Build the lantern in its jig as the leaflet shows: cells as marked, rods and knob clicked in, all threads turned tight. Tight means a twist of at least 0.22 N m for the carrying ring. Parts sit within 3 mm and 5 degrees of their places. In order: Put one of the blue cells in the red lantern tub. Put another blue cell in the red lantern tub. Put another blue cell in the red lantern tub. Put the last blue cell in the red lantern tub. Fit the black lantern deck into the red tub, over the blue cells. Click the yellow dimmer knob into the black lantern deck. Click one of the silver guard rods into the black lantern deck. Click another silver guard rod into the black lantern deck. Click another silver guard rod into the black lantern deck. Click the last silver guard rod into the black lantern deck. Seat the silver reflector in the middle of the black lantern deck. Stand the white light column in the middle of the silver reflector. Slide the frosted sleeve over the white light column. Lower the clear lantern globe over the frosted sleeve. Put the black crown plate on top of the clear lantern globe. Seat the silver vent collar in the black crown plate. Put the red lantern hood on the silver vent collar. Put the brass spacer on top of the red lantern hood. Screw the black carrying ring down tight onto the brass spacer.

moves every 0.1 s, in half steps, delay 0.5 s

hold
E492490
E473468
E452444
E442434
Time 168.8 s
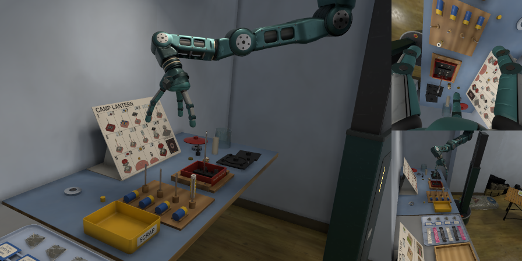C515 R484559494500600500427500568148t500416653i573542653m427542653e536495518

E453446
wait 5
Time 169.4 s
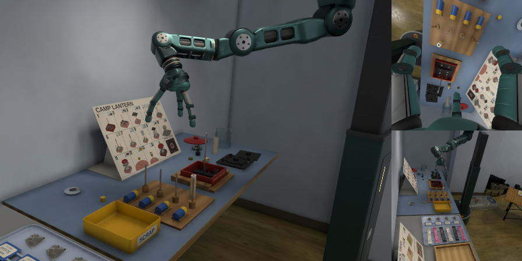C515 R484559494500600500427500568148t500416653i573542653m427542653e536495518

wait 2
R500492500e500494500
R500478500e500478500
R500462500e500464500
R500454500e500460500
R503456501e500466500
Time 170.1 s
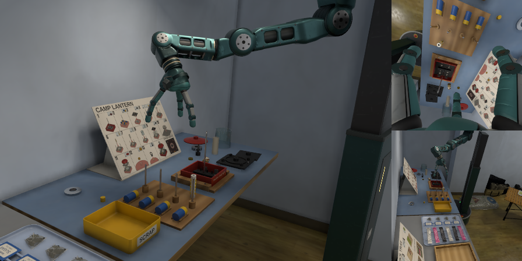C515 R484559494500600500427500568148t500416653i573542653m427542653e536495518

R501466502e500462500
Re500474500
R500498500
hold
hold
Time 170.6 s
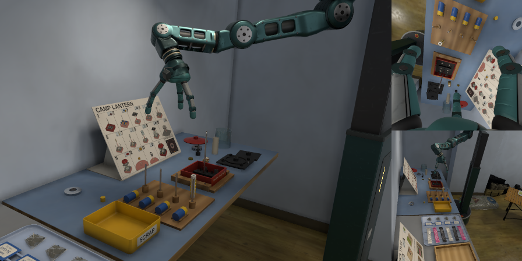C515 R484551494500600500427500568148t500416653i573542653m427542653e536489518

hold
R500500500t500503500i498499500m502499500
R501502502t500508500i493496500m507496500
Rt500512500i490494500m510494500
Rt500510500i490495500m509495500
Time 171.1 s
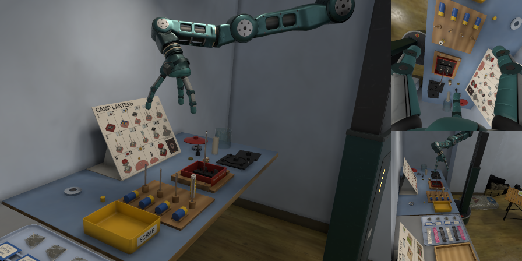C515 R484548494500600500427500568148t500416653i573542653m427542653e536485518

R500500500t500508500i491495500m509495500
Rt500505500i491495500m509495500
Rt500505500i491495500m509495500
Rt500506500i491495500m509495500 B500500502
Rt500507500i491495500m509495500 B500500508
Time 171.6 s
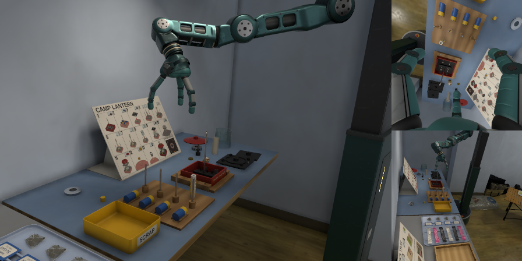C515 R484548494500600500427500568135t500424653i566538653m434538653e536485518

Rt500508500i490494500m510494500 B500500516
Rt500508500i490494500m510494500 B500500524
R501500497t500508500i490494500m510494500 B500500532
Rt500508500i490494500m510494500 B500500539
R501500497t500508500i495497500m505497500 B500500546
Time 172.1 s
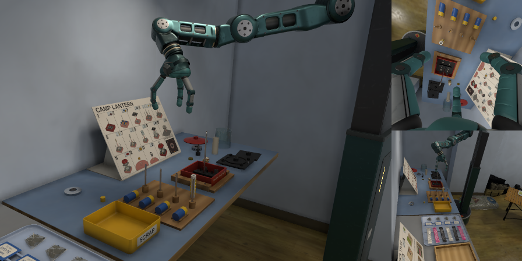C515 R484548494500600500426500568107t500435653i552530653m448530653e536485518

Rt500510500i496498500m504497500 B500500552
Rt500512500 B500500558
R501500497t500505499i490494498m510494498 B500500564
Ri499499500m501499500 B500500569
Rt500502500 B500500574
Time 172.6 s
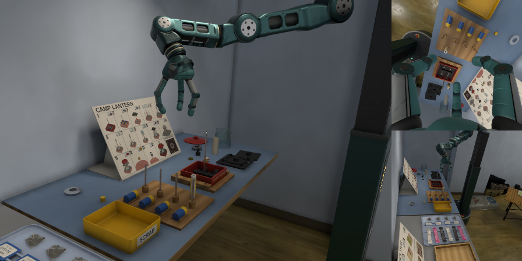C515 R487548478500600500420500559073t500449653i536521653m464521653e536485509

B500500578
Ri502501500m498501500 B500500581
B500500584
B500500586
B500500588
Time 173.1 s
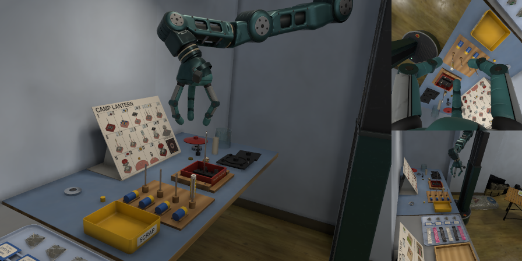C515 R500548447500600500408500540058t500459652i530518652m470518652e541484489

B500500588
B500500589
B500500588
B500500587
B500500585
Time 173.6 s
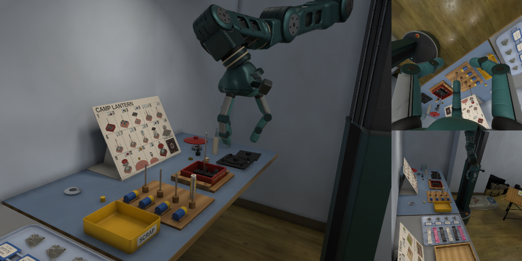C515 R527548411500600500401500511060t500462653i533519653m467519653e553484463

B500500583
B500500579
B500500574
B500500570
B500500565
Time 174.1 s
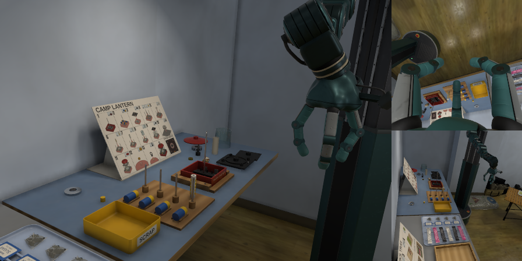C515 R566548384500600500402500480060t500462653i533519653m467519653e574484442

B500500560
B500500553
B500500547
R497498500 B500500540
B500500533
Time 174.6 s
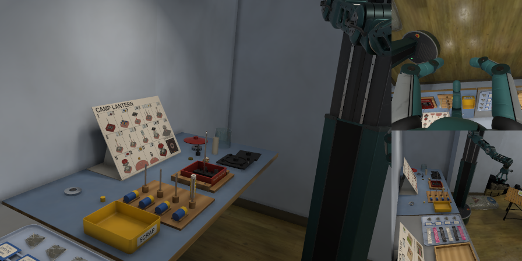C515 R605548371500600500411500454060t500462653i533519653m467519653e598484429

B500500525
R499500501 B500500517
R496500501 B500500510
B502500504
B509500500
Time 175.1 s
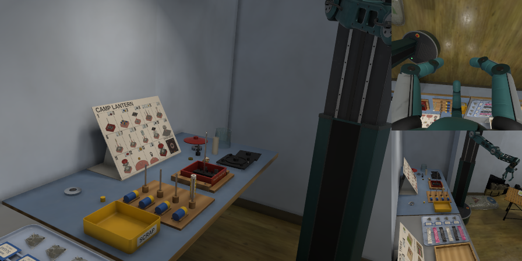C515 R631548369500600500420500440060t500462653i533519653m467519653e615484424

B519500499
B531500499
B541500500
B550500500
B558500500
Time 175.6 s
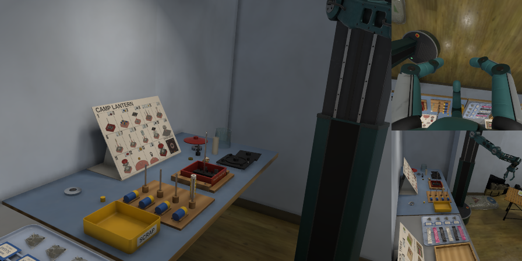C515 R637548369500600500423500436060t500462653i533519653m467519653e620485423

B564500500
R500500500 B568500500
B570500500
B571500500
B570500500
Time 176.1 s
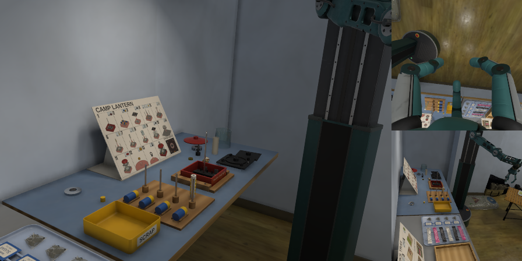C515 R622548356500600500423500436060t500462653i533519653m467519653e607485413

B566500500
B561500500
B554500500
B546500500
B536500500
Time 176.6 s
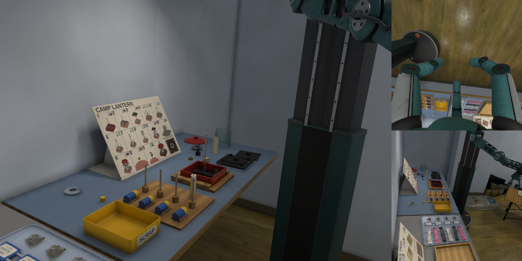C515 R597548336500600500423500436060t500462653i533519653m467519653e580485390

B526500500
B515500500
hold
hold
hold
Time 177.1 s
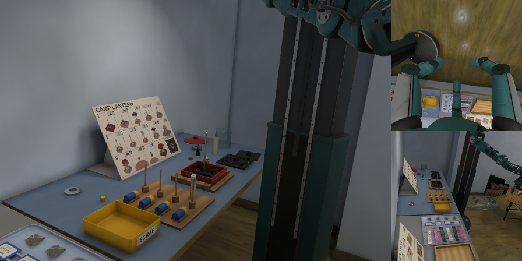C515 R572548315500600500423500436060t500462653i533519653m467519653e557484371

hold
hold
hold
R470510489496504501500
R442520484490506503500
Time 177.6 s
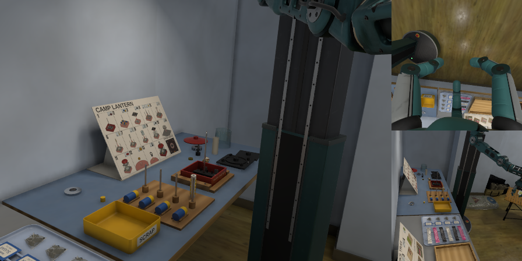C515 R568548312500600500423500436060t500462653i533519653m467519653e552484366

R406530488490506503500
R384534496494504505500
R370536505495504507500
R370538511494504508500
R374540518494504508500
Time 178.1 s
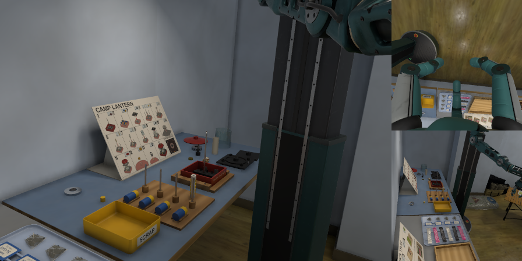C515 R565549310499600498422498437060t500462653i533519653m467519653e551485366

R376536521494504508500
R377536529495504507500
R377536534497504508500
R379536543497504508500
R380534547497502508500
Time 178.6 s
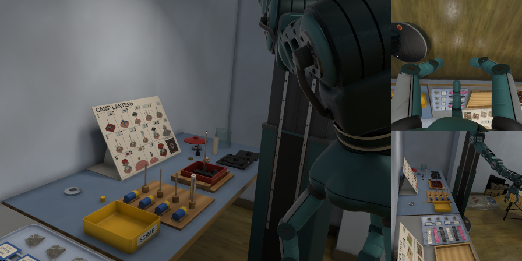C515 R534559311494599492420490441060t500462653i533519653m467519653e536492369

R385534556498502507500
R387534562501502507500
R392536571501504507500
R396534575501502507500
R401534582502502506500
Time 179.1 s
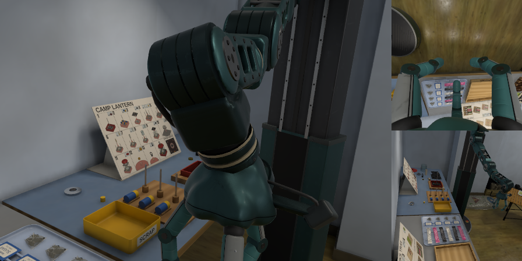C515 R502568320488599488419483444060t500462653i533519653m467519653e521498376

R405532586502502506500
R410532592504502505500
R418534598504502505500
R424532602505502503500
R430532609505502503500
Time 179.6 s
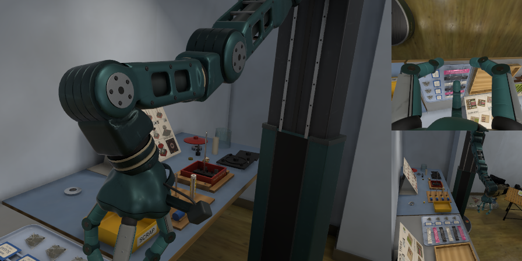C515 R474577337482598488419479445060t500462653i533519653m467519653e507505387

R436530613506502500500
R444532616506502500500
R451532618506502500500
R459532622507502499500
R467530625509502498500
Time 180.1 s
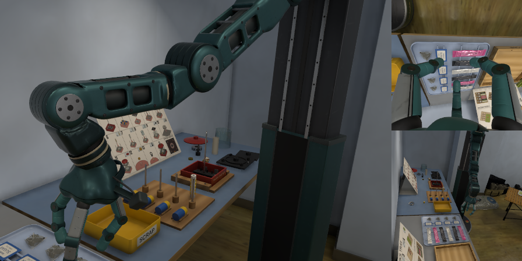C515 R452585362479597492419478446060t500462653i533519653m467519653e498511400

R474528627509502498500
R484530629509502495500
R491528628508502494500
R500528629508502494500
R511528630506502492500
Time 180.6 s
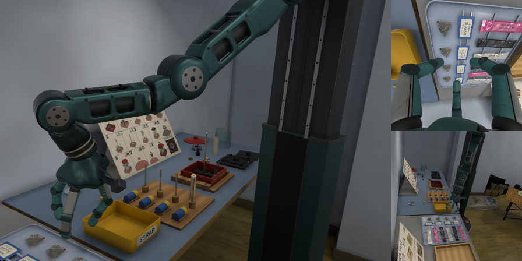C515 R439593393480598496418481446060t500462653i533519653m467519653e492518416

R520526628508502491500
R528526628507502489500
R535526625507504489500
R544526623505504488500
R555526616505504485500
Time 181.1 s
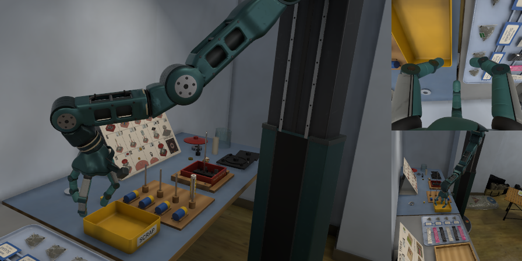C515 R436601427485599503416489446060t500462653i533519653m467519653e491523431

R558524608505504485500
R553522586504504486500
R542518562502502490500
R524510532
R509504511
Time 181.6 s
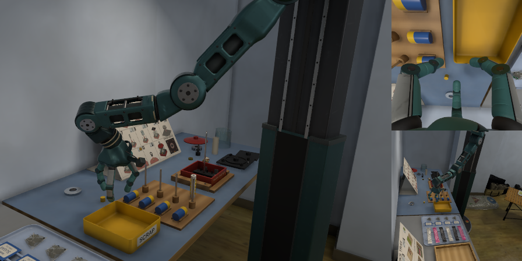C515 R445608459496600507414500448060t500462653i533519653m467519653e495529446

hold
hold
hold
hold
hold
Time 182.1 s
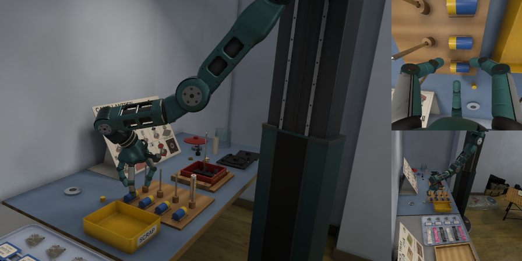C515 R456612476505600508414508450060t500462653i533519653m467519653e499532455

R501520502
R504538502499498498500t500503500i497498500m503498500
R504542502t500505500i495497500m505497500
R500532500500500500500t500505500
R500516500t500505500i495497500m505497500
Rt500505500i495497500m501500500
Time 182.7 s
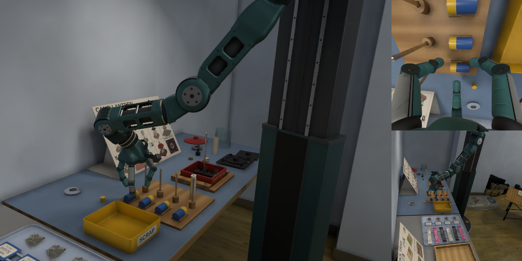C515 R456613476505599509414508450060t500462653i533519653m467519653e499532455

Rt500505500i495497500
Rt500505500i495497500
Rt500505500i495497500
R500502500t500505500i495497500
Rt500505500i495497500
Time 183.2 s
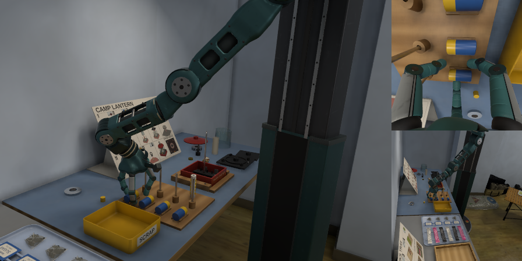C515 R456620477505599509414509450048t500468653i527516653m471517653e492527456

R500500500t500505500i495497500
Rt500505500i495497500
Rt500505500i495497500
Rt500505500i495497500
Rt500505500i495497500
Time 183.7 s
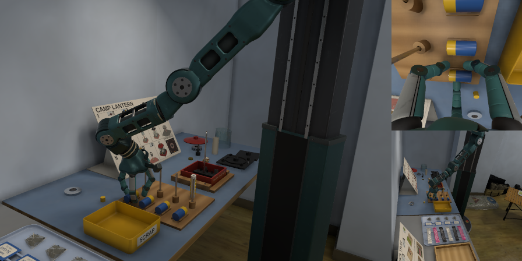C515 R457621477505599509414509450038t500476653i520512653m469518653e492527456

Rt500505500i495497500
Rt500505500i495497500
Rt500505500i495497500
Rt500505499i494497499
Rt500506500i499499499
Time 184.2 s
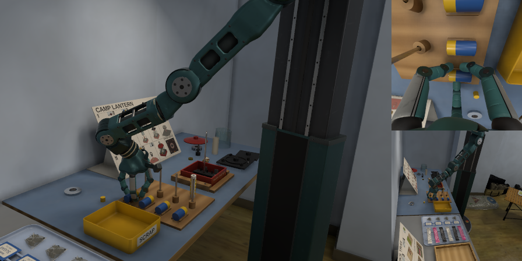C515 R457621477505599509414509450027t500484653i513507653m469518653e492527456

Rt500503498i495497497m505497498
Rt500507496i489494493m512493496
Rt500511493i483490489m518490493
Rt500512493i482490488m519489493
hold
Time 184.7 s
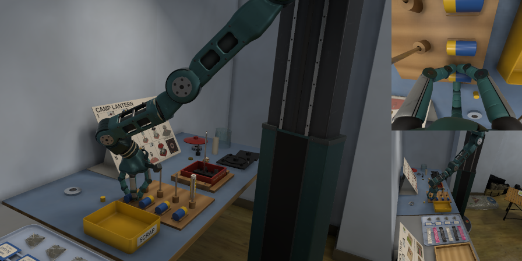C515 R457621476505599509414509450019t500491653i507504654m469518653e492527456

hold
hold
R490480501500498503500
R480458504501498510500
R467442517499506524500
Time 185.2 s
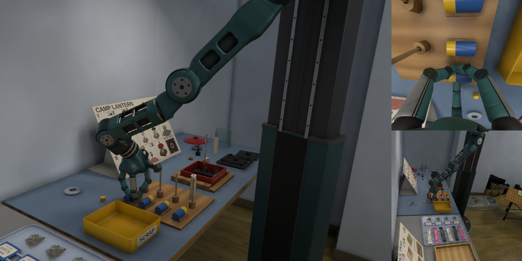C515 R457621476505599509414509450015t500493651i506504653m471517652e492527456

R458436531500516537500
R456432553501530544500
R466434577499550548500
R484442595496566548500
R499450603495576544500
R513460605493578535500
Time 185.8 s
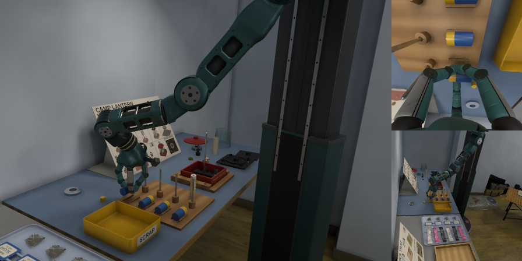C515 R452614478497600509413502450015t500493651i506503652m471517652e500533456

R526470604492580531500
R537478602489582528500
R549486600487582524500
R556492597484582519500
R565498592482584516500
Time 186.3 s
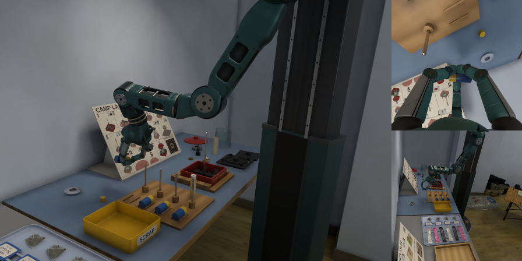C515 R445597498464592518407465494015t500493651i506503652m471517652e511538463

R571502584480584514500
R579506574478582511500
R584510565475582508500
R588514557472582508500
R589518545470580508500
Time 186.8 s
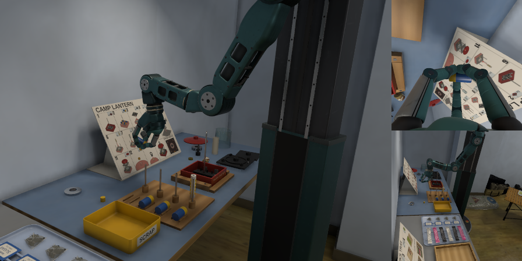C515 R455592525464586536437449559015t500493651i506503652m471517652e517538474

R588520535468580506500
R587522525465578506500
R585524517463576506500
R582526507460576505500
R577532495457574505500
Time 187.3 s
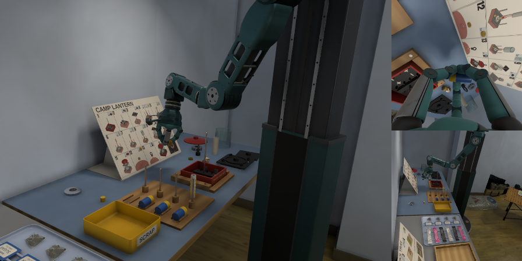C515 R476594544484591537501463593015t500493651i506503652m471517652e523536484

R562536487464560504500
R540536485477540504500
R521530485488520502500
R511518491494508500500
R505508496497504500500
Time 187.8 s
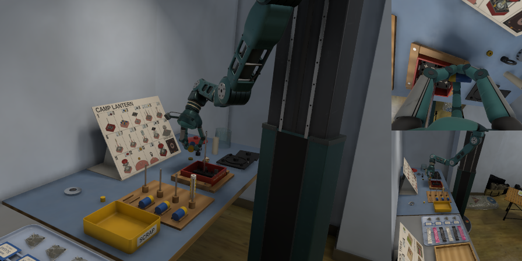C515 R498601549497599511565493576015t500493651i506503652m471517652e532533494

hold
hold
R500500500
hold
hold
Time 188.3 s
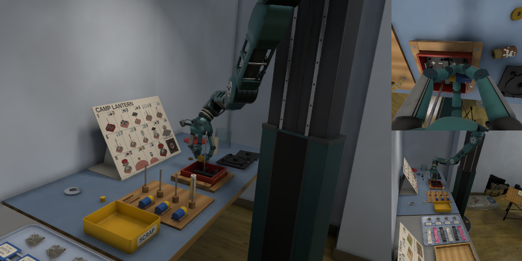C515 R508609545495600492586508550015t500493651i506503652m471517652e538532497

hold
hold
R501510492
R500520484
R500524484
R499522493
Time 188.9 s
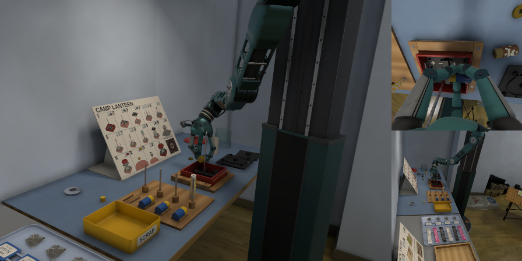C515 R508609545495600492586508550015t500493651i506503652m471517652e538532497

R500520497
R500520500
R501518502
R501516502
R500514500
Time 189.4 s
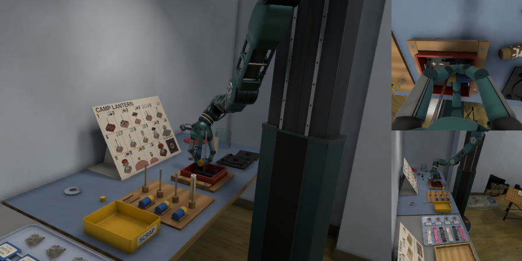C515 R508613543495600491586508550015t500493651i506503652m471517652e538533496

R500514500
R500512500
R500508500
hold
hold
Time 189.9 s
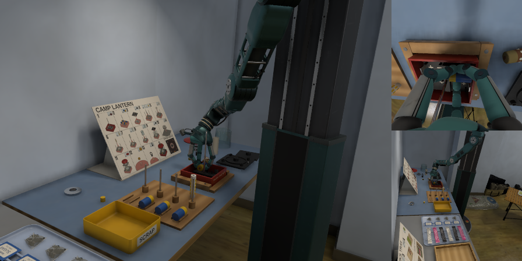C515 R508618543495600492586508550015t500493651i506503652m471517652e538531499

hold
R500502500t500507495i487493490m516491494
R500498500t500493499i502501497m509495497
R500490500t500477501i519511500m501499499
R498476501i524514501m499501500
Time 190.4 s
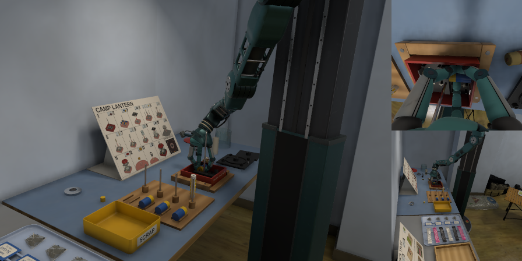C515 R508620543495600492586509550015t500493651i506503652m471517652e537529501

R498460504t500476501i526515501
R495444510t500495501i516509502m504498501
R486422520504500499500t500497500i507504500m500500501
R473402531508502501500t500496500i504502500m496502500
R456392522514500501500i502501500
R440390501517494504500
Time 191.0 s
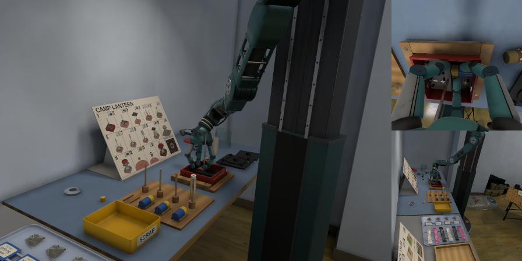C515 R508616543495600492586508550040t500472652i520512651m471517652e538531499

R427398470518488506500
R419410448518484506500
R417428424515480505500
R419444408512476508500
R426464395509472508500
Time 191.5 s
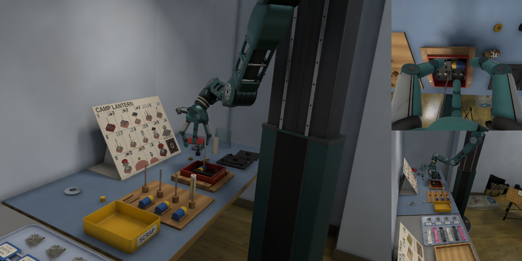C515 R501594548495600500586505550059t500462652i533519652m468518652e537534494

R431478388508468506500
R438494382504462505500
R446510378503460503500
R454528379498458501500
R463542379497456500500
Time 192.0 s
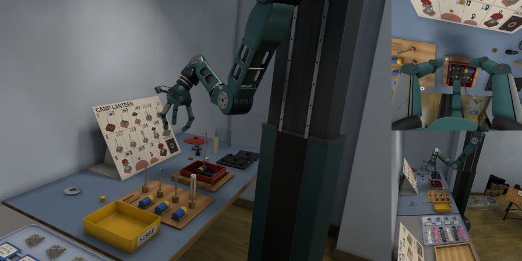C515 R481574531487598513576501565060t500462652i533519652m467519652e531539482

R474556386495454497500
R483570391494454492500
R494584400491456489500
R506596408490458488500
R516600423488462489500
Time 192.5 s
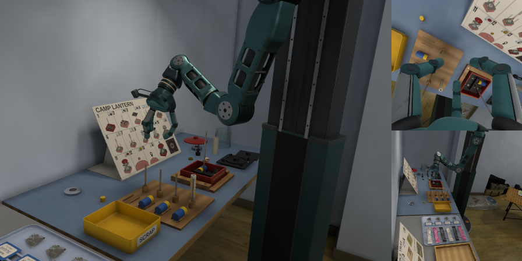C515 R467576501481598510550500587060t500462652i533519652m467519652e530544468

R522600439490468488500
R522580461492478491500
R517556480495488494500
R510528494
R503508497499498498500
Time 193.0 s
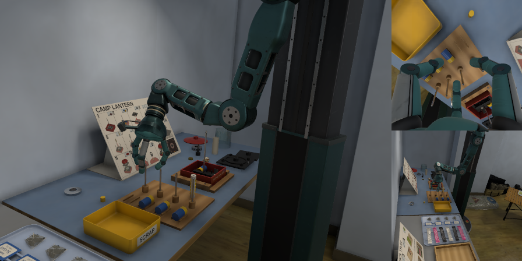C515 R465597474488599498513504599060t500462652i533519652m467519652e531545460

R502500499
hold
hold
hold
hold
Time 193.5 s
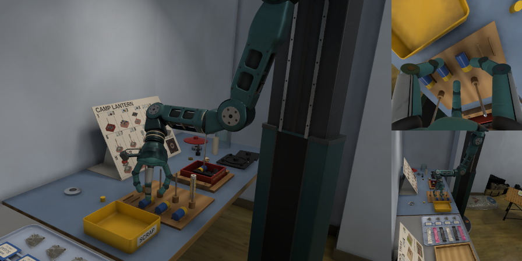C515 R469612466495600492500508600060t500462652i533519652m467519652e530545459

R497520503500502500500
R494540502t500502500i498499500m502499500
R496542501t500505500i496498500m504498500
R499532498
R500518500t500504500i496498500m504498500
Rt500504500i497498500m504498500
Rt500504500i496498500m504498500
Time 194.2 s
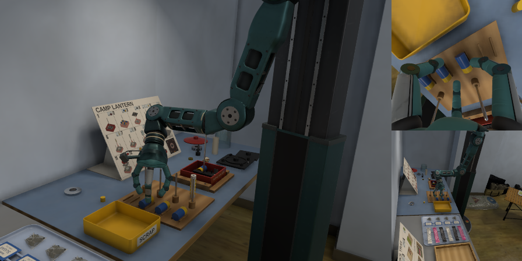C515 R469615466495600491500509600060t500462652i533519652m467519652e529545459

Rt500504500i501500500m504498500
Rt500504500m504498500
Rt500504500m504498500
Rt500504500m504498500
Rt500504500m504498500
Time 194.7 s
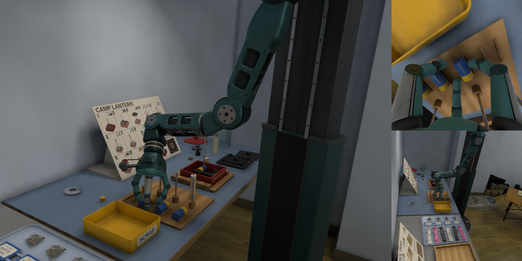C515 R468620467495600491500509600047t500469652i529517652m473516652e527544460

Rt500504500m504498500
Rt500504500m504498500
Rt500504500m504498500
Rt500504500m504498500
Rt500504500m504498500
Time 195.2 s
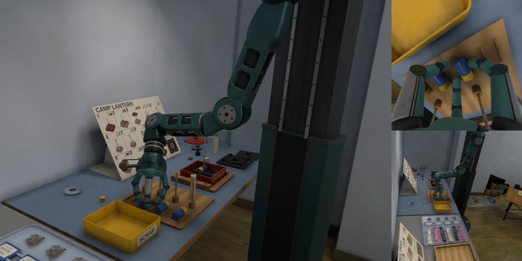C515 R468620466495600491500509600040t500475652i530517652m478513652e527544460

Rt500504500m504498500
Rt500504500m504497500
Rt500504500m504497500
Rt500504500m505497500
Rt500504500m505497500
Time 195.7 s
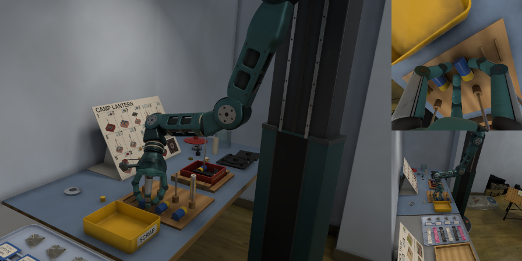C515 R468620466495600491500509600031t500481652i530517652m484509652e527544460

Rt500504500m505497499
Rt500504500m500500499
Rt500500499m503498499
Rt500504497i492496498m509495495
Rt500508495i486492495m515492491
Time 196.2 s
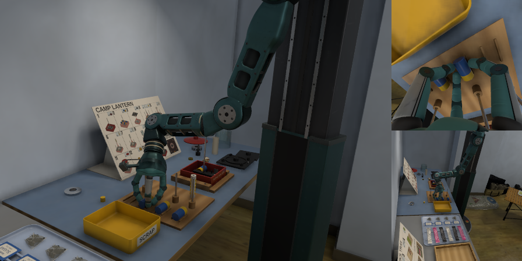C515 R468620466495600491500509600023t500488652i530517652m489506653e527544460

Rt500511494i483490494m518490488
hold
hold
R494476502501500502500
R489450509502498506500
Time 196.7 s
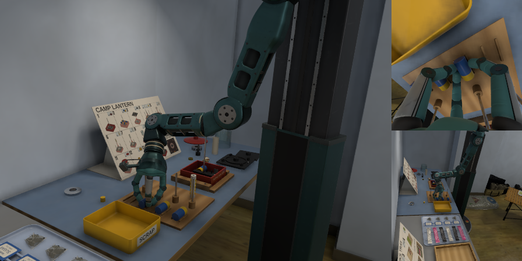C515 R469620466495600491500509600018t500491651i529517652m491505653e527544460

R477424525513488521500t500506497i487492495m513493491
R463412542525476536500t500504498i488493496m511493493
R455412555535462547500t500506497i487492495m513492492
R450420558542452549500t500507496i485491494m515492490
R452428554546444548500t500508496i484491494m515491490
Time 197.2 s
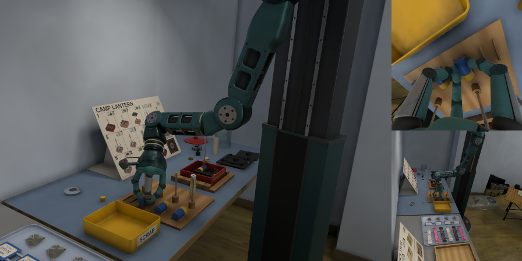C515 R468617467494600492500508600015t500494650i529517652m493504652e527544460

R456432550548440544500
R464436544549438539500
R471440537550438534500
R478448529550434528500
R485454526554432523500t500506497i487492496m513492492
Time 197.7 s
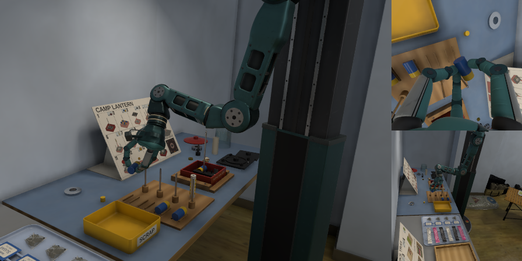C515 R456596480459591511473477593015t500494650i529517652m493504652e532546458

R494462524554432517500t500504498i489494497m511494494
R503470519555432509500t500505497i487493496m512493492
R511482519554432501500t500507497i486492495m514492491
R523492520554432496500t500508496i484491494m515491490
R531504524553432489500
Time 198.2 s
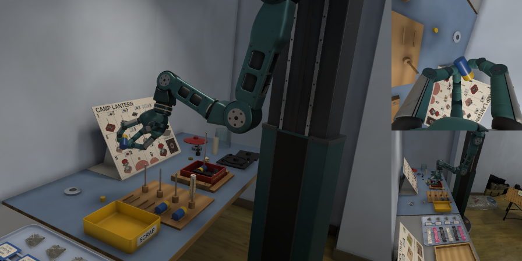C515 R447580490427567511445431548015t500494650i529517652m493504652e534546458

R539512527553432481500t500508495i483490494m516491489
R550522534552434474500
R559530542549436468500
R571538550548438461500
R578542557546440455500
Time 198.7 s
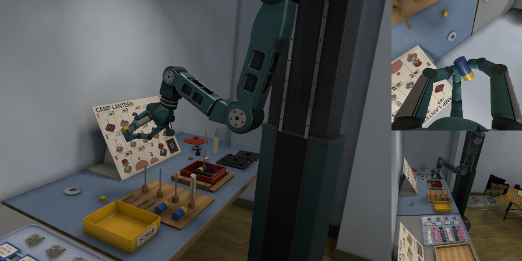C515 R450575495422563494441424474015t500494650i529517652m493504652e535546458

R587546565542444451500
R591550570538448449500
R592554571534454447500
R591560570528460450500
R582570562522468458500
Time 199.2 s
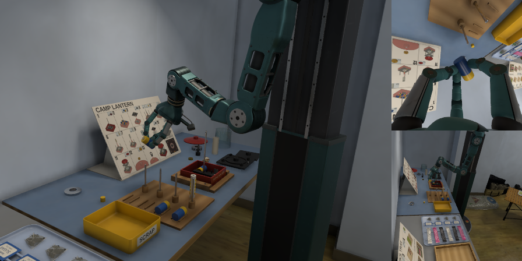C515 R466582506449585488459463417014t500494650i529517652m493504652e536546458

R571576550515476469500
R549562529510488481500
R526542512505496493500
R510524502
R506512500
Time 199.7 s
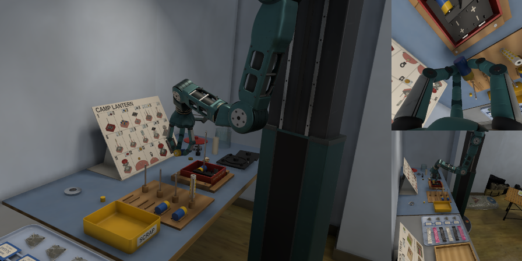C515 R490597524494600503491502400014t500494650i529517652m493504652e538546459

R502504499502500499500
hold
hold
R500500500
hold
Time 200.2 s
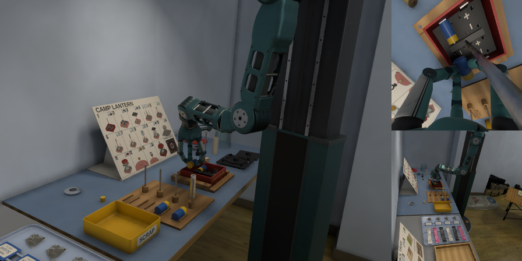C515 R499609530505600508500508400014t500494650i529517652m493504652e540547458

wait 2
R507510505
R513520510
R512524508
R505522503
R500520500
R499518498
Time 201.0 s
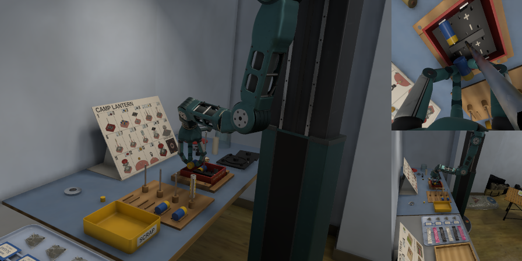C515 R499609530505599509500509400014t500494650i529517652m493504652e540547458

R500516500
R500518500
R500516500
R500514500
R500510500
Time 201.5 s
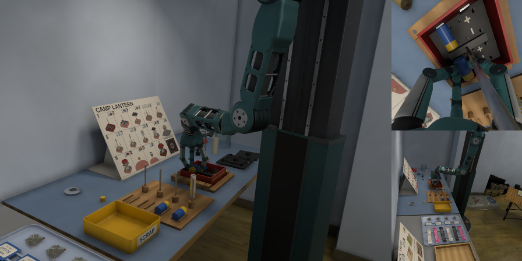C515 R501615531505599509500509400014t500494650i529517652m493504652e540547459

R502508499
hold
hold
hold
hold
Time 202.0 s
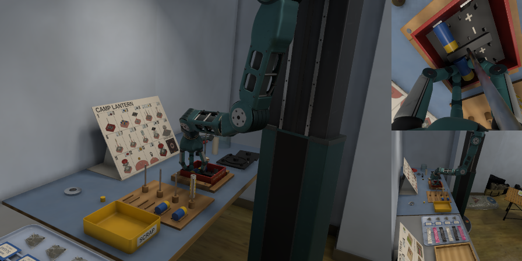C515 R501619531505599509500509400014t500494650i529517652m493504652e539546460

Rt500508496i484491494m515491490
R500496500t500499499i488493496m506496494
R500488500t500483502i496498499m489506500
R499476498t500477502i501501500m478513500
R499462498t500475502i503501500m476514501
R490452498498498501500t500495501i495497501m487508502
R456452498498494501500t500498501i498499501m494503501
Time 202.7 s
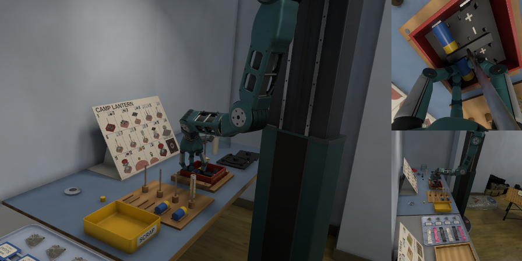C515 R501620531505599509500509400015t500494650i529517652m493504652e539546460

R419462498497488500500t500495500i503502500m496502500
R390476494496484498500t500490500i508504500m494503500
R376490487496482498500
R373494480497480500500
R379496472497480500500
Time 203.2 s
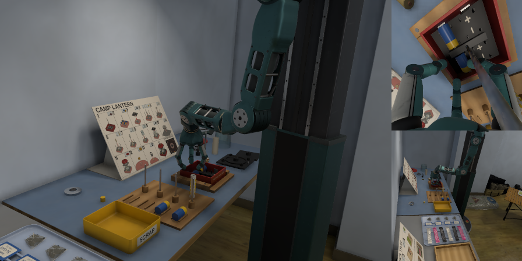C515 R500611531505600508501508400045t500471653i527515652m472516652e540547459

R403496472497482500500
R430496476497488500500
R463496487
R486498496500498500500
hold
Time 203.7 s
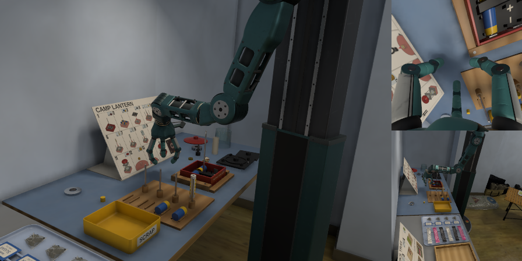C515 R471607528505600507516506402060t500462653i533519653m467519652e525543467

hold
hold
B493500506
B481500515
B468499527
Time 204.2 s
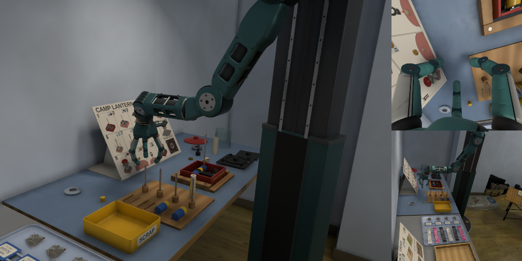C515 R458606524506600506524504403060t500462653i533519653m467519652e515538469

R505498503 B456499537
B446498545
R504498502 B438497550
B434497555
B433497554
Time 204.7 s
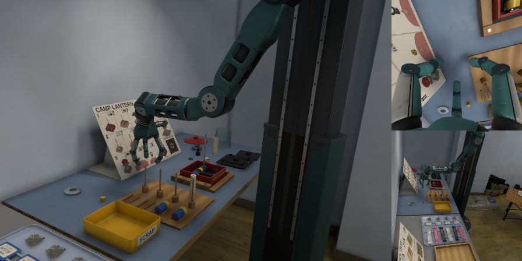C515 R459607524506600506526505404060t500462653i533519653m467519652e517538471

B436497553
B441497549
B448498542
B458498533
B471499524
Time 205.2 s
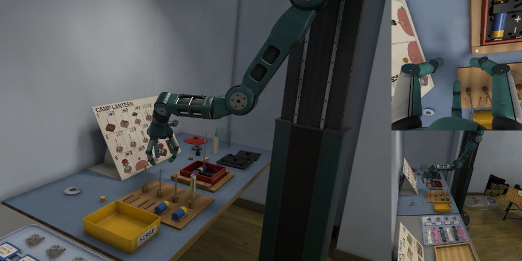C515 R472606526504600507542505410060t500462653i533519653m467519652e536538482

B485499512
R497500497
hold
R499500496500500500500
R500500500
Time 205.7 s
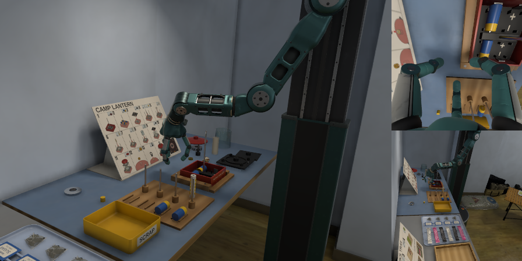C515 R483606530503600507556504417060t500462653i533519653m467519652e554538498

hold
R501500504
hold
hold
hold
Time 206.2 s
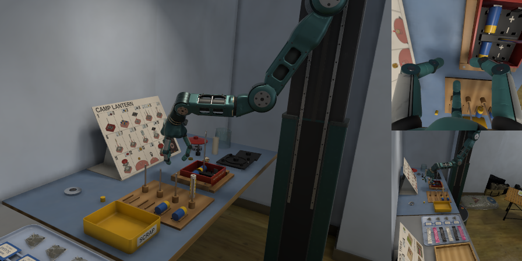C515 R483606530503600507557504418060t500462653i533519653m467519652e556538500

hold
R497482480500496500500
R493466456499490498500
R493450426499484498500
R494446405497482497500
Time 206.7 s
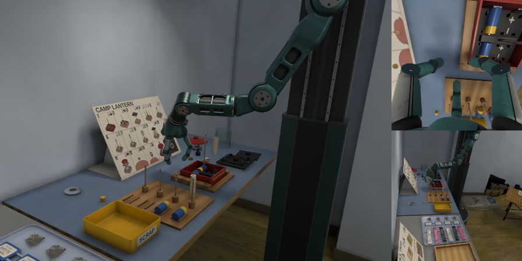C515 R483606531503600507557504418060t500462653i533519653m467519652e556538500

R499448388496478495500
R503454384496476495500
R507464383496476495500
R509474380496476495500
R510490378496476495500
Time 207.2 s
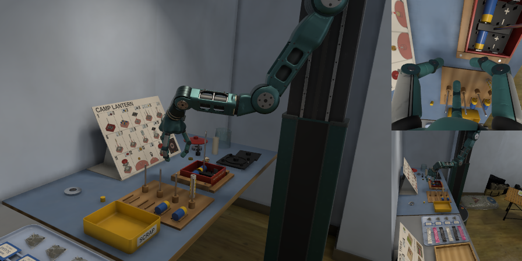C515 R482599520503600507563504423060t500462653i533519653m467519652e557539497

R509508376499478496500
R505534384501482497500
R501556394502484499500
R497578418502490499500
R494588443501494502500
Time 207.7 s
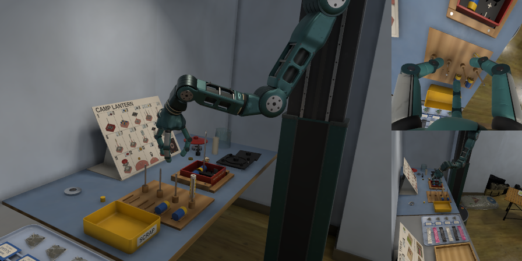C515 R483589490505600505578499438060t500462653i533519653m467519652e559540488

R496576470501496502500
R498554488
R497528497
R500510500
hold
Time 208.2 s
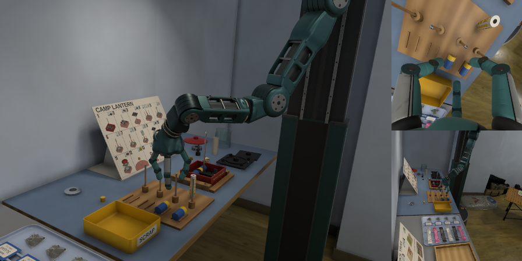C515 R484602463506599508586499449060t500462653i533519653m467519652e556537477

hold
hold
hold
hold
R499520503
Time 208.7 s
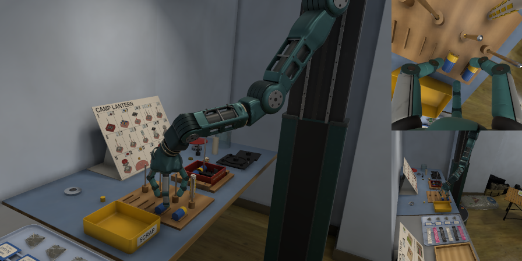C515 R483612461505600509587500450060t500462653i533519653m467519652e553534474

R498540507t500503500i497498500m502499500
R500544506t500506500i495497500m504498500
R501534502
R502518499t500506500i495497500m504498500
R502506499t500505500i495497500m504498500
Rt500500499i495497500m504498500
Rt500500499i495497500m504498500
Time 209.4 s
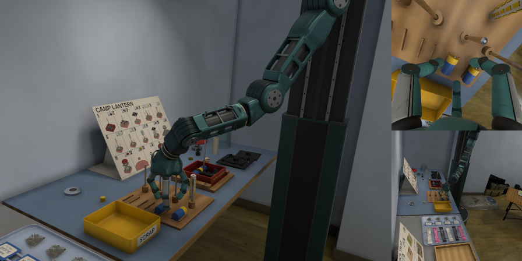C515 R483614461505600508587500450060t500462653i533519653m467519652e551533473

Ri495497500m504498500
Rt500501500i495497500m504498500
Rt500501500i495497500m504498500
R500500500t500501500i495497500m504498500
Ri495497500m504498500
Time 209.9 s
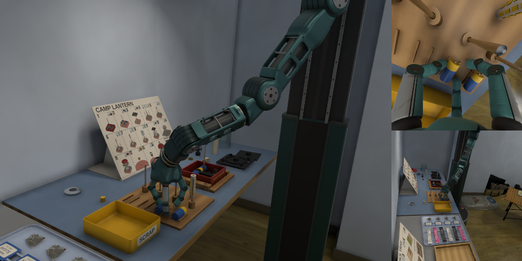C515 R483620462505600508587500450045t500468653i525514653m473516652e549532472

Ri495497500m504498500
Ri495497500m504498500
Ri495497500m504498500
Ri495497500m504498500
Ri499499499m504498500
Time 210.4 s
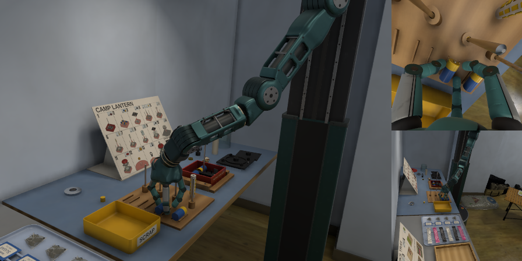C515 R484620462505600508587500450036t500467653i518510653m478512652e549532472

Rm504498500
Ri500500499m504498500
Rm504497500
Rm504497500
Rm505497500
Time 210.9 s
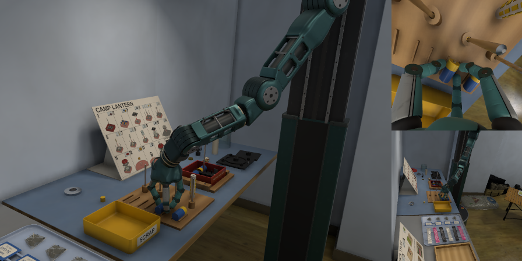C515 R484620462505600508587500450027t500467653i511507653m484509652e549532472

Rt500503499i497498499m503498498
Rt500508497i491495495m509495494
Rt500513496i486492492m514492490
Rt500515495i486492491m516490489
Ri491494494
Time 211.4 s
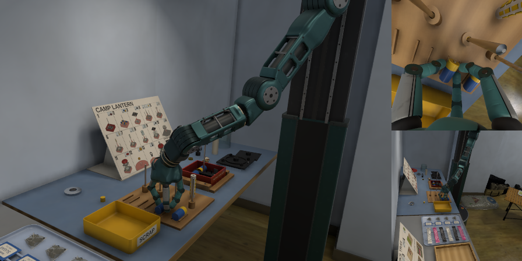C515 R484620462505600508587500450023t500467653i512507653m489507653e549532472

Ri489494493
hold
R500496500
R499476498
R499452498
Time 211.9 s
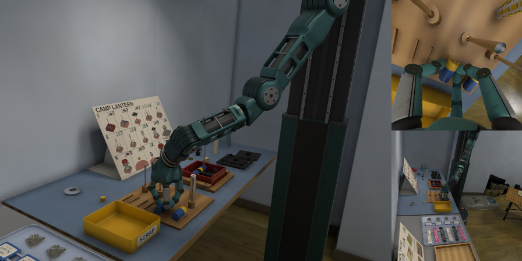C515 R484620461505600508587500450015t500467652i506504650m493504651e549532472

R512430504499498498500
R525416510497496497500
R538410523496494495500
R553408536494492494500
R567412552493490492500
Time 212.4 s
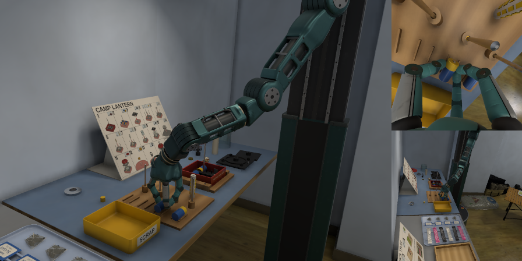C515 R483617461505600508587500450015t500467652i506504650m494504650e550532473

R578422570494490494500
R581438586494490496500
R583458598497494499500
R578478606501498502500
R568502614505504502500
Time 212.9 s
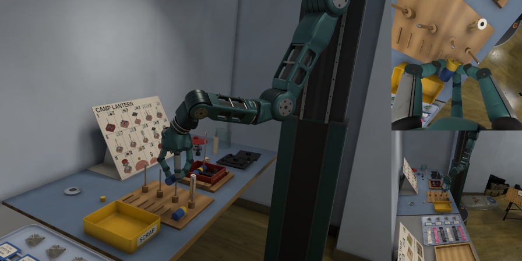C515 R492595467507600505589496454015t500467652i506504650m494504650e563541480

R553526615508508504500
R539554609510512503500
R525578599510512503500
R511594585507510502500
R504592564505508502500
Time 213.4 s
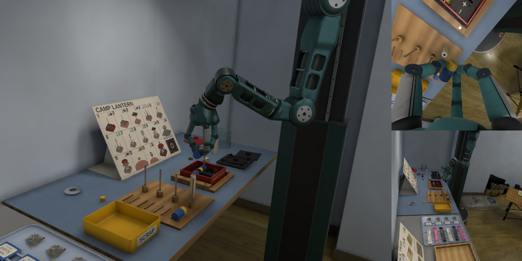C515 R512583490507600502591495459015t500467652i506504650m494504650e583547491

R498572541
R497546522
R497524510503500501500
R499510504
hold
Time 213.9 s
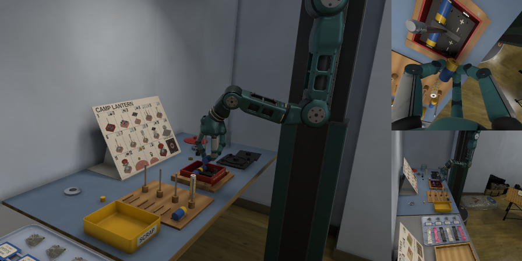C515 R520600516505600507587499451015t500467652i506504650m494504650e597548493

hold
hold
hold
hold
R500500500
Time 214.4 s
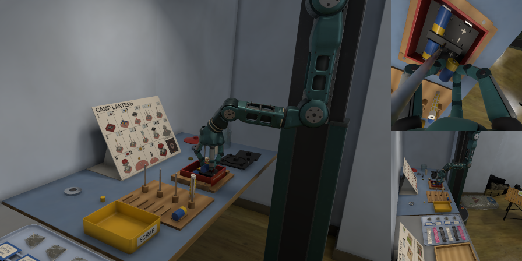C515 R519609520505600508587500450015t500467652i506504650m494504650e596548492

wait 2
R496510506500498500500
R493520511500496500500
R495524510
R499522503
R500520500
R500518500
R500518500
R500516500
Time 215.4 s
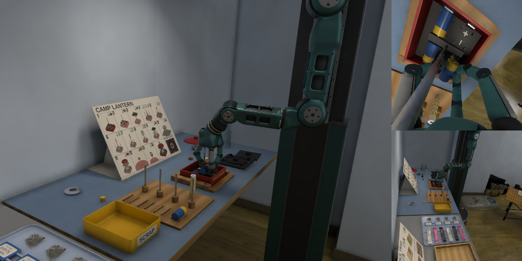C515 R519612522505600509587500451015t500467652i506504650m494504650e595548493

R500514500
R500514500
R500512500
R500508500
hold
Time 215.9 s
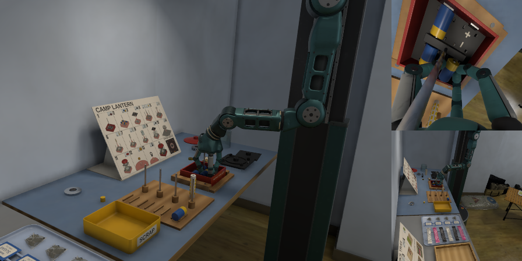C515 R519617522505600509587500451015t500467652i506504650m494504650e594548493

hold
hold
R500500500t500513496i492495495m509495494
R500496500t500507498i505503499m496502499
R500486500t500500499i519511502m481511502
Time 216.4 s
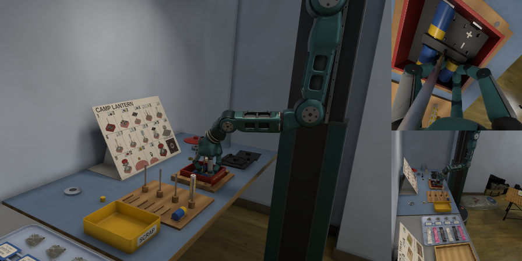C515 R518620522504600509587500451015t500467652i506504650m494504650e594548493

R500476500t500498500i524514503m476514503
R502460495t500496501i522512503m476514503
R504446488t500501501i507504501m485509501
R509428465498498501500t500498500i504503500m492505500
R515420440496496499500t500496500i503502500m497502500
R520432408494494500500m499500500
R524454388490494501500
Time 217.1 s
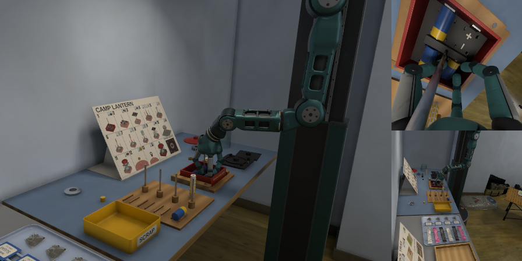C515 R518617522504600509587500451035t500468652i521512651m481511651e594548493

R527482374488492502500
R529504371487490505500
R533524372487488505500
R536536381487486505500
R535538403489486504500
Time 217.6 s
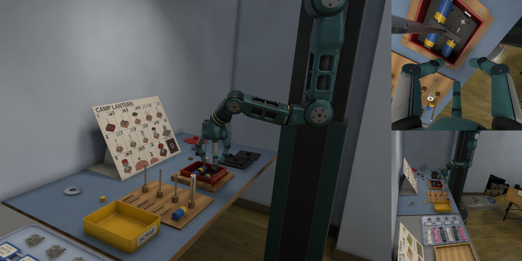C515 R521600510503600507589500454059t500463653i532519653m466520652e601547492

R530530430491490503500
R518518462
R506508487497498499500
hold
hold
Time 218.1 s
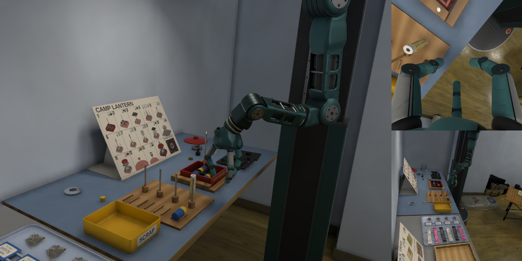C515 R529601478499600497593500462060t500462653i533519653m466520652e607546498

B499500499
B494500490
B486500472
B476501450
B469502432
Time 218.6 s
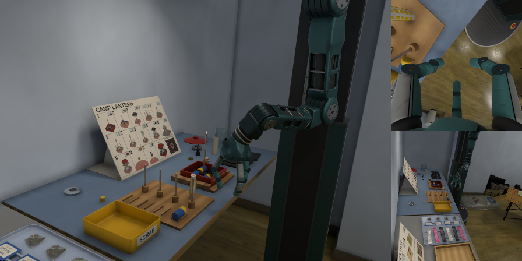C515 R533605468498600494594500467060t500462653i533519653m466520652e607546501

B466503424
B467503426
R500500500 B473503437
B481502455
hold
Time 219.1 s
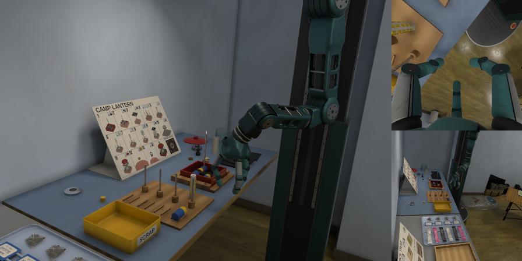C515 R533606475498600494593499463060t500462653i533519653m466520652e609546505

hold
R497502495
hold
hold
hold
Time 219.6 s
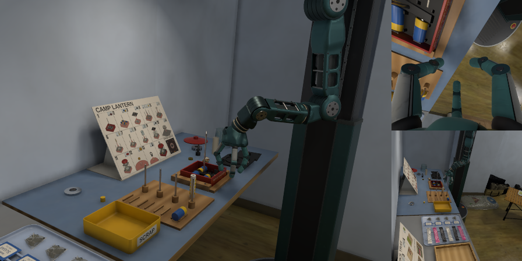C515 R536605504497600494583499444060t500462653i533519653m466520652e616546516

hold
hold
R499500498
hold
B500500500
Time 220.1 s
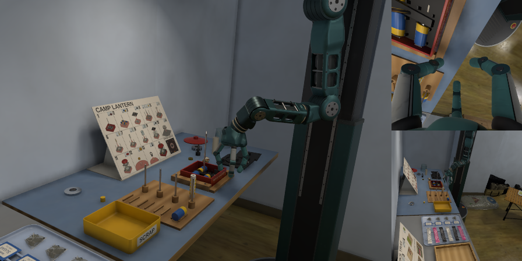C515 R536606504497600494582499443060t500462653i533519653m466520652e616546517

R492490491500498500500
R479476476497496499500
R458460453497494499500
R446452432496490498500
R438448417496488498500
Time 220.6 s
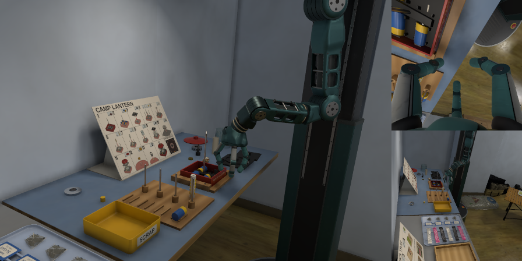C515 R536606504497600494583499444060t500462653i533519653m466520652e616546517

R438452409496490498500
R439460404496492498500
R438470399496492498500
R435486399
R432504401498500501500
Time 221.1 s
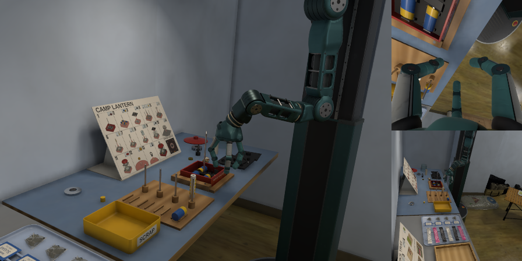C515 R529598495497600492585498447060t500462653i533519653m466520652e607547514

R431528409499504503500
R434552422501506504500
R445574441502506506500
R458586461502504506500
R475578481
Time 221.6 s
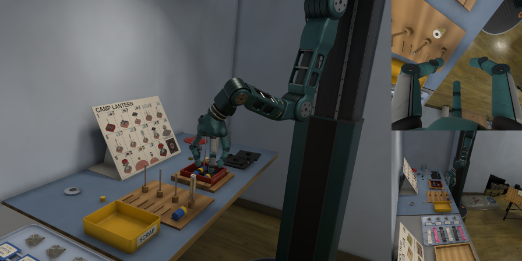C515 R513590471500599490589495454060t500462653i533519653m466520652e584545502

R488556494
R497532499
R500512500499500503500
R501504502
hold
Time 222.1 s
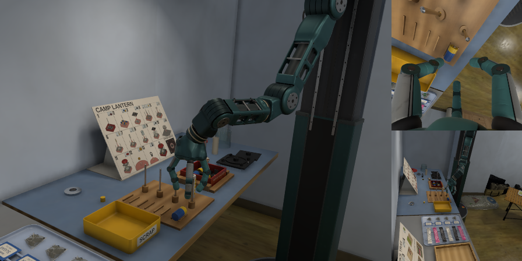C515 R497604452497600492587498451060t500462653i533519653m466520652e567536487

hold
hold
hold
R500522500
R499540503t500503500i497499500m502499500
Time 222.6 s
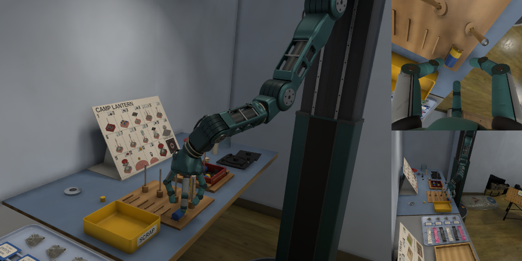C515 R496612451496600491587500450060t500462653i533519653m466520652e564534485

R498544501t500505500i496497500m504498500
R499532498t500505500m504498500
R501518497t500505500i496497500m504498500
Rt500505500i496497500m504498500
Rt500500499i496497500m504498500
Rt500499500i496497500m504498500
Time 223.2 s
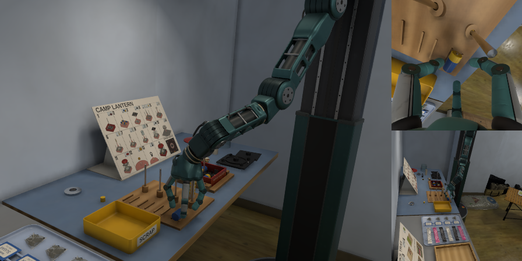C515 R496617452496600492587500450058t500464653i532518653m467519652e563533484

Ri496497500m504498500
R500500500i496497500m504498500
Ri496497500m504498500
Ri496497500m504498500
Ri496497500m504498500
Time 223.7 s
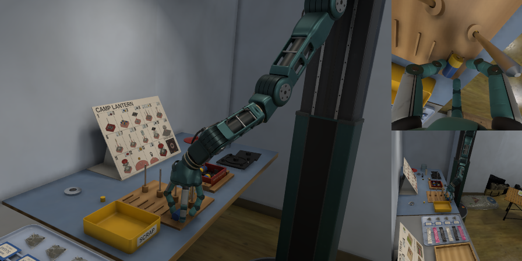C515 R496620451495600491587500450046t500467653i525515652m473516652e560530482

Ri495497500m504498500
Ri495497500m504498500
Ri495497500m504498500
Ri495497500m504498500
Ri495497500m504497500
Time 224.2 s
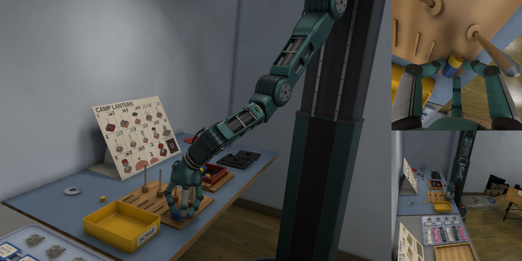C515 R496620451495600491587500450037t500466653i519511653m478513652e560530482

Ri495497500m504497500
Ri495497500m504497500
Ri494496499m505497500
Ri493496499m505497500
Rm505497500
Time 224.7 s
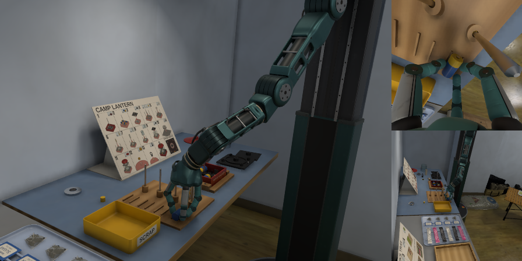C515 R496620451495600491587500450028t500466653i512507653m484509653e560530482

Rm505497500
Rm505497499
Rt500507498i490494494m506497496
Rt500513496i484490489m511494492
Rt500517494i480488486m515491489
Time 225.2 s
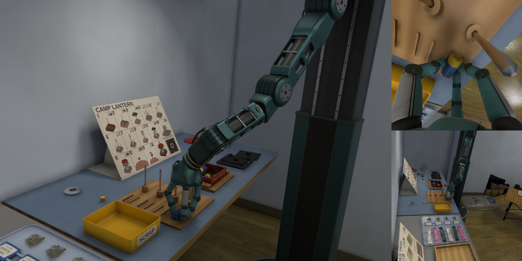C515 R496620451496600491587500450021t500465653i509505655m490506653e560530482

hold
Rm514492490
R500496500
R501476502
R505454504
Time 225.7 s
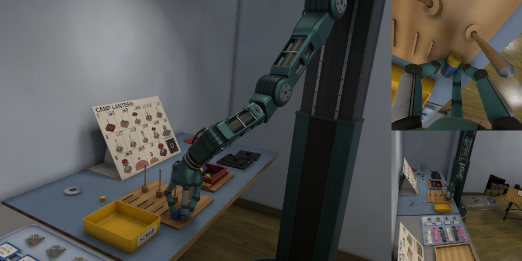C515 R496620451496600491587500450016t500466653i507504654m494503652e560530482

R521436512499498496500t500515495
R539424517499494491500
R558420528498488487500
R577426542498482482500
R590436557496478481500
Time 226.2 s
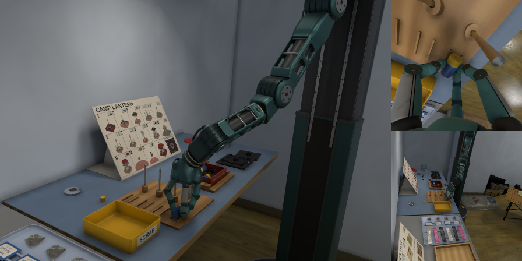C515 R496617451495600491587500450014t500466652i506503654m495503651e561531483

R595444568496476481500
R596454577496476481500
R592460587496474483500
R583466596495476486500
R574472604494480492500
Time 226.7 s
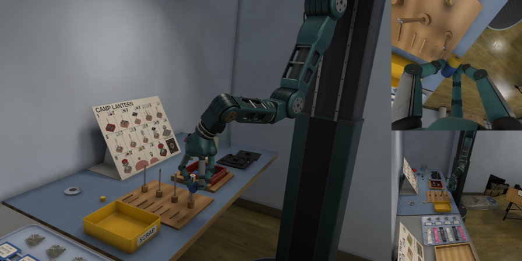C515 R510598459506599490591491459014t500466653i506503654m495503651e575541493

R559484615496488498500
R541494623496498505500
R516508625499512513500
R491524625502524518500
R476540621505530518500
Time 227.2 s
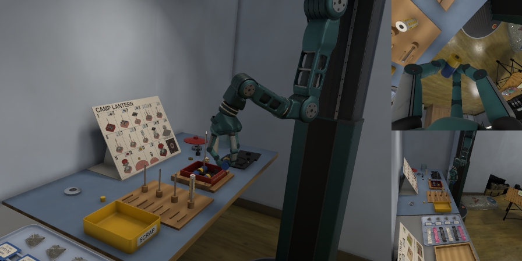C515 R533587480520597488595478479014t500466653i506503654m495503651e593547508

R466552616506534520500
R463564605508532519500
R461576592509528513500
R465574565508520509500
R473556535506510505500
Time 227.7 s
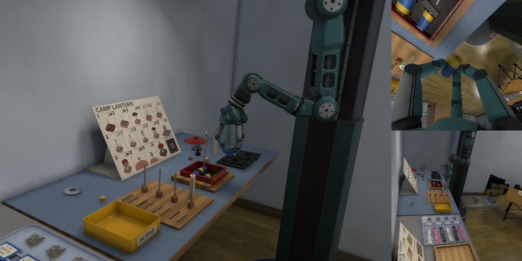C515 R538588511510598485595486473014t500466653i506503654m495503651e612547512

R485536513505504504500
R492520503
R497510499503500501500
hold
hold
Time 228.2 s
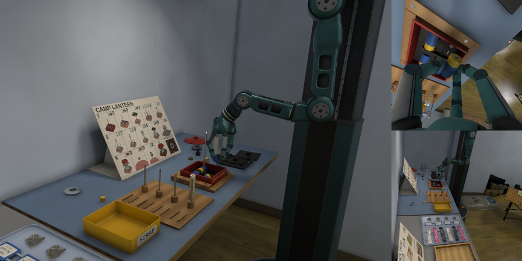C515 R529605534496599489587498451014t500466653i506503654m495503651e610547510

hold
hold
hold
hold
hold
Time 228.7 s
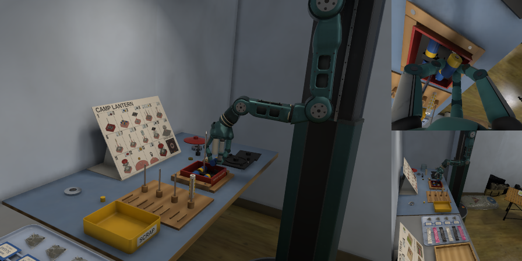C515 R528609535495600491587500451014t500466653i506503654m495503651e608547510

R494510492
R487520485
R489524488
R495522493
R501522497
R500520500
R499518503
R500516500
R500516500
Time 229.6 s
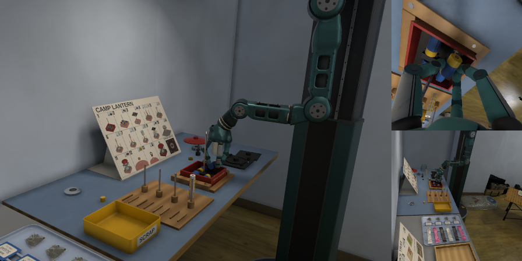C515 R526612533495600491587500451014t500466653i506503654m495503651e607547511

R501516497
R501514497
R499510498
hold
hold
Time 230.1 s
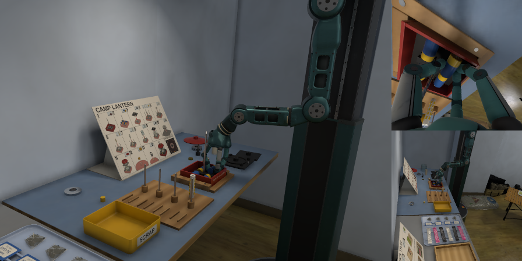C515 R526617533495600491587500451014t500466652i506503654m495503651e606547511

hold
Rt500508498i490494494m507496496
R502500499t500499500i500500501m501500500
R502490499i501501500m499500500
R502478499t500499500m499501500
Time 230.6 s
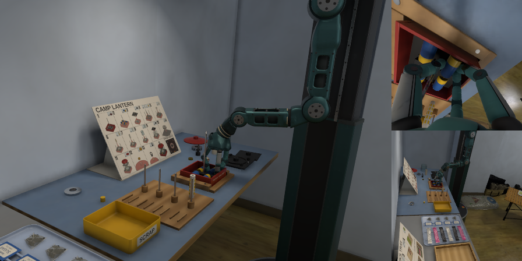C515 R526620533495600492587500450014t500466653i505503653m495503651e606547511

R501460502t500499500i501501499m498501500
R507446500498502501500t500500499m498501500
R522426492487516502500t500494500i510506499m488507501
R534412479470530502500t500489500i519511499m480512501
R536412463455544502500t500485500i525514499m477513500
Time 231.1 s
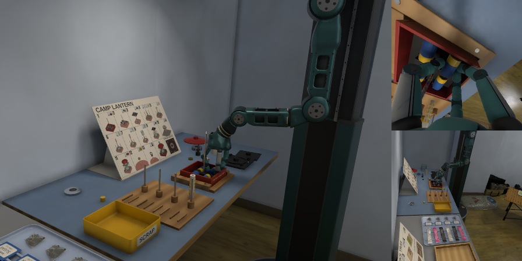C515 R526618532495600492587500451018t500464653i508504655m493504652e606547511

R528420449443554502500t500483500i523514500m479512500
R515430441440560500500t500483500i520512500m481511500
R504436439438562499500t500482500i518510500m482510500
R492442442437562497500t500482500i517510500m483510500
R488446447438562494500t500482500i516509500m484509500
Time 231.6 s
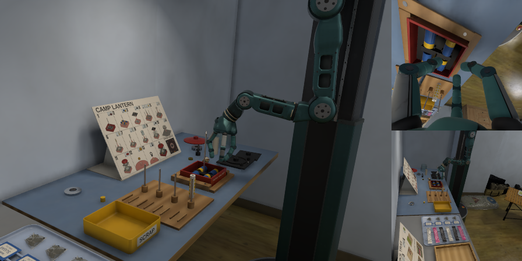C515 R531601530491597479579494439044t500456653i519511653m479512653e611547509

R485452454440560490500t500486500i516509499m484509500
R482456459440560488500t500491500i516509499m484509500
R476464465443562484500i516509499m484509499
R477470470445562480500t500498500
R477480477446562474500
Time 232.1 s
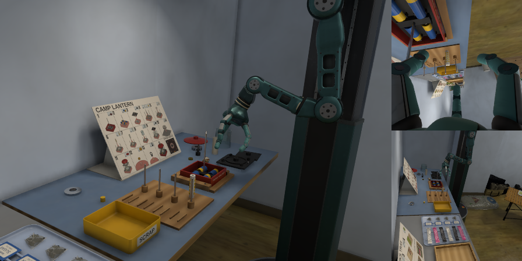C515 R532583514468575442539455420108t500428653i550529653m451529653e615546506

R480490482448562470500m498501500
R483502485453564467500
R487514487457564462500
R494526487459562458500
R499536488464562454500
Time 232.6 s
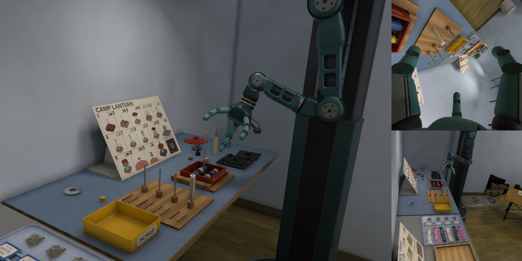C515 R526573504442550436490417445148t500415653i572542652m428541652e617546506

R511546488468562449500
R520554486473560446500
R535562483478560443500
R545568481485558440500
R560572478490556436500
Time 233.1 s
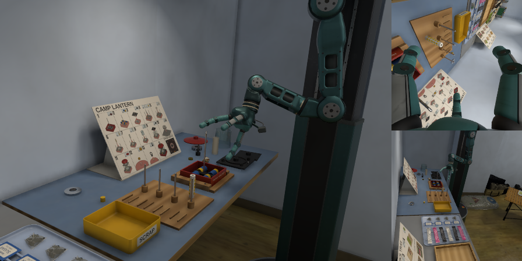C515 R523575501426550455445417499148t500415653i573542652m427542652e617546507

R569570477496554437500
R567558478501544446500
R556542483505532458500
R533522492503518476500
hold
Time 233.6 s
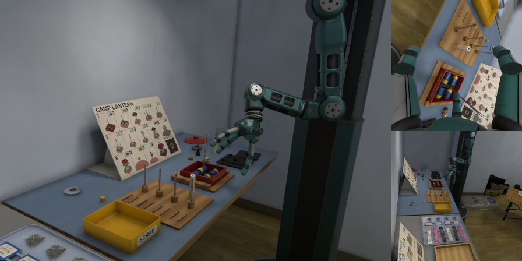C515 R531592497440578481425455549148t500415653i573542652m427542652e618546510

hold
hold
B499500499
B492500494
B479500483
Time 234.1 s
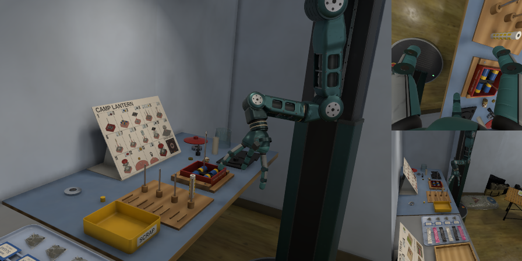C515 R545603493469595496432480571148t500415653i573542652m427542652e617546514

B464501470
B451502460
R507496510 B442502454
B438503452
R503500500500500500500 B439503451
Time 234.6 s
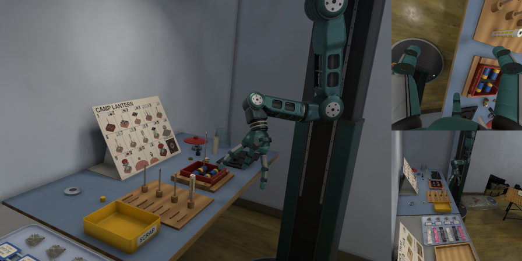C515 R546604495469595497433481571148t500415653i573542652m427542652e618546514

B445502456
B455502465
B468501474
B483500487
B497500493
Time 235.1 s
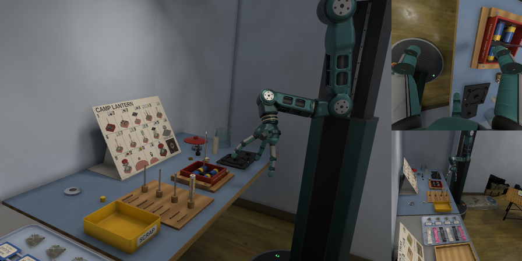C515 R563603525468595501445481581148t500415653i573542652m427542652e634546531

R494502495 B506500485
B510500469
B514500453
R500500503 B517499441
B520499432
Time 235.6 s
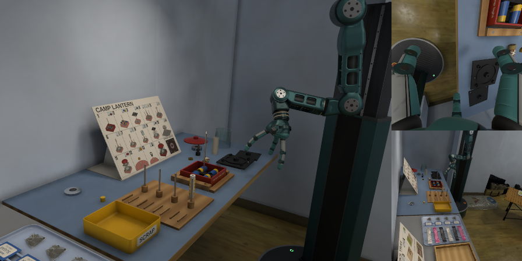C515 R576603542468595504453481586148t500415653i573542652m427542652e650546542

B521499425
R497500501 B522499423
B522499422
B522499426
B520499432
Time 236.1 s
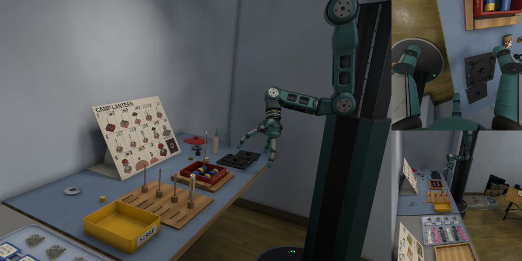C515 R569603550470595509465481592148t500415653i573542652m427542652e644546540

B517499441
B513499453
B509500469
B505500485
R501500496
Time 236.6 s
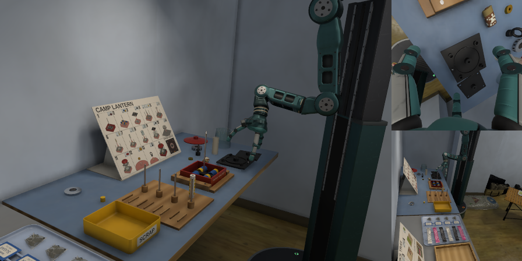C515 R560603568473595516491481598148t500415653i573542652m427542652e630546539

hold
hold
hold
R500500502
hold
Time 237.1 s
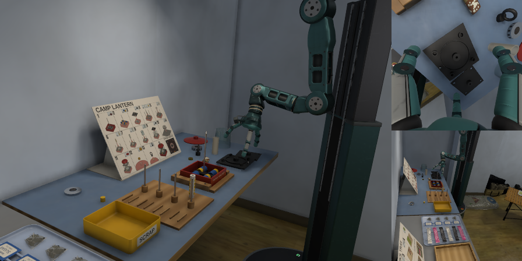C515 R557604577475595519503481598148t500415653i573542652m427542652e622546539

hold
hold
R486512510495500495500
R468524523490500490500
R446530539485500483500
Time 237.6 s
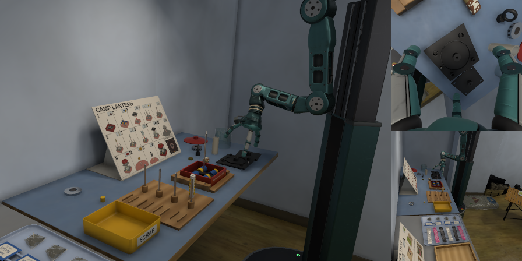C515 R557604576475595519503481598148t500415653i573542652m427542652e622546539

R435532545483498479500
R442528540485498481500
R461522526488498488500
R482512511493500495500
hold
hold
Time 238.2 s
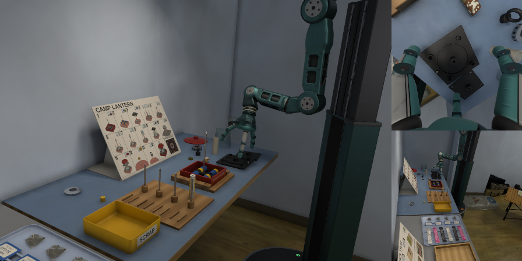C515 R552608580482597513502487599148t500415653i573542652m427542652e613548547

hold
hold
hold
hold
hold
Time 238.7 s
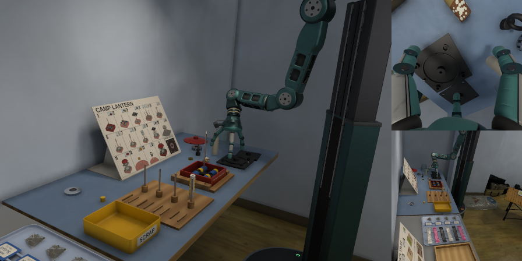C515 R543613586492600504500496600148t500415653i573542652m427542652e598546559

hold
Rt500497497i504502498m496502498
Rt500489493i511506494m489506494
Rt500481487i518510489m483510489
Rt500481486i518510487m482510487
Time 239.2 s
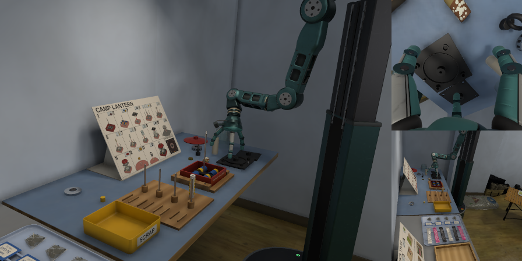C515 R543613586491600505500495600148t500415653i573542652m427542652e598546559

Rt500487489
hold
hold
hold
R500518500t500505504i497499501m502499501
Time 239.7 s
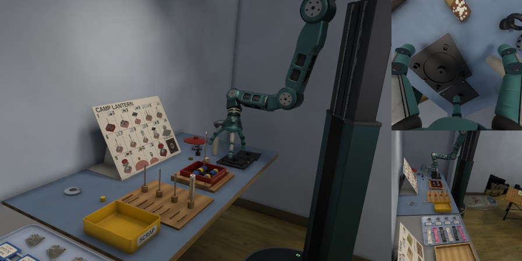C515 R543613586491600505500495600148t500404646i582548647m418548647e599546559

R498536498t500511509i492495505m508496505
R498546498t500512510i489494508m510494507
R498544500t500510508i489494508m510494507
R500534500t500509507i490494508m508495506
R500524500t500509506i489494508m510494508
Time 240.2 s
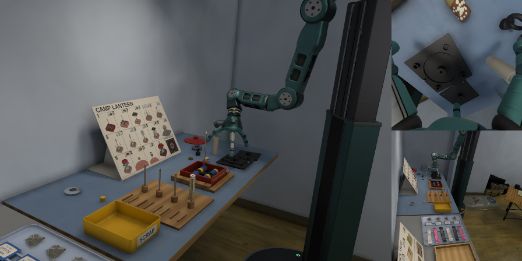C515 R543613586491600505500495600148t500391635i594554638m406554638e599546559

R500512500t500510506i490494506m510494507
R500504500t500510503i495497503m510494505
R500504500500500500500i495497501m509495504
Rt500496497
Rt500496498i499499500m502499501
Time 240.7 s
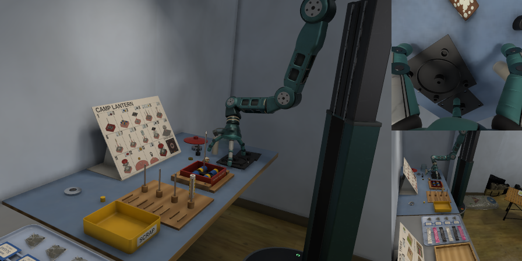C515 R543623586491600504500496600148t500406647i581547647m417548646e597546560

Rt500511504i482489505m521488508
Rt500529507i462478503m541476508
Rt500540507i450471497m555468506
Rt500531505i470483496m546474506
Rt500526505i496498499m537479506
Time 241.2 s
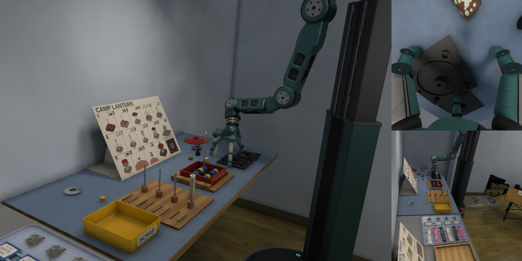C515 R543624586493600505500495600148t500415651i570541653m422545649e596545561

Rt500517504i518511502m527484506
Rt500512504i524514502m520488506
Rt500508503i522513500m516491505
Rt500506502i517510498m511493504
R500498498t500505502i512507498m509494504
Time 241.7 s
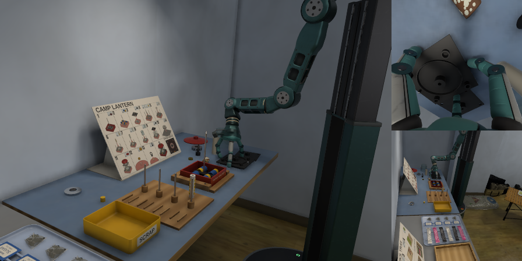C515 R543623586494600505500495600118t500417652i529517655m426543651e596545561

R500484498t500504501i508505498m508495503
R501464496502504502500t500504501i506503499
R499446492502510502500t500504501i504502499m506496502
R498424475502518498500i503502499m505496502
R493408460501526496500t500504501m504497502
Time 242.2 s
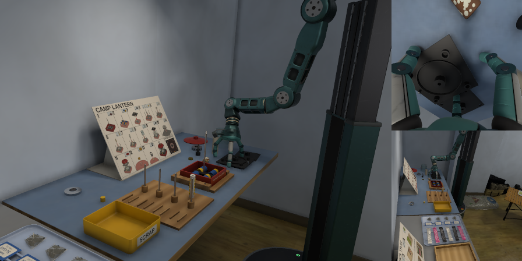C515 R543623586493600505500495600139t500416652i553531655m425544651e596545561

R487400445499530494500m504497502
R483402438499530496500t500504502m505496502
R478404431496524497500t500506503i497498501m508494504
R472408426494518499500t500508503i496498501m509493504
R467414423494514499500t500511503i493496502m512492504
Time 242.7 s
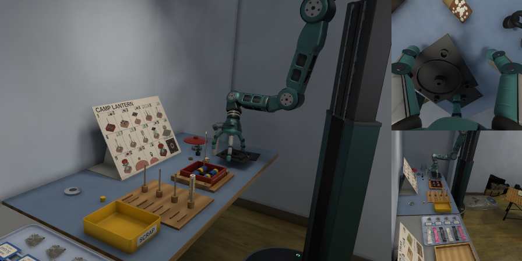C515 R543613584493600507507494600146t500414651i563536653m425543651e600547557

R463420420494510501500t500511503i492496501m514491504
R458424417493504503500t500510503i495497501m513491505
R454428415493498505500t500508502i499500500m511492504
R451434412493492505500t500506502i504502500m508493504
R449440410495490505500t501505502i505503499m507494503
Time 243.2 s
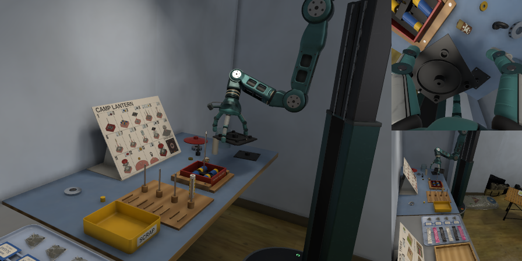C515 R538588567497600507529495595145t500415652i562536654m425543651e602547553

R449446408497486506500t501504502i506503499m506495503
R448452403497482508500i505503499m505495502
R447466399499478506500t500504501m505496502
R449484398501474504500t501508502i498499500m508494503
R464518418506474499500t501512503i492496501m513491504
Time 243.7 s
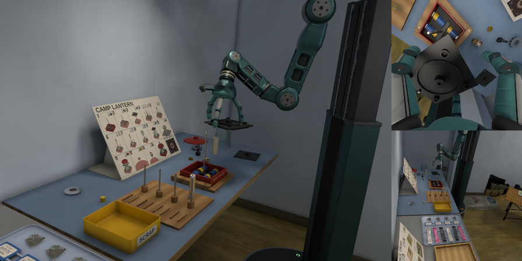C515 R527568546495600502531499595141t500415652i557533655m426543651e591545552

R481550446507476495500t501513504i490494502m515489505
R496558477507482495500t501510503i495497501m513490505
R505542495503490496500t501508502i501501500m509492504
R508522503t501506502i505503499m507493503
R505510505500500498500t501505502i506504499m506494503
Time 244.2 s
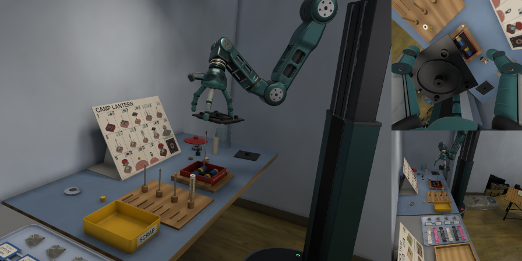C515 R513558520490600501515500599146t500415652i562536654m425543651e575540544

R502504502t501504502i506503499m505495503
Rm505496502
Ri503502499m505496502
Rt501506502i500500499m506494503
Rt501510503i494497501m511492504
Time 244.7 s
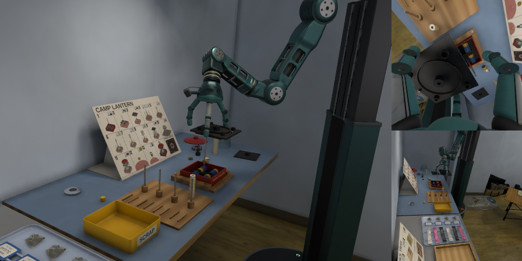C515 R512569513493600505501495600141t500415652i557533655m425543651e574539541

Rt501513503i490494502m515489505
Rt501511503i493496502m514489505
Rt501509503i497499501m512490505
Rt501507502i503502499m510492504
Rt501506502i505503499m508493503
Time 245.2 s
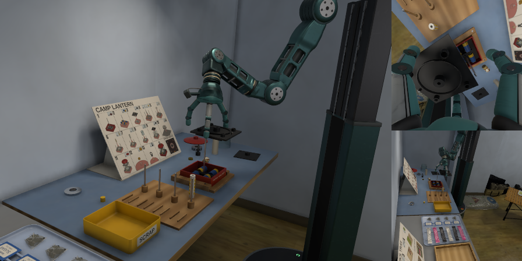C515 R512569513494600505502495600145t500415652i562536653m425543651e574539541

R500500502t501505501i506504498m505494502
R496500513i506503499m505495502
R490500531498500498500t500504501m504496502
R483498552i503502499m504496502
R476498567496500497500m504496502
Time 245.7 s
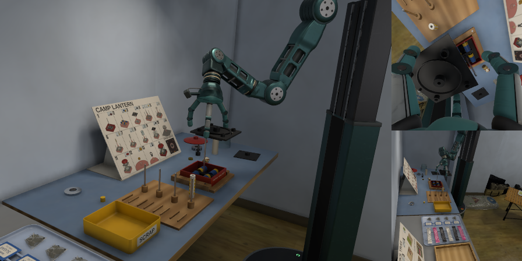C515 R512569513494600505502495600140t500415652i556532655m426543651e574539541

R475500575t500505502i499500500m506495503
R475502573499500496500m506495503
R481508562499500496500t501506502i498499501m507494503
R484514544t501508503i497498501m508493503
R492516525t501508503i496498501m509493504
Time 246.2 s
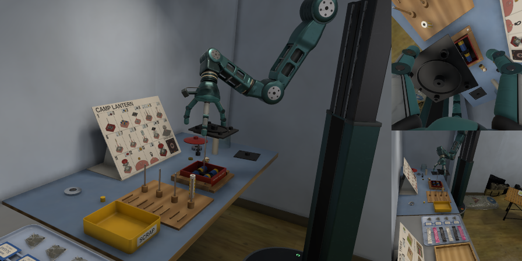C515 R509570521495600504501496600146t500414651i563536653m425543651e573539543

R496512509t501508503i496498501m510492504
R500510500t501509503i496498501m511491504
R502510498t501509502m511491504
R502510498t501509503i499499500m510492504
R500508500t501507502i502501499m507493503
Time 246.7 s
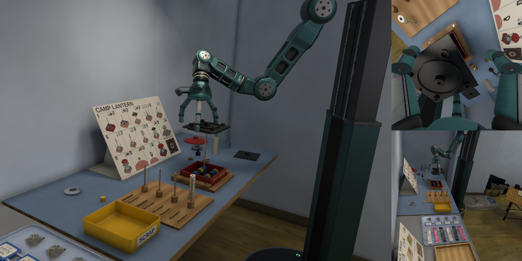C515 R504572536497600502501498600144t500415652i561535654m426543651e568536550

R500506500t501505502i504502499m506494503
Rt501505501i505503499m505495502
Rt501504501i505503499m505496502
R500500500m504496502
Rm505496502
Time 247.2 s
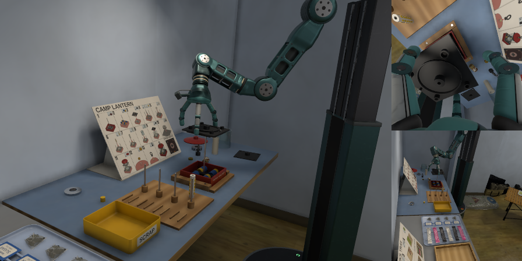C515 R504575537497600503501497600141t500415652i557533655m426543651e569537551

Rm505495502
Rt501506502i498499500m507494503
R502510500t500503500i507504499m501500500
R502524500
R502528502
R502516502t500503501
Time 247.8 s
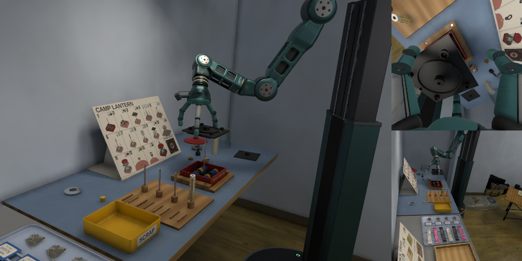C515 R504576537497600503501497600146t500415652i563536654m425543651e569537551

hold
Rt500504502
R500500500
Rt500504501
Rt500504501
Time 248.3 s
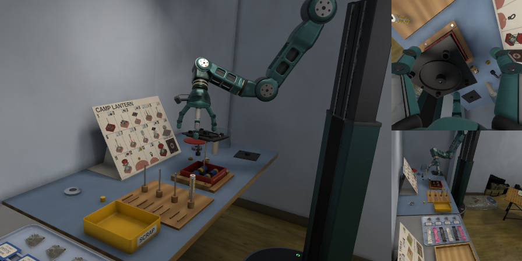C515 R504579536497600503502497600146t500417651i569540653m430540653e570537550

Rt500504501
hold
R503500505
R503500507t500502501i502501500m498501500
R503502509t500501501
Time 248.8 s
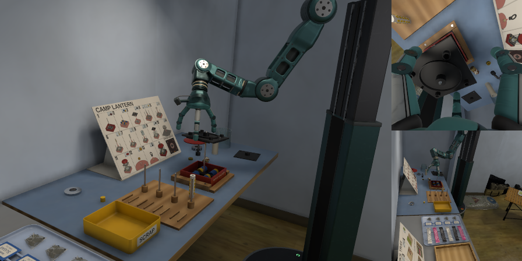C515 R504580536497600503502497600146t500418652i570540653m430540652e570537550

Rt500500501i502501500m498501500
R501502506t500500501i502501500m499501500
R501502506m499501500
R503502507t500501500i502501499m498501499
R503504507498500502500t500500499i502501499m498501499
R503506509495500503500t500499499m498501499
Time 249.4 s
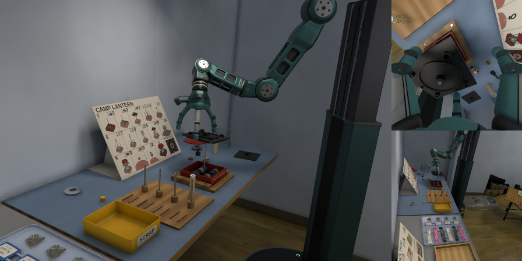C515 R504580537497600503502497600148t500417652i572541652m428541652e570537551

R503506509495500503500i502501499
R503506507493500503500t500500499i503501498m497502498
R502508502493498503500t500500499
R502508502493498503500m498501499
R502506502493500503500t500501500
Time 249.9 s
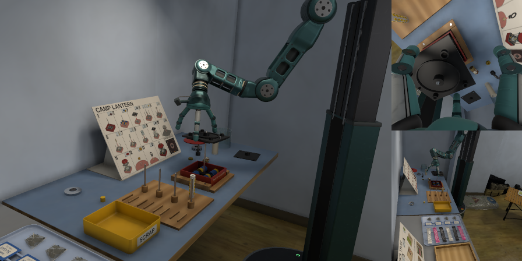C515 R504581538497600502502498600148t500413651i574543652m426543652e570538551

R502504502495500503500
R502502502497498504500t500502501
R502502502498498502500
Rt500503502
Rt500504502
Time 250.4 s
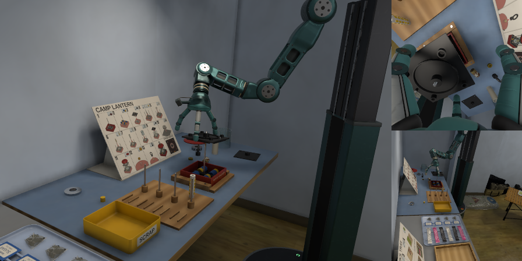C515 R504583538494600497502503600148t500409649i577544650m423545650e572539552

Rt500505502
Rt500505502
hold
Rt500504502
Rt500504502
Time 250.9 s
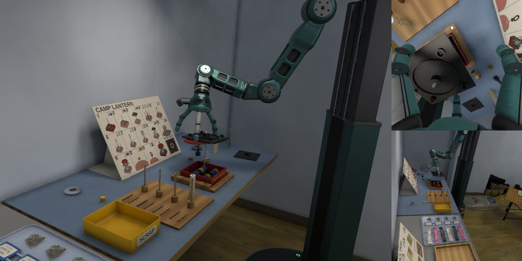C515 R504583538492600495502506600148t500408648i577545650m422545650e573539553

hold
hold
hold
hold
hold
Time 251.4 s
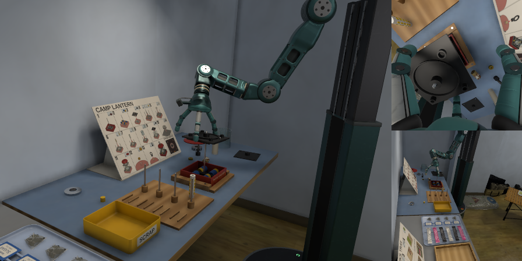C515 R504583538492600494502506600148t500410649i577545650m422545650e573539553

hold
R502498500502500498500
hold
R500496502502500498500
R500498502
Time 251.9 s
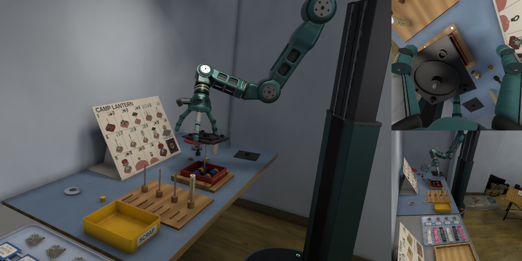C515 R504583538492600494502506600148t500411650i577545650m422545650e573539553

Rt500501501i496498503m506497503
R502500502500498500500t500501500
Rt500501500i495497502m505497502
Rt500503501i497498501m501500500
Rt500509504i492495503m507496503
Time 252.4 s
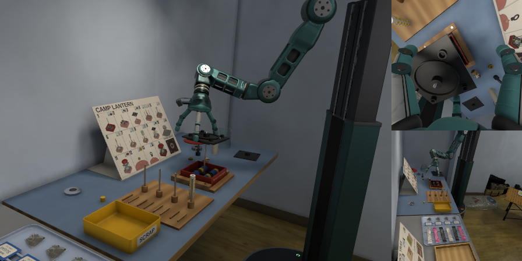C515 R504583538493600496502504600148t500411650i577545650m422545650e573539553

Rt500514505i485492505m514492505
Rt500517505i482489505m519489505
Ri486492503
hold
R500500500m516491505
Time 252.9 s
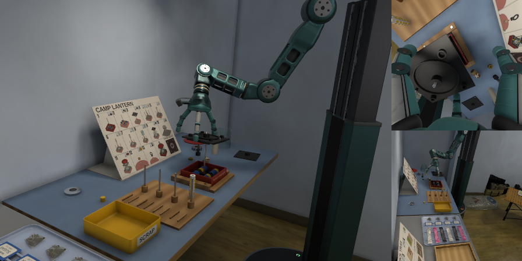C515 R504583539493600496502504600148t500410649i572542652m427542652e573539553

Rt500514504i502501500m514492504
Rt500511503i506503499m511494503
R500500500t500507502i509505498m508496502
Rt500506503i510506498m505497502
R500498498t500504502i510506497m503498501
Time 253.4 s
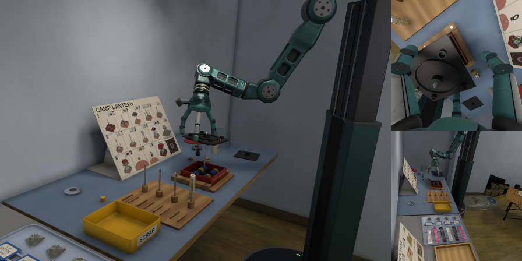C515 R504583538493600496502504600137t500412650i553531658m429541653e573539553

Rt500503501i508505497m502499501
Rt500504501i504502499m505497502
Rt500506502i498499501m508495503
Rt500507503i496497502m510495504
Rt500509503i493496502m513493504
Rt500511504i491495502m516491505
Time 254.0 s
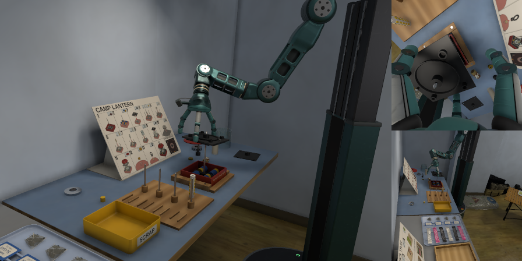C515 R504583538493600496502504600147t500412651i564537656m427542652e573539553

Rt500514504i489494502m519490505
Rm519490505
Rt500513504m518491505
Rt500511503i501500500m516492504
R498500500500500498500t500509503i505503499m513494504
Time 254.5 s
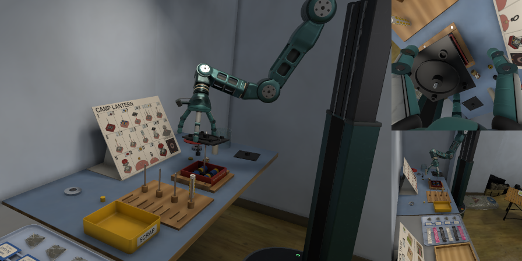C515 R504583538493600496501504600147t500413651i564537656m428542653e573539552

R498502498503498496500t500507502i507504498m511495503
R496502497505496495500t500505502i509505498m508497503
R497502495505496495500t499504501i508505498m506498502
R499502496505496495500t499502501i508504498m505499502
R499502496505496497500t499502501m505499502
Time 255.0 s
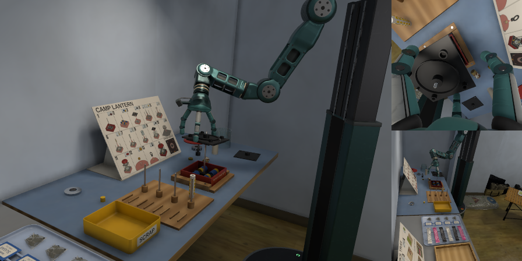C515 R504583538493600496501504600138t500413651i554531658m428542653e573539552

R498502498503498494500t499504502i501501500m509497503
R498504500497500491500t499507502i495497501m513495504
R498506500495500491500t499511503i489493503m519491505
R498506500494500491500t499513504i487492503m522490506
R498504500494500491500t499517505i487493501m525489505
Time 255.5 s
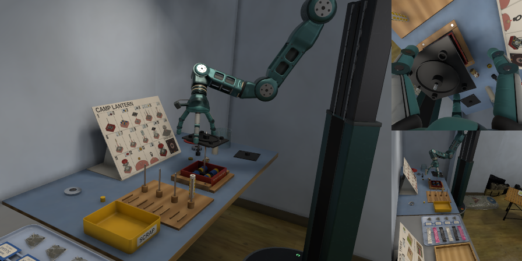C515 R503584538498600500498500600148t500412651i566538655m427542652e570537552

R498504502496500489500t499515505i493496500m522490505
R500506502496500489500t500500499i516509495m492505497
R502506502495500491500t500496498m483510495
R503504505497500493500t500496498i516509496m483510494
R501502504498500498500m494503497
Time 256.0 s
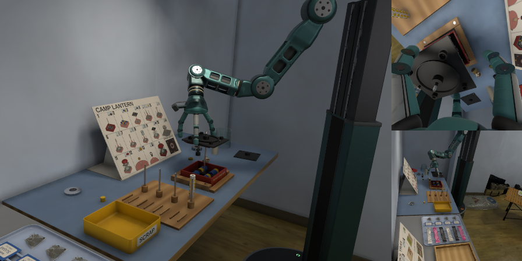C515 R503585537505600498497502600139t500414651i556532657m429541653e566535552

R502502500m499500499
hold
Rt500501501m501499501
hold
Rt500503500m502499500
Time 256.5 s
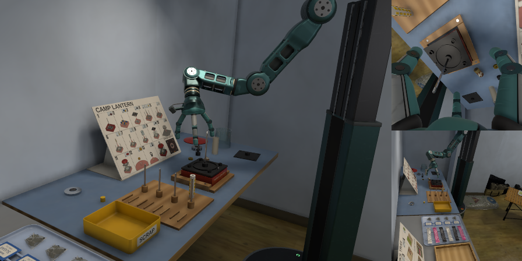C515 R503586538512599495498506600146t500418652i569540653m429541652e562532553

R505494517502508498500t500508500i495497500m507496500
R511486543504520499500t500511500i490494500m510494500
R523488575509536497500t500510500m510494500
R539496602513552494500t500507500i491495500m510494500
R554506617514564492500t500505500i491495500m510494500
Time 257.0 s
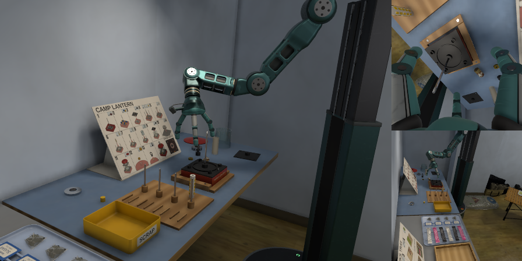C515 R503587537512599494498506600146t500419653i570541653m429541652e562532553

R562508619514570492500t500504500i491495500m510494500
R572510612514572492500t500506500i491495500m510494500
R581508606513574494500t500507500i491495500m510494500
R590506597511578494500t500508500i490494500m510494500
R600504591511582496500t500508500i490494500m510494500
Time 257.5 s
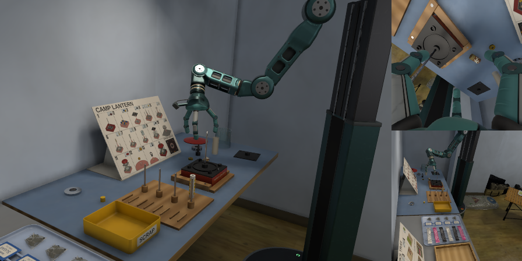C515 R509585554514599498527499596116t500433653i558534653m444533653e568536558

R607500582511584496500t500509500i490494500m510494500
R611496571509584497500t500508500i490494500m510494500
R612492558508586499500t500509500i489494500m511494500
R612488546508586499500t500512500i489494500m511494500
R600486534508576499500t500512500i489493500m506497500
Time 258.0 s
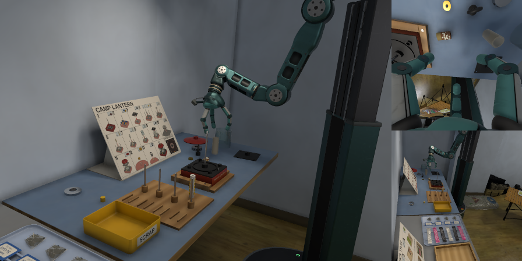C515 R530587582517598496581488557087t500443653i544525653m459524653e587543562

R579486522506562501500t500513500i495497500m505497500
R549492511504538501500t500513500i495497500
R520498503t500503499i495497498m504498499
R502500502502502498500t500501500i498499500m501499500
Rt500502500i499499500
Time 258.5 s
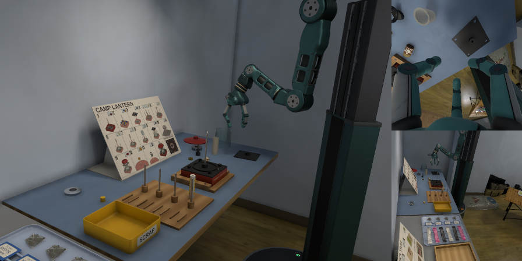C515 R558585598512599490598486485053t500458653i529516653m474515653e606547554

R500500500t500508498i494496497m506496497
Rt500502500i500500499m501500500 B500500502
Rt500502500i499499500m501499500 B500500508
Rt500504499i496498499m505497499 B500500517
Rt500501500i502501501m498501501 B500500527
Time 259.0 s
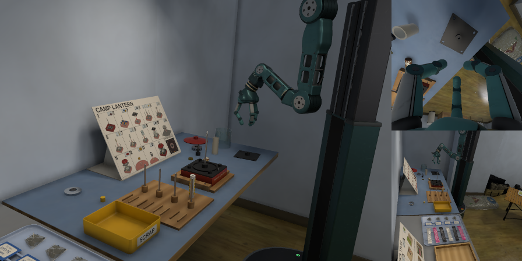C515 R566583600509599491592488462038t500469653i522512652m478513652e611548548

R498500498 B500500535
B500500544
B500500551
B500500559
B500500565
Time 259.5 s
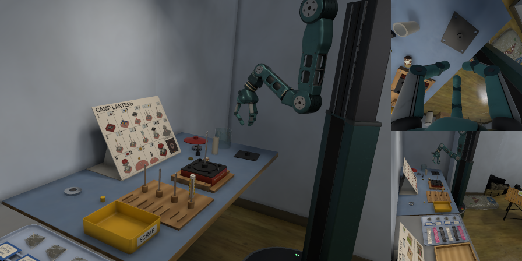C515 R566583599509599491593488464029t500475652i519511651m481511652e612548547

B500500571
R498500499 B500500576
B500500580
B500500583
B500500586
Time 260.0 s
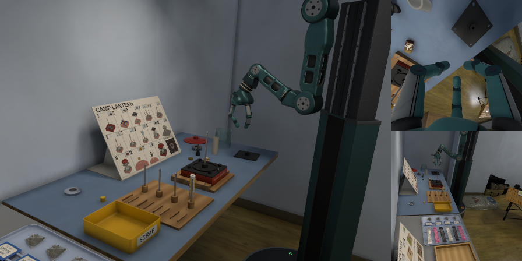C515 R557583586511599493598488482033t500474652i521512652m479512653e612548544

B500500587
B500500587
B499500586
B499500585
B500500582
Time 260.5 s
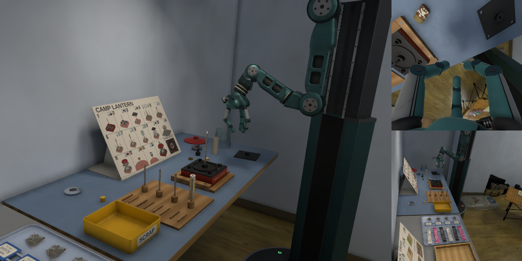C515 R550583564513599496599488510033t500474652i521512652m479512653e614548539

B500500578
B500500573
B500500568
B500500562
B500500555
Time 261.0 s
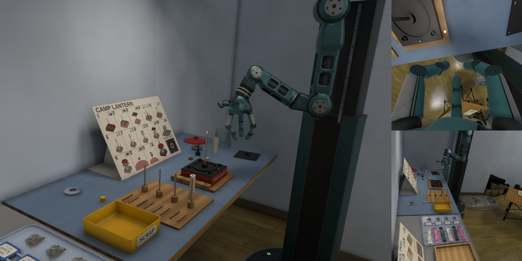C515 R549583539513599500591488540033t500474652i521512652m479512653e618548535

B500500547
R501500502 B500500538
B500500529
B500500521
B500500512
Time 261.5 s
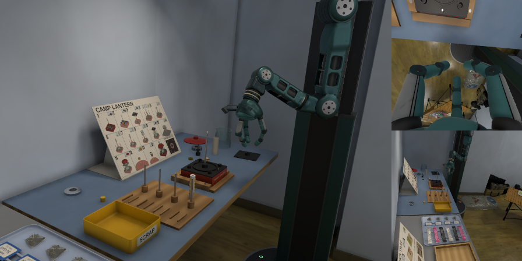C515 R554583519513599503578488561033t500474652i521512652m479512653e622548532

R498500500 B501500504
B506500498
B513500494
B521500490
B529500487
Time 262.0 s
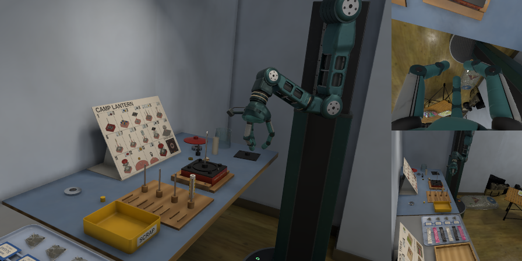C515 R559583511512599505571488569033t500474652i521512652m479512653e625548531

B537500485
B544499483
B550499480
B555499479
B560499478
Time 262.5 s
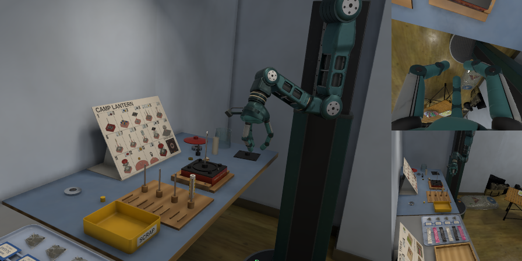C515 R556583508512599504572488569033t500474652i521512652m479512653e622548527

B565499475
B569498474
B572498473
R498500501 B574498473
B575498473
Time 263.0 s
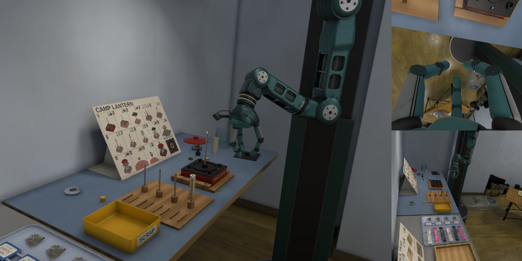C515 R543583489512599504576488564033t500474652i521512652m479512653e611548507

B576498472
B576498472
R500500500 B575498472
B573498473
B570498474
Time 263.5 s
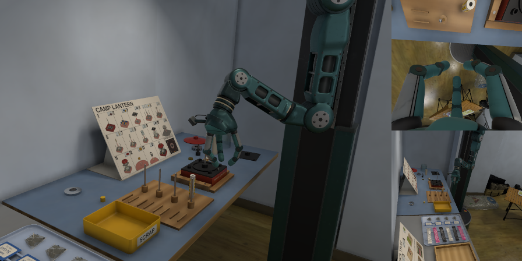C515 R521583464513599503582488556033t500474652i521512652m479512653e592548476

B567498476
B562498477
B557499480
B552499482
B546499484
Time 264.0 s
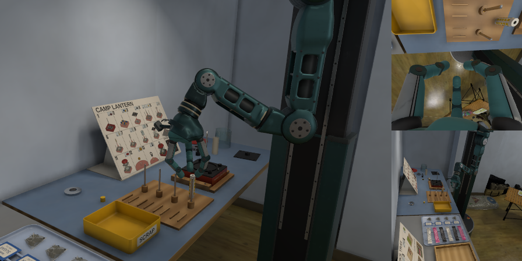C515 R496583441513599501587488547033t500474652i521512652m479512653e568548446

B539499485
B532499489
B525499491
B517500494
B509500498
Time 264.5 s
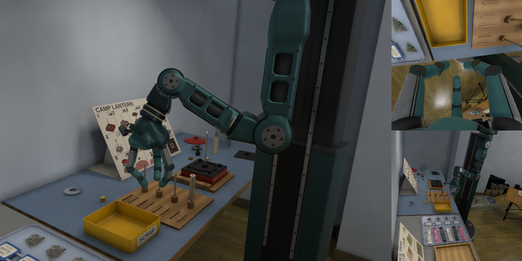C515 R475583425513599500591488541033t500474652i521512652m479512653e546548423

hold
hold
R503500500
hold
hold
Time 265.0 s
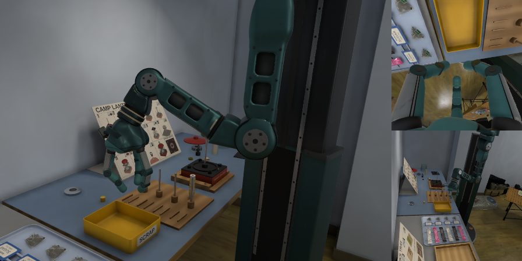C515 R465583418513599500592488537033t500474652i521512652m479512653e535548412

hold
R478512514498506501500
R456524531500512503500
R432536553499518506500
R420542567500522507500
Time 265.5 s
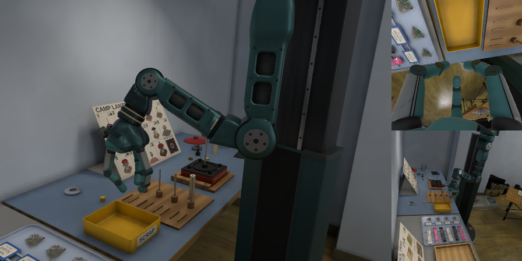C515 R466583418513599500592488537033t500474652i521512652m479512653e534548411

R415546581500526507500
R420546587502526506500
R427544594503526508500
R436542600504526509500
R444542607504526509500
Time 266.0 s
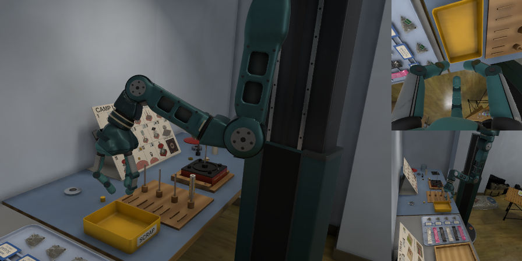C515 R455589425511599498595490528033t500474652i521512652m479512653e529547413

R452542611505526507500
R462544611505528507500
R472546606506526505500
R485544582506520505500
R494538553505512504500
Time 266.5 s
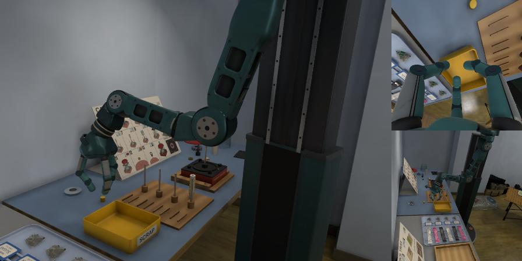C515 R436601449505600497600495505033t500474652i521512652m479512653e512545421

R499524526
hold
hold
hold
hold
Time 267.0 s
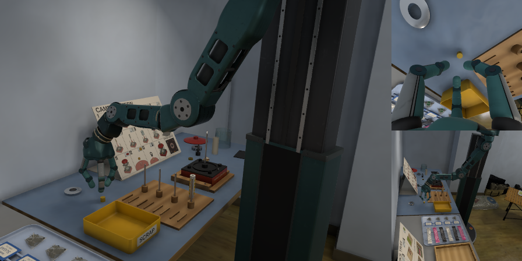C515 R429612473501600499599499485033t500474652i521512652m479512653e499538434

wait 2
R502520503
R506540508t500502500i498499500m503498500
R505544507500502500500t500504500i496498500m505497500
R502534503t500504500
R500518500t500504500i496498500m505497500
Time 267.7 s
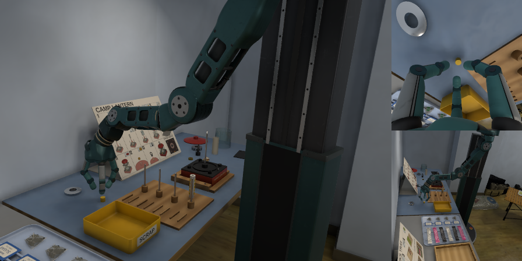C515 R428614476500600500599500484033t500474652i521512652m479512653e497536436

Rt500504500i496498500m505497500
Rt500504500i496498500m505497500
Rt500504500i496498500m505497499
Rt500504500i496498500m505497499
Rt500504500i496498500m505497500
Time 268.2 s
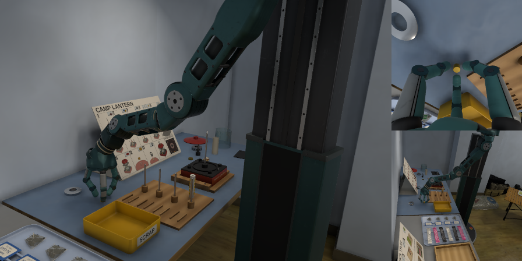C515 R429622477500600500598500483026t500478652i519511652m482510653e494533439

Rt500501500i499499500m501500500
Rt500504498i494497497m506497497
R500498500t500509495i488493492m512493492
R501480502t500515492i480488487m520489486
R503458508t500520489i475486482m524486481
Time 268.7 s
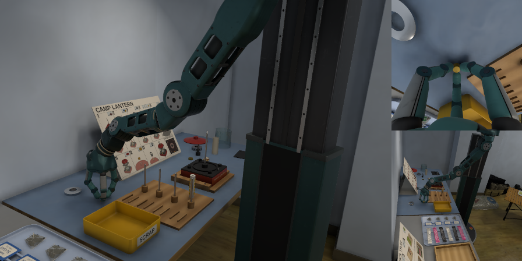C515 R429622477500600500598500483013t500484652i514508653m489506652e494533440

R517438524500508500500
R534426544500514500500t500519489m523487483
R549426558500520500500
R555434566500522500500
R549450558500520500500
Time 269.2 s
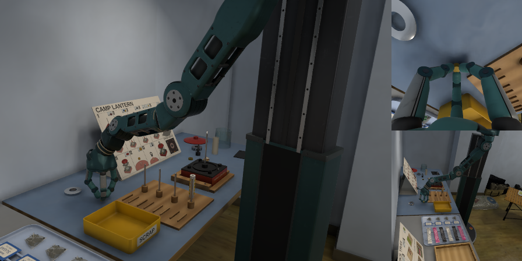C515 R429621477500600500598500483009t500485652i512507652m491505652e494534439

R536466540499514498500
R520482520499508498500
hold
hold
hold
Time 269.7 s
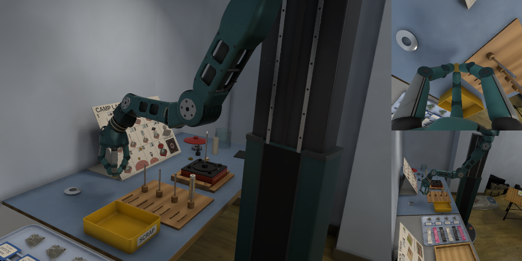C515 R438604488499600500595501470008t500486652i512507652m492505651e504538438

R501500502 B501500498
B503500490
B507500478
B511500465
B515499454
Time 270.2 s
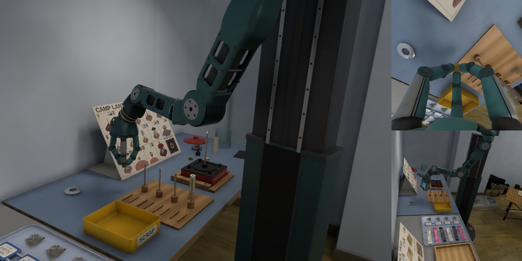C515 R443599494500600500593500464008t500486652i512507652m492505651e506538440

B519499444
R500500500 B521499436
B523499429
R501500501t500519489i476485482m522487484 B525498423
B527498419
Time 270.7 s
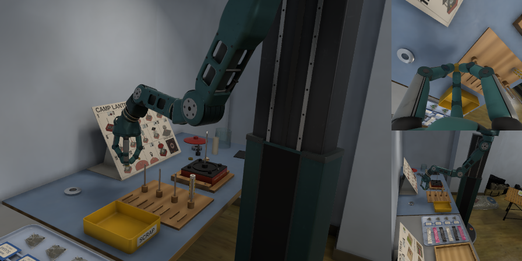C515 R445599498500600500591500459008t500486652i512507652m492505651e504538440

B527498418
B527498419
B527498420
Ri476485482 B525498423
Ri476485482 B523498429
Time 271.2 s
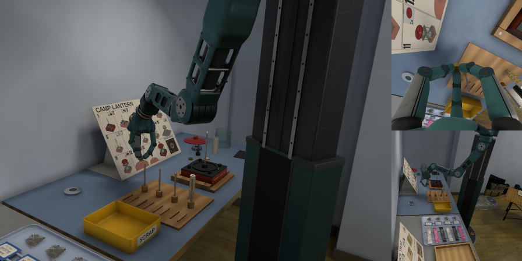C515 R456599512500600500579500439008t500486652i512507652m492505651e500538443

Ri476485482 B521499436
Ri476484482 B519499446
Ri476484482 B515499454
Ri476484482 B511499465
R500500500i476484482 B507499477
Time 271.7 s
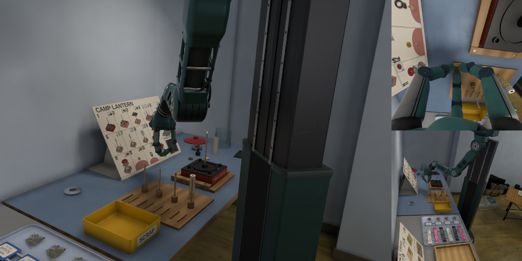C515 R474599527500600500558500419008t500486652i512507652m492505651e496538447

R500500500i476484482 B504500490
Ri476484482
Ri476484482
Ri476484482
Ri476484482
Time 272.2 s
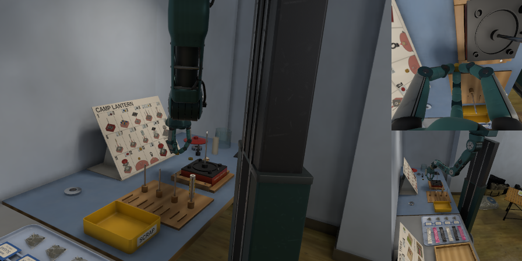C515 R487599533500600500542500409008t500486652i512507652m492505651e494538451

R498500500i476484482m521488485
Ri476484482
Ri476484482
Ri476484482
Ri476484482
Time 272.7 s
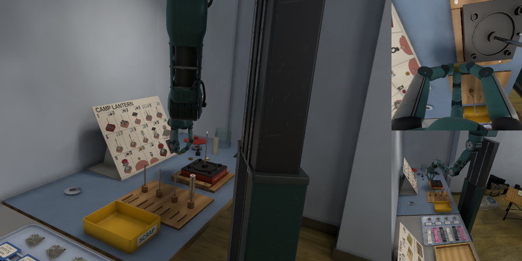C515 R488599533500600500540500408008t500486652i512507652m492505651e494538451

Ri476484482
R504490501i476484482
R514468500502504500500i476484482
R529440497504508499500i476484482
R546416489504512499500i476484482
R560404479505514497500i476484482
R572406467503518496500t501520488i476484482
R580416458501522496500i476484482
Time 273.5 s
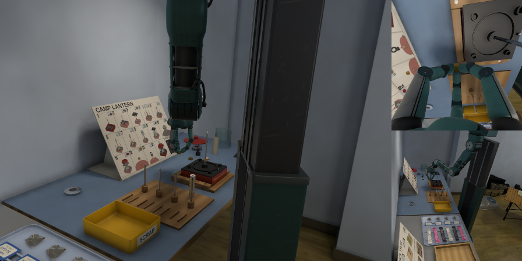C515 R488598533500600500540500408008t500486652i512507652m492505651e494538451

R589432450500526498500i476483482
R595462451498528498500i476483482
R598510461496528499500t501519489i476483482
R588556482494524501500t501519489i476483482
R567594499493518503500t500513493i481489486m520489485
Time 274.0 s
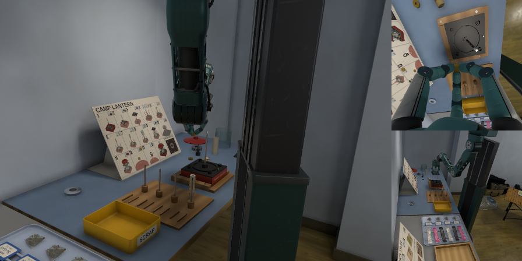C515 R502576529502600505528504404008t500486651i512507652m492505651e497540447

R539612512495512503500t500512493i481489486
R516618517497506504500t500495504i503501503m498501503
R499602516500504502500t500497504i502501503m499501503
R492572511t500499503i500500503m500500503
R490542509t500503501i498499501m503498501
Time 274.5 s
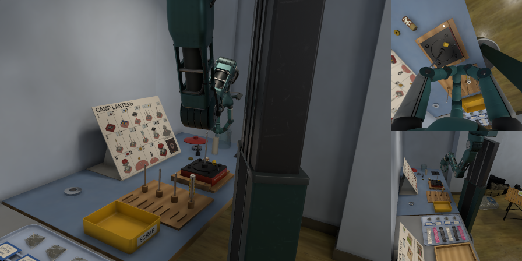C515 R526576520502600502506502400000t500492648i506504649m495503649e503541443

R495520505t500505500i496498500
R498508502t500505500i495497499
Rt500504498i494496497m507496496
Rt500505497i493496496
hold
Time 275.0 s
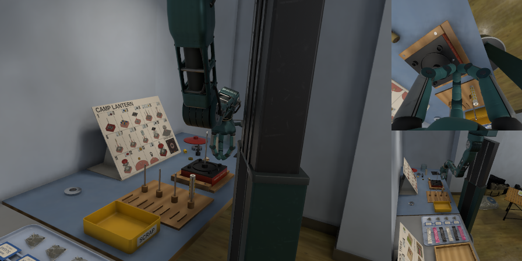C515 R528601523500600499500499400002t500490652i509505653m493504653e505541444

E495500
Rt500505498 E478501
E451503
E419506
E388508
Rt500504498 E362509
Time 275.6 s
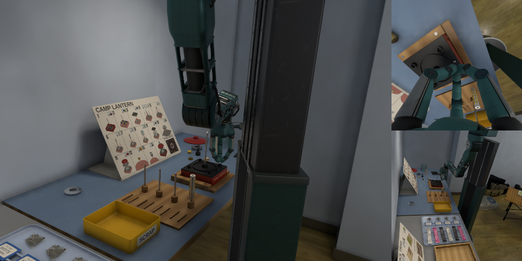C515 R528602523500600500501500400000t500492653i507504653m494503654e505541444

E344510
Ri494497497m506497497 E334511
Rm506497497 E333511
Rm506497496 E342511
E358510
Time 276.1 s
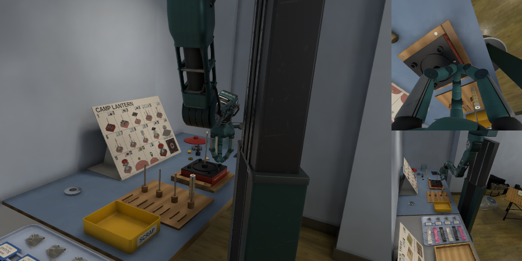C515 R528602523500600500501500400000t500492653i507504653m494503654e505541444

E383508
Ri495497497 E414506
E449503
hold
hold
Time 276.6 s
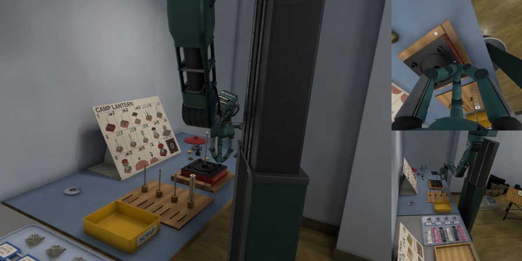C515 R528602523500600500501500400000t500492653i507504653m494504653e505541444

hold
hold
Rt500503498m505497497
hold
R500498498
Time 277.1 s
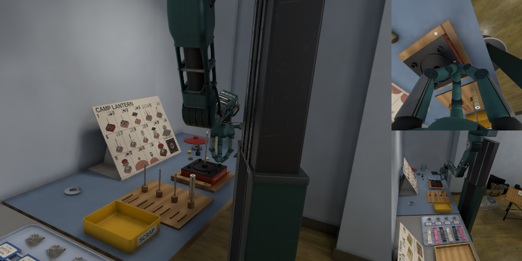C515 R528602523500600500501500400000t500492653i507504653m494504653e505541444

R505482495t500499499i500500498m500500498
R506462489t500491499i508505499m492505499
R498434477500494500500t500486500i513508500m486508500
R481416466498488498500t500487500
R448418457498482498500t500493500
R417434454498476498500t500498500m497502500
R392456454498470500500
R384472456498468500500
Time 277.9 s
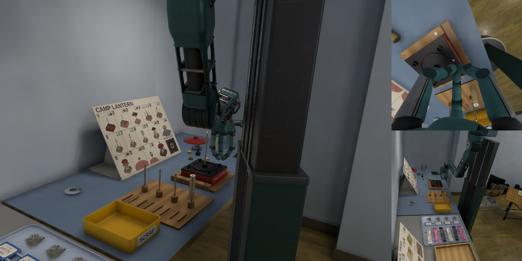C515 R528600523500600500501500400001t500491652i508504652m493504653e505541443

R380484454498466500500
R382492452498466502500t500501500i499499500m501500500
R383498446498464502500
R386502442498464502500
R389506435498462502500
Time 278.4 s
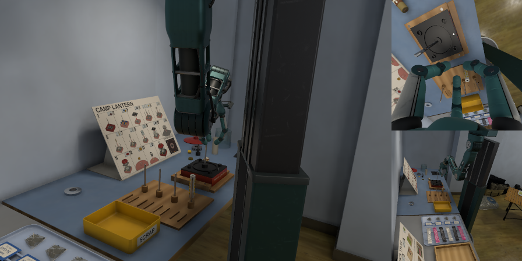C515 R513581512502600501518500402030t500477652i520512653m480512653e499545434

R392508429497462504500
R398510420499462504500
R405510415499462504500
R414512409497460504500
R422512408497460504500
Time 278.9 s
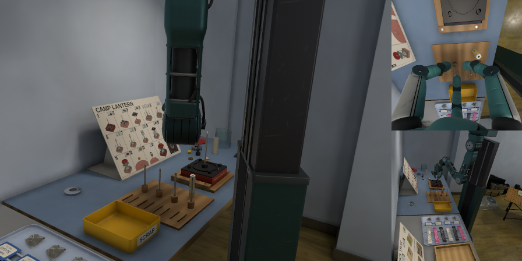C515 R486578501503600501544499410028t500478652i519511653m480511653e492547423

R441510419500468502500
R460508439500476502500
R480504464498486502500
hold
hold
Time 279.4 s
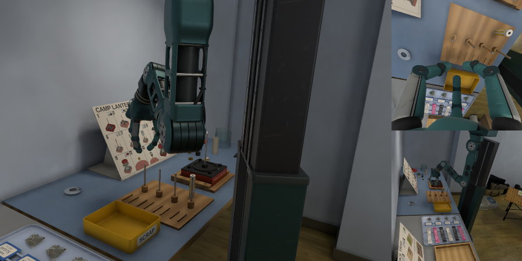C515 R458581479501600501574499433028t500478652i519511653m480511653e494548410

hold
B497500500
B488500499
R500500500 B475500497
B462500495
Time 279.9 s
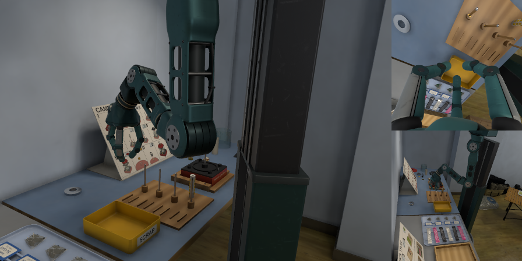C515 R449582465501600500585499448028t500478652i519511653m480511653e498547404

B451500494
B443500493
B437501492
B434501491
B434501492
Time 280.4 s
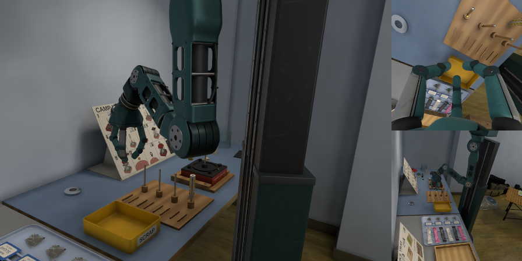C515 R453582466501600500585499447028t500478652i519511653m480511653e503547405

B437500494
B443500494
B451500494
R496502500500500500500 B462500494
B475500496
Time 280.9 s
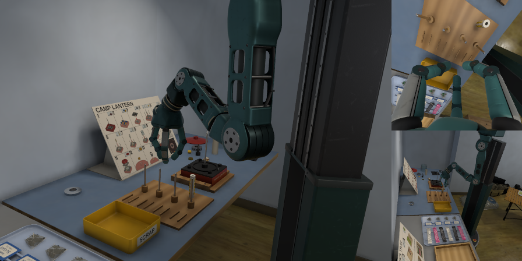C515 R485582467500600500583500445028t500478652i519511653m480511653e532547404

hold
B498500497
B501500492
B500500484
B500500476
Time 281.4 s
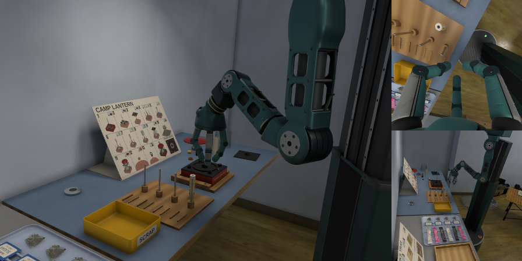C515 R514582466500600500582500443028t500478652i519511653m480511653e559547403

R506498501 B500500469
B500500462
B500500456
B500500450
B500500444
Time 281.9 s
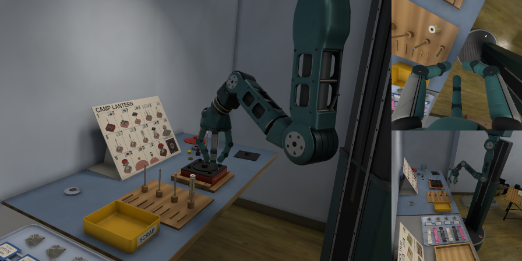C515 R517582468500600500581500441028t500478652i519511653m480511653e562547403

B500500438
B500500433
R502500502 B500500429
B500500425
R500500500 B500500421
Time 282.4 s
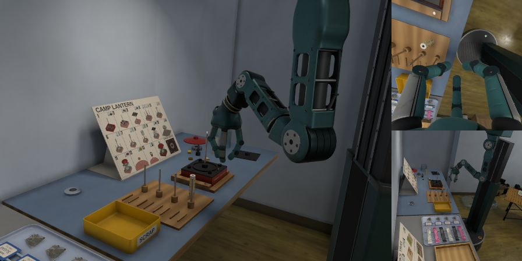C515 R526582476500600500572500430028t500478652i519511653m480511653e561547405

B500500417
B500500415
B500500413
B500500412
B500500411
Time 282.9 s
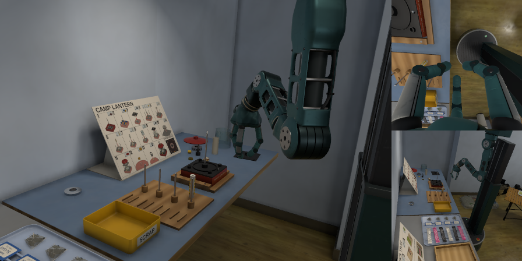C515 R544582486500600500553500415028t500478652i519511653m480511653e560547410

B500500410
B500500410
B500500412
B500500414
B500500416
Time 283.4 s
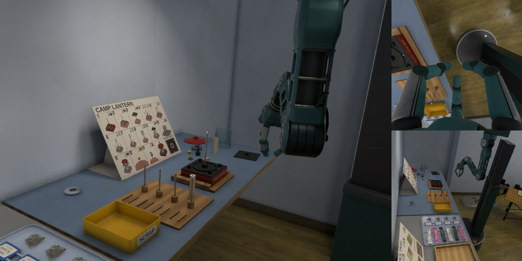C515 R569582492500600500525500403028t500478652i519511653m480511653e561547415

B500500418
B500500422
B500500425
B500500430
B500500435
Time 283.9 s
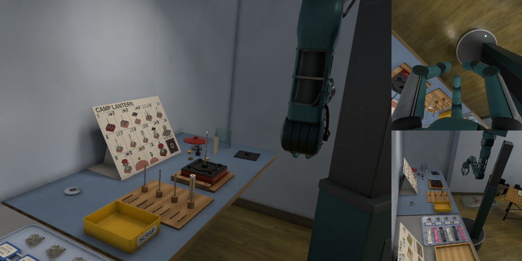C515 R595582491500600500493500400028t500478652i519511653m480511653e563547419

B500500440
B500500445
B500500452
B500500458
B500500465
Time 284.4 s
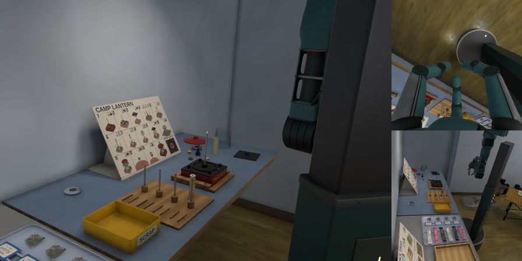C515 R616582483500600500466500406028t500478652i519511653m480511653e566547423

B500500471
B500500479
R498500502 B500500486
B500500493
B503500498
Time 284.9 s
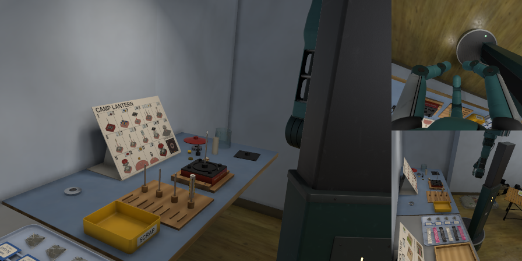C515 R629582474500600500449500414028t500478652i519511653m480511653e569547425

B511500500
B523500501
B534500500
B543500500
B551500500
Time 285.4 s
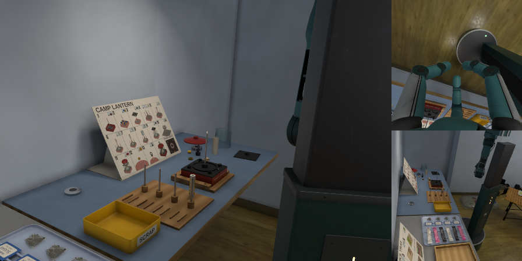C515 R634582471500600500443500418028t500478652i519511653m480511653e570547425

B559500500
B565500500
B569500500
B571500500
B571500500
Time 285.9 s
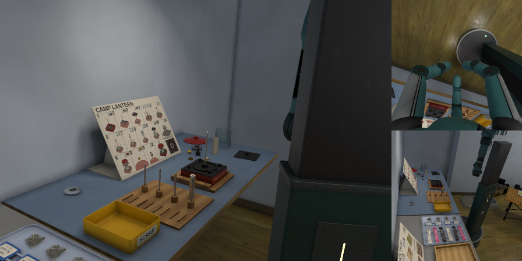C515 R634582483500600500443500418028t500478652i519511653m480511653e571547438

B569500500
B566500500
B562500500
B555500500
B547500500
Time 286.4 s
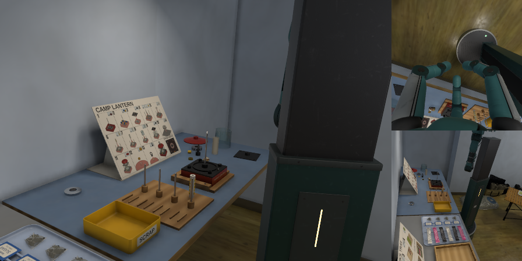C515 R637582517500600500443500418028t500478652i519511653m480511653e573547471

B537500500
B527500500
B517500500
hold
hold
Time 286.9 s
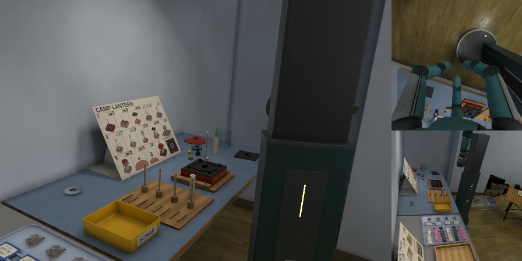C515 R639582550500600500443500418028t500478652i519511653m480511653e575547504

hold
hold
hold
hold
R483490524498488500500
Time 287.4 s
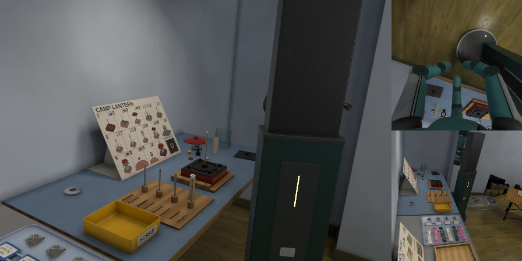C515 R640582563500600500443499418028t500478652i519511653m480511653e576547517

R464478548496476502500
R443470574496462502500
R427472590494454499500
R413476597496450500500
R405480596496450502500
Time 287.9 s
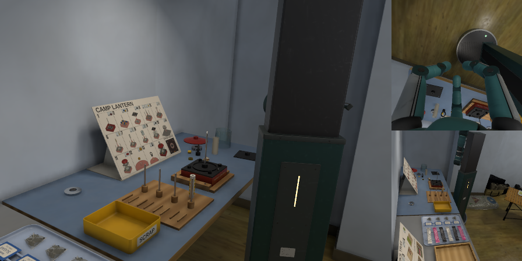C515 R640582562500600500443500418028t500478652i519511653m480511653e576547517

R397486589498450502500
R392490583498450500500
R387496574500452500500
R384500567500454502500
R381506559500454502500
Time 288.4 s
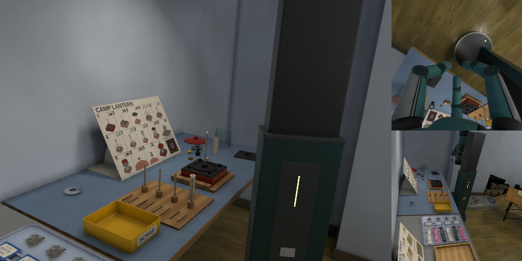C515 R624576581501600495473496404028t500478652i519511653m481511653e583548520

R377510553500454502500
R374512544502456502500
R371516538502456502500
R370520530502458502500
R369524524502458502500
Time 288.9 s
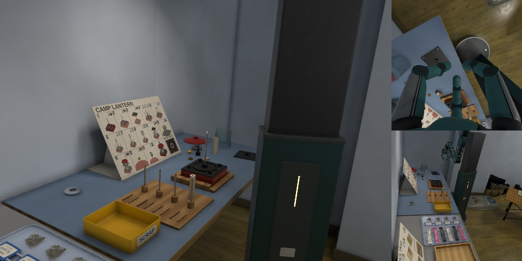C515 R597574601505600494516493401028t500478652i519511653m481511653e586547531

R369528516502460504500
R370534510502460504500
R373540502502462504500
R374544494502462504500
R375548488501464506500
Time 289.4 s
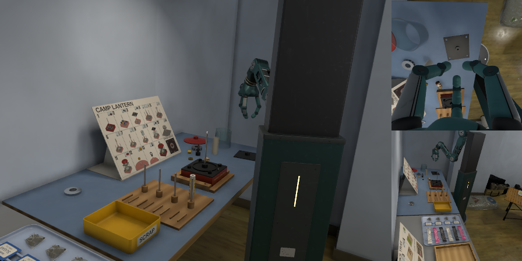C515 R564578612507600496552493415028t500478652i519511653m481511653e581545540

R379554482501464506500
R386566479501466508500
R394574476499470508500
R410584476499476508500
R430588480501480506500
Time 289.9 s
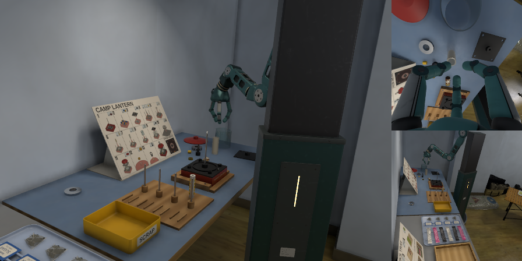C515 R531586614506600499579494438028t500478652i519511653m481511653e571543547

R459576487502488504500
R483554494
R498528500
R502510500
hold
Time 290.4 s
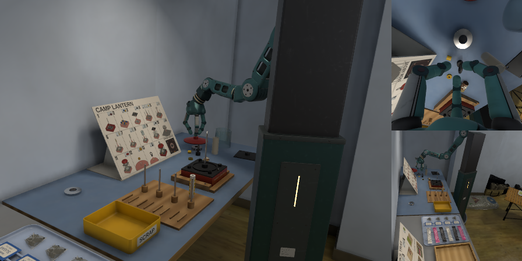C515 R502604608502600499593498463028t500478652i519511653m481511653e559538552

hold
hold
hold
hold
R500516500
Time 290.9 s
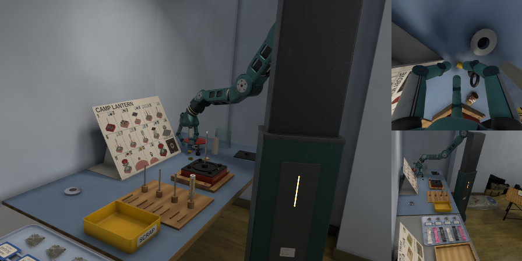C515 R497616607501600500595499468028t500478652i519511653m481511653e554535555

R498532500500502500500
R496536500
R498530502
R500524500
R502516498
R500508500
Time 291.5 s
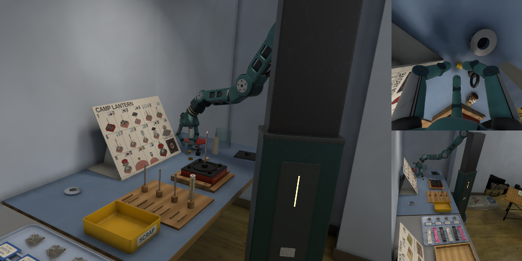C515 R497617607500600500595500468028t500478652i519511653m481511653e554535555

hold
R500502500500500500500
Rt500502501i497499500m503498500
Rt500508500i495497500m507496500
Rt500505500m505497500
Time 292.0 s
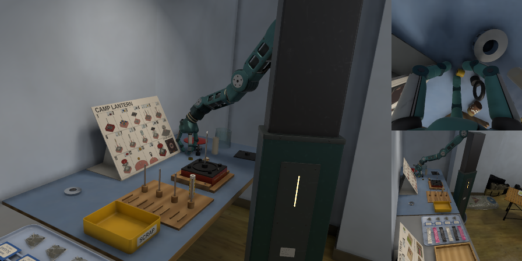C515 R496624607500600500594500467028t500478652i519511653m481511653e550531559

Rt500506500i495497500m505497500
Rt500504500i498499500m502499500
R500504498t500503499i496498498m505497498
Rt500504497i492495495m509495495
Rt500506496i489494493m512493493
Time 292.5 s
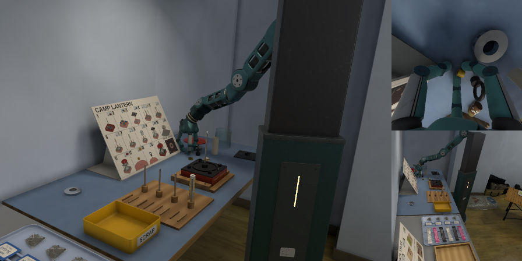C515 R496624607500600500594500467023t500481653i517510653m483510653e550531559

Rm511494494
Rt500502499i490494495
hold
hold
hold
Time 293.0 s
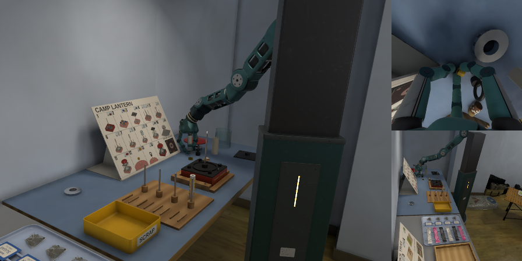C515 R496624607500600500594500467013t500488651i514508652m486508652e550531560

hold
hold
hold
hold
hold
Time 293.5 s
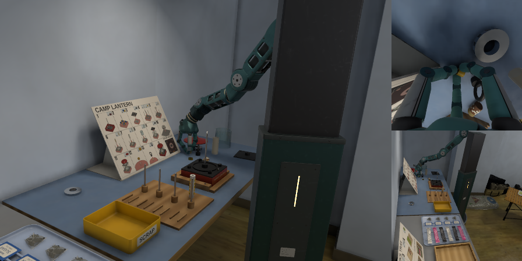C515 R496624606500600500594500467009t500492649i513508652m487508652e550531560

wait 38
R500484500
R500468500
R500458500
R502454498
R508446497500498498500
R519442496498494496500
R541446491499486492500
R562452483497478488500
R577462474498470484500
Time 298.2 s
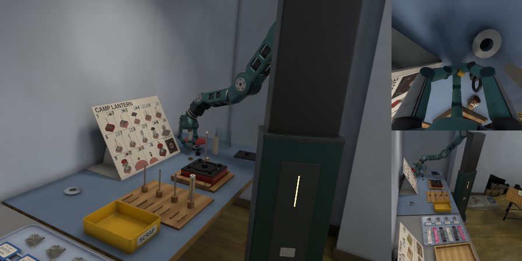C515 R496618607500600500594500467009t500492649i513508652m487508652e553534556

R584474473498466484500
R586490469496458485500
R584502469496452485500
R578514468495446489500
R570522466492444495500
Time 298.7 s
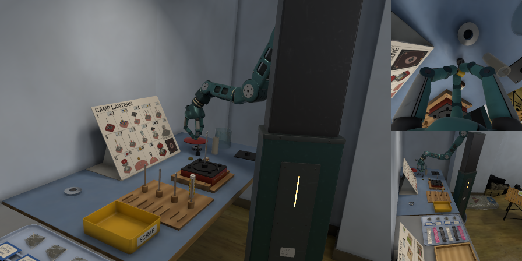C515 R506604604506600500597494478009t500492649i513508652m487508652e561539550

R558532464492444501500
R546540463491444507500
R532550461490446513500
R522554462490452517500
R512550469492464515500
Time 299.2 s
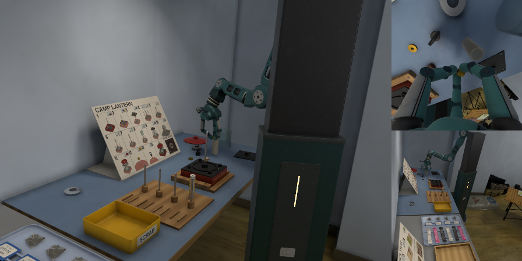C515 R526603597516599503598483513009t500492649i513508652m487508652e570544543

R504538480496478514500
R501524490497488508500
R501512494498494504500
hold
hold
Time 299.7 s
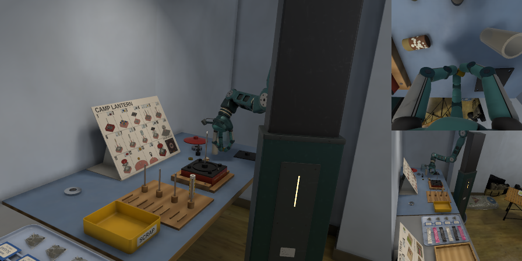C515 R537615586505600501579495561009t500492649i513508652m487508652e576546538

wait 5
R500516500
R498528500
R498526500
R500516500502500500500i491495495
Rt500496501i495497497m506497497
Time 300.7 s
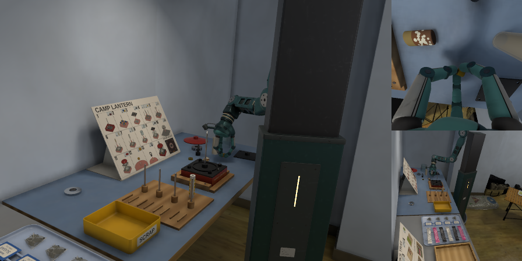C515 R537619584500600500574500567009t500492649i513508652m487508652e577546538

Rt500488502i503502499m498501499
R500502498t500484504i508504501m492505501
Rt500487503i508505501m491505501
Ri507504501m491505501
Rt500495501m493504501
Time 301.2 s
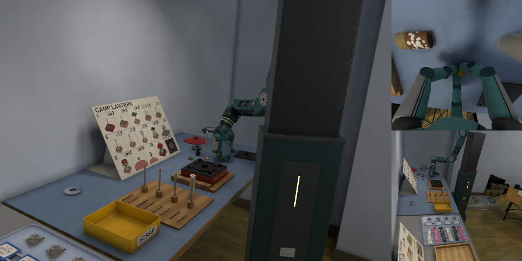C515 R537624584500600500574500567009t500492649i513508652m487508652e576545539

Rt500496501m495503501
Rt500496501i502501501
Rt500496501
hold
R500502498i501500501
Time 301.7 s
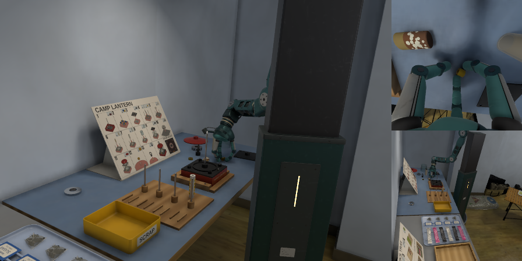C515 R537624584500600500574500567030t500477652i521512652m480512652e576545539

R500500498t500502499i497498499m502499499
Rt500507498i493496497m507496497
R500496500t500510497i489494495m511494496
R500490500
R500484500500502500500t500495502i505503503m496502503
R502478502500510500500i508505504
R504476504500524500500
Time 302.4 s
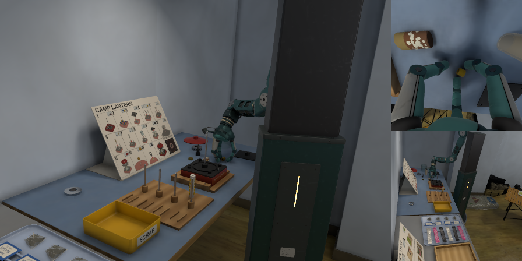C515 R537624584500600500574500567035t500475652i522512652m477513652e576545539

R507480507500544500500
R509486507500562500500
R509490509500572500500
R509490509500574500500
R509490509500572500500
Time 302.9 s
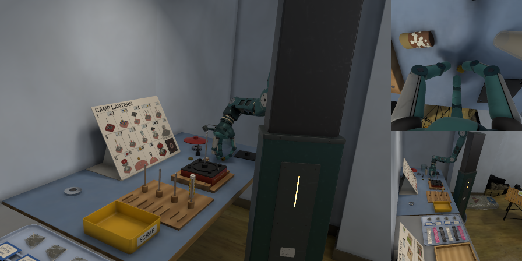C515 R537620584500600500577500564030t500476652i520511652m480512652e577546538

R509492509502566500500
R507494507502550500500
R504496504502534500500
R502498502500516500500
hold
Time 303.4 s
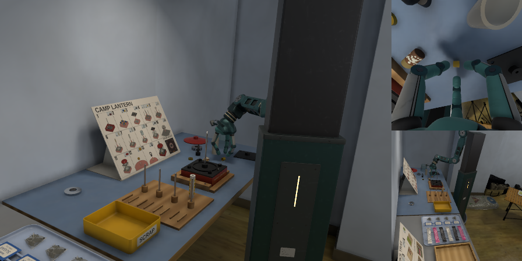C515 R539617586500600500599500511033t500475653i522512652m478513653e581547530

R500500500500500500500
hold
hold
hold
hold
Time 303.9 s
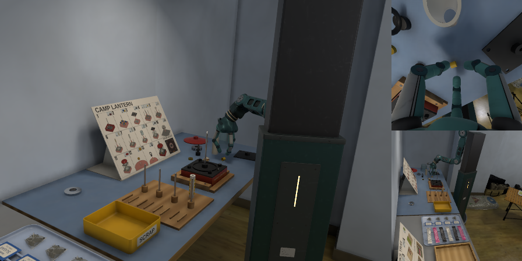C515 R540615588500600500598500478033t500475653i522512652m478513653e583548524

R502512502500514500500
R502524502500526500500
R502534500500522500500
R502536500
R500530502
R500518502
R500508500
hold
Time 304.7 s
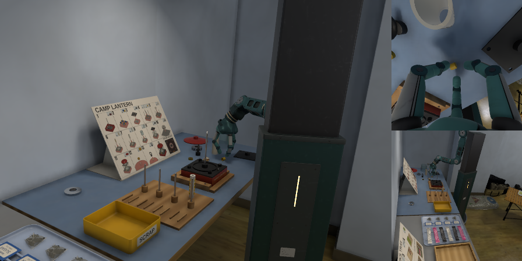C515 R540618588500600500595500470033t500475653i522512652m478513653e583548523

Rt500503500i498499500m503498500
Rt500509500i493496500m508496500
Rt500512500i490494500m511494500
Rt500502499i497498499m503498499
Rt500505497i493496496m507496496
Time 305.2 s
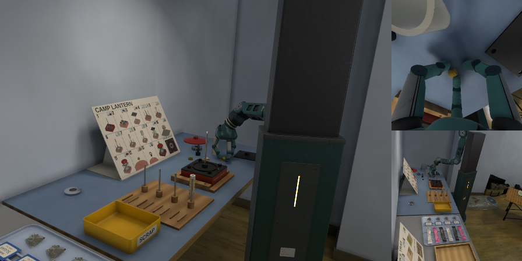C515 R541624588500600500594500466033t500475653i522512652m478513653e583547524

Rt500508496i491495495m511494494
Rt500509496i491495495
Rt500508497i494497497
hold
Ri499500500
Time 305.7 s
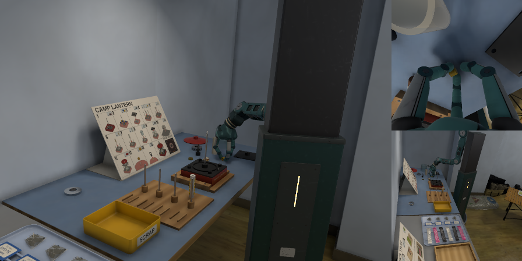C515 R540624588500600500594500466017t500483653i514508652m485509653e583548524

hold
hold
R500488500
R500472500
R500462502
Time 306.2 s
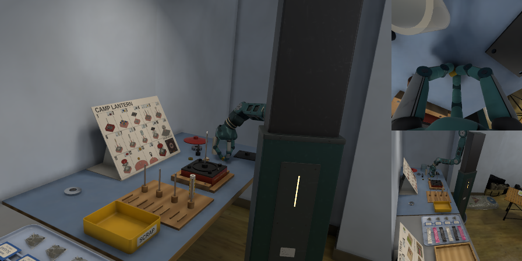C515 R541624588500600500594500466009t500484652i506503647m486508652e583548524

R502462502502498498500
R513470506505486494500
R525478511509470489500
R532486516513460487500i499499499m508494496
R532490520516458486500
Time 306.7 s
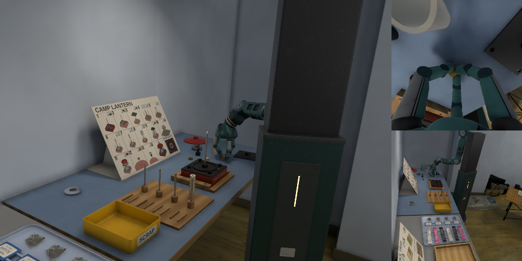C515 R541621588500600500594500466009t500484652i506503647m486508652e583548523

R530494519515456488500
R526494519513456487500
R522496519513456489500
R518498520513454491500
R516500518513454493500
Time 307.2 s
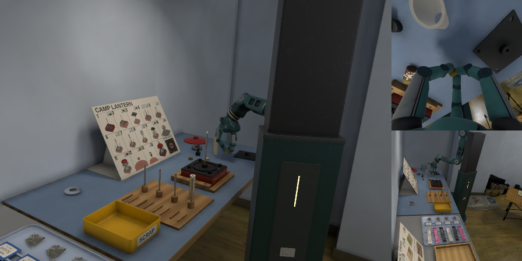C515 R545614590505600507598496483009t500484652i506503647m486508652e584548522

R512500517513454493500
R508500515513454495500i499498499m508494496
R504502515510454497500
R503504512510454499500
R499506512510454501500t500507497i499498499m508494495
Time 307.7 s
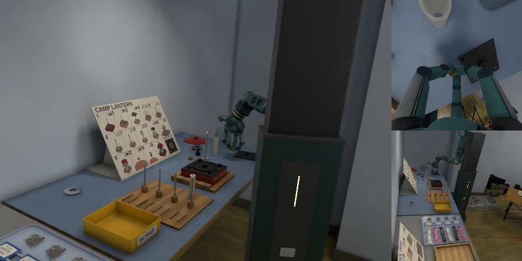C515 R552613596509597523597486521008t500485652i505503647m486508652e584548523

R495506508511454505500i499498499m508494495
R493506505511454507500i499498499m508494495
R492506503509454507500i499498499m508494496
R488506501509454509500i499498499m508494496
R486506496511454511500i499498499m507494496
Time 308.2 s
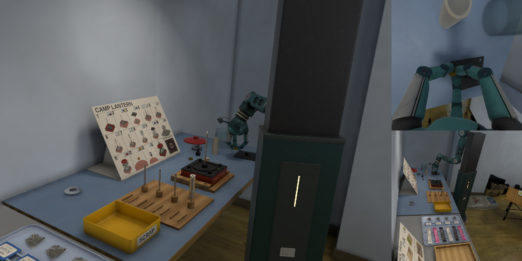C515 R553613600499593536580479556008t500485652i505503647m486508652e583547526

R487504494511456513500i499498499m508494496
R485504492508456515500i499498499m508493496
R483504490508456517500i499498499m508493496
R483504486510456519500i499498499m508493496
R484502484510458519500i499498499m507493496
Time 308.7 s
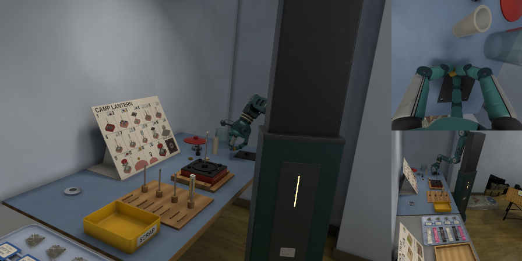C515 R551615601480590540555477580008t500484652i505503647m486508652e583547529

R484502480510460521500i499497499m507493496
R484500478511460523500i499497499m507493496
R485498476511462527500i499497499m507493495
R487498474511462527500i500497499m507493495
R489498473511464529500i500497499m507493496
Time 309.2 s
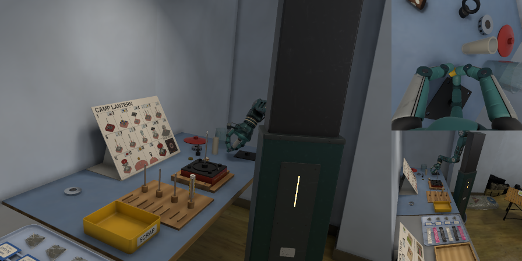C515 R546616599451580533520474594008t500484652i505503647m486508652e583547533

R491500473511466529500i500497499m507493496
R493504475509472525500i500497499m507493496
R496508481508480519500i500497499m507493496
R497508490505488513500i500497499m507492496
R499506494i500497499m507492496
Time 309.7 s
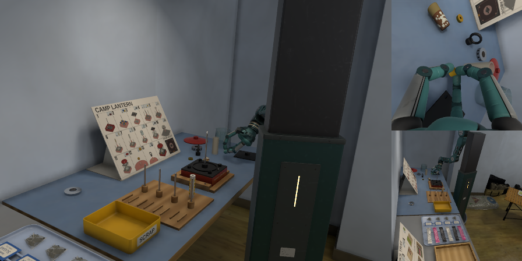C515 R541615592425564518494466594008t500484652i505503647m486508652e584546538

Ri500497499m507492496
R500502498500500500500i500497499m507492496
R500500500i500497499m507492496
Ri500497499m507492496
Ri500497499m507492496
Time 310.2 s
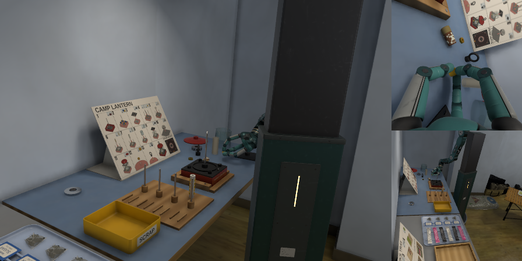C515 R539616586411546505482456588008t500485652i505503647m486508652e585544545

Ri500497499m507492496
Ri500497499m507492496
Ri500497499m507492496
Ri500497499m507492495
Ri500497499m507492495
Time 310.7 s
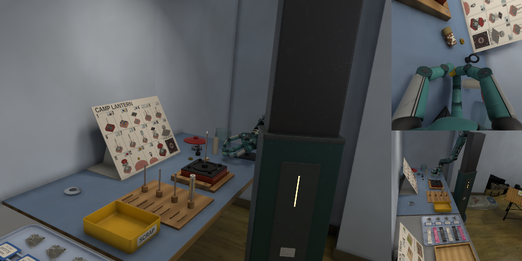C515 R539616586411545504482456588008t500485652i505503647m486508652e585544545

R500502500i500497499m507492495
R500512500i500497499m506492496
R500522500i500497499m506492496
R500526500i500497499m506492496
R500524502i500497499m506492496
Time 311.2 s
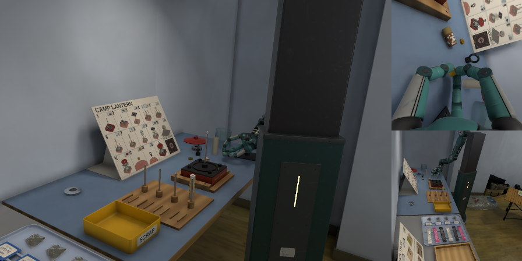C515 R539616586411545504482456588008t500485652i505503646m486508652e585544545

R500516500i500497499m506492496
R500510500t500506498i500498500m505494497
Rt500502499i500499500m502498499
Rt500499500i501500500m499500500
Rt500499500i501501500m499501500
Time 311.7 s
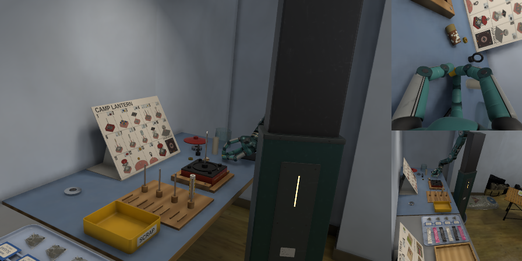C515 R539621586411545504482456588008t500485652i505503646m486508652e585543549

Rt500498500i502501500m499501500
Rt500498499i503502500m498501499
Rt500494500i507504502m495503500
Ri510506504
Ri510506505m495503501
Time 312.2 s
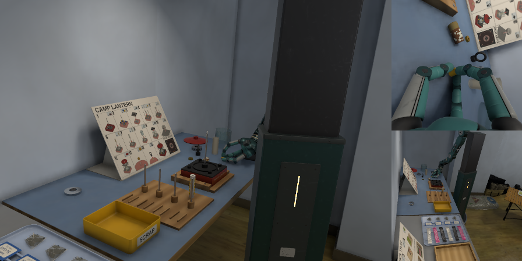C515 R539622586411545504482456588010t500483652i505503647m485509652e585542552

Rt500498500i508505503m495503501
Ri505503502m495503501
Ri503502501m495503501
Ri502501501m495503501
Rm494503501
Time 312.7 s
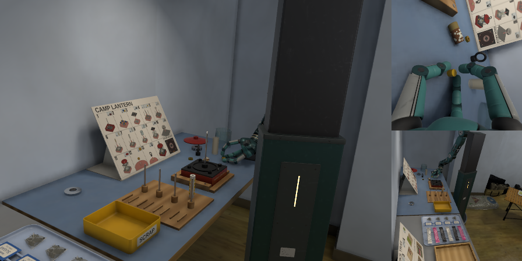C515 R539622586411545504481456588023t500477652i513508649m482510652e585542552

R500502502500500500500
Rm494503502
hold
R500500502m494504502
hold
Rm494504502
R500502500
hold
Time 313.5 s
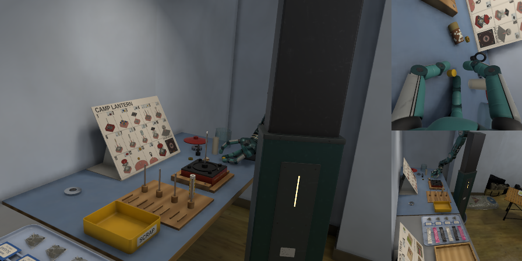C515 R539622586411545504481455587030t500476652i520512652m480511652e585542552

hold
R500488500
R500474500
R500466498m500500501
R500464498502498500500t500499500i502501500m503498499
R496464496509486493500
R493466491518472484500
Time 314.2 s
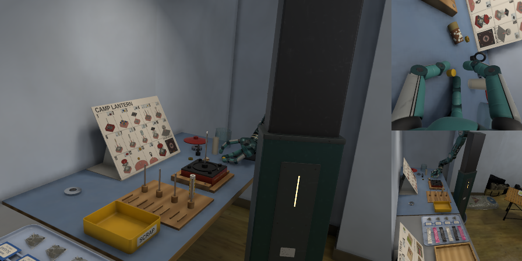C515 R539622586411546504481455587032t500476652i520512652m478513653e585542552

R493476487527458473500
R494486483536448466500
R496494485539444460500
R497500490539444458500
R498502498537444458500
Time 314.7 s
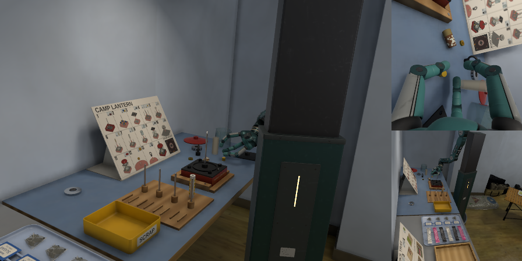C515 R539613585413549501474453584034t500475652i522513652m477513653e585545543

R500502504537442458500
R499500510535442456500
R497500512535444454500
R494502513533444453500
R494504513531446455500
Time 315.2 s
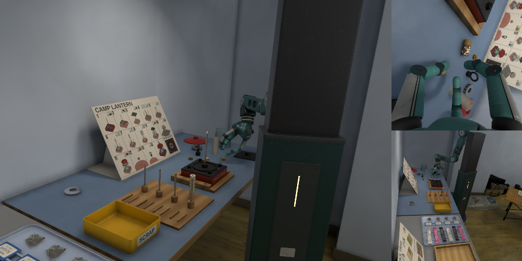C515 R539612582438577485426449544035t500475652i522513652m477513653e580546536

R493508511524454462500
R495512508517466470500
R498510504510482483500
hold
hold
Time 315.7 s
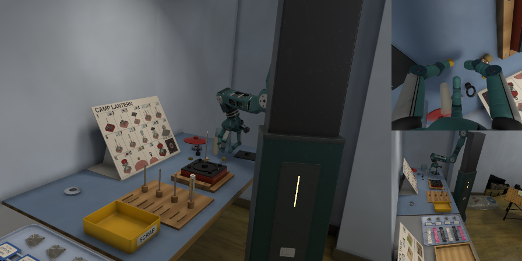C515 R539613584481598491403480486035t500475652i522513652m477513653e574546535

hold
hold
hold
hold
R502520500
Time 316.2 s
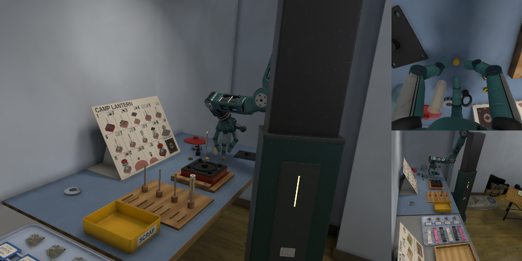C515 R539614586500600500406500465035t500475652i522513652m477513653e570545535

R504540500t500502500i498499500m503498499
R504542500t500504500i496498500m505497499
R502530500t500504500i496498500m505497500
R500516500t500504500i496498500m504498500
Rt500504500i496497500m504498500
Rt500504500i496498500m504497500
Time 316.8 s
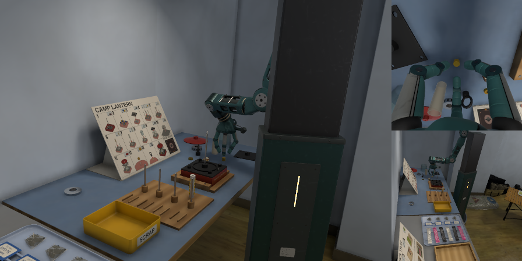C515 R539617586500600500406500465035t500475652i522513652m477513653e570545535

Rt500504500i496497500m504498500
Rt500504500i496497500m504498500
Rt500504500i495497500m505497500
Rt500504500i495497500
Rt500501500i498499499m502499499
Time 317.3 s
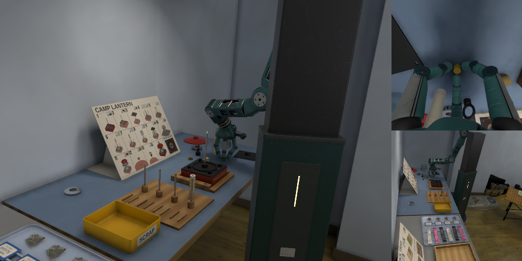C515 R539623586500600500406500465021t500481652i517510653m484509652e569545536

R500498500t500504498i493496496m507496496
R498480504500498502500t500508495i488493492m512493492
R491452505502494504500t500510494i485492491m514492491
R480420502505484507500
R471398493509472509500
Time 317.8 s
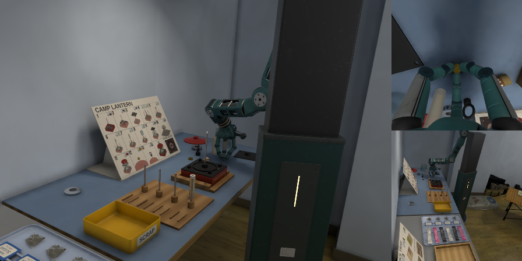C515 R539622586500600500406500465012t500486653i513507654m488507654e569545536

R467390470511460509500t500509496m513493493
R468392448509452507500
R470402426508444505500
R474414411506438503500
R481426397506434501500
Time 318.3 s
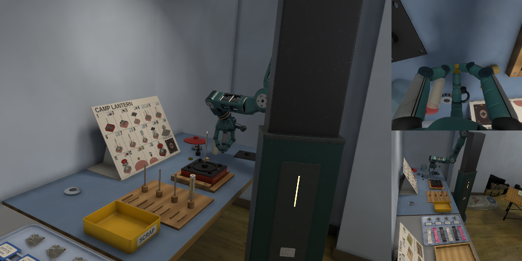C515 R537611587496600503409498458010t500487651i512507652m489506652e571546534

R486438390506434501500
R489452382504432500500
R493466379502432500500
R496488375500436500500
R498512377498442498500
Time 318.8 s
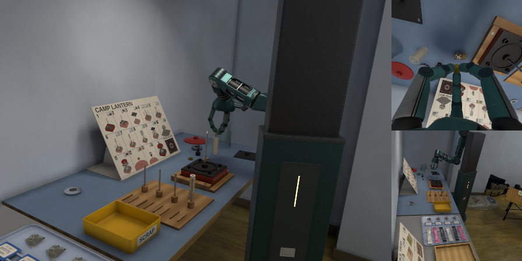C515 R529585570489599507438498421010t500487652i512507652m489506652e579547524

R496548391496456496500
R496578411495472491500
R500600444495492487500
R501604474498506484500
R505580494498510486500
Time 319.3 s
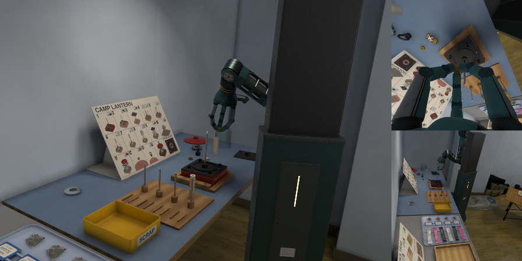C515 R527577539486599504491502400010t500487652i512507652m489506652e592547521

R504548502499508492500
R504524504498504496500
R502512502500502498500
hold
R500502500
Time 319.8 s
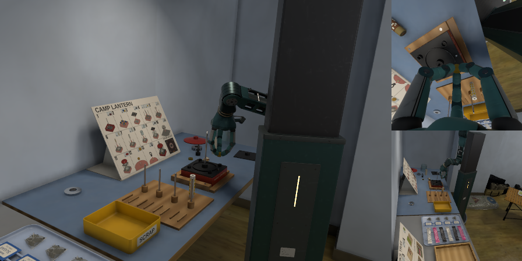C515 R527598523496600501504501400010t500487652i512507652m489506652e593547524

hold
hold
hold
hold
hold
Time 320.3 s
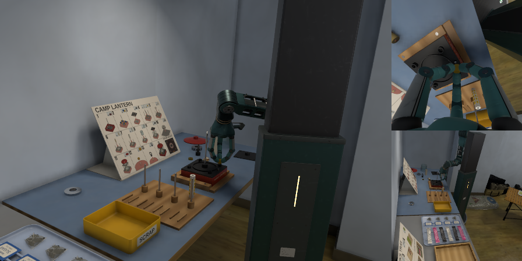C515 R528603524499600500501500400010t500487652i512507652m489506652e592547524

R498512504498500498500
R495522506
R496522504
R498514502
R500510500
R500510500
R500510500
R500510500
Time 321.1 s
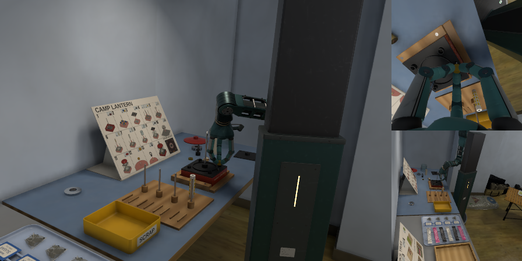C515 R527605525500600499501499400010t500487652i512507652m489506652e591547523

hold
hold
R500500500
hold
hold
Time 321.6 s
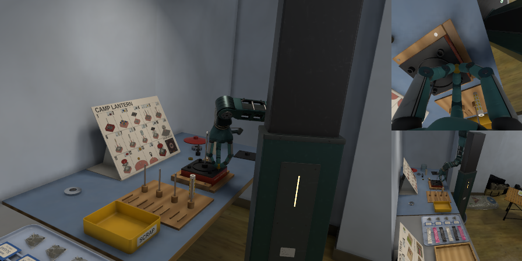C515 R527608525500600499501499400010t500487652i512507652m489506652e591547523

R500514500t500515492i480487486m519489487
R500526500t500519489i475485481m524486482
R500528500i475484481
R502526500i475484481m524486483
R500526500i475485482
R500524500
R500514500
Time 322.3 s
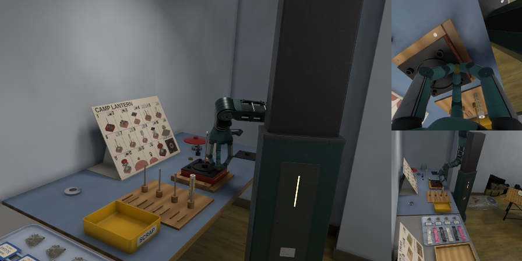C515 R527610525500600499501499400010t500487652i512507652m489506652e591547523

R500504500
R500496500
R500490500
R500490500
R502492500m525486482
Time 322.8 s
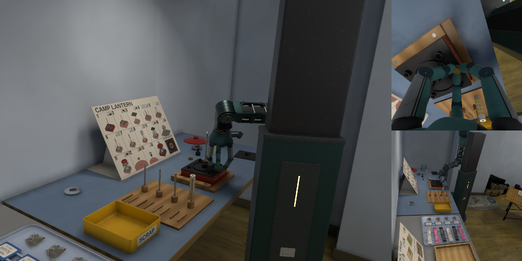C515 R527612525499600500501500400009t500488651i511507651m489506651e591547523

hold
hold
hold
hold
hold
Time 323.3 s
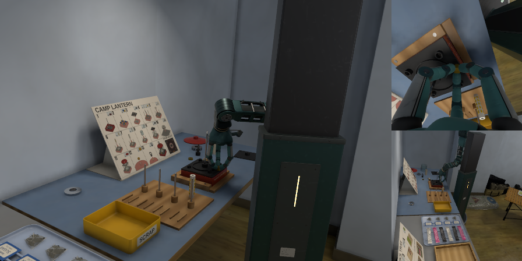C515 R527610525500600499501499400009t500487651i511507652m489506651e591547523

R500504500
R500506500t500514492i480489487m519489487
Rt500505498i493496497m507496497
Rt500499500i501500500m499500500
R500498500t500499500
Rt500498499i501501499m499501499
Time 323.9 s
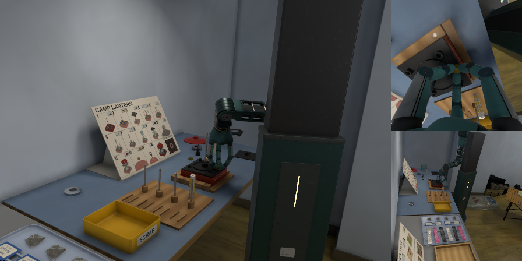C515 R527610525500600499501499400009t500487651i511507652m489506651e591547523

R500496500t500498499i501501499m499501499
R500494500t500494500i505503500m495503500
R500486500m494503501
R498476496500502500500t500499501i502501501m498501501
R488460481499502506500t500501501m500500501
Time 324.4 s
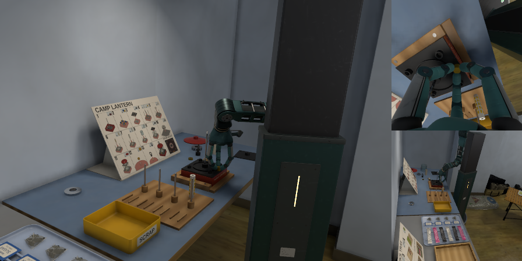C515 R527610525500600499501499400013t500485652i513508652m487507652e591547523

R472450461497504512500
R445456437494504515500
R418472420494502517500
R401484412496498514500
R397488412497496508500
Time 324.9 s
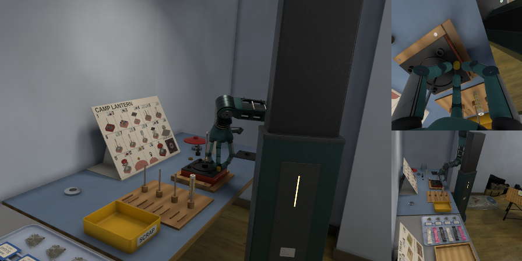C515 R527606524500600499500499400023t500480652i518510652m483510652e591547523

R395484414498492502500
R392480420500488496500
R389474429503484490500
R392470440506480487500
R410480458506482485500
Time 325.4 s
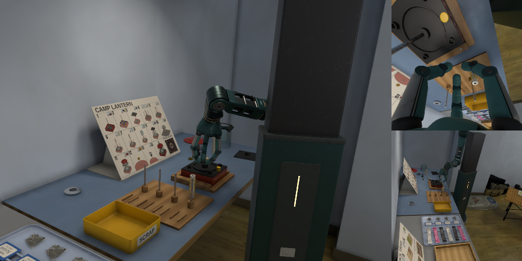C515 R508598506487599496500496400022t500481652i517510653m484509653e578547519

R436492479506484487500
R468500494503490492500
R492500501502496498500
R502500502
hold
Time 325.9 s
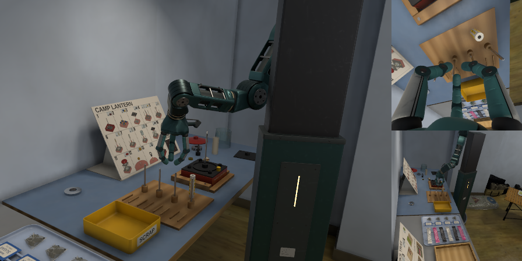C515 R481592487495600498513499401022t500481652i517510653m484509653e548537503

hold
hold
hold
hold
hold
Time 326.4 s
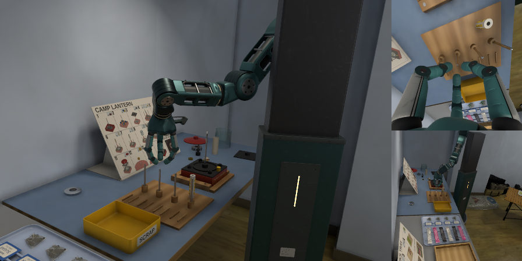C515 R475592486500600500518500402022t500481652i517510653m484509653e537529498

R502514498
R500530496
R500538496
R498536498t500502500i497499500m503498500
R500528500t500505500i496497500m505497500
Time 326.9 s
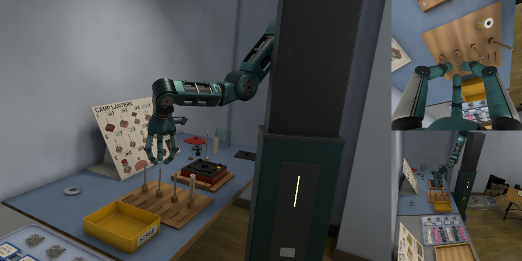C515 R475592486500600500518500402022t500481652i517510653m484509653e537529498

R500520502i495497500
Rt500505500i495497500m505497500
R500502500t500505500i495497500m505497500
Rt500505500i495497499m505497499
Rt500505500i495497499m506497499
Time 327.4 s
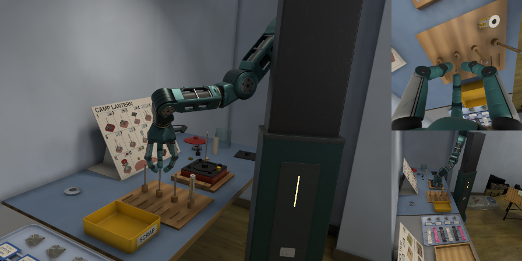C515 R475600485500600500518500402019t500482652i516509653m485509653e536528497

Rt500501500i499499499m502499499
Rt500503498i495497497m505497497
Rt500506496i491495494m509495494
Rt500509495i489493493m512493493
R500496500t500509495i487493492m513493492
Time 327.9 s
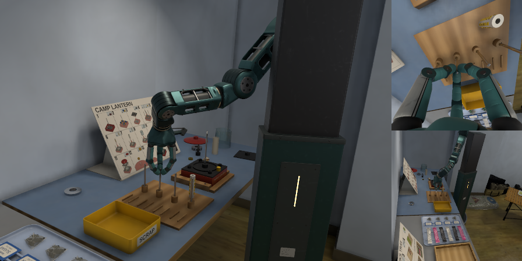C515 R475601485500600500518500402004t500490653i509505653m491505653e535528497

R500478500t500511494i485491491m515491490
R500460502
R504450515498500498500t500512494
R510452535498496498500i485491490
R522466571496492500500
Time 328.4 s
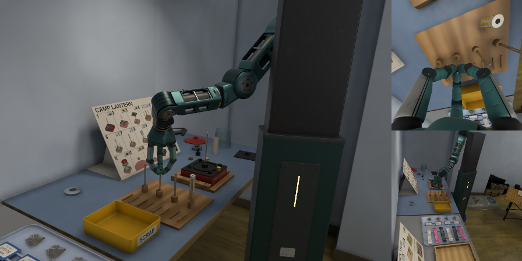C515 R475601485500600500518500402001t500491652i508505652m493504652e535528497

R535478603496488500500
R553484617498488500500
R564480616500486500500
R570480608502486500500
R572480597504488500500
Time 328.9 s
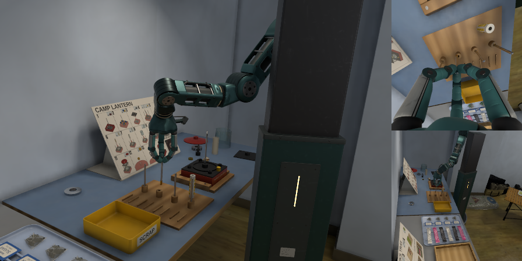C515 R476591490500600499520499402000t500491652i508504652m493504652e538531500

R560486571504492500500
R543494547504494500500
R525500527
R513500513
hold
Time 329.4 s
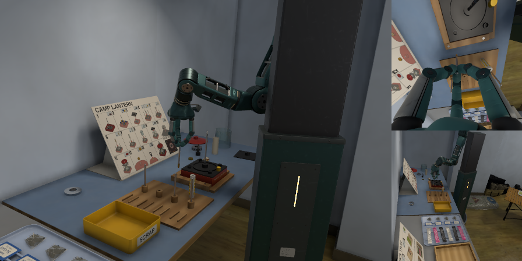C515 R491586519500600498531498405000t500491652i508504652m493504652e557543515

hold
hold
R500500500
hold
hold
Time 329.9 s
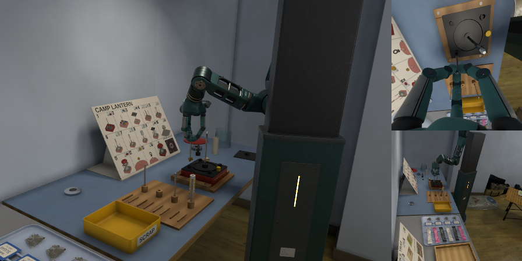C515 R499585528500600500535500406000t500491652i508504652m493504652e568546519

hold
R498510498502500498500
R498518498
R498518498502500498500
R500514500
R498510500
R500510502
R500510500
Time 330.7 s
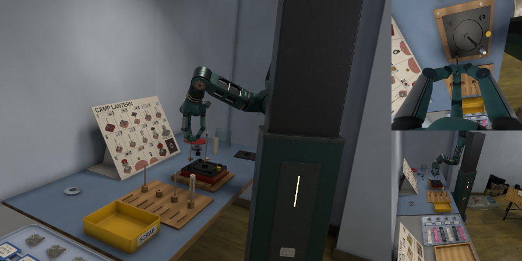C515 R499585528500600500534500406000t500491652i508504652m493504652e568546519

R502510500
R500506500
hold
hold
hold
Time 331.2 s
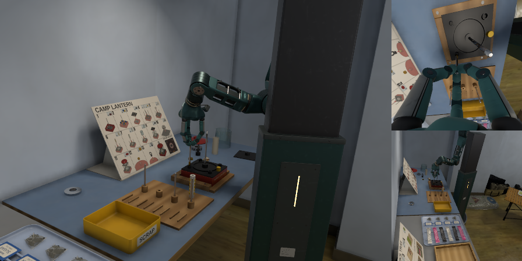C515 R499589528501600501534501406000t500491652i508504652m493504652e568546519

R500510500
R500520500
R502524500
R502524500
R502522500
R502518500
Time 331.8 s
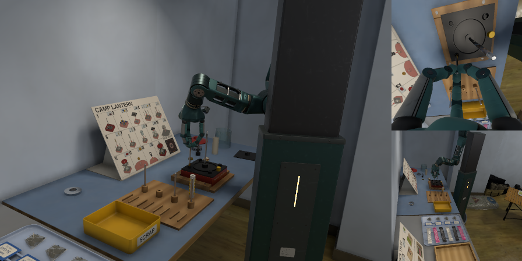C515 R499591528501600501534501406000t500491652i508504652m493504652e569546519

R502508500
R502498500
R502490500
R502486500
R500488500
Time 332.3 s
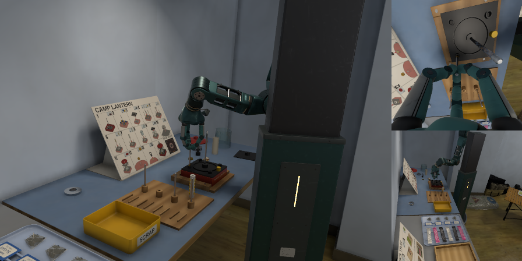C515 R499593528500600501534501406000t500491652i508505651m494503651e569546519

R500492500
hold
hold
hold
hold
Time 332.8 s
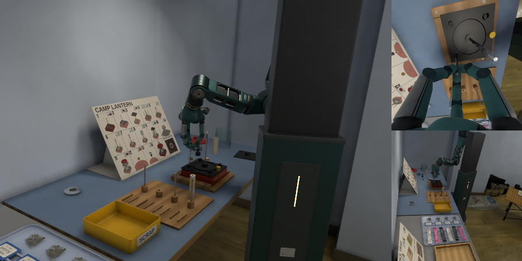C515 R499591528501600501534501406000t500491652i508505652m494503651e569546519

hold
R500504500
R500506500t500509495i487493492m511494493
Rt500503499i496497498m504498498
R500500500t500499500i501500500m499500500
R500498500t500499500i501501500
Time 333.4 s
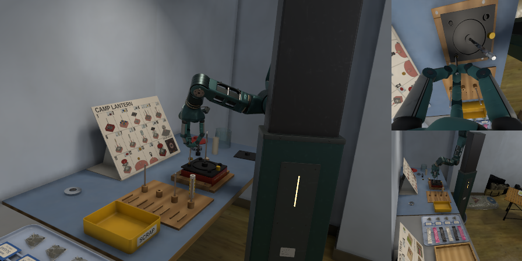C515 R499591528501600501534501406000t500491652i508505652m494503651e569546519

R500494500t500498499i501501499m499501499
R500486500t500498499i502501499m498501499
R498478498t500495500i505503500m494503500
R477472487500496500500t500493501i506504501m492505501
R453474473500494500500t500494500
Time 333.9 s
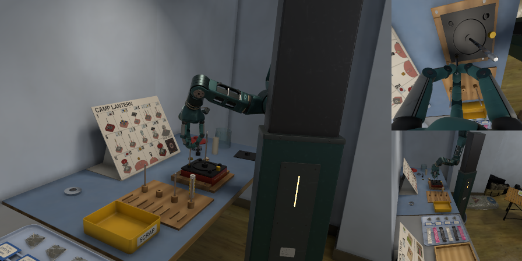C515 R499591528501600501534501406002t500490653i509505652m493504652e569546519

R423488451500492500500
R403502433500490500500t500499500
R396508420500488500500
R401508414500486502500
R410508407498486502500
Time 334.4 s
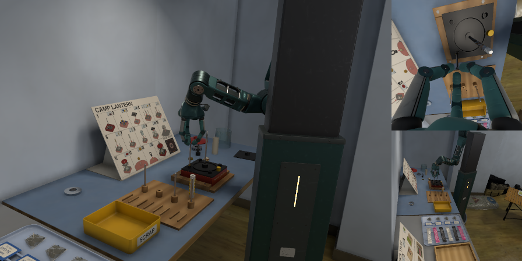C515 R497587527501600501535501406014t500484652i514508652m488507651e566546519

R422512409498488502500
R444520425498492502500
R465528450498494502500
R485522476
hold
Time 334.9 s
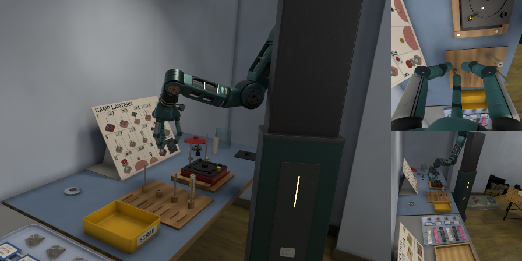C515 R474587510501600502544501410021t500481653i517510653m484509652e545537511

hold
hold
hold
hold
hold
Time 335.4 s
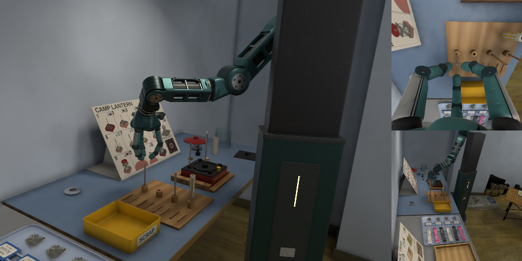C515 R461592494501600501550500414021t500481653i517510653m484509652e531526501

R502516500
R504530500
R502536500
R500534498t500503500i497498500m502499500
R500528500t500505500i495497500m504498500
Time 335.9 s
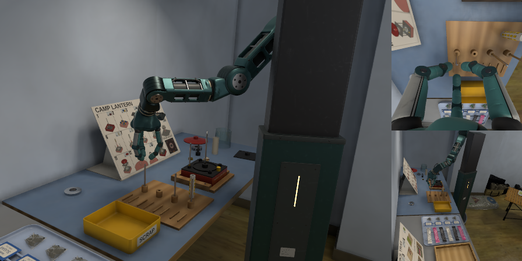C515 R461592494500600500550500414021t500481653i517510653m484509652e531526501

R500520500t500505500
R500510500t500505500i495497500m504498500
Rt500505500i495497500m504498500
Rt500505500i495497500m504498500
Rt500505500i495497499m504498500
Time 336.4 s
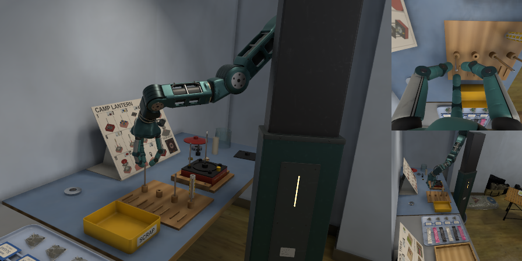C515 R461599494500600500550500413020t500482653i516509653m484509652e530525501

Rt500505500i495497499m505497500
Rt500503498i496498497m504498497
Rt500505496i492495495m508495495
Rt500508494i488493492m512493492
R500496500t500510495i487493492m513493492
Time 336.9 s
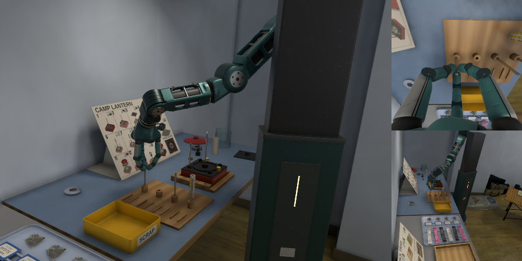C515 R461601494500600500550500414005t500490653i509505653m489506653e529524500

R498478500t500511494i485491490m516491490
R500458502t500511494
R503446512m516491490
R511446527t500511494m516491489
R527464563498500498500
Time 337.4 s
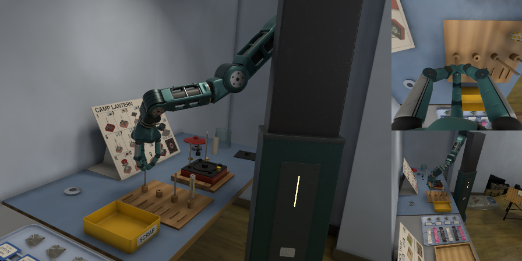C515 R461602494500600500550500414001t500492652i506504652m491505652e529524501

R544482595496500498500
R560496613496502498500
R568498612496502498500
R577498607
R583494600
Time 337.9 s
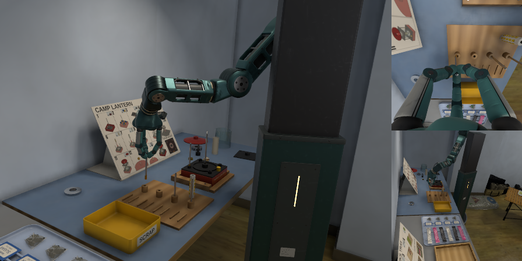C515 R463590497500600500550500414000t500493652i506504652m491505652e533528503

R592492591502498500500
R597488583
R602486576502500500500
R599484567504500500500
R581488549
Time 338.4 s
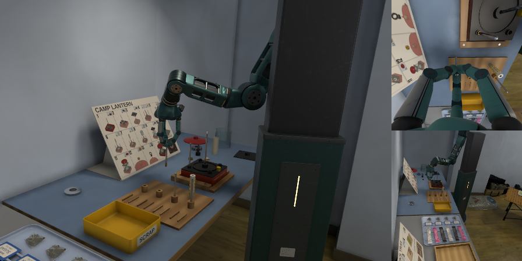C515 R479589525501600497549497413000t500493652i506504652m491505652e550540517

R557494531504500500500
R530500515
R515502506
R506500503
hold
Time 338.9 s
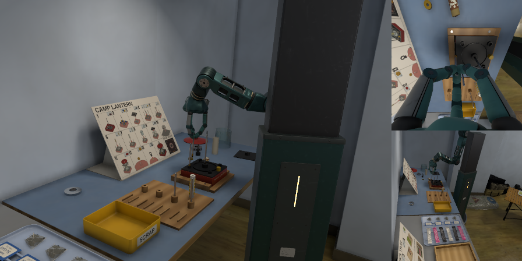C515 R504585545500600498550499414000t500493652i506504652m491505652e574547523

Ri484492490m516490489
Ri484493490
Ri484493490
Ri484493490
Ri484493490
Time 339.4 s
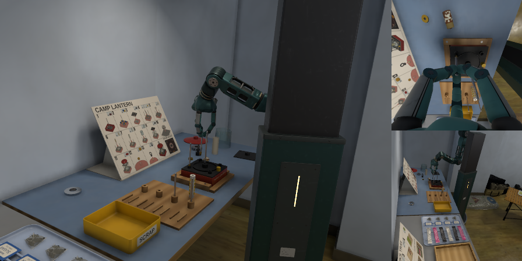C515 R511585548500600500550500414000t500493652i506504652m491505652e582548522

Ri484493490
Ri484493490
Ri484493490
R500502500i484493490
R498508500498500498500i484493490
R498514500498500496500i484493490
R498514500i484493490
R500514498i484493490
R500512498i484493490
R500510500i484493490
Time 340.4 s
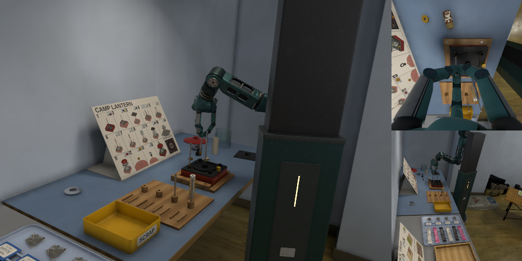C515 R511585548500600500550500414000t500493652i506504652m491505652e581548522

R500508500i484493490
R502508500i484493490
R500506500t499510494i484493490
R500504500t499510494i484494490
Rt499510494i484494490
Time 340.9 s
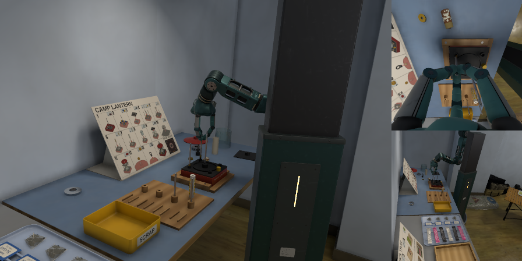C515 R510589548502600499550498414000t500493652i506504652m491505652e581548522

Rt499510494i484494490
Ri484494490
Ri484494490
R500502500t499510495i484494490
R500510500t499510495i484494490
R500520500t499510495i484494490
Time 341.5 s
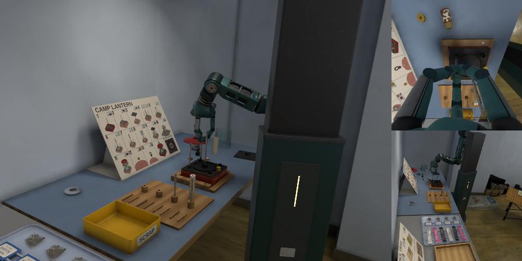C515 R510591548502600499550498414000t500493651i506503652m491505652e582548522

R500522500t499511494i484494490
R502522500t499510494i485494491
R502520500498500498500t499510495i485495492
Rt499510495i485495492
R502508500t499509496i485495492
R502498498t499509495i485495491
R502490498t499509495i485495491
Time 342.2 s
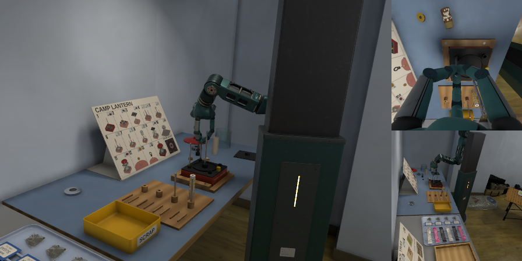C515 R510592548501600499550499414000t500493651i506503651m491505651e582547522

R500486498t499509495i485495491m517490489
R498486500t499509495i485495491
Rt499509495i485495491
Rt499509495i485495491
Rt499509495i485496491
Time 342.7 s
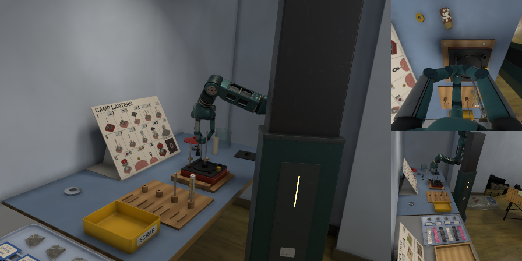C515 R511593548502600499550498414000t500493651i506503651m490506652e582548522

Rt499509495i485496491
Rt499509495i485496491
Rt499509495i485496491
Rt499509495i485496491
Rt499509495i485496491
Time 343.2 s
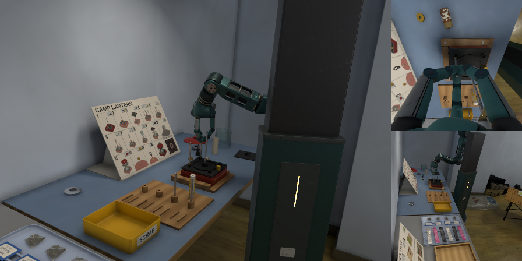C515 R510591548502600499550498414000t500493651i506503652m490506652e581548522

Rt499509495i485496491
Rt499509495i485496491m518489488
R500502502t499509495i485496491
R502506502t499507497i489497494m514492492
R502504500t500502499i496499498m505497498
Rt500499500i501500500m499500500
R500496500i501501500
R500494500t500498499i501501499m499501499
R500486500t500498499i502501499m499501499
R498476498500498500500t500493500i506504500m495503500
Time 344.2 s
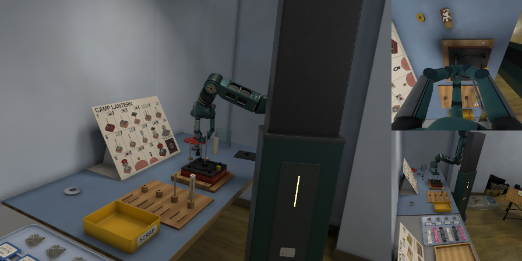C515 R511592548502600499550498414000t500493652i506503652m490506652e581548522

R491454489500492500500t500491501i508505501m493504500
R481440474500482500500i507504501m495503500
R458450443500462498500t500496501m499501501
R440474411500444498500
R434496392500434498500
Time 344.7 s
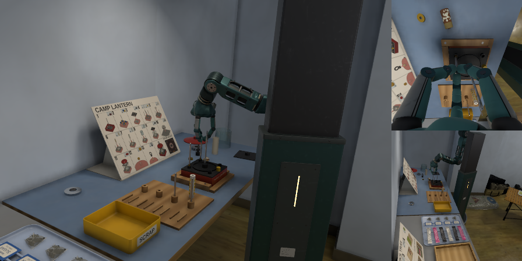C515 R511590548502600499550498414006t500490651i508505651m487507652e581548522

R438510384500434500500
R447520381498436500500
R457524378498438502500
R468526376498442504500
R476528375496444504500
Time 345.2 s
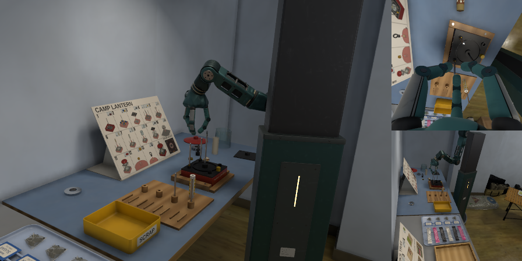C515 R501579534503600500574498433022t500481652i516509652m483510653e574547522

R484530373496446504500
R493532379496450504500
R501530401496462504500
R504528430496474502500
R504518464498486502500
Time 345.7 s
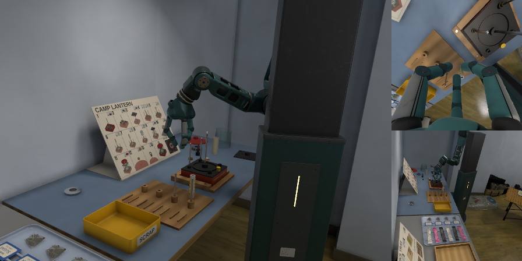C515 R489584503502600502598498482021t500481652i516509652m483510653e567546517

hold
R500500500498500500500
hold
hold
hold
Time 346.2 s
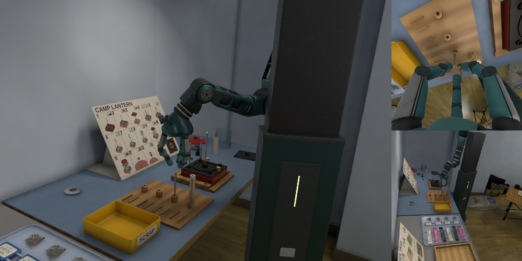C515 R488592478500600501599500517021t500481652i516509652m483510653e564544511

hold
R500516500
R498532500
R498540500
R498536500t500503500i498499500m503498499
R500528500t500505500i496498500m505497499
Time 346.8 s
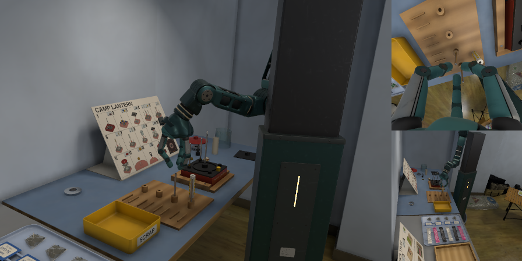C515 R488592478500600500598500518021t500481652i516509652m483510653e564544511

R502520500t500505500m505497500
R502510500500500502500t500505500i496498500m504498500
Rt500505500i496498500m504498500
R500500500t500505500i496498500m505497500
Rt500505500i496498500
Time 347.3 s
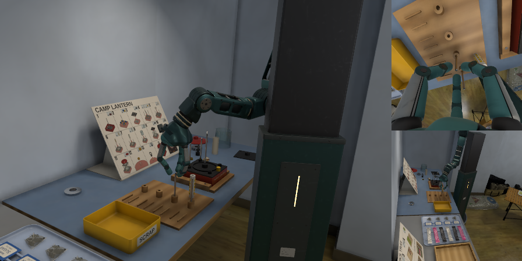C515 R488598478500600500598500518021t500481652i516509652m483510653e564544511

Rt500505500i496497500m505497500
Rt500502499i498499499m503498499
Rt500504497i493496496m507496496
Rt500508495i489494493m511494492
R500498500t500510494i487492491m513492491
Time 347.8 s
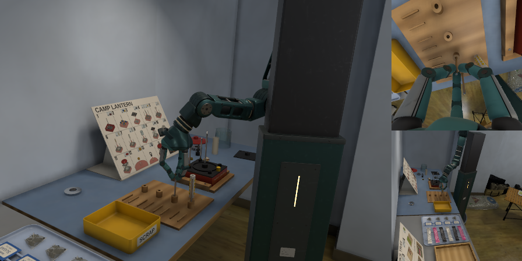C515 R488602478499600500598500518006t500490653i510506652m490506653e564545511

R500478500t500512493i485491489m515491489
R500456500
R502438502i485491490
R505428507500504498500
R521418529502516496500m516491490
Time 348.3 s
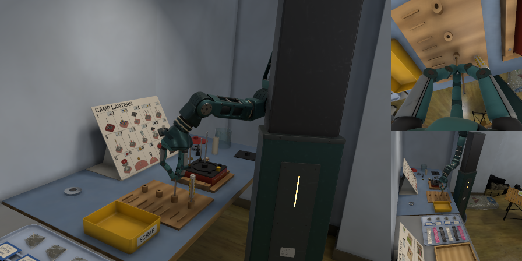C515 R488602478500600500598500518001t500492652i509505653m492504653e564545511

R540416553501532494500
R562440577501554492500
R574470595501570490500
R579494599501580492500
R576506597500584496500
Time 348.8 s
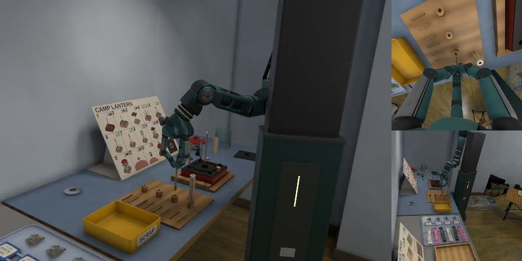C515 R489590478500600500599500517000t500493652i508505652m493504652e564544511

R572518595504586502500
R565526588506582505500
R549530566506562505500
R530530542506538505500
R514524522504520502500
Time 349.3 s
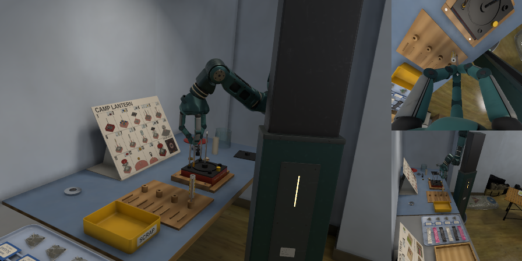C515 R504577498505600498595495469000t500493652i508505652m493504652e573547517

R505516511504510500500
R502506504
hold
hold
hold
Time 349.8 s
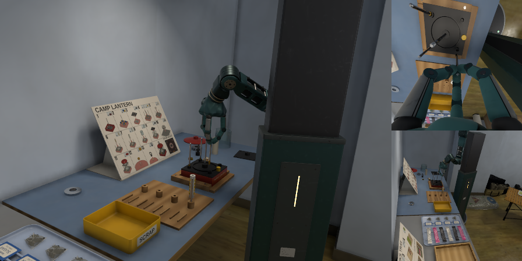C515 R518583516500600499561499421000t500493652i508505652m493504652e588548523

hold
hold
hold
R498508498498500498500
R498516496496500498500
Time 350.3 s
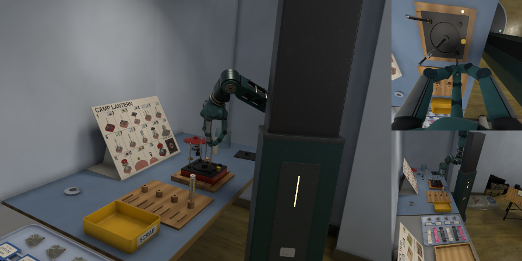C515 R518585518499600500558501418000t500493652i508505652m493504652e589547523

R498516498496500498500
R500514498
R500510500
R500510500
R500510500
R500510500m517492489
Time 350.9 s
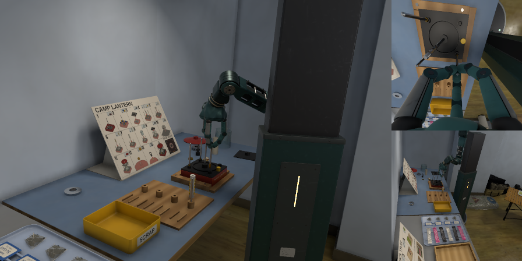C515 R518587517501600499558499418000t500493652i508505652m493504652e588547523

R500506500
hold
R500502500
hold
hold
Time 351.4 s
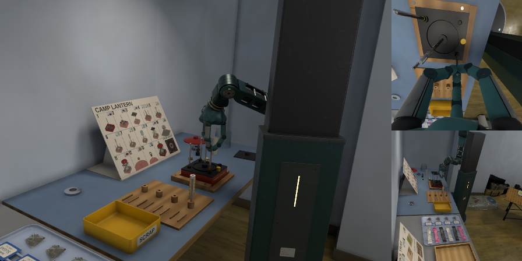C515 R518590517501600498558498418000t500493652i508505652m493504652e589547523

hold
R500510500
R500520500t500510494i484492490m517492489
R502522500i484492490m517492489
R502522500i485492491m516492490
Ri485492491m516492490
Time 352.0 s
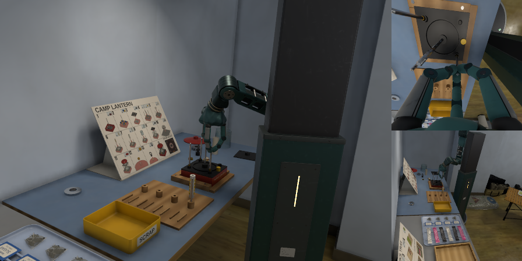C515 R518591517501600498558498418000t500493652i508505652m493504652e589547523

Rt500509496i485492491m517492490
R502504500i484492491m517492490
R502496500i484492491m517492490
R502490500i484492490m517492489
R502484500i483492490m518492489
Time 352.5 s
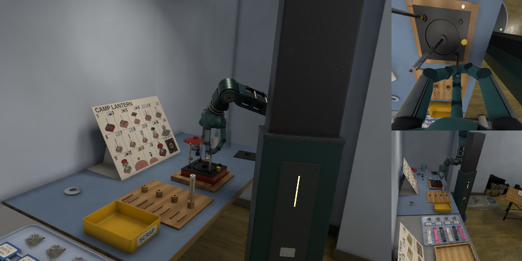C515 R518593517500600498558499418000t500494651i508505651m493504652e589547523

R500486500i483492489m518492489
Ri483492490m518492489
R500496498i483492490m518492489
Ri483492490m518492489
R500498498i483492489m518493489
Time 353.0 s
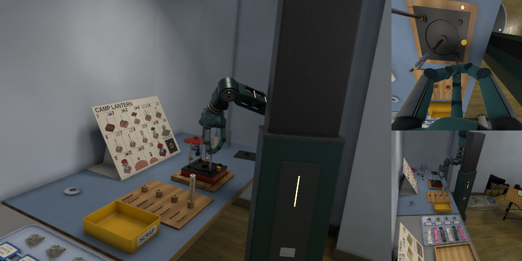C515 R518592517501600498558498418000t500494651i509505652m492504652e589548523

Ri483492489m518493489
Ri483492489m518493489
Ri483492489m518493489
Ri483492489m518493489
Ri483492489m518493489
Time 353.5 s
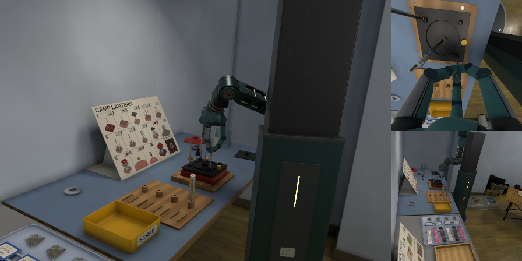C515 R518591517501600498558498418000t500494652i509505652m493504652e589547523

Ri483492489m518493489
R500502500i483492489m518493489
R500506500t500507496i487494492m514495492
Rt500502499i495498498m505498498
R502498498t500499500i501500500m499500500
Rt500499500i501501500
R500492500t500498499i501501499m499501499
R500486500t500498499i502501499m498501499
R498478498498502502500t500494500i505503499m495503499
R488474481489512505500t500491501i507504500m493504500
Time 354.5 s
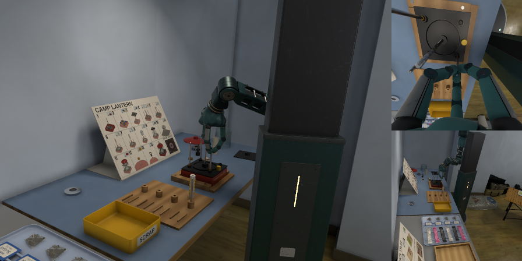C515 R518592517501600498558498418001t500493652i509505652m492505652e589547523

R474474459477524509500t500492501i505503501
R457480433462538516500
R447488416452552519500
R441490413446560518500
R441488419446562514500
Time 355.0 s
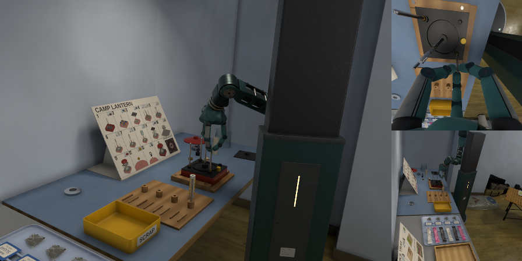C515 R518589517500600498557498418008t500489651i512507652m489506652e589547523

R440484427447566510500
R443484435449568504500
R444484445452568501500
R447484454454570495500
R452488462457570491500
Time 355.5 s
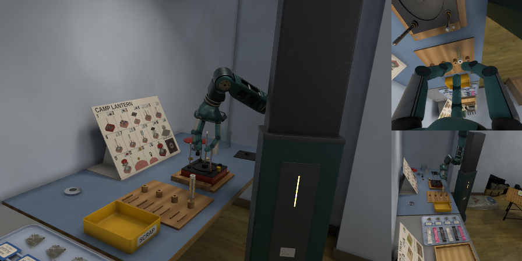C515 R507584499481593468526474407022t500481652i517510653m483510652e582548521

R457492469457572487500
R464498476460572481500
R470504483464572478500
R477508487469572472500
R487514489471572469500
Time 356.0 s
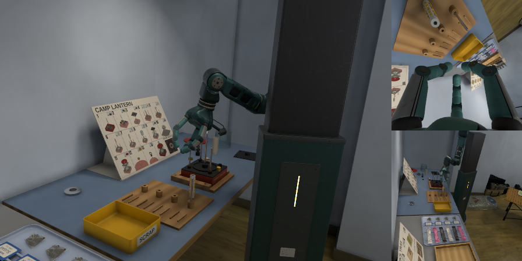C515 R491580482452573452475436427022t500481652i517510653m483510652e574547518

R497518492474570465500
R505522492476570461500
R515524494479570457500
R523526491483568454500
R533526490487566450500
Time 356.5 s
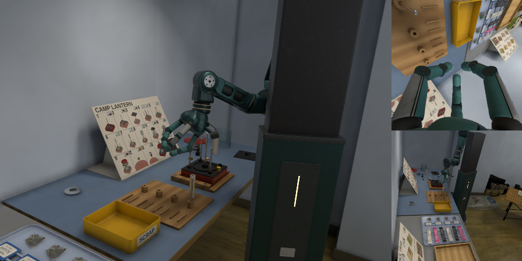C515 R482579477436569466433428482022t500481652i517510653m483510652e566545515

R542522487490564449500
R550520483492562445500
R554516482494558445500
R550514483497548451500
R540512486498536462500
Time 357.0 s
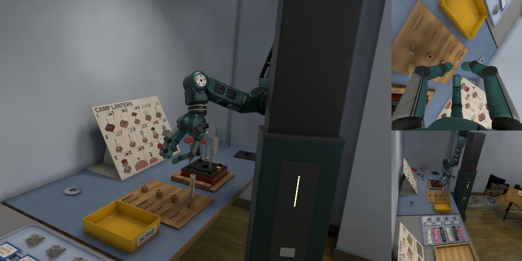C515 R484586475449585488420458542022t500481652i517510653m483510652e560543512

R523508491500520478500
R508502497
hold
hold
hold
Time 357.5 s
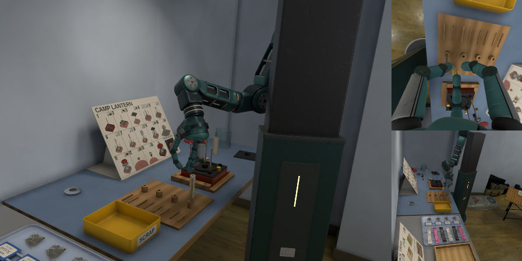C515 R498591471490600500442495582022t500481652i517510653m483510652e554541510

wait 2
R502516498
R502530498498500500500
R502538498
R500536500t500503500i497499500m502499500
R500530500500500502500t500505500i496497500m504498500
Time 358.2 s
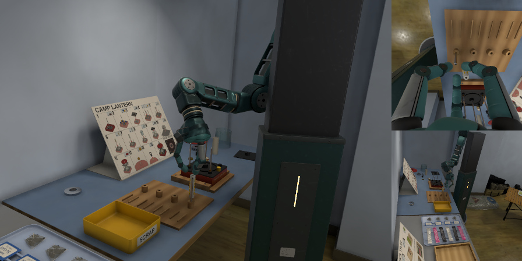C515 R501592470500600500450500586022t500481652i517510653m483510652e553541509

R500520500i495497500
R502510500t500505500i495497500m504498500
Rt500505500i495497500m504498500
R500500500t500505500i495497500m504498500
Rt500505500i495497500m504498500
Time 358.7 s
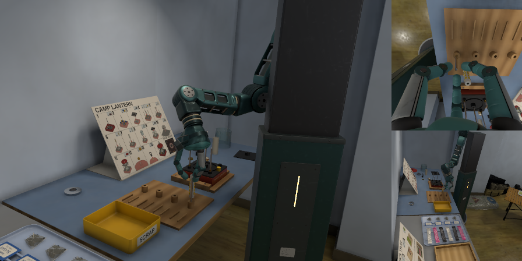C515 R501599469500600499450501586021t500482652i517510653m483510652e554541509

Rt500505500i495497500m504497500
Rt500501499i498499498m502499499
Rt500504497i494496495m506497496
Rt500507496i490494493m510494494
R500496500t500510495i486492492m513493492
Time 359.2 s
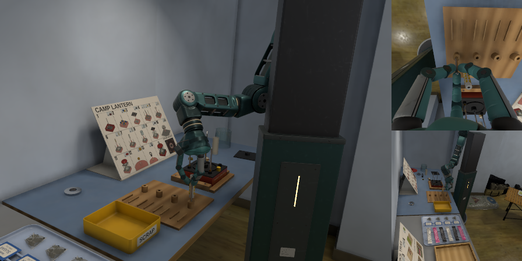C515 R501602469499600499449500586006t500490652i510505653m489506652e554541509

R500478500t500511494i484491490m515491490
R502460502m516491490
R511450511500506498500t500511494
R521452527502512498500
R540462557502528496500
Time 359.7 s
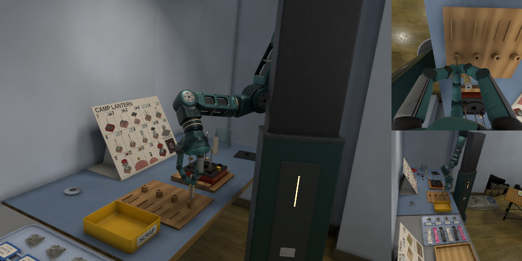C515 R501602469499600499449500586002t500492652i507504652m491505652e554541509

R557470585503542494500
R567474602503552494500
R566474608503556494500
R562474612500560496500
R558476613500564498500
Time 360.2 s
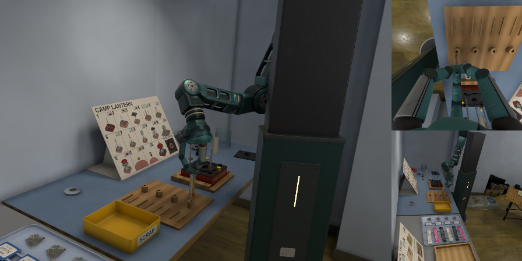C515 R503592472500600500453500588000t500493652i507504652m491505652e556542511

R551480616502568498500
R543486620502570500500
R531496622504568502500
R521508619504562504500
R512516594506546505500
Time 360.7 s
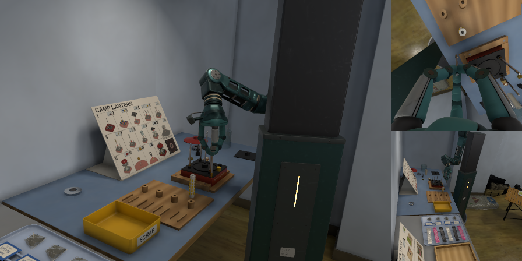C515 R519585497504600499496501600000t500493652i507504652m491505652e578547521

R507518563506528503500
R502514536506514501500
R500508520504508500500
R499504508
hold
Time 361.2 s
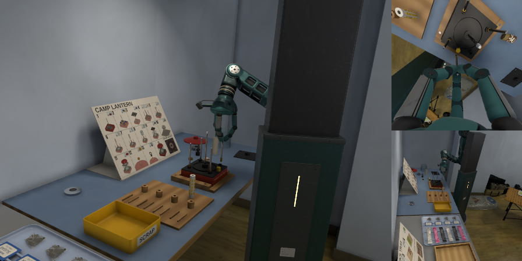C515 R529582527501600497552502585000t500493652i507504652m491505652e593547517

hold
hold
hold
hold
hold
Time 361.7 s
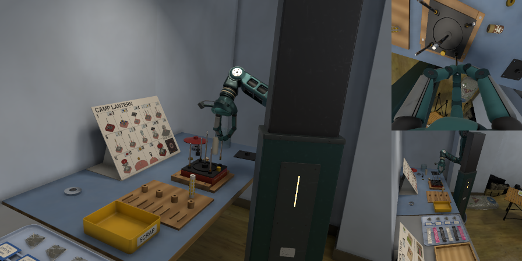C515 R530585537499600500564501577000t500493652i507504652m491505652e594547515

R498508498502500498500
R496514496504498496500i484492490m516491489
R496516496i484492490
R498512498502500498500i484492490
R500512500i484492490
R500510500i484492490
R500510500i484492490
R500508500i484492490
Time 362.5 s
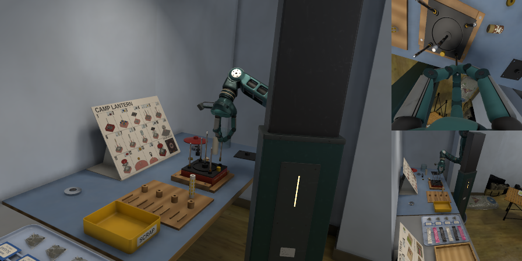C515 R529587536501600502564498577000t500493652i507504652m491505652e594547515

R500506500i484492490
R500504500i484492490
Ri484492490
Ri484493490
Ri484493490
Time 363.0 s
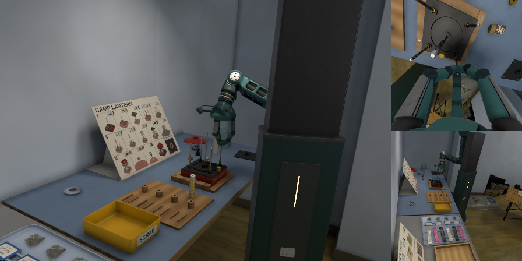C515 R529589536502600503564497577000t500493652i507504652m491505652e595547515

Ri484493490
Ri484493490
R500510500i484493490
R500520500i484493490
R502522500i484493490
R502522500i484493490
Ri484493490
Ri484493491m516491491
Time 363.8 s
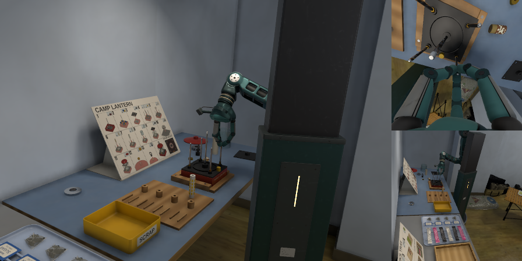C515 R529591536501600503564497577000t500493652i507504652m491505652e595547515

R502504500t500509495i485494491
R502496500i485494491
R500488500i485494491m517491490
R500484500i484494491
R500486500i484494491m518490489
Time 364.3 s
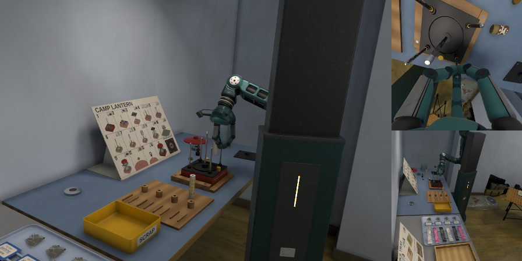C515 R529593536501600503564497577000t500494651i506504651m491505651e595547515

Ri484494491m518491489
Ri484494490m517491489
Rt499510494i483494490m517491489
Rt499510494i483494490m517491489
Rt499510494i483494490m517491489
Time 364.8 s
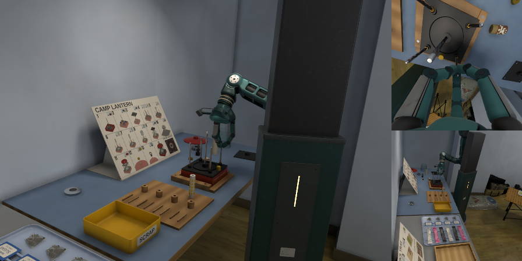C515 R529591536501600503564497577000t500494651i507504652m491505652e595547515

Rt499510494i483494490m517491489
Rt499510494i483494490m517491489
Rt499510494i483494490m517491489
Ri483494490m518491489
Rt499510495i483494490m518491489
R502502500t499510495i483495490m518491489
R502504500t499507496i487496493m513493492
Rt500502499i495499498m505498498
Rt500499500i501500500m499500500
R500496500t500499500i501501500
R500494500t500498499i501501499m499501499
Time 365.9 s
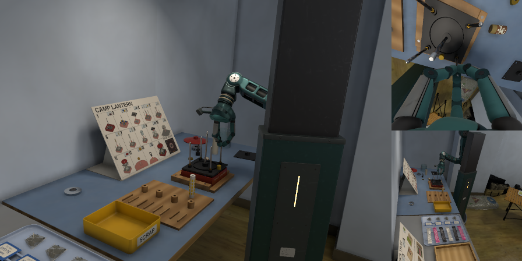C515 R529591536501600503564497577000t500493651i507504652m491505652e595547515

R500486500t500498499i501501499m498501499
R502476500
R502452500500500502500t500492500i507504500m494503500
R504430498504500504500t500487501i511507500m490506501
R509426495507500511500t500482501i515509500m486508501
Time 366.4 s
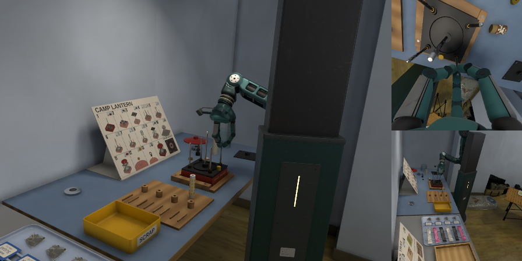C515 R529591536502600503564497577004t500492652i509505653m489506652e595547515

R513438491508500515500t500482501i516509501m484509501
R511464493507500513500t500483500i515509500m485509500
R506486497i510506500m491505500
hold
hold
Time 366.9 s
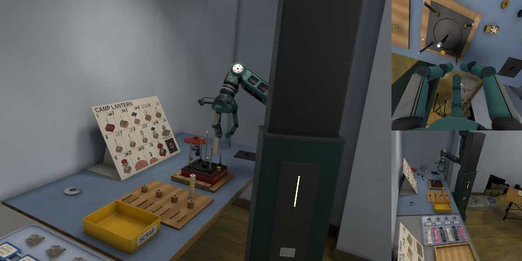C515 R530579536499600504564497577023t500480652i516510652m482511652e594547516

hold
hold
B497500502
B489500508
B477500518
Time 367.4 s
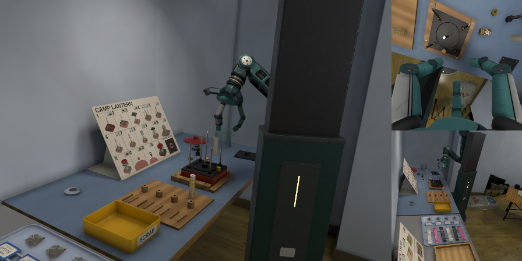C515 R531573535491599508564499577061t500461652i533519652m466520653e597546514

B465499528
R497500490 B454498537
B444498543
B437497547
B433497551
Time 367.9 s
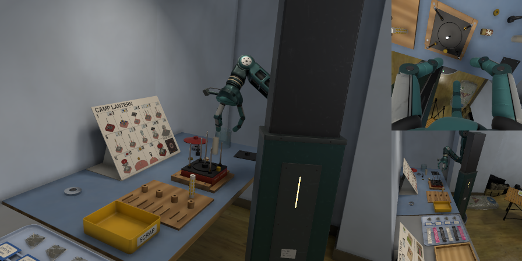C515 R531573532492599507563500578062t500461652i534519652m466520653e597546512

B432497553
B432497552
B435497551
B440497547
B448498540
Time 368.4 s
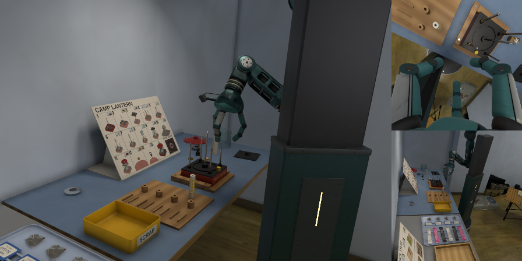C515 R526573496491599506551499586062t500461652i534519652m466520653e595546489

B457498532
B468499523
B481499514
R499500506 B493500505
B502500506
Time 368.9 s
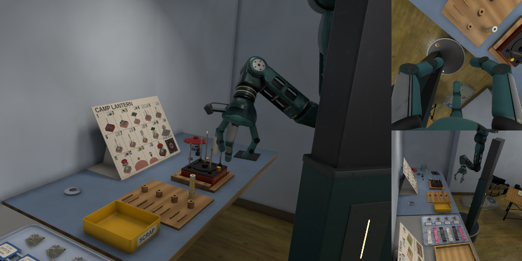C515 R529573453490599505534499594062t500461652i534519652m466520653e598546458

B506500514
B510500524
B512500534
B516500542
B518500550
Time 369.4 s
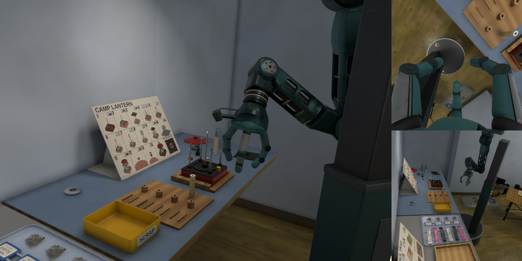C515 R532573438489599504529499596062t500460652i534519652m466520653e601546445

B522501557
B524501564
R497500500 B527501570
R499500499 B529502575
B531502581
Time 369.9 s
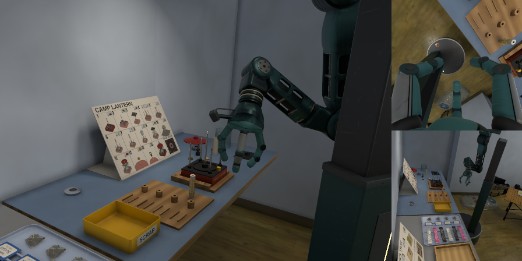C515 R529573437489599503519499598062t500460652i534519652m466520653e598546450

B532502585
B533503587
B533503590
B534503589
B534503588
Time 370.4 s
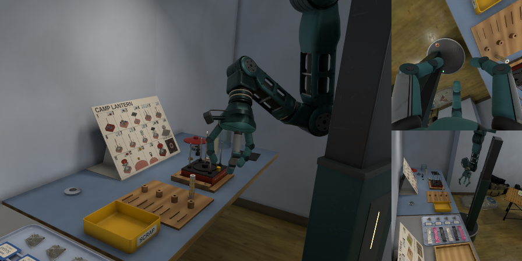C515 R523573434488599500495499600062t500460652i534519652m466520653e587546462

B534503588
B533503586
B532503582
B530503577
B528503572
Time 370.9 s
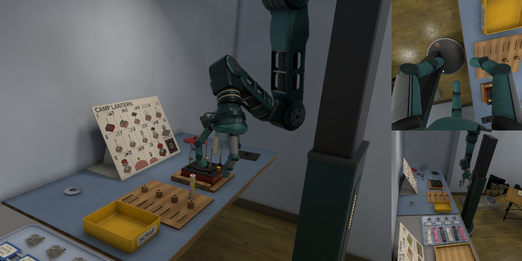C515 R517573428489599497465499594062t500461652i534519652m466520653e570546474

B526502566
B524502559
B521502553
B518502546
R500500500 B515501537
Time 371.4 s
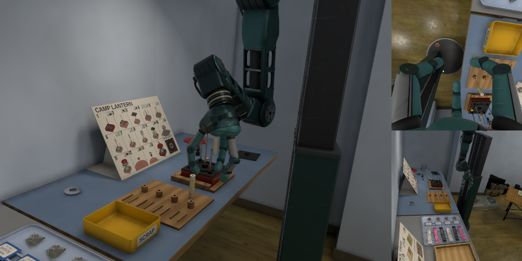C515 R512573420491599494439499579062t500460652i534519652m466520653e549546480

B512501529
B509501521
B505501513
hold
hold
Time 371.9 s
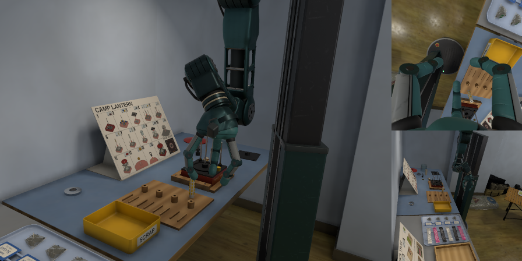C515 R511573414492599492424499566062t500460652i534519652m466520653e534546480

hold
hold
hold
hold
R472504498502520500500 B500500500
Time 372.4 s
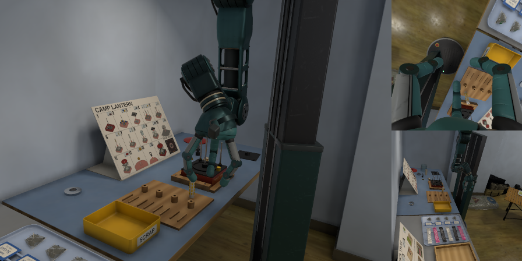C515 R510573413492599492421499562062t500460652i534519652m466520653e529546480

R442508498506542499500
R409512499508562499500
R388516504510574499500
R377516515508580499500
R373514524508582499500
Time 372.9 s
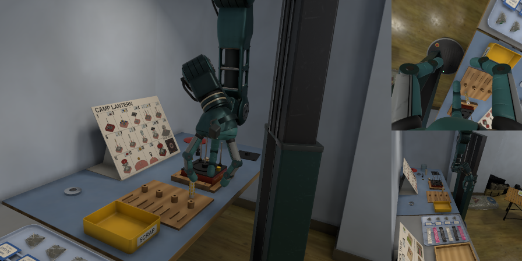C515 R510573413492599492422499562062t500460652i534519652m466520653e529546480

R376514537506582499500
R376514545504580501500
R381514554504576501500
R384514560504574503500
R389514567502572502500
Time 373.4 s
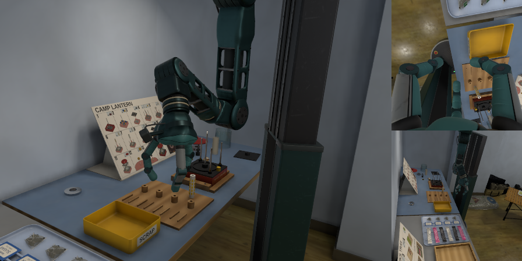C515 R484577415493600504471494595062t500460652i534519652m466520653e527547471

R392516573502568502500
R398518578501564504500
R403518585499562504500
R408520590499558504500
R412522594499554506500
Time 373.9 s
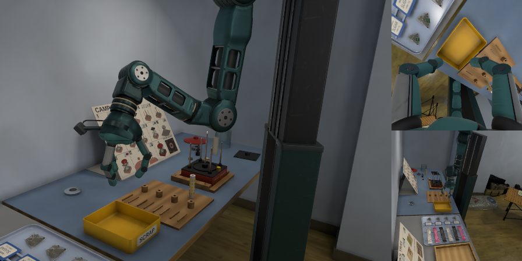C515 R454581428500600510538491592062t500460652i534519652m466520653e517547464

R415528597501552506500
R421532598499550506500
R427538599499546506500
R431544599499542506500
R434556596499538506500
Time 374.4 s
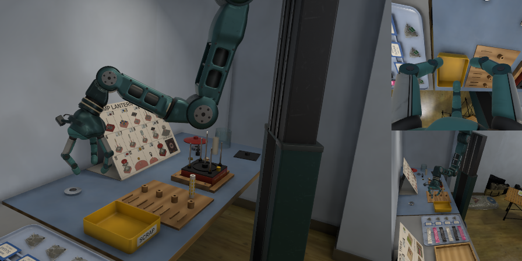C515 R429585449505600508581492558062t500460652i534519652m466520653e504546464

R439568590497532508500
R451582572497526508500
R462588551495520505500
R480574527497514504500
R491550509
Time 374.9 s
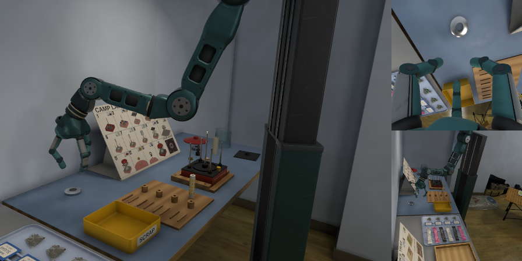C515 R409595474504600504598496520062t500460652i534519652m466520653e492542469

R500526500500502502500
R500508498
hold
hold
hold
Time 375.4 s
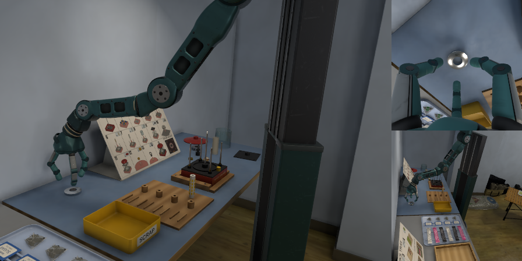C515 R399614489501600500600499501062t500460652i534520652m466520653e478535476

hold
hold
R502520502
R503538507
R501540506
R499530504
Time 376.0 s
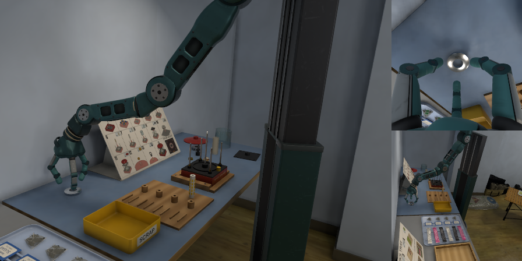C515 R399616488500600500600500500062t500460652i534520652m466520653e477534476

R500516500
hold
hold
Rt500502500i498499500m502499500
Rt500504500i496498500m504498500
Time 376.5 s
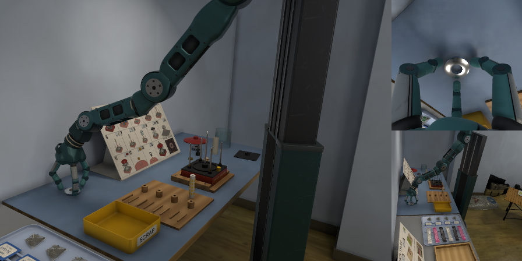C515 R400623489501600500600499500062t500460652i534520652m466520653e473531477

hold
Rt500504500i496498500m504498500
Rt500504500i496498500m504498500
Rt500504500m504498500
Rt500501500i501500500m500500501
Rt500502499i496498499m504498499
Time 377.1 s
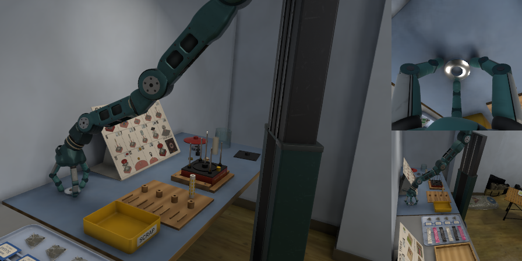C515 R400624489500600500600500500060t500461652i533519652m466519652e471530478

Rt500504499i493496498m508496498
hold
Rt500505499
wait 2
R500492500
R500480502
R501462506504498501500
R506450513506496501500
R515434524506498499500
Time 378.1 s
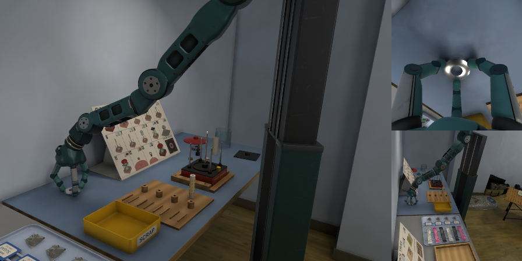C515 R400624489500600500600500500050t500467652i529517652m470517652e471530478

R523422534508502499500
R532418541508506499500
R540422544506510499500
R546424547505514497500
R550428548503516496500
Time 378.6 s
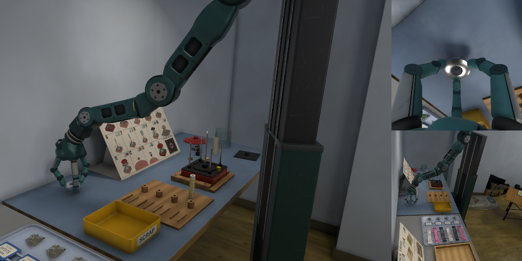C515 R400617491500600502600500502050t500467652i529517652m470517652e478534476

R554430548502516498500
R558432549502516498500
R562436547500518498500
R566438548498518500500
R570442546498518500500
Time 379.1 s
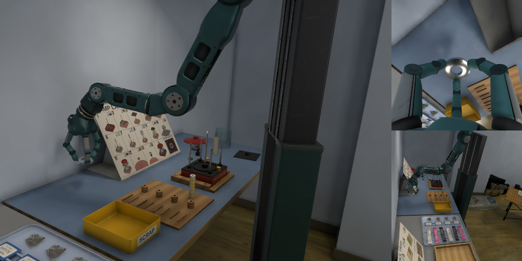C515 R409597501501600508600500496050t500467652i529517652m470517652e489540477

R572446545498518500500
R575448543498518500500
R577450543498518500500
R579454542498518500500
R581458538498516500500
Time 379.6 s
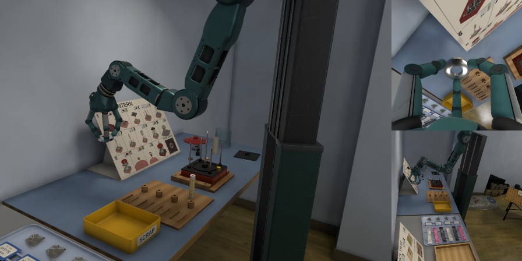C515 R424580513502600508598500481050t500467652i529517652m470517652e497543478

R586460537500516500500
R588464537500516500500
R590468535498514498500
R590470531498512498500
R593476530500512498500
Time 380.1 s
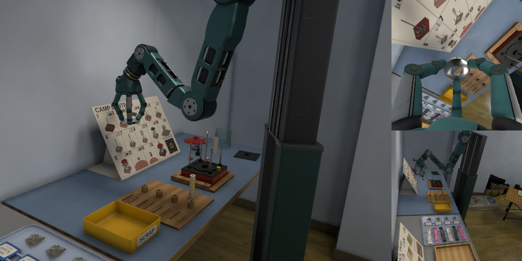C515 R444566524501600506594501465050t500467652i529517652m470517652e504544480

R595482526500512498500
R598488522500510498500
R598492520501508496500
R599502516499506494500
R598512510499504494500
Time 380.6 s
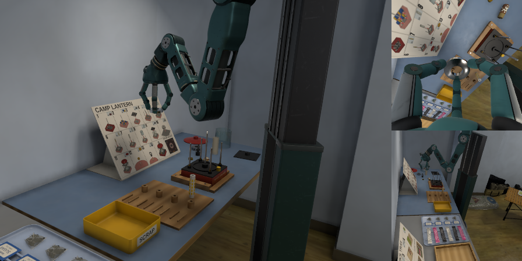C515 R467557533502600505588501453050t500467652i529517652m470517652e510545483

R593528501495500493500
R584542492491498493500
R565552481489496492500
R546554474487496492500
R526544475489496492500
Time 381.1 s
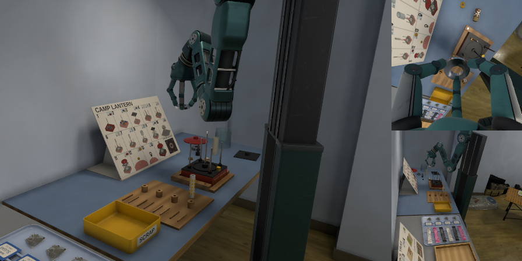C515 R492554538504600505584500446050t500467652i529517652m470517652e517546483

R513530482493496495500
R503516490496496497500
R503508496
R500502498498500500500
hold
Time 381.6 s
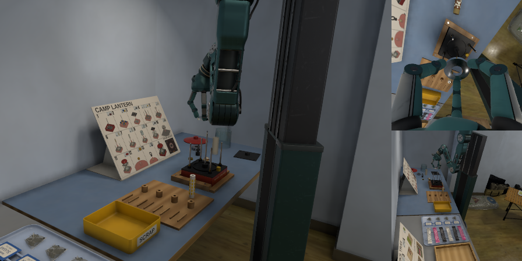C515 R512565535509600498585491448050t500467652i529517652m470517652e522547476

R500500500
hold
hold
hold
hold
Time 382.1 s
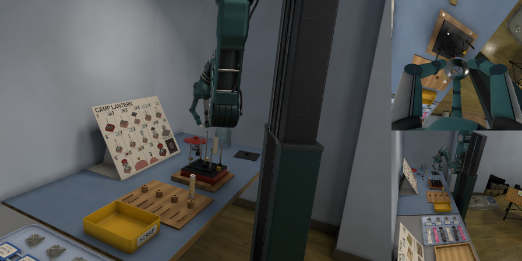C515 R513570533511599494586487450050t500467652i529517652m470517652e522547473

R500516500499500496500
R500534500495500491500
R500552500492500485500
R498560502491500480500
R496564501489500478500
R496564501487500478500
R497564504489500480500
R498566502490500484500
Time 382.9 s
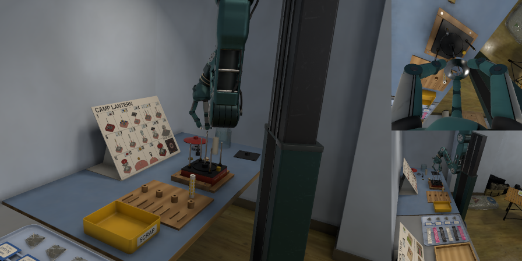C515 R514573532514599492585484451050t500467652i529517652m470517652e522547472

R498566500495500489500
R500562500499500494500
R500552500
R500538500
R500522500
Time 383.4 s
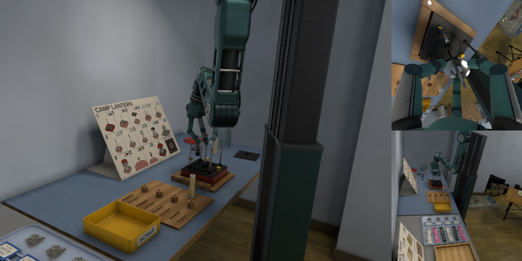C515 R514589533532593481580463453050t500467652i529517652m470517652e521547473

hold
hold
hold
hold
hold
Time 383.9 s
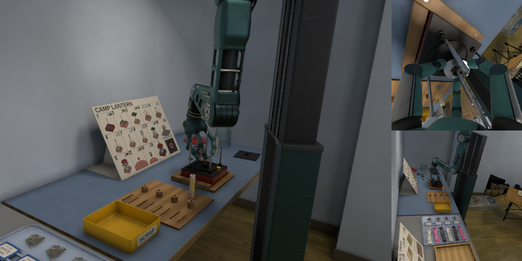C515 R513604533537590479578457454050t500467652i529517652m470517652e521547473

hold
R498506500
R498512500
R498514502
R498514502
R498512502
R498510502
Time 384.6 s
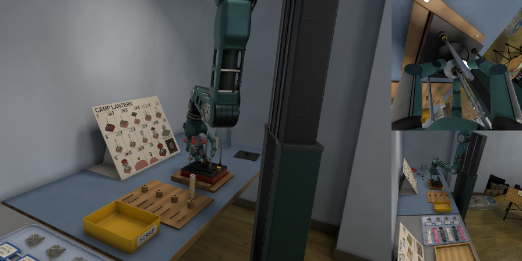C515 R514605533537591479578458454050t500467652i529517652m470517652e521547472

hold
R500502500
hold
hold
Rt500502499i497498499m504498499
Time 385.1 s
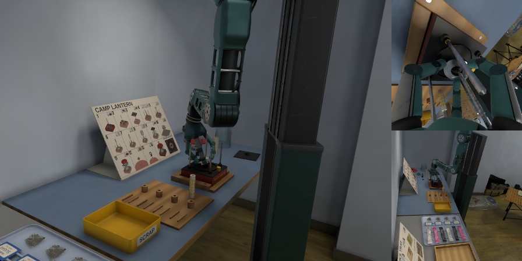C515 R513608533537591479578458454050t500467652i529517652m470517652e521547473

R500498500t500501500i499500500m501500500
R500496500t500499500i501501500m499500500
R500494500t500498500i502501500m498501500
R500490500t500498500i502501500m498501500
R500484498t500497500i503501500m497502500
R502470498t500496500i503502500
R502452498
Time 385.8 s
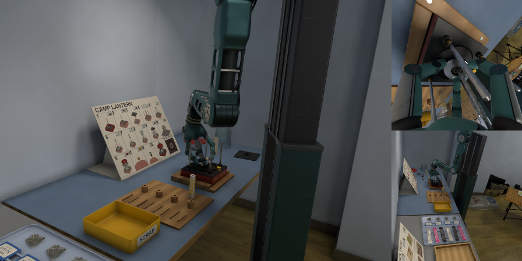C515 R513609533537591479578458454051t500467652i529517652m470517653e521547473

R504430499501500504500
R504412499503500508500t500499500
R505406497510500518500
R505408497514500526500
R505426497512500526500
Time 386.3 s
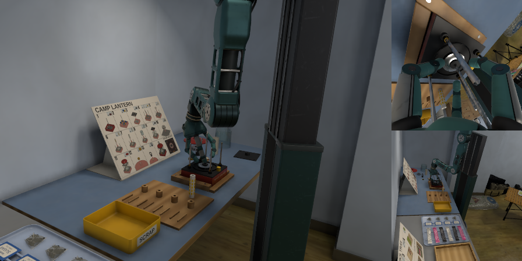C515 R513605533537591479578458454059t500463652i532519652m467519653e521547473

R504448499510500518500
R502474500505500509500
R500490500
hold
hold
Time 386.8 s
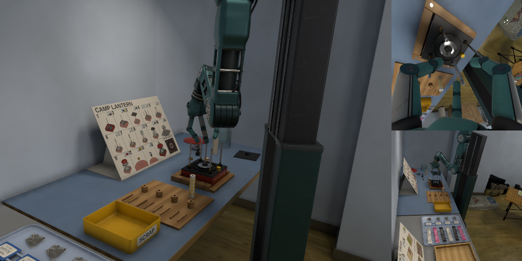C515 R514584533525596486583471452062t500461652i534520652m466520653e522547471

hold
hold
hold
R486482510502504502500t500505500i496497500m505497500
R473464520505508505500t500511500i491495500m510494500
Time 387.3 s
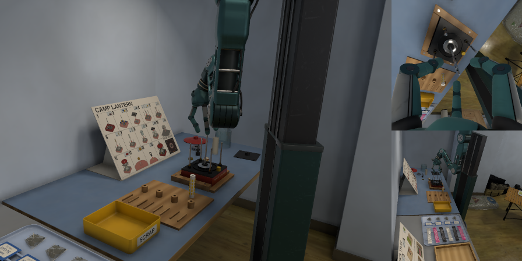C515 R514576532517598490585480451062t500461652i534520652m466520653e522547471

R462460529507510509500t500511500i490494500m511494500
R460470529505512509500t500501500i498499500m502499499
R473482518503508507500t500504499i494496498m506496498
Rt500504500i497498500m503498500
Rt500502500i497498500m503498500
R500500498t500504499i495497498m506497498
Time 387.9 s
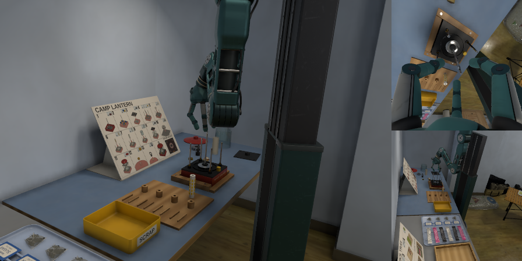C515 R511573534515598491584482448052t500466652i530517652m470517653e522547474

Rt500499500i501500500m500500501
Rt500503499i497498499m503498499 B498500504
Rt500500501i501501502m498501501 B495500512
Rt500501500i499499500m502499499 B491500523
R502500498t500499501i501501501m498501501 B488500532
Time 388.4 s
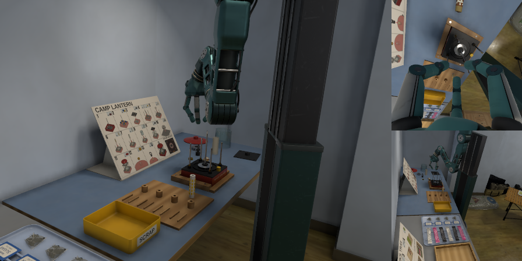C515 R506569538511599493582487444035t500474652i523513652m478513652e521547478

Rm498501501 B484499541
B481499549
B478499556
R500500500 B475499562
B472498569
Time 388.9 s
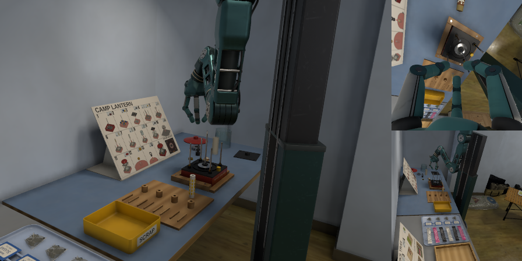C515 R505569537511599494583487446031t500475652i521512652m480511652e522547477

B470498575
B469498578
B467498581
B466497585
B465497587
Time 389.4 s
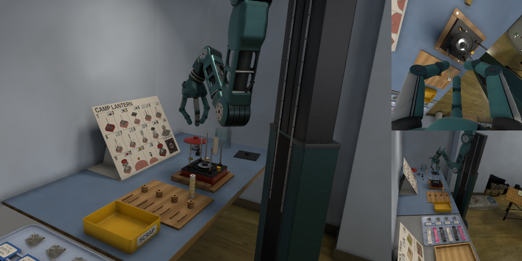C515 R503569530512599496592487462033t500474652i521512652m479512652e531547474

R500500500 B466497586
B466497584
B467497583
B467497580
B469497577
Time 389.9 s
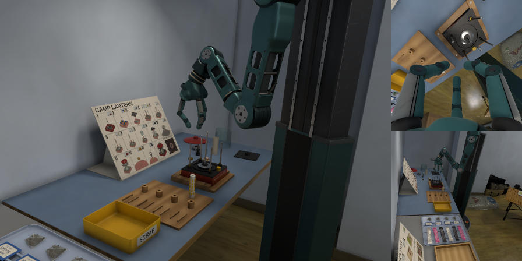C515 R503569518513599499599487489034t500474652i521512652m479512652e545547472

B471498572
B473498566
R498500501 B476498559
B479498553
B482499545
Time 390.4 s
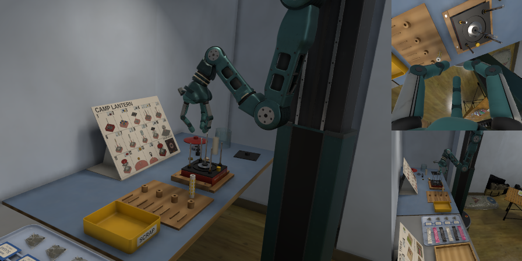C515 R507569505512599503597488520034t500474652i521512652m478512652e560547475

B485499537
B489499529
B492499520
B496499511
R498500501
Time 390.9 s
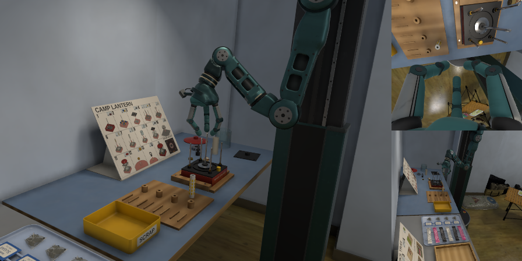C515 R512569497511599506590488542034t500474652i521512652m478512652e571547480

hold
hold
hold
hold
R488516493499504502500
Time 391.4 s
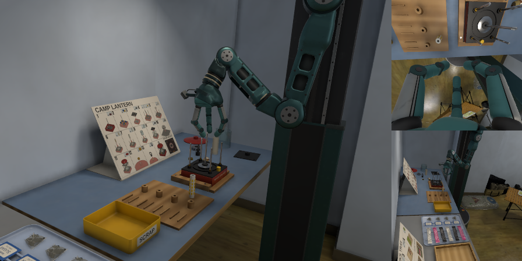C515 R514569495510599507586488550034t500474652i521512652m478512652e575547483

R474538485495510506500
R461562476494514508500
R456580472493518512500
R458592473494518514500
R468592478495516512500
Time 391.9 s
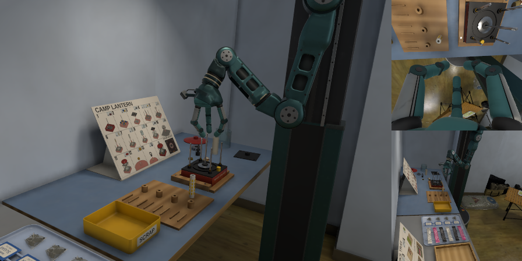C515 R514569495511599507586487550034t500474652i521512652m478512652e575547483

R481576487499510509500
R492556494
R498530499
hold
hold
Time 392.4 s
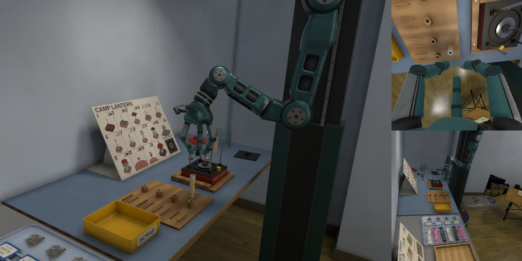C515 R505585489504600501592496539034t500474652i521512652m478512652e580547481

R500500500
hold
hold
hold
R499522502500502500500
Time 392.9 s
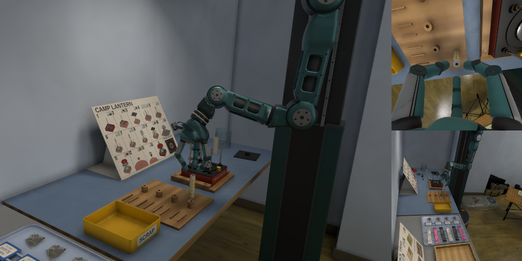C515 R502597487500600500594499535034t500474652i521512652m478512652e582547480

R499542504t500503500i498499500m502499500
R499544502t500505500i496498500m504498500
R500532500t500505500m504497500
R500518500t500505500i496498500m504497500
Rt500505500i496498500m504497500
Rt500505500i496498500m504497500
R500500500t500505500i496498500m505497500
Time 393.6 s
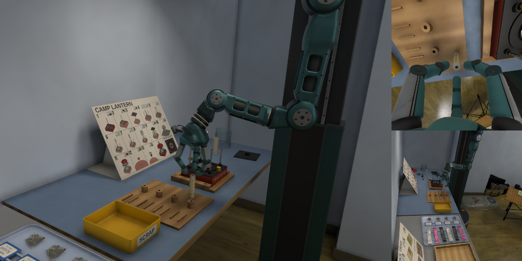C515 R502602488500600500594500534033t500475652i521512652m479512652e583548480

Rt500505500i496498500m505497500
Rt500501500i496498500m501500500
Rt500503498i495497498m505497497
Rt500507495i491495494m511494493
R500498500t500508496i491495494
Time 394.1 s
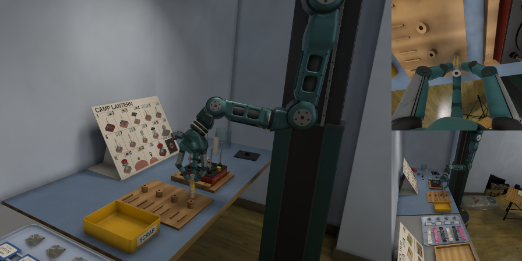C515 R502606488500600500594500534018t500483652i516509652m485509653e583548480

R500478500m510494495
R499456502m509495495
R496434514498504501500
R492420530498510501500
R490408555498518501500
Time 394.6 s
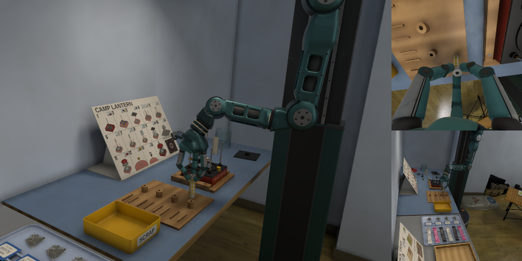C515 R502606488500600500594500534013t500486652i513508653m487507652e583548480

R492402576500526500500t500508496i489494494m511493494
R500402588499530498500t500509496i488493494m513493493
R510404593499532498500t500510495i487493493
R522408594501534498500
R532410593501536498500
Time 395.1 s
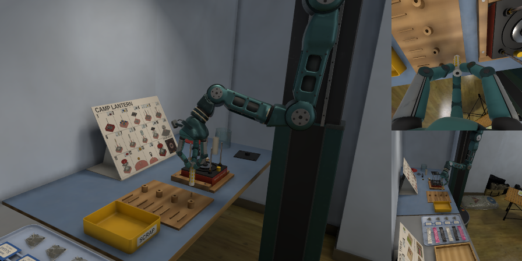C515 R501594490500600499595501531012t500486652i513508652m487507652e581547480

R543416592501538498500
R549422585501538498500
R545444566501532498500
R535466546501522498500
R522484525501514498500
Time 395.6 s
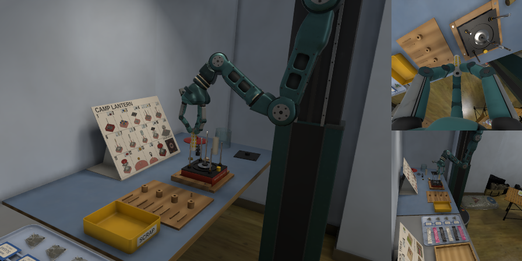C515 R502569512499600499600501506012t500487652i513508652m488507652e570546487

R510490514
hold
hold
hold
hold
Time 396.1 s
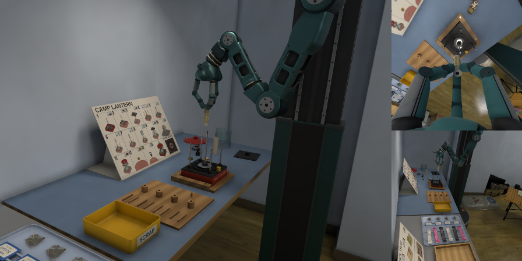C515 R513553531500600499597500477012t500487652i513508652m488507652e565543498

hold
hold
hold
R499512496
R500522494501502498500
R501526496
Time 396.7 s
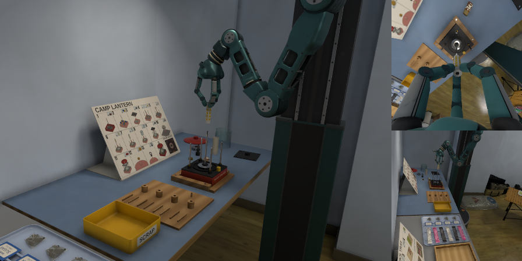C515 R514551533500600500597500475012t500487652i513508652m488507652e564542499

R499522498
R500518500
R500516500
R502514499
R500512500
R500510500
R500508500
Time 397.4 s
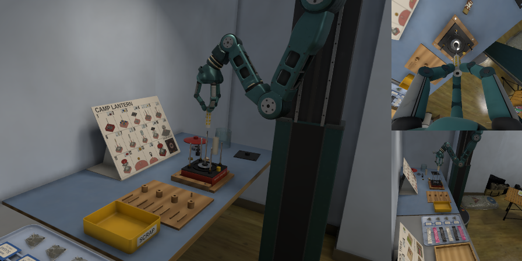C515 R514556532502600501596498474012t500487652i513508652m488507652e566544496

R500506500
hold
hold
hold
R502530499
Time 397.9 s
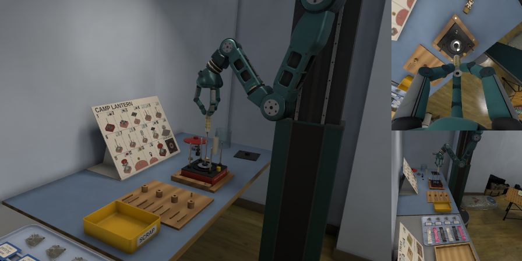C515 R514560532502600500596499474012t500487652i513508652m488507652e568544494

R500562500
R501582498
R499582498
R500584500
R500582500
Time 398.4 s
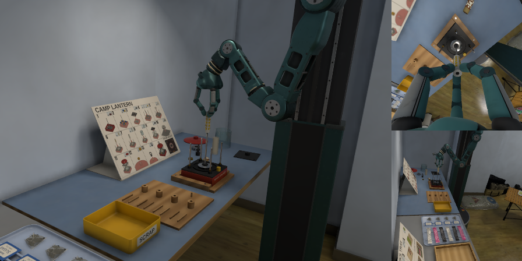C515 R514561532501600501596499474012t500487652i513508652m488507652e569545494

R502568499
R500552500
R500534500
R500522500t500507497i489494494m512494494
R500512500m512494494
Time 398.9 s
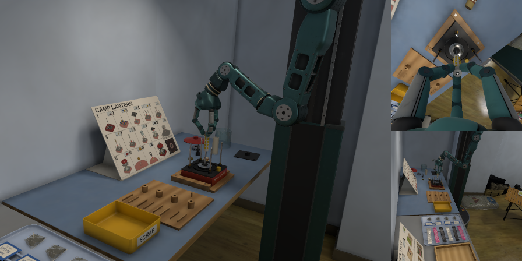C515 R514579532502600500596498474012t500487652i513508652m488507652e576547487

R500510500m512494494
Rm512494494
hold
Rt500509496i487493493m513493493
Rm514493493
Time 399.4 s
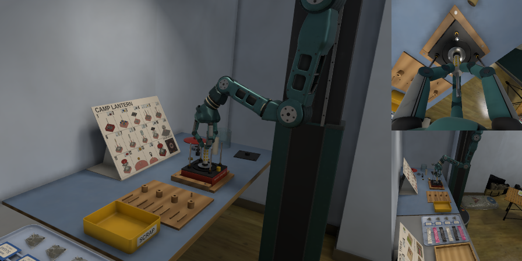C515 R514592532502600501596499474012t500487652i513508652m488507652e579547485

Rt500507497i490495495m510495495
R500500500t500502499i496498498m504498498
Rt500499500i501500500m499500500
R500498500t500498500i501501500m499501500
R500496500t500498500i501501500m498501500
R500488500t500498500i502501500
R500476500t500494500i505503500m495503500
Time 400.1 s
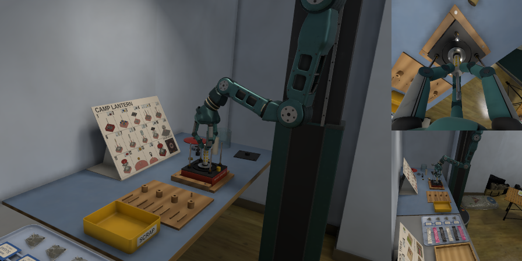C515 R514593532502600501596499474012t500486652i513508652m487507652e580547485

R500450500t500494500m495503500
R500428500t500497500i501501500m498501500
R500424500t500494500i504502500m495503500
R500436500t500490500i509505500m491505500
R500462500t500490500m491505500
hold
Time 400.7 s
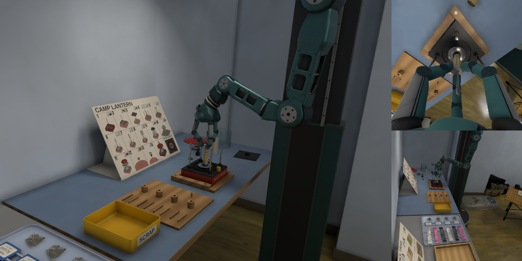C515 R514591532502600501596499474020t500482652i516509652m484509652e579547485

hold
hold
B499500499
B495500499
B488500499
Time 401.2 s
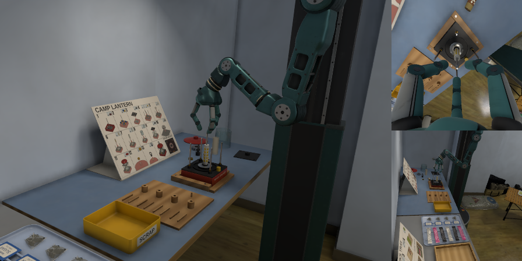C515 R514575532501600501596499474042t500470652i525515652m475515652e575546488

R501500502 B479500496
B470501491
B461501486
B453502485
B446502486
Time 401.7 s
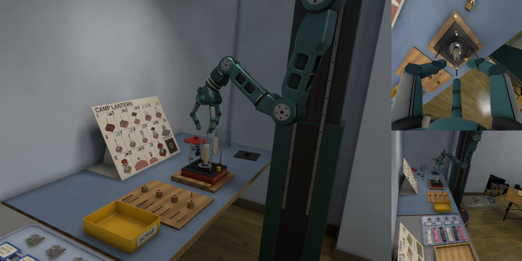C515 R514575532502600501597499474048t500468652i528516652m472516653e576546489

B441502487
B436503489
B431503489
B428503492
B426503495
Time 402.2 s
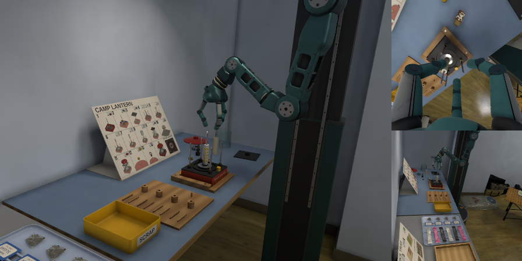C515 R523575549502600501597499474048t500468652i528516652m472516653e583546504

B426503495
B426503497
B428502499
B431502501
B435502500
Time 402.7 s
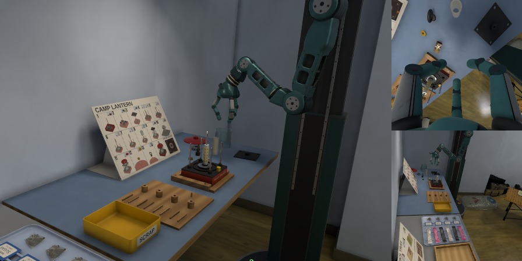C515 R540575582502600501596499472048t500468652i528516652m472516653e598546534

B440502500
B446501501
B453501502
B460501501
B468501501
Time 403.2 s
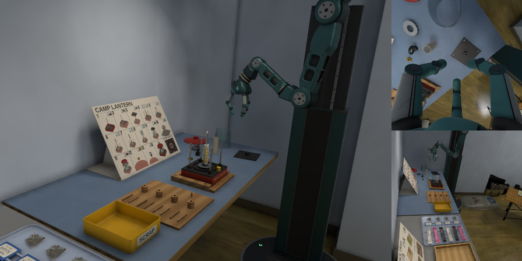C515 R558575616501600500595499470048t500468652i528516652m472516653e616546567

B477501502
B487501503
hold
hold
hold
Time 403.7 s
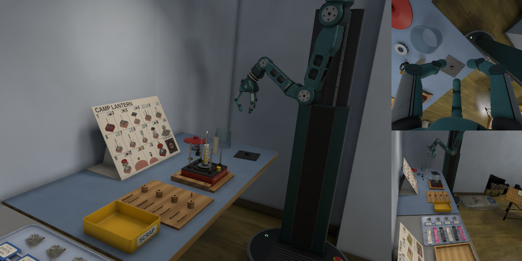C515 R571575639501600500595499469048t500468652i528516652m472516653e629546591

hold
hold
hold
hold
hold
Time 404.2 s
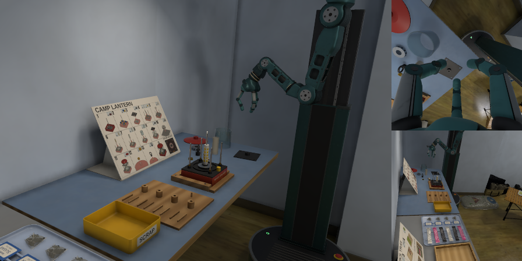C515 R573575642502600501595499470048t500468652i528516652m472516653e632546596

hold
R478510491499486498500 B500500500
R453520483499468498500
R425532469501452496500
R409538458501442496500
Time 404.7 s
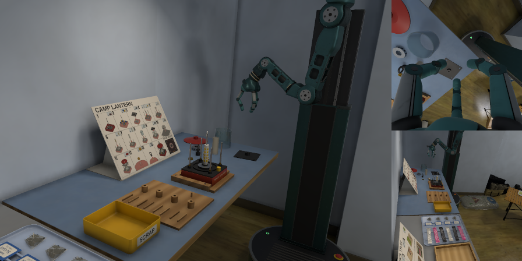C515 R573575643501600500595499469048t500468652i528516652m472516653e632546596

R402540446499438498500
R403540437498438501500
R409538429497440503500
R416538424496442506500
R423542421496446506500
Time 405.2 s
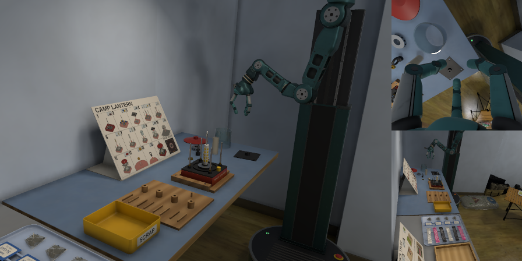C515 R563580638504600501600496494048t500468652i528516652m472516653e628545598

R433544424496452506500
R453542440496466506500
R471538461498480505500
R490524483499490503500
hold
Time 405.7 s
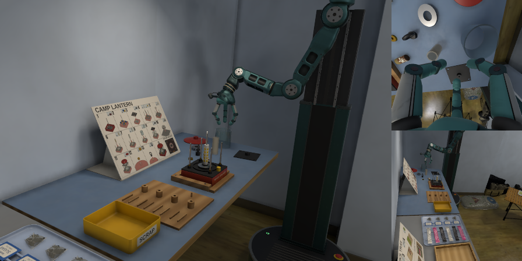C515 R539590621503600502589496546048t500468652i528516652m472516653e614541601

hold
hold
hold
hold
hold
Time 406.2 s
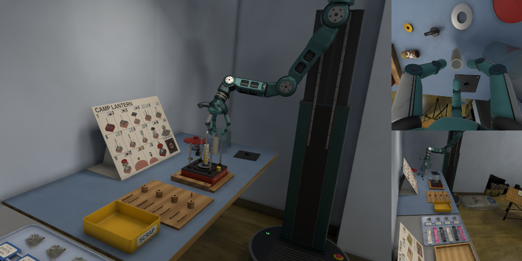C515 R530599610501600500576499565048t500468652i528516652m472516653e606538599

R498514501
R496528501
R497536499
R497534499t500502500i498499500m503499500
R500528500t500504500i496498500m504497500
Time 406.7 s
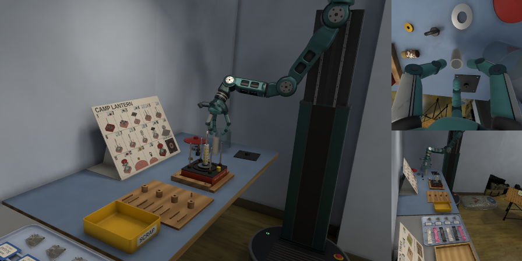C515 R530599610500600500576500565048t500468652i528516652m472516653e606538599

R500518500t500504500
R500508500t500504500i496498500m504497500
R500502500t500504500i496498500m505497500
Rt500504500i496498500
Rt500504500i496498500m505497500
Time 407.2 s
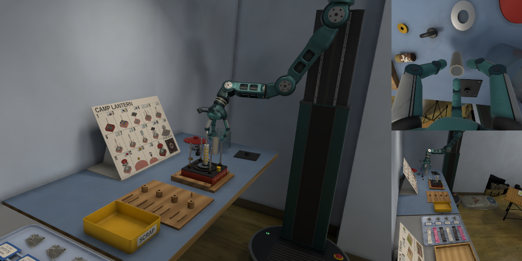C515 R530606610501600500576499564045t500469652i527516652m473515653e605537600

Rt500504500i496498500m505497500
Rt500504500i496498500m505497500
Rt500501499i498499499m503498498
Rt500505497i493496496m508495495
R500498500t500509496i488493494m513493493
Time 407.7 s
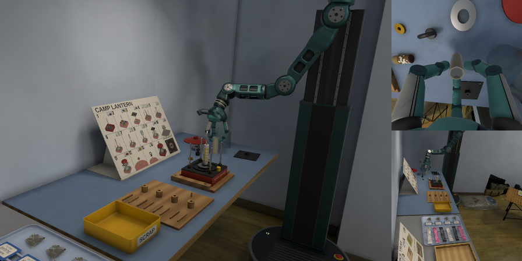C515 R530608610500600500576500565033t500475652i522513652m479512653e604537600

R497478497t500511496i487492494m514492493
R492456490500498500500t500510496
R477436466500494500500t500506498i492495497m509495496
R462426441500490500500
R453420421500486500500i492495496
R454422412500486500500
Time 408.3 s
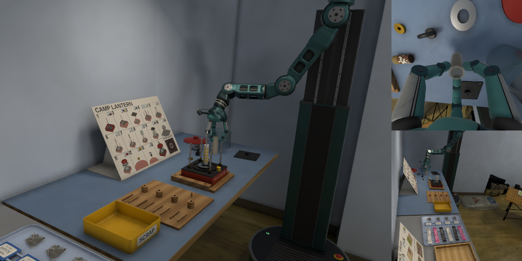C515 R530608610500600500576500565026t500478652i519511652m482510652e604537600

R458426407502486499500
R463428403501486497500
R471430400499486498500
R476430398498486501500
R482432396500488500500
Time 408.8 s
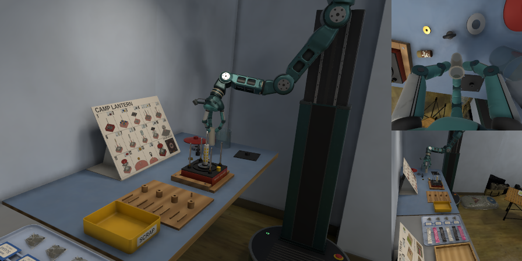C515 R523592599500600500572500569026t500478652i519511652m482510652e600535596

R485434393500488500500
R493436392498488501500
R501438389498488501500
R508442391498488501500
R510448397498488501500
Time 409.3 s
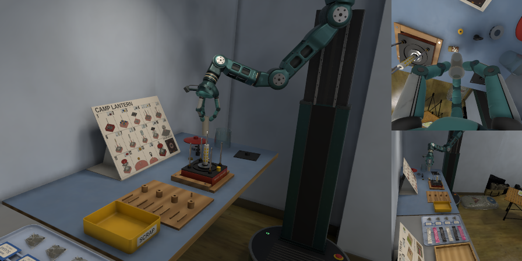C515 R514573574501600501563499578026t500478652i519511652m482510652e589529587

R512470419
R508490446500496500500
R505502473
R502500487498498501500
hold
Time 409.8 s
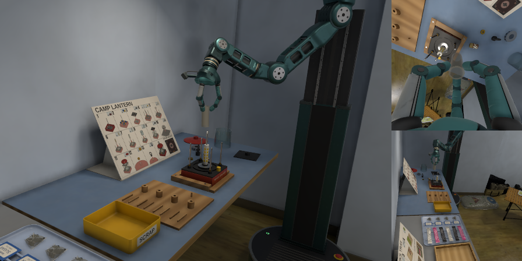C515 R513557546500600501554499584026t500478652i519511652m482510652e583522573

hold
hold
hold
hold
hold
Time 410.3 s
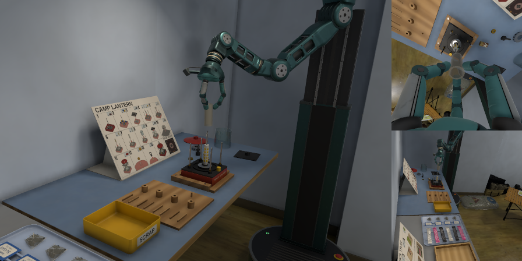C515 R515553533500600501551500586026t500478652i519511652m482510652e582519567

hold
R502526499499500504500
R504554499498500507500
R506584498t500507497i492494496m509494496
R503596497499500503500
R502608499
R500606500501500502500t500508497i490493496m511493495
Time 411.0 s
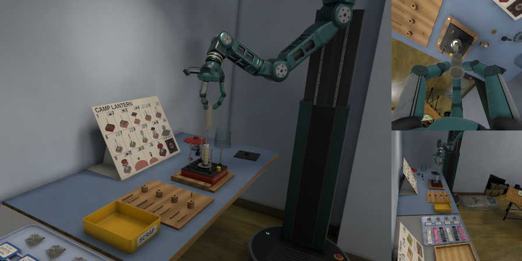C515 R514553533499600500550500586026t500478652i519511652m482510652e582519567

R501586502t500509496i489492494m512492494
R500562500t500510496i488492494m513492494
R500532500i488492494
R500510500i488492494
Rt500506498i493494497m508494496
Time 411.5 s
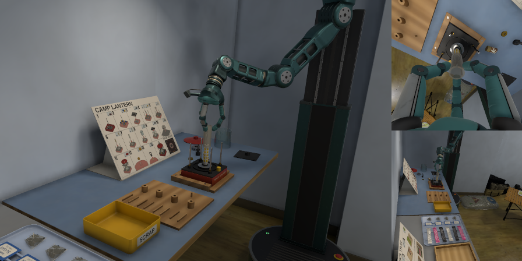C515 R515577532497600499550502586026t500478652i519511652m482510652e588525568

Ri493494497m508494496
Ri493494496
Rt500507497i492494496m508494496
Ri492494496m508494496
Ri492494496m508494496
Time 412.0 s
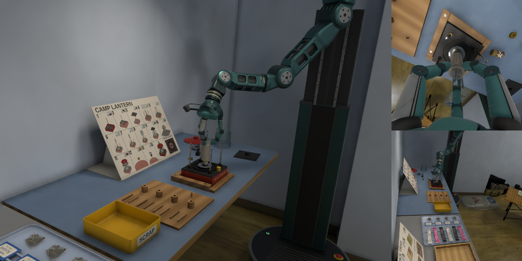C515 R515588532496600500550502586026t500478652i519511652m483510652e589526569

Ri492494496m508494495
Ri492494496m508494495
R500502500i492494496m508494495
R500510500i492494496m508494496
R500516500501500497500i492494496m508494496
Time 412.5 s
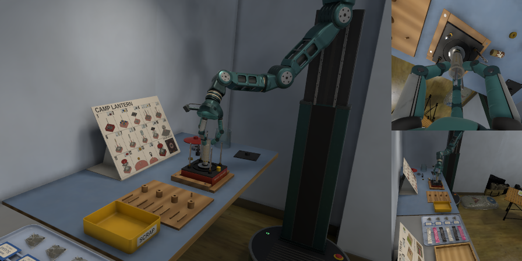C515 R515588532496600499550502586026t500478652i519511652m482510652e589526569

R500518500i492494496m508494496
R499514498i492494496m508494496
R500512500i492494496m508494496
R500508500i492494496m508494496
R500508500i492494496m508494496
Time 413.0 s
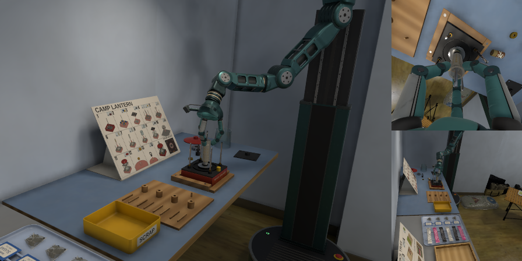C515 R515589532496600500550502586026t500478652i519511652m482510652e589526569

R500508500i492494496m508494496
R500508500t500507497i492493496m509494496
R500508500t500508497i491493496m510493496
Rt500509496i489492494m512492494
Rt500510496i489492494m512492494
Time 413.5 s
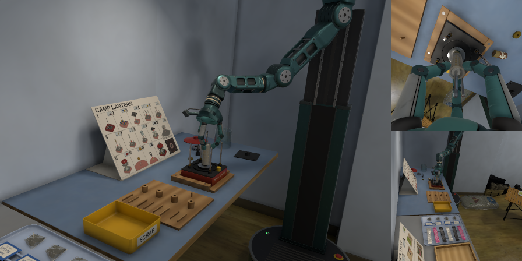C515 R515593532497600500550501586026t500478652i519511652m482510652e587525568

Ri489492494m512492494
Ri489492494m512492494
Ri489492494m512492494
R501500502i489492495m512492494
R501492502i489492495m512492494
Ri489492494m512492494
R498494501t500506498i493494497m508494497
Ri493494497m508494497
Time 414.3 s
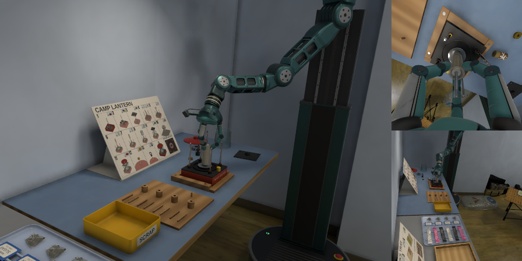C515 R515593532497600500550502586026t500478651i519511651m482510652e587524568

R500500500i493494497m508494497
R500506500t500507497i492494496m508494496
R500508500i492494496m508494496
R500508500i492494496m508494496
R500508500i492494496m508494496
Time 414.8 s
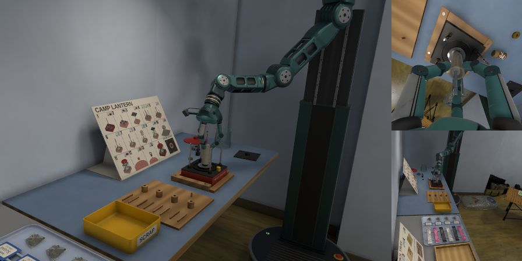C515 R515592532497600500550501586026t500478652i519511652m482510652e587525568

Ri492494496m508494496
Ri492494497m508494496
Ri492494497m508494496
Ri492494496m508494496
Ri492494496m508494496
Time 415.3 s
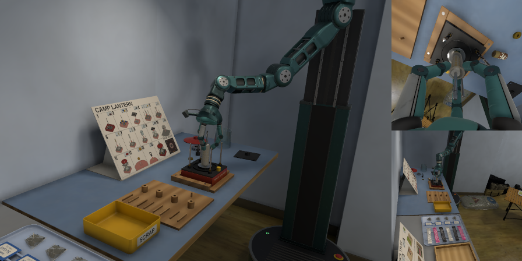C515 R515593532497600500550501586026t500478652i519511652m482510652e587524568

Ri492494496m508494496
Ri493494496m508494496
Ri493494496m508494496
Ri493494496m508494496
R500502500i492494497m508494496
Ri492494497m508494496
Ri492494497m508494496
Rt500505498i494495497m507495497
R500500500t500502499i498498499m502498499
Rt500499500i501500500m499500500
R500498500t500499500i501501500m499501500
R500496500t500498500i502501500m498501500
R500488500t500498500i502501500m498501500
R500474500t500495500i505503500m494503500
R500448500m494504500
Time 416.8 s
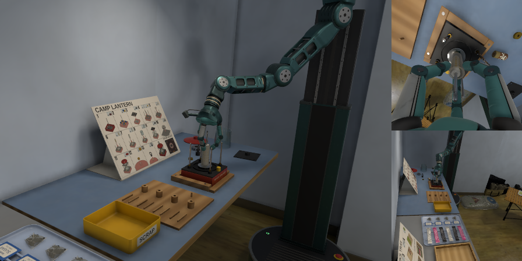C515 R515594532497600500550501586028t500477652i520511652m481511653e587524568

R501424502t500496500
R498410511
R496416531501500497500t500497500i503501500m497501499
R491444571505500496500t500492500i507504500m493504499
R488476610507502495500t500487500i512507500m489506500
R489500631509502495500t500484500i515508500m486508500
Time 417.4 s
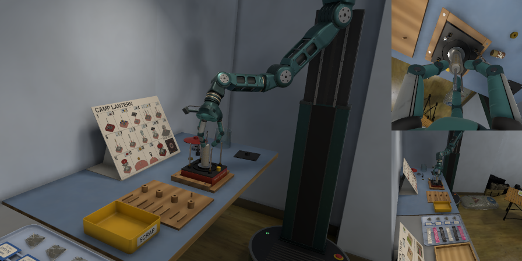C515 R515588533497600500550502586039t500472652i524514652m476514653e588525568

R493512634507500495500t500483500i516509500m484509500
R500518632507500495500t500483500i516509500m484509500
R508524631505500496500t500487500i512507500m487507500
R516526628505498496500
R520528629503498497500
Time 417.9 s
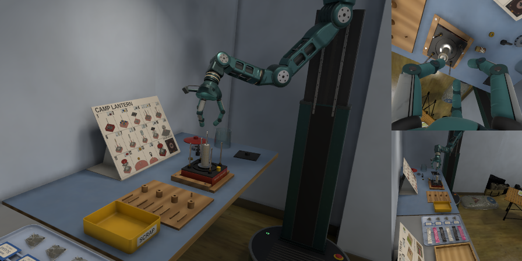C515 R513571546498600503551499586057t500463652i532518652m468518652e587525574

R526528627501500496500
R532532626501500496500
R540532624
R547534621497498499500
R556534616
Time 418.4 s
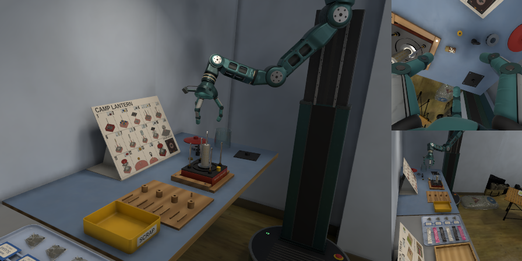C515 R514576580502600507550493586103t500440652i552530653m448530652e587527589

R562536614496500501500
R568540607494500502500
R567538599493500505500
R559536577493500505500
R545530554497502503500
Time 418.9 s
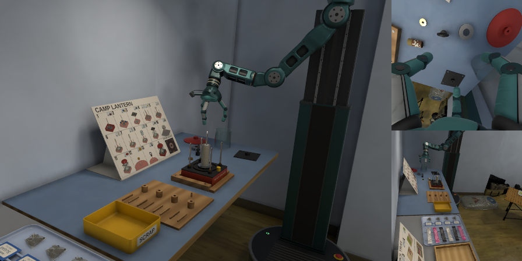C515 R523584613504600506549493587105t500439652i553530653m447531652e592529603

R525518527
R510508509500500500500
R500500500
hold
hold
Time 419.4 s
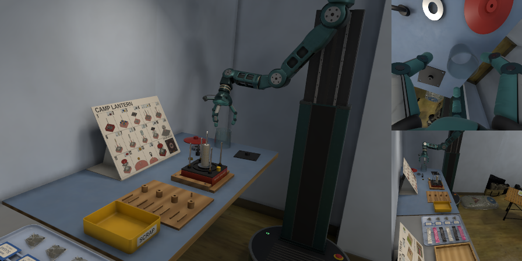C515 R539594639501600501549499587105t500439652i553530653m447531652e602531616

hold
hold
R499520498
R497540497t500505500i498499500m503498500
R497542499t500507500i496498500m505497500
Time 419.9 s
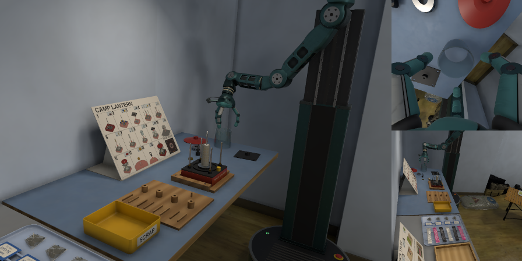C515 R543596642500600500549500587105t500439652i553530653m447531652e603531617

R498530501
R500516500t500502500i496497500m505497500
Ri496497500m505497500
Ri496498500m505497500
Rt500504500i496497500m505497500
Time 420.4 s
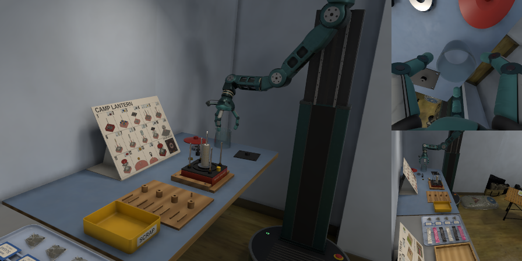C515 R542601642500600500549500587102t500442652i552530652m448530652e602531618

Rt500505500i496497500
Rt500505500i496497500m501500500
Rt500503500m504498500
Rt500508500i490494499m511494499
R500496500t500513499i483490497m518490497
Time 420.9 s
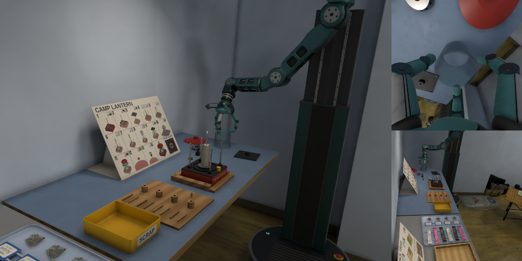C515 R542604642500600500549500587090t500445652i546527652m455526652e602530618

R496478495t500515498i482490496m519489496
R487454488502500499500t500514498
R464432466503500497500
R445422441506498494500
R432420422506498494500
R432424412507498495500
R437430401506500498500
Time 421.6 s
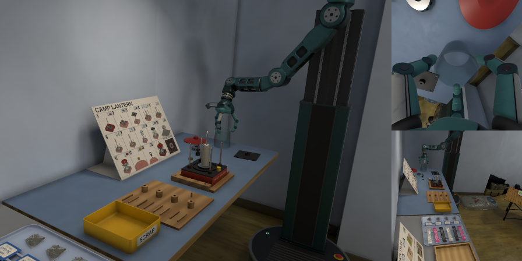C515 R542603642500600500549500587084t500448653i543525652m458525652e602530618

R444434397506500498500
R450438390504500499500
R456440388
R461444384501502502500
R467446382
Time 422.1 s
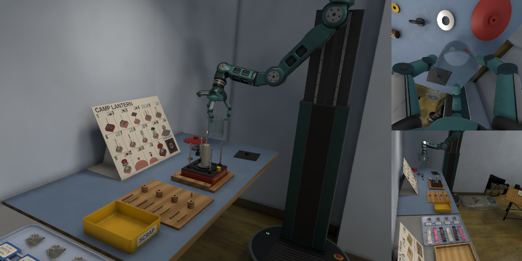C515 R529584627504600505548494587084t500448652i543525652m458524652e594528610

R475450377499502503500
R481452375
R487456375497500503500
R493456373495500504500
R501460372493502505500
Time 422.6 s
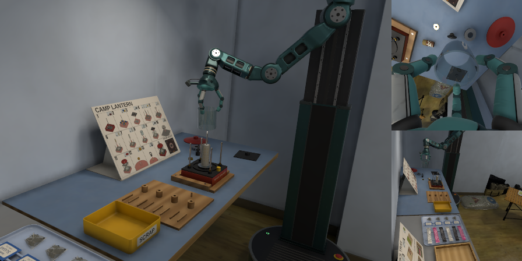C515 R516568599505600508549490587084t500448652i543525652m458524652e585524597

R505464371492502503500
R511472371492500503500
R516482378492500503500
R516518407492500503500
R511554447
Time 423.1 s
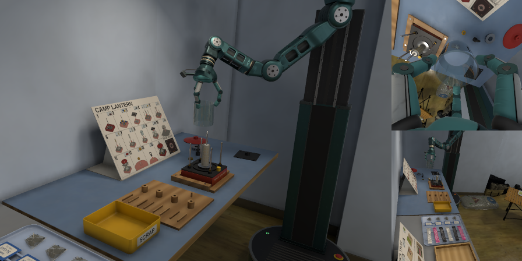C515 R511556566503600507550493586084t500448652i543525652m458524652e580520582

R505582479
R501592496
R501596502
R501594502
R501580502
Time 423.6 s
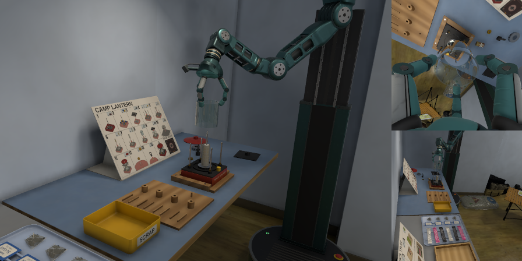C515 R514552535500600501551499586084t500448652i543525652m458524652e581518568

R501562502
R500532500
R501512502
hold
hold
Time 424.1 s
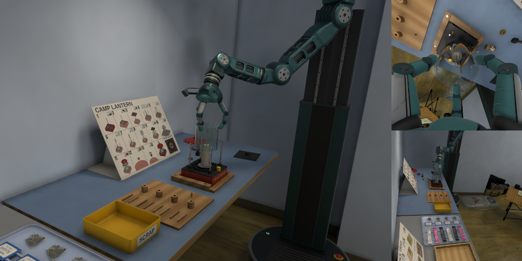C515 R514575532501600500550499586084t500448652i543525652m458524652e586523568

hold
hold
hold
R502518499
R501536497498500501500
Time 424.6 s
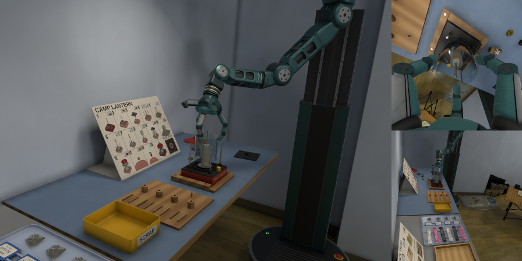C515 R515583533500600500550500586084t500448652i543525652m458524652e586523568

R502536499
R500524500
R500514500
R500510500
R500508500
R500508500i482491497
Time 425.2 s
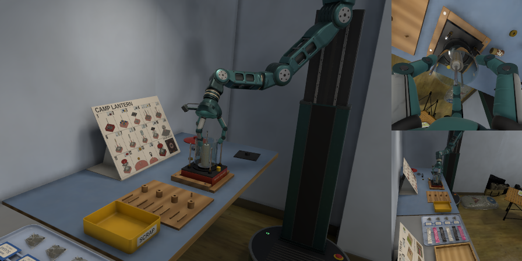C515 R515587532500600500550500586084t500448652i543525652m458524652e586523568

R500506500
R499504498
hold
hold
hold
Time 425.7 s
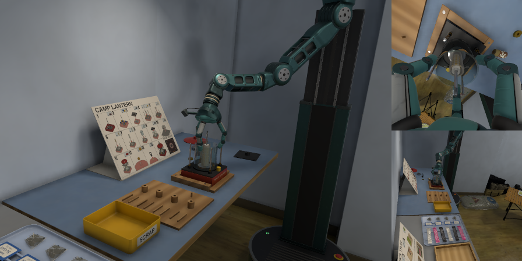C515 R515592532500600499550501586084t500448652i543525652m458524652e586523568

hold
Rt500510499i486493498m514492498
R503500501t500503500i495498500m505497500
R502498499t500499500i501500500m499500500
R500496500t500499500m499501500
R500488500t500498500i501501500m499501500
R500476500t500498500i502501500m498501500
R500450500t500495500i505503500m494503500
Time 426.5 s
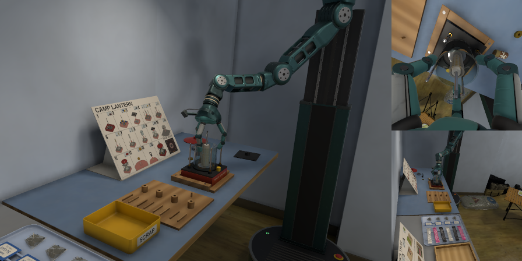C515 R515592532500600499550501586084t500448652i544525652m457525652e585522568

R501428502t500497500
R500414506i503502500
R503416520t500504500i497498500m503498500
R511440560504500499500t500509500i491495500m509495500
R520472599506500498500t500512500i490494500m510494500
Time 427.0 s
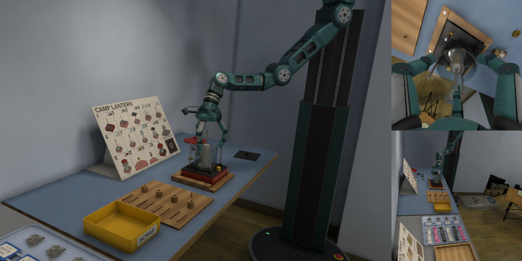C515 R515589532500600499550501586090t500445653i546527652m455526653e586523568

R530502619507500495500t500512500i490494500m510494500
R537518621507500495500t500512500i490494500m510494500
R542530619507500495500t500512500i490494500m511494500
R547536613505500496500t500512500i490494500m511494500
R554542608505500496500t500502500i498499500m502499500
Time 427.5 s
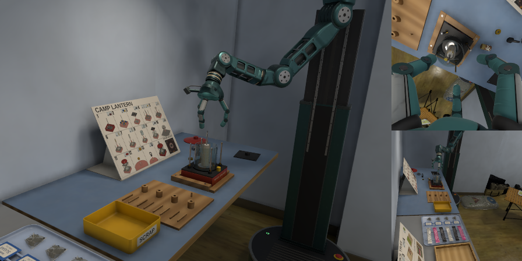C515 R516571540500600500551500586086t500449653i544526652m456525653e587525571

R560548604t500505498i493496498m507496498
R565552598503498497500t500503500i498499500m502499500
R569554592t500504500i496498500m504498500
R575556584t500499500i499500500m501500500
R581560577500498500500t500505498i492495497m508495497
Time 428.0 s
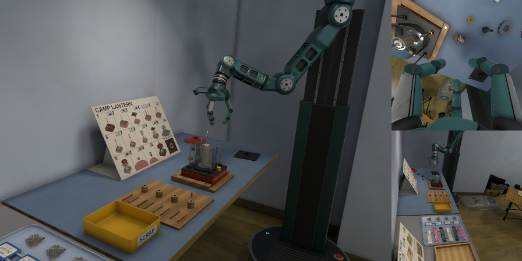C515 R527576571502600505551495586050t500467653i530517653m471517653e597534584

R586566567498498501500t500501500i499499500m501499500
R591570559496498501500t500502500i497498500m503498500
R593574545494500502500t500506498i492496497m508496497
R589574534494502502500t500500501i500500501m501500500
R571566521495502504500i503502502m496502502
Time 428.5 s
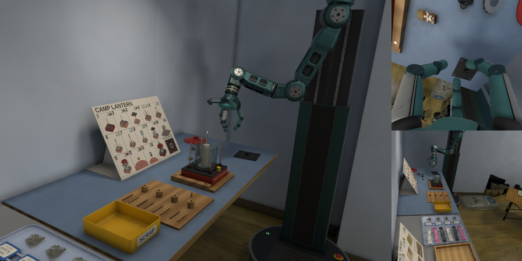C515 R544590595503600506550493587043t500470652i526515652m475515652e613542592

R548550510t500496502
R524528502498500501500m496502501
hold
hold
hold
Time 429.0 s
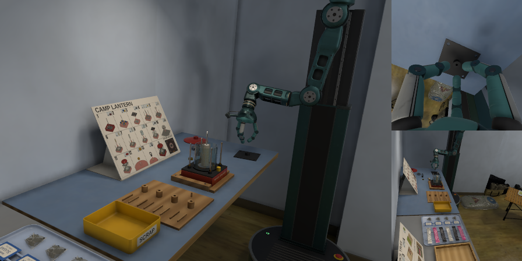C515 R567609607501600501549499587031t500474651i520512651m481511650e632547592

hold
R500500500
hold
hold
R495512498
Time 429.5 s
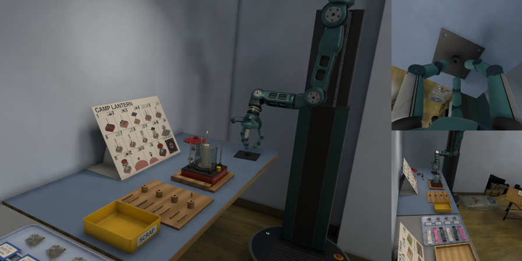C515 R572614608500600500550500587039t500472653i524514653m476514652e637547590

R490526495
R490534497
R496534499t500503500i497498500m502499500
R500528500t500505500i495497500m504498500
R500520500t500505500
R500510500t500505500i495497500m504498500
Rt500505500i495497500m504498500
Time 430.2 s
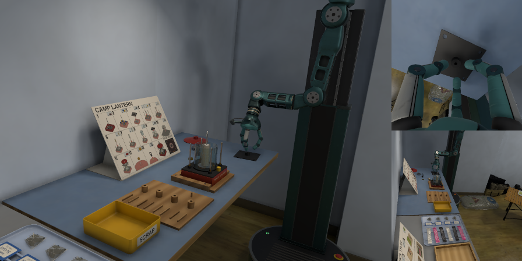C515 R571616607500600500550500587039t500472653i524514653m476514652e636547591

Rt500505500i495497500m504498500
Rt500505500i495497500m504498500
Rt500505500i495497500m504498500
Rt500501499i498499499m501499499
Rt500507497i491495495m508495496
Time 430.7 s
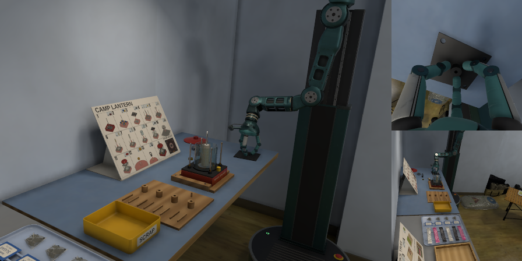C515 R570623607500600500550500587029t500477653i519511653m479512652e634547592

Rt500513493i484491490m516491491
R500498500t500517492i479488487m520488488
R496478499i480489487
R488456496502500499500t500515492
R461438486506502498500
R434430475507502495500m520488488
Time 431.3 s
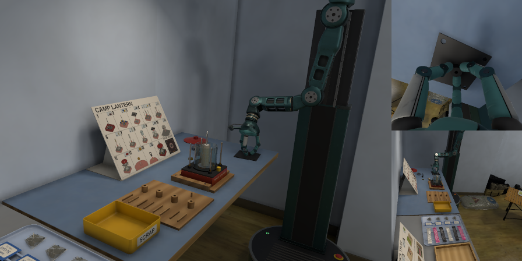C515 R570623607500600500550500587018t500483653i514508653m483510652e634547591

R414428463505502496500
R412430451505504496500
R416434439
R422434430502504499500
R431436425500506500500
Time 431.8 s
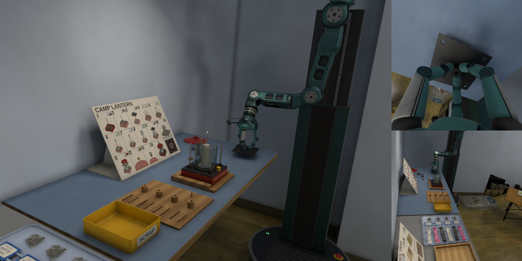C515 R565613606501600502550497586016t500484652i513507652m483510652e634547591

R435438419501506502500
R441440413499504503500
R446440409497504503500i481490489
R454440406497504503500
R461440403495506504500i481490489
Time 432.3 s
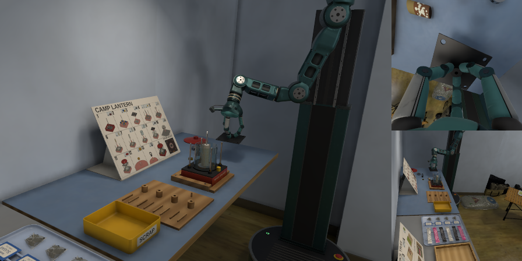C515 R544596591504600506553493585016t500484652i513507652m483510652e617544592

R467442401493506505500i481490488
R473446406493504505500
R483460423494502502500i481490488
R489476446496502501500i481490488
R495490468i481491488
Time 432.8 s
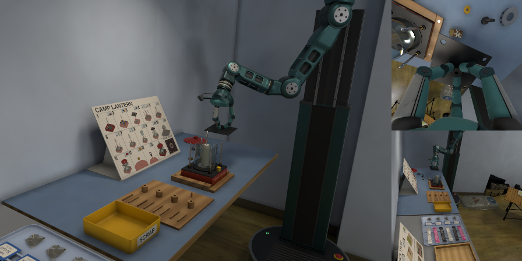C515 R530580568502600505556495582016t500484652i513507652m483510652e603538585

R497494484498500501500i481491488
R501498496498500501500i481491489
R500498500i481491489
Ri481491489
Ri481491489
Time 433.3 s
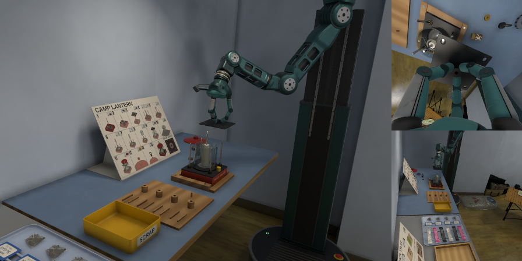C515 R524570548500600501559499581016t500484652i513507652m483510652e596533576

Ri481491489
Ri481491488
Ri480491488
Ri480491489
Ri480491489
Ri480492488m521488487
R499500496i480492488
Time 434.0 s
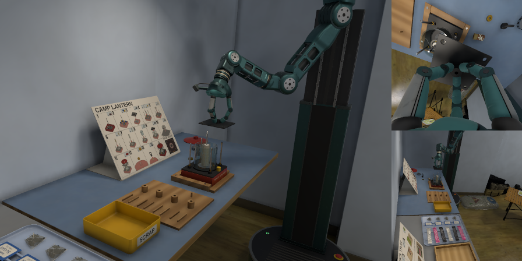C515 R524569547500600500559500581016t500484652i513507652m483510652e596533576

R490500483i480492488
R477500466499500498500i480492488
R464500447t499514493i480492488
R457502439499500498500t499514493i480492488
R462506446i480492488
R474510463i480492488
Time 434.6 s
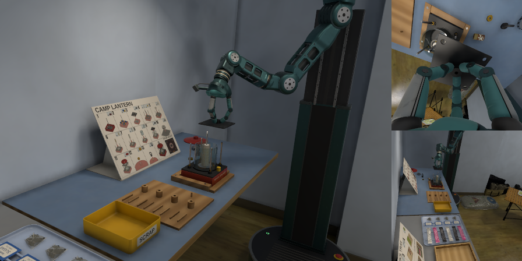C515 R524570547500600500559500581016t500484652i513507652m483510652e596533575

R487512481i480492488
R496510495i480492488
R500510500i480492488
R500510500i480492488
R500510500i480492488
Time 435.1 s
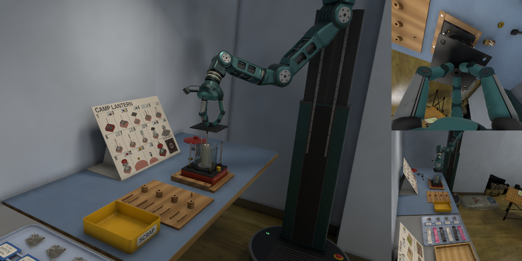C515 R515571534502600500559499581016t500484652i513507652m484510652e587524569

R500508500i480492488
R500506500i480492488
R500502500i480492488
Ri480493488
Ri480493488
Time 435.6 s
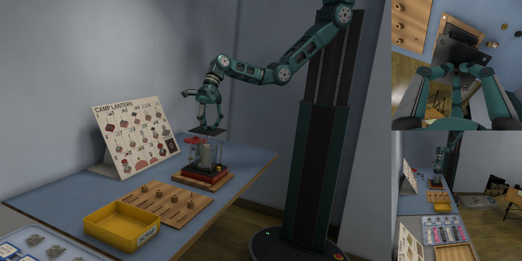C515 R514574532502600499559500581016t500484652i513507652m484510652e586523568

Rt499514493i480493489
Rt499514493i480493489
R500504500t499514493i480493489
R502522499t499514493i480493489
R502542499t499514493i480493489
R503544501t499514493i480493489m520488488
R500530500t499514493i480493489
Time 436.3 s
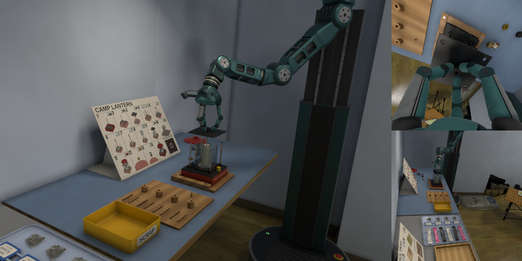C515 R514575532501600499559500581016t500484652i513507652m484510652e586523568

R500518500t499514493i480493489
R500512500t499514493i480493489
R500508500t499514493i480493489
R500508500t499514493i480493489
R500508500t499514493i480493489
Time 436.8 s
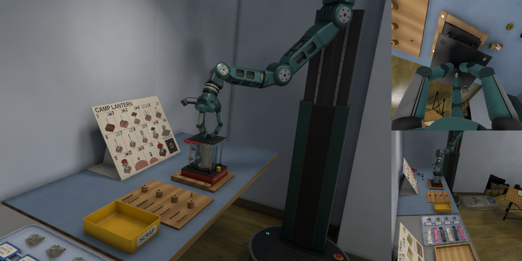C515 R514582532502600499559500581016t500484652i513507652m484510652e586523568

R500510500t499514493i480493489
Rt499514493i480493489
R500504500t499514493i480493489
R500504500t499514493i480493489
R500508500t499514493i480494489m521488487
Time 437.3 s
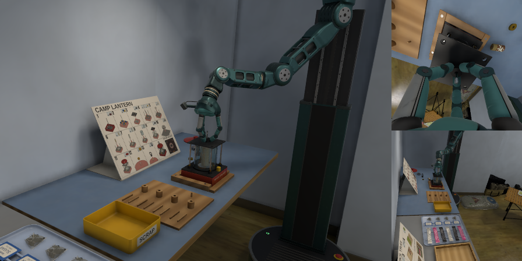C515 R514585532501600499559500581016t500484652i513507652m484510652e586523568

Rt499514493i480494489
Rt499514493i480494489m520488488
Rt499514493i480494489m520488488
Rt499514493i480494489m520488488
Rt499510495i485495492m516491491
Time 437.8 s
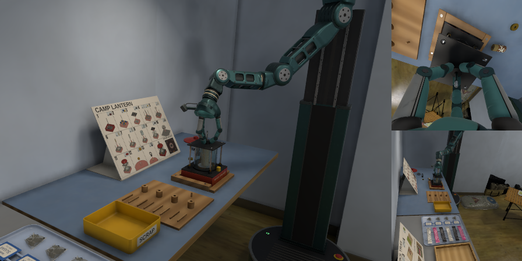C515 R514587532501600499559500581016t500484652i513507652m484510652e586523568

Rt500504499i495498498m506497498
R502500499t500499500i501500500m499500500
Rt500499500
R500498500t500498500i501501500m499501500
R500492500i502501500m498501500
R500480500t500494500i506504500m495503500
R500454500t500493500i508504500m494504500
R504434499500498500500t500498500i503502500m499501500
R521430493501494497500t500495500i505503500m496502500
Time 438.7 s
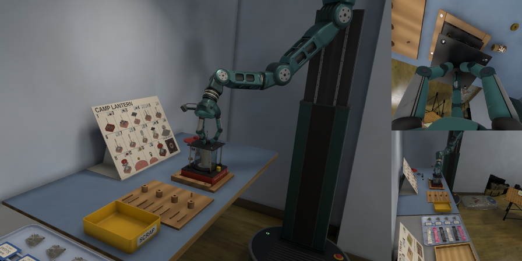C515 R514587532501600499559500581020t500483653i514508653m482510652e586523568

R545444482501488497500t500491500i508505500m492504500
R577478472502480499500t500485500i513508500m487507500
R603510467504474499500t500485500i514508500m487508500
R616532469504472499500m492505500
R617540475502472499500t500495500
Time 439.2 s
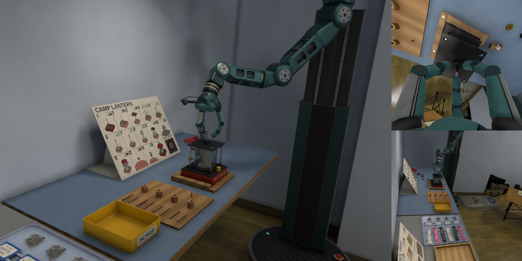C515 R514579532501600499559500581033t500476653i521512653m477513652e586524568

R615546484501472497500
R614546491503472497500
R611546496501472497500
R606544500502472499500
R588538503502478499500
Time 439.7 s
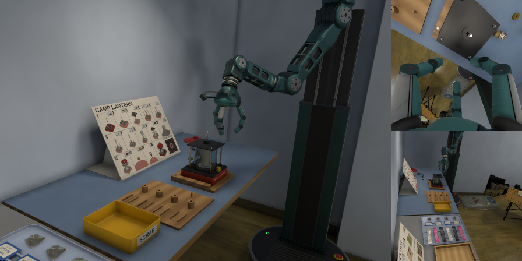C515 R534575526501600501543498590066t500459653i535520653m463521652e599533567

R565528502499484498500
R535516502499492498500
hold
hold
hold
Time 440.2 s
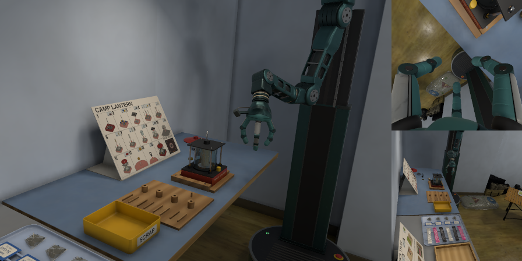C515 R563586524501600504520496598069t500457653i537522653m463522652e621544573

hold
B499500494
B498500484
B496500471
R499500503 B495500460
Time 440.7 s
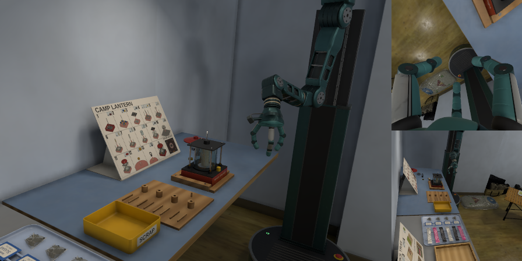C515 R572590524501600504512496599070t500457653i537522653m462522652e627545576

B493500449
R499500503 B492500439
B491501431
B491501426
B490501421
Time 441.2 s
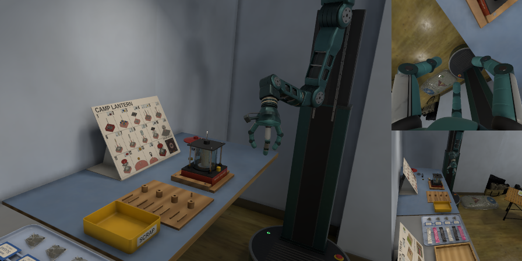C515 R569590528502600504516496599070t500457653i537522653m462522652e626545577

B489501419
B489501418
R501500502 B490501419
B490501421
R500500500 B490501426
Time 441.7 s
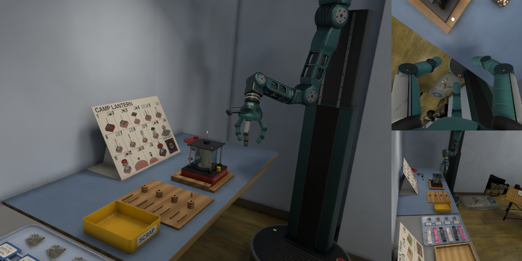C515 R557590552502600503538496593070t500457653i537522653m462522652e623545587

B491501432
B492501440
B493501449
R499500497 B495500460
B497500472
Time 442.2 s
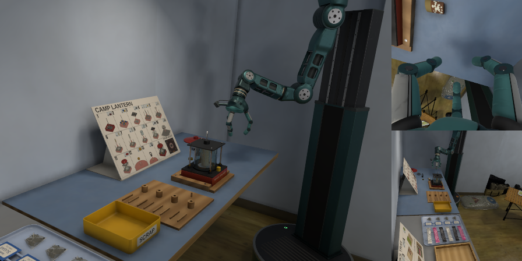C515 R549590586503600502563496578070t500457653i537522653m462522652e623545601

B498500483
R499500497 B500500491
B505500488
B513500476
B520500460
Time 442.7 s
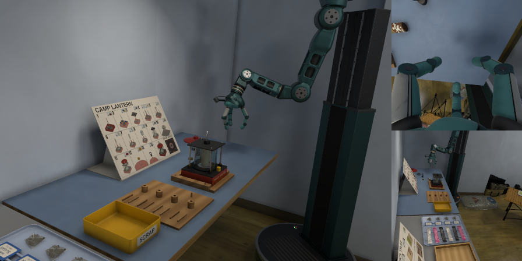C515 R550590611504600502577496563070t500457653i537522653m462522652e625545610

B527499446
R495504502 B532498434
R497502503 B536498426
B537497423
B538497422
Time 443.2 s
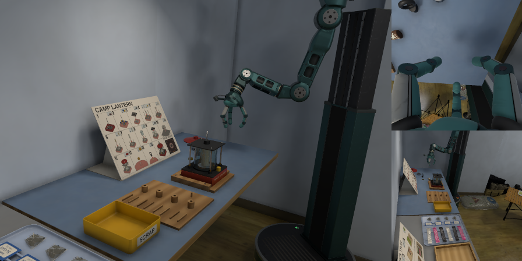C515 R549590617503600502581496559070t500457653i537522653m462522652e624545612

B537497425
B534498432
B529498440
B524499452
B517499466
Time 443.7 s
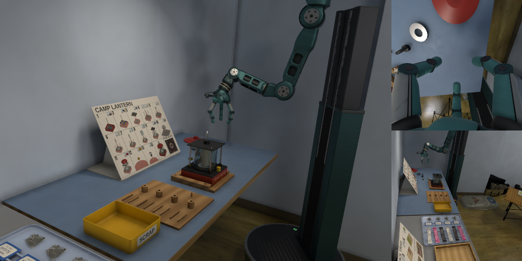C515 R536590640504600501592496539070t500457653i537522653m462522652e608545619

R504498498 B509499482
hold
R502498496
hold
hold
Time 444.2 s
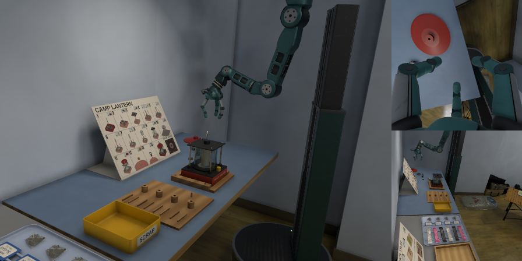C515 R530590667504600500599496516070t500457653i537522653m462522652e595545629

hold
hold
hold
hold
R486508481500490500500
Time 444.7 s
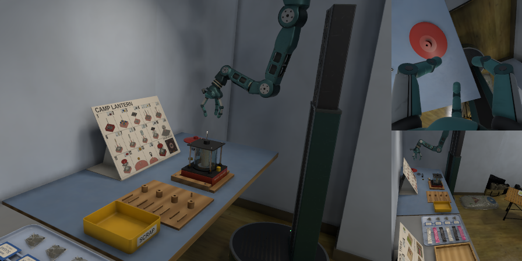C515 R530590670504600500599496513070t500457653i537522653m462522652e593545630

R469518461500478500500
R450528434500466502500
R443534417500460502500
R444538404500456502500
R449540400498454504500
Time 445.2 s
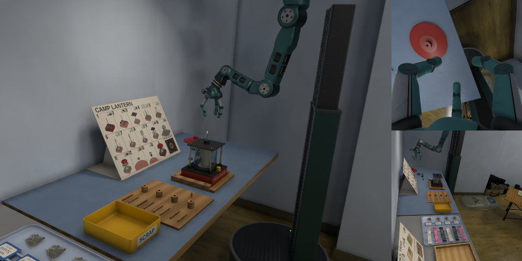C515 R529590670504600500599496513070t500457653i537522653m462522652e593545630

R455542397498454504500
R463544397498456504500
R471548398496460504500
R478552406496464504500
R486550429498474502500
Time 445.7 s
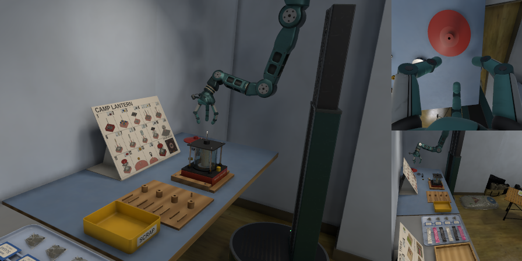C515 R518598653504600501591496541070t500457653i537522653m462522652e589545628

R494542456498484502500
R498524482
hold
hold
R500500500500500500500
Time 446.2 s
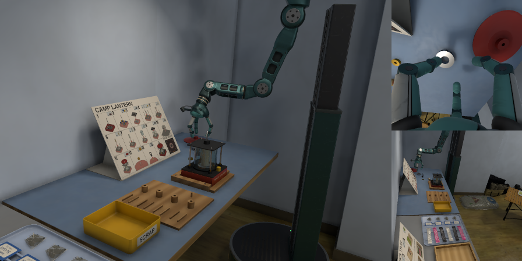C515 R509610627501600501570499572070t500457653i537522653m462522652e584544624

R500500500
hold
hold
R498520500
R498538500t500503500i497499500m502499500
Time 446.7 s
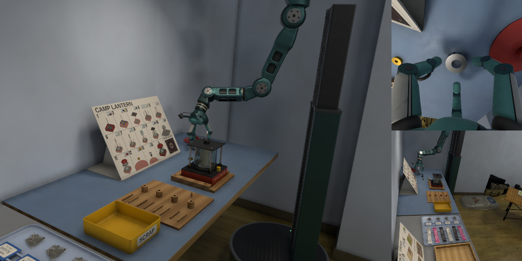C515 R508615622500600500564500577070t500457653i537522653m462522652e583544623

R498540500t500505500i496497500m504498500
R498530500t500505500
R500516500t500506500i495497500m504498500
Rt500506500i495497500m504498500
Rt500506500i495497500m504498500
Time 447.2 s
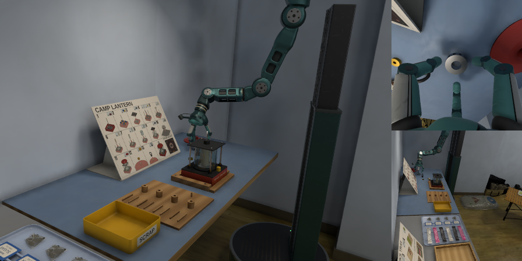C515 R508618622500600500564500577070t500457653i537522653m462522652e582543623

R500500500t500506500i495497500m504498500
Rt500506500i495497500m504498500
Rt500501500i499499500m501499500
Rt500507497i491495497m509495497
Rt500513495i484491493m517490494
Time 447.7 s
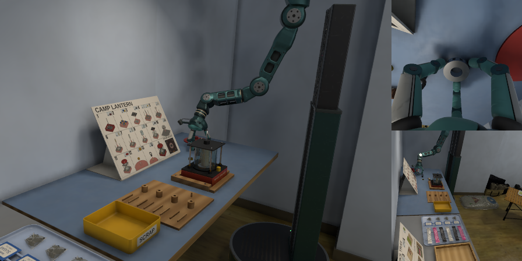C515 R507623622500600500564500577054t500466653i531518653m468519652e580543623

R500496500t500518493i479488490m522487491
R500476500m521488491
R500452496
R494422482502498498500
R493404462504496498500
R487400439504494498500
R483408421504492498500
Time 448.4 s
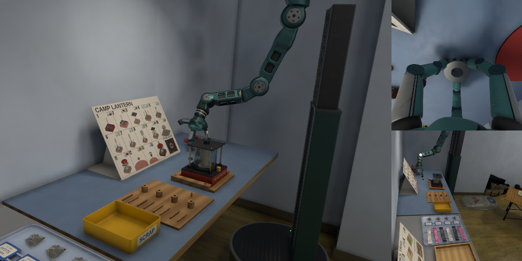C515 R507623622500600500564500577047t500470652i527516652m471517652e580543623

R480418405504490498500
R481428397504490498500
R487438391502492498500
R490444386500492500500
R496448384498490500500
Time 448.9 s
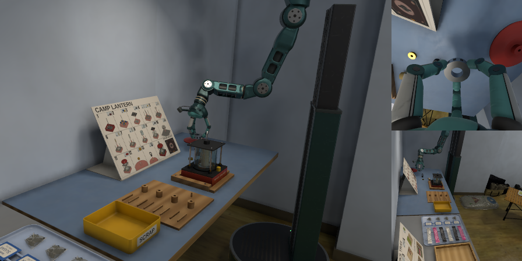C515 R506604615501600502562498578046t500470652i527516652m471517652e582544620

R502450383498490500500
R510456383498490500500
R516458382498492500500
R522460382496492500500
R526462381496490500500
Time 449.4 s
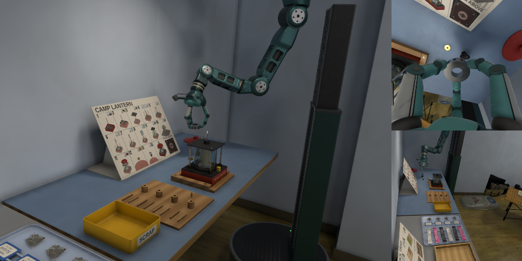C515 R502586588501600505556495583046t500470652i527516652m471517652e575541612

R534470383494490501500
R539478388494492501500
R535508415496494500500
R523540444498494500500
R512556475498496500500
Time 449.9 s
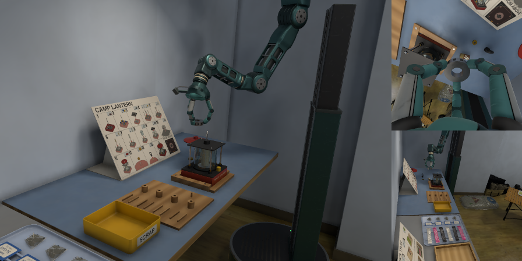C515 R505574558501600504549496587046t500470652i527516652m471517652e569536599

R503550494
R500530502
R500512502
hold
hold
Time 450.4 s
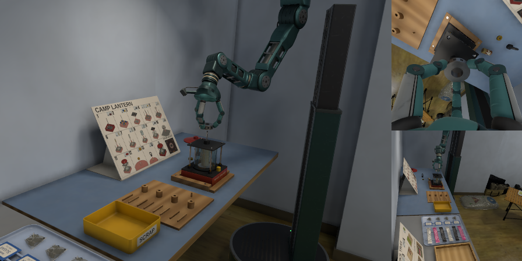C515 R513573533500600501542499591046t500470652i527516652m471517652e570533588

hold
hold
hold
R500504500
R502508500498502500500
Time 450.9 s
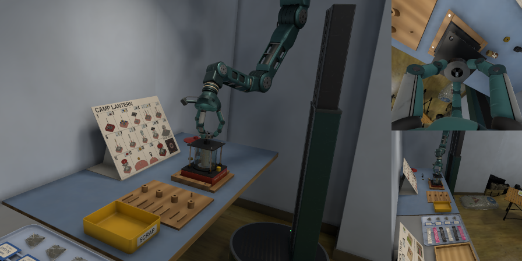C515 R514580532500600500542500591046t500470652i527516652m471517652e572534588

R504510500
R502510500
R500510500
R500510500
R500508500
R500508500
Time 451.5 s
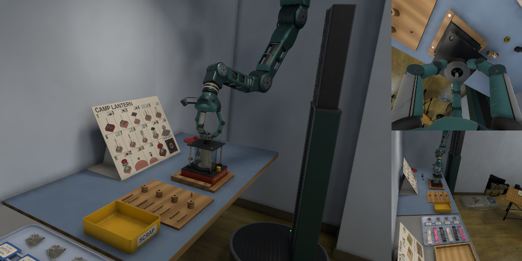C515 R514581532500600500542500591046t500470652i527516652m471517652e572534589

R500512500
R500514500
R500512500
R500510500
hold
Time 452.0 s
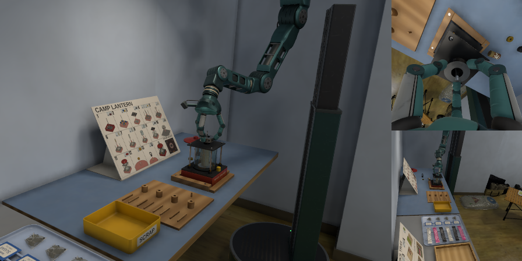C515 R514584532500600500543500590046t500470652i527516652m471517652e572534589

hold
E501500
E511500
E531499
E558497
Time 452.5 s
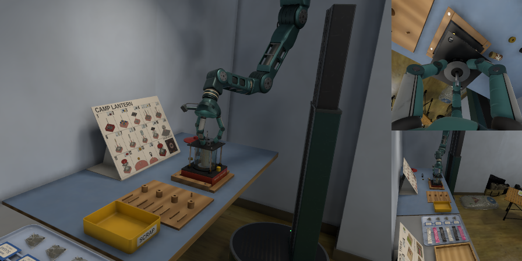C515 R514587532500600499543500590046t500470652i527516652m471517652e573535589

E587496
E613494
E637493
E656492
E670492
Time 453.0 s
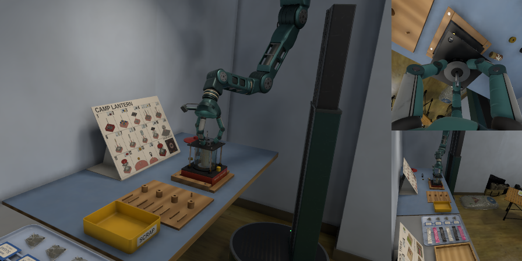C515 R514587532500600499543501590046t500470652i527516652m471517652e573535589

E677491
E679491
E675491
E666492
E650493
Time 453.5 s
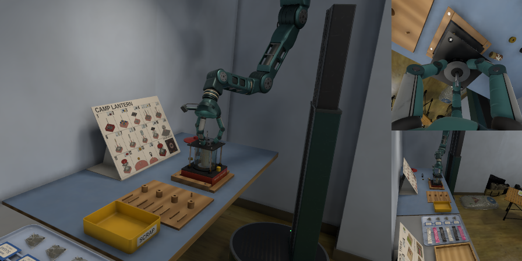C515 R514587532500600499543501590046t500470652i527516652m471517652e573535589

E630494
E605495
E576496
E546497
hold
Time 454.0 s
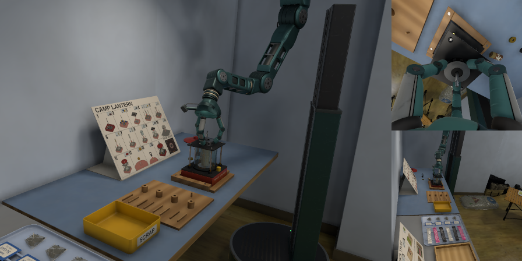C515 R514587532500600499543501590046t500470652i527516652m471517652e573535589

hold
hold
hold
hold
hold
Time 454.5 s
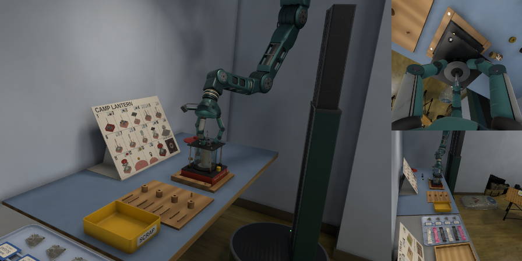C515 R514587532500600499543501590046t500470652i527516652m471517652e573535589

Rt500513495i484491494m517490494
R500500500t500505498i494497498m507496498
R500498500t500499500i501500500m499500500
R500496500t500499500
R500492500t500499500i501501500m499501500
R500482500t500498500i501501500m499501500
R500462500t500494500i504502500m496502500
R500442500t500493500i505503500m495503500
R500442500i504502500m497502500
R499454502m500500501
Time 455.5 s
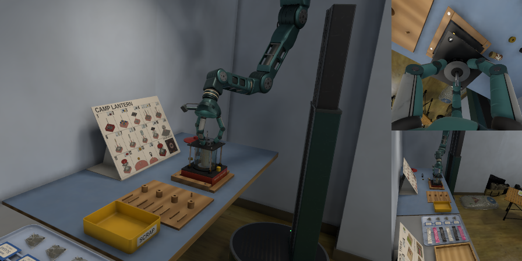C515 R514587532500600500543500590050t500468652i529517652m469518652e573535589

R499474502m501499500
hold
hold
hold
Rt500498501i502501501m498501501
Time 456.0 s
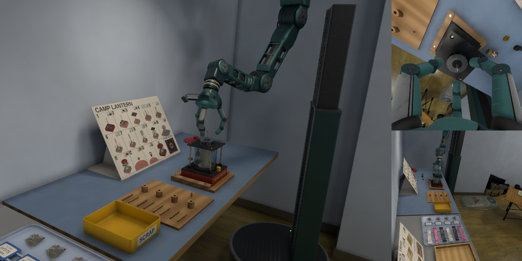C515 R514577532500600499543501590062t500461653i533519652m465520652e572534589

Rt500487503i511507503m489507503
Rt500473503i525515503m475515503
Rt500466501i533519500m467519500
Rt500472498i528516497m472516497
Rt500481496
Rt500489497
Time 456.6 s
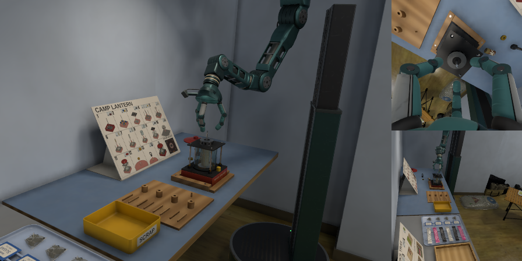C515 R514573532500600499543500590065t500459653i535520653m465520653e571533588

hold
Rt500499500
R495502506t500510501i497498500m503498500
R482506527503502499500t500514500i492495500m508495500
R467512553503506499500i490494500m509495500
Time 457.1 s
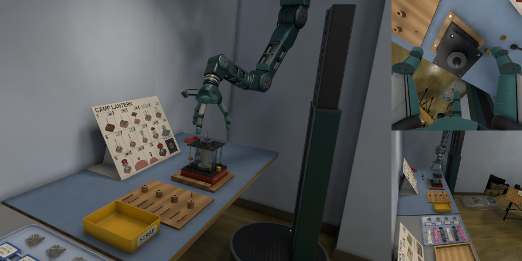C515 R514573532500600499543500590148t500418653i572541653m428541653e571533588

R453518582503508499500t500507499i491495499m509495499
R447524603504510500500t500505499i491495499m509495499
R446526614505510498500t500505500i491495500m509495500
R452526617505510498500t500505500i490494500m510494500
R458526618503510499500t500507500i489494500m510494500
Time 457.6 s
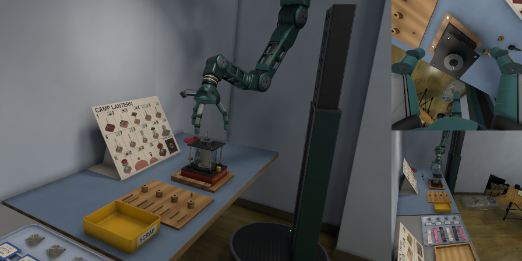C515 R512574535500600501544499590135t500426653i567538653m433539653e570533589

R466528619503510499500t500508500i490494500m510494500
R472528620503510499500t500508500i490494500m510494500
R479528621503510499500t500508500i490494497m510494498
R484528624503512499500t500508500i490494493m510494494
R488528624503512499500t500508500i490494489m510494490
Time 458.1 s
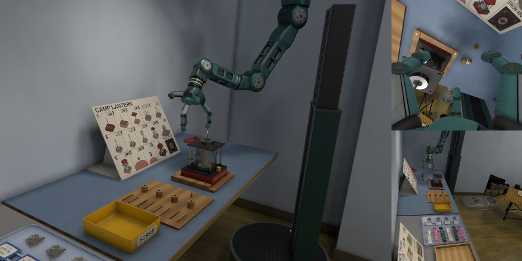C515 R499580563502600504551496586107t500435652i552530653m448530653e567535599

R495530624501510498500t500510500i489494487m511494486
R502530623500510500500t500512494i490494491m510494490
R511532623500512500500t500512489i497498495m503498494
R516532622500512500500t500511486i498499498m503498498
R523536621499512502500t500512490i498499500m503499500
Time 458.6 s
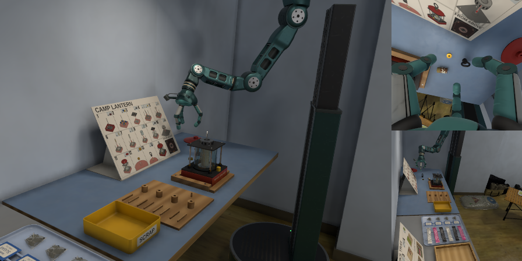C515 R493588594503600505559494580073t500448652i535520648m464521649e566537612

R529538619498512504500t500506499i497498499m503498499
R535544615498512504500t500494506i499500500m501500500
R537546612498512504500t500496501i499500500m501500500
R539554602498512504500t500502495
R536558586498510504500t500506494
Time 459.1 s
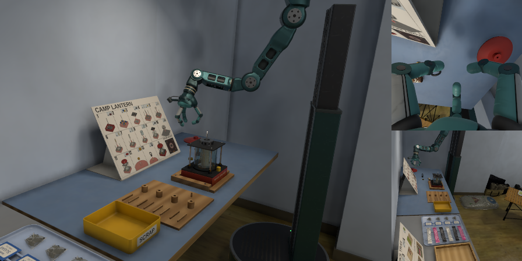C515 R495596626504600503567495574046t500466640i526515636m474515636e569538624

R526556557499508502500t500505497
R513544529t500503499
R505524509502502501500t500502500
hold
R500500500
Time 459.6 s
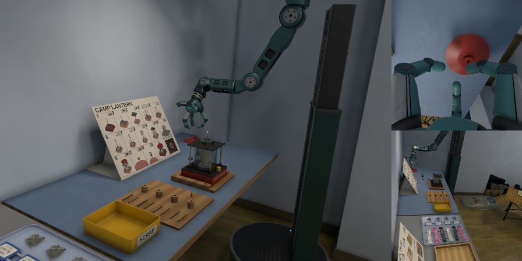C515 R504608654501600500575499567041t500468638i524514636m476514636e574539635

hold
hold
hold
hold
R501514498
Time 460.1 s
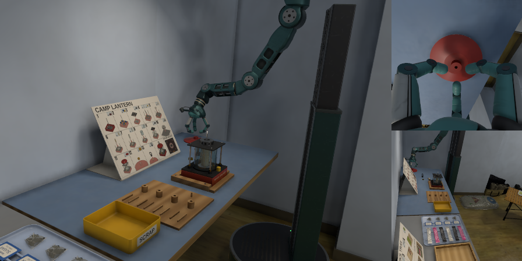C515 R506616660500600500577500564038t500473636i524514636m476514636e574538639

R499530497
R498536499
R497534501t500502500i498499500m502499500
R500526500t500505500i496498500m504497500
R500518500i496498500
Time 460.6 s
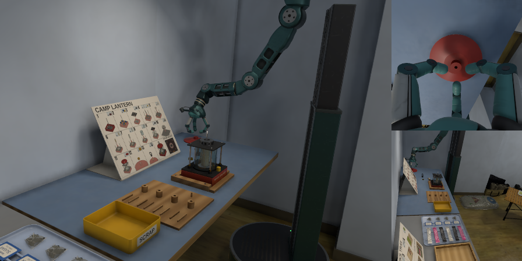C515 R506616660500600501577500564038t500473636i524514636m476514636e574538639

R501510498t500504500i496498500m504497500
Rt500503500i496498500m504497500
R500500500t500503500i496498500m504497500
Rt500503500i496498500m500500499
Rt500504500i498499500m499501500
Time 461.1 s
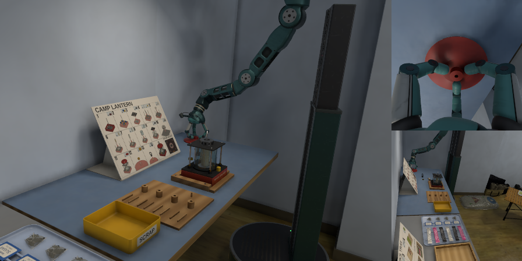C515 R506624660500600500577499564032t500476636i521512636m479512637e570535641

Rt500500499i498499498m503498498
R500496500t500503497i494496495m508495496
R499478497t500504496i492495494m510495495
R497456492498498499500t500506496i491495495m509495495
R488436470498492499500i492495495
R478426445501488498500
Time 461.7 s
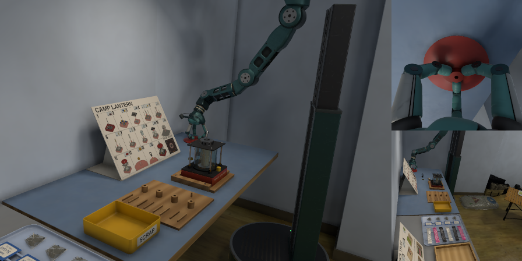C515 R506625660500600500576500564023t500481637i517510637m482510636e569534641

R473428422503484499500t500506496i491494494m510494494
R471434410501482498500t500507496i490493493m511494493
R474442403501482498500t500508495i489493492m512493492
R476446399501482498500i489493492
R484452396500482500500i489493492
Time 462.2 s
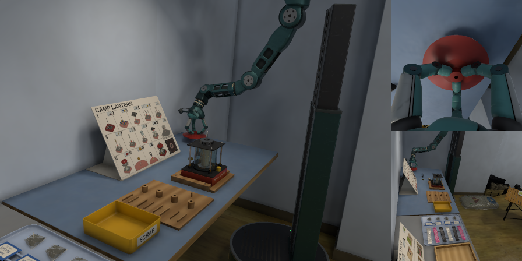C515 R505615656500600500574500567020t500481636i516509636m484509636e572537638

R488452394500482500500i489493492
R496454391500480500500
R500456391500480500500
R506458392498482499500
R511460392498482499500
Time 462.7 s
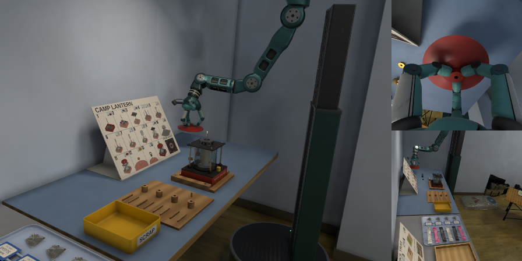C515 R498599632501600502563498578020t500481635i516509636m484509636e572539628

R515460392497482501500i489492492m512493491
R523462393498480499500i489492492
R530464394498480499500i489492492
R534464394499482502500i489492492
R540466395497482501500i489492492
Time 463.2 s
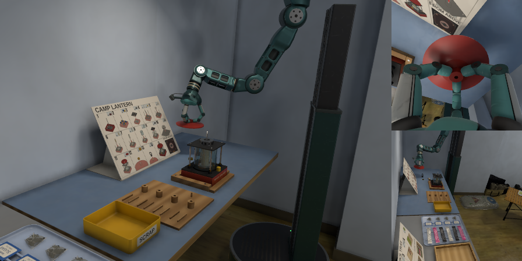C515 R498588604501600503549497587020t500481635i516509636m484509636e571539619

R547466400498482499500i490492492
R551468405498482499500i490492492
R551472409497482501500i490492492
R543482430497486501500i490492492
R532492453498492499500i490491492
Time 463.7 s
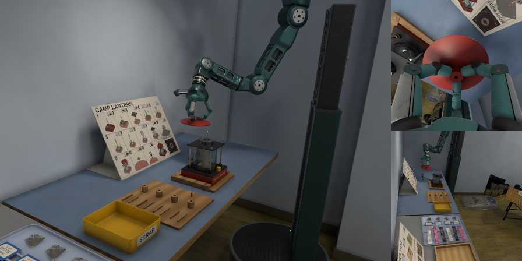C515 R505578576499600502533498594020t500481635i515509636m484509636e572539609

R519496476498496499500i490491492
R508498488498496499500i490491492m512492491
R504498497498498499500i490491493m512492491
R501500498i490491493m512492491
Ri490491493m512492491
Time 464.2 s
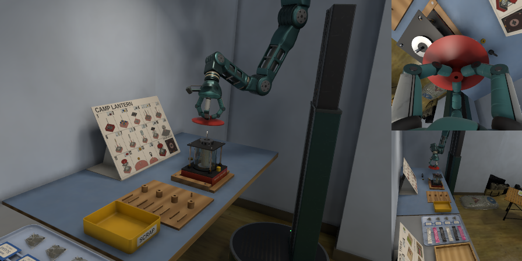C515 R517572554499600501520499598020t500481635i516509636m484509636e574539600

R500500500i490491492m512492491
Ri490491492m512492491
Ri490491492m512492491
Ri490491492m512492491
Ri490491492m512492491
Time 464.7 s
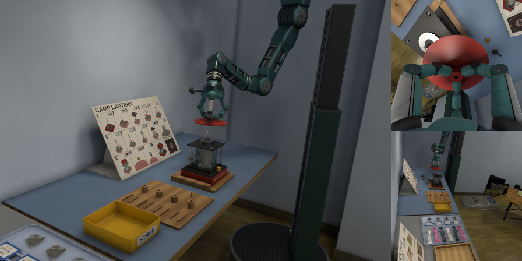C515 R519572551500600500518500598020t500481635i515509636m484509636e575539599

Ri490491492m512492491
Ri490490492m512492491
R499498497t500508496i490490492m512492491
R496498480i490490492m512492491
R492500458503500499500i490490492m512492491
R486500433i490490492m512492490
R483502421504500497500i490490492m512492491
R486506429i491490492m512492491
R490512448i491490492m512492491
R495512473i491490492m512492491
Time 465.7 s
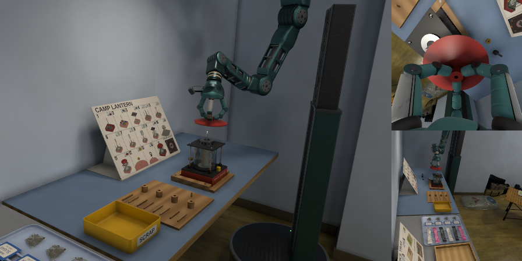C515 R518572549500600500518500598020t500481636i515509636m484509636e575538598

R499510493t500508495i491490492m512492491
R499508502i491490492m512492491
R501510503i491490492m512492491
R500510500i491490492m511492491
R500510500i491490492m511492491
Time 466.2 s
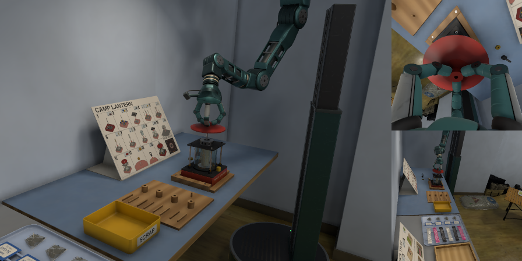C515 R515574533502600503518497598020t500481636i515509636m484509636e568532588

R500506500i491490492m511492491
Ri491490492m511492491
Ri491490492m511492491
Ri491490492m511492491
R500500500i491489492m511492491
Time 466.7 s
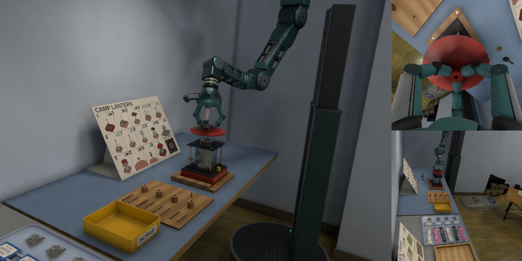C515 R515577532501600502518497598020t500481636i515509636m484509636e568532588

Ri491489492m511492491
R500502500i491489492m511492491
R500508500i491489492m511492491
R502518501i491489492m511492491
R502532501i491489492m511492491
R500538500i491489492m511492491
R500534500i491489492m511492491
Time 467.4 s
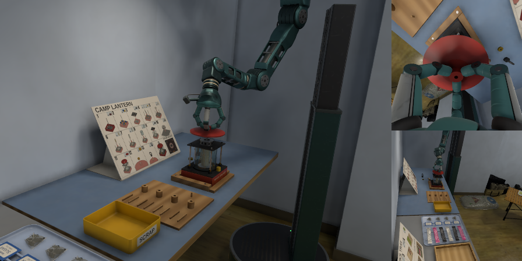C515 R515577532501600502518497598020t500481636i515509636m484509636e569532588

R500522500i491489492m511492491
R502514501i491489492m511492491
R502508501i491489492m511492491
Ri491489492m511492491
Ri491489492m511492491
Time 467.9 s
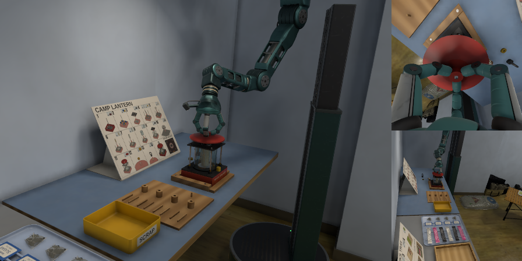C515 R515584532501600503518497598020t500481636i515509636m484509636e569532588

R500502500i491489492m511492491
Ri491489491m511492491
Rt500506496i492492494m508494494
Rt500502499i497497498m503498498
R500500500t500499500i501500500m499500500
Rt500499500
R500496500t500498500i502501500m498501500
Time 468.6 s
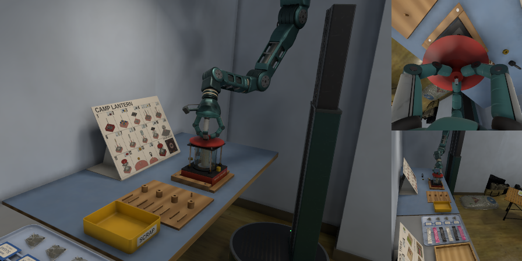C515 R515587532501600502518498598020t500481636i515509636m484509636e570533588

R500490500t500498500i502501500m498501500
R500478500t500494500i506503500m494503500
R500454500
R497436505t500499500i502501500m498501500
R489442528502502501500t500500501i501500500m499500500
R475464555503504499500
R465500581501506498500
R457532597500508500500
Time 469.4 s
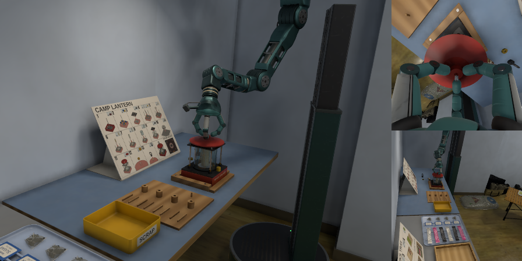C515 R515584532501600502518497598031t500476636i520512636m480512636e569533588

R457558601500508500500
R461568597500506500500
R468578589497506501500
R475584583497508501500
R482592578497508501500
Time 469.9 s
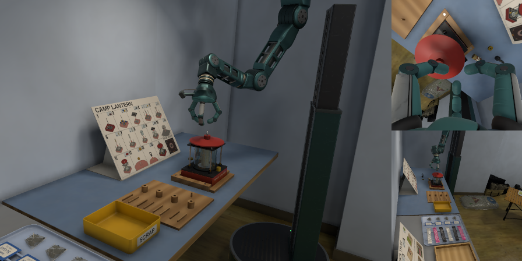C515 R509575545501600503521497598034t500474637i522512636m478513636e567533592

R488596574497508501500
R495600569499508502500
R501596561498508504500
R505578545501506503500
R506558528501504503500
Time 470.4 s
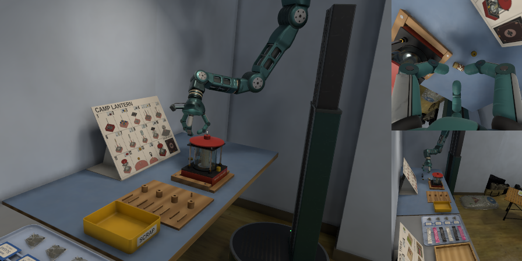C515 R501595568501600501527499596034t500474637i522513636m478513636e567536604

R502530510
R501512503
hold
hold
hold
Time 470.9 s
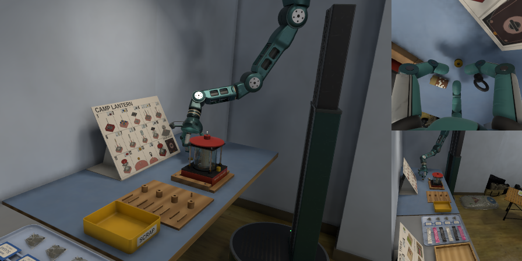C515 R500618583501600500533500594034t500474637i522513636m478513636e567537610

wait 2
R498520499
R496538498
R496540498
R498530499
R500516500
R502506501
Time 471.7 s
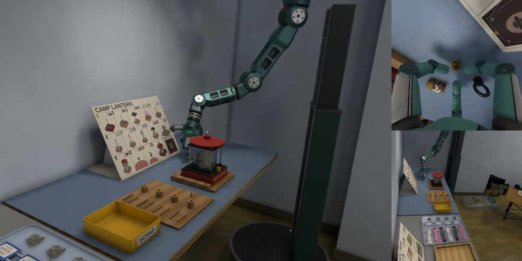C515 R500620584500600500534500594034t500474637i522513636m478513636e566536611

hold
Rt500503500i498499500m502499500
Rt500505500i496498500m504498500
hold
Rt500504500i496498500m504498500
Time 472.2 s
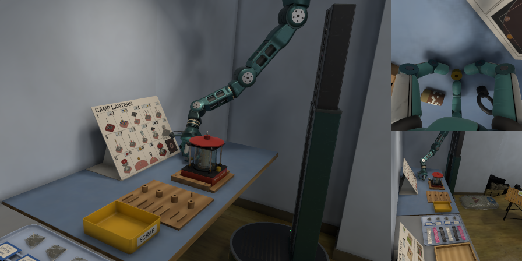C515 R500628584500600500534500594034t500475637i522513636m478513636e558531609

Rt500503500i496498500m504498500
Rt500503500i496498500m504498500
Rt500503500i496498500m504498500
Rt500501500i496498500m500500501
Rt500500499i498499499m502499499
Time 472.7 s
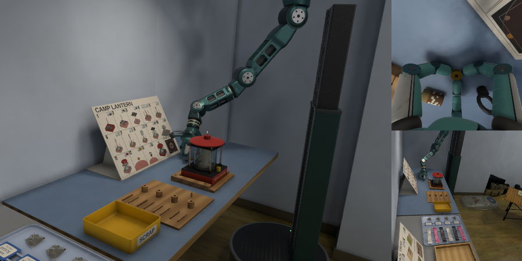C515 R500628584500600500534500594026t500479636i519511636m481511636e558531609

Rt500502498i496498497m504497497
hold
Rt500504498i495497497m505497497
hold
hold
R498488499
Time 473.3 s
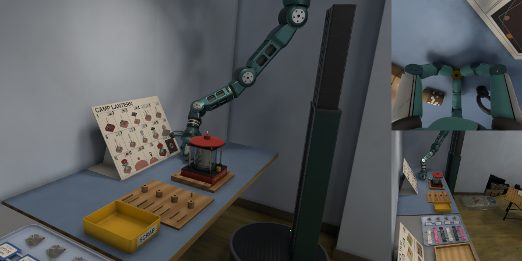C515 R500628584500600500534500594018t500482636i514508636m485509636e558531609

R499474497
R500454496
R502436487501500498500
R502412472504500497500
R507394454505500498500
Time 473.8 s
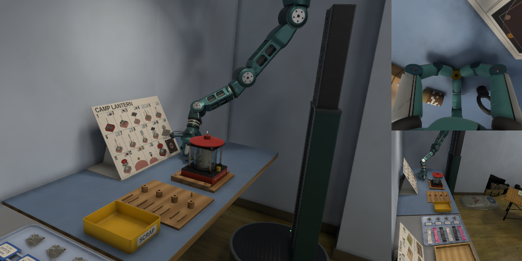C515 R500628584500600500534500594017t500483636i514508636m485508635e558531609

R510390438507502499500
R512394426
R517402415503502499500
R521408408
R526418401500502500500
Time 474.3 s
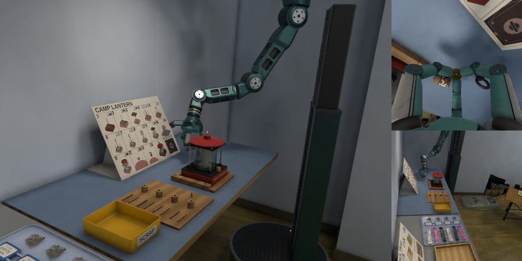C515 R500612580500600501534499594017t500483636i514508636m486508635e567537610

R530424399497502501500
R536436395496500500500
R535444397496498500500
R532466417496498500500
R522482442496498500500
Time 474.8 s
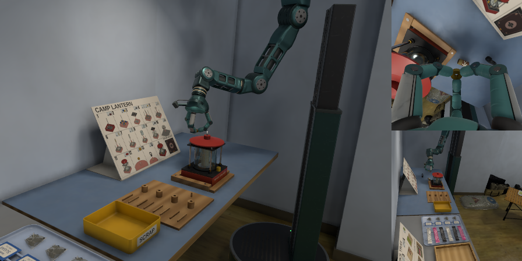C515 R505586559500600504535496594017t500483636i514508636m486508635e570537602

R513496469
R505496485
R502500496498500499500
R501500498
hold
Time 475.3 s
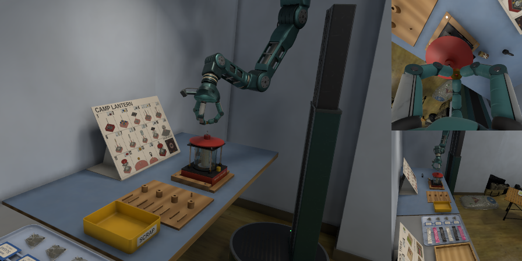C515 R513573535500600501535499594017t500483636i514508636m486508635e570533590

hold
hold
Rt500503499i496497497m504496498
Ri496497497m504496498
Ri496497497m504496498
Ri496497497m504496497
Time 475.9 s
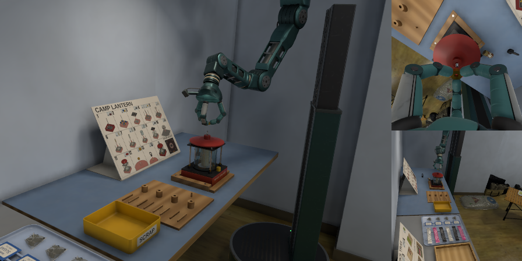C515 R514572532500600500534500594017t500483636i514508636m486508635e570533588

Ri496497497m504496497
R500502500i496497497m504496497
R501518503499500502500i496497497m504496497
R505532504t500503498i496497497m503496497
R505530504497500501500i496496497m503496497
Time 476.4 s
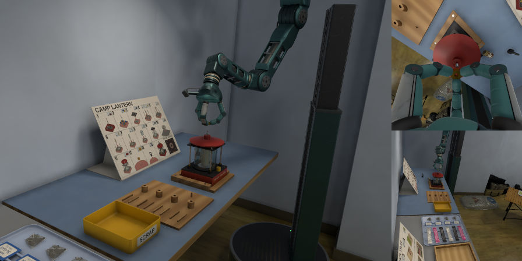C515 R514572532500600500534500594017t500483636i514508636m486508636e570533588

R501518503i496496497m503496497
R499512502i496496497m503496498
R498510499i496497497m503496498
R498510499i496496497m503496498
R500508500i496496497m504496497
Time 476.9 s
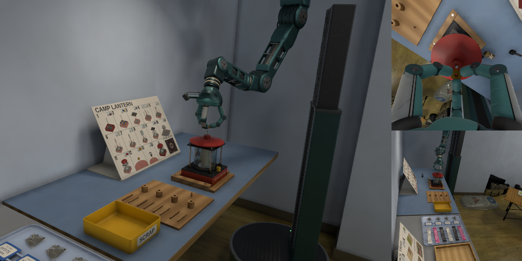C515 R515577532499600500534501594017t500483636i514508636m486508636e571534589

R502506501i496496497m504496497
Ri496496497m504496497
R500502500i496496497m503496497
Ri496496498m503496498
Ri496496498m503496498
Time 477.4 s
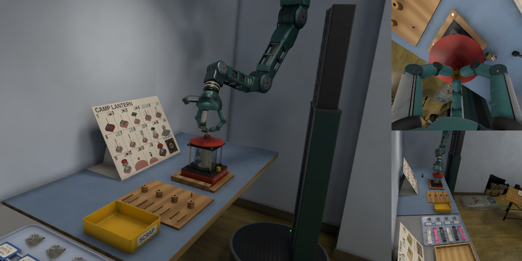C515 R514579532499600499534501594017t500483636i514508636m486508636e572534590

Ri496496497m503496498
Ri496496497m503496498
R500502500i497496497m503496498
R500504500i497496497m503496497
R500510500i497496497m504496497
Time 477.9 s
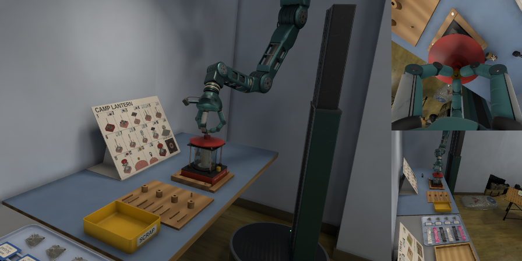C515 R515581532499600499534501594017t500483636i514508636m486508636e572535590

R500514500i497496497m504496497
R500514500i497496497m503496498
R500510500i497496497m503496498
Ri497496497m503496498
Ri497496498m503496498
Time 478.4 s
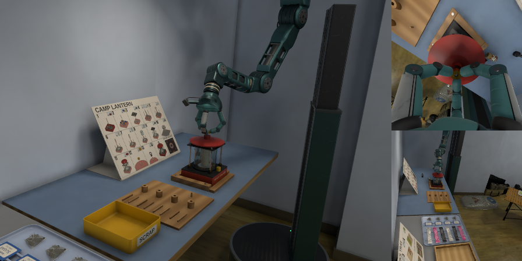C515 R515581532499600499534501594017t500483636i514508636m486508636e572535590

Ri497496498m503496498
Ri497496498m503496498
Ri497497498m502497498
Rt500501499i499499499m501499499
R500500500t500499500i501500500m499500500
Rt500498500i501501500m499501500
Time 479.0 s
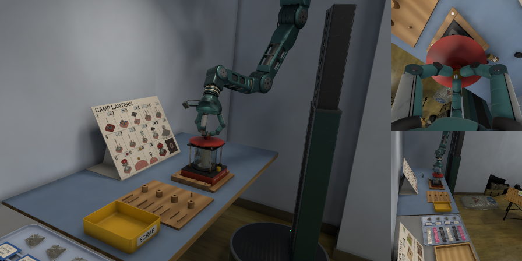C515 R514583532499600499534502594017t500483636i514508636m486508636e573535590

R500496500t500498500i502501500m498501500
R500490500t500497500i502501500m498501500
R500478500t500495500i505503500m496503500
R499454502
R496438507502500501500t500499501i503501501m498501501
R484460541504496500500t500495501i506503501m494503501
R470498579507494499500t500494500
R465532603508492497500t500495500m495503500
R465544608508492497500
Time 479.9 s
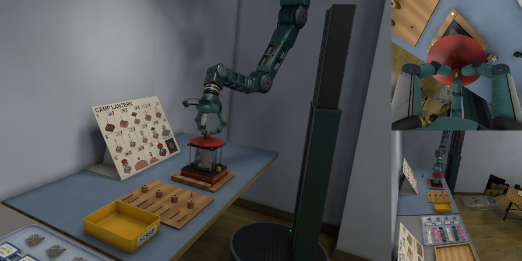C515 R515581532499600499534502594025t500478636i517510636m482510636e572535590

R473552609508492497500
R479556608505490498500
R487560605504490497500
R493560606501492498500
R499562606498492499500
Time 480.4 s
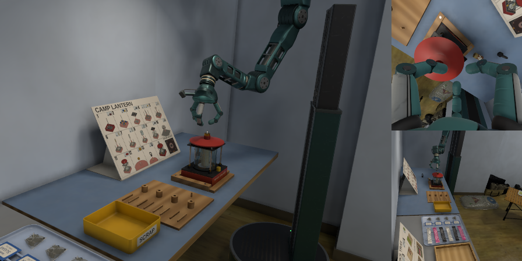C515 R510576546499600503531498595040t500471636i524514637m476514637e570535594

R506564605496492498500
R515564601496494500500
R520564592493494501500
R518556571495496502500
R515544547496498503500
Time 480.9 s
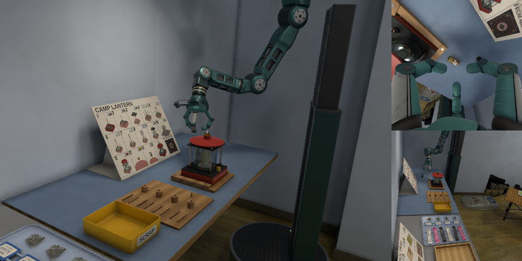C515 R505591573501600506523494597042t500471637i525514637m475515636e571538606

R508526524
hold
R498498499500500500500
hold
hold
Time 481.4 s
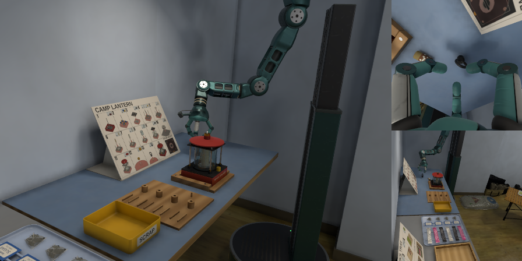C515 R508607598501600501518499598042t500471637i525514637m475515636e576542617

R500500500
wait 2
R499520502
R497538501
R500550500
R498548499
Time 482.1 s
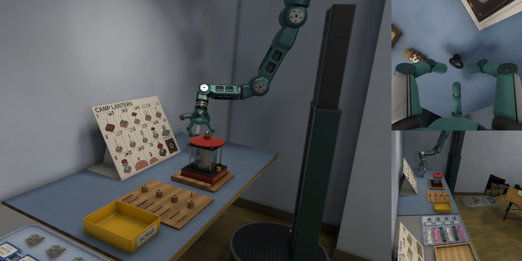C515 R509610601500600500517500599042t500471637i525514637m475515636e577542618

R500550500
R500546500t500504500i497498500m502499500
R500540500t500507500i495497500m504498500
R500530500m504498500
R500516500i495497500m504498500
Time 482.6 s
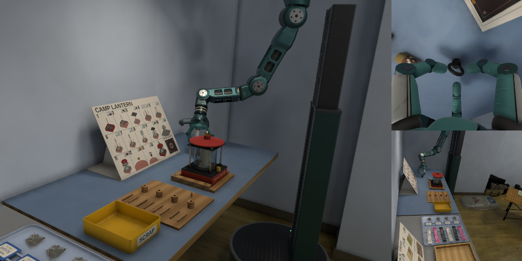C515 R509616601500600500517500598042t500471637i525514637m475515636e575541618

Rt500502500i495497500m504497500
Rt500502500i495497500m504498500
Rt500503500i495497500m504497500
Rt500504500i495497500m504497500
Rt500504500i495497500m504497500
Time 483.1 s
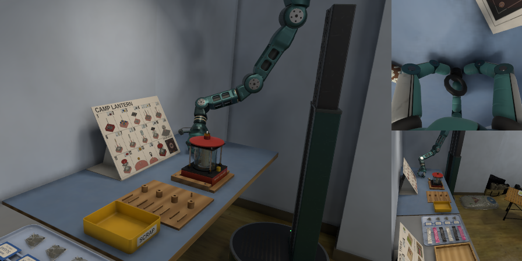C515 R509627601500600500517500599032t500477637i521512637m477513636e570539618

Rt500500499i498499498m501499499
Rt500503497i494497495m506497496
R500496500t500506495i490494491m510494492
R498476499500498500500t500509494i487493490m513493490
R496450494500496500500m512493492
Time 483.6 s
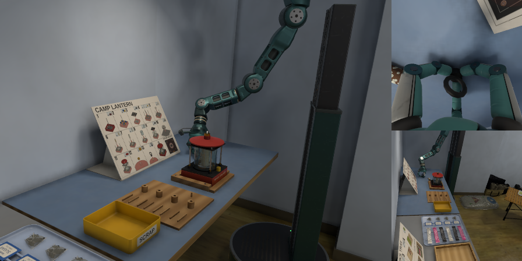C515 R509628600500600500517500599020t500481637i514508638m483510637e570539618

R494422472500484500500
R490402448501472498500
R485398426503460499500
R483404412503452499500
R485412399503446499500
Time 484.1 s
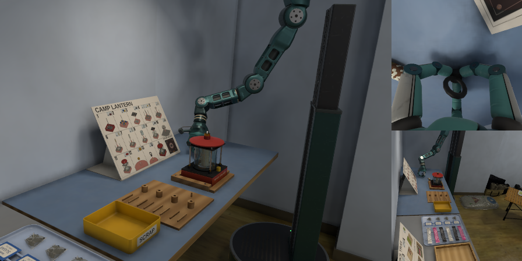C515 R508625600500600500516500599018t500481635i513508636m484509636e571539618

R489416395503444499500
R497422392501444498500
R505428389501444498500
R512432385498444499500
R516434385498444499500
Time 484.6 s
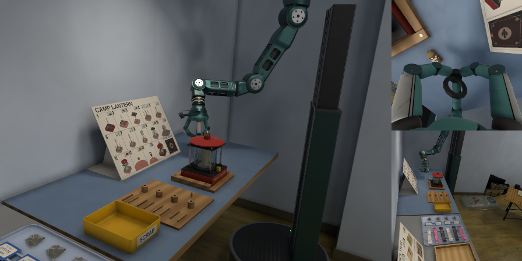C515 R505601584499600502485498599018t500482635i513507636m484509636e569538612

R525440385498446499500
R531448391497448496500
R531464415497458496500
R524478443497472496500
R518490469498484499500
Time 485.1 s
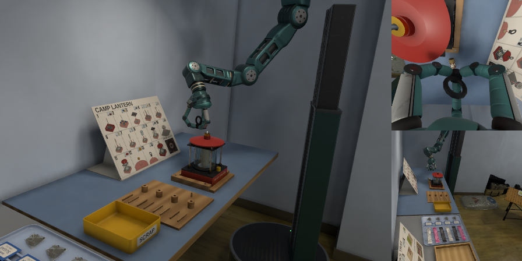C515 R506582555498600502439497579018t500482635i513507636m484509636e557528597

R508494484498492499500
hold
hold
hold
hold
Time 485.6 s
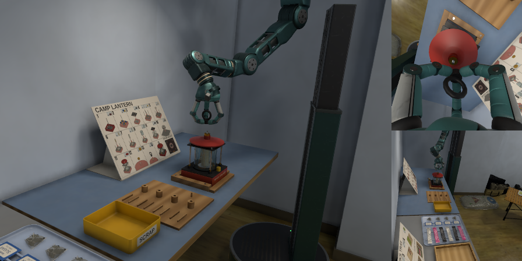C515 R513572533500600501415500552018t500482635i513508636m484509636e552515580

hold
R502500501
hold
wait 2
R501512498
R503524499501500503500
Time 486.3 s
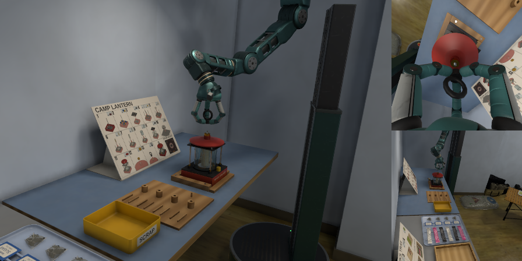C515 R513571532500600500413500550018t500482635i513507636m484509636e552514579

R503528499
R502522501
R500516500
R500512500
R500510500
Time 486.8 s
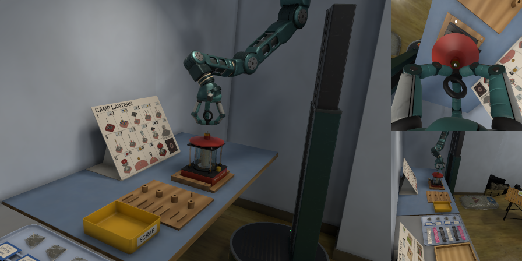C515 R514573532500600500414500550018t500482635i513507636m484509636e552514579

R498508499
R500510500
R500508500
R500508500
hold
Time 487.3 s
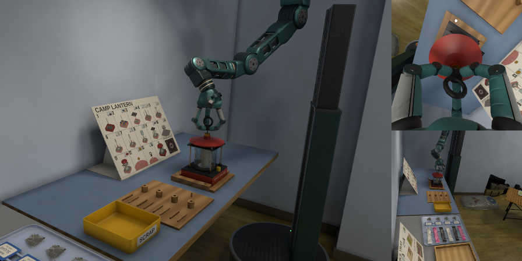C515 R514578532499600500414499550018t500482635i513508636m484509636e553515579

Rt500507496i488493491m512492491
R500500500
hold
hold
R499500502500546500500t500506497i490494493m510494493
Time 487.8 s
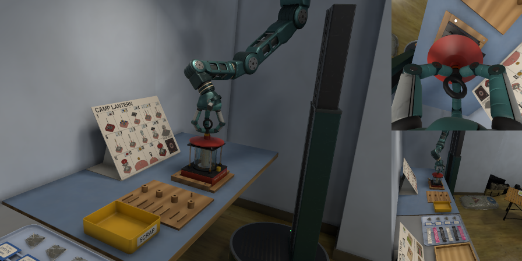C515 R514580532499600500414499550018t500482636i513507636m484509636e553514578

R499500502500594500500t500504498i492495495m508495494
R498500504500620500500t500503498i494496496m507495495
R501500503500624500500t500502499i495497497m506496496
R501500503499622502500m505496496
R501500503499620502500t500502499i497498498m504497497
R504500502500622500500t500501500i499499499m501499499
R504500502500606500500t500499500i501500500m499500500
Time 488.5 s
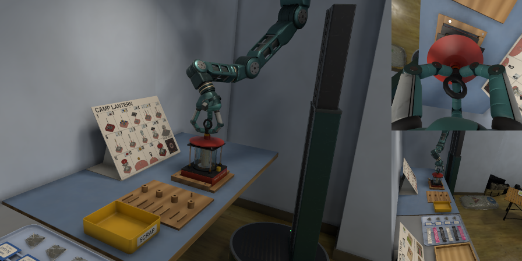C515 R514580532499600501425499567018t500481636i513507636m484509636e557521582

R503500499500524500500i501501500
R500502500500434500500t500498500i502501500m499501500
R498502499500386500500t500497500m498501500
R498500499500376500500
R497498496498374499500
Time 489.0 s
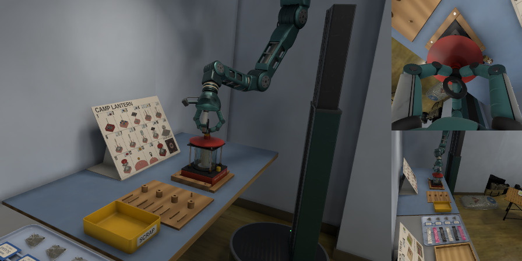C515 R514580533500600502534498594019t500481636i513508636m484510636e571533588

R498498495499374497500t500504500m502499500
R500500496499374497500t500502500i498499499m502499499
R502498496499390497500t500505498i494497496m506497497
R503498499500474500500t500507496i489494493m510494494
R499498502500564500500t500509494i488493491m512493492
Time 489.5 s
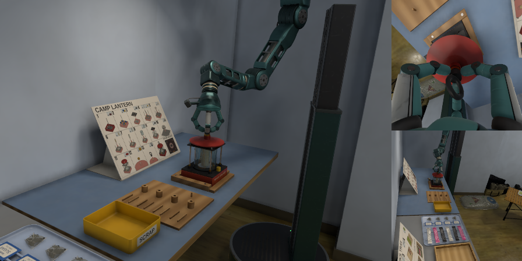C515 R514581533499600502491498600024t500477636i515509637m481511636e566530587

R500498504500614500500t500508495i490494493
R503498504500626500500t500507496i491495494m511494493
R503498504500626500500t500506497m510494494
R504498502497626501500t500504497i494496496m507496495
R505498503499626502500t500501499i498499499m503499499
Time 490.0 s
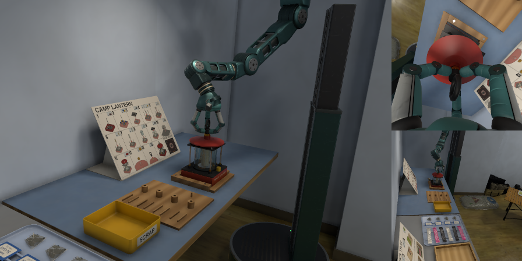C515 R514581531498600501419498558018t500481635i512507635m483510635e554517580

R504498500499610502500t500499500i501500500m499500500
R503498499499528502500t500499500
R501500498499436502500t500498500i501501500m498501500
R498500499499386502500
R496500498500376500500t500499499i501500499
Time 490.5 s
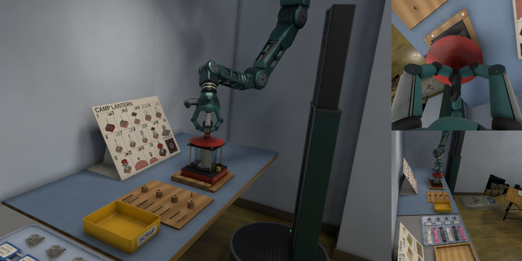C515 R514581533501600502511498599018t500482635i512507635m483510636e568532588

R497498496500374500500m500500499
R497498496498374499500t500503501i500500501m502499501
R498500495498376499500t500502500i499499500m502499499
R499498497498392499500t500505498i494496497m506496496
R500498500500474500500t500508495i490494492m511494492
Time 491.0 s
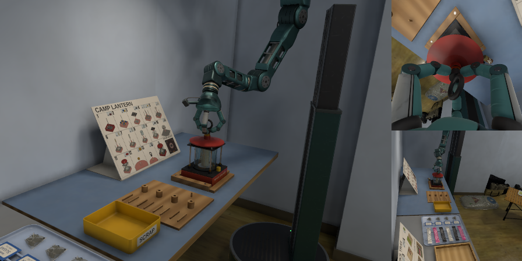C515 R514581533500600502513498599023t500479636i514508636m482510636e569532588

R499498502500564500500t500508495i489494492m511494492
R501498503500614500500t500506497i493496495m508495495
R501498503500626500500t500507496i492495494m509494494
R501498503500628500500m510494494
R504498502499626502500t500505497i494496496m507496496
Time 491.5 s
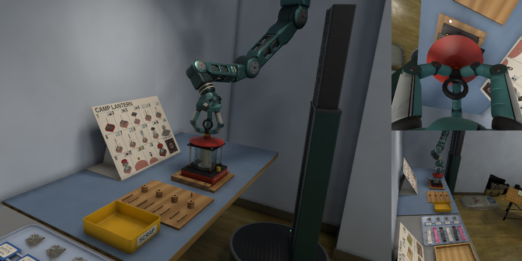C515 R514581532499600500419499558020t500481635i514508635m483510635e554517580

R504498502499626502500t500502499i498499499m503498499
R503498499499610502500t500499500i501500500m499500500
R501498498499528502500t500499500i501501500m499501500
R498500499501436503500t500498500i501501500m498501500
R496500500499386502500i500500499
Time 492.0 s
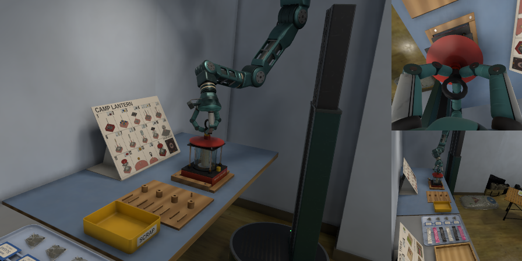C515 R514581532500600502489498599018t500481635i513507635m484509635e565529587

R496500498499376502500i500500499
R497500496500374500500m501500499
R497500496500374500500t500503501i500500502m502499501
R500498496498374499500t500502500i499500500m502499499
R502498496499392497500t500505498i494497497m506496497
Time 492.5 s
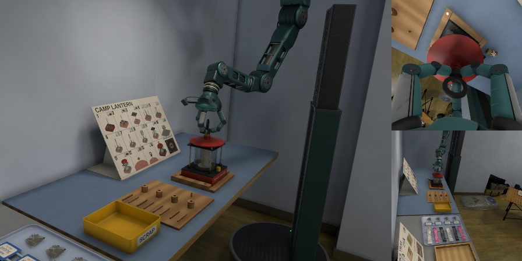C515 R514581533501600502534498594022t500479636i515509636m483510636e571533588

R498498499501474498500t500508494i490494492m511494492
R497498501500564500500t500508495i489494492m511493492
R498498504499616502500t500509496m512493493
R500498504499626502500t500508496i490494494m511493493
R501498503500626500500
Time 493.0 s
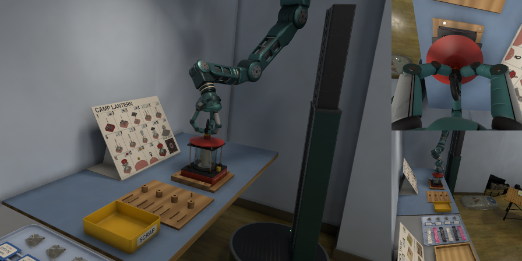C515 R514581532498600501430498572022t500480636i515508636m482510636e557520582

R503500504500626500500t500506497i493496495m508495495
R503500504499626502500t500502499i498499498m503498498
R504500502499618502500t500499500i501500500m499500500
R502498501499578502500t500499500i501501500m499501500
Rt500498500i502501500m498501500
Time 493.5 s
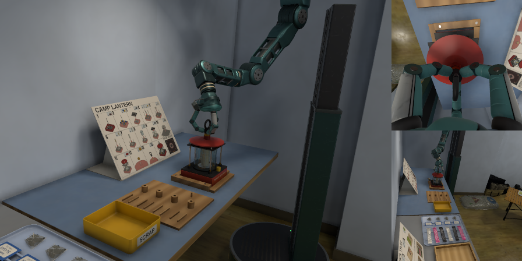C515 R514581532499600501467498594018t500482636i513508635m484509636e562527586

hold
Rt500499499
R500502500502492501500
R502502501502450501500
R499500502502406501500i501501500
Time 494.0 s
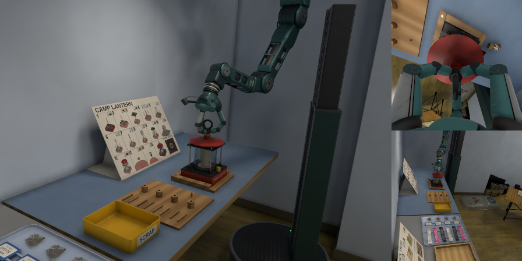C515 R514581532501600501561499579021t500480636i514508636m483510636e574535588

R496500500500380500500i503501500
R496500498498376499500t500500501
R496500498498374499500
R496498498498374499500i498499501m502499500
R500498496501374498500t500501500i499499500
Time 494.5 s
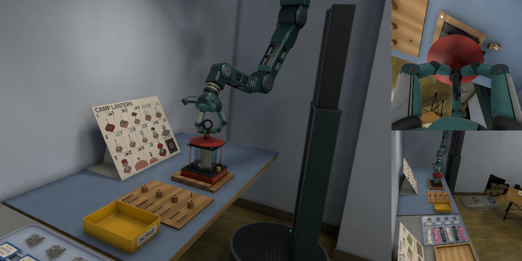C515 R514581533500600502552498585024t500479635i515509636m482511636e573534588

R502498496501392498500t500505498i495497497m505497497
R501498498501474498500t500509496i491495494m509495494
R497498501500566500500t500510494i489493492m512493491
R498498504499616502500t500507496i493496496m510494494
R500498504499626502500t500507496i492495495m511494493
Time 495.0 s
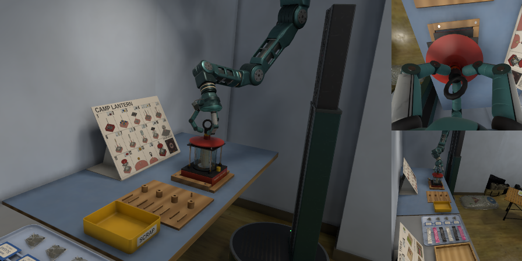C515 R514581532498600501448498585025t500478636i518510636m482511636e560525584

R500498504497626501500i491495494
R501500503497626501500t500505497i493496496m508495495
R503500504499626502500t500502499i498499499m503498499
R503498504499608502500t500499500i501500500m499500500
R501500503499526502500t500499500i501501500m499501500
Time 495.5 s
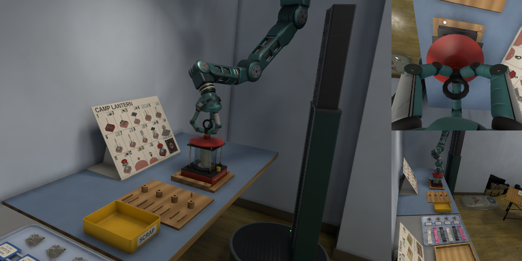C515 R514581532499600502448498585018t500482635i514508634m484509635e560524584

R499500502500436500500t500499499i502501499m498501499
R497500501501386498500
R496500498500376500500t500500499i501501500
R499500497500374500500
R499500497500374500500t500501500i500500502m501499501
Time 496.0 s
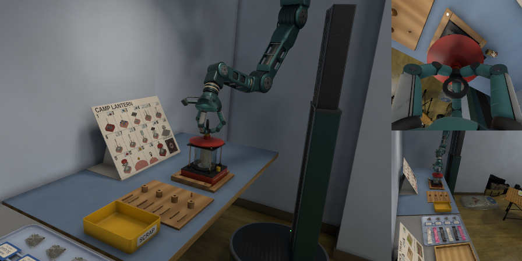C515 R514581532500600501550499587020t500480636i514508635m484509636e573534589

R500498496498374499500t500502500i500500501m501499500
R500498496499392497500t500506498i495497497m506497497
R500498500499474497500t500509495i490494493m510494493
R497498501500564500500t500509495i490494493m511494492
R498498504499614502500t500509496i490494494m512493493
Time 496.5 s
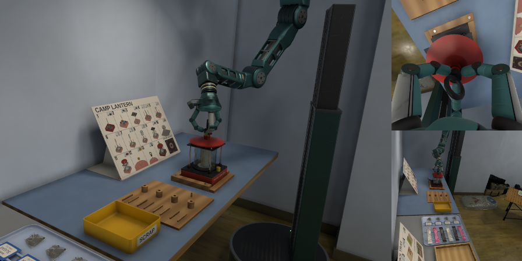C515 R514581533499600502469498595024t500479636i516509634m482510635e563528586

R500498504499626502500t500508496
R500498504500626500500m511494493
R500500504500626500500t500506497i492496495m508495495
R503500504499626502500t500502499i497498498m503498498
R503498504498610504500t500499500i501500500m499500500
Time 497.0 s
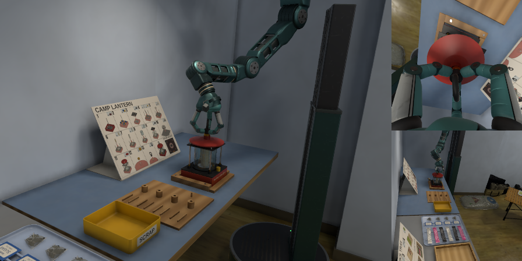C515 R514581532499600501430498571018t500482635i514508634m484509635e556520582

R501500503499528502500i501501500m499501500
R498500504502438501500t500499499i502501499m498501499
R496500503502386501500t500499499i501501499
R498500499500374500500
R499500497498374499500
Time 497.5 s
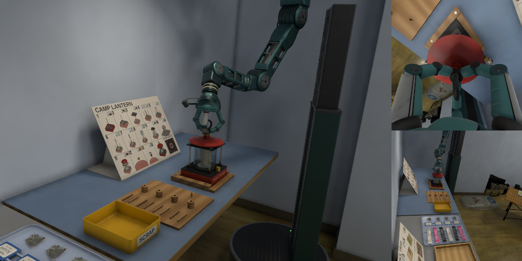C515 R514581532501600502533498594018t500482636i514508635m485509636e571533588

R499500497498376499500t500500501i500500502m501500502
R499498497498376499500t500501500i501500501m500500501
R500498496500392500500t500505498i496498498m504498498
R499498497500474500500t500509496i491495494m509495494
R497500501500564500500t500510495i488493492m512493492
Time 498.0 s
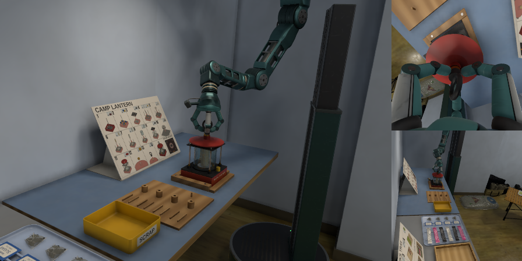C515 R514581533499600502490498599024t500479636i516509635m482510635e566530587

R498498504500614500500i491495494
R500498504500626500500
R500498504498626499500
R502498505497626501500t500505497i493496496m508496495
R502500505499626502500t500502499i498499499m503498498
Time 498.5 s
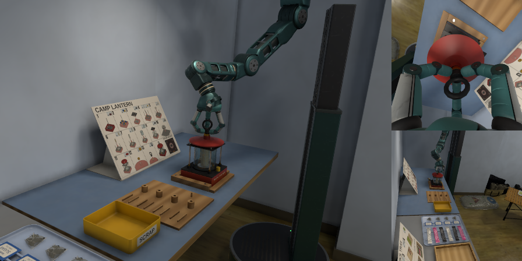C515 R514581532498600501419498558019t500482635i514508634m484509635e554517580

R505498504501618503500t500499500i501500500m499500500
R503498504498576504500t500499500i501501500m499501500
R501500503498532504500t500499500i502501500m498501500
Rt500500499
Rt500500499
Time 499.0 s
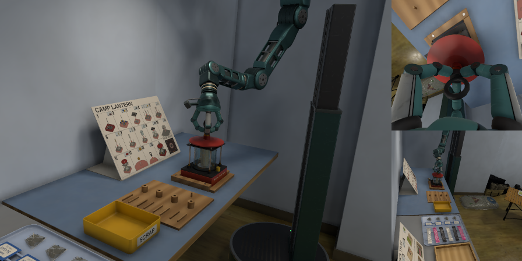C515 R514581532501600502511498599018t500482635i514508634m484509635e568532588

hold
hold
R502498501503450499500
R502498501503400499500
R499498497501376498500t500501499
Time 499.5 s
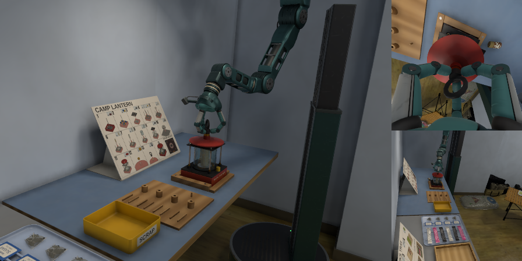C515 R514581533500600501563499578023t500479636i516509635m482510635e574535588

R498500499498376499500
R496498498498376499500t500501499
R499498497499374497500t500500501i502501501m501499501
R500498496499374497500t500501500i499499500m502499499
R500498496499392497500t500505498i494497497m506496496
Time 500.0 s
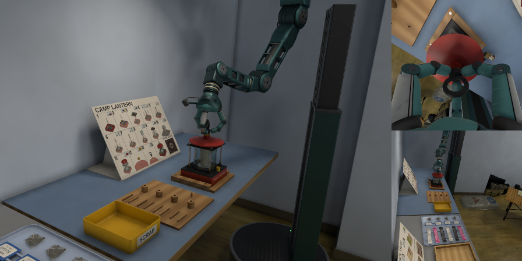C515 R514581533500600503523498597024t500479636i516510635m482510636e571534588

R499498497500474500500t500508496i489493493m511494493
R499498502500564500500t500508496i489493493m511494493
R501498503499614502500t500507497m511493493
R502498505499626502500
R502498505500628500500t500507496
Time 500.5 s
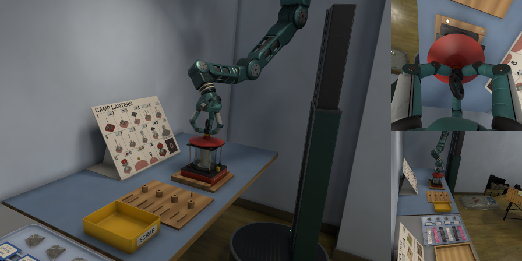C515 R514581532499600501423498564023t500480635i517510635m483510635e557521582

R502500505500628500500t500505497i492496495m508495495
R505500504499626502500t500502499i497498498m503498498
R505498504499610502500t500499500i501500500m499500500
R505498504499528502500t500499500i501501500m499501500
R501500503499436502500t500498500i502501500m498501500
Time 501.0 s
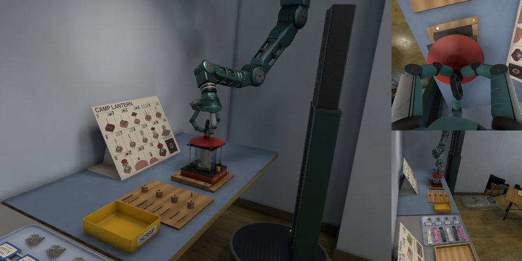C515 R514581532499600502467498594018t500483635i515509635m485509635e563527586

R499500502500386500500
R498502499500374500500t500501499
R497500496500374500500t500501499
R497500496498374499500t500500501i499499501m501499501
R499498497499374497500t500502500i498499500m502499500
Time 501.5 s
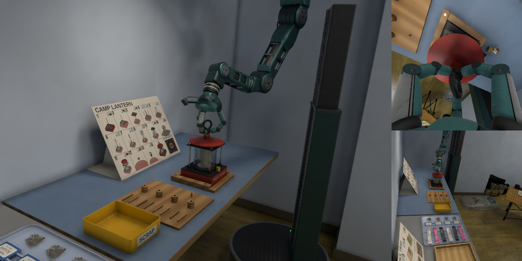C515 R514581533500600502544498590022t500480636i516509635m484509635e573534588

R499498497499392497500t500506498i494496496m507496496
R501496498500474500500t500509495i489494492m511494492
R500498500500564500500t500509495i489494492m511494492
R501498503499614502500i491495494
R501498503499626502500t500507496
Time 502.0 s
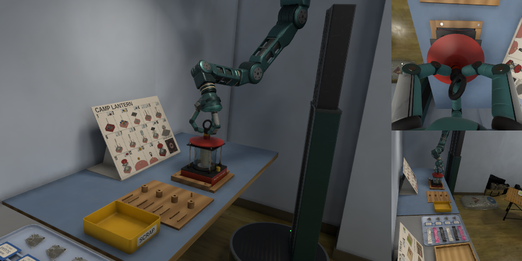C515 R514581532499600501439498579023t500479636i517510636m483510636e560524584

R503498504499626502500m510494493
R503498504499626502500t500505497i494496496m507496495
R505498504499626502500t500502499i498499499m502499499
R503498504499608502500t500499500i501500500m499500500
R504498502499526502500t500499500i501501500m498501500
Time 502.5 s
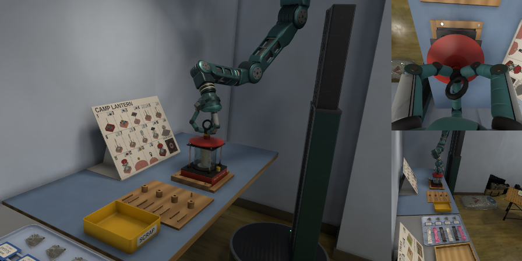C515 R514581532499600502457498590018t500482635i515508635m485509635e559524584

R501500503501436503500t500498500i502501500m498501500
R497500501502386501500t500499499
R496500498501376498500
R497500496498376499500t500501499
R499500497498374499500t500503501i499499501m501499501
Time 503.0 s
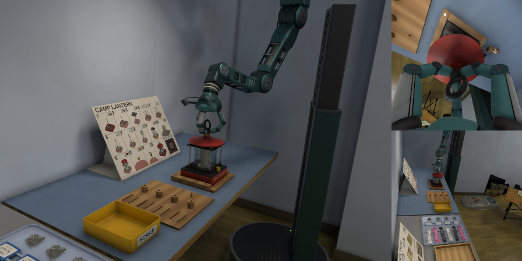C515 R514581532501600501550498587020t500481636i515509635m485509636e573534589

R499498497500374500500t500501500i499500500m501499500
R499496497501392498500t500504498i495497497m505497497
R499498497499474497500t500508495i490494493m510494493
R498500499500564500500t500509495i488493492m512493491
R501498503499614502500t500507496i490494493m512493492
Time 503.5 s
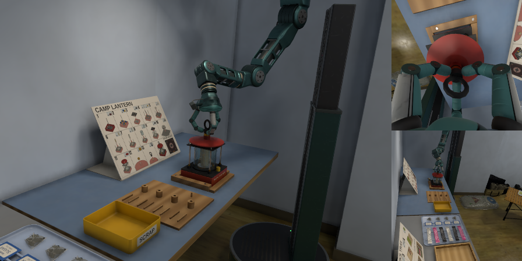C515 R514581532499600501459498591024t500479635i517510635m483510636e563528586

R501498503499626502500i491495494
R503498504500628500500
R503500504500628500500t500505497i493496495m508495495
R503500504499626502500t500502499i497499498m503498498
R505498504498618504500t500499500i501500500m499500500
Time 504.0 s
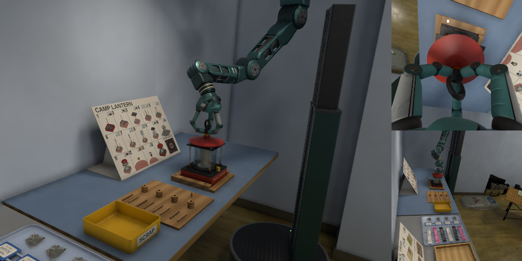C515 R514581532499600501430498571018t500482634i514508634m484509635e556520582

R503498504498576504500t500499500m499501500
R501500503499532502500t500499500i502501500m498501500
hold
Rt500500499
R499500502502492501500
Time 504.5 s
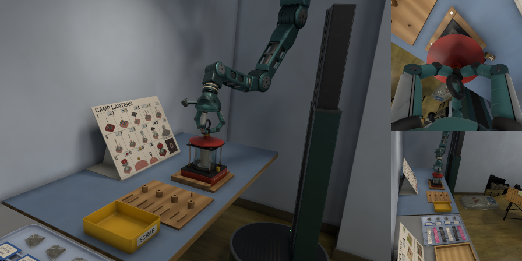C515 R514581532501600502533498594018t500482635i515508635m485509635e571533588

R499500502502450501500
R498500504500406500500
R496498500498380499500t500501499
R496498498498376499500
R497498496500374500500
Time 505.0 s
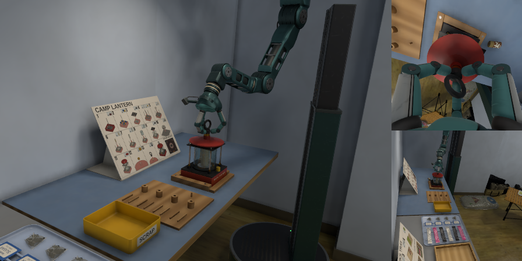C515 R514581532501600501562499578024t500479635i517510635m483510636e574535588

R498500499500376500500t500500501i499499501m502499501
R499498497499376497500t500501501i499500500m501499500
R499498497499392497500t500503499i496497498m505497497
R499498497501474498500t500507496i491495494m509495493
R500500500500564500500t500510495i489493492m512493491
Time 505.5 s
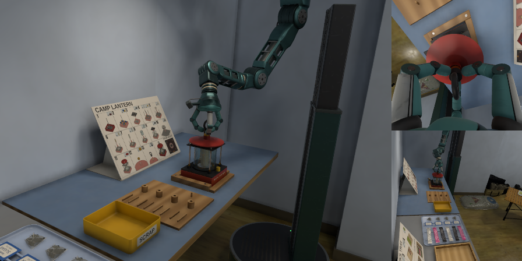C515 R514581533499600502480498598024t500479635i517510635m483510636e566530587

R501498503499614502500t500508496i490495494m511493493
R501498503499624502500
R501498503499626502500
R500498504499626502500t500506497i493496496m508495495
R502500505499626502500t500502499i498499498m503498498
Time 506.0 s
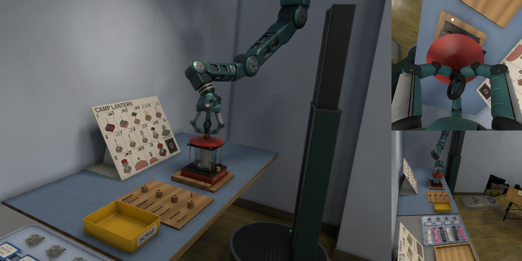C515 R514581532499600502424498564019t500481634i514508634m485509635e554517580

R501498503499610502500t500499500i501500500m499500500
R501498503499528502500t500499500i501501500m499501500
R498500504501436503500t500498500i502501500m498501500
R496500503502386501500t500499499
R496500498500376500500
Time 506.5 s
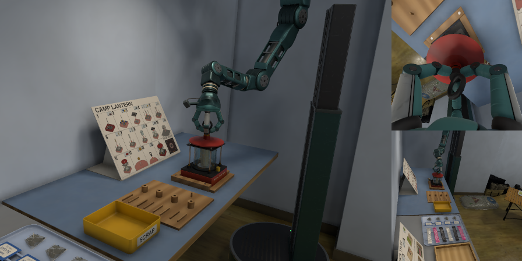C515 R514581533501600502522498597018t500481635i514508635m485509635e568532588

R497500496498374499500
R499500497499374497500t500501501i499499501m502499501
R500498496501376498500t500502500i499499500m502499499
R500496496498392499500t500505499i495497498m506497497
R501498498498474499500t500508496i491495493m509495493
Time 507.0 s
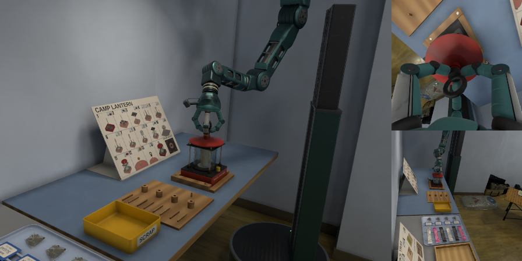C515 R514581533499600503502497600024t500477636i516509635m483510636e569532588

R497500501500564500500t500509495i489494492m511494492
R499498502500614500500t500506497i492495494m509495494
R498498504499626502500t500506497i491495494m510494494
R500498504499628502500t500507496i490494493m510494493
R500498504499626502500t500505497i493496495m507496495
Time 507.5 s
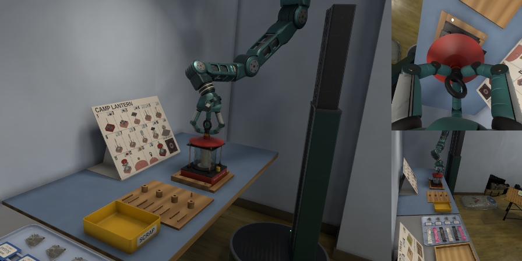C515 R514581532498600500416498554020t500481635i515509635m485509635e554517580

R502500505499626502500t500502499i497498498m503499498
R502498505499610502500t500499500i501500500m499500500
R500498504499528502500t500499500i501501500m499501500
R498500504501438503500t500499500i502501500m498501500
R496500503502386501500
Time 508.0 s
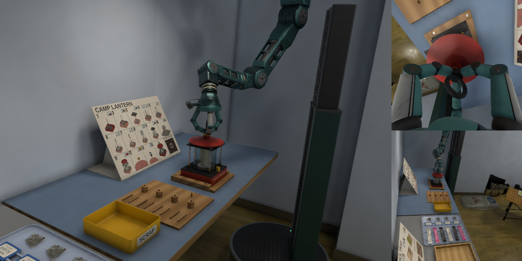C515 R514581532500600502500498600018t500481635i515508635m485508635e566530587

R496500500500374500500t500500499
R496500498498374499500
R499500497498374499500t500501500i499499501m501499501
R502498496501374498500t500503499i498499499m502499499
R500496496499392497500t500506498i493496496m507496496
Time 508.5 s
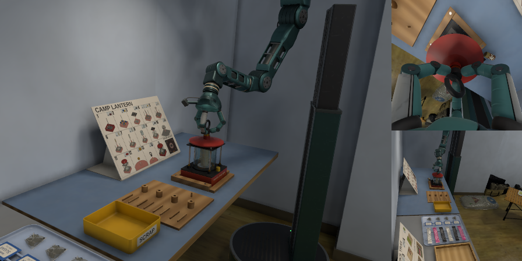C515 R514581533500600502524498597023t500479636i516509635m484509635e571534589

R499498497499474497500t500510495i489494492m511494492
R499500502500564500500i489494493m511494493
R500498504499614502500t500507497i492495495m510494494
R500498504499626502500t500508496i491495494m511494493
R502500505499628502500t500507496
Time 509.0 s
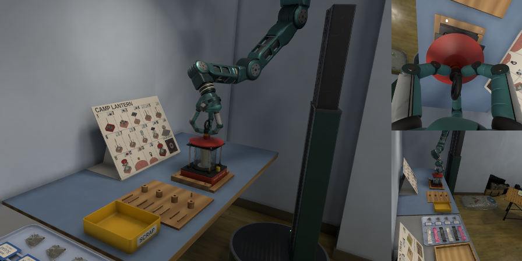C515 R514581532498600501423498564021t500480635i516509636m484509636e557521582

R502500505499628502500t500505497i493496496m507496495
R502500505499628502500t500502499i498499499m503498499
R503500504499620502500t500499500i501500500m499500500
R503498504499578502500t500499500i501501500m499501500
R501500503499532502500t500498500i502501500m498501500
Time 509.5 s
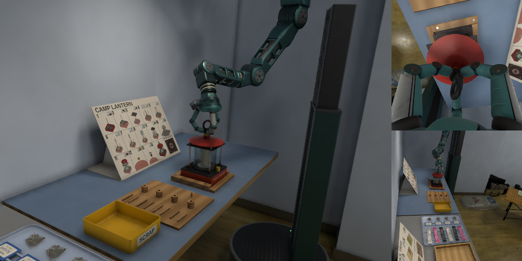C515 R514581532499600502477498597018t500481635i514508635m485508635e562527586

hold
R499500502499502502500t500500499
hold
hold
R501500498500450500500
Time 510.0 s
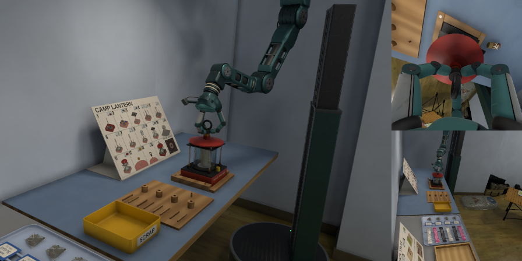C515 R514581533501600502562498579021t500479636i515509635m484509636e574535588

R502500496501400498500
R497498496500376500500
R497498496498376499500
R497498496498376499500i501500500m499501500
R497498496499374497500t500503501i501501501m502499500
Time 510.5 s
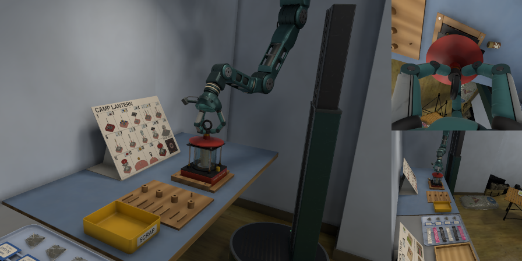C515 R514581533500600502561499579024t500478636i517510635m483510636e574535588

R498498495501374498500t500501501i499500500m501499500
R500498496500392500500t500504499i495497498m505497497
R501498498498474499500t500506496i490494494m510494493
R499500502500564500500t500508495i488493492m513493491
R498498504500614500500
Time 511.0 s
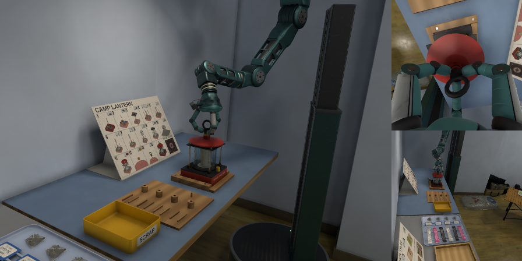C515 R514581532498600502458498591024t500479635i517510636m483510636e563528586

R500498504500626500500m512493492
R503498504499628502500t500505497i490495493
R505498504499628502500t500504498i493496496m508495495
R505498504499626502500t500501499i497498498m503498498
R505498504499610502500t500499500i501500500m499500500
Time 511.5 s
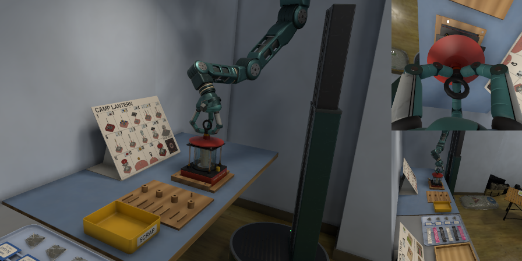C515 R514581532499600501438498578018t500483634i515509635m484509636e557520582

R504498502499528502500t500499500m499501500
R502500501501436503500t500499500i502501500m498501500
R497500501502386501500t500500499m498501500
R496500500500376500500
R496500498498374499500
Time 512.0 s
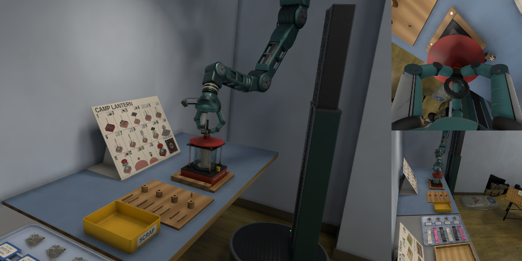C515 R514581532501600502533498594019t500483635i515509635m484509636e571533588

R497500496498374499500t500499501i499499501m502499500
R499498497498376499500t500500501i499500500m501499500
R499498497500392500500t500504499i494497497m506497497
R499498497500474500500t500509496i490494493m510494493
R498498499500564500500t500509495i489494492m512493491
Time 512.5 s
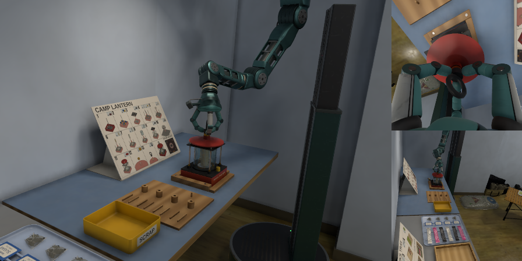C515 R514581532499600502479498598024t500480635i517510635m482510636e566530587

R501498503500614500500t500508496i489494493m512493492
R500498504500626500500
R502498505500626500500i490494493
R502498505499626502500t500505497i492496495m508495495
R505500504501626503500t500502499i497498498m503498498
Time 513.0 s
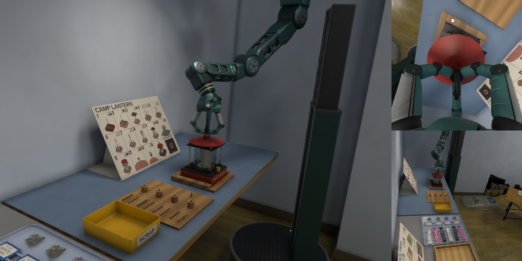C515 R514581532498600501419498558019t500483635i515509635m484509635e554517580

R505498504499610502500t500499500i501500500m499500500
R503498504499528502500t500499500i501501500m499501500
R501500503501436503500t500498500i502501500m498501500
R497502501502386501500t500499499
R496502498500376500500
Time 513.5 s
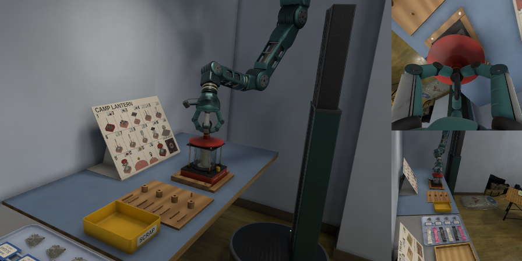C515 R514581532501600502522498597018t500483635i515509635m484509636e568532588

R496500498498374499500i500500499
R497498496498374499500t500500501i498499501m502499501
R500498496500376500500t500501501i499499500m501499500
R500498496500392500500t500504499i495497498m505497497
R501498498500474500500t500508496i491495494m509495493
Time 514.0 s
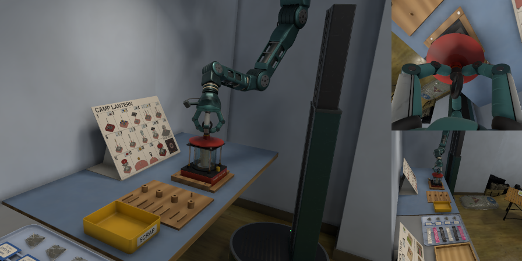C515 R514581532500600502502498600024t500479636i517510636m483510636e569532588

R497498501500564500500t500508495i489494492m512493491
R498498504500614500500i491495493m511494492
R500498504500626500500t500505497i492495494m510494493
R502498505499628502500
R504498506499626502500t500503498i494497496m507496495
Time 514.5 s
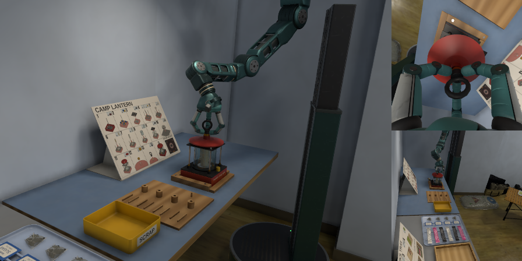C515 R514581532498600501416498554020t500482635i515509636m483510636e554517580

R504498506499626502500t500501500i498499499m503499499
R505498504499618502500t500499500i501500500m499500500
R504498502498576504500t500499500m499501500
R504500502500532504500t500499500i502501500m498501500
R501500503t500500499
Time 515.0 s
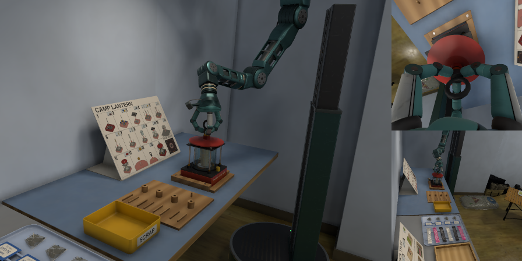C515 R514581532500600502500498600018t500483634i515509635m484509636e565530587

Ri500500499
R499500502500492500500
R500500504501450498500t500501499
R500500504501404498500
R499500502500380500500t500502498
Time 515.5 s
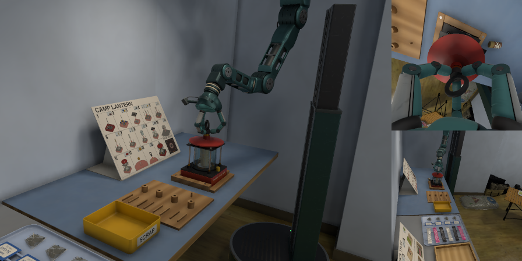C515 R514581532500600501563499578023t500480636i517510636m483510636e574535588

R498500499498374499500
R496498498498374499500
R498498499499374497500t500499501i499500501m502499500
R501498498501376498500t500501501i499499500m502499499
R499498497499392497500t500504499i494497497m507496496
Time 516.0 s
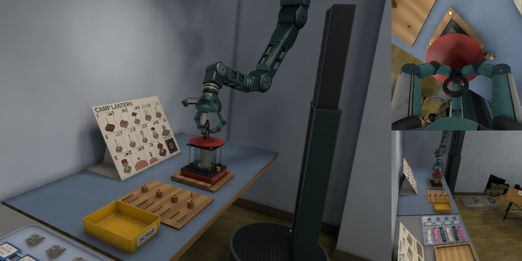C515 R514581533500600502524498597024t500479635i517510635m482510636e571534589

R501498498498474499500t500508496i489494493m511494493
R500498500500564500500t500508496i489494493m510494493
R501498503500614500500t500508496i490494494m511494493
R502498505499626502500
R502498505499626502500
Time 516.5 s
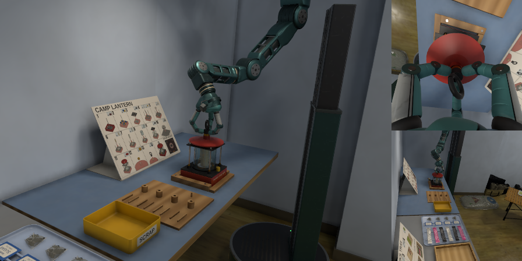C515 R514581532498600501424498565022t500480635i517510636m484509635e557521582

R505500504499626502500t500506497i492496495m508495495
R505500504499626502500t500502499i497498498m503498498
R505498504499610502500t500499500i501500500m499500500
R503498504499526502500t500499500i501501500m499501500
R501500503502436501500t500499500i502501500m498501500
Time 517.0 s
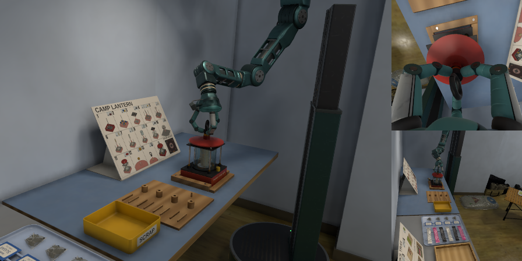C515 R514581532499600502468498595018t500482635i515508635m485509635e562527586

R497502501502386501500t500500499
R498502499500374500500
R496500498498372499500
R497498496499374497500t500500501i499499501m501499501
R499498497499374497500t500502500i498499499m502499499
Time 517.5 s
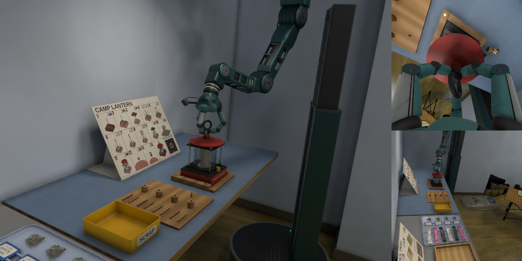C515 R514581533500600501543499590022t500479636i516509636m484509635e573535589

R501498498499392497500t500506498i493496496m507496496
R501498498500474500500t500510495i489494492m511494492
R500498500500564500500i489494492m510494493
R501498503499614502500i490494493
R503498504499626502500i491495494
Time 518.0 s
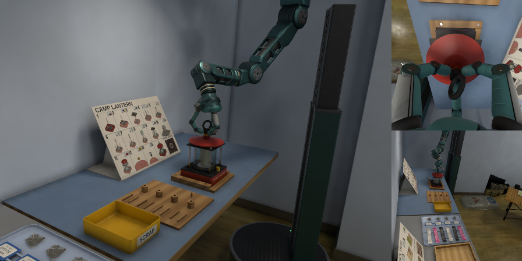C515 R514582532498600502448498586023t500479636i517510636m483510636e560524584

R503498504499628502500t500506496m509495494
R503498504498626499500t500505497i493496496m506496496
R503498504499626502500t500502499i498499499m502499499
R503498504499610502500t500499500i501500500m499500500
R501498503498528504500t500499500i501501500m499501500
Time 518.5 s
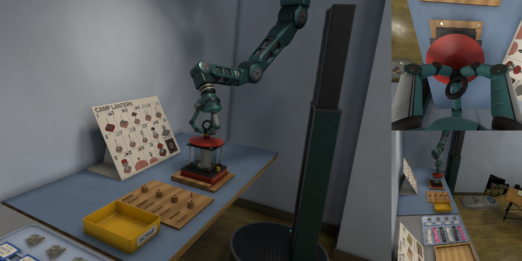C515 R514582532499600502457498590018t500482636i515508635m485508635e559524584

R499500502499438502500t500499500i502501500m498501500
R495500502500388500500m498501500
R496500500500376500500t500500499
R499500497500374500500
R501500498498374499500t500501500i499499501m501499501
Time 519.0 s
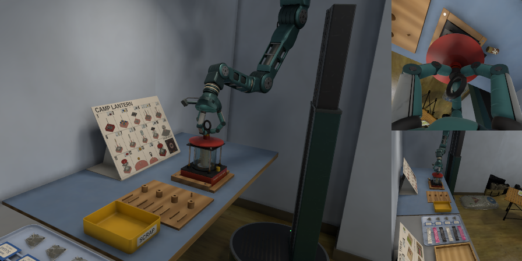C515 R515581533501600502553498585020t500480636i515509635m485509635e573534588

R500496496499374497500t500503499i498499499m502499499
R500496496499392497500t500506497i493496496m506496496
R499498497500474500500t500510495i489494492m510494493
R497500501500564500500i489494492m511494493
R501498503499616502500i490494493
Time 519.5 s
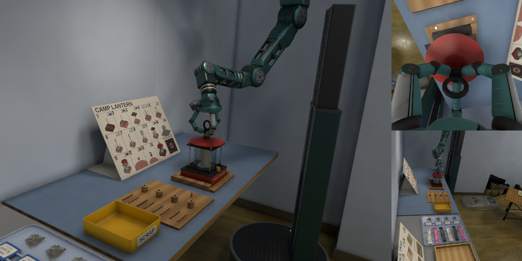C515 R514582533498600502458498591024t500478636i517510635m483510635e563528586

R500498504499628502500
R500500504499628502500t500507496m509495493
R500500504500628500500t500505497i493496495m507496495
R502500505499628502500t500502499i497498499m502499499
R502500505499620502500t500499500i501500500m499500500
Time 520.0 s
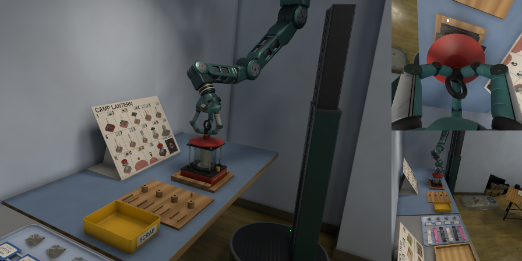C515 R514582532499600502438498578018t500482635i515509635m485509635e556520582

R503498504498578504500i501501500m499501500
R501498503498532504500t500499499i502501500m498501500
Ri502501500
hold
R499500502500492500500
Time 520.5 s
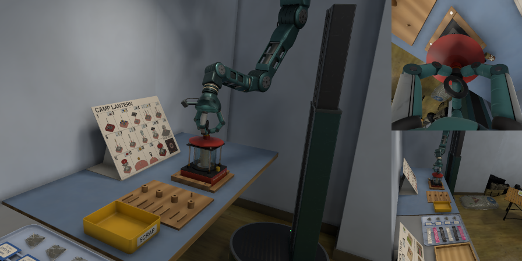C515 R514582533501600502542497591019t500481636i515509635m486508635e571533588

R500500500500452500500
R498500499500406500500t500501499
R496498498500380500500
R496498498500374500500t500502499
R497498496500374500500
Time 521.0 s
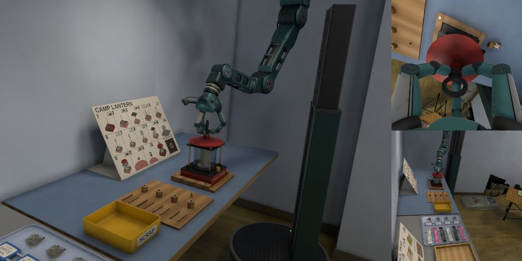C515 R514581533500600501562499578024t500478635i517510635m484509635e574535589

R497498496499376497500t500500501i499499501m501499501
R499498497499376497500t500500501i499499500m501500500
R499498497499392497500t500504499i495497497m505497497
R499498497500474500500t500508496i490494493m510494493
R500500500500564500500t500508495i489494492m511493492
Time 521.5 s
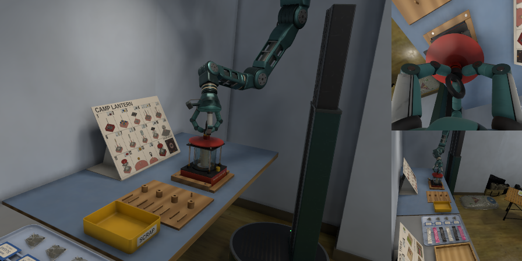C515 R514581533499600502490498599024t500479635i517510635m484509635e566530587

R501500503499614502500t500507496i491495494
R501498503499626502500
R501498503499628502500m510494493
R501500503500628500500t500505497i492496495m507496496
R503500504500626500500t500502499i497498499m502499499
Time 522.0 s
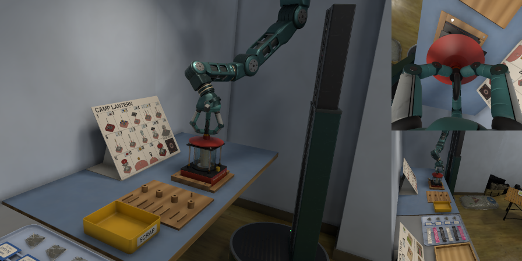C515 R513582532499600501423498564019t500482635i514508634m485509635e554516580

R501498503499610502500t500499500i501500500m499500500
R499498502500528504500i502501500m498501500
R499500502501438503500t500499499m498501500
R497502501500386500500t500500499
R496502500499374497500
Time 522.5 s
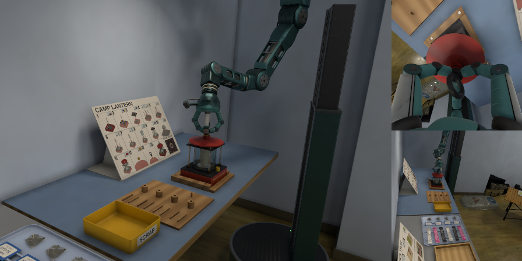C515 R514582533501600502522498597018t500481635i515509635m486508635e568532588

R496498498499374497500
R500498496500374500500t500500501i499499501m501500501
R502498496500374500500t500503500i498499500m502499500
R502498496499392497500t500506498i494496497m506496497
R501498498499474497500t500509495i489494492m511494492
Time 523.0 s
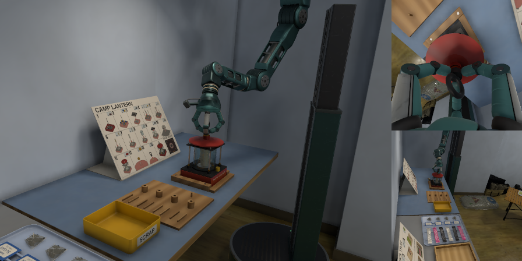C515 R514582533499600502502498600023t500479635i516510635m484509635e569532588

R500498500500564500500t500508495i489494492m511494492
R501498503500614500500t500506497i492495495m509495494
R503498504500626500500t500507496i491495494m510494493
R503498504499628502500
R501500503499628502500t500505497i493496495m506497496
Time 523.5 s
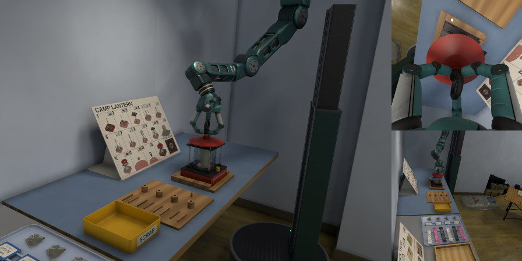C515 R514582532498600501416498555019t500481635i515509635m485509635e554517580

R503500504499626502500t500502499i497498498m502499499
R503500504499618502500t500499500i499500500m499500500
R501498503498576504500t500499500i501501500m498501500
R499500502499532502500t500499499i502501500m497501500
hold
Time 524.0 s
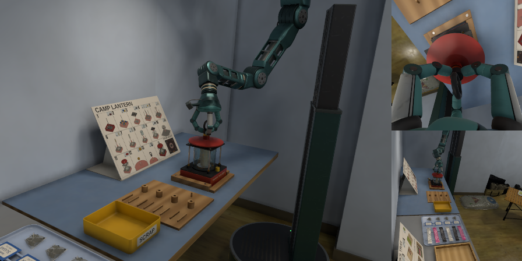C515 R514581532500600502500498600018t500481636i516509636m486508634e565530587

Rt500500499
hold
hold
hold
hold
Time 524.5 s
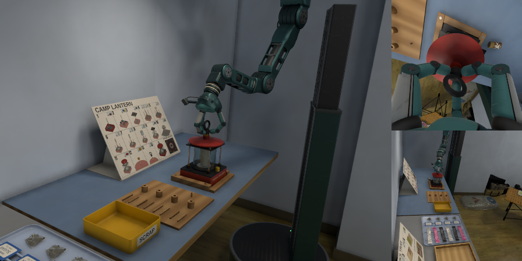C515 R514581532500600501563499578023t500478636i516509635m484509635e574535588

R502500501500450500500t500501499
R502500501501400498500
R500498500500376500500
R497498496498374499500
R497498496498374499500t500501500
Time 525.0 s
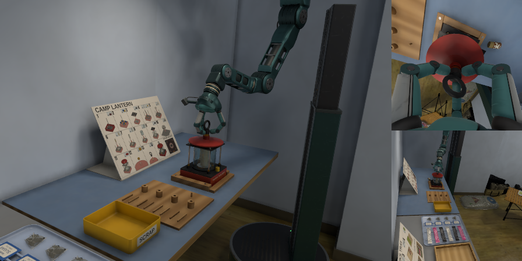C515 R514581533500600501563499578024t500477636i517510635m483510635e574535588

R498498495498376499500t500500501i501500501m501500502
R500498496501376498500m502499502
R500498496501392498500m503498501
R501498498498474499500m504498500
R500500500500564500500t500503499i497498498m503498498
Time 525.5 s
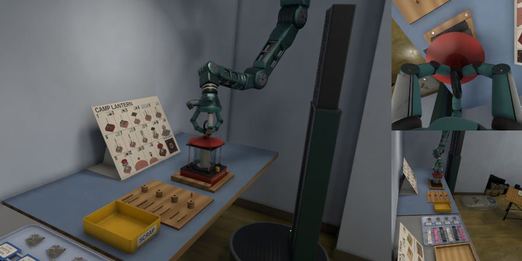C515 R514582533499600502479498598024t500478635i517510636m483510635e566530587

R500500504500616500500t500509496i489494493m511494492
R501498503500626500500t500515491i481489485m518489484
R504500502499628502500t500517488i478487480m522487478
R502500501498628504500i478487481m521488480
R502500501498628504500
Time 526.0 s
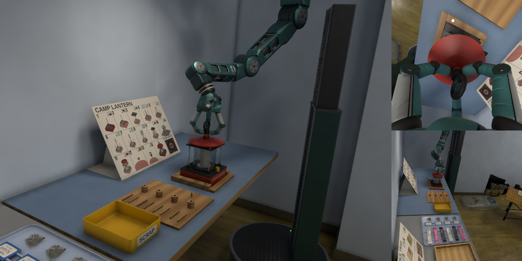C515 R514582532498600501423498564024t500478636i518511636m485509637e554517580

R503498504499618502500t500513491i482490486m516491486
R500498504499578502500t500504497i493496496m506497496
R500498504499534502500t500499500i499500500m499500500
Rt500498500i501500500m499501500
Rt500498500i502501500m498501500
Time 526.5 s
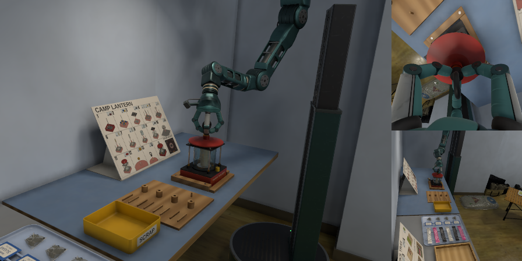C515 R514582532500600502522498598018t500481635i516509635m487507635e568532588

R500498504t500498499i502501499m498501499
Rm498501500
Rt500499499
hold
hold
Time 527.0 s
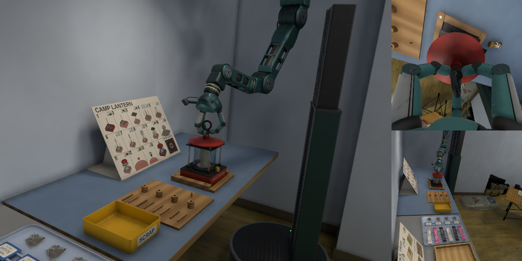C515 R515581532500600501562499578021t500479636i517510636m486508636e574535588

Rt500496500i503502501m494504501
R500498500500498500500t500495500i504502501m493504501
R500500500500482500500t500497500
R500500500500464500500t500500501
R500502500498444499500t500502501
R500500500498428499500
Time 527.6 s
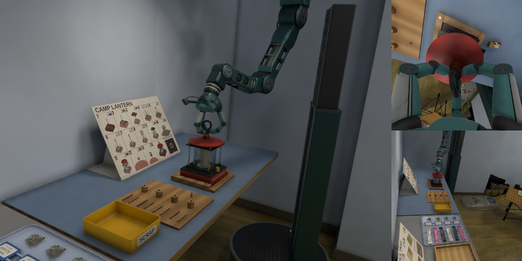C515 R514581533500600501563499578026t500476635i519511635m484509635e574535588

R499498502498424499500
R500498500498430499500
R497490501498450499500
R496480503500472500500
R494470504500490500500
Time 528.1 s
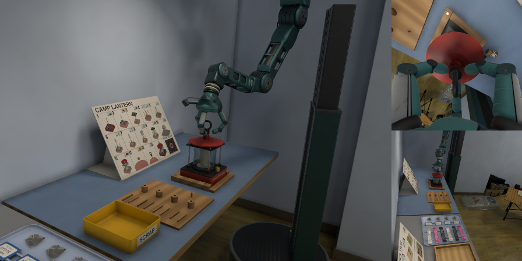C515 R515581533500600501537499593035t500473636i522513636m478513636e573534589

R494466504
R494466504
R496468505
R496480503
hold
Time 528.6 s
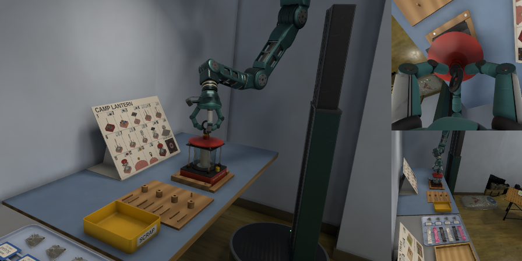C515 R514578533499600500492500600035t500474637i522513636m478513637e567531588

R500500500
hold
Rt500503500i498499501m502499500
Rt500505500i496498501m504497500
Rt500505500i496498500
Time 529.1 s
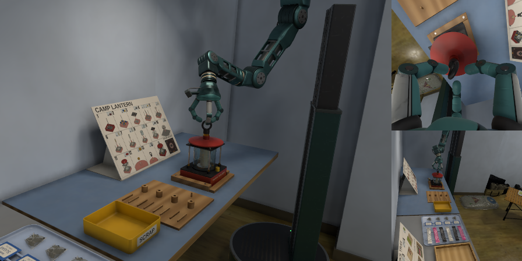C515 R513571534500600500492500600035t500474637i522513636m478513637e565529588

Rt500504500i495497500m504497500
Rt500503500i495497500m504497500
Rt500503500m504497500
Rt500503500i495497500m504497500
Rt500504500i495497500m505497500
Rt500499500i495497500m505497500
Ri495497500m505497500
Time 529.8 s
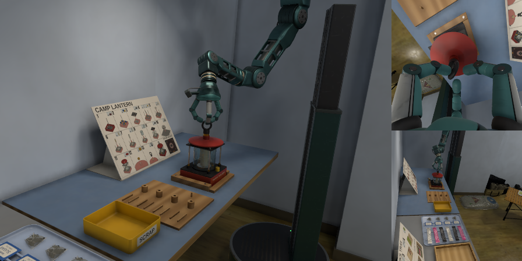C515 R513571534500600500492500600025t500479636i518511637m482510637e564529588

Ri495497500m505497500
Ri495497500m505497500
Ri495497500m505497500
Rt500509495i491495492m509495492
Rt500516490i482490481m518490482
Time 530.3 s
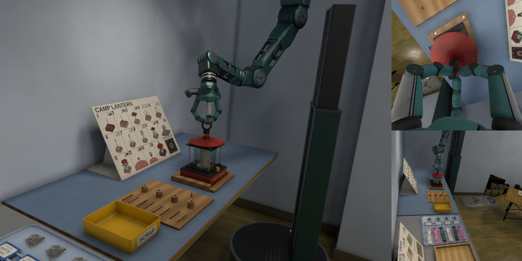C515 R513571533500600500492500600012t500483637i511506637m489507637e564529588

Rt500521485i476486472m524486472
R500498500500502500500t500519486i477487474m523487475
R501496503500514500500
R501496503497530501500i477487475
R502496501497538501500t500518486
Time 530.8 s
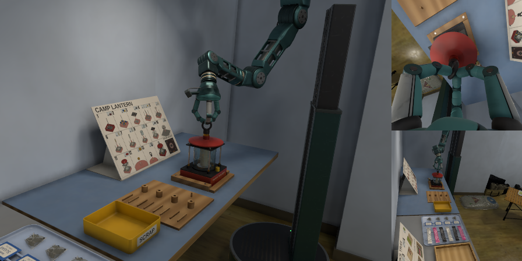C515 R513571534500600500492500600006t500482636i506504638m493504638e564529588

R502496501500540500500
R502496501500538500500
R502496501500536500500
R502496501499532502500
R499496502499528502500
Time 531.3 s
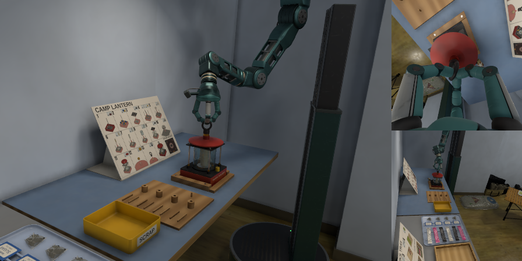C515 R513572533500600500502500600002t500485636i505503636m494503636e566530588

R499496502500518500500
R498496504
hold
hold
hold
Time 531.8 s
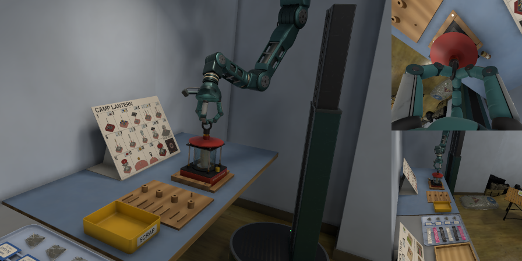C515 R514572533500600500532500595002t500484636i505503636m494503636e570533588

R499496502500524500500
R499496502500540500500
R499496502497532501500
hold
R499496502500506500500
hold
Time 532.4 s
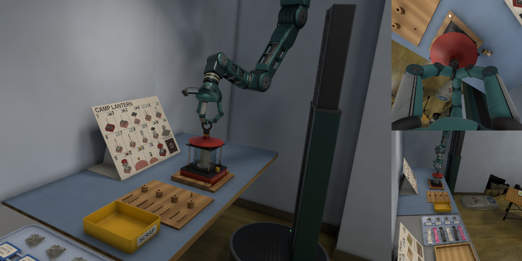C515 R514572533500600501538499592002t500484636i505503636m494503636e570533588

hold
R496498503500472500500
R496498503500444500500
R496496505500456500500t500513490i486492484m514492484
R497494505498482499500t500500497i503502495m497501495
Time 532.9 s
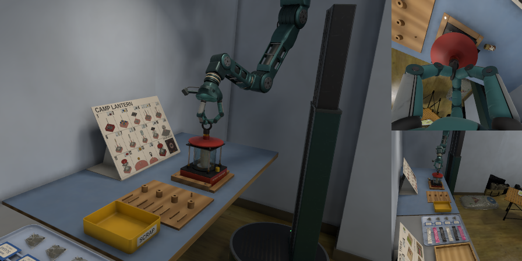C515 R514572533500600500554500584002t500484637i505503636m494503636e572534588

R500494504t500489502i516509500m485509500
R501492503t500488503i517510502m483510502
Rt500489502i514508503m485509503
R502498501t500496499m493504501
Rt500500498m498501500
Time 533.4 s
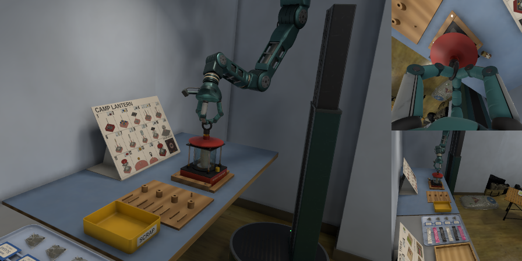C515 R513572533500600501531499595002t500485636i505503636m494503636e570533588

R501498498t500502499
R501492498
R502482501
R502468501
R497456501t500497500i503501500m498501500
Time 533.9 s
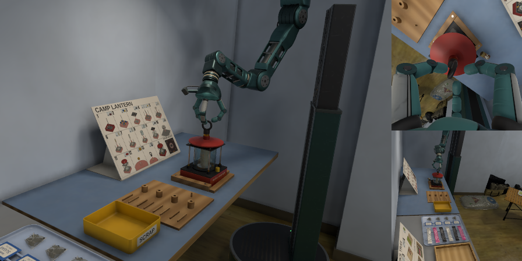C515 R513571534500600500529500596037t500472638i522513636m477513636e569532589

R485442499500496500500t500492503i507504504m493504504
R471434499500492500500t500489508i512507511m488507511
R462444499500490500500t500484515i511507514m485508516
R460462500501490498500t500486512i512507511m488507512
R473482500
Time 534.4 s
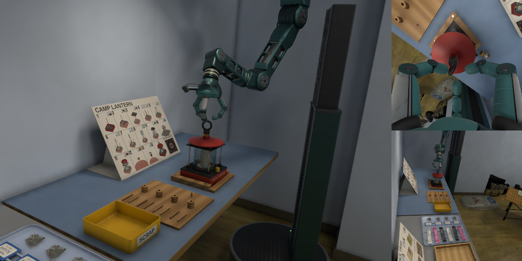C515 R514567534500600500529500596036t500474637i523513636m477513636e568532588

hold
hold
hold
Rt500499500
hold
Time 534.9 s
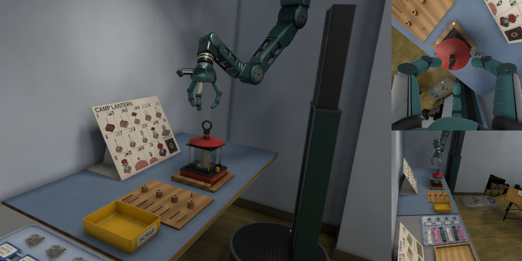C515 R507554533500600500523500597072t500456651i538522650m461523651e560525584

hold
hold
hold
hold
hold
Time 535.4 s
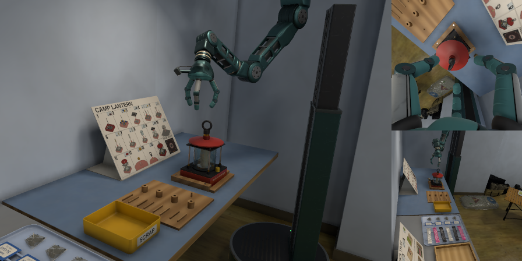C515 R505553533500600500522500597079t500452652i541524652m458524653e559523584

hold
hold
hold
hold
hold
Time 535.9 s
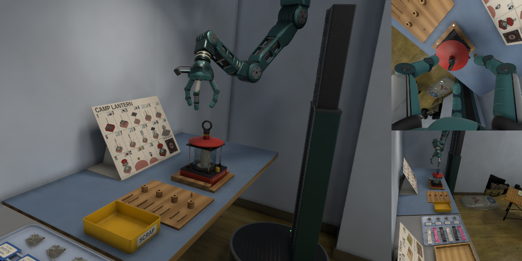C515 R505553533500600500522500597079t500452653i541524652m458524653e559523584

hold
hold
hold
hold
hold
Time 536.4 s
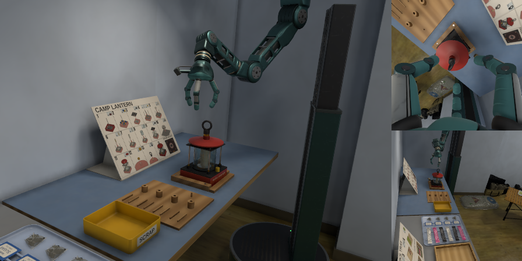C515 R505553533500600500522500597079t500452653i541524652m458524653e559523584

done
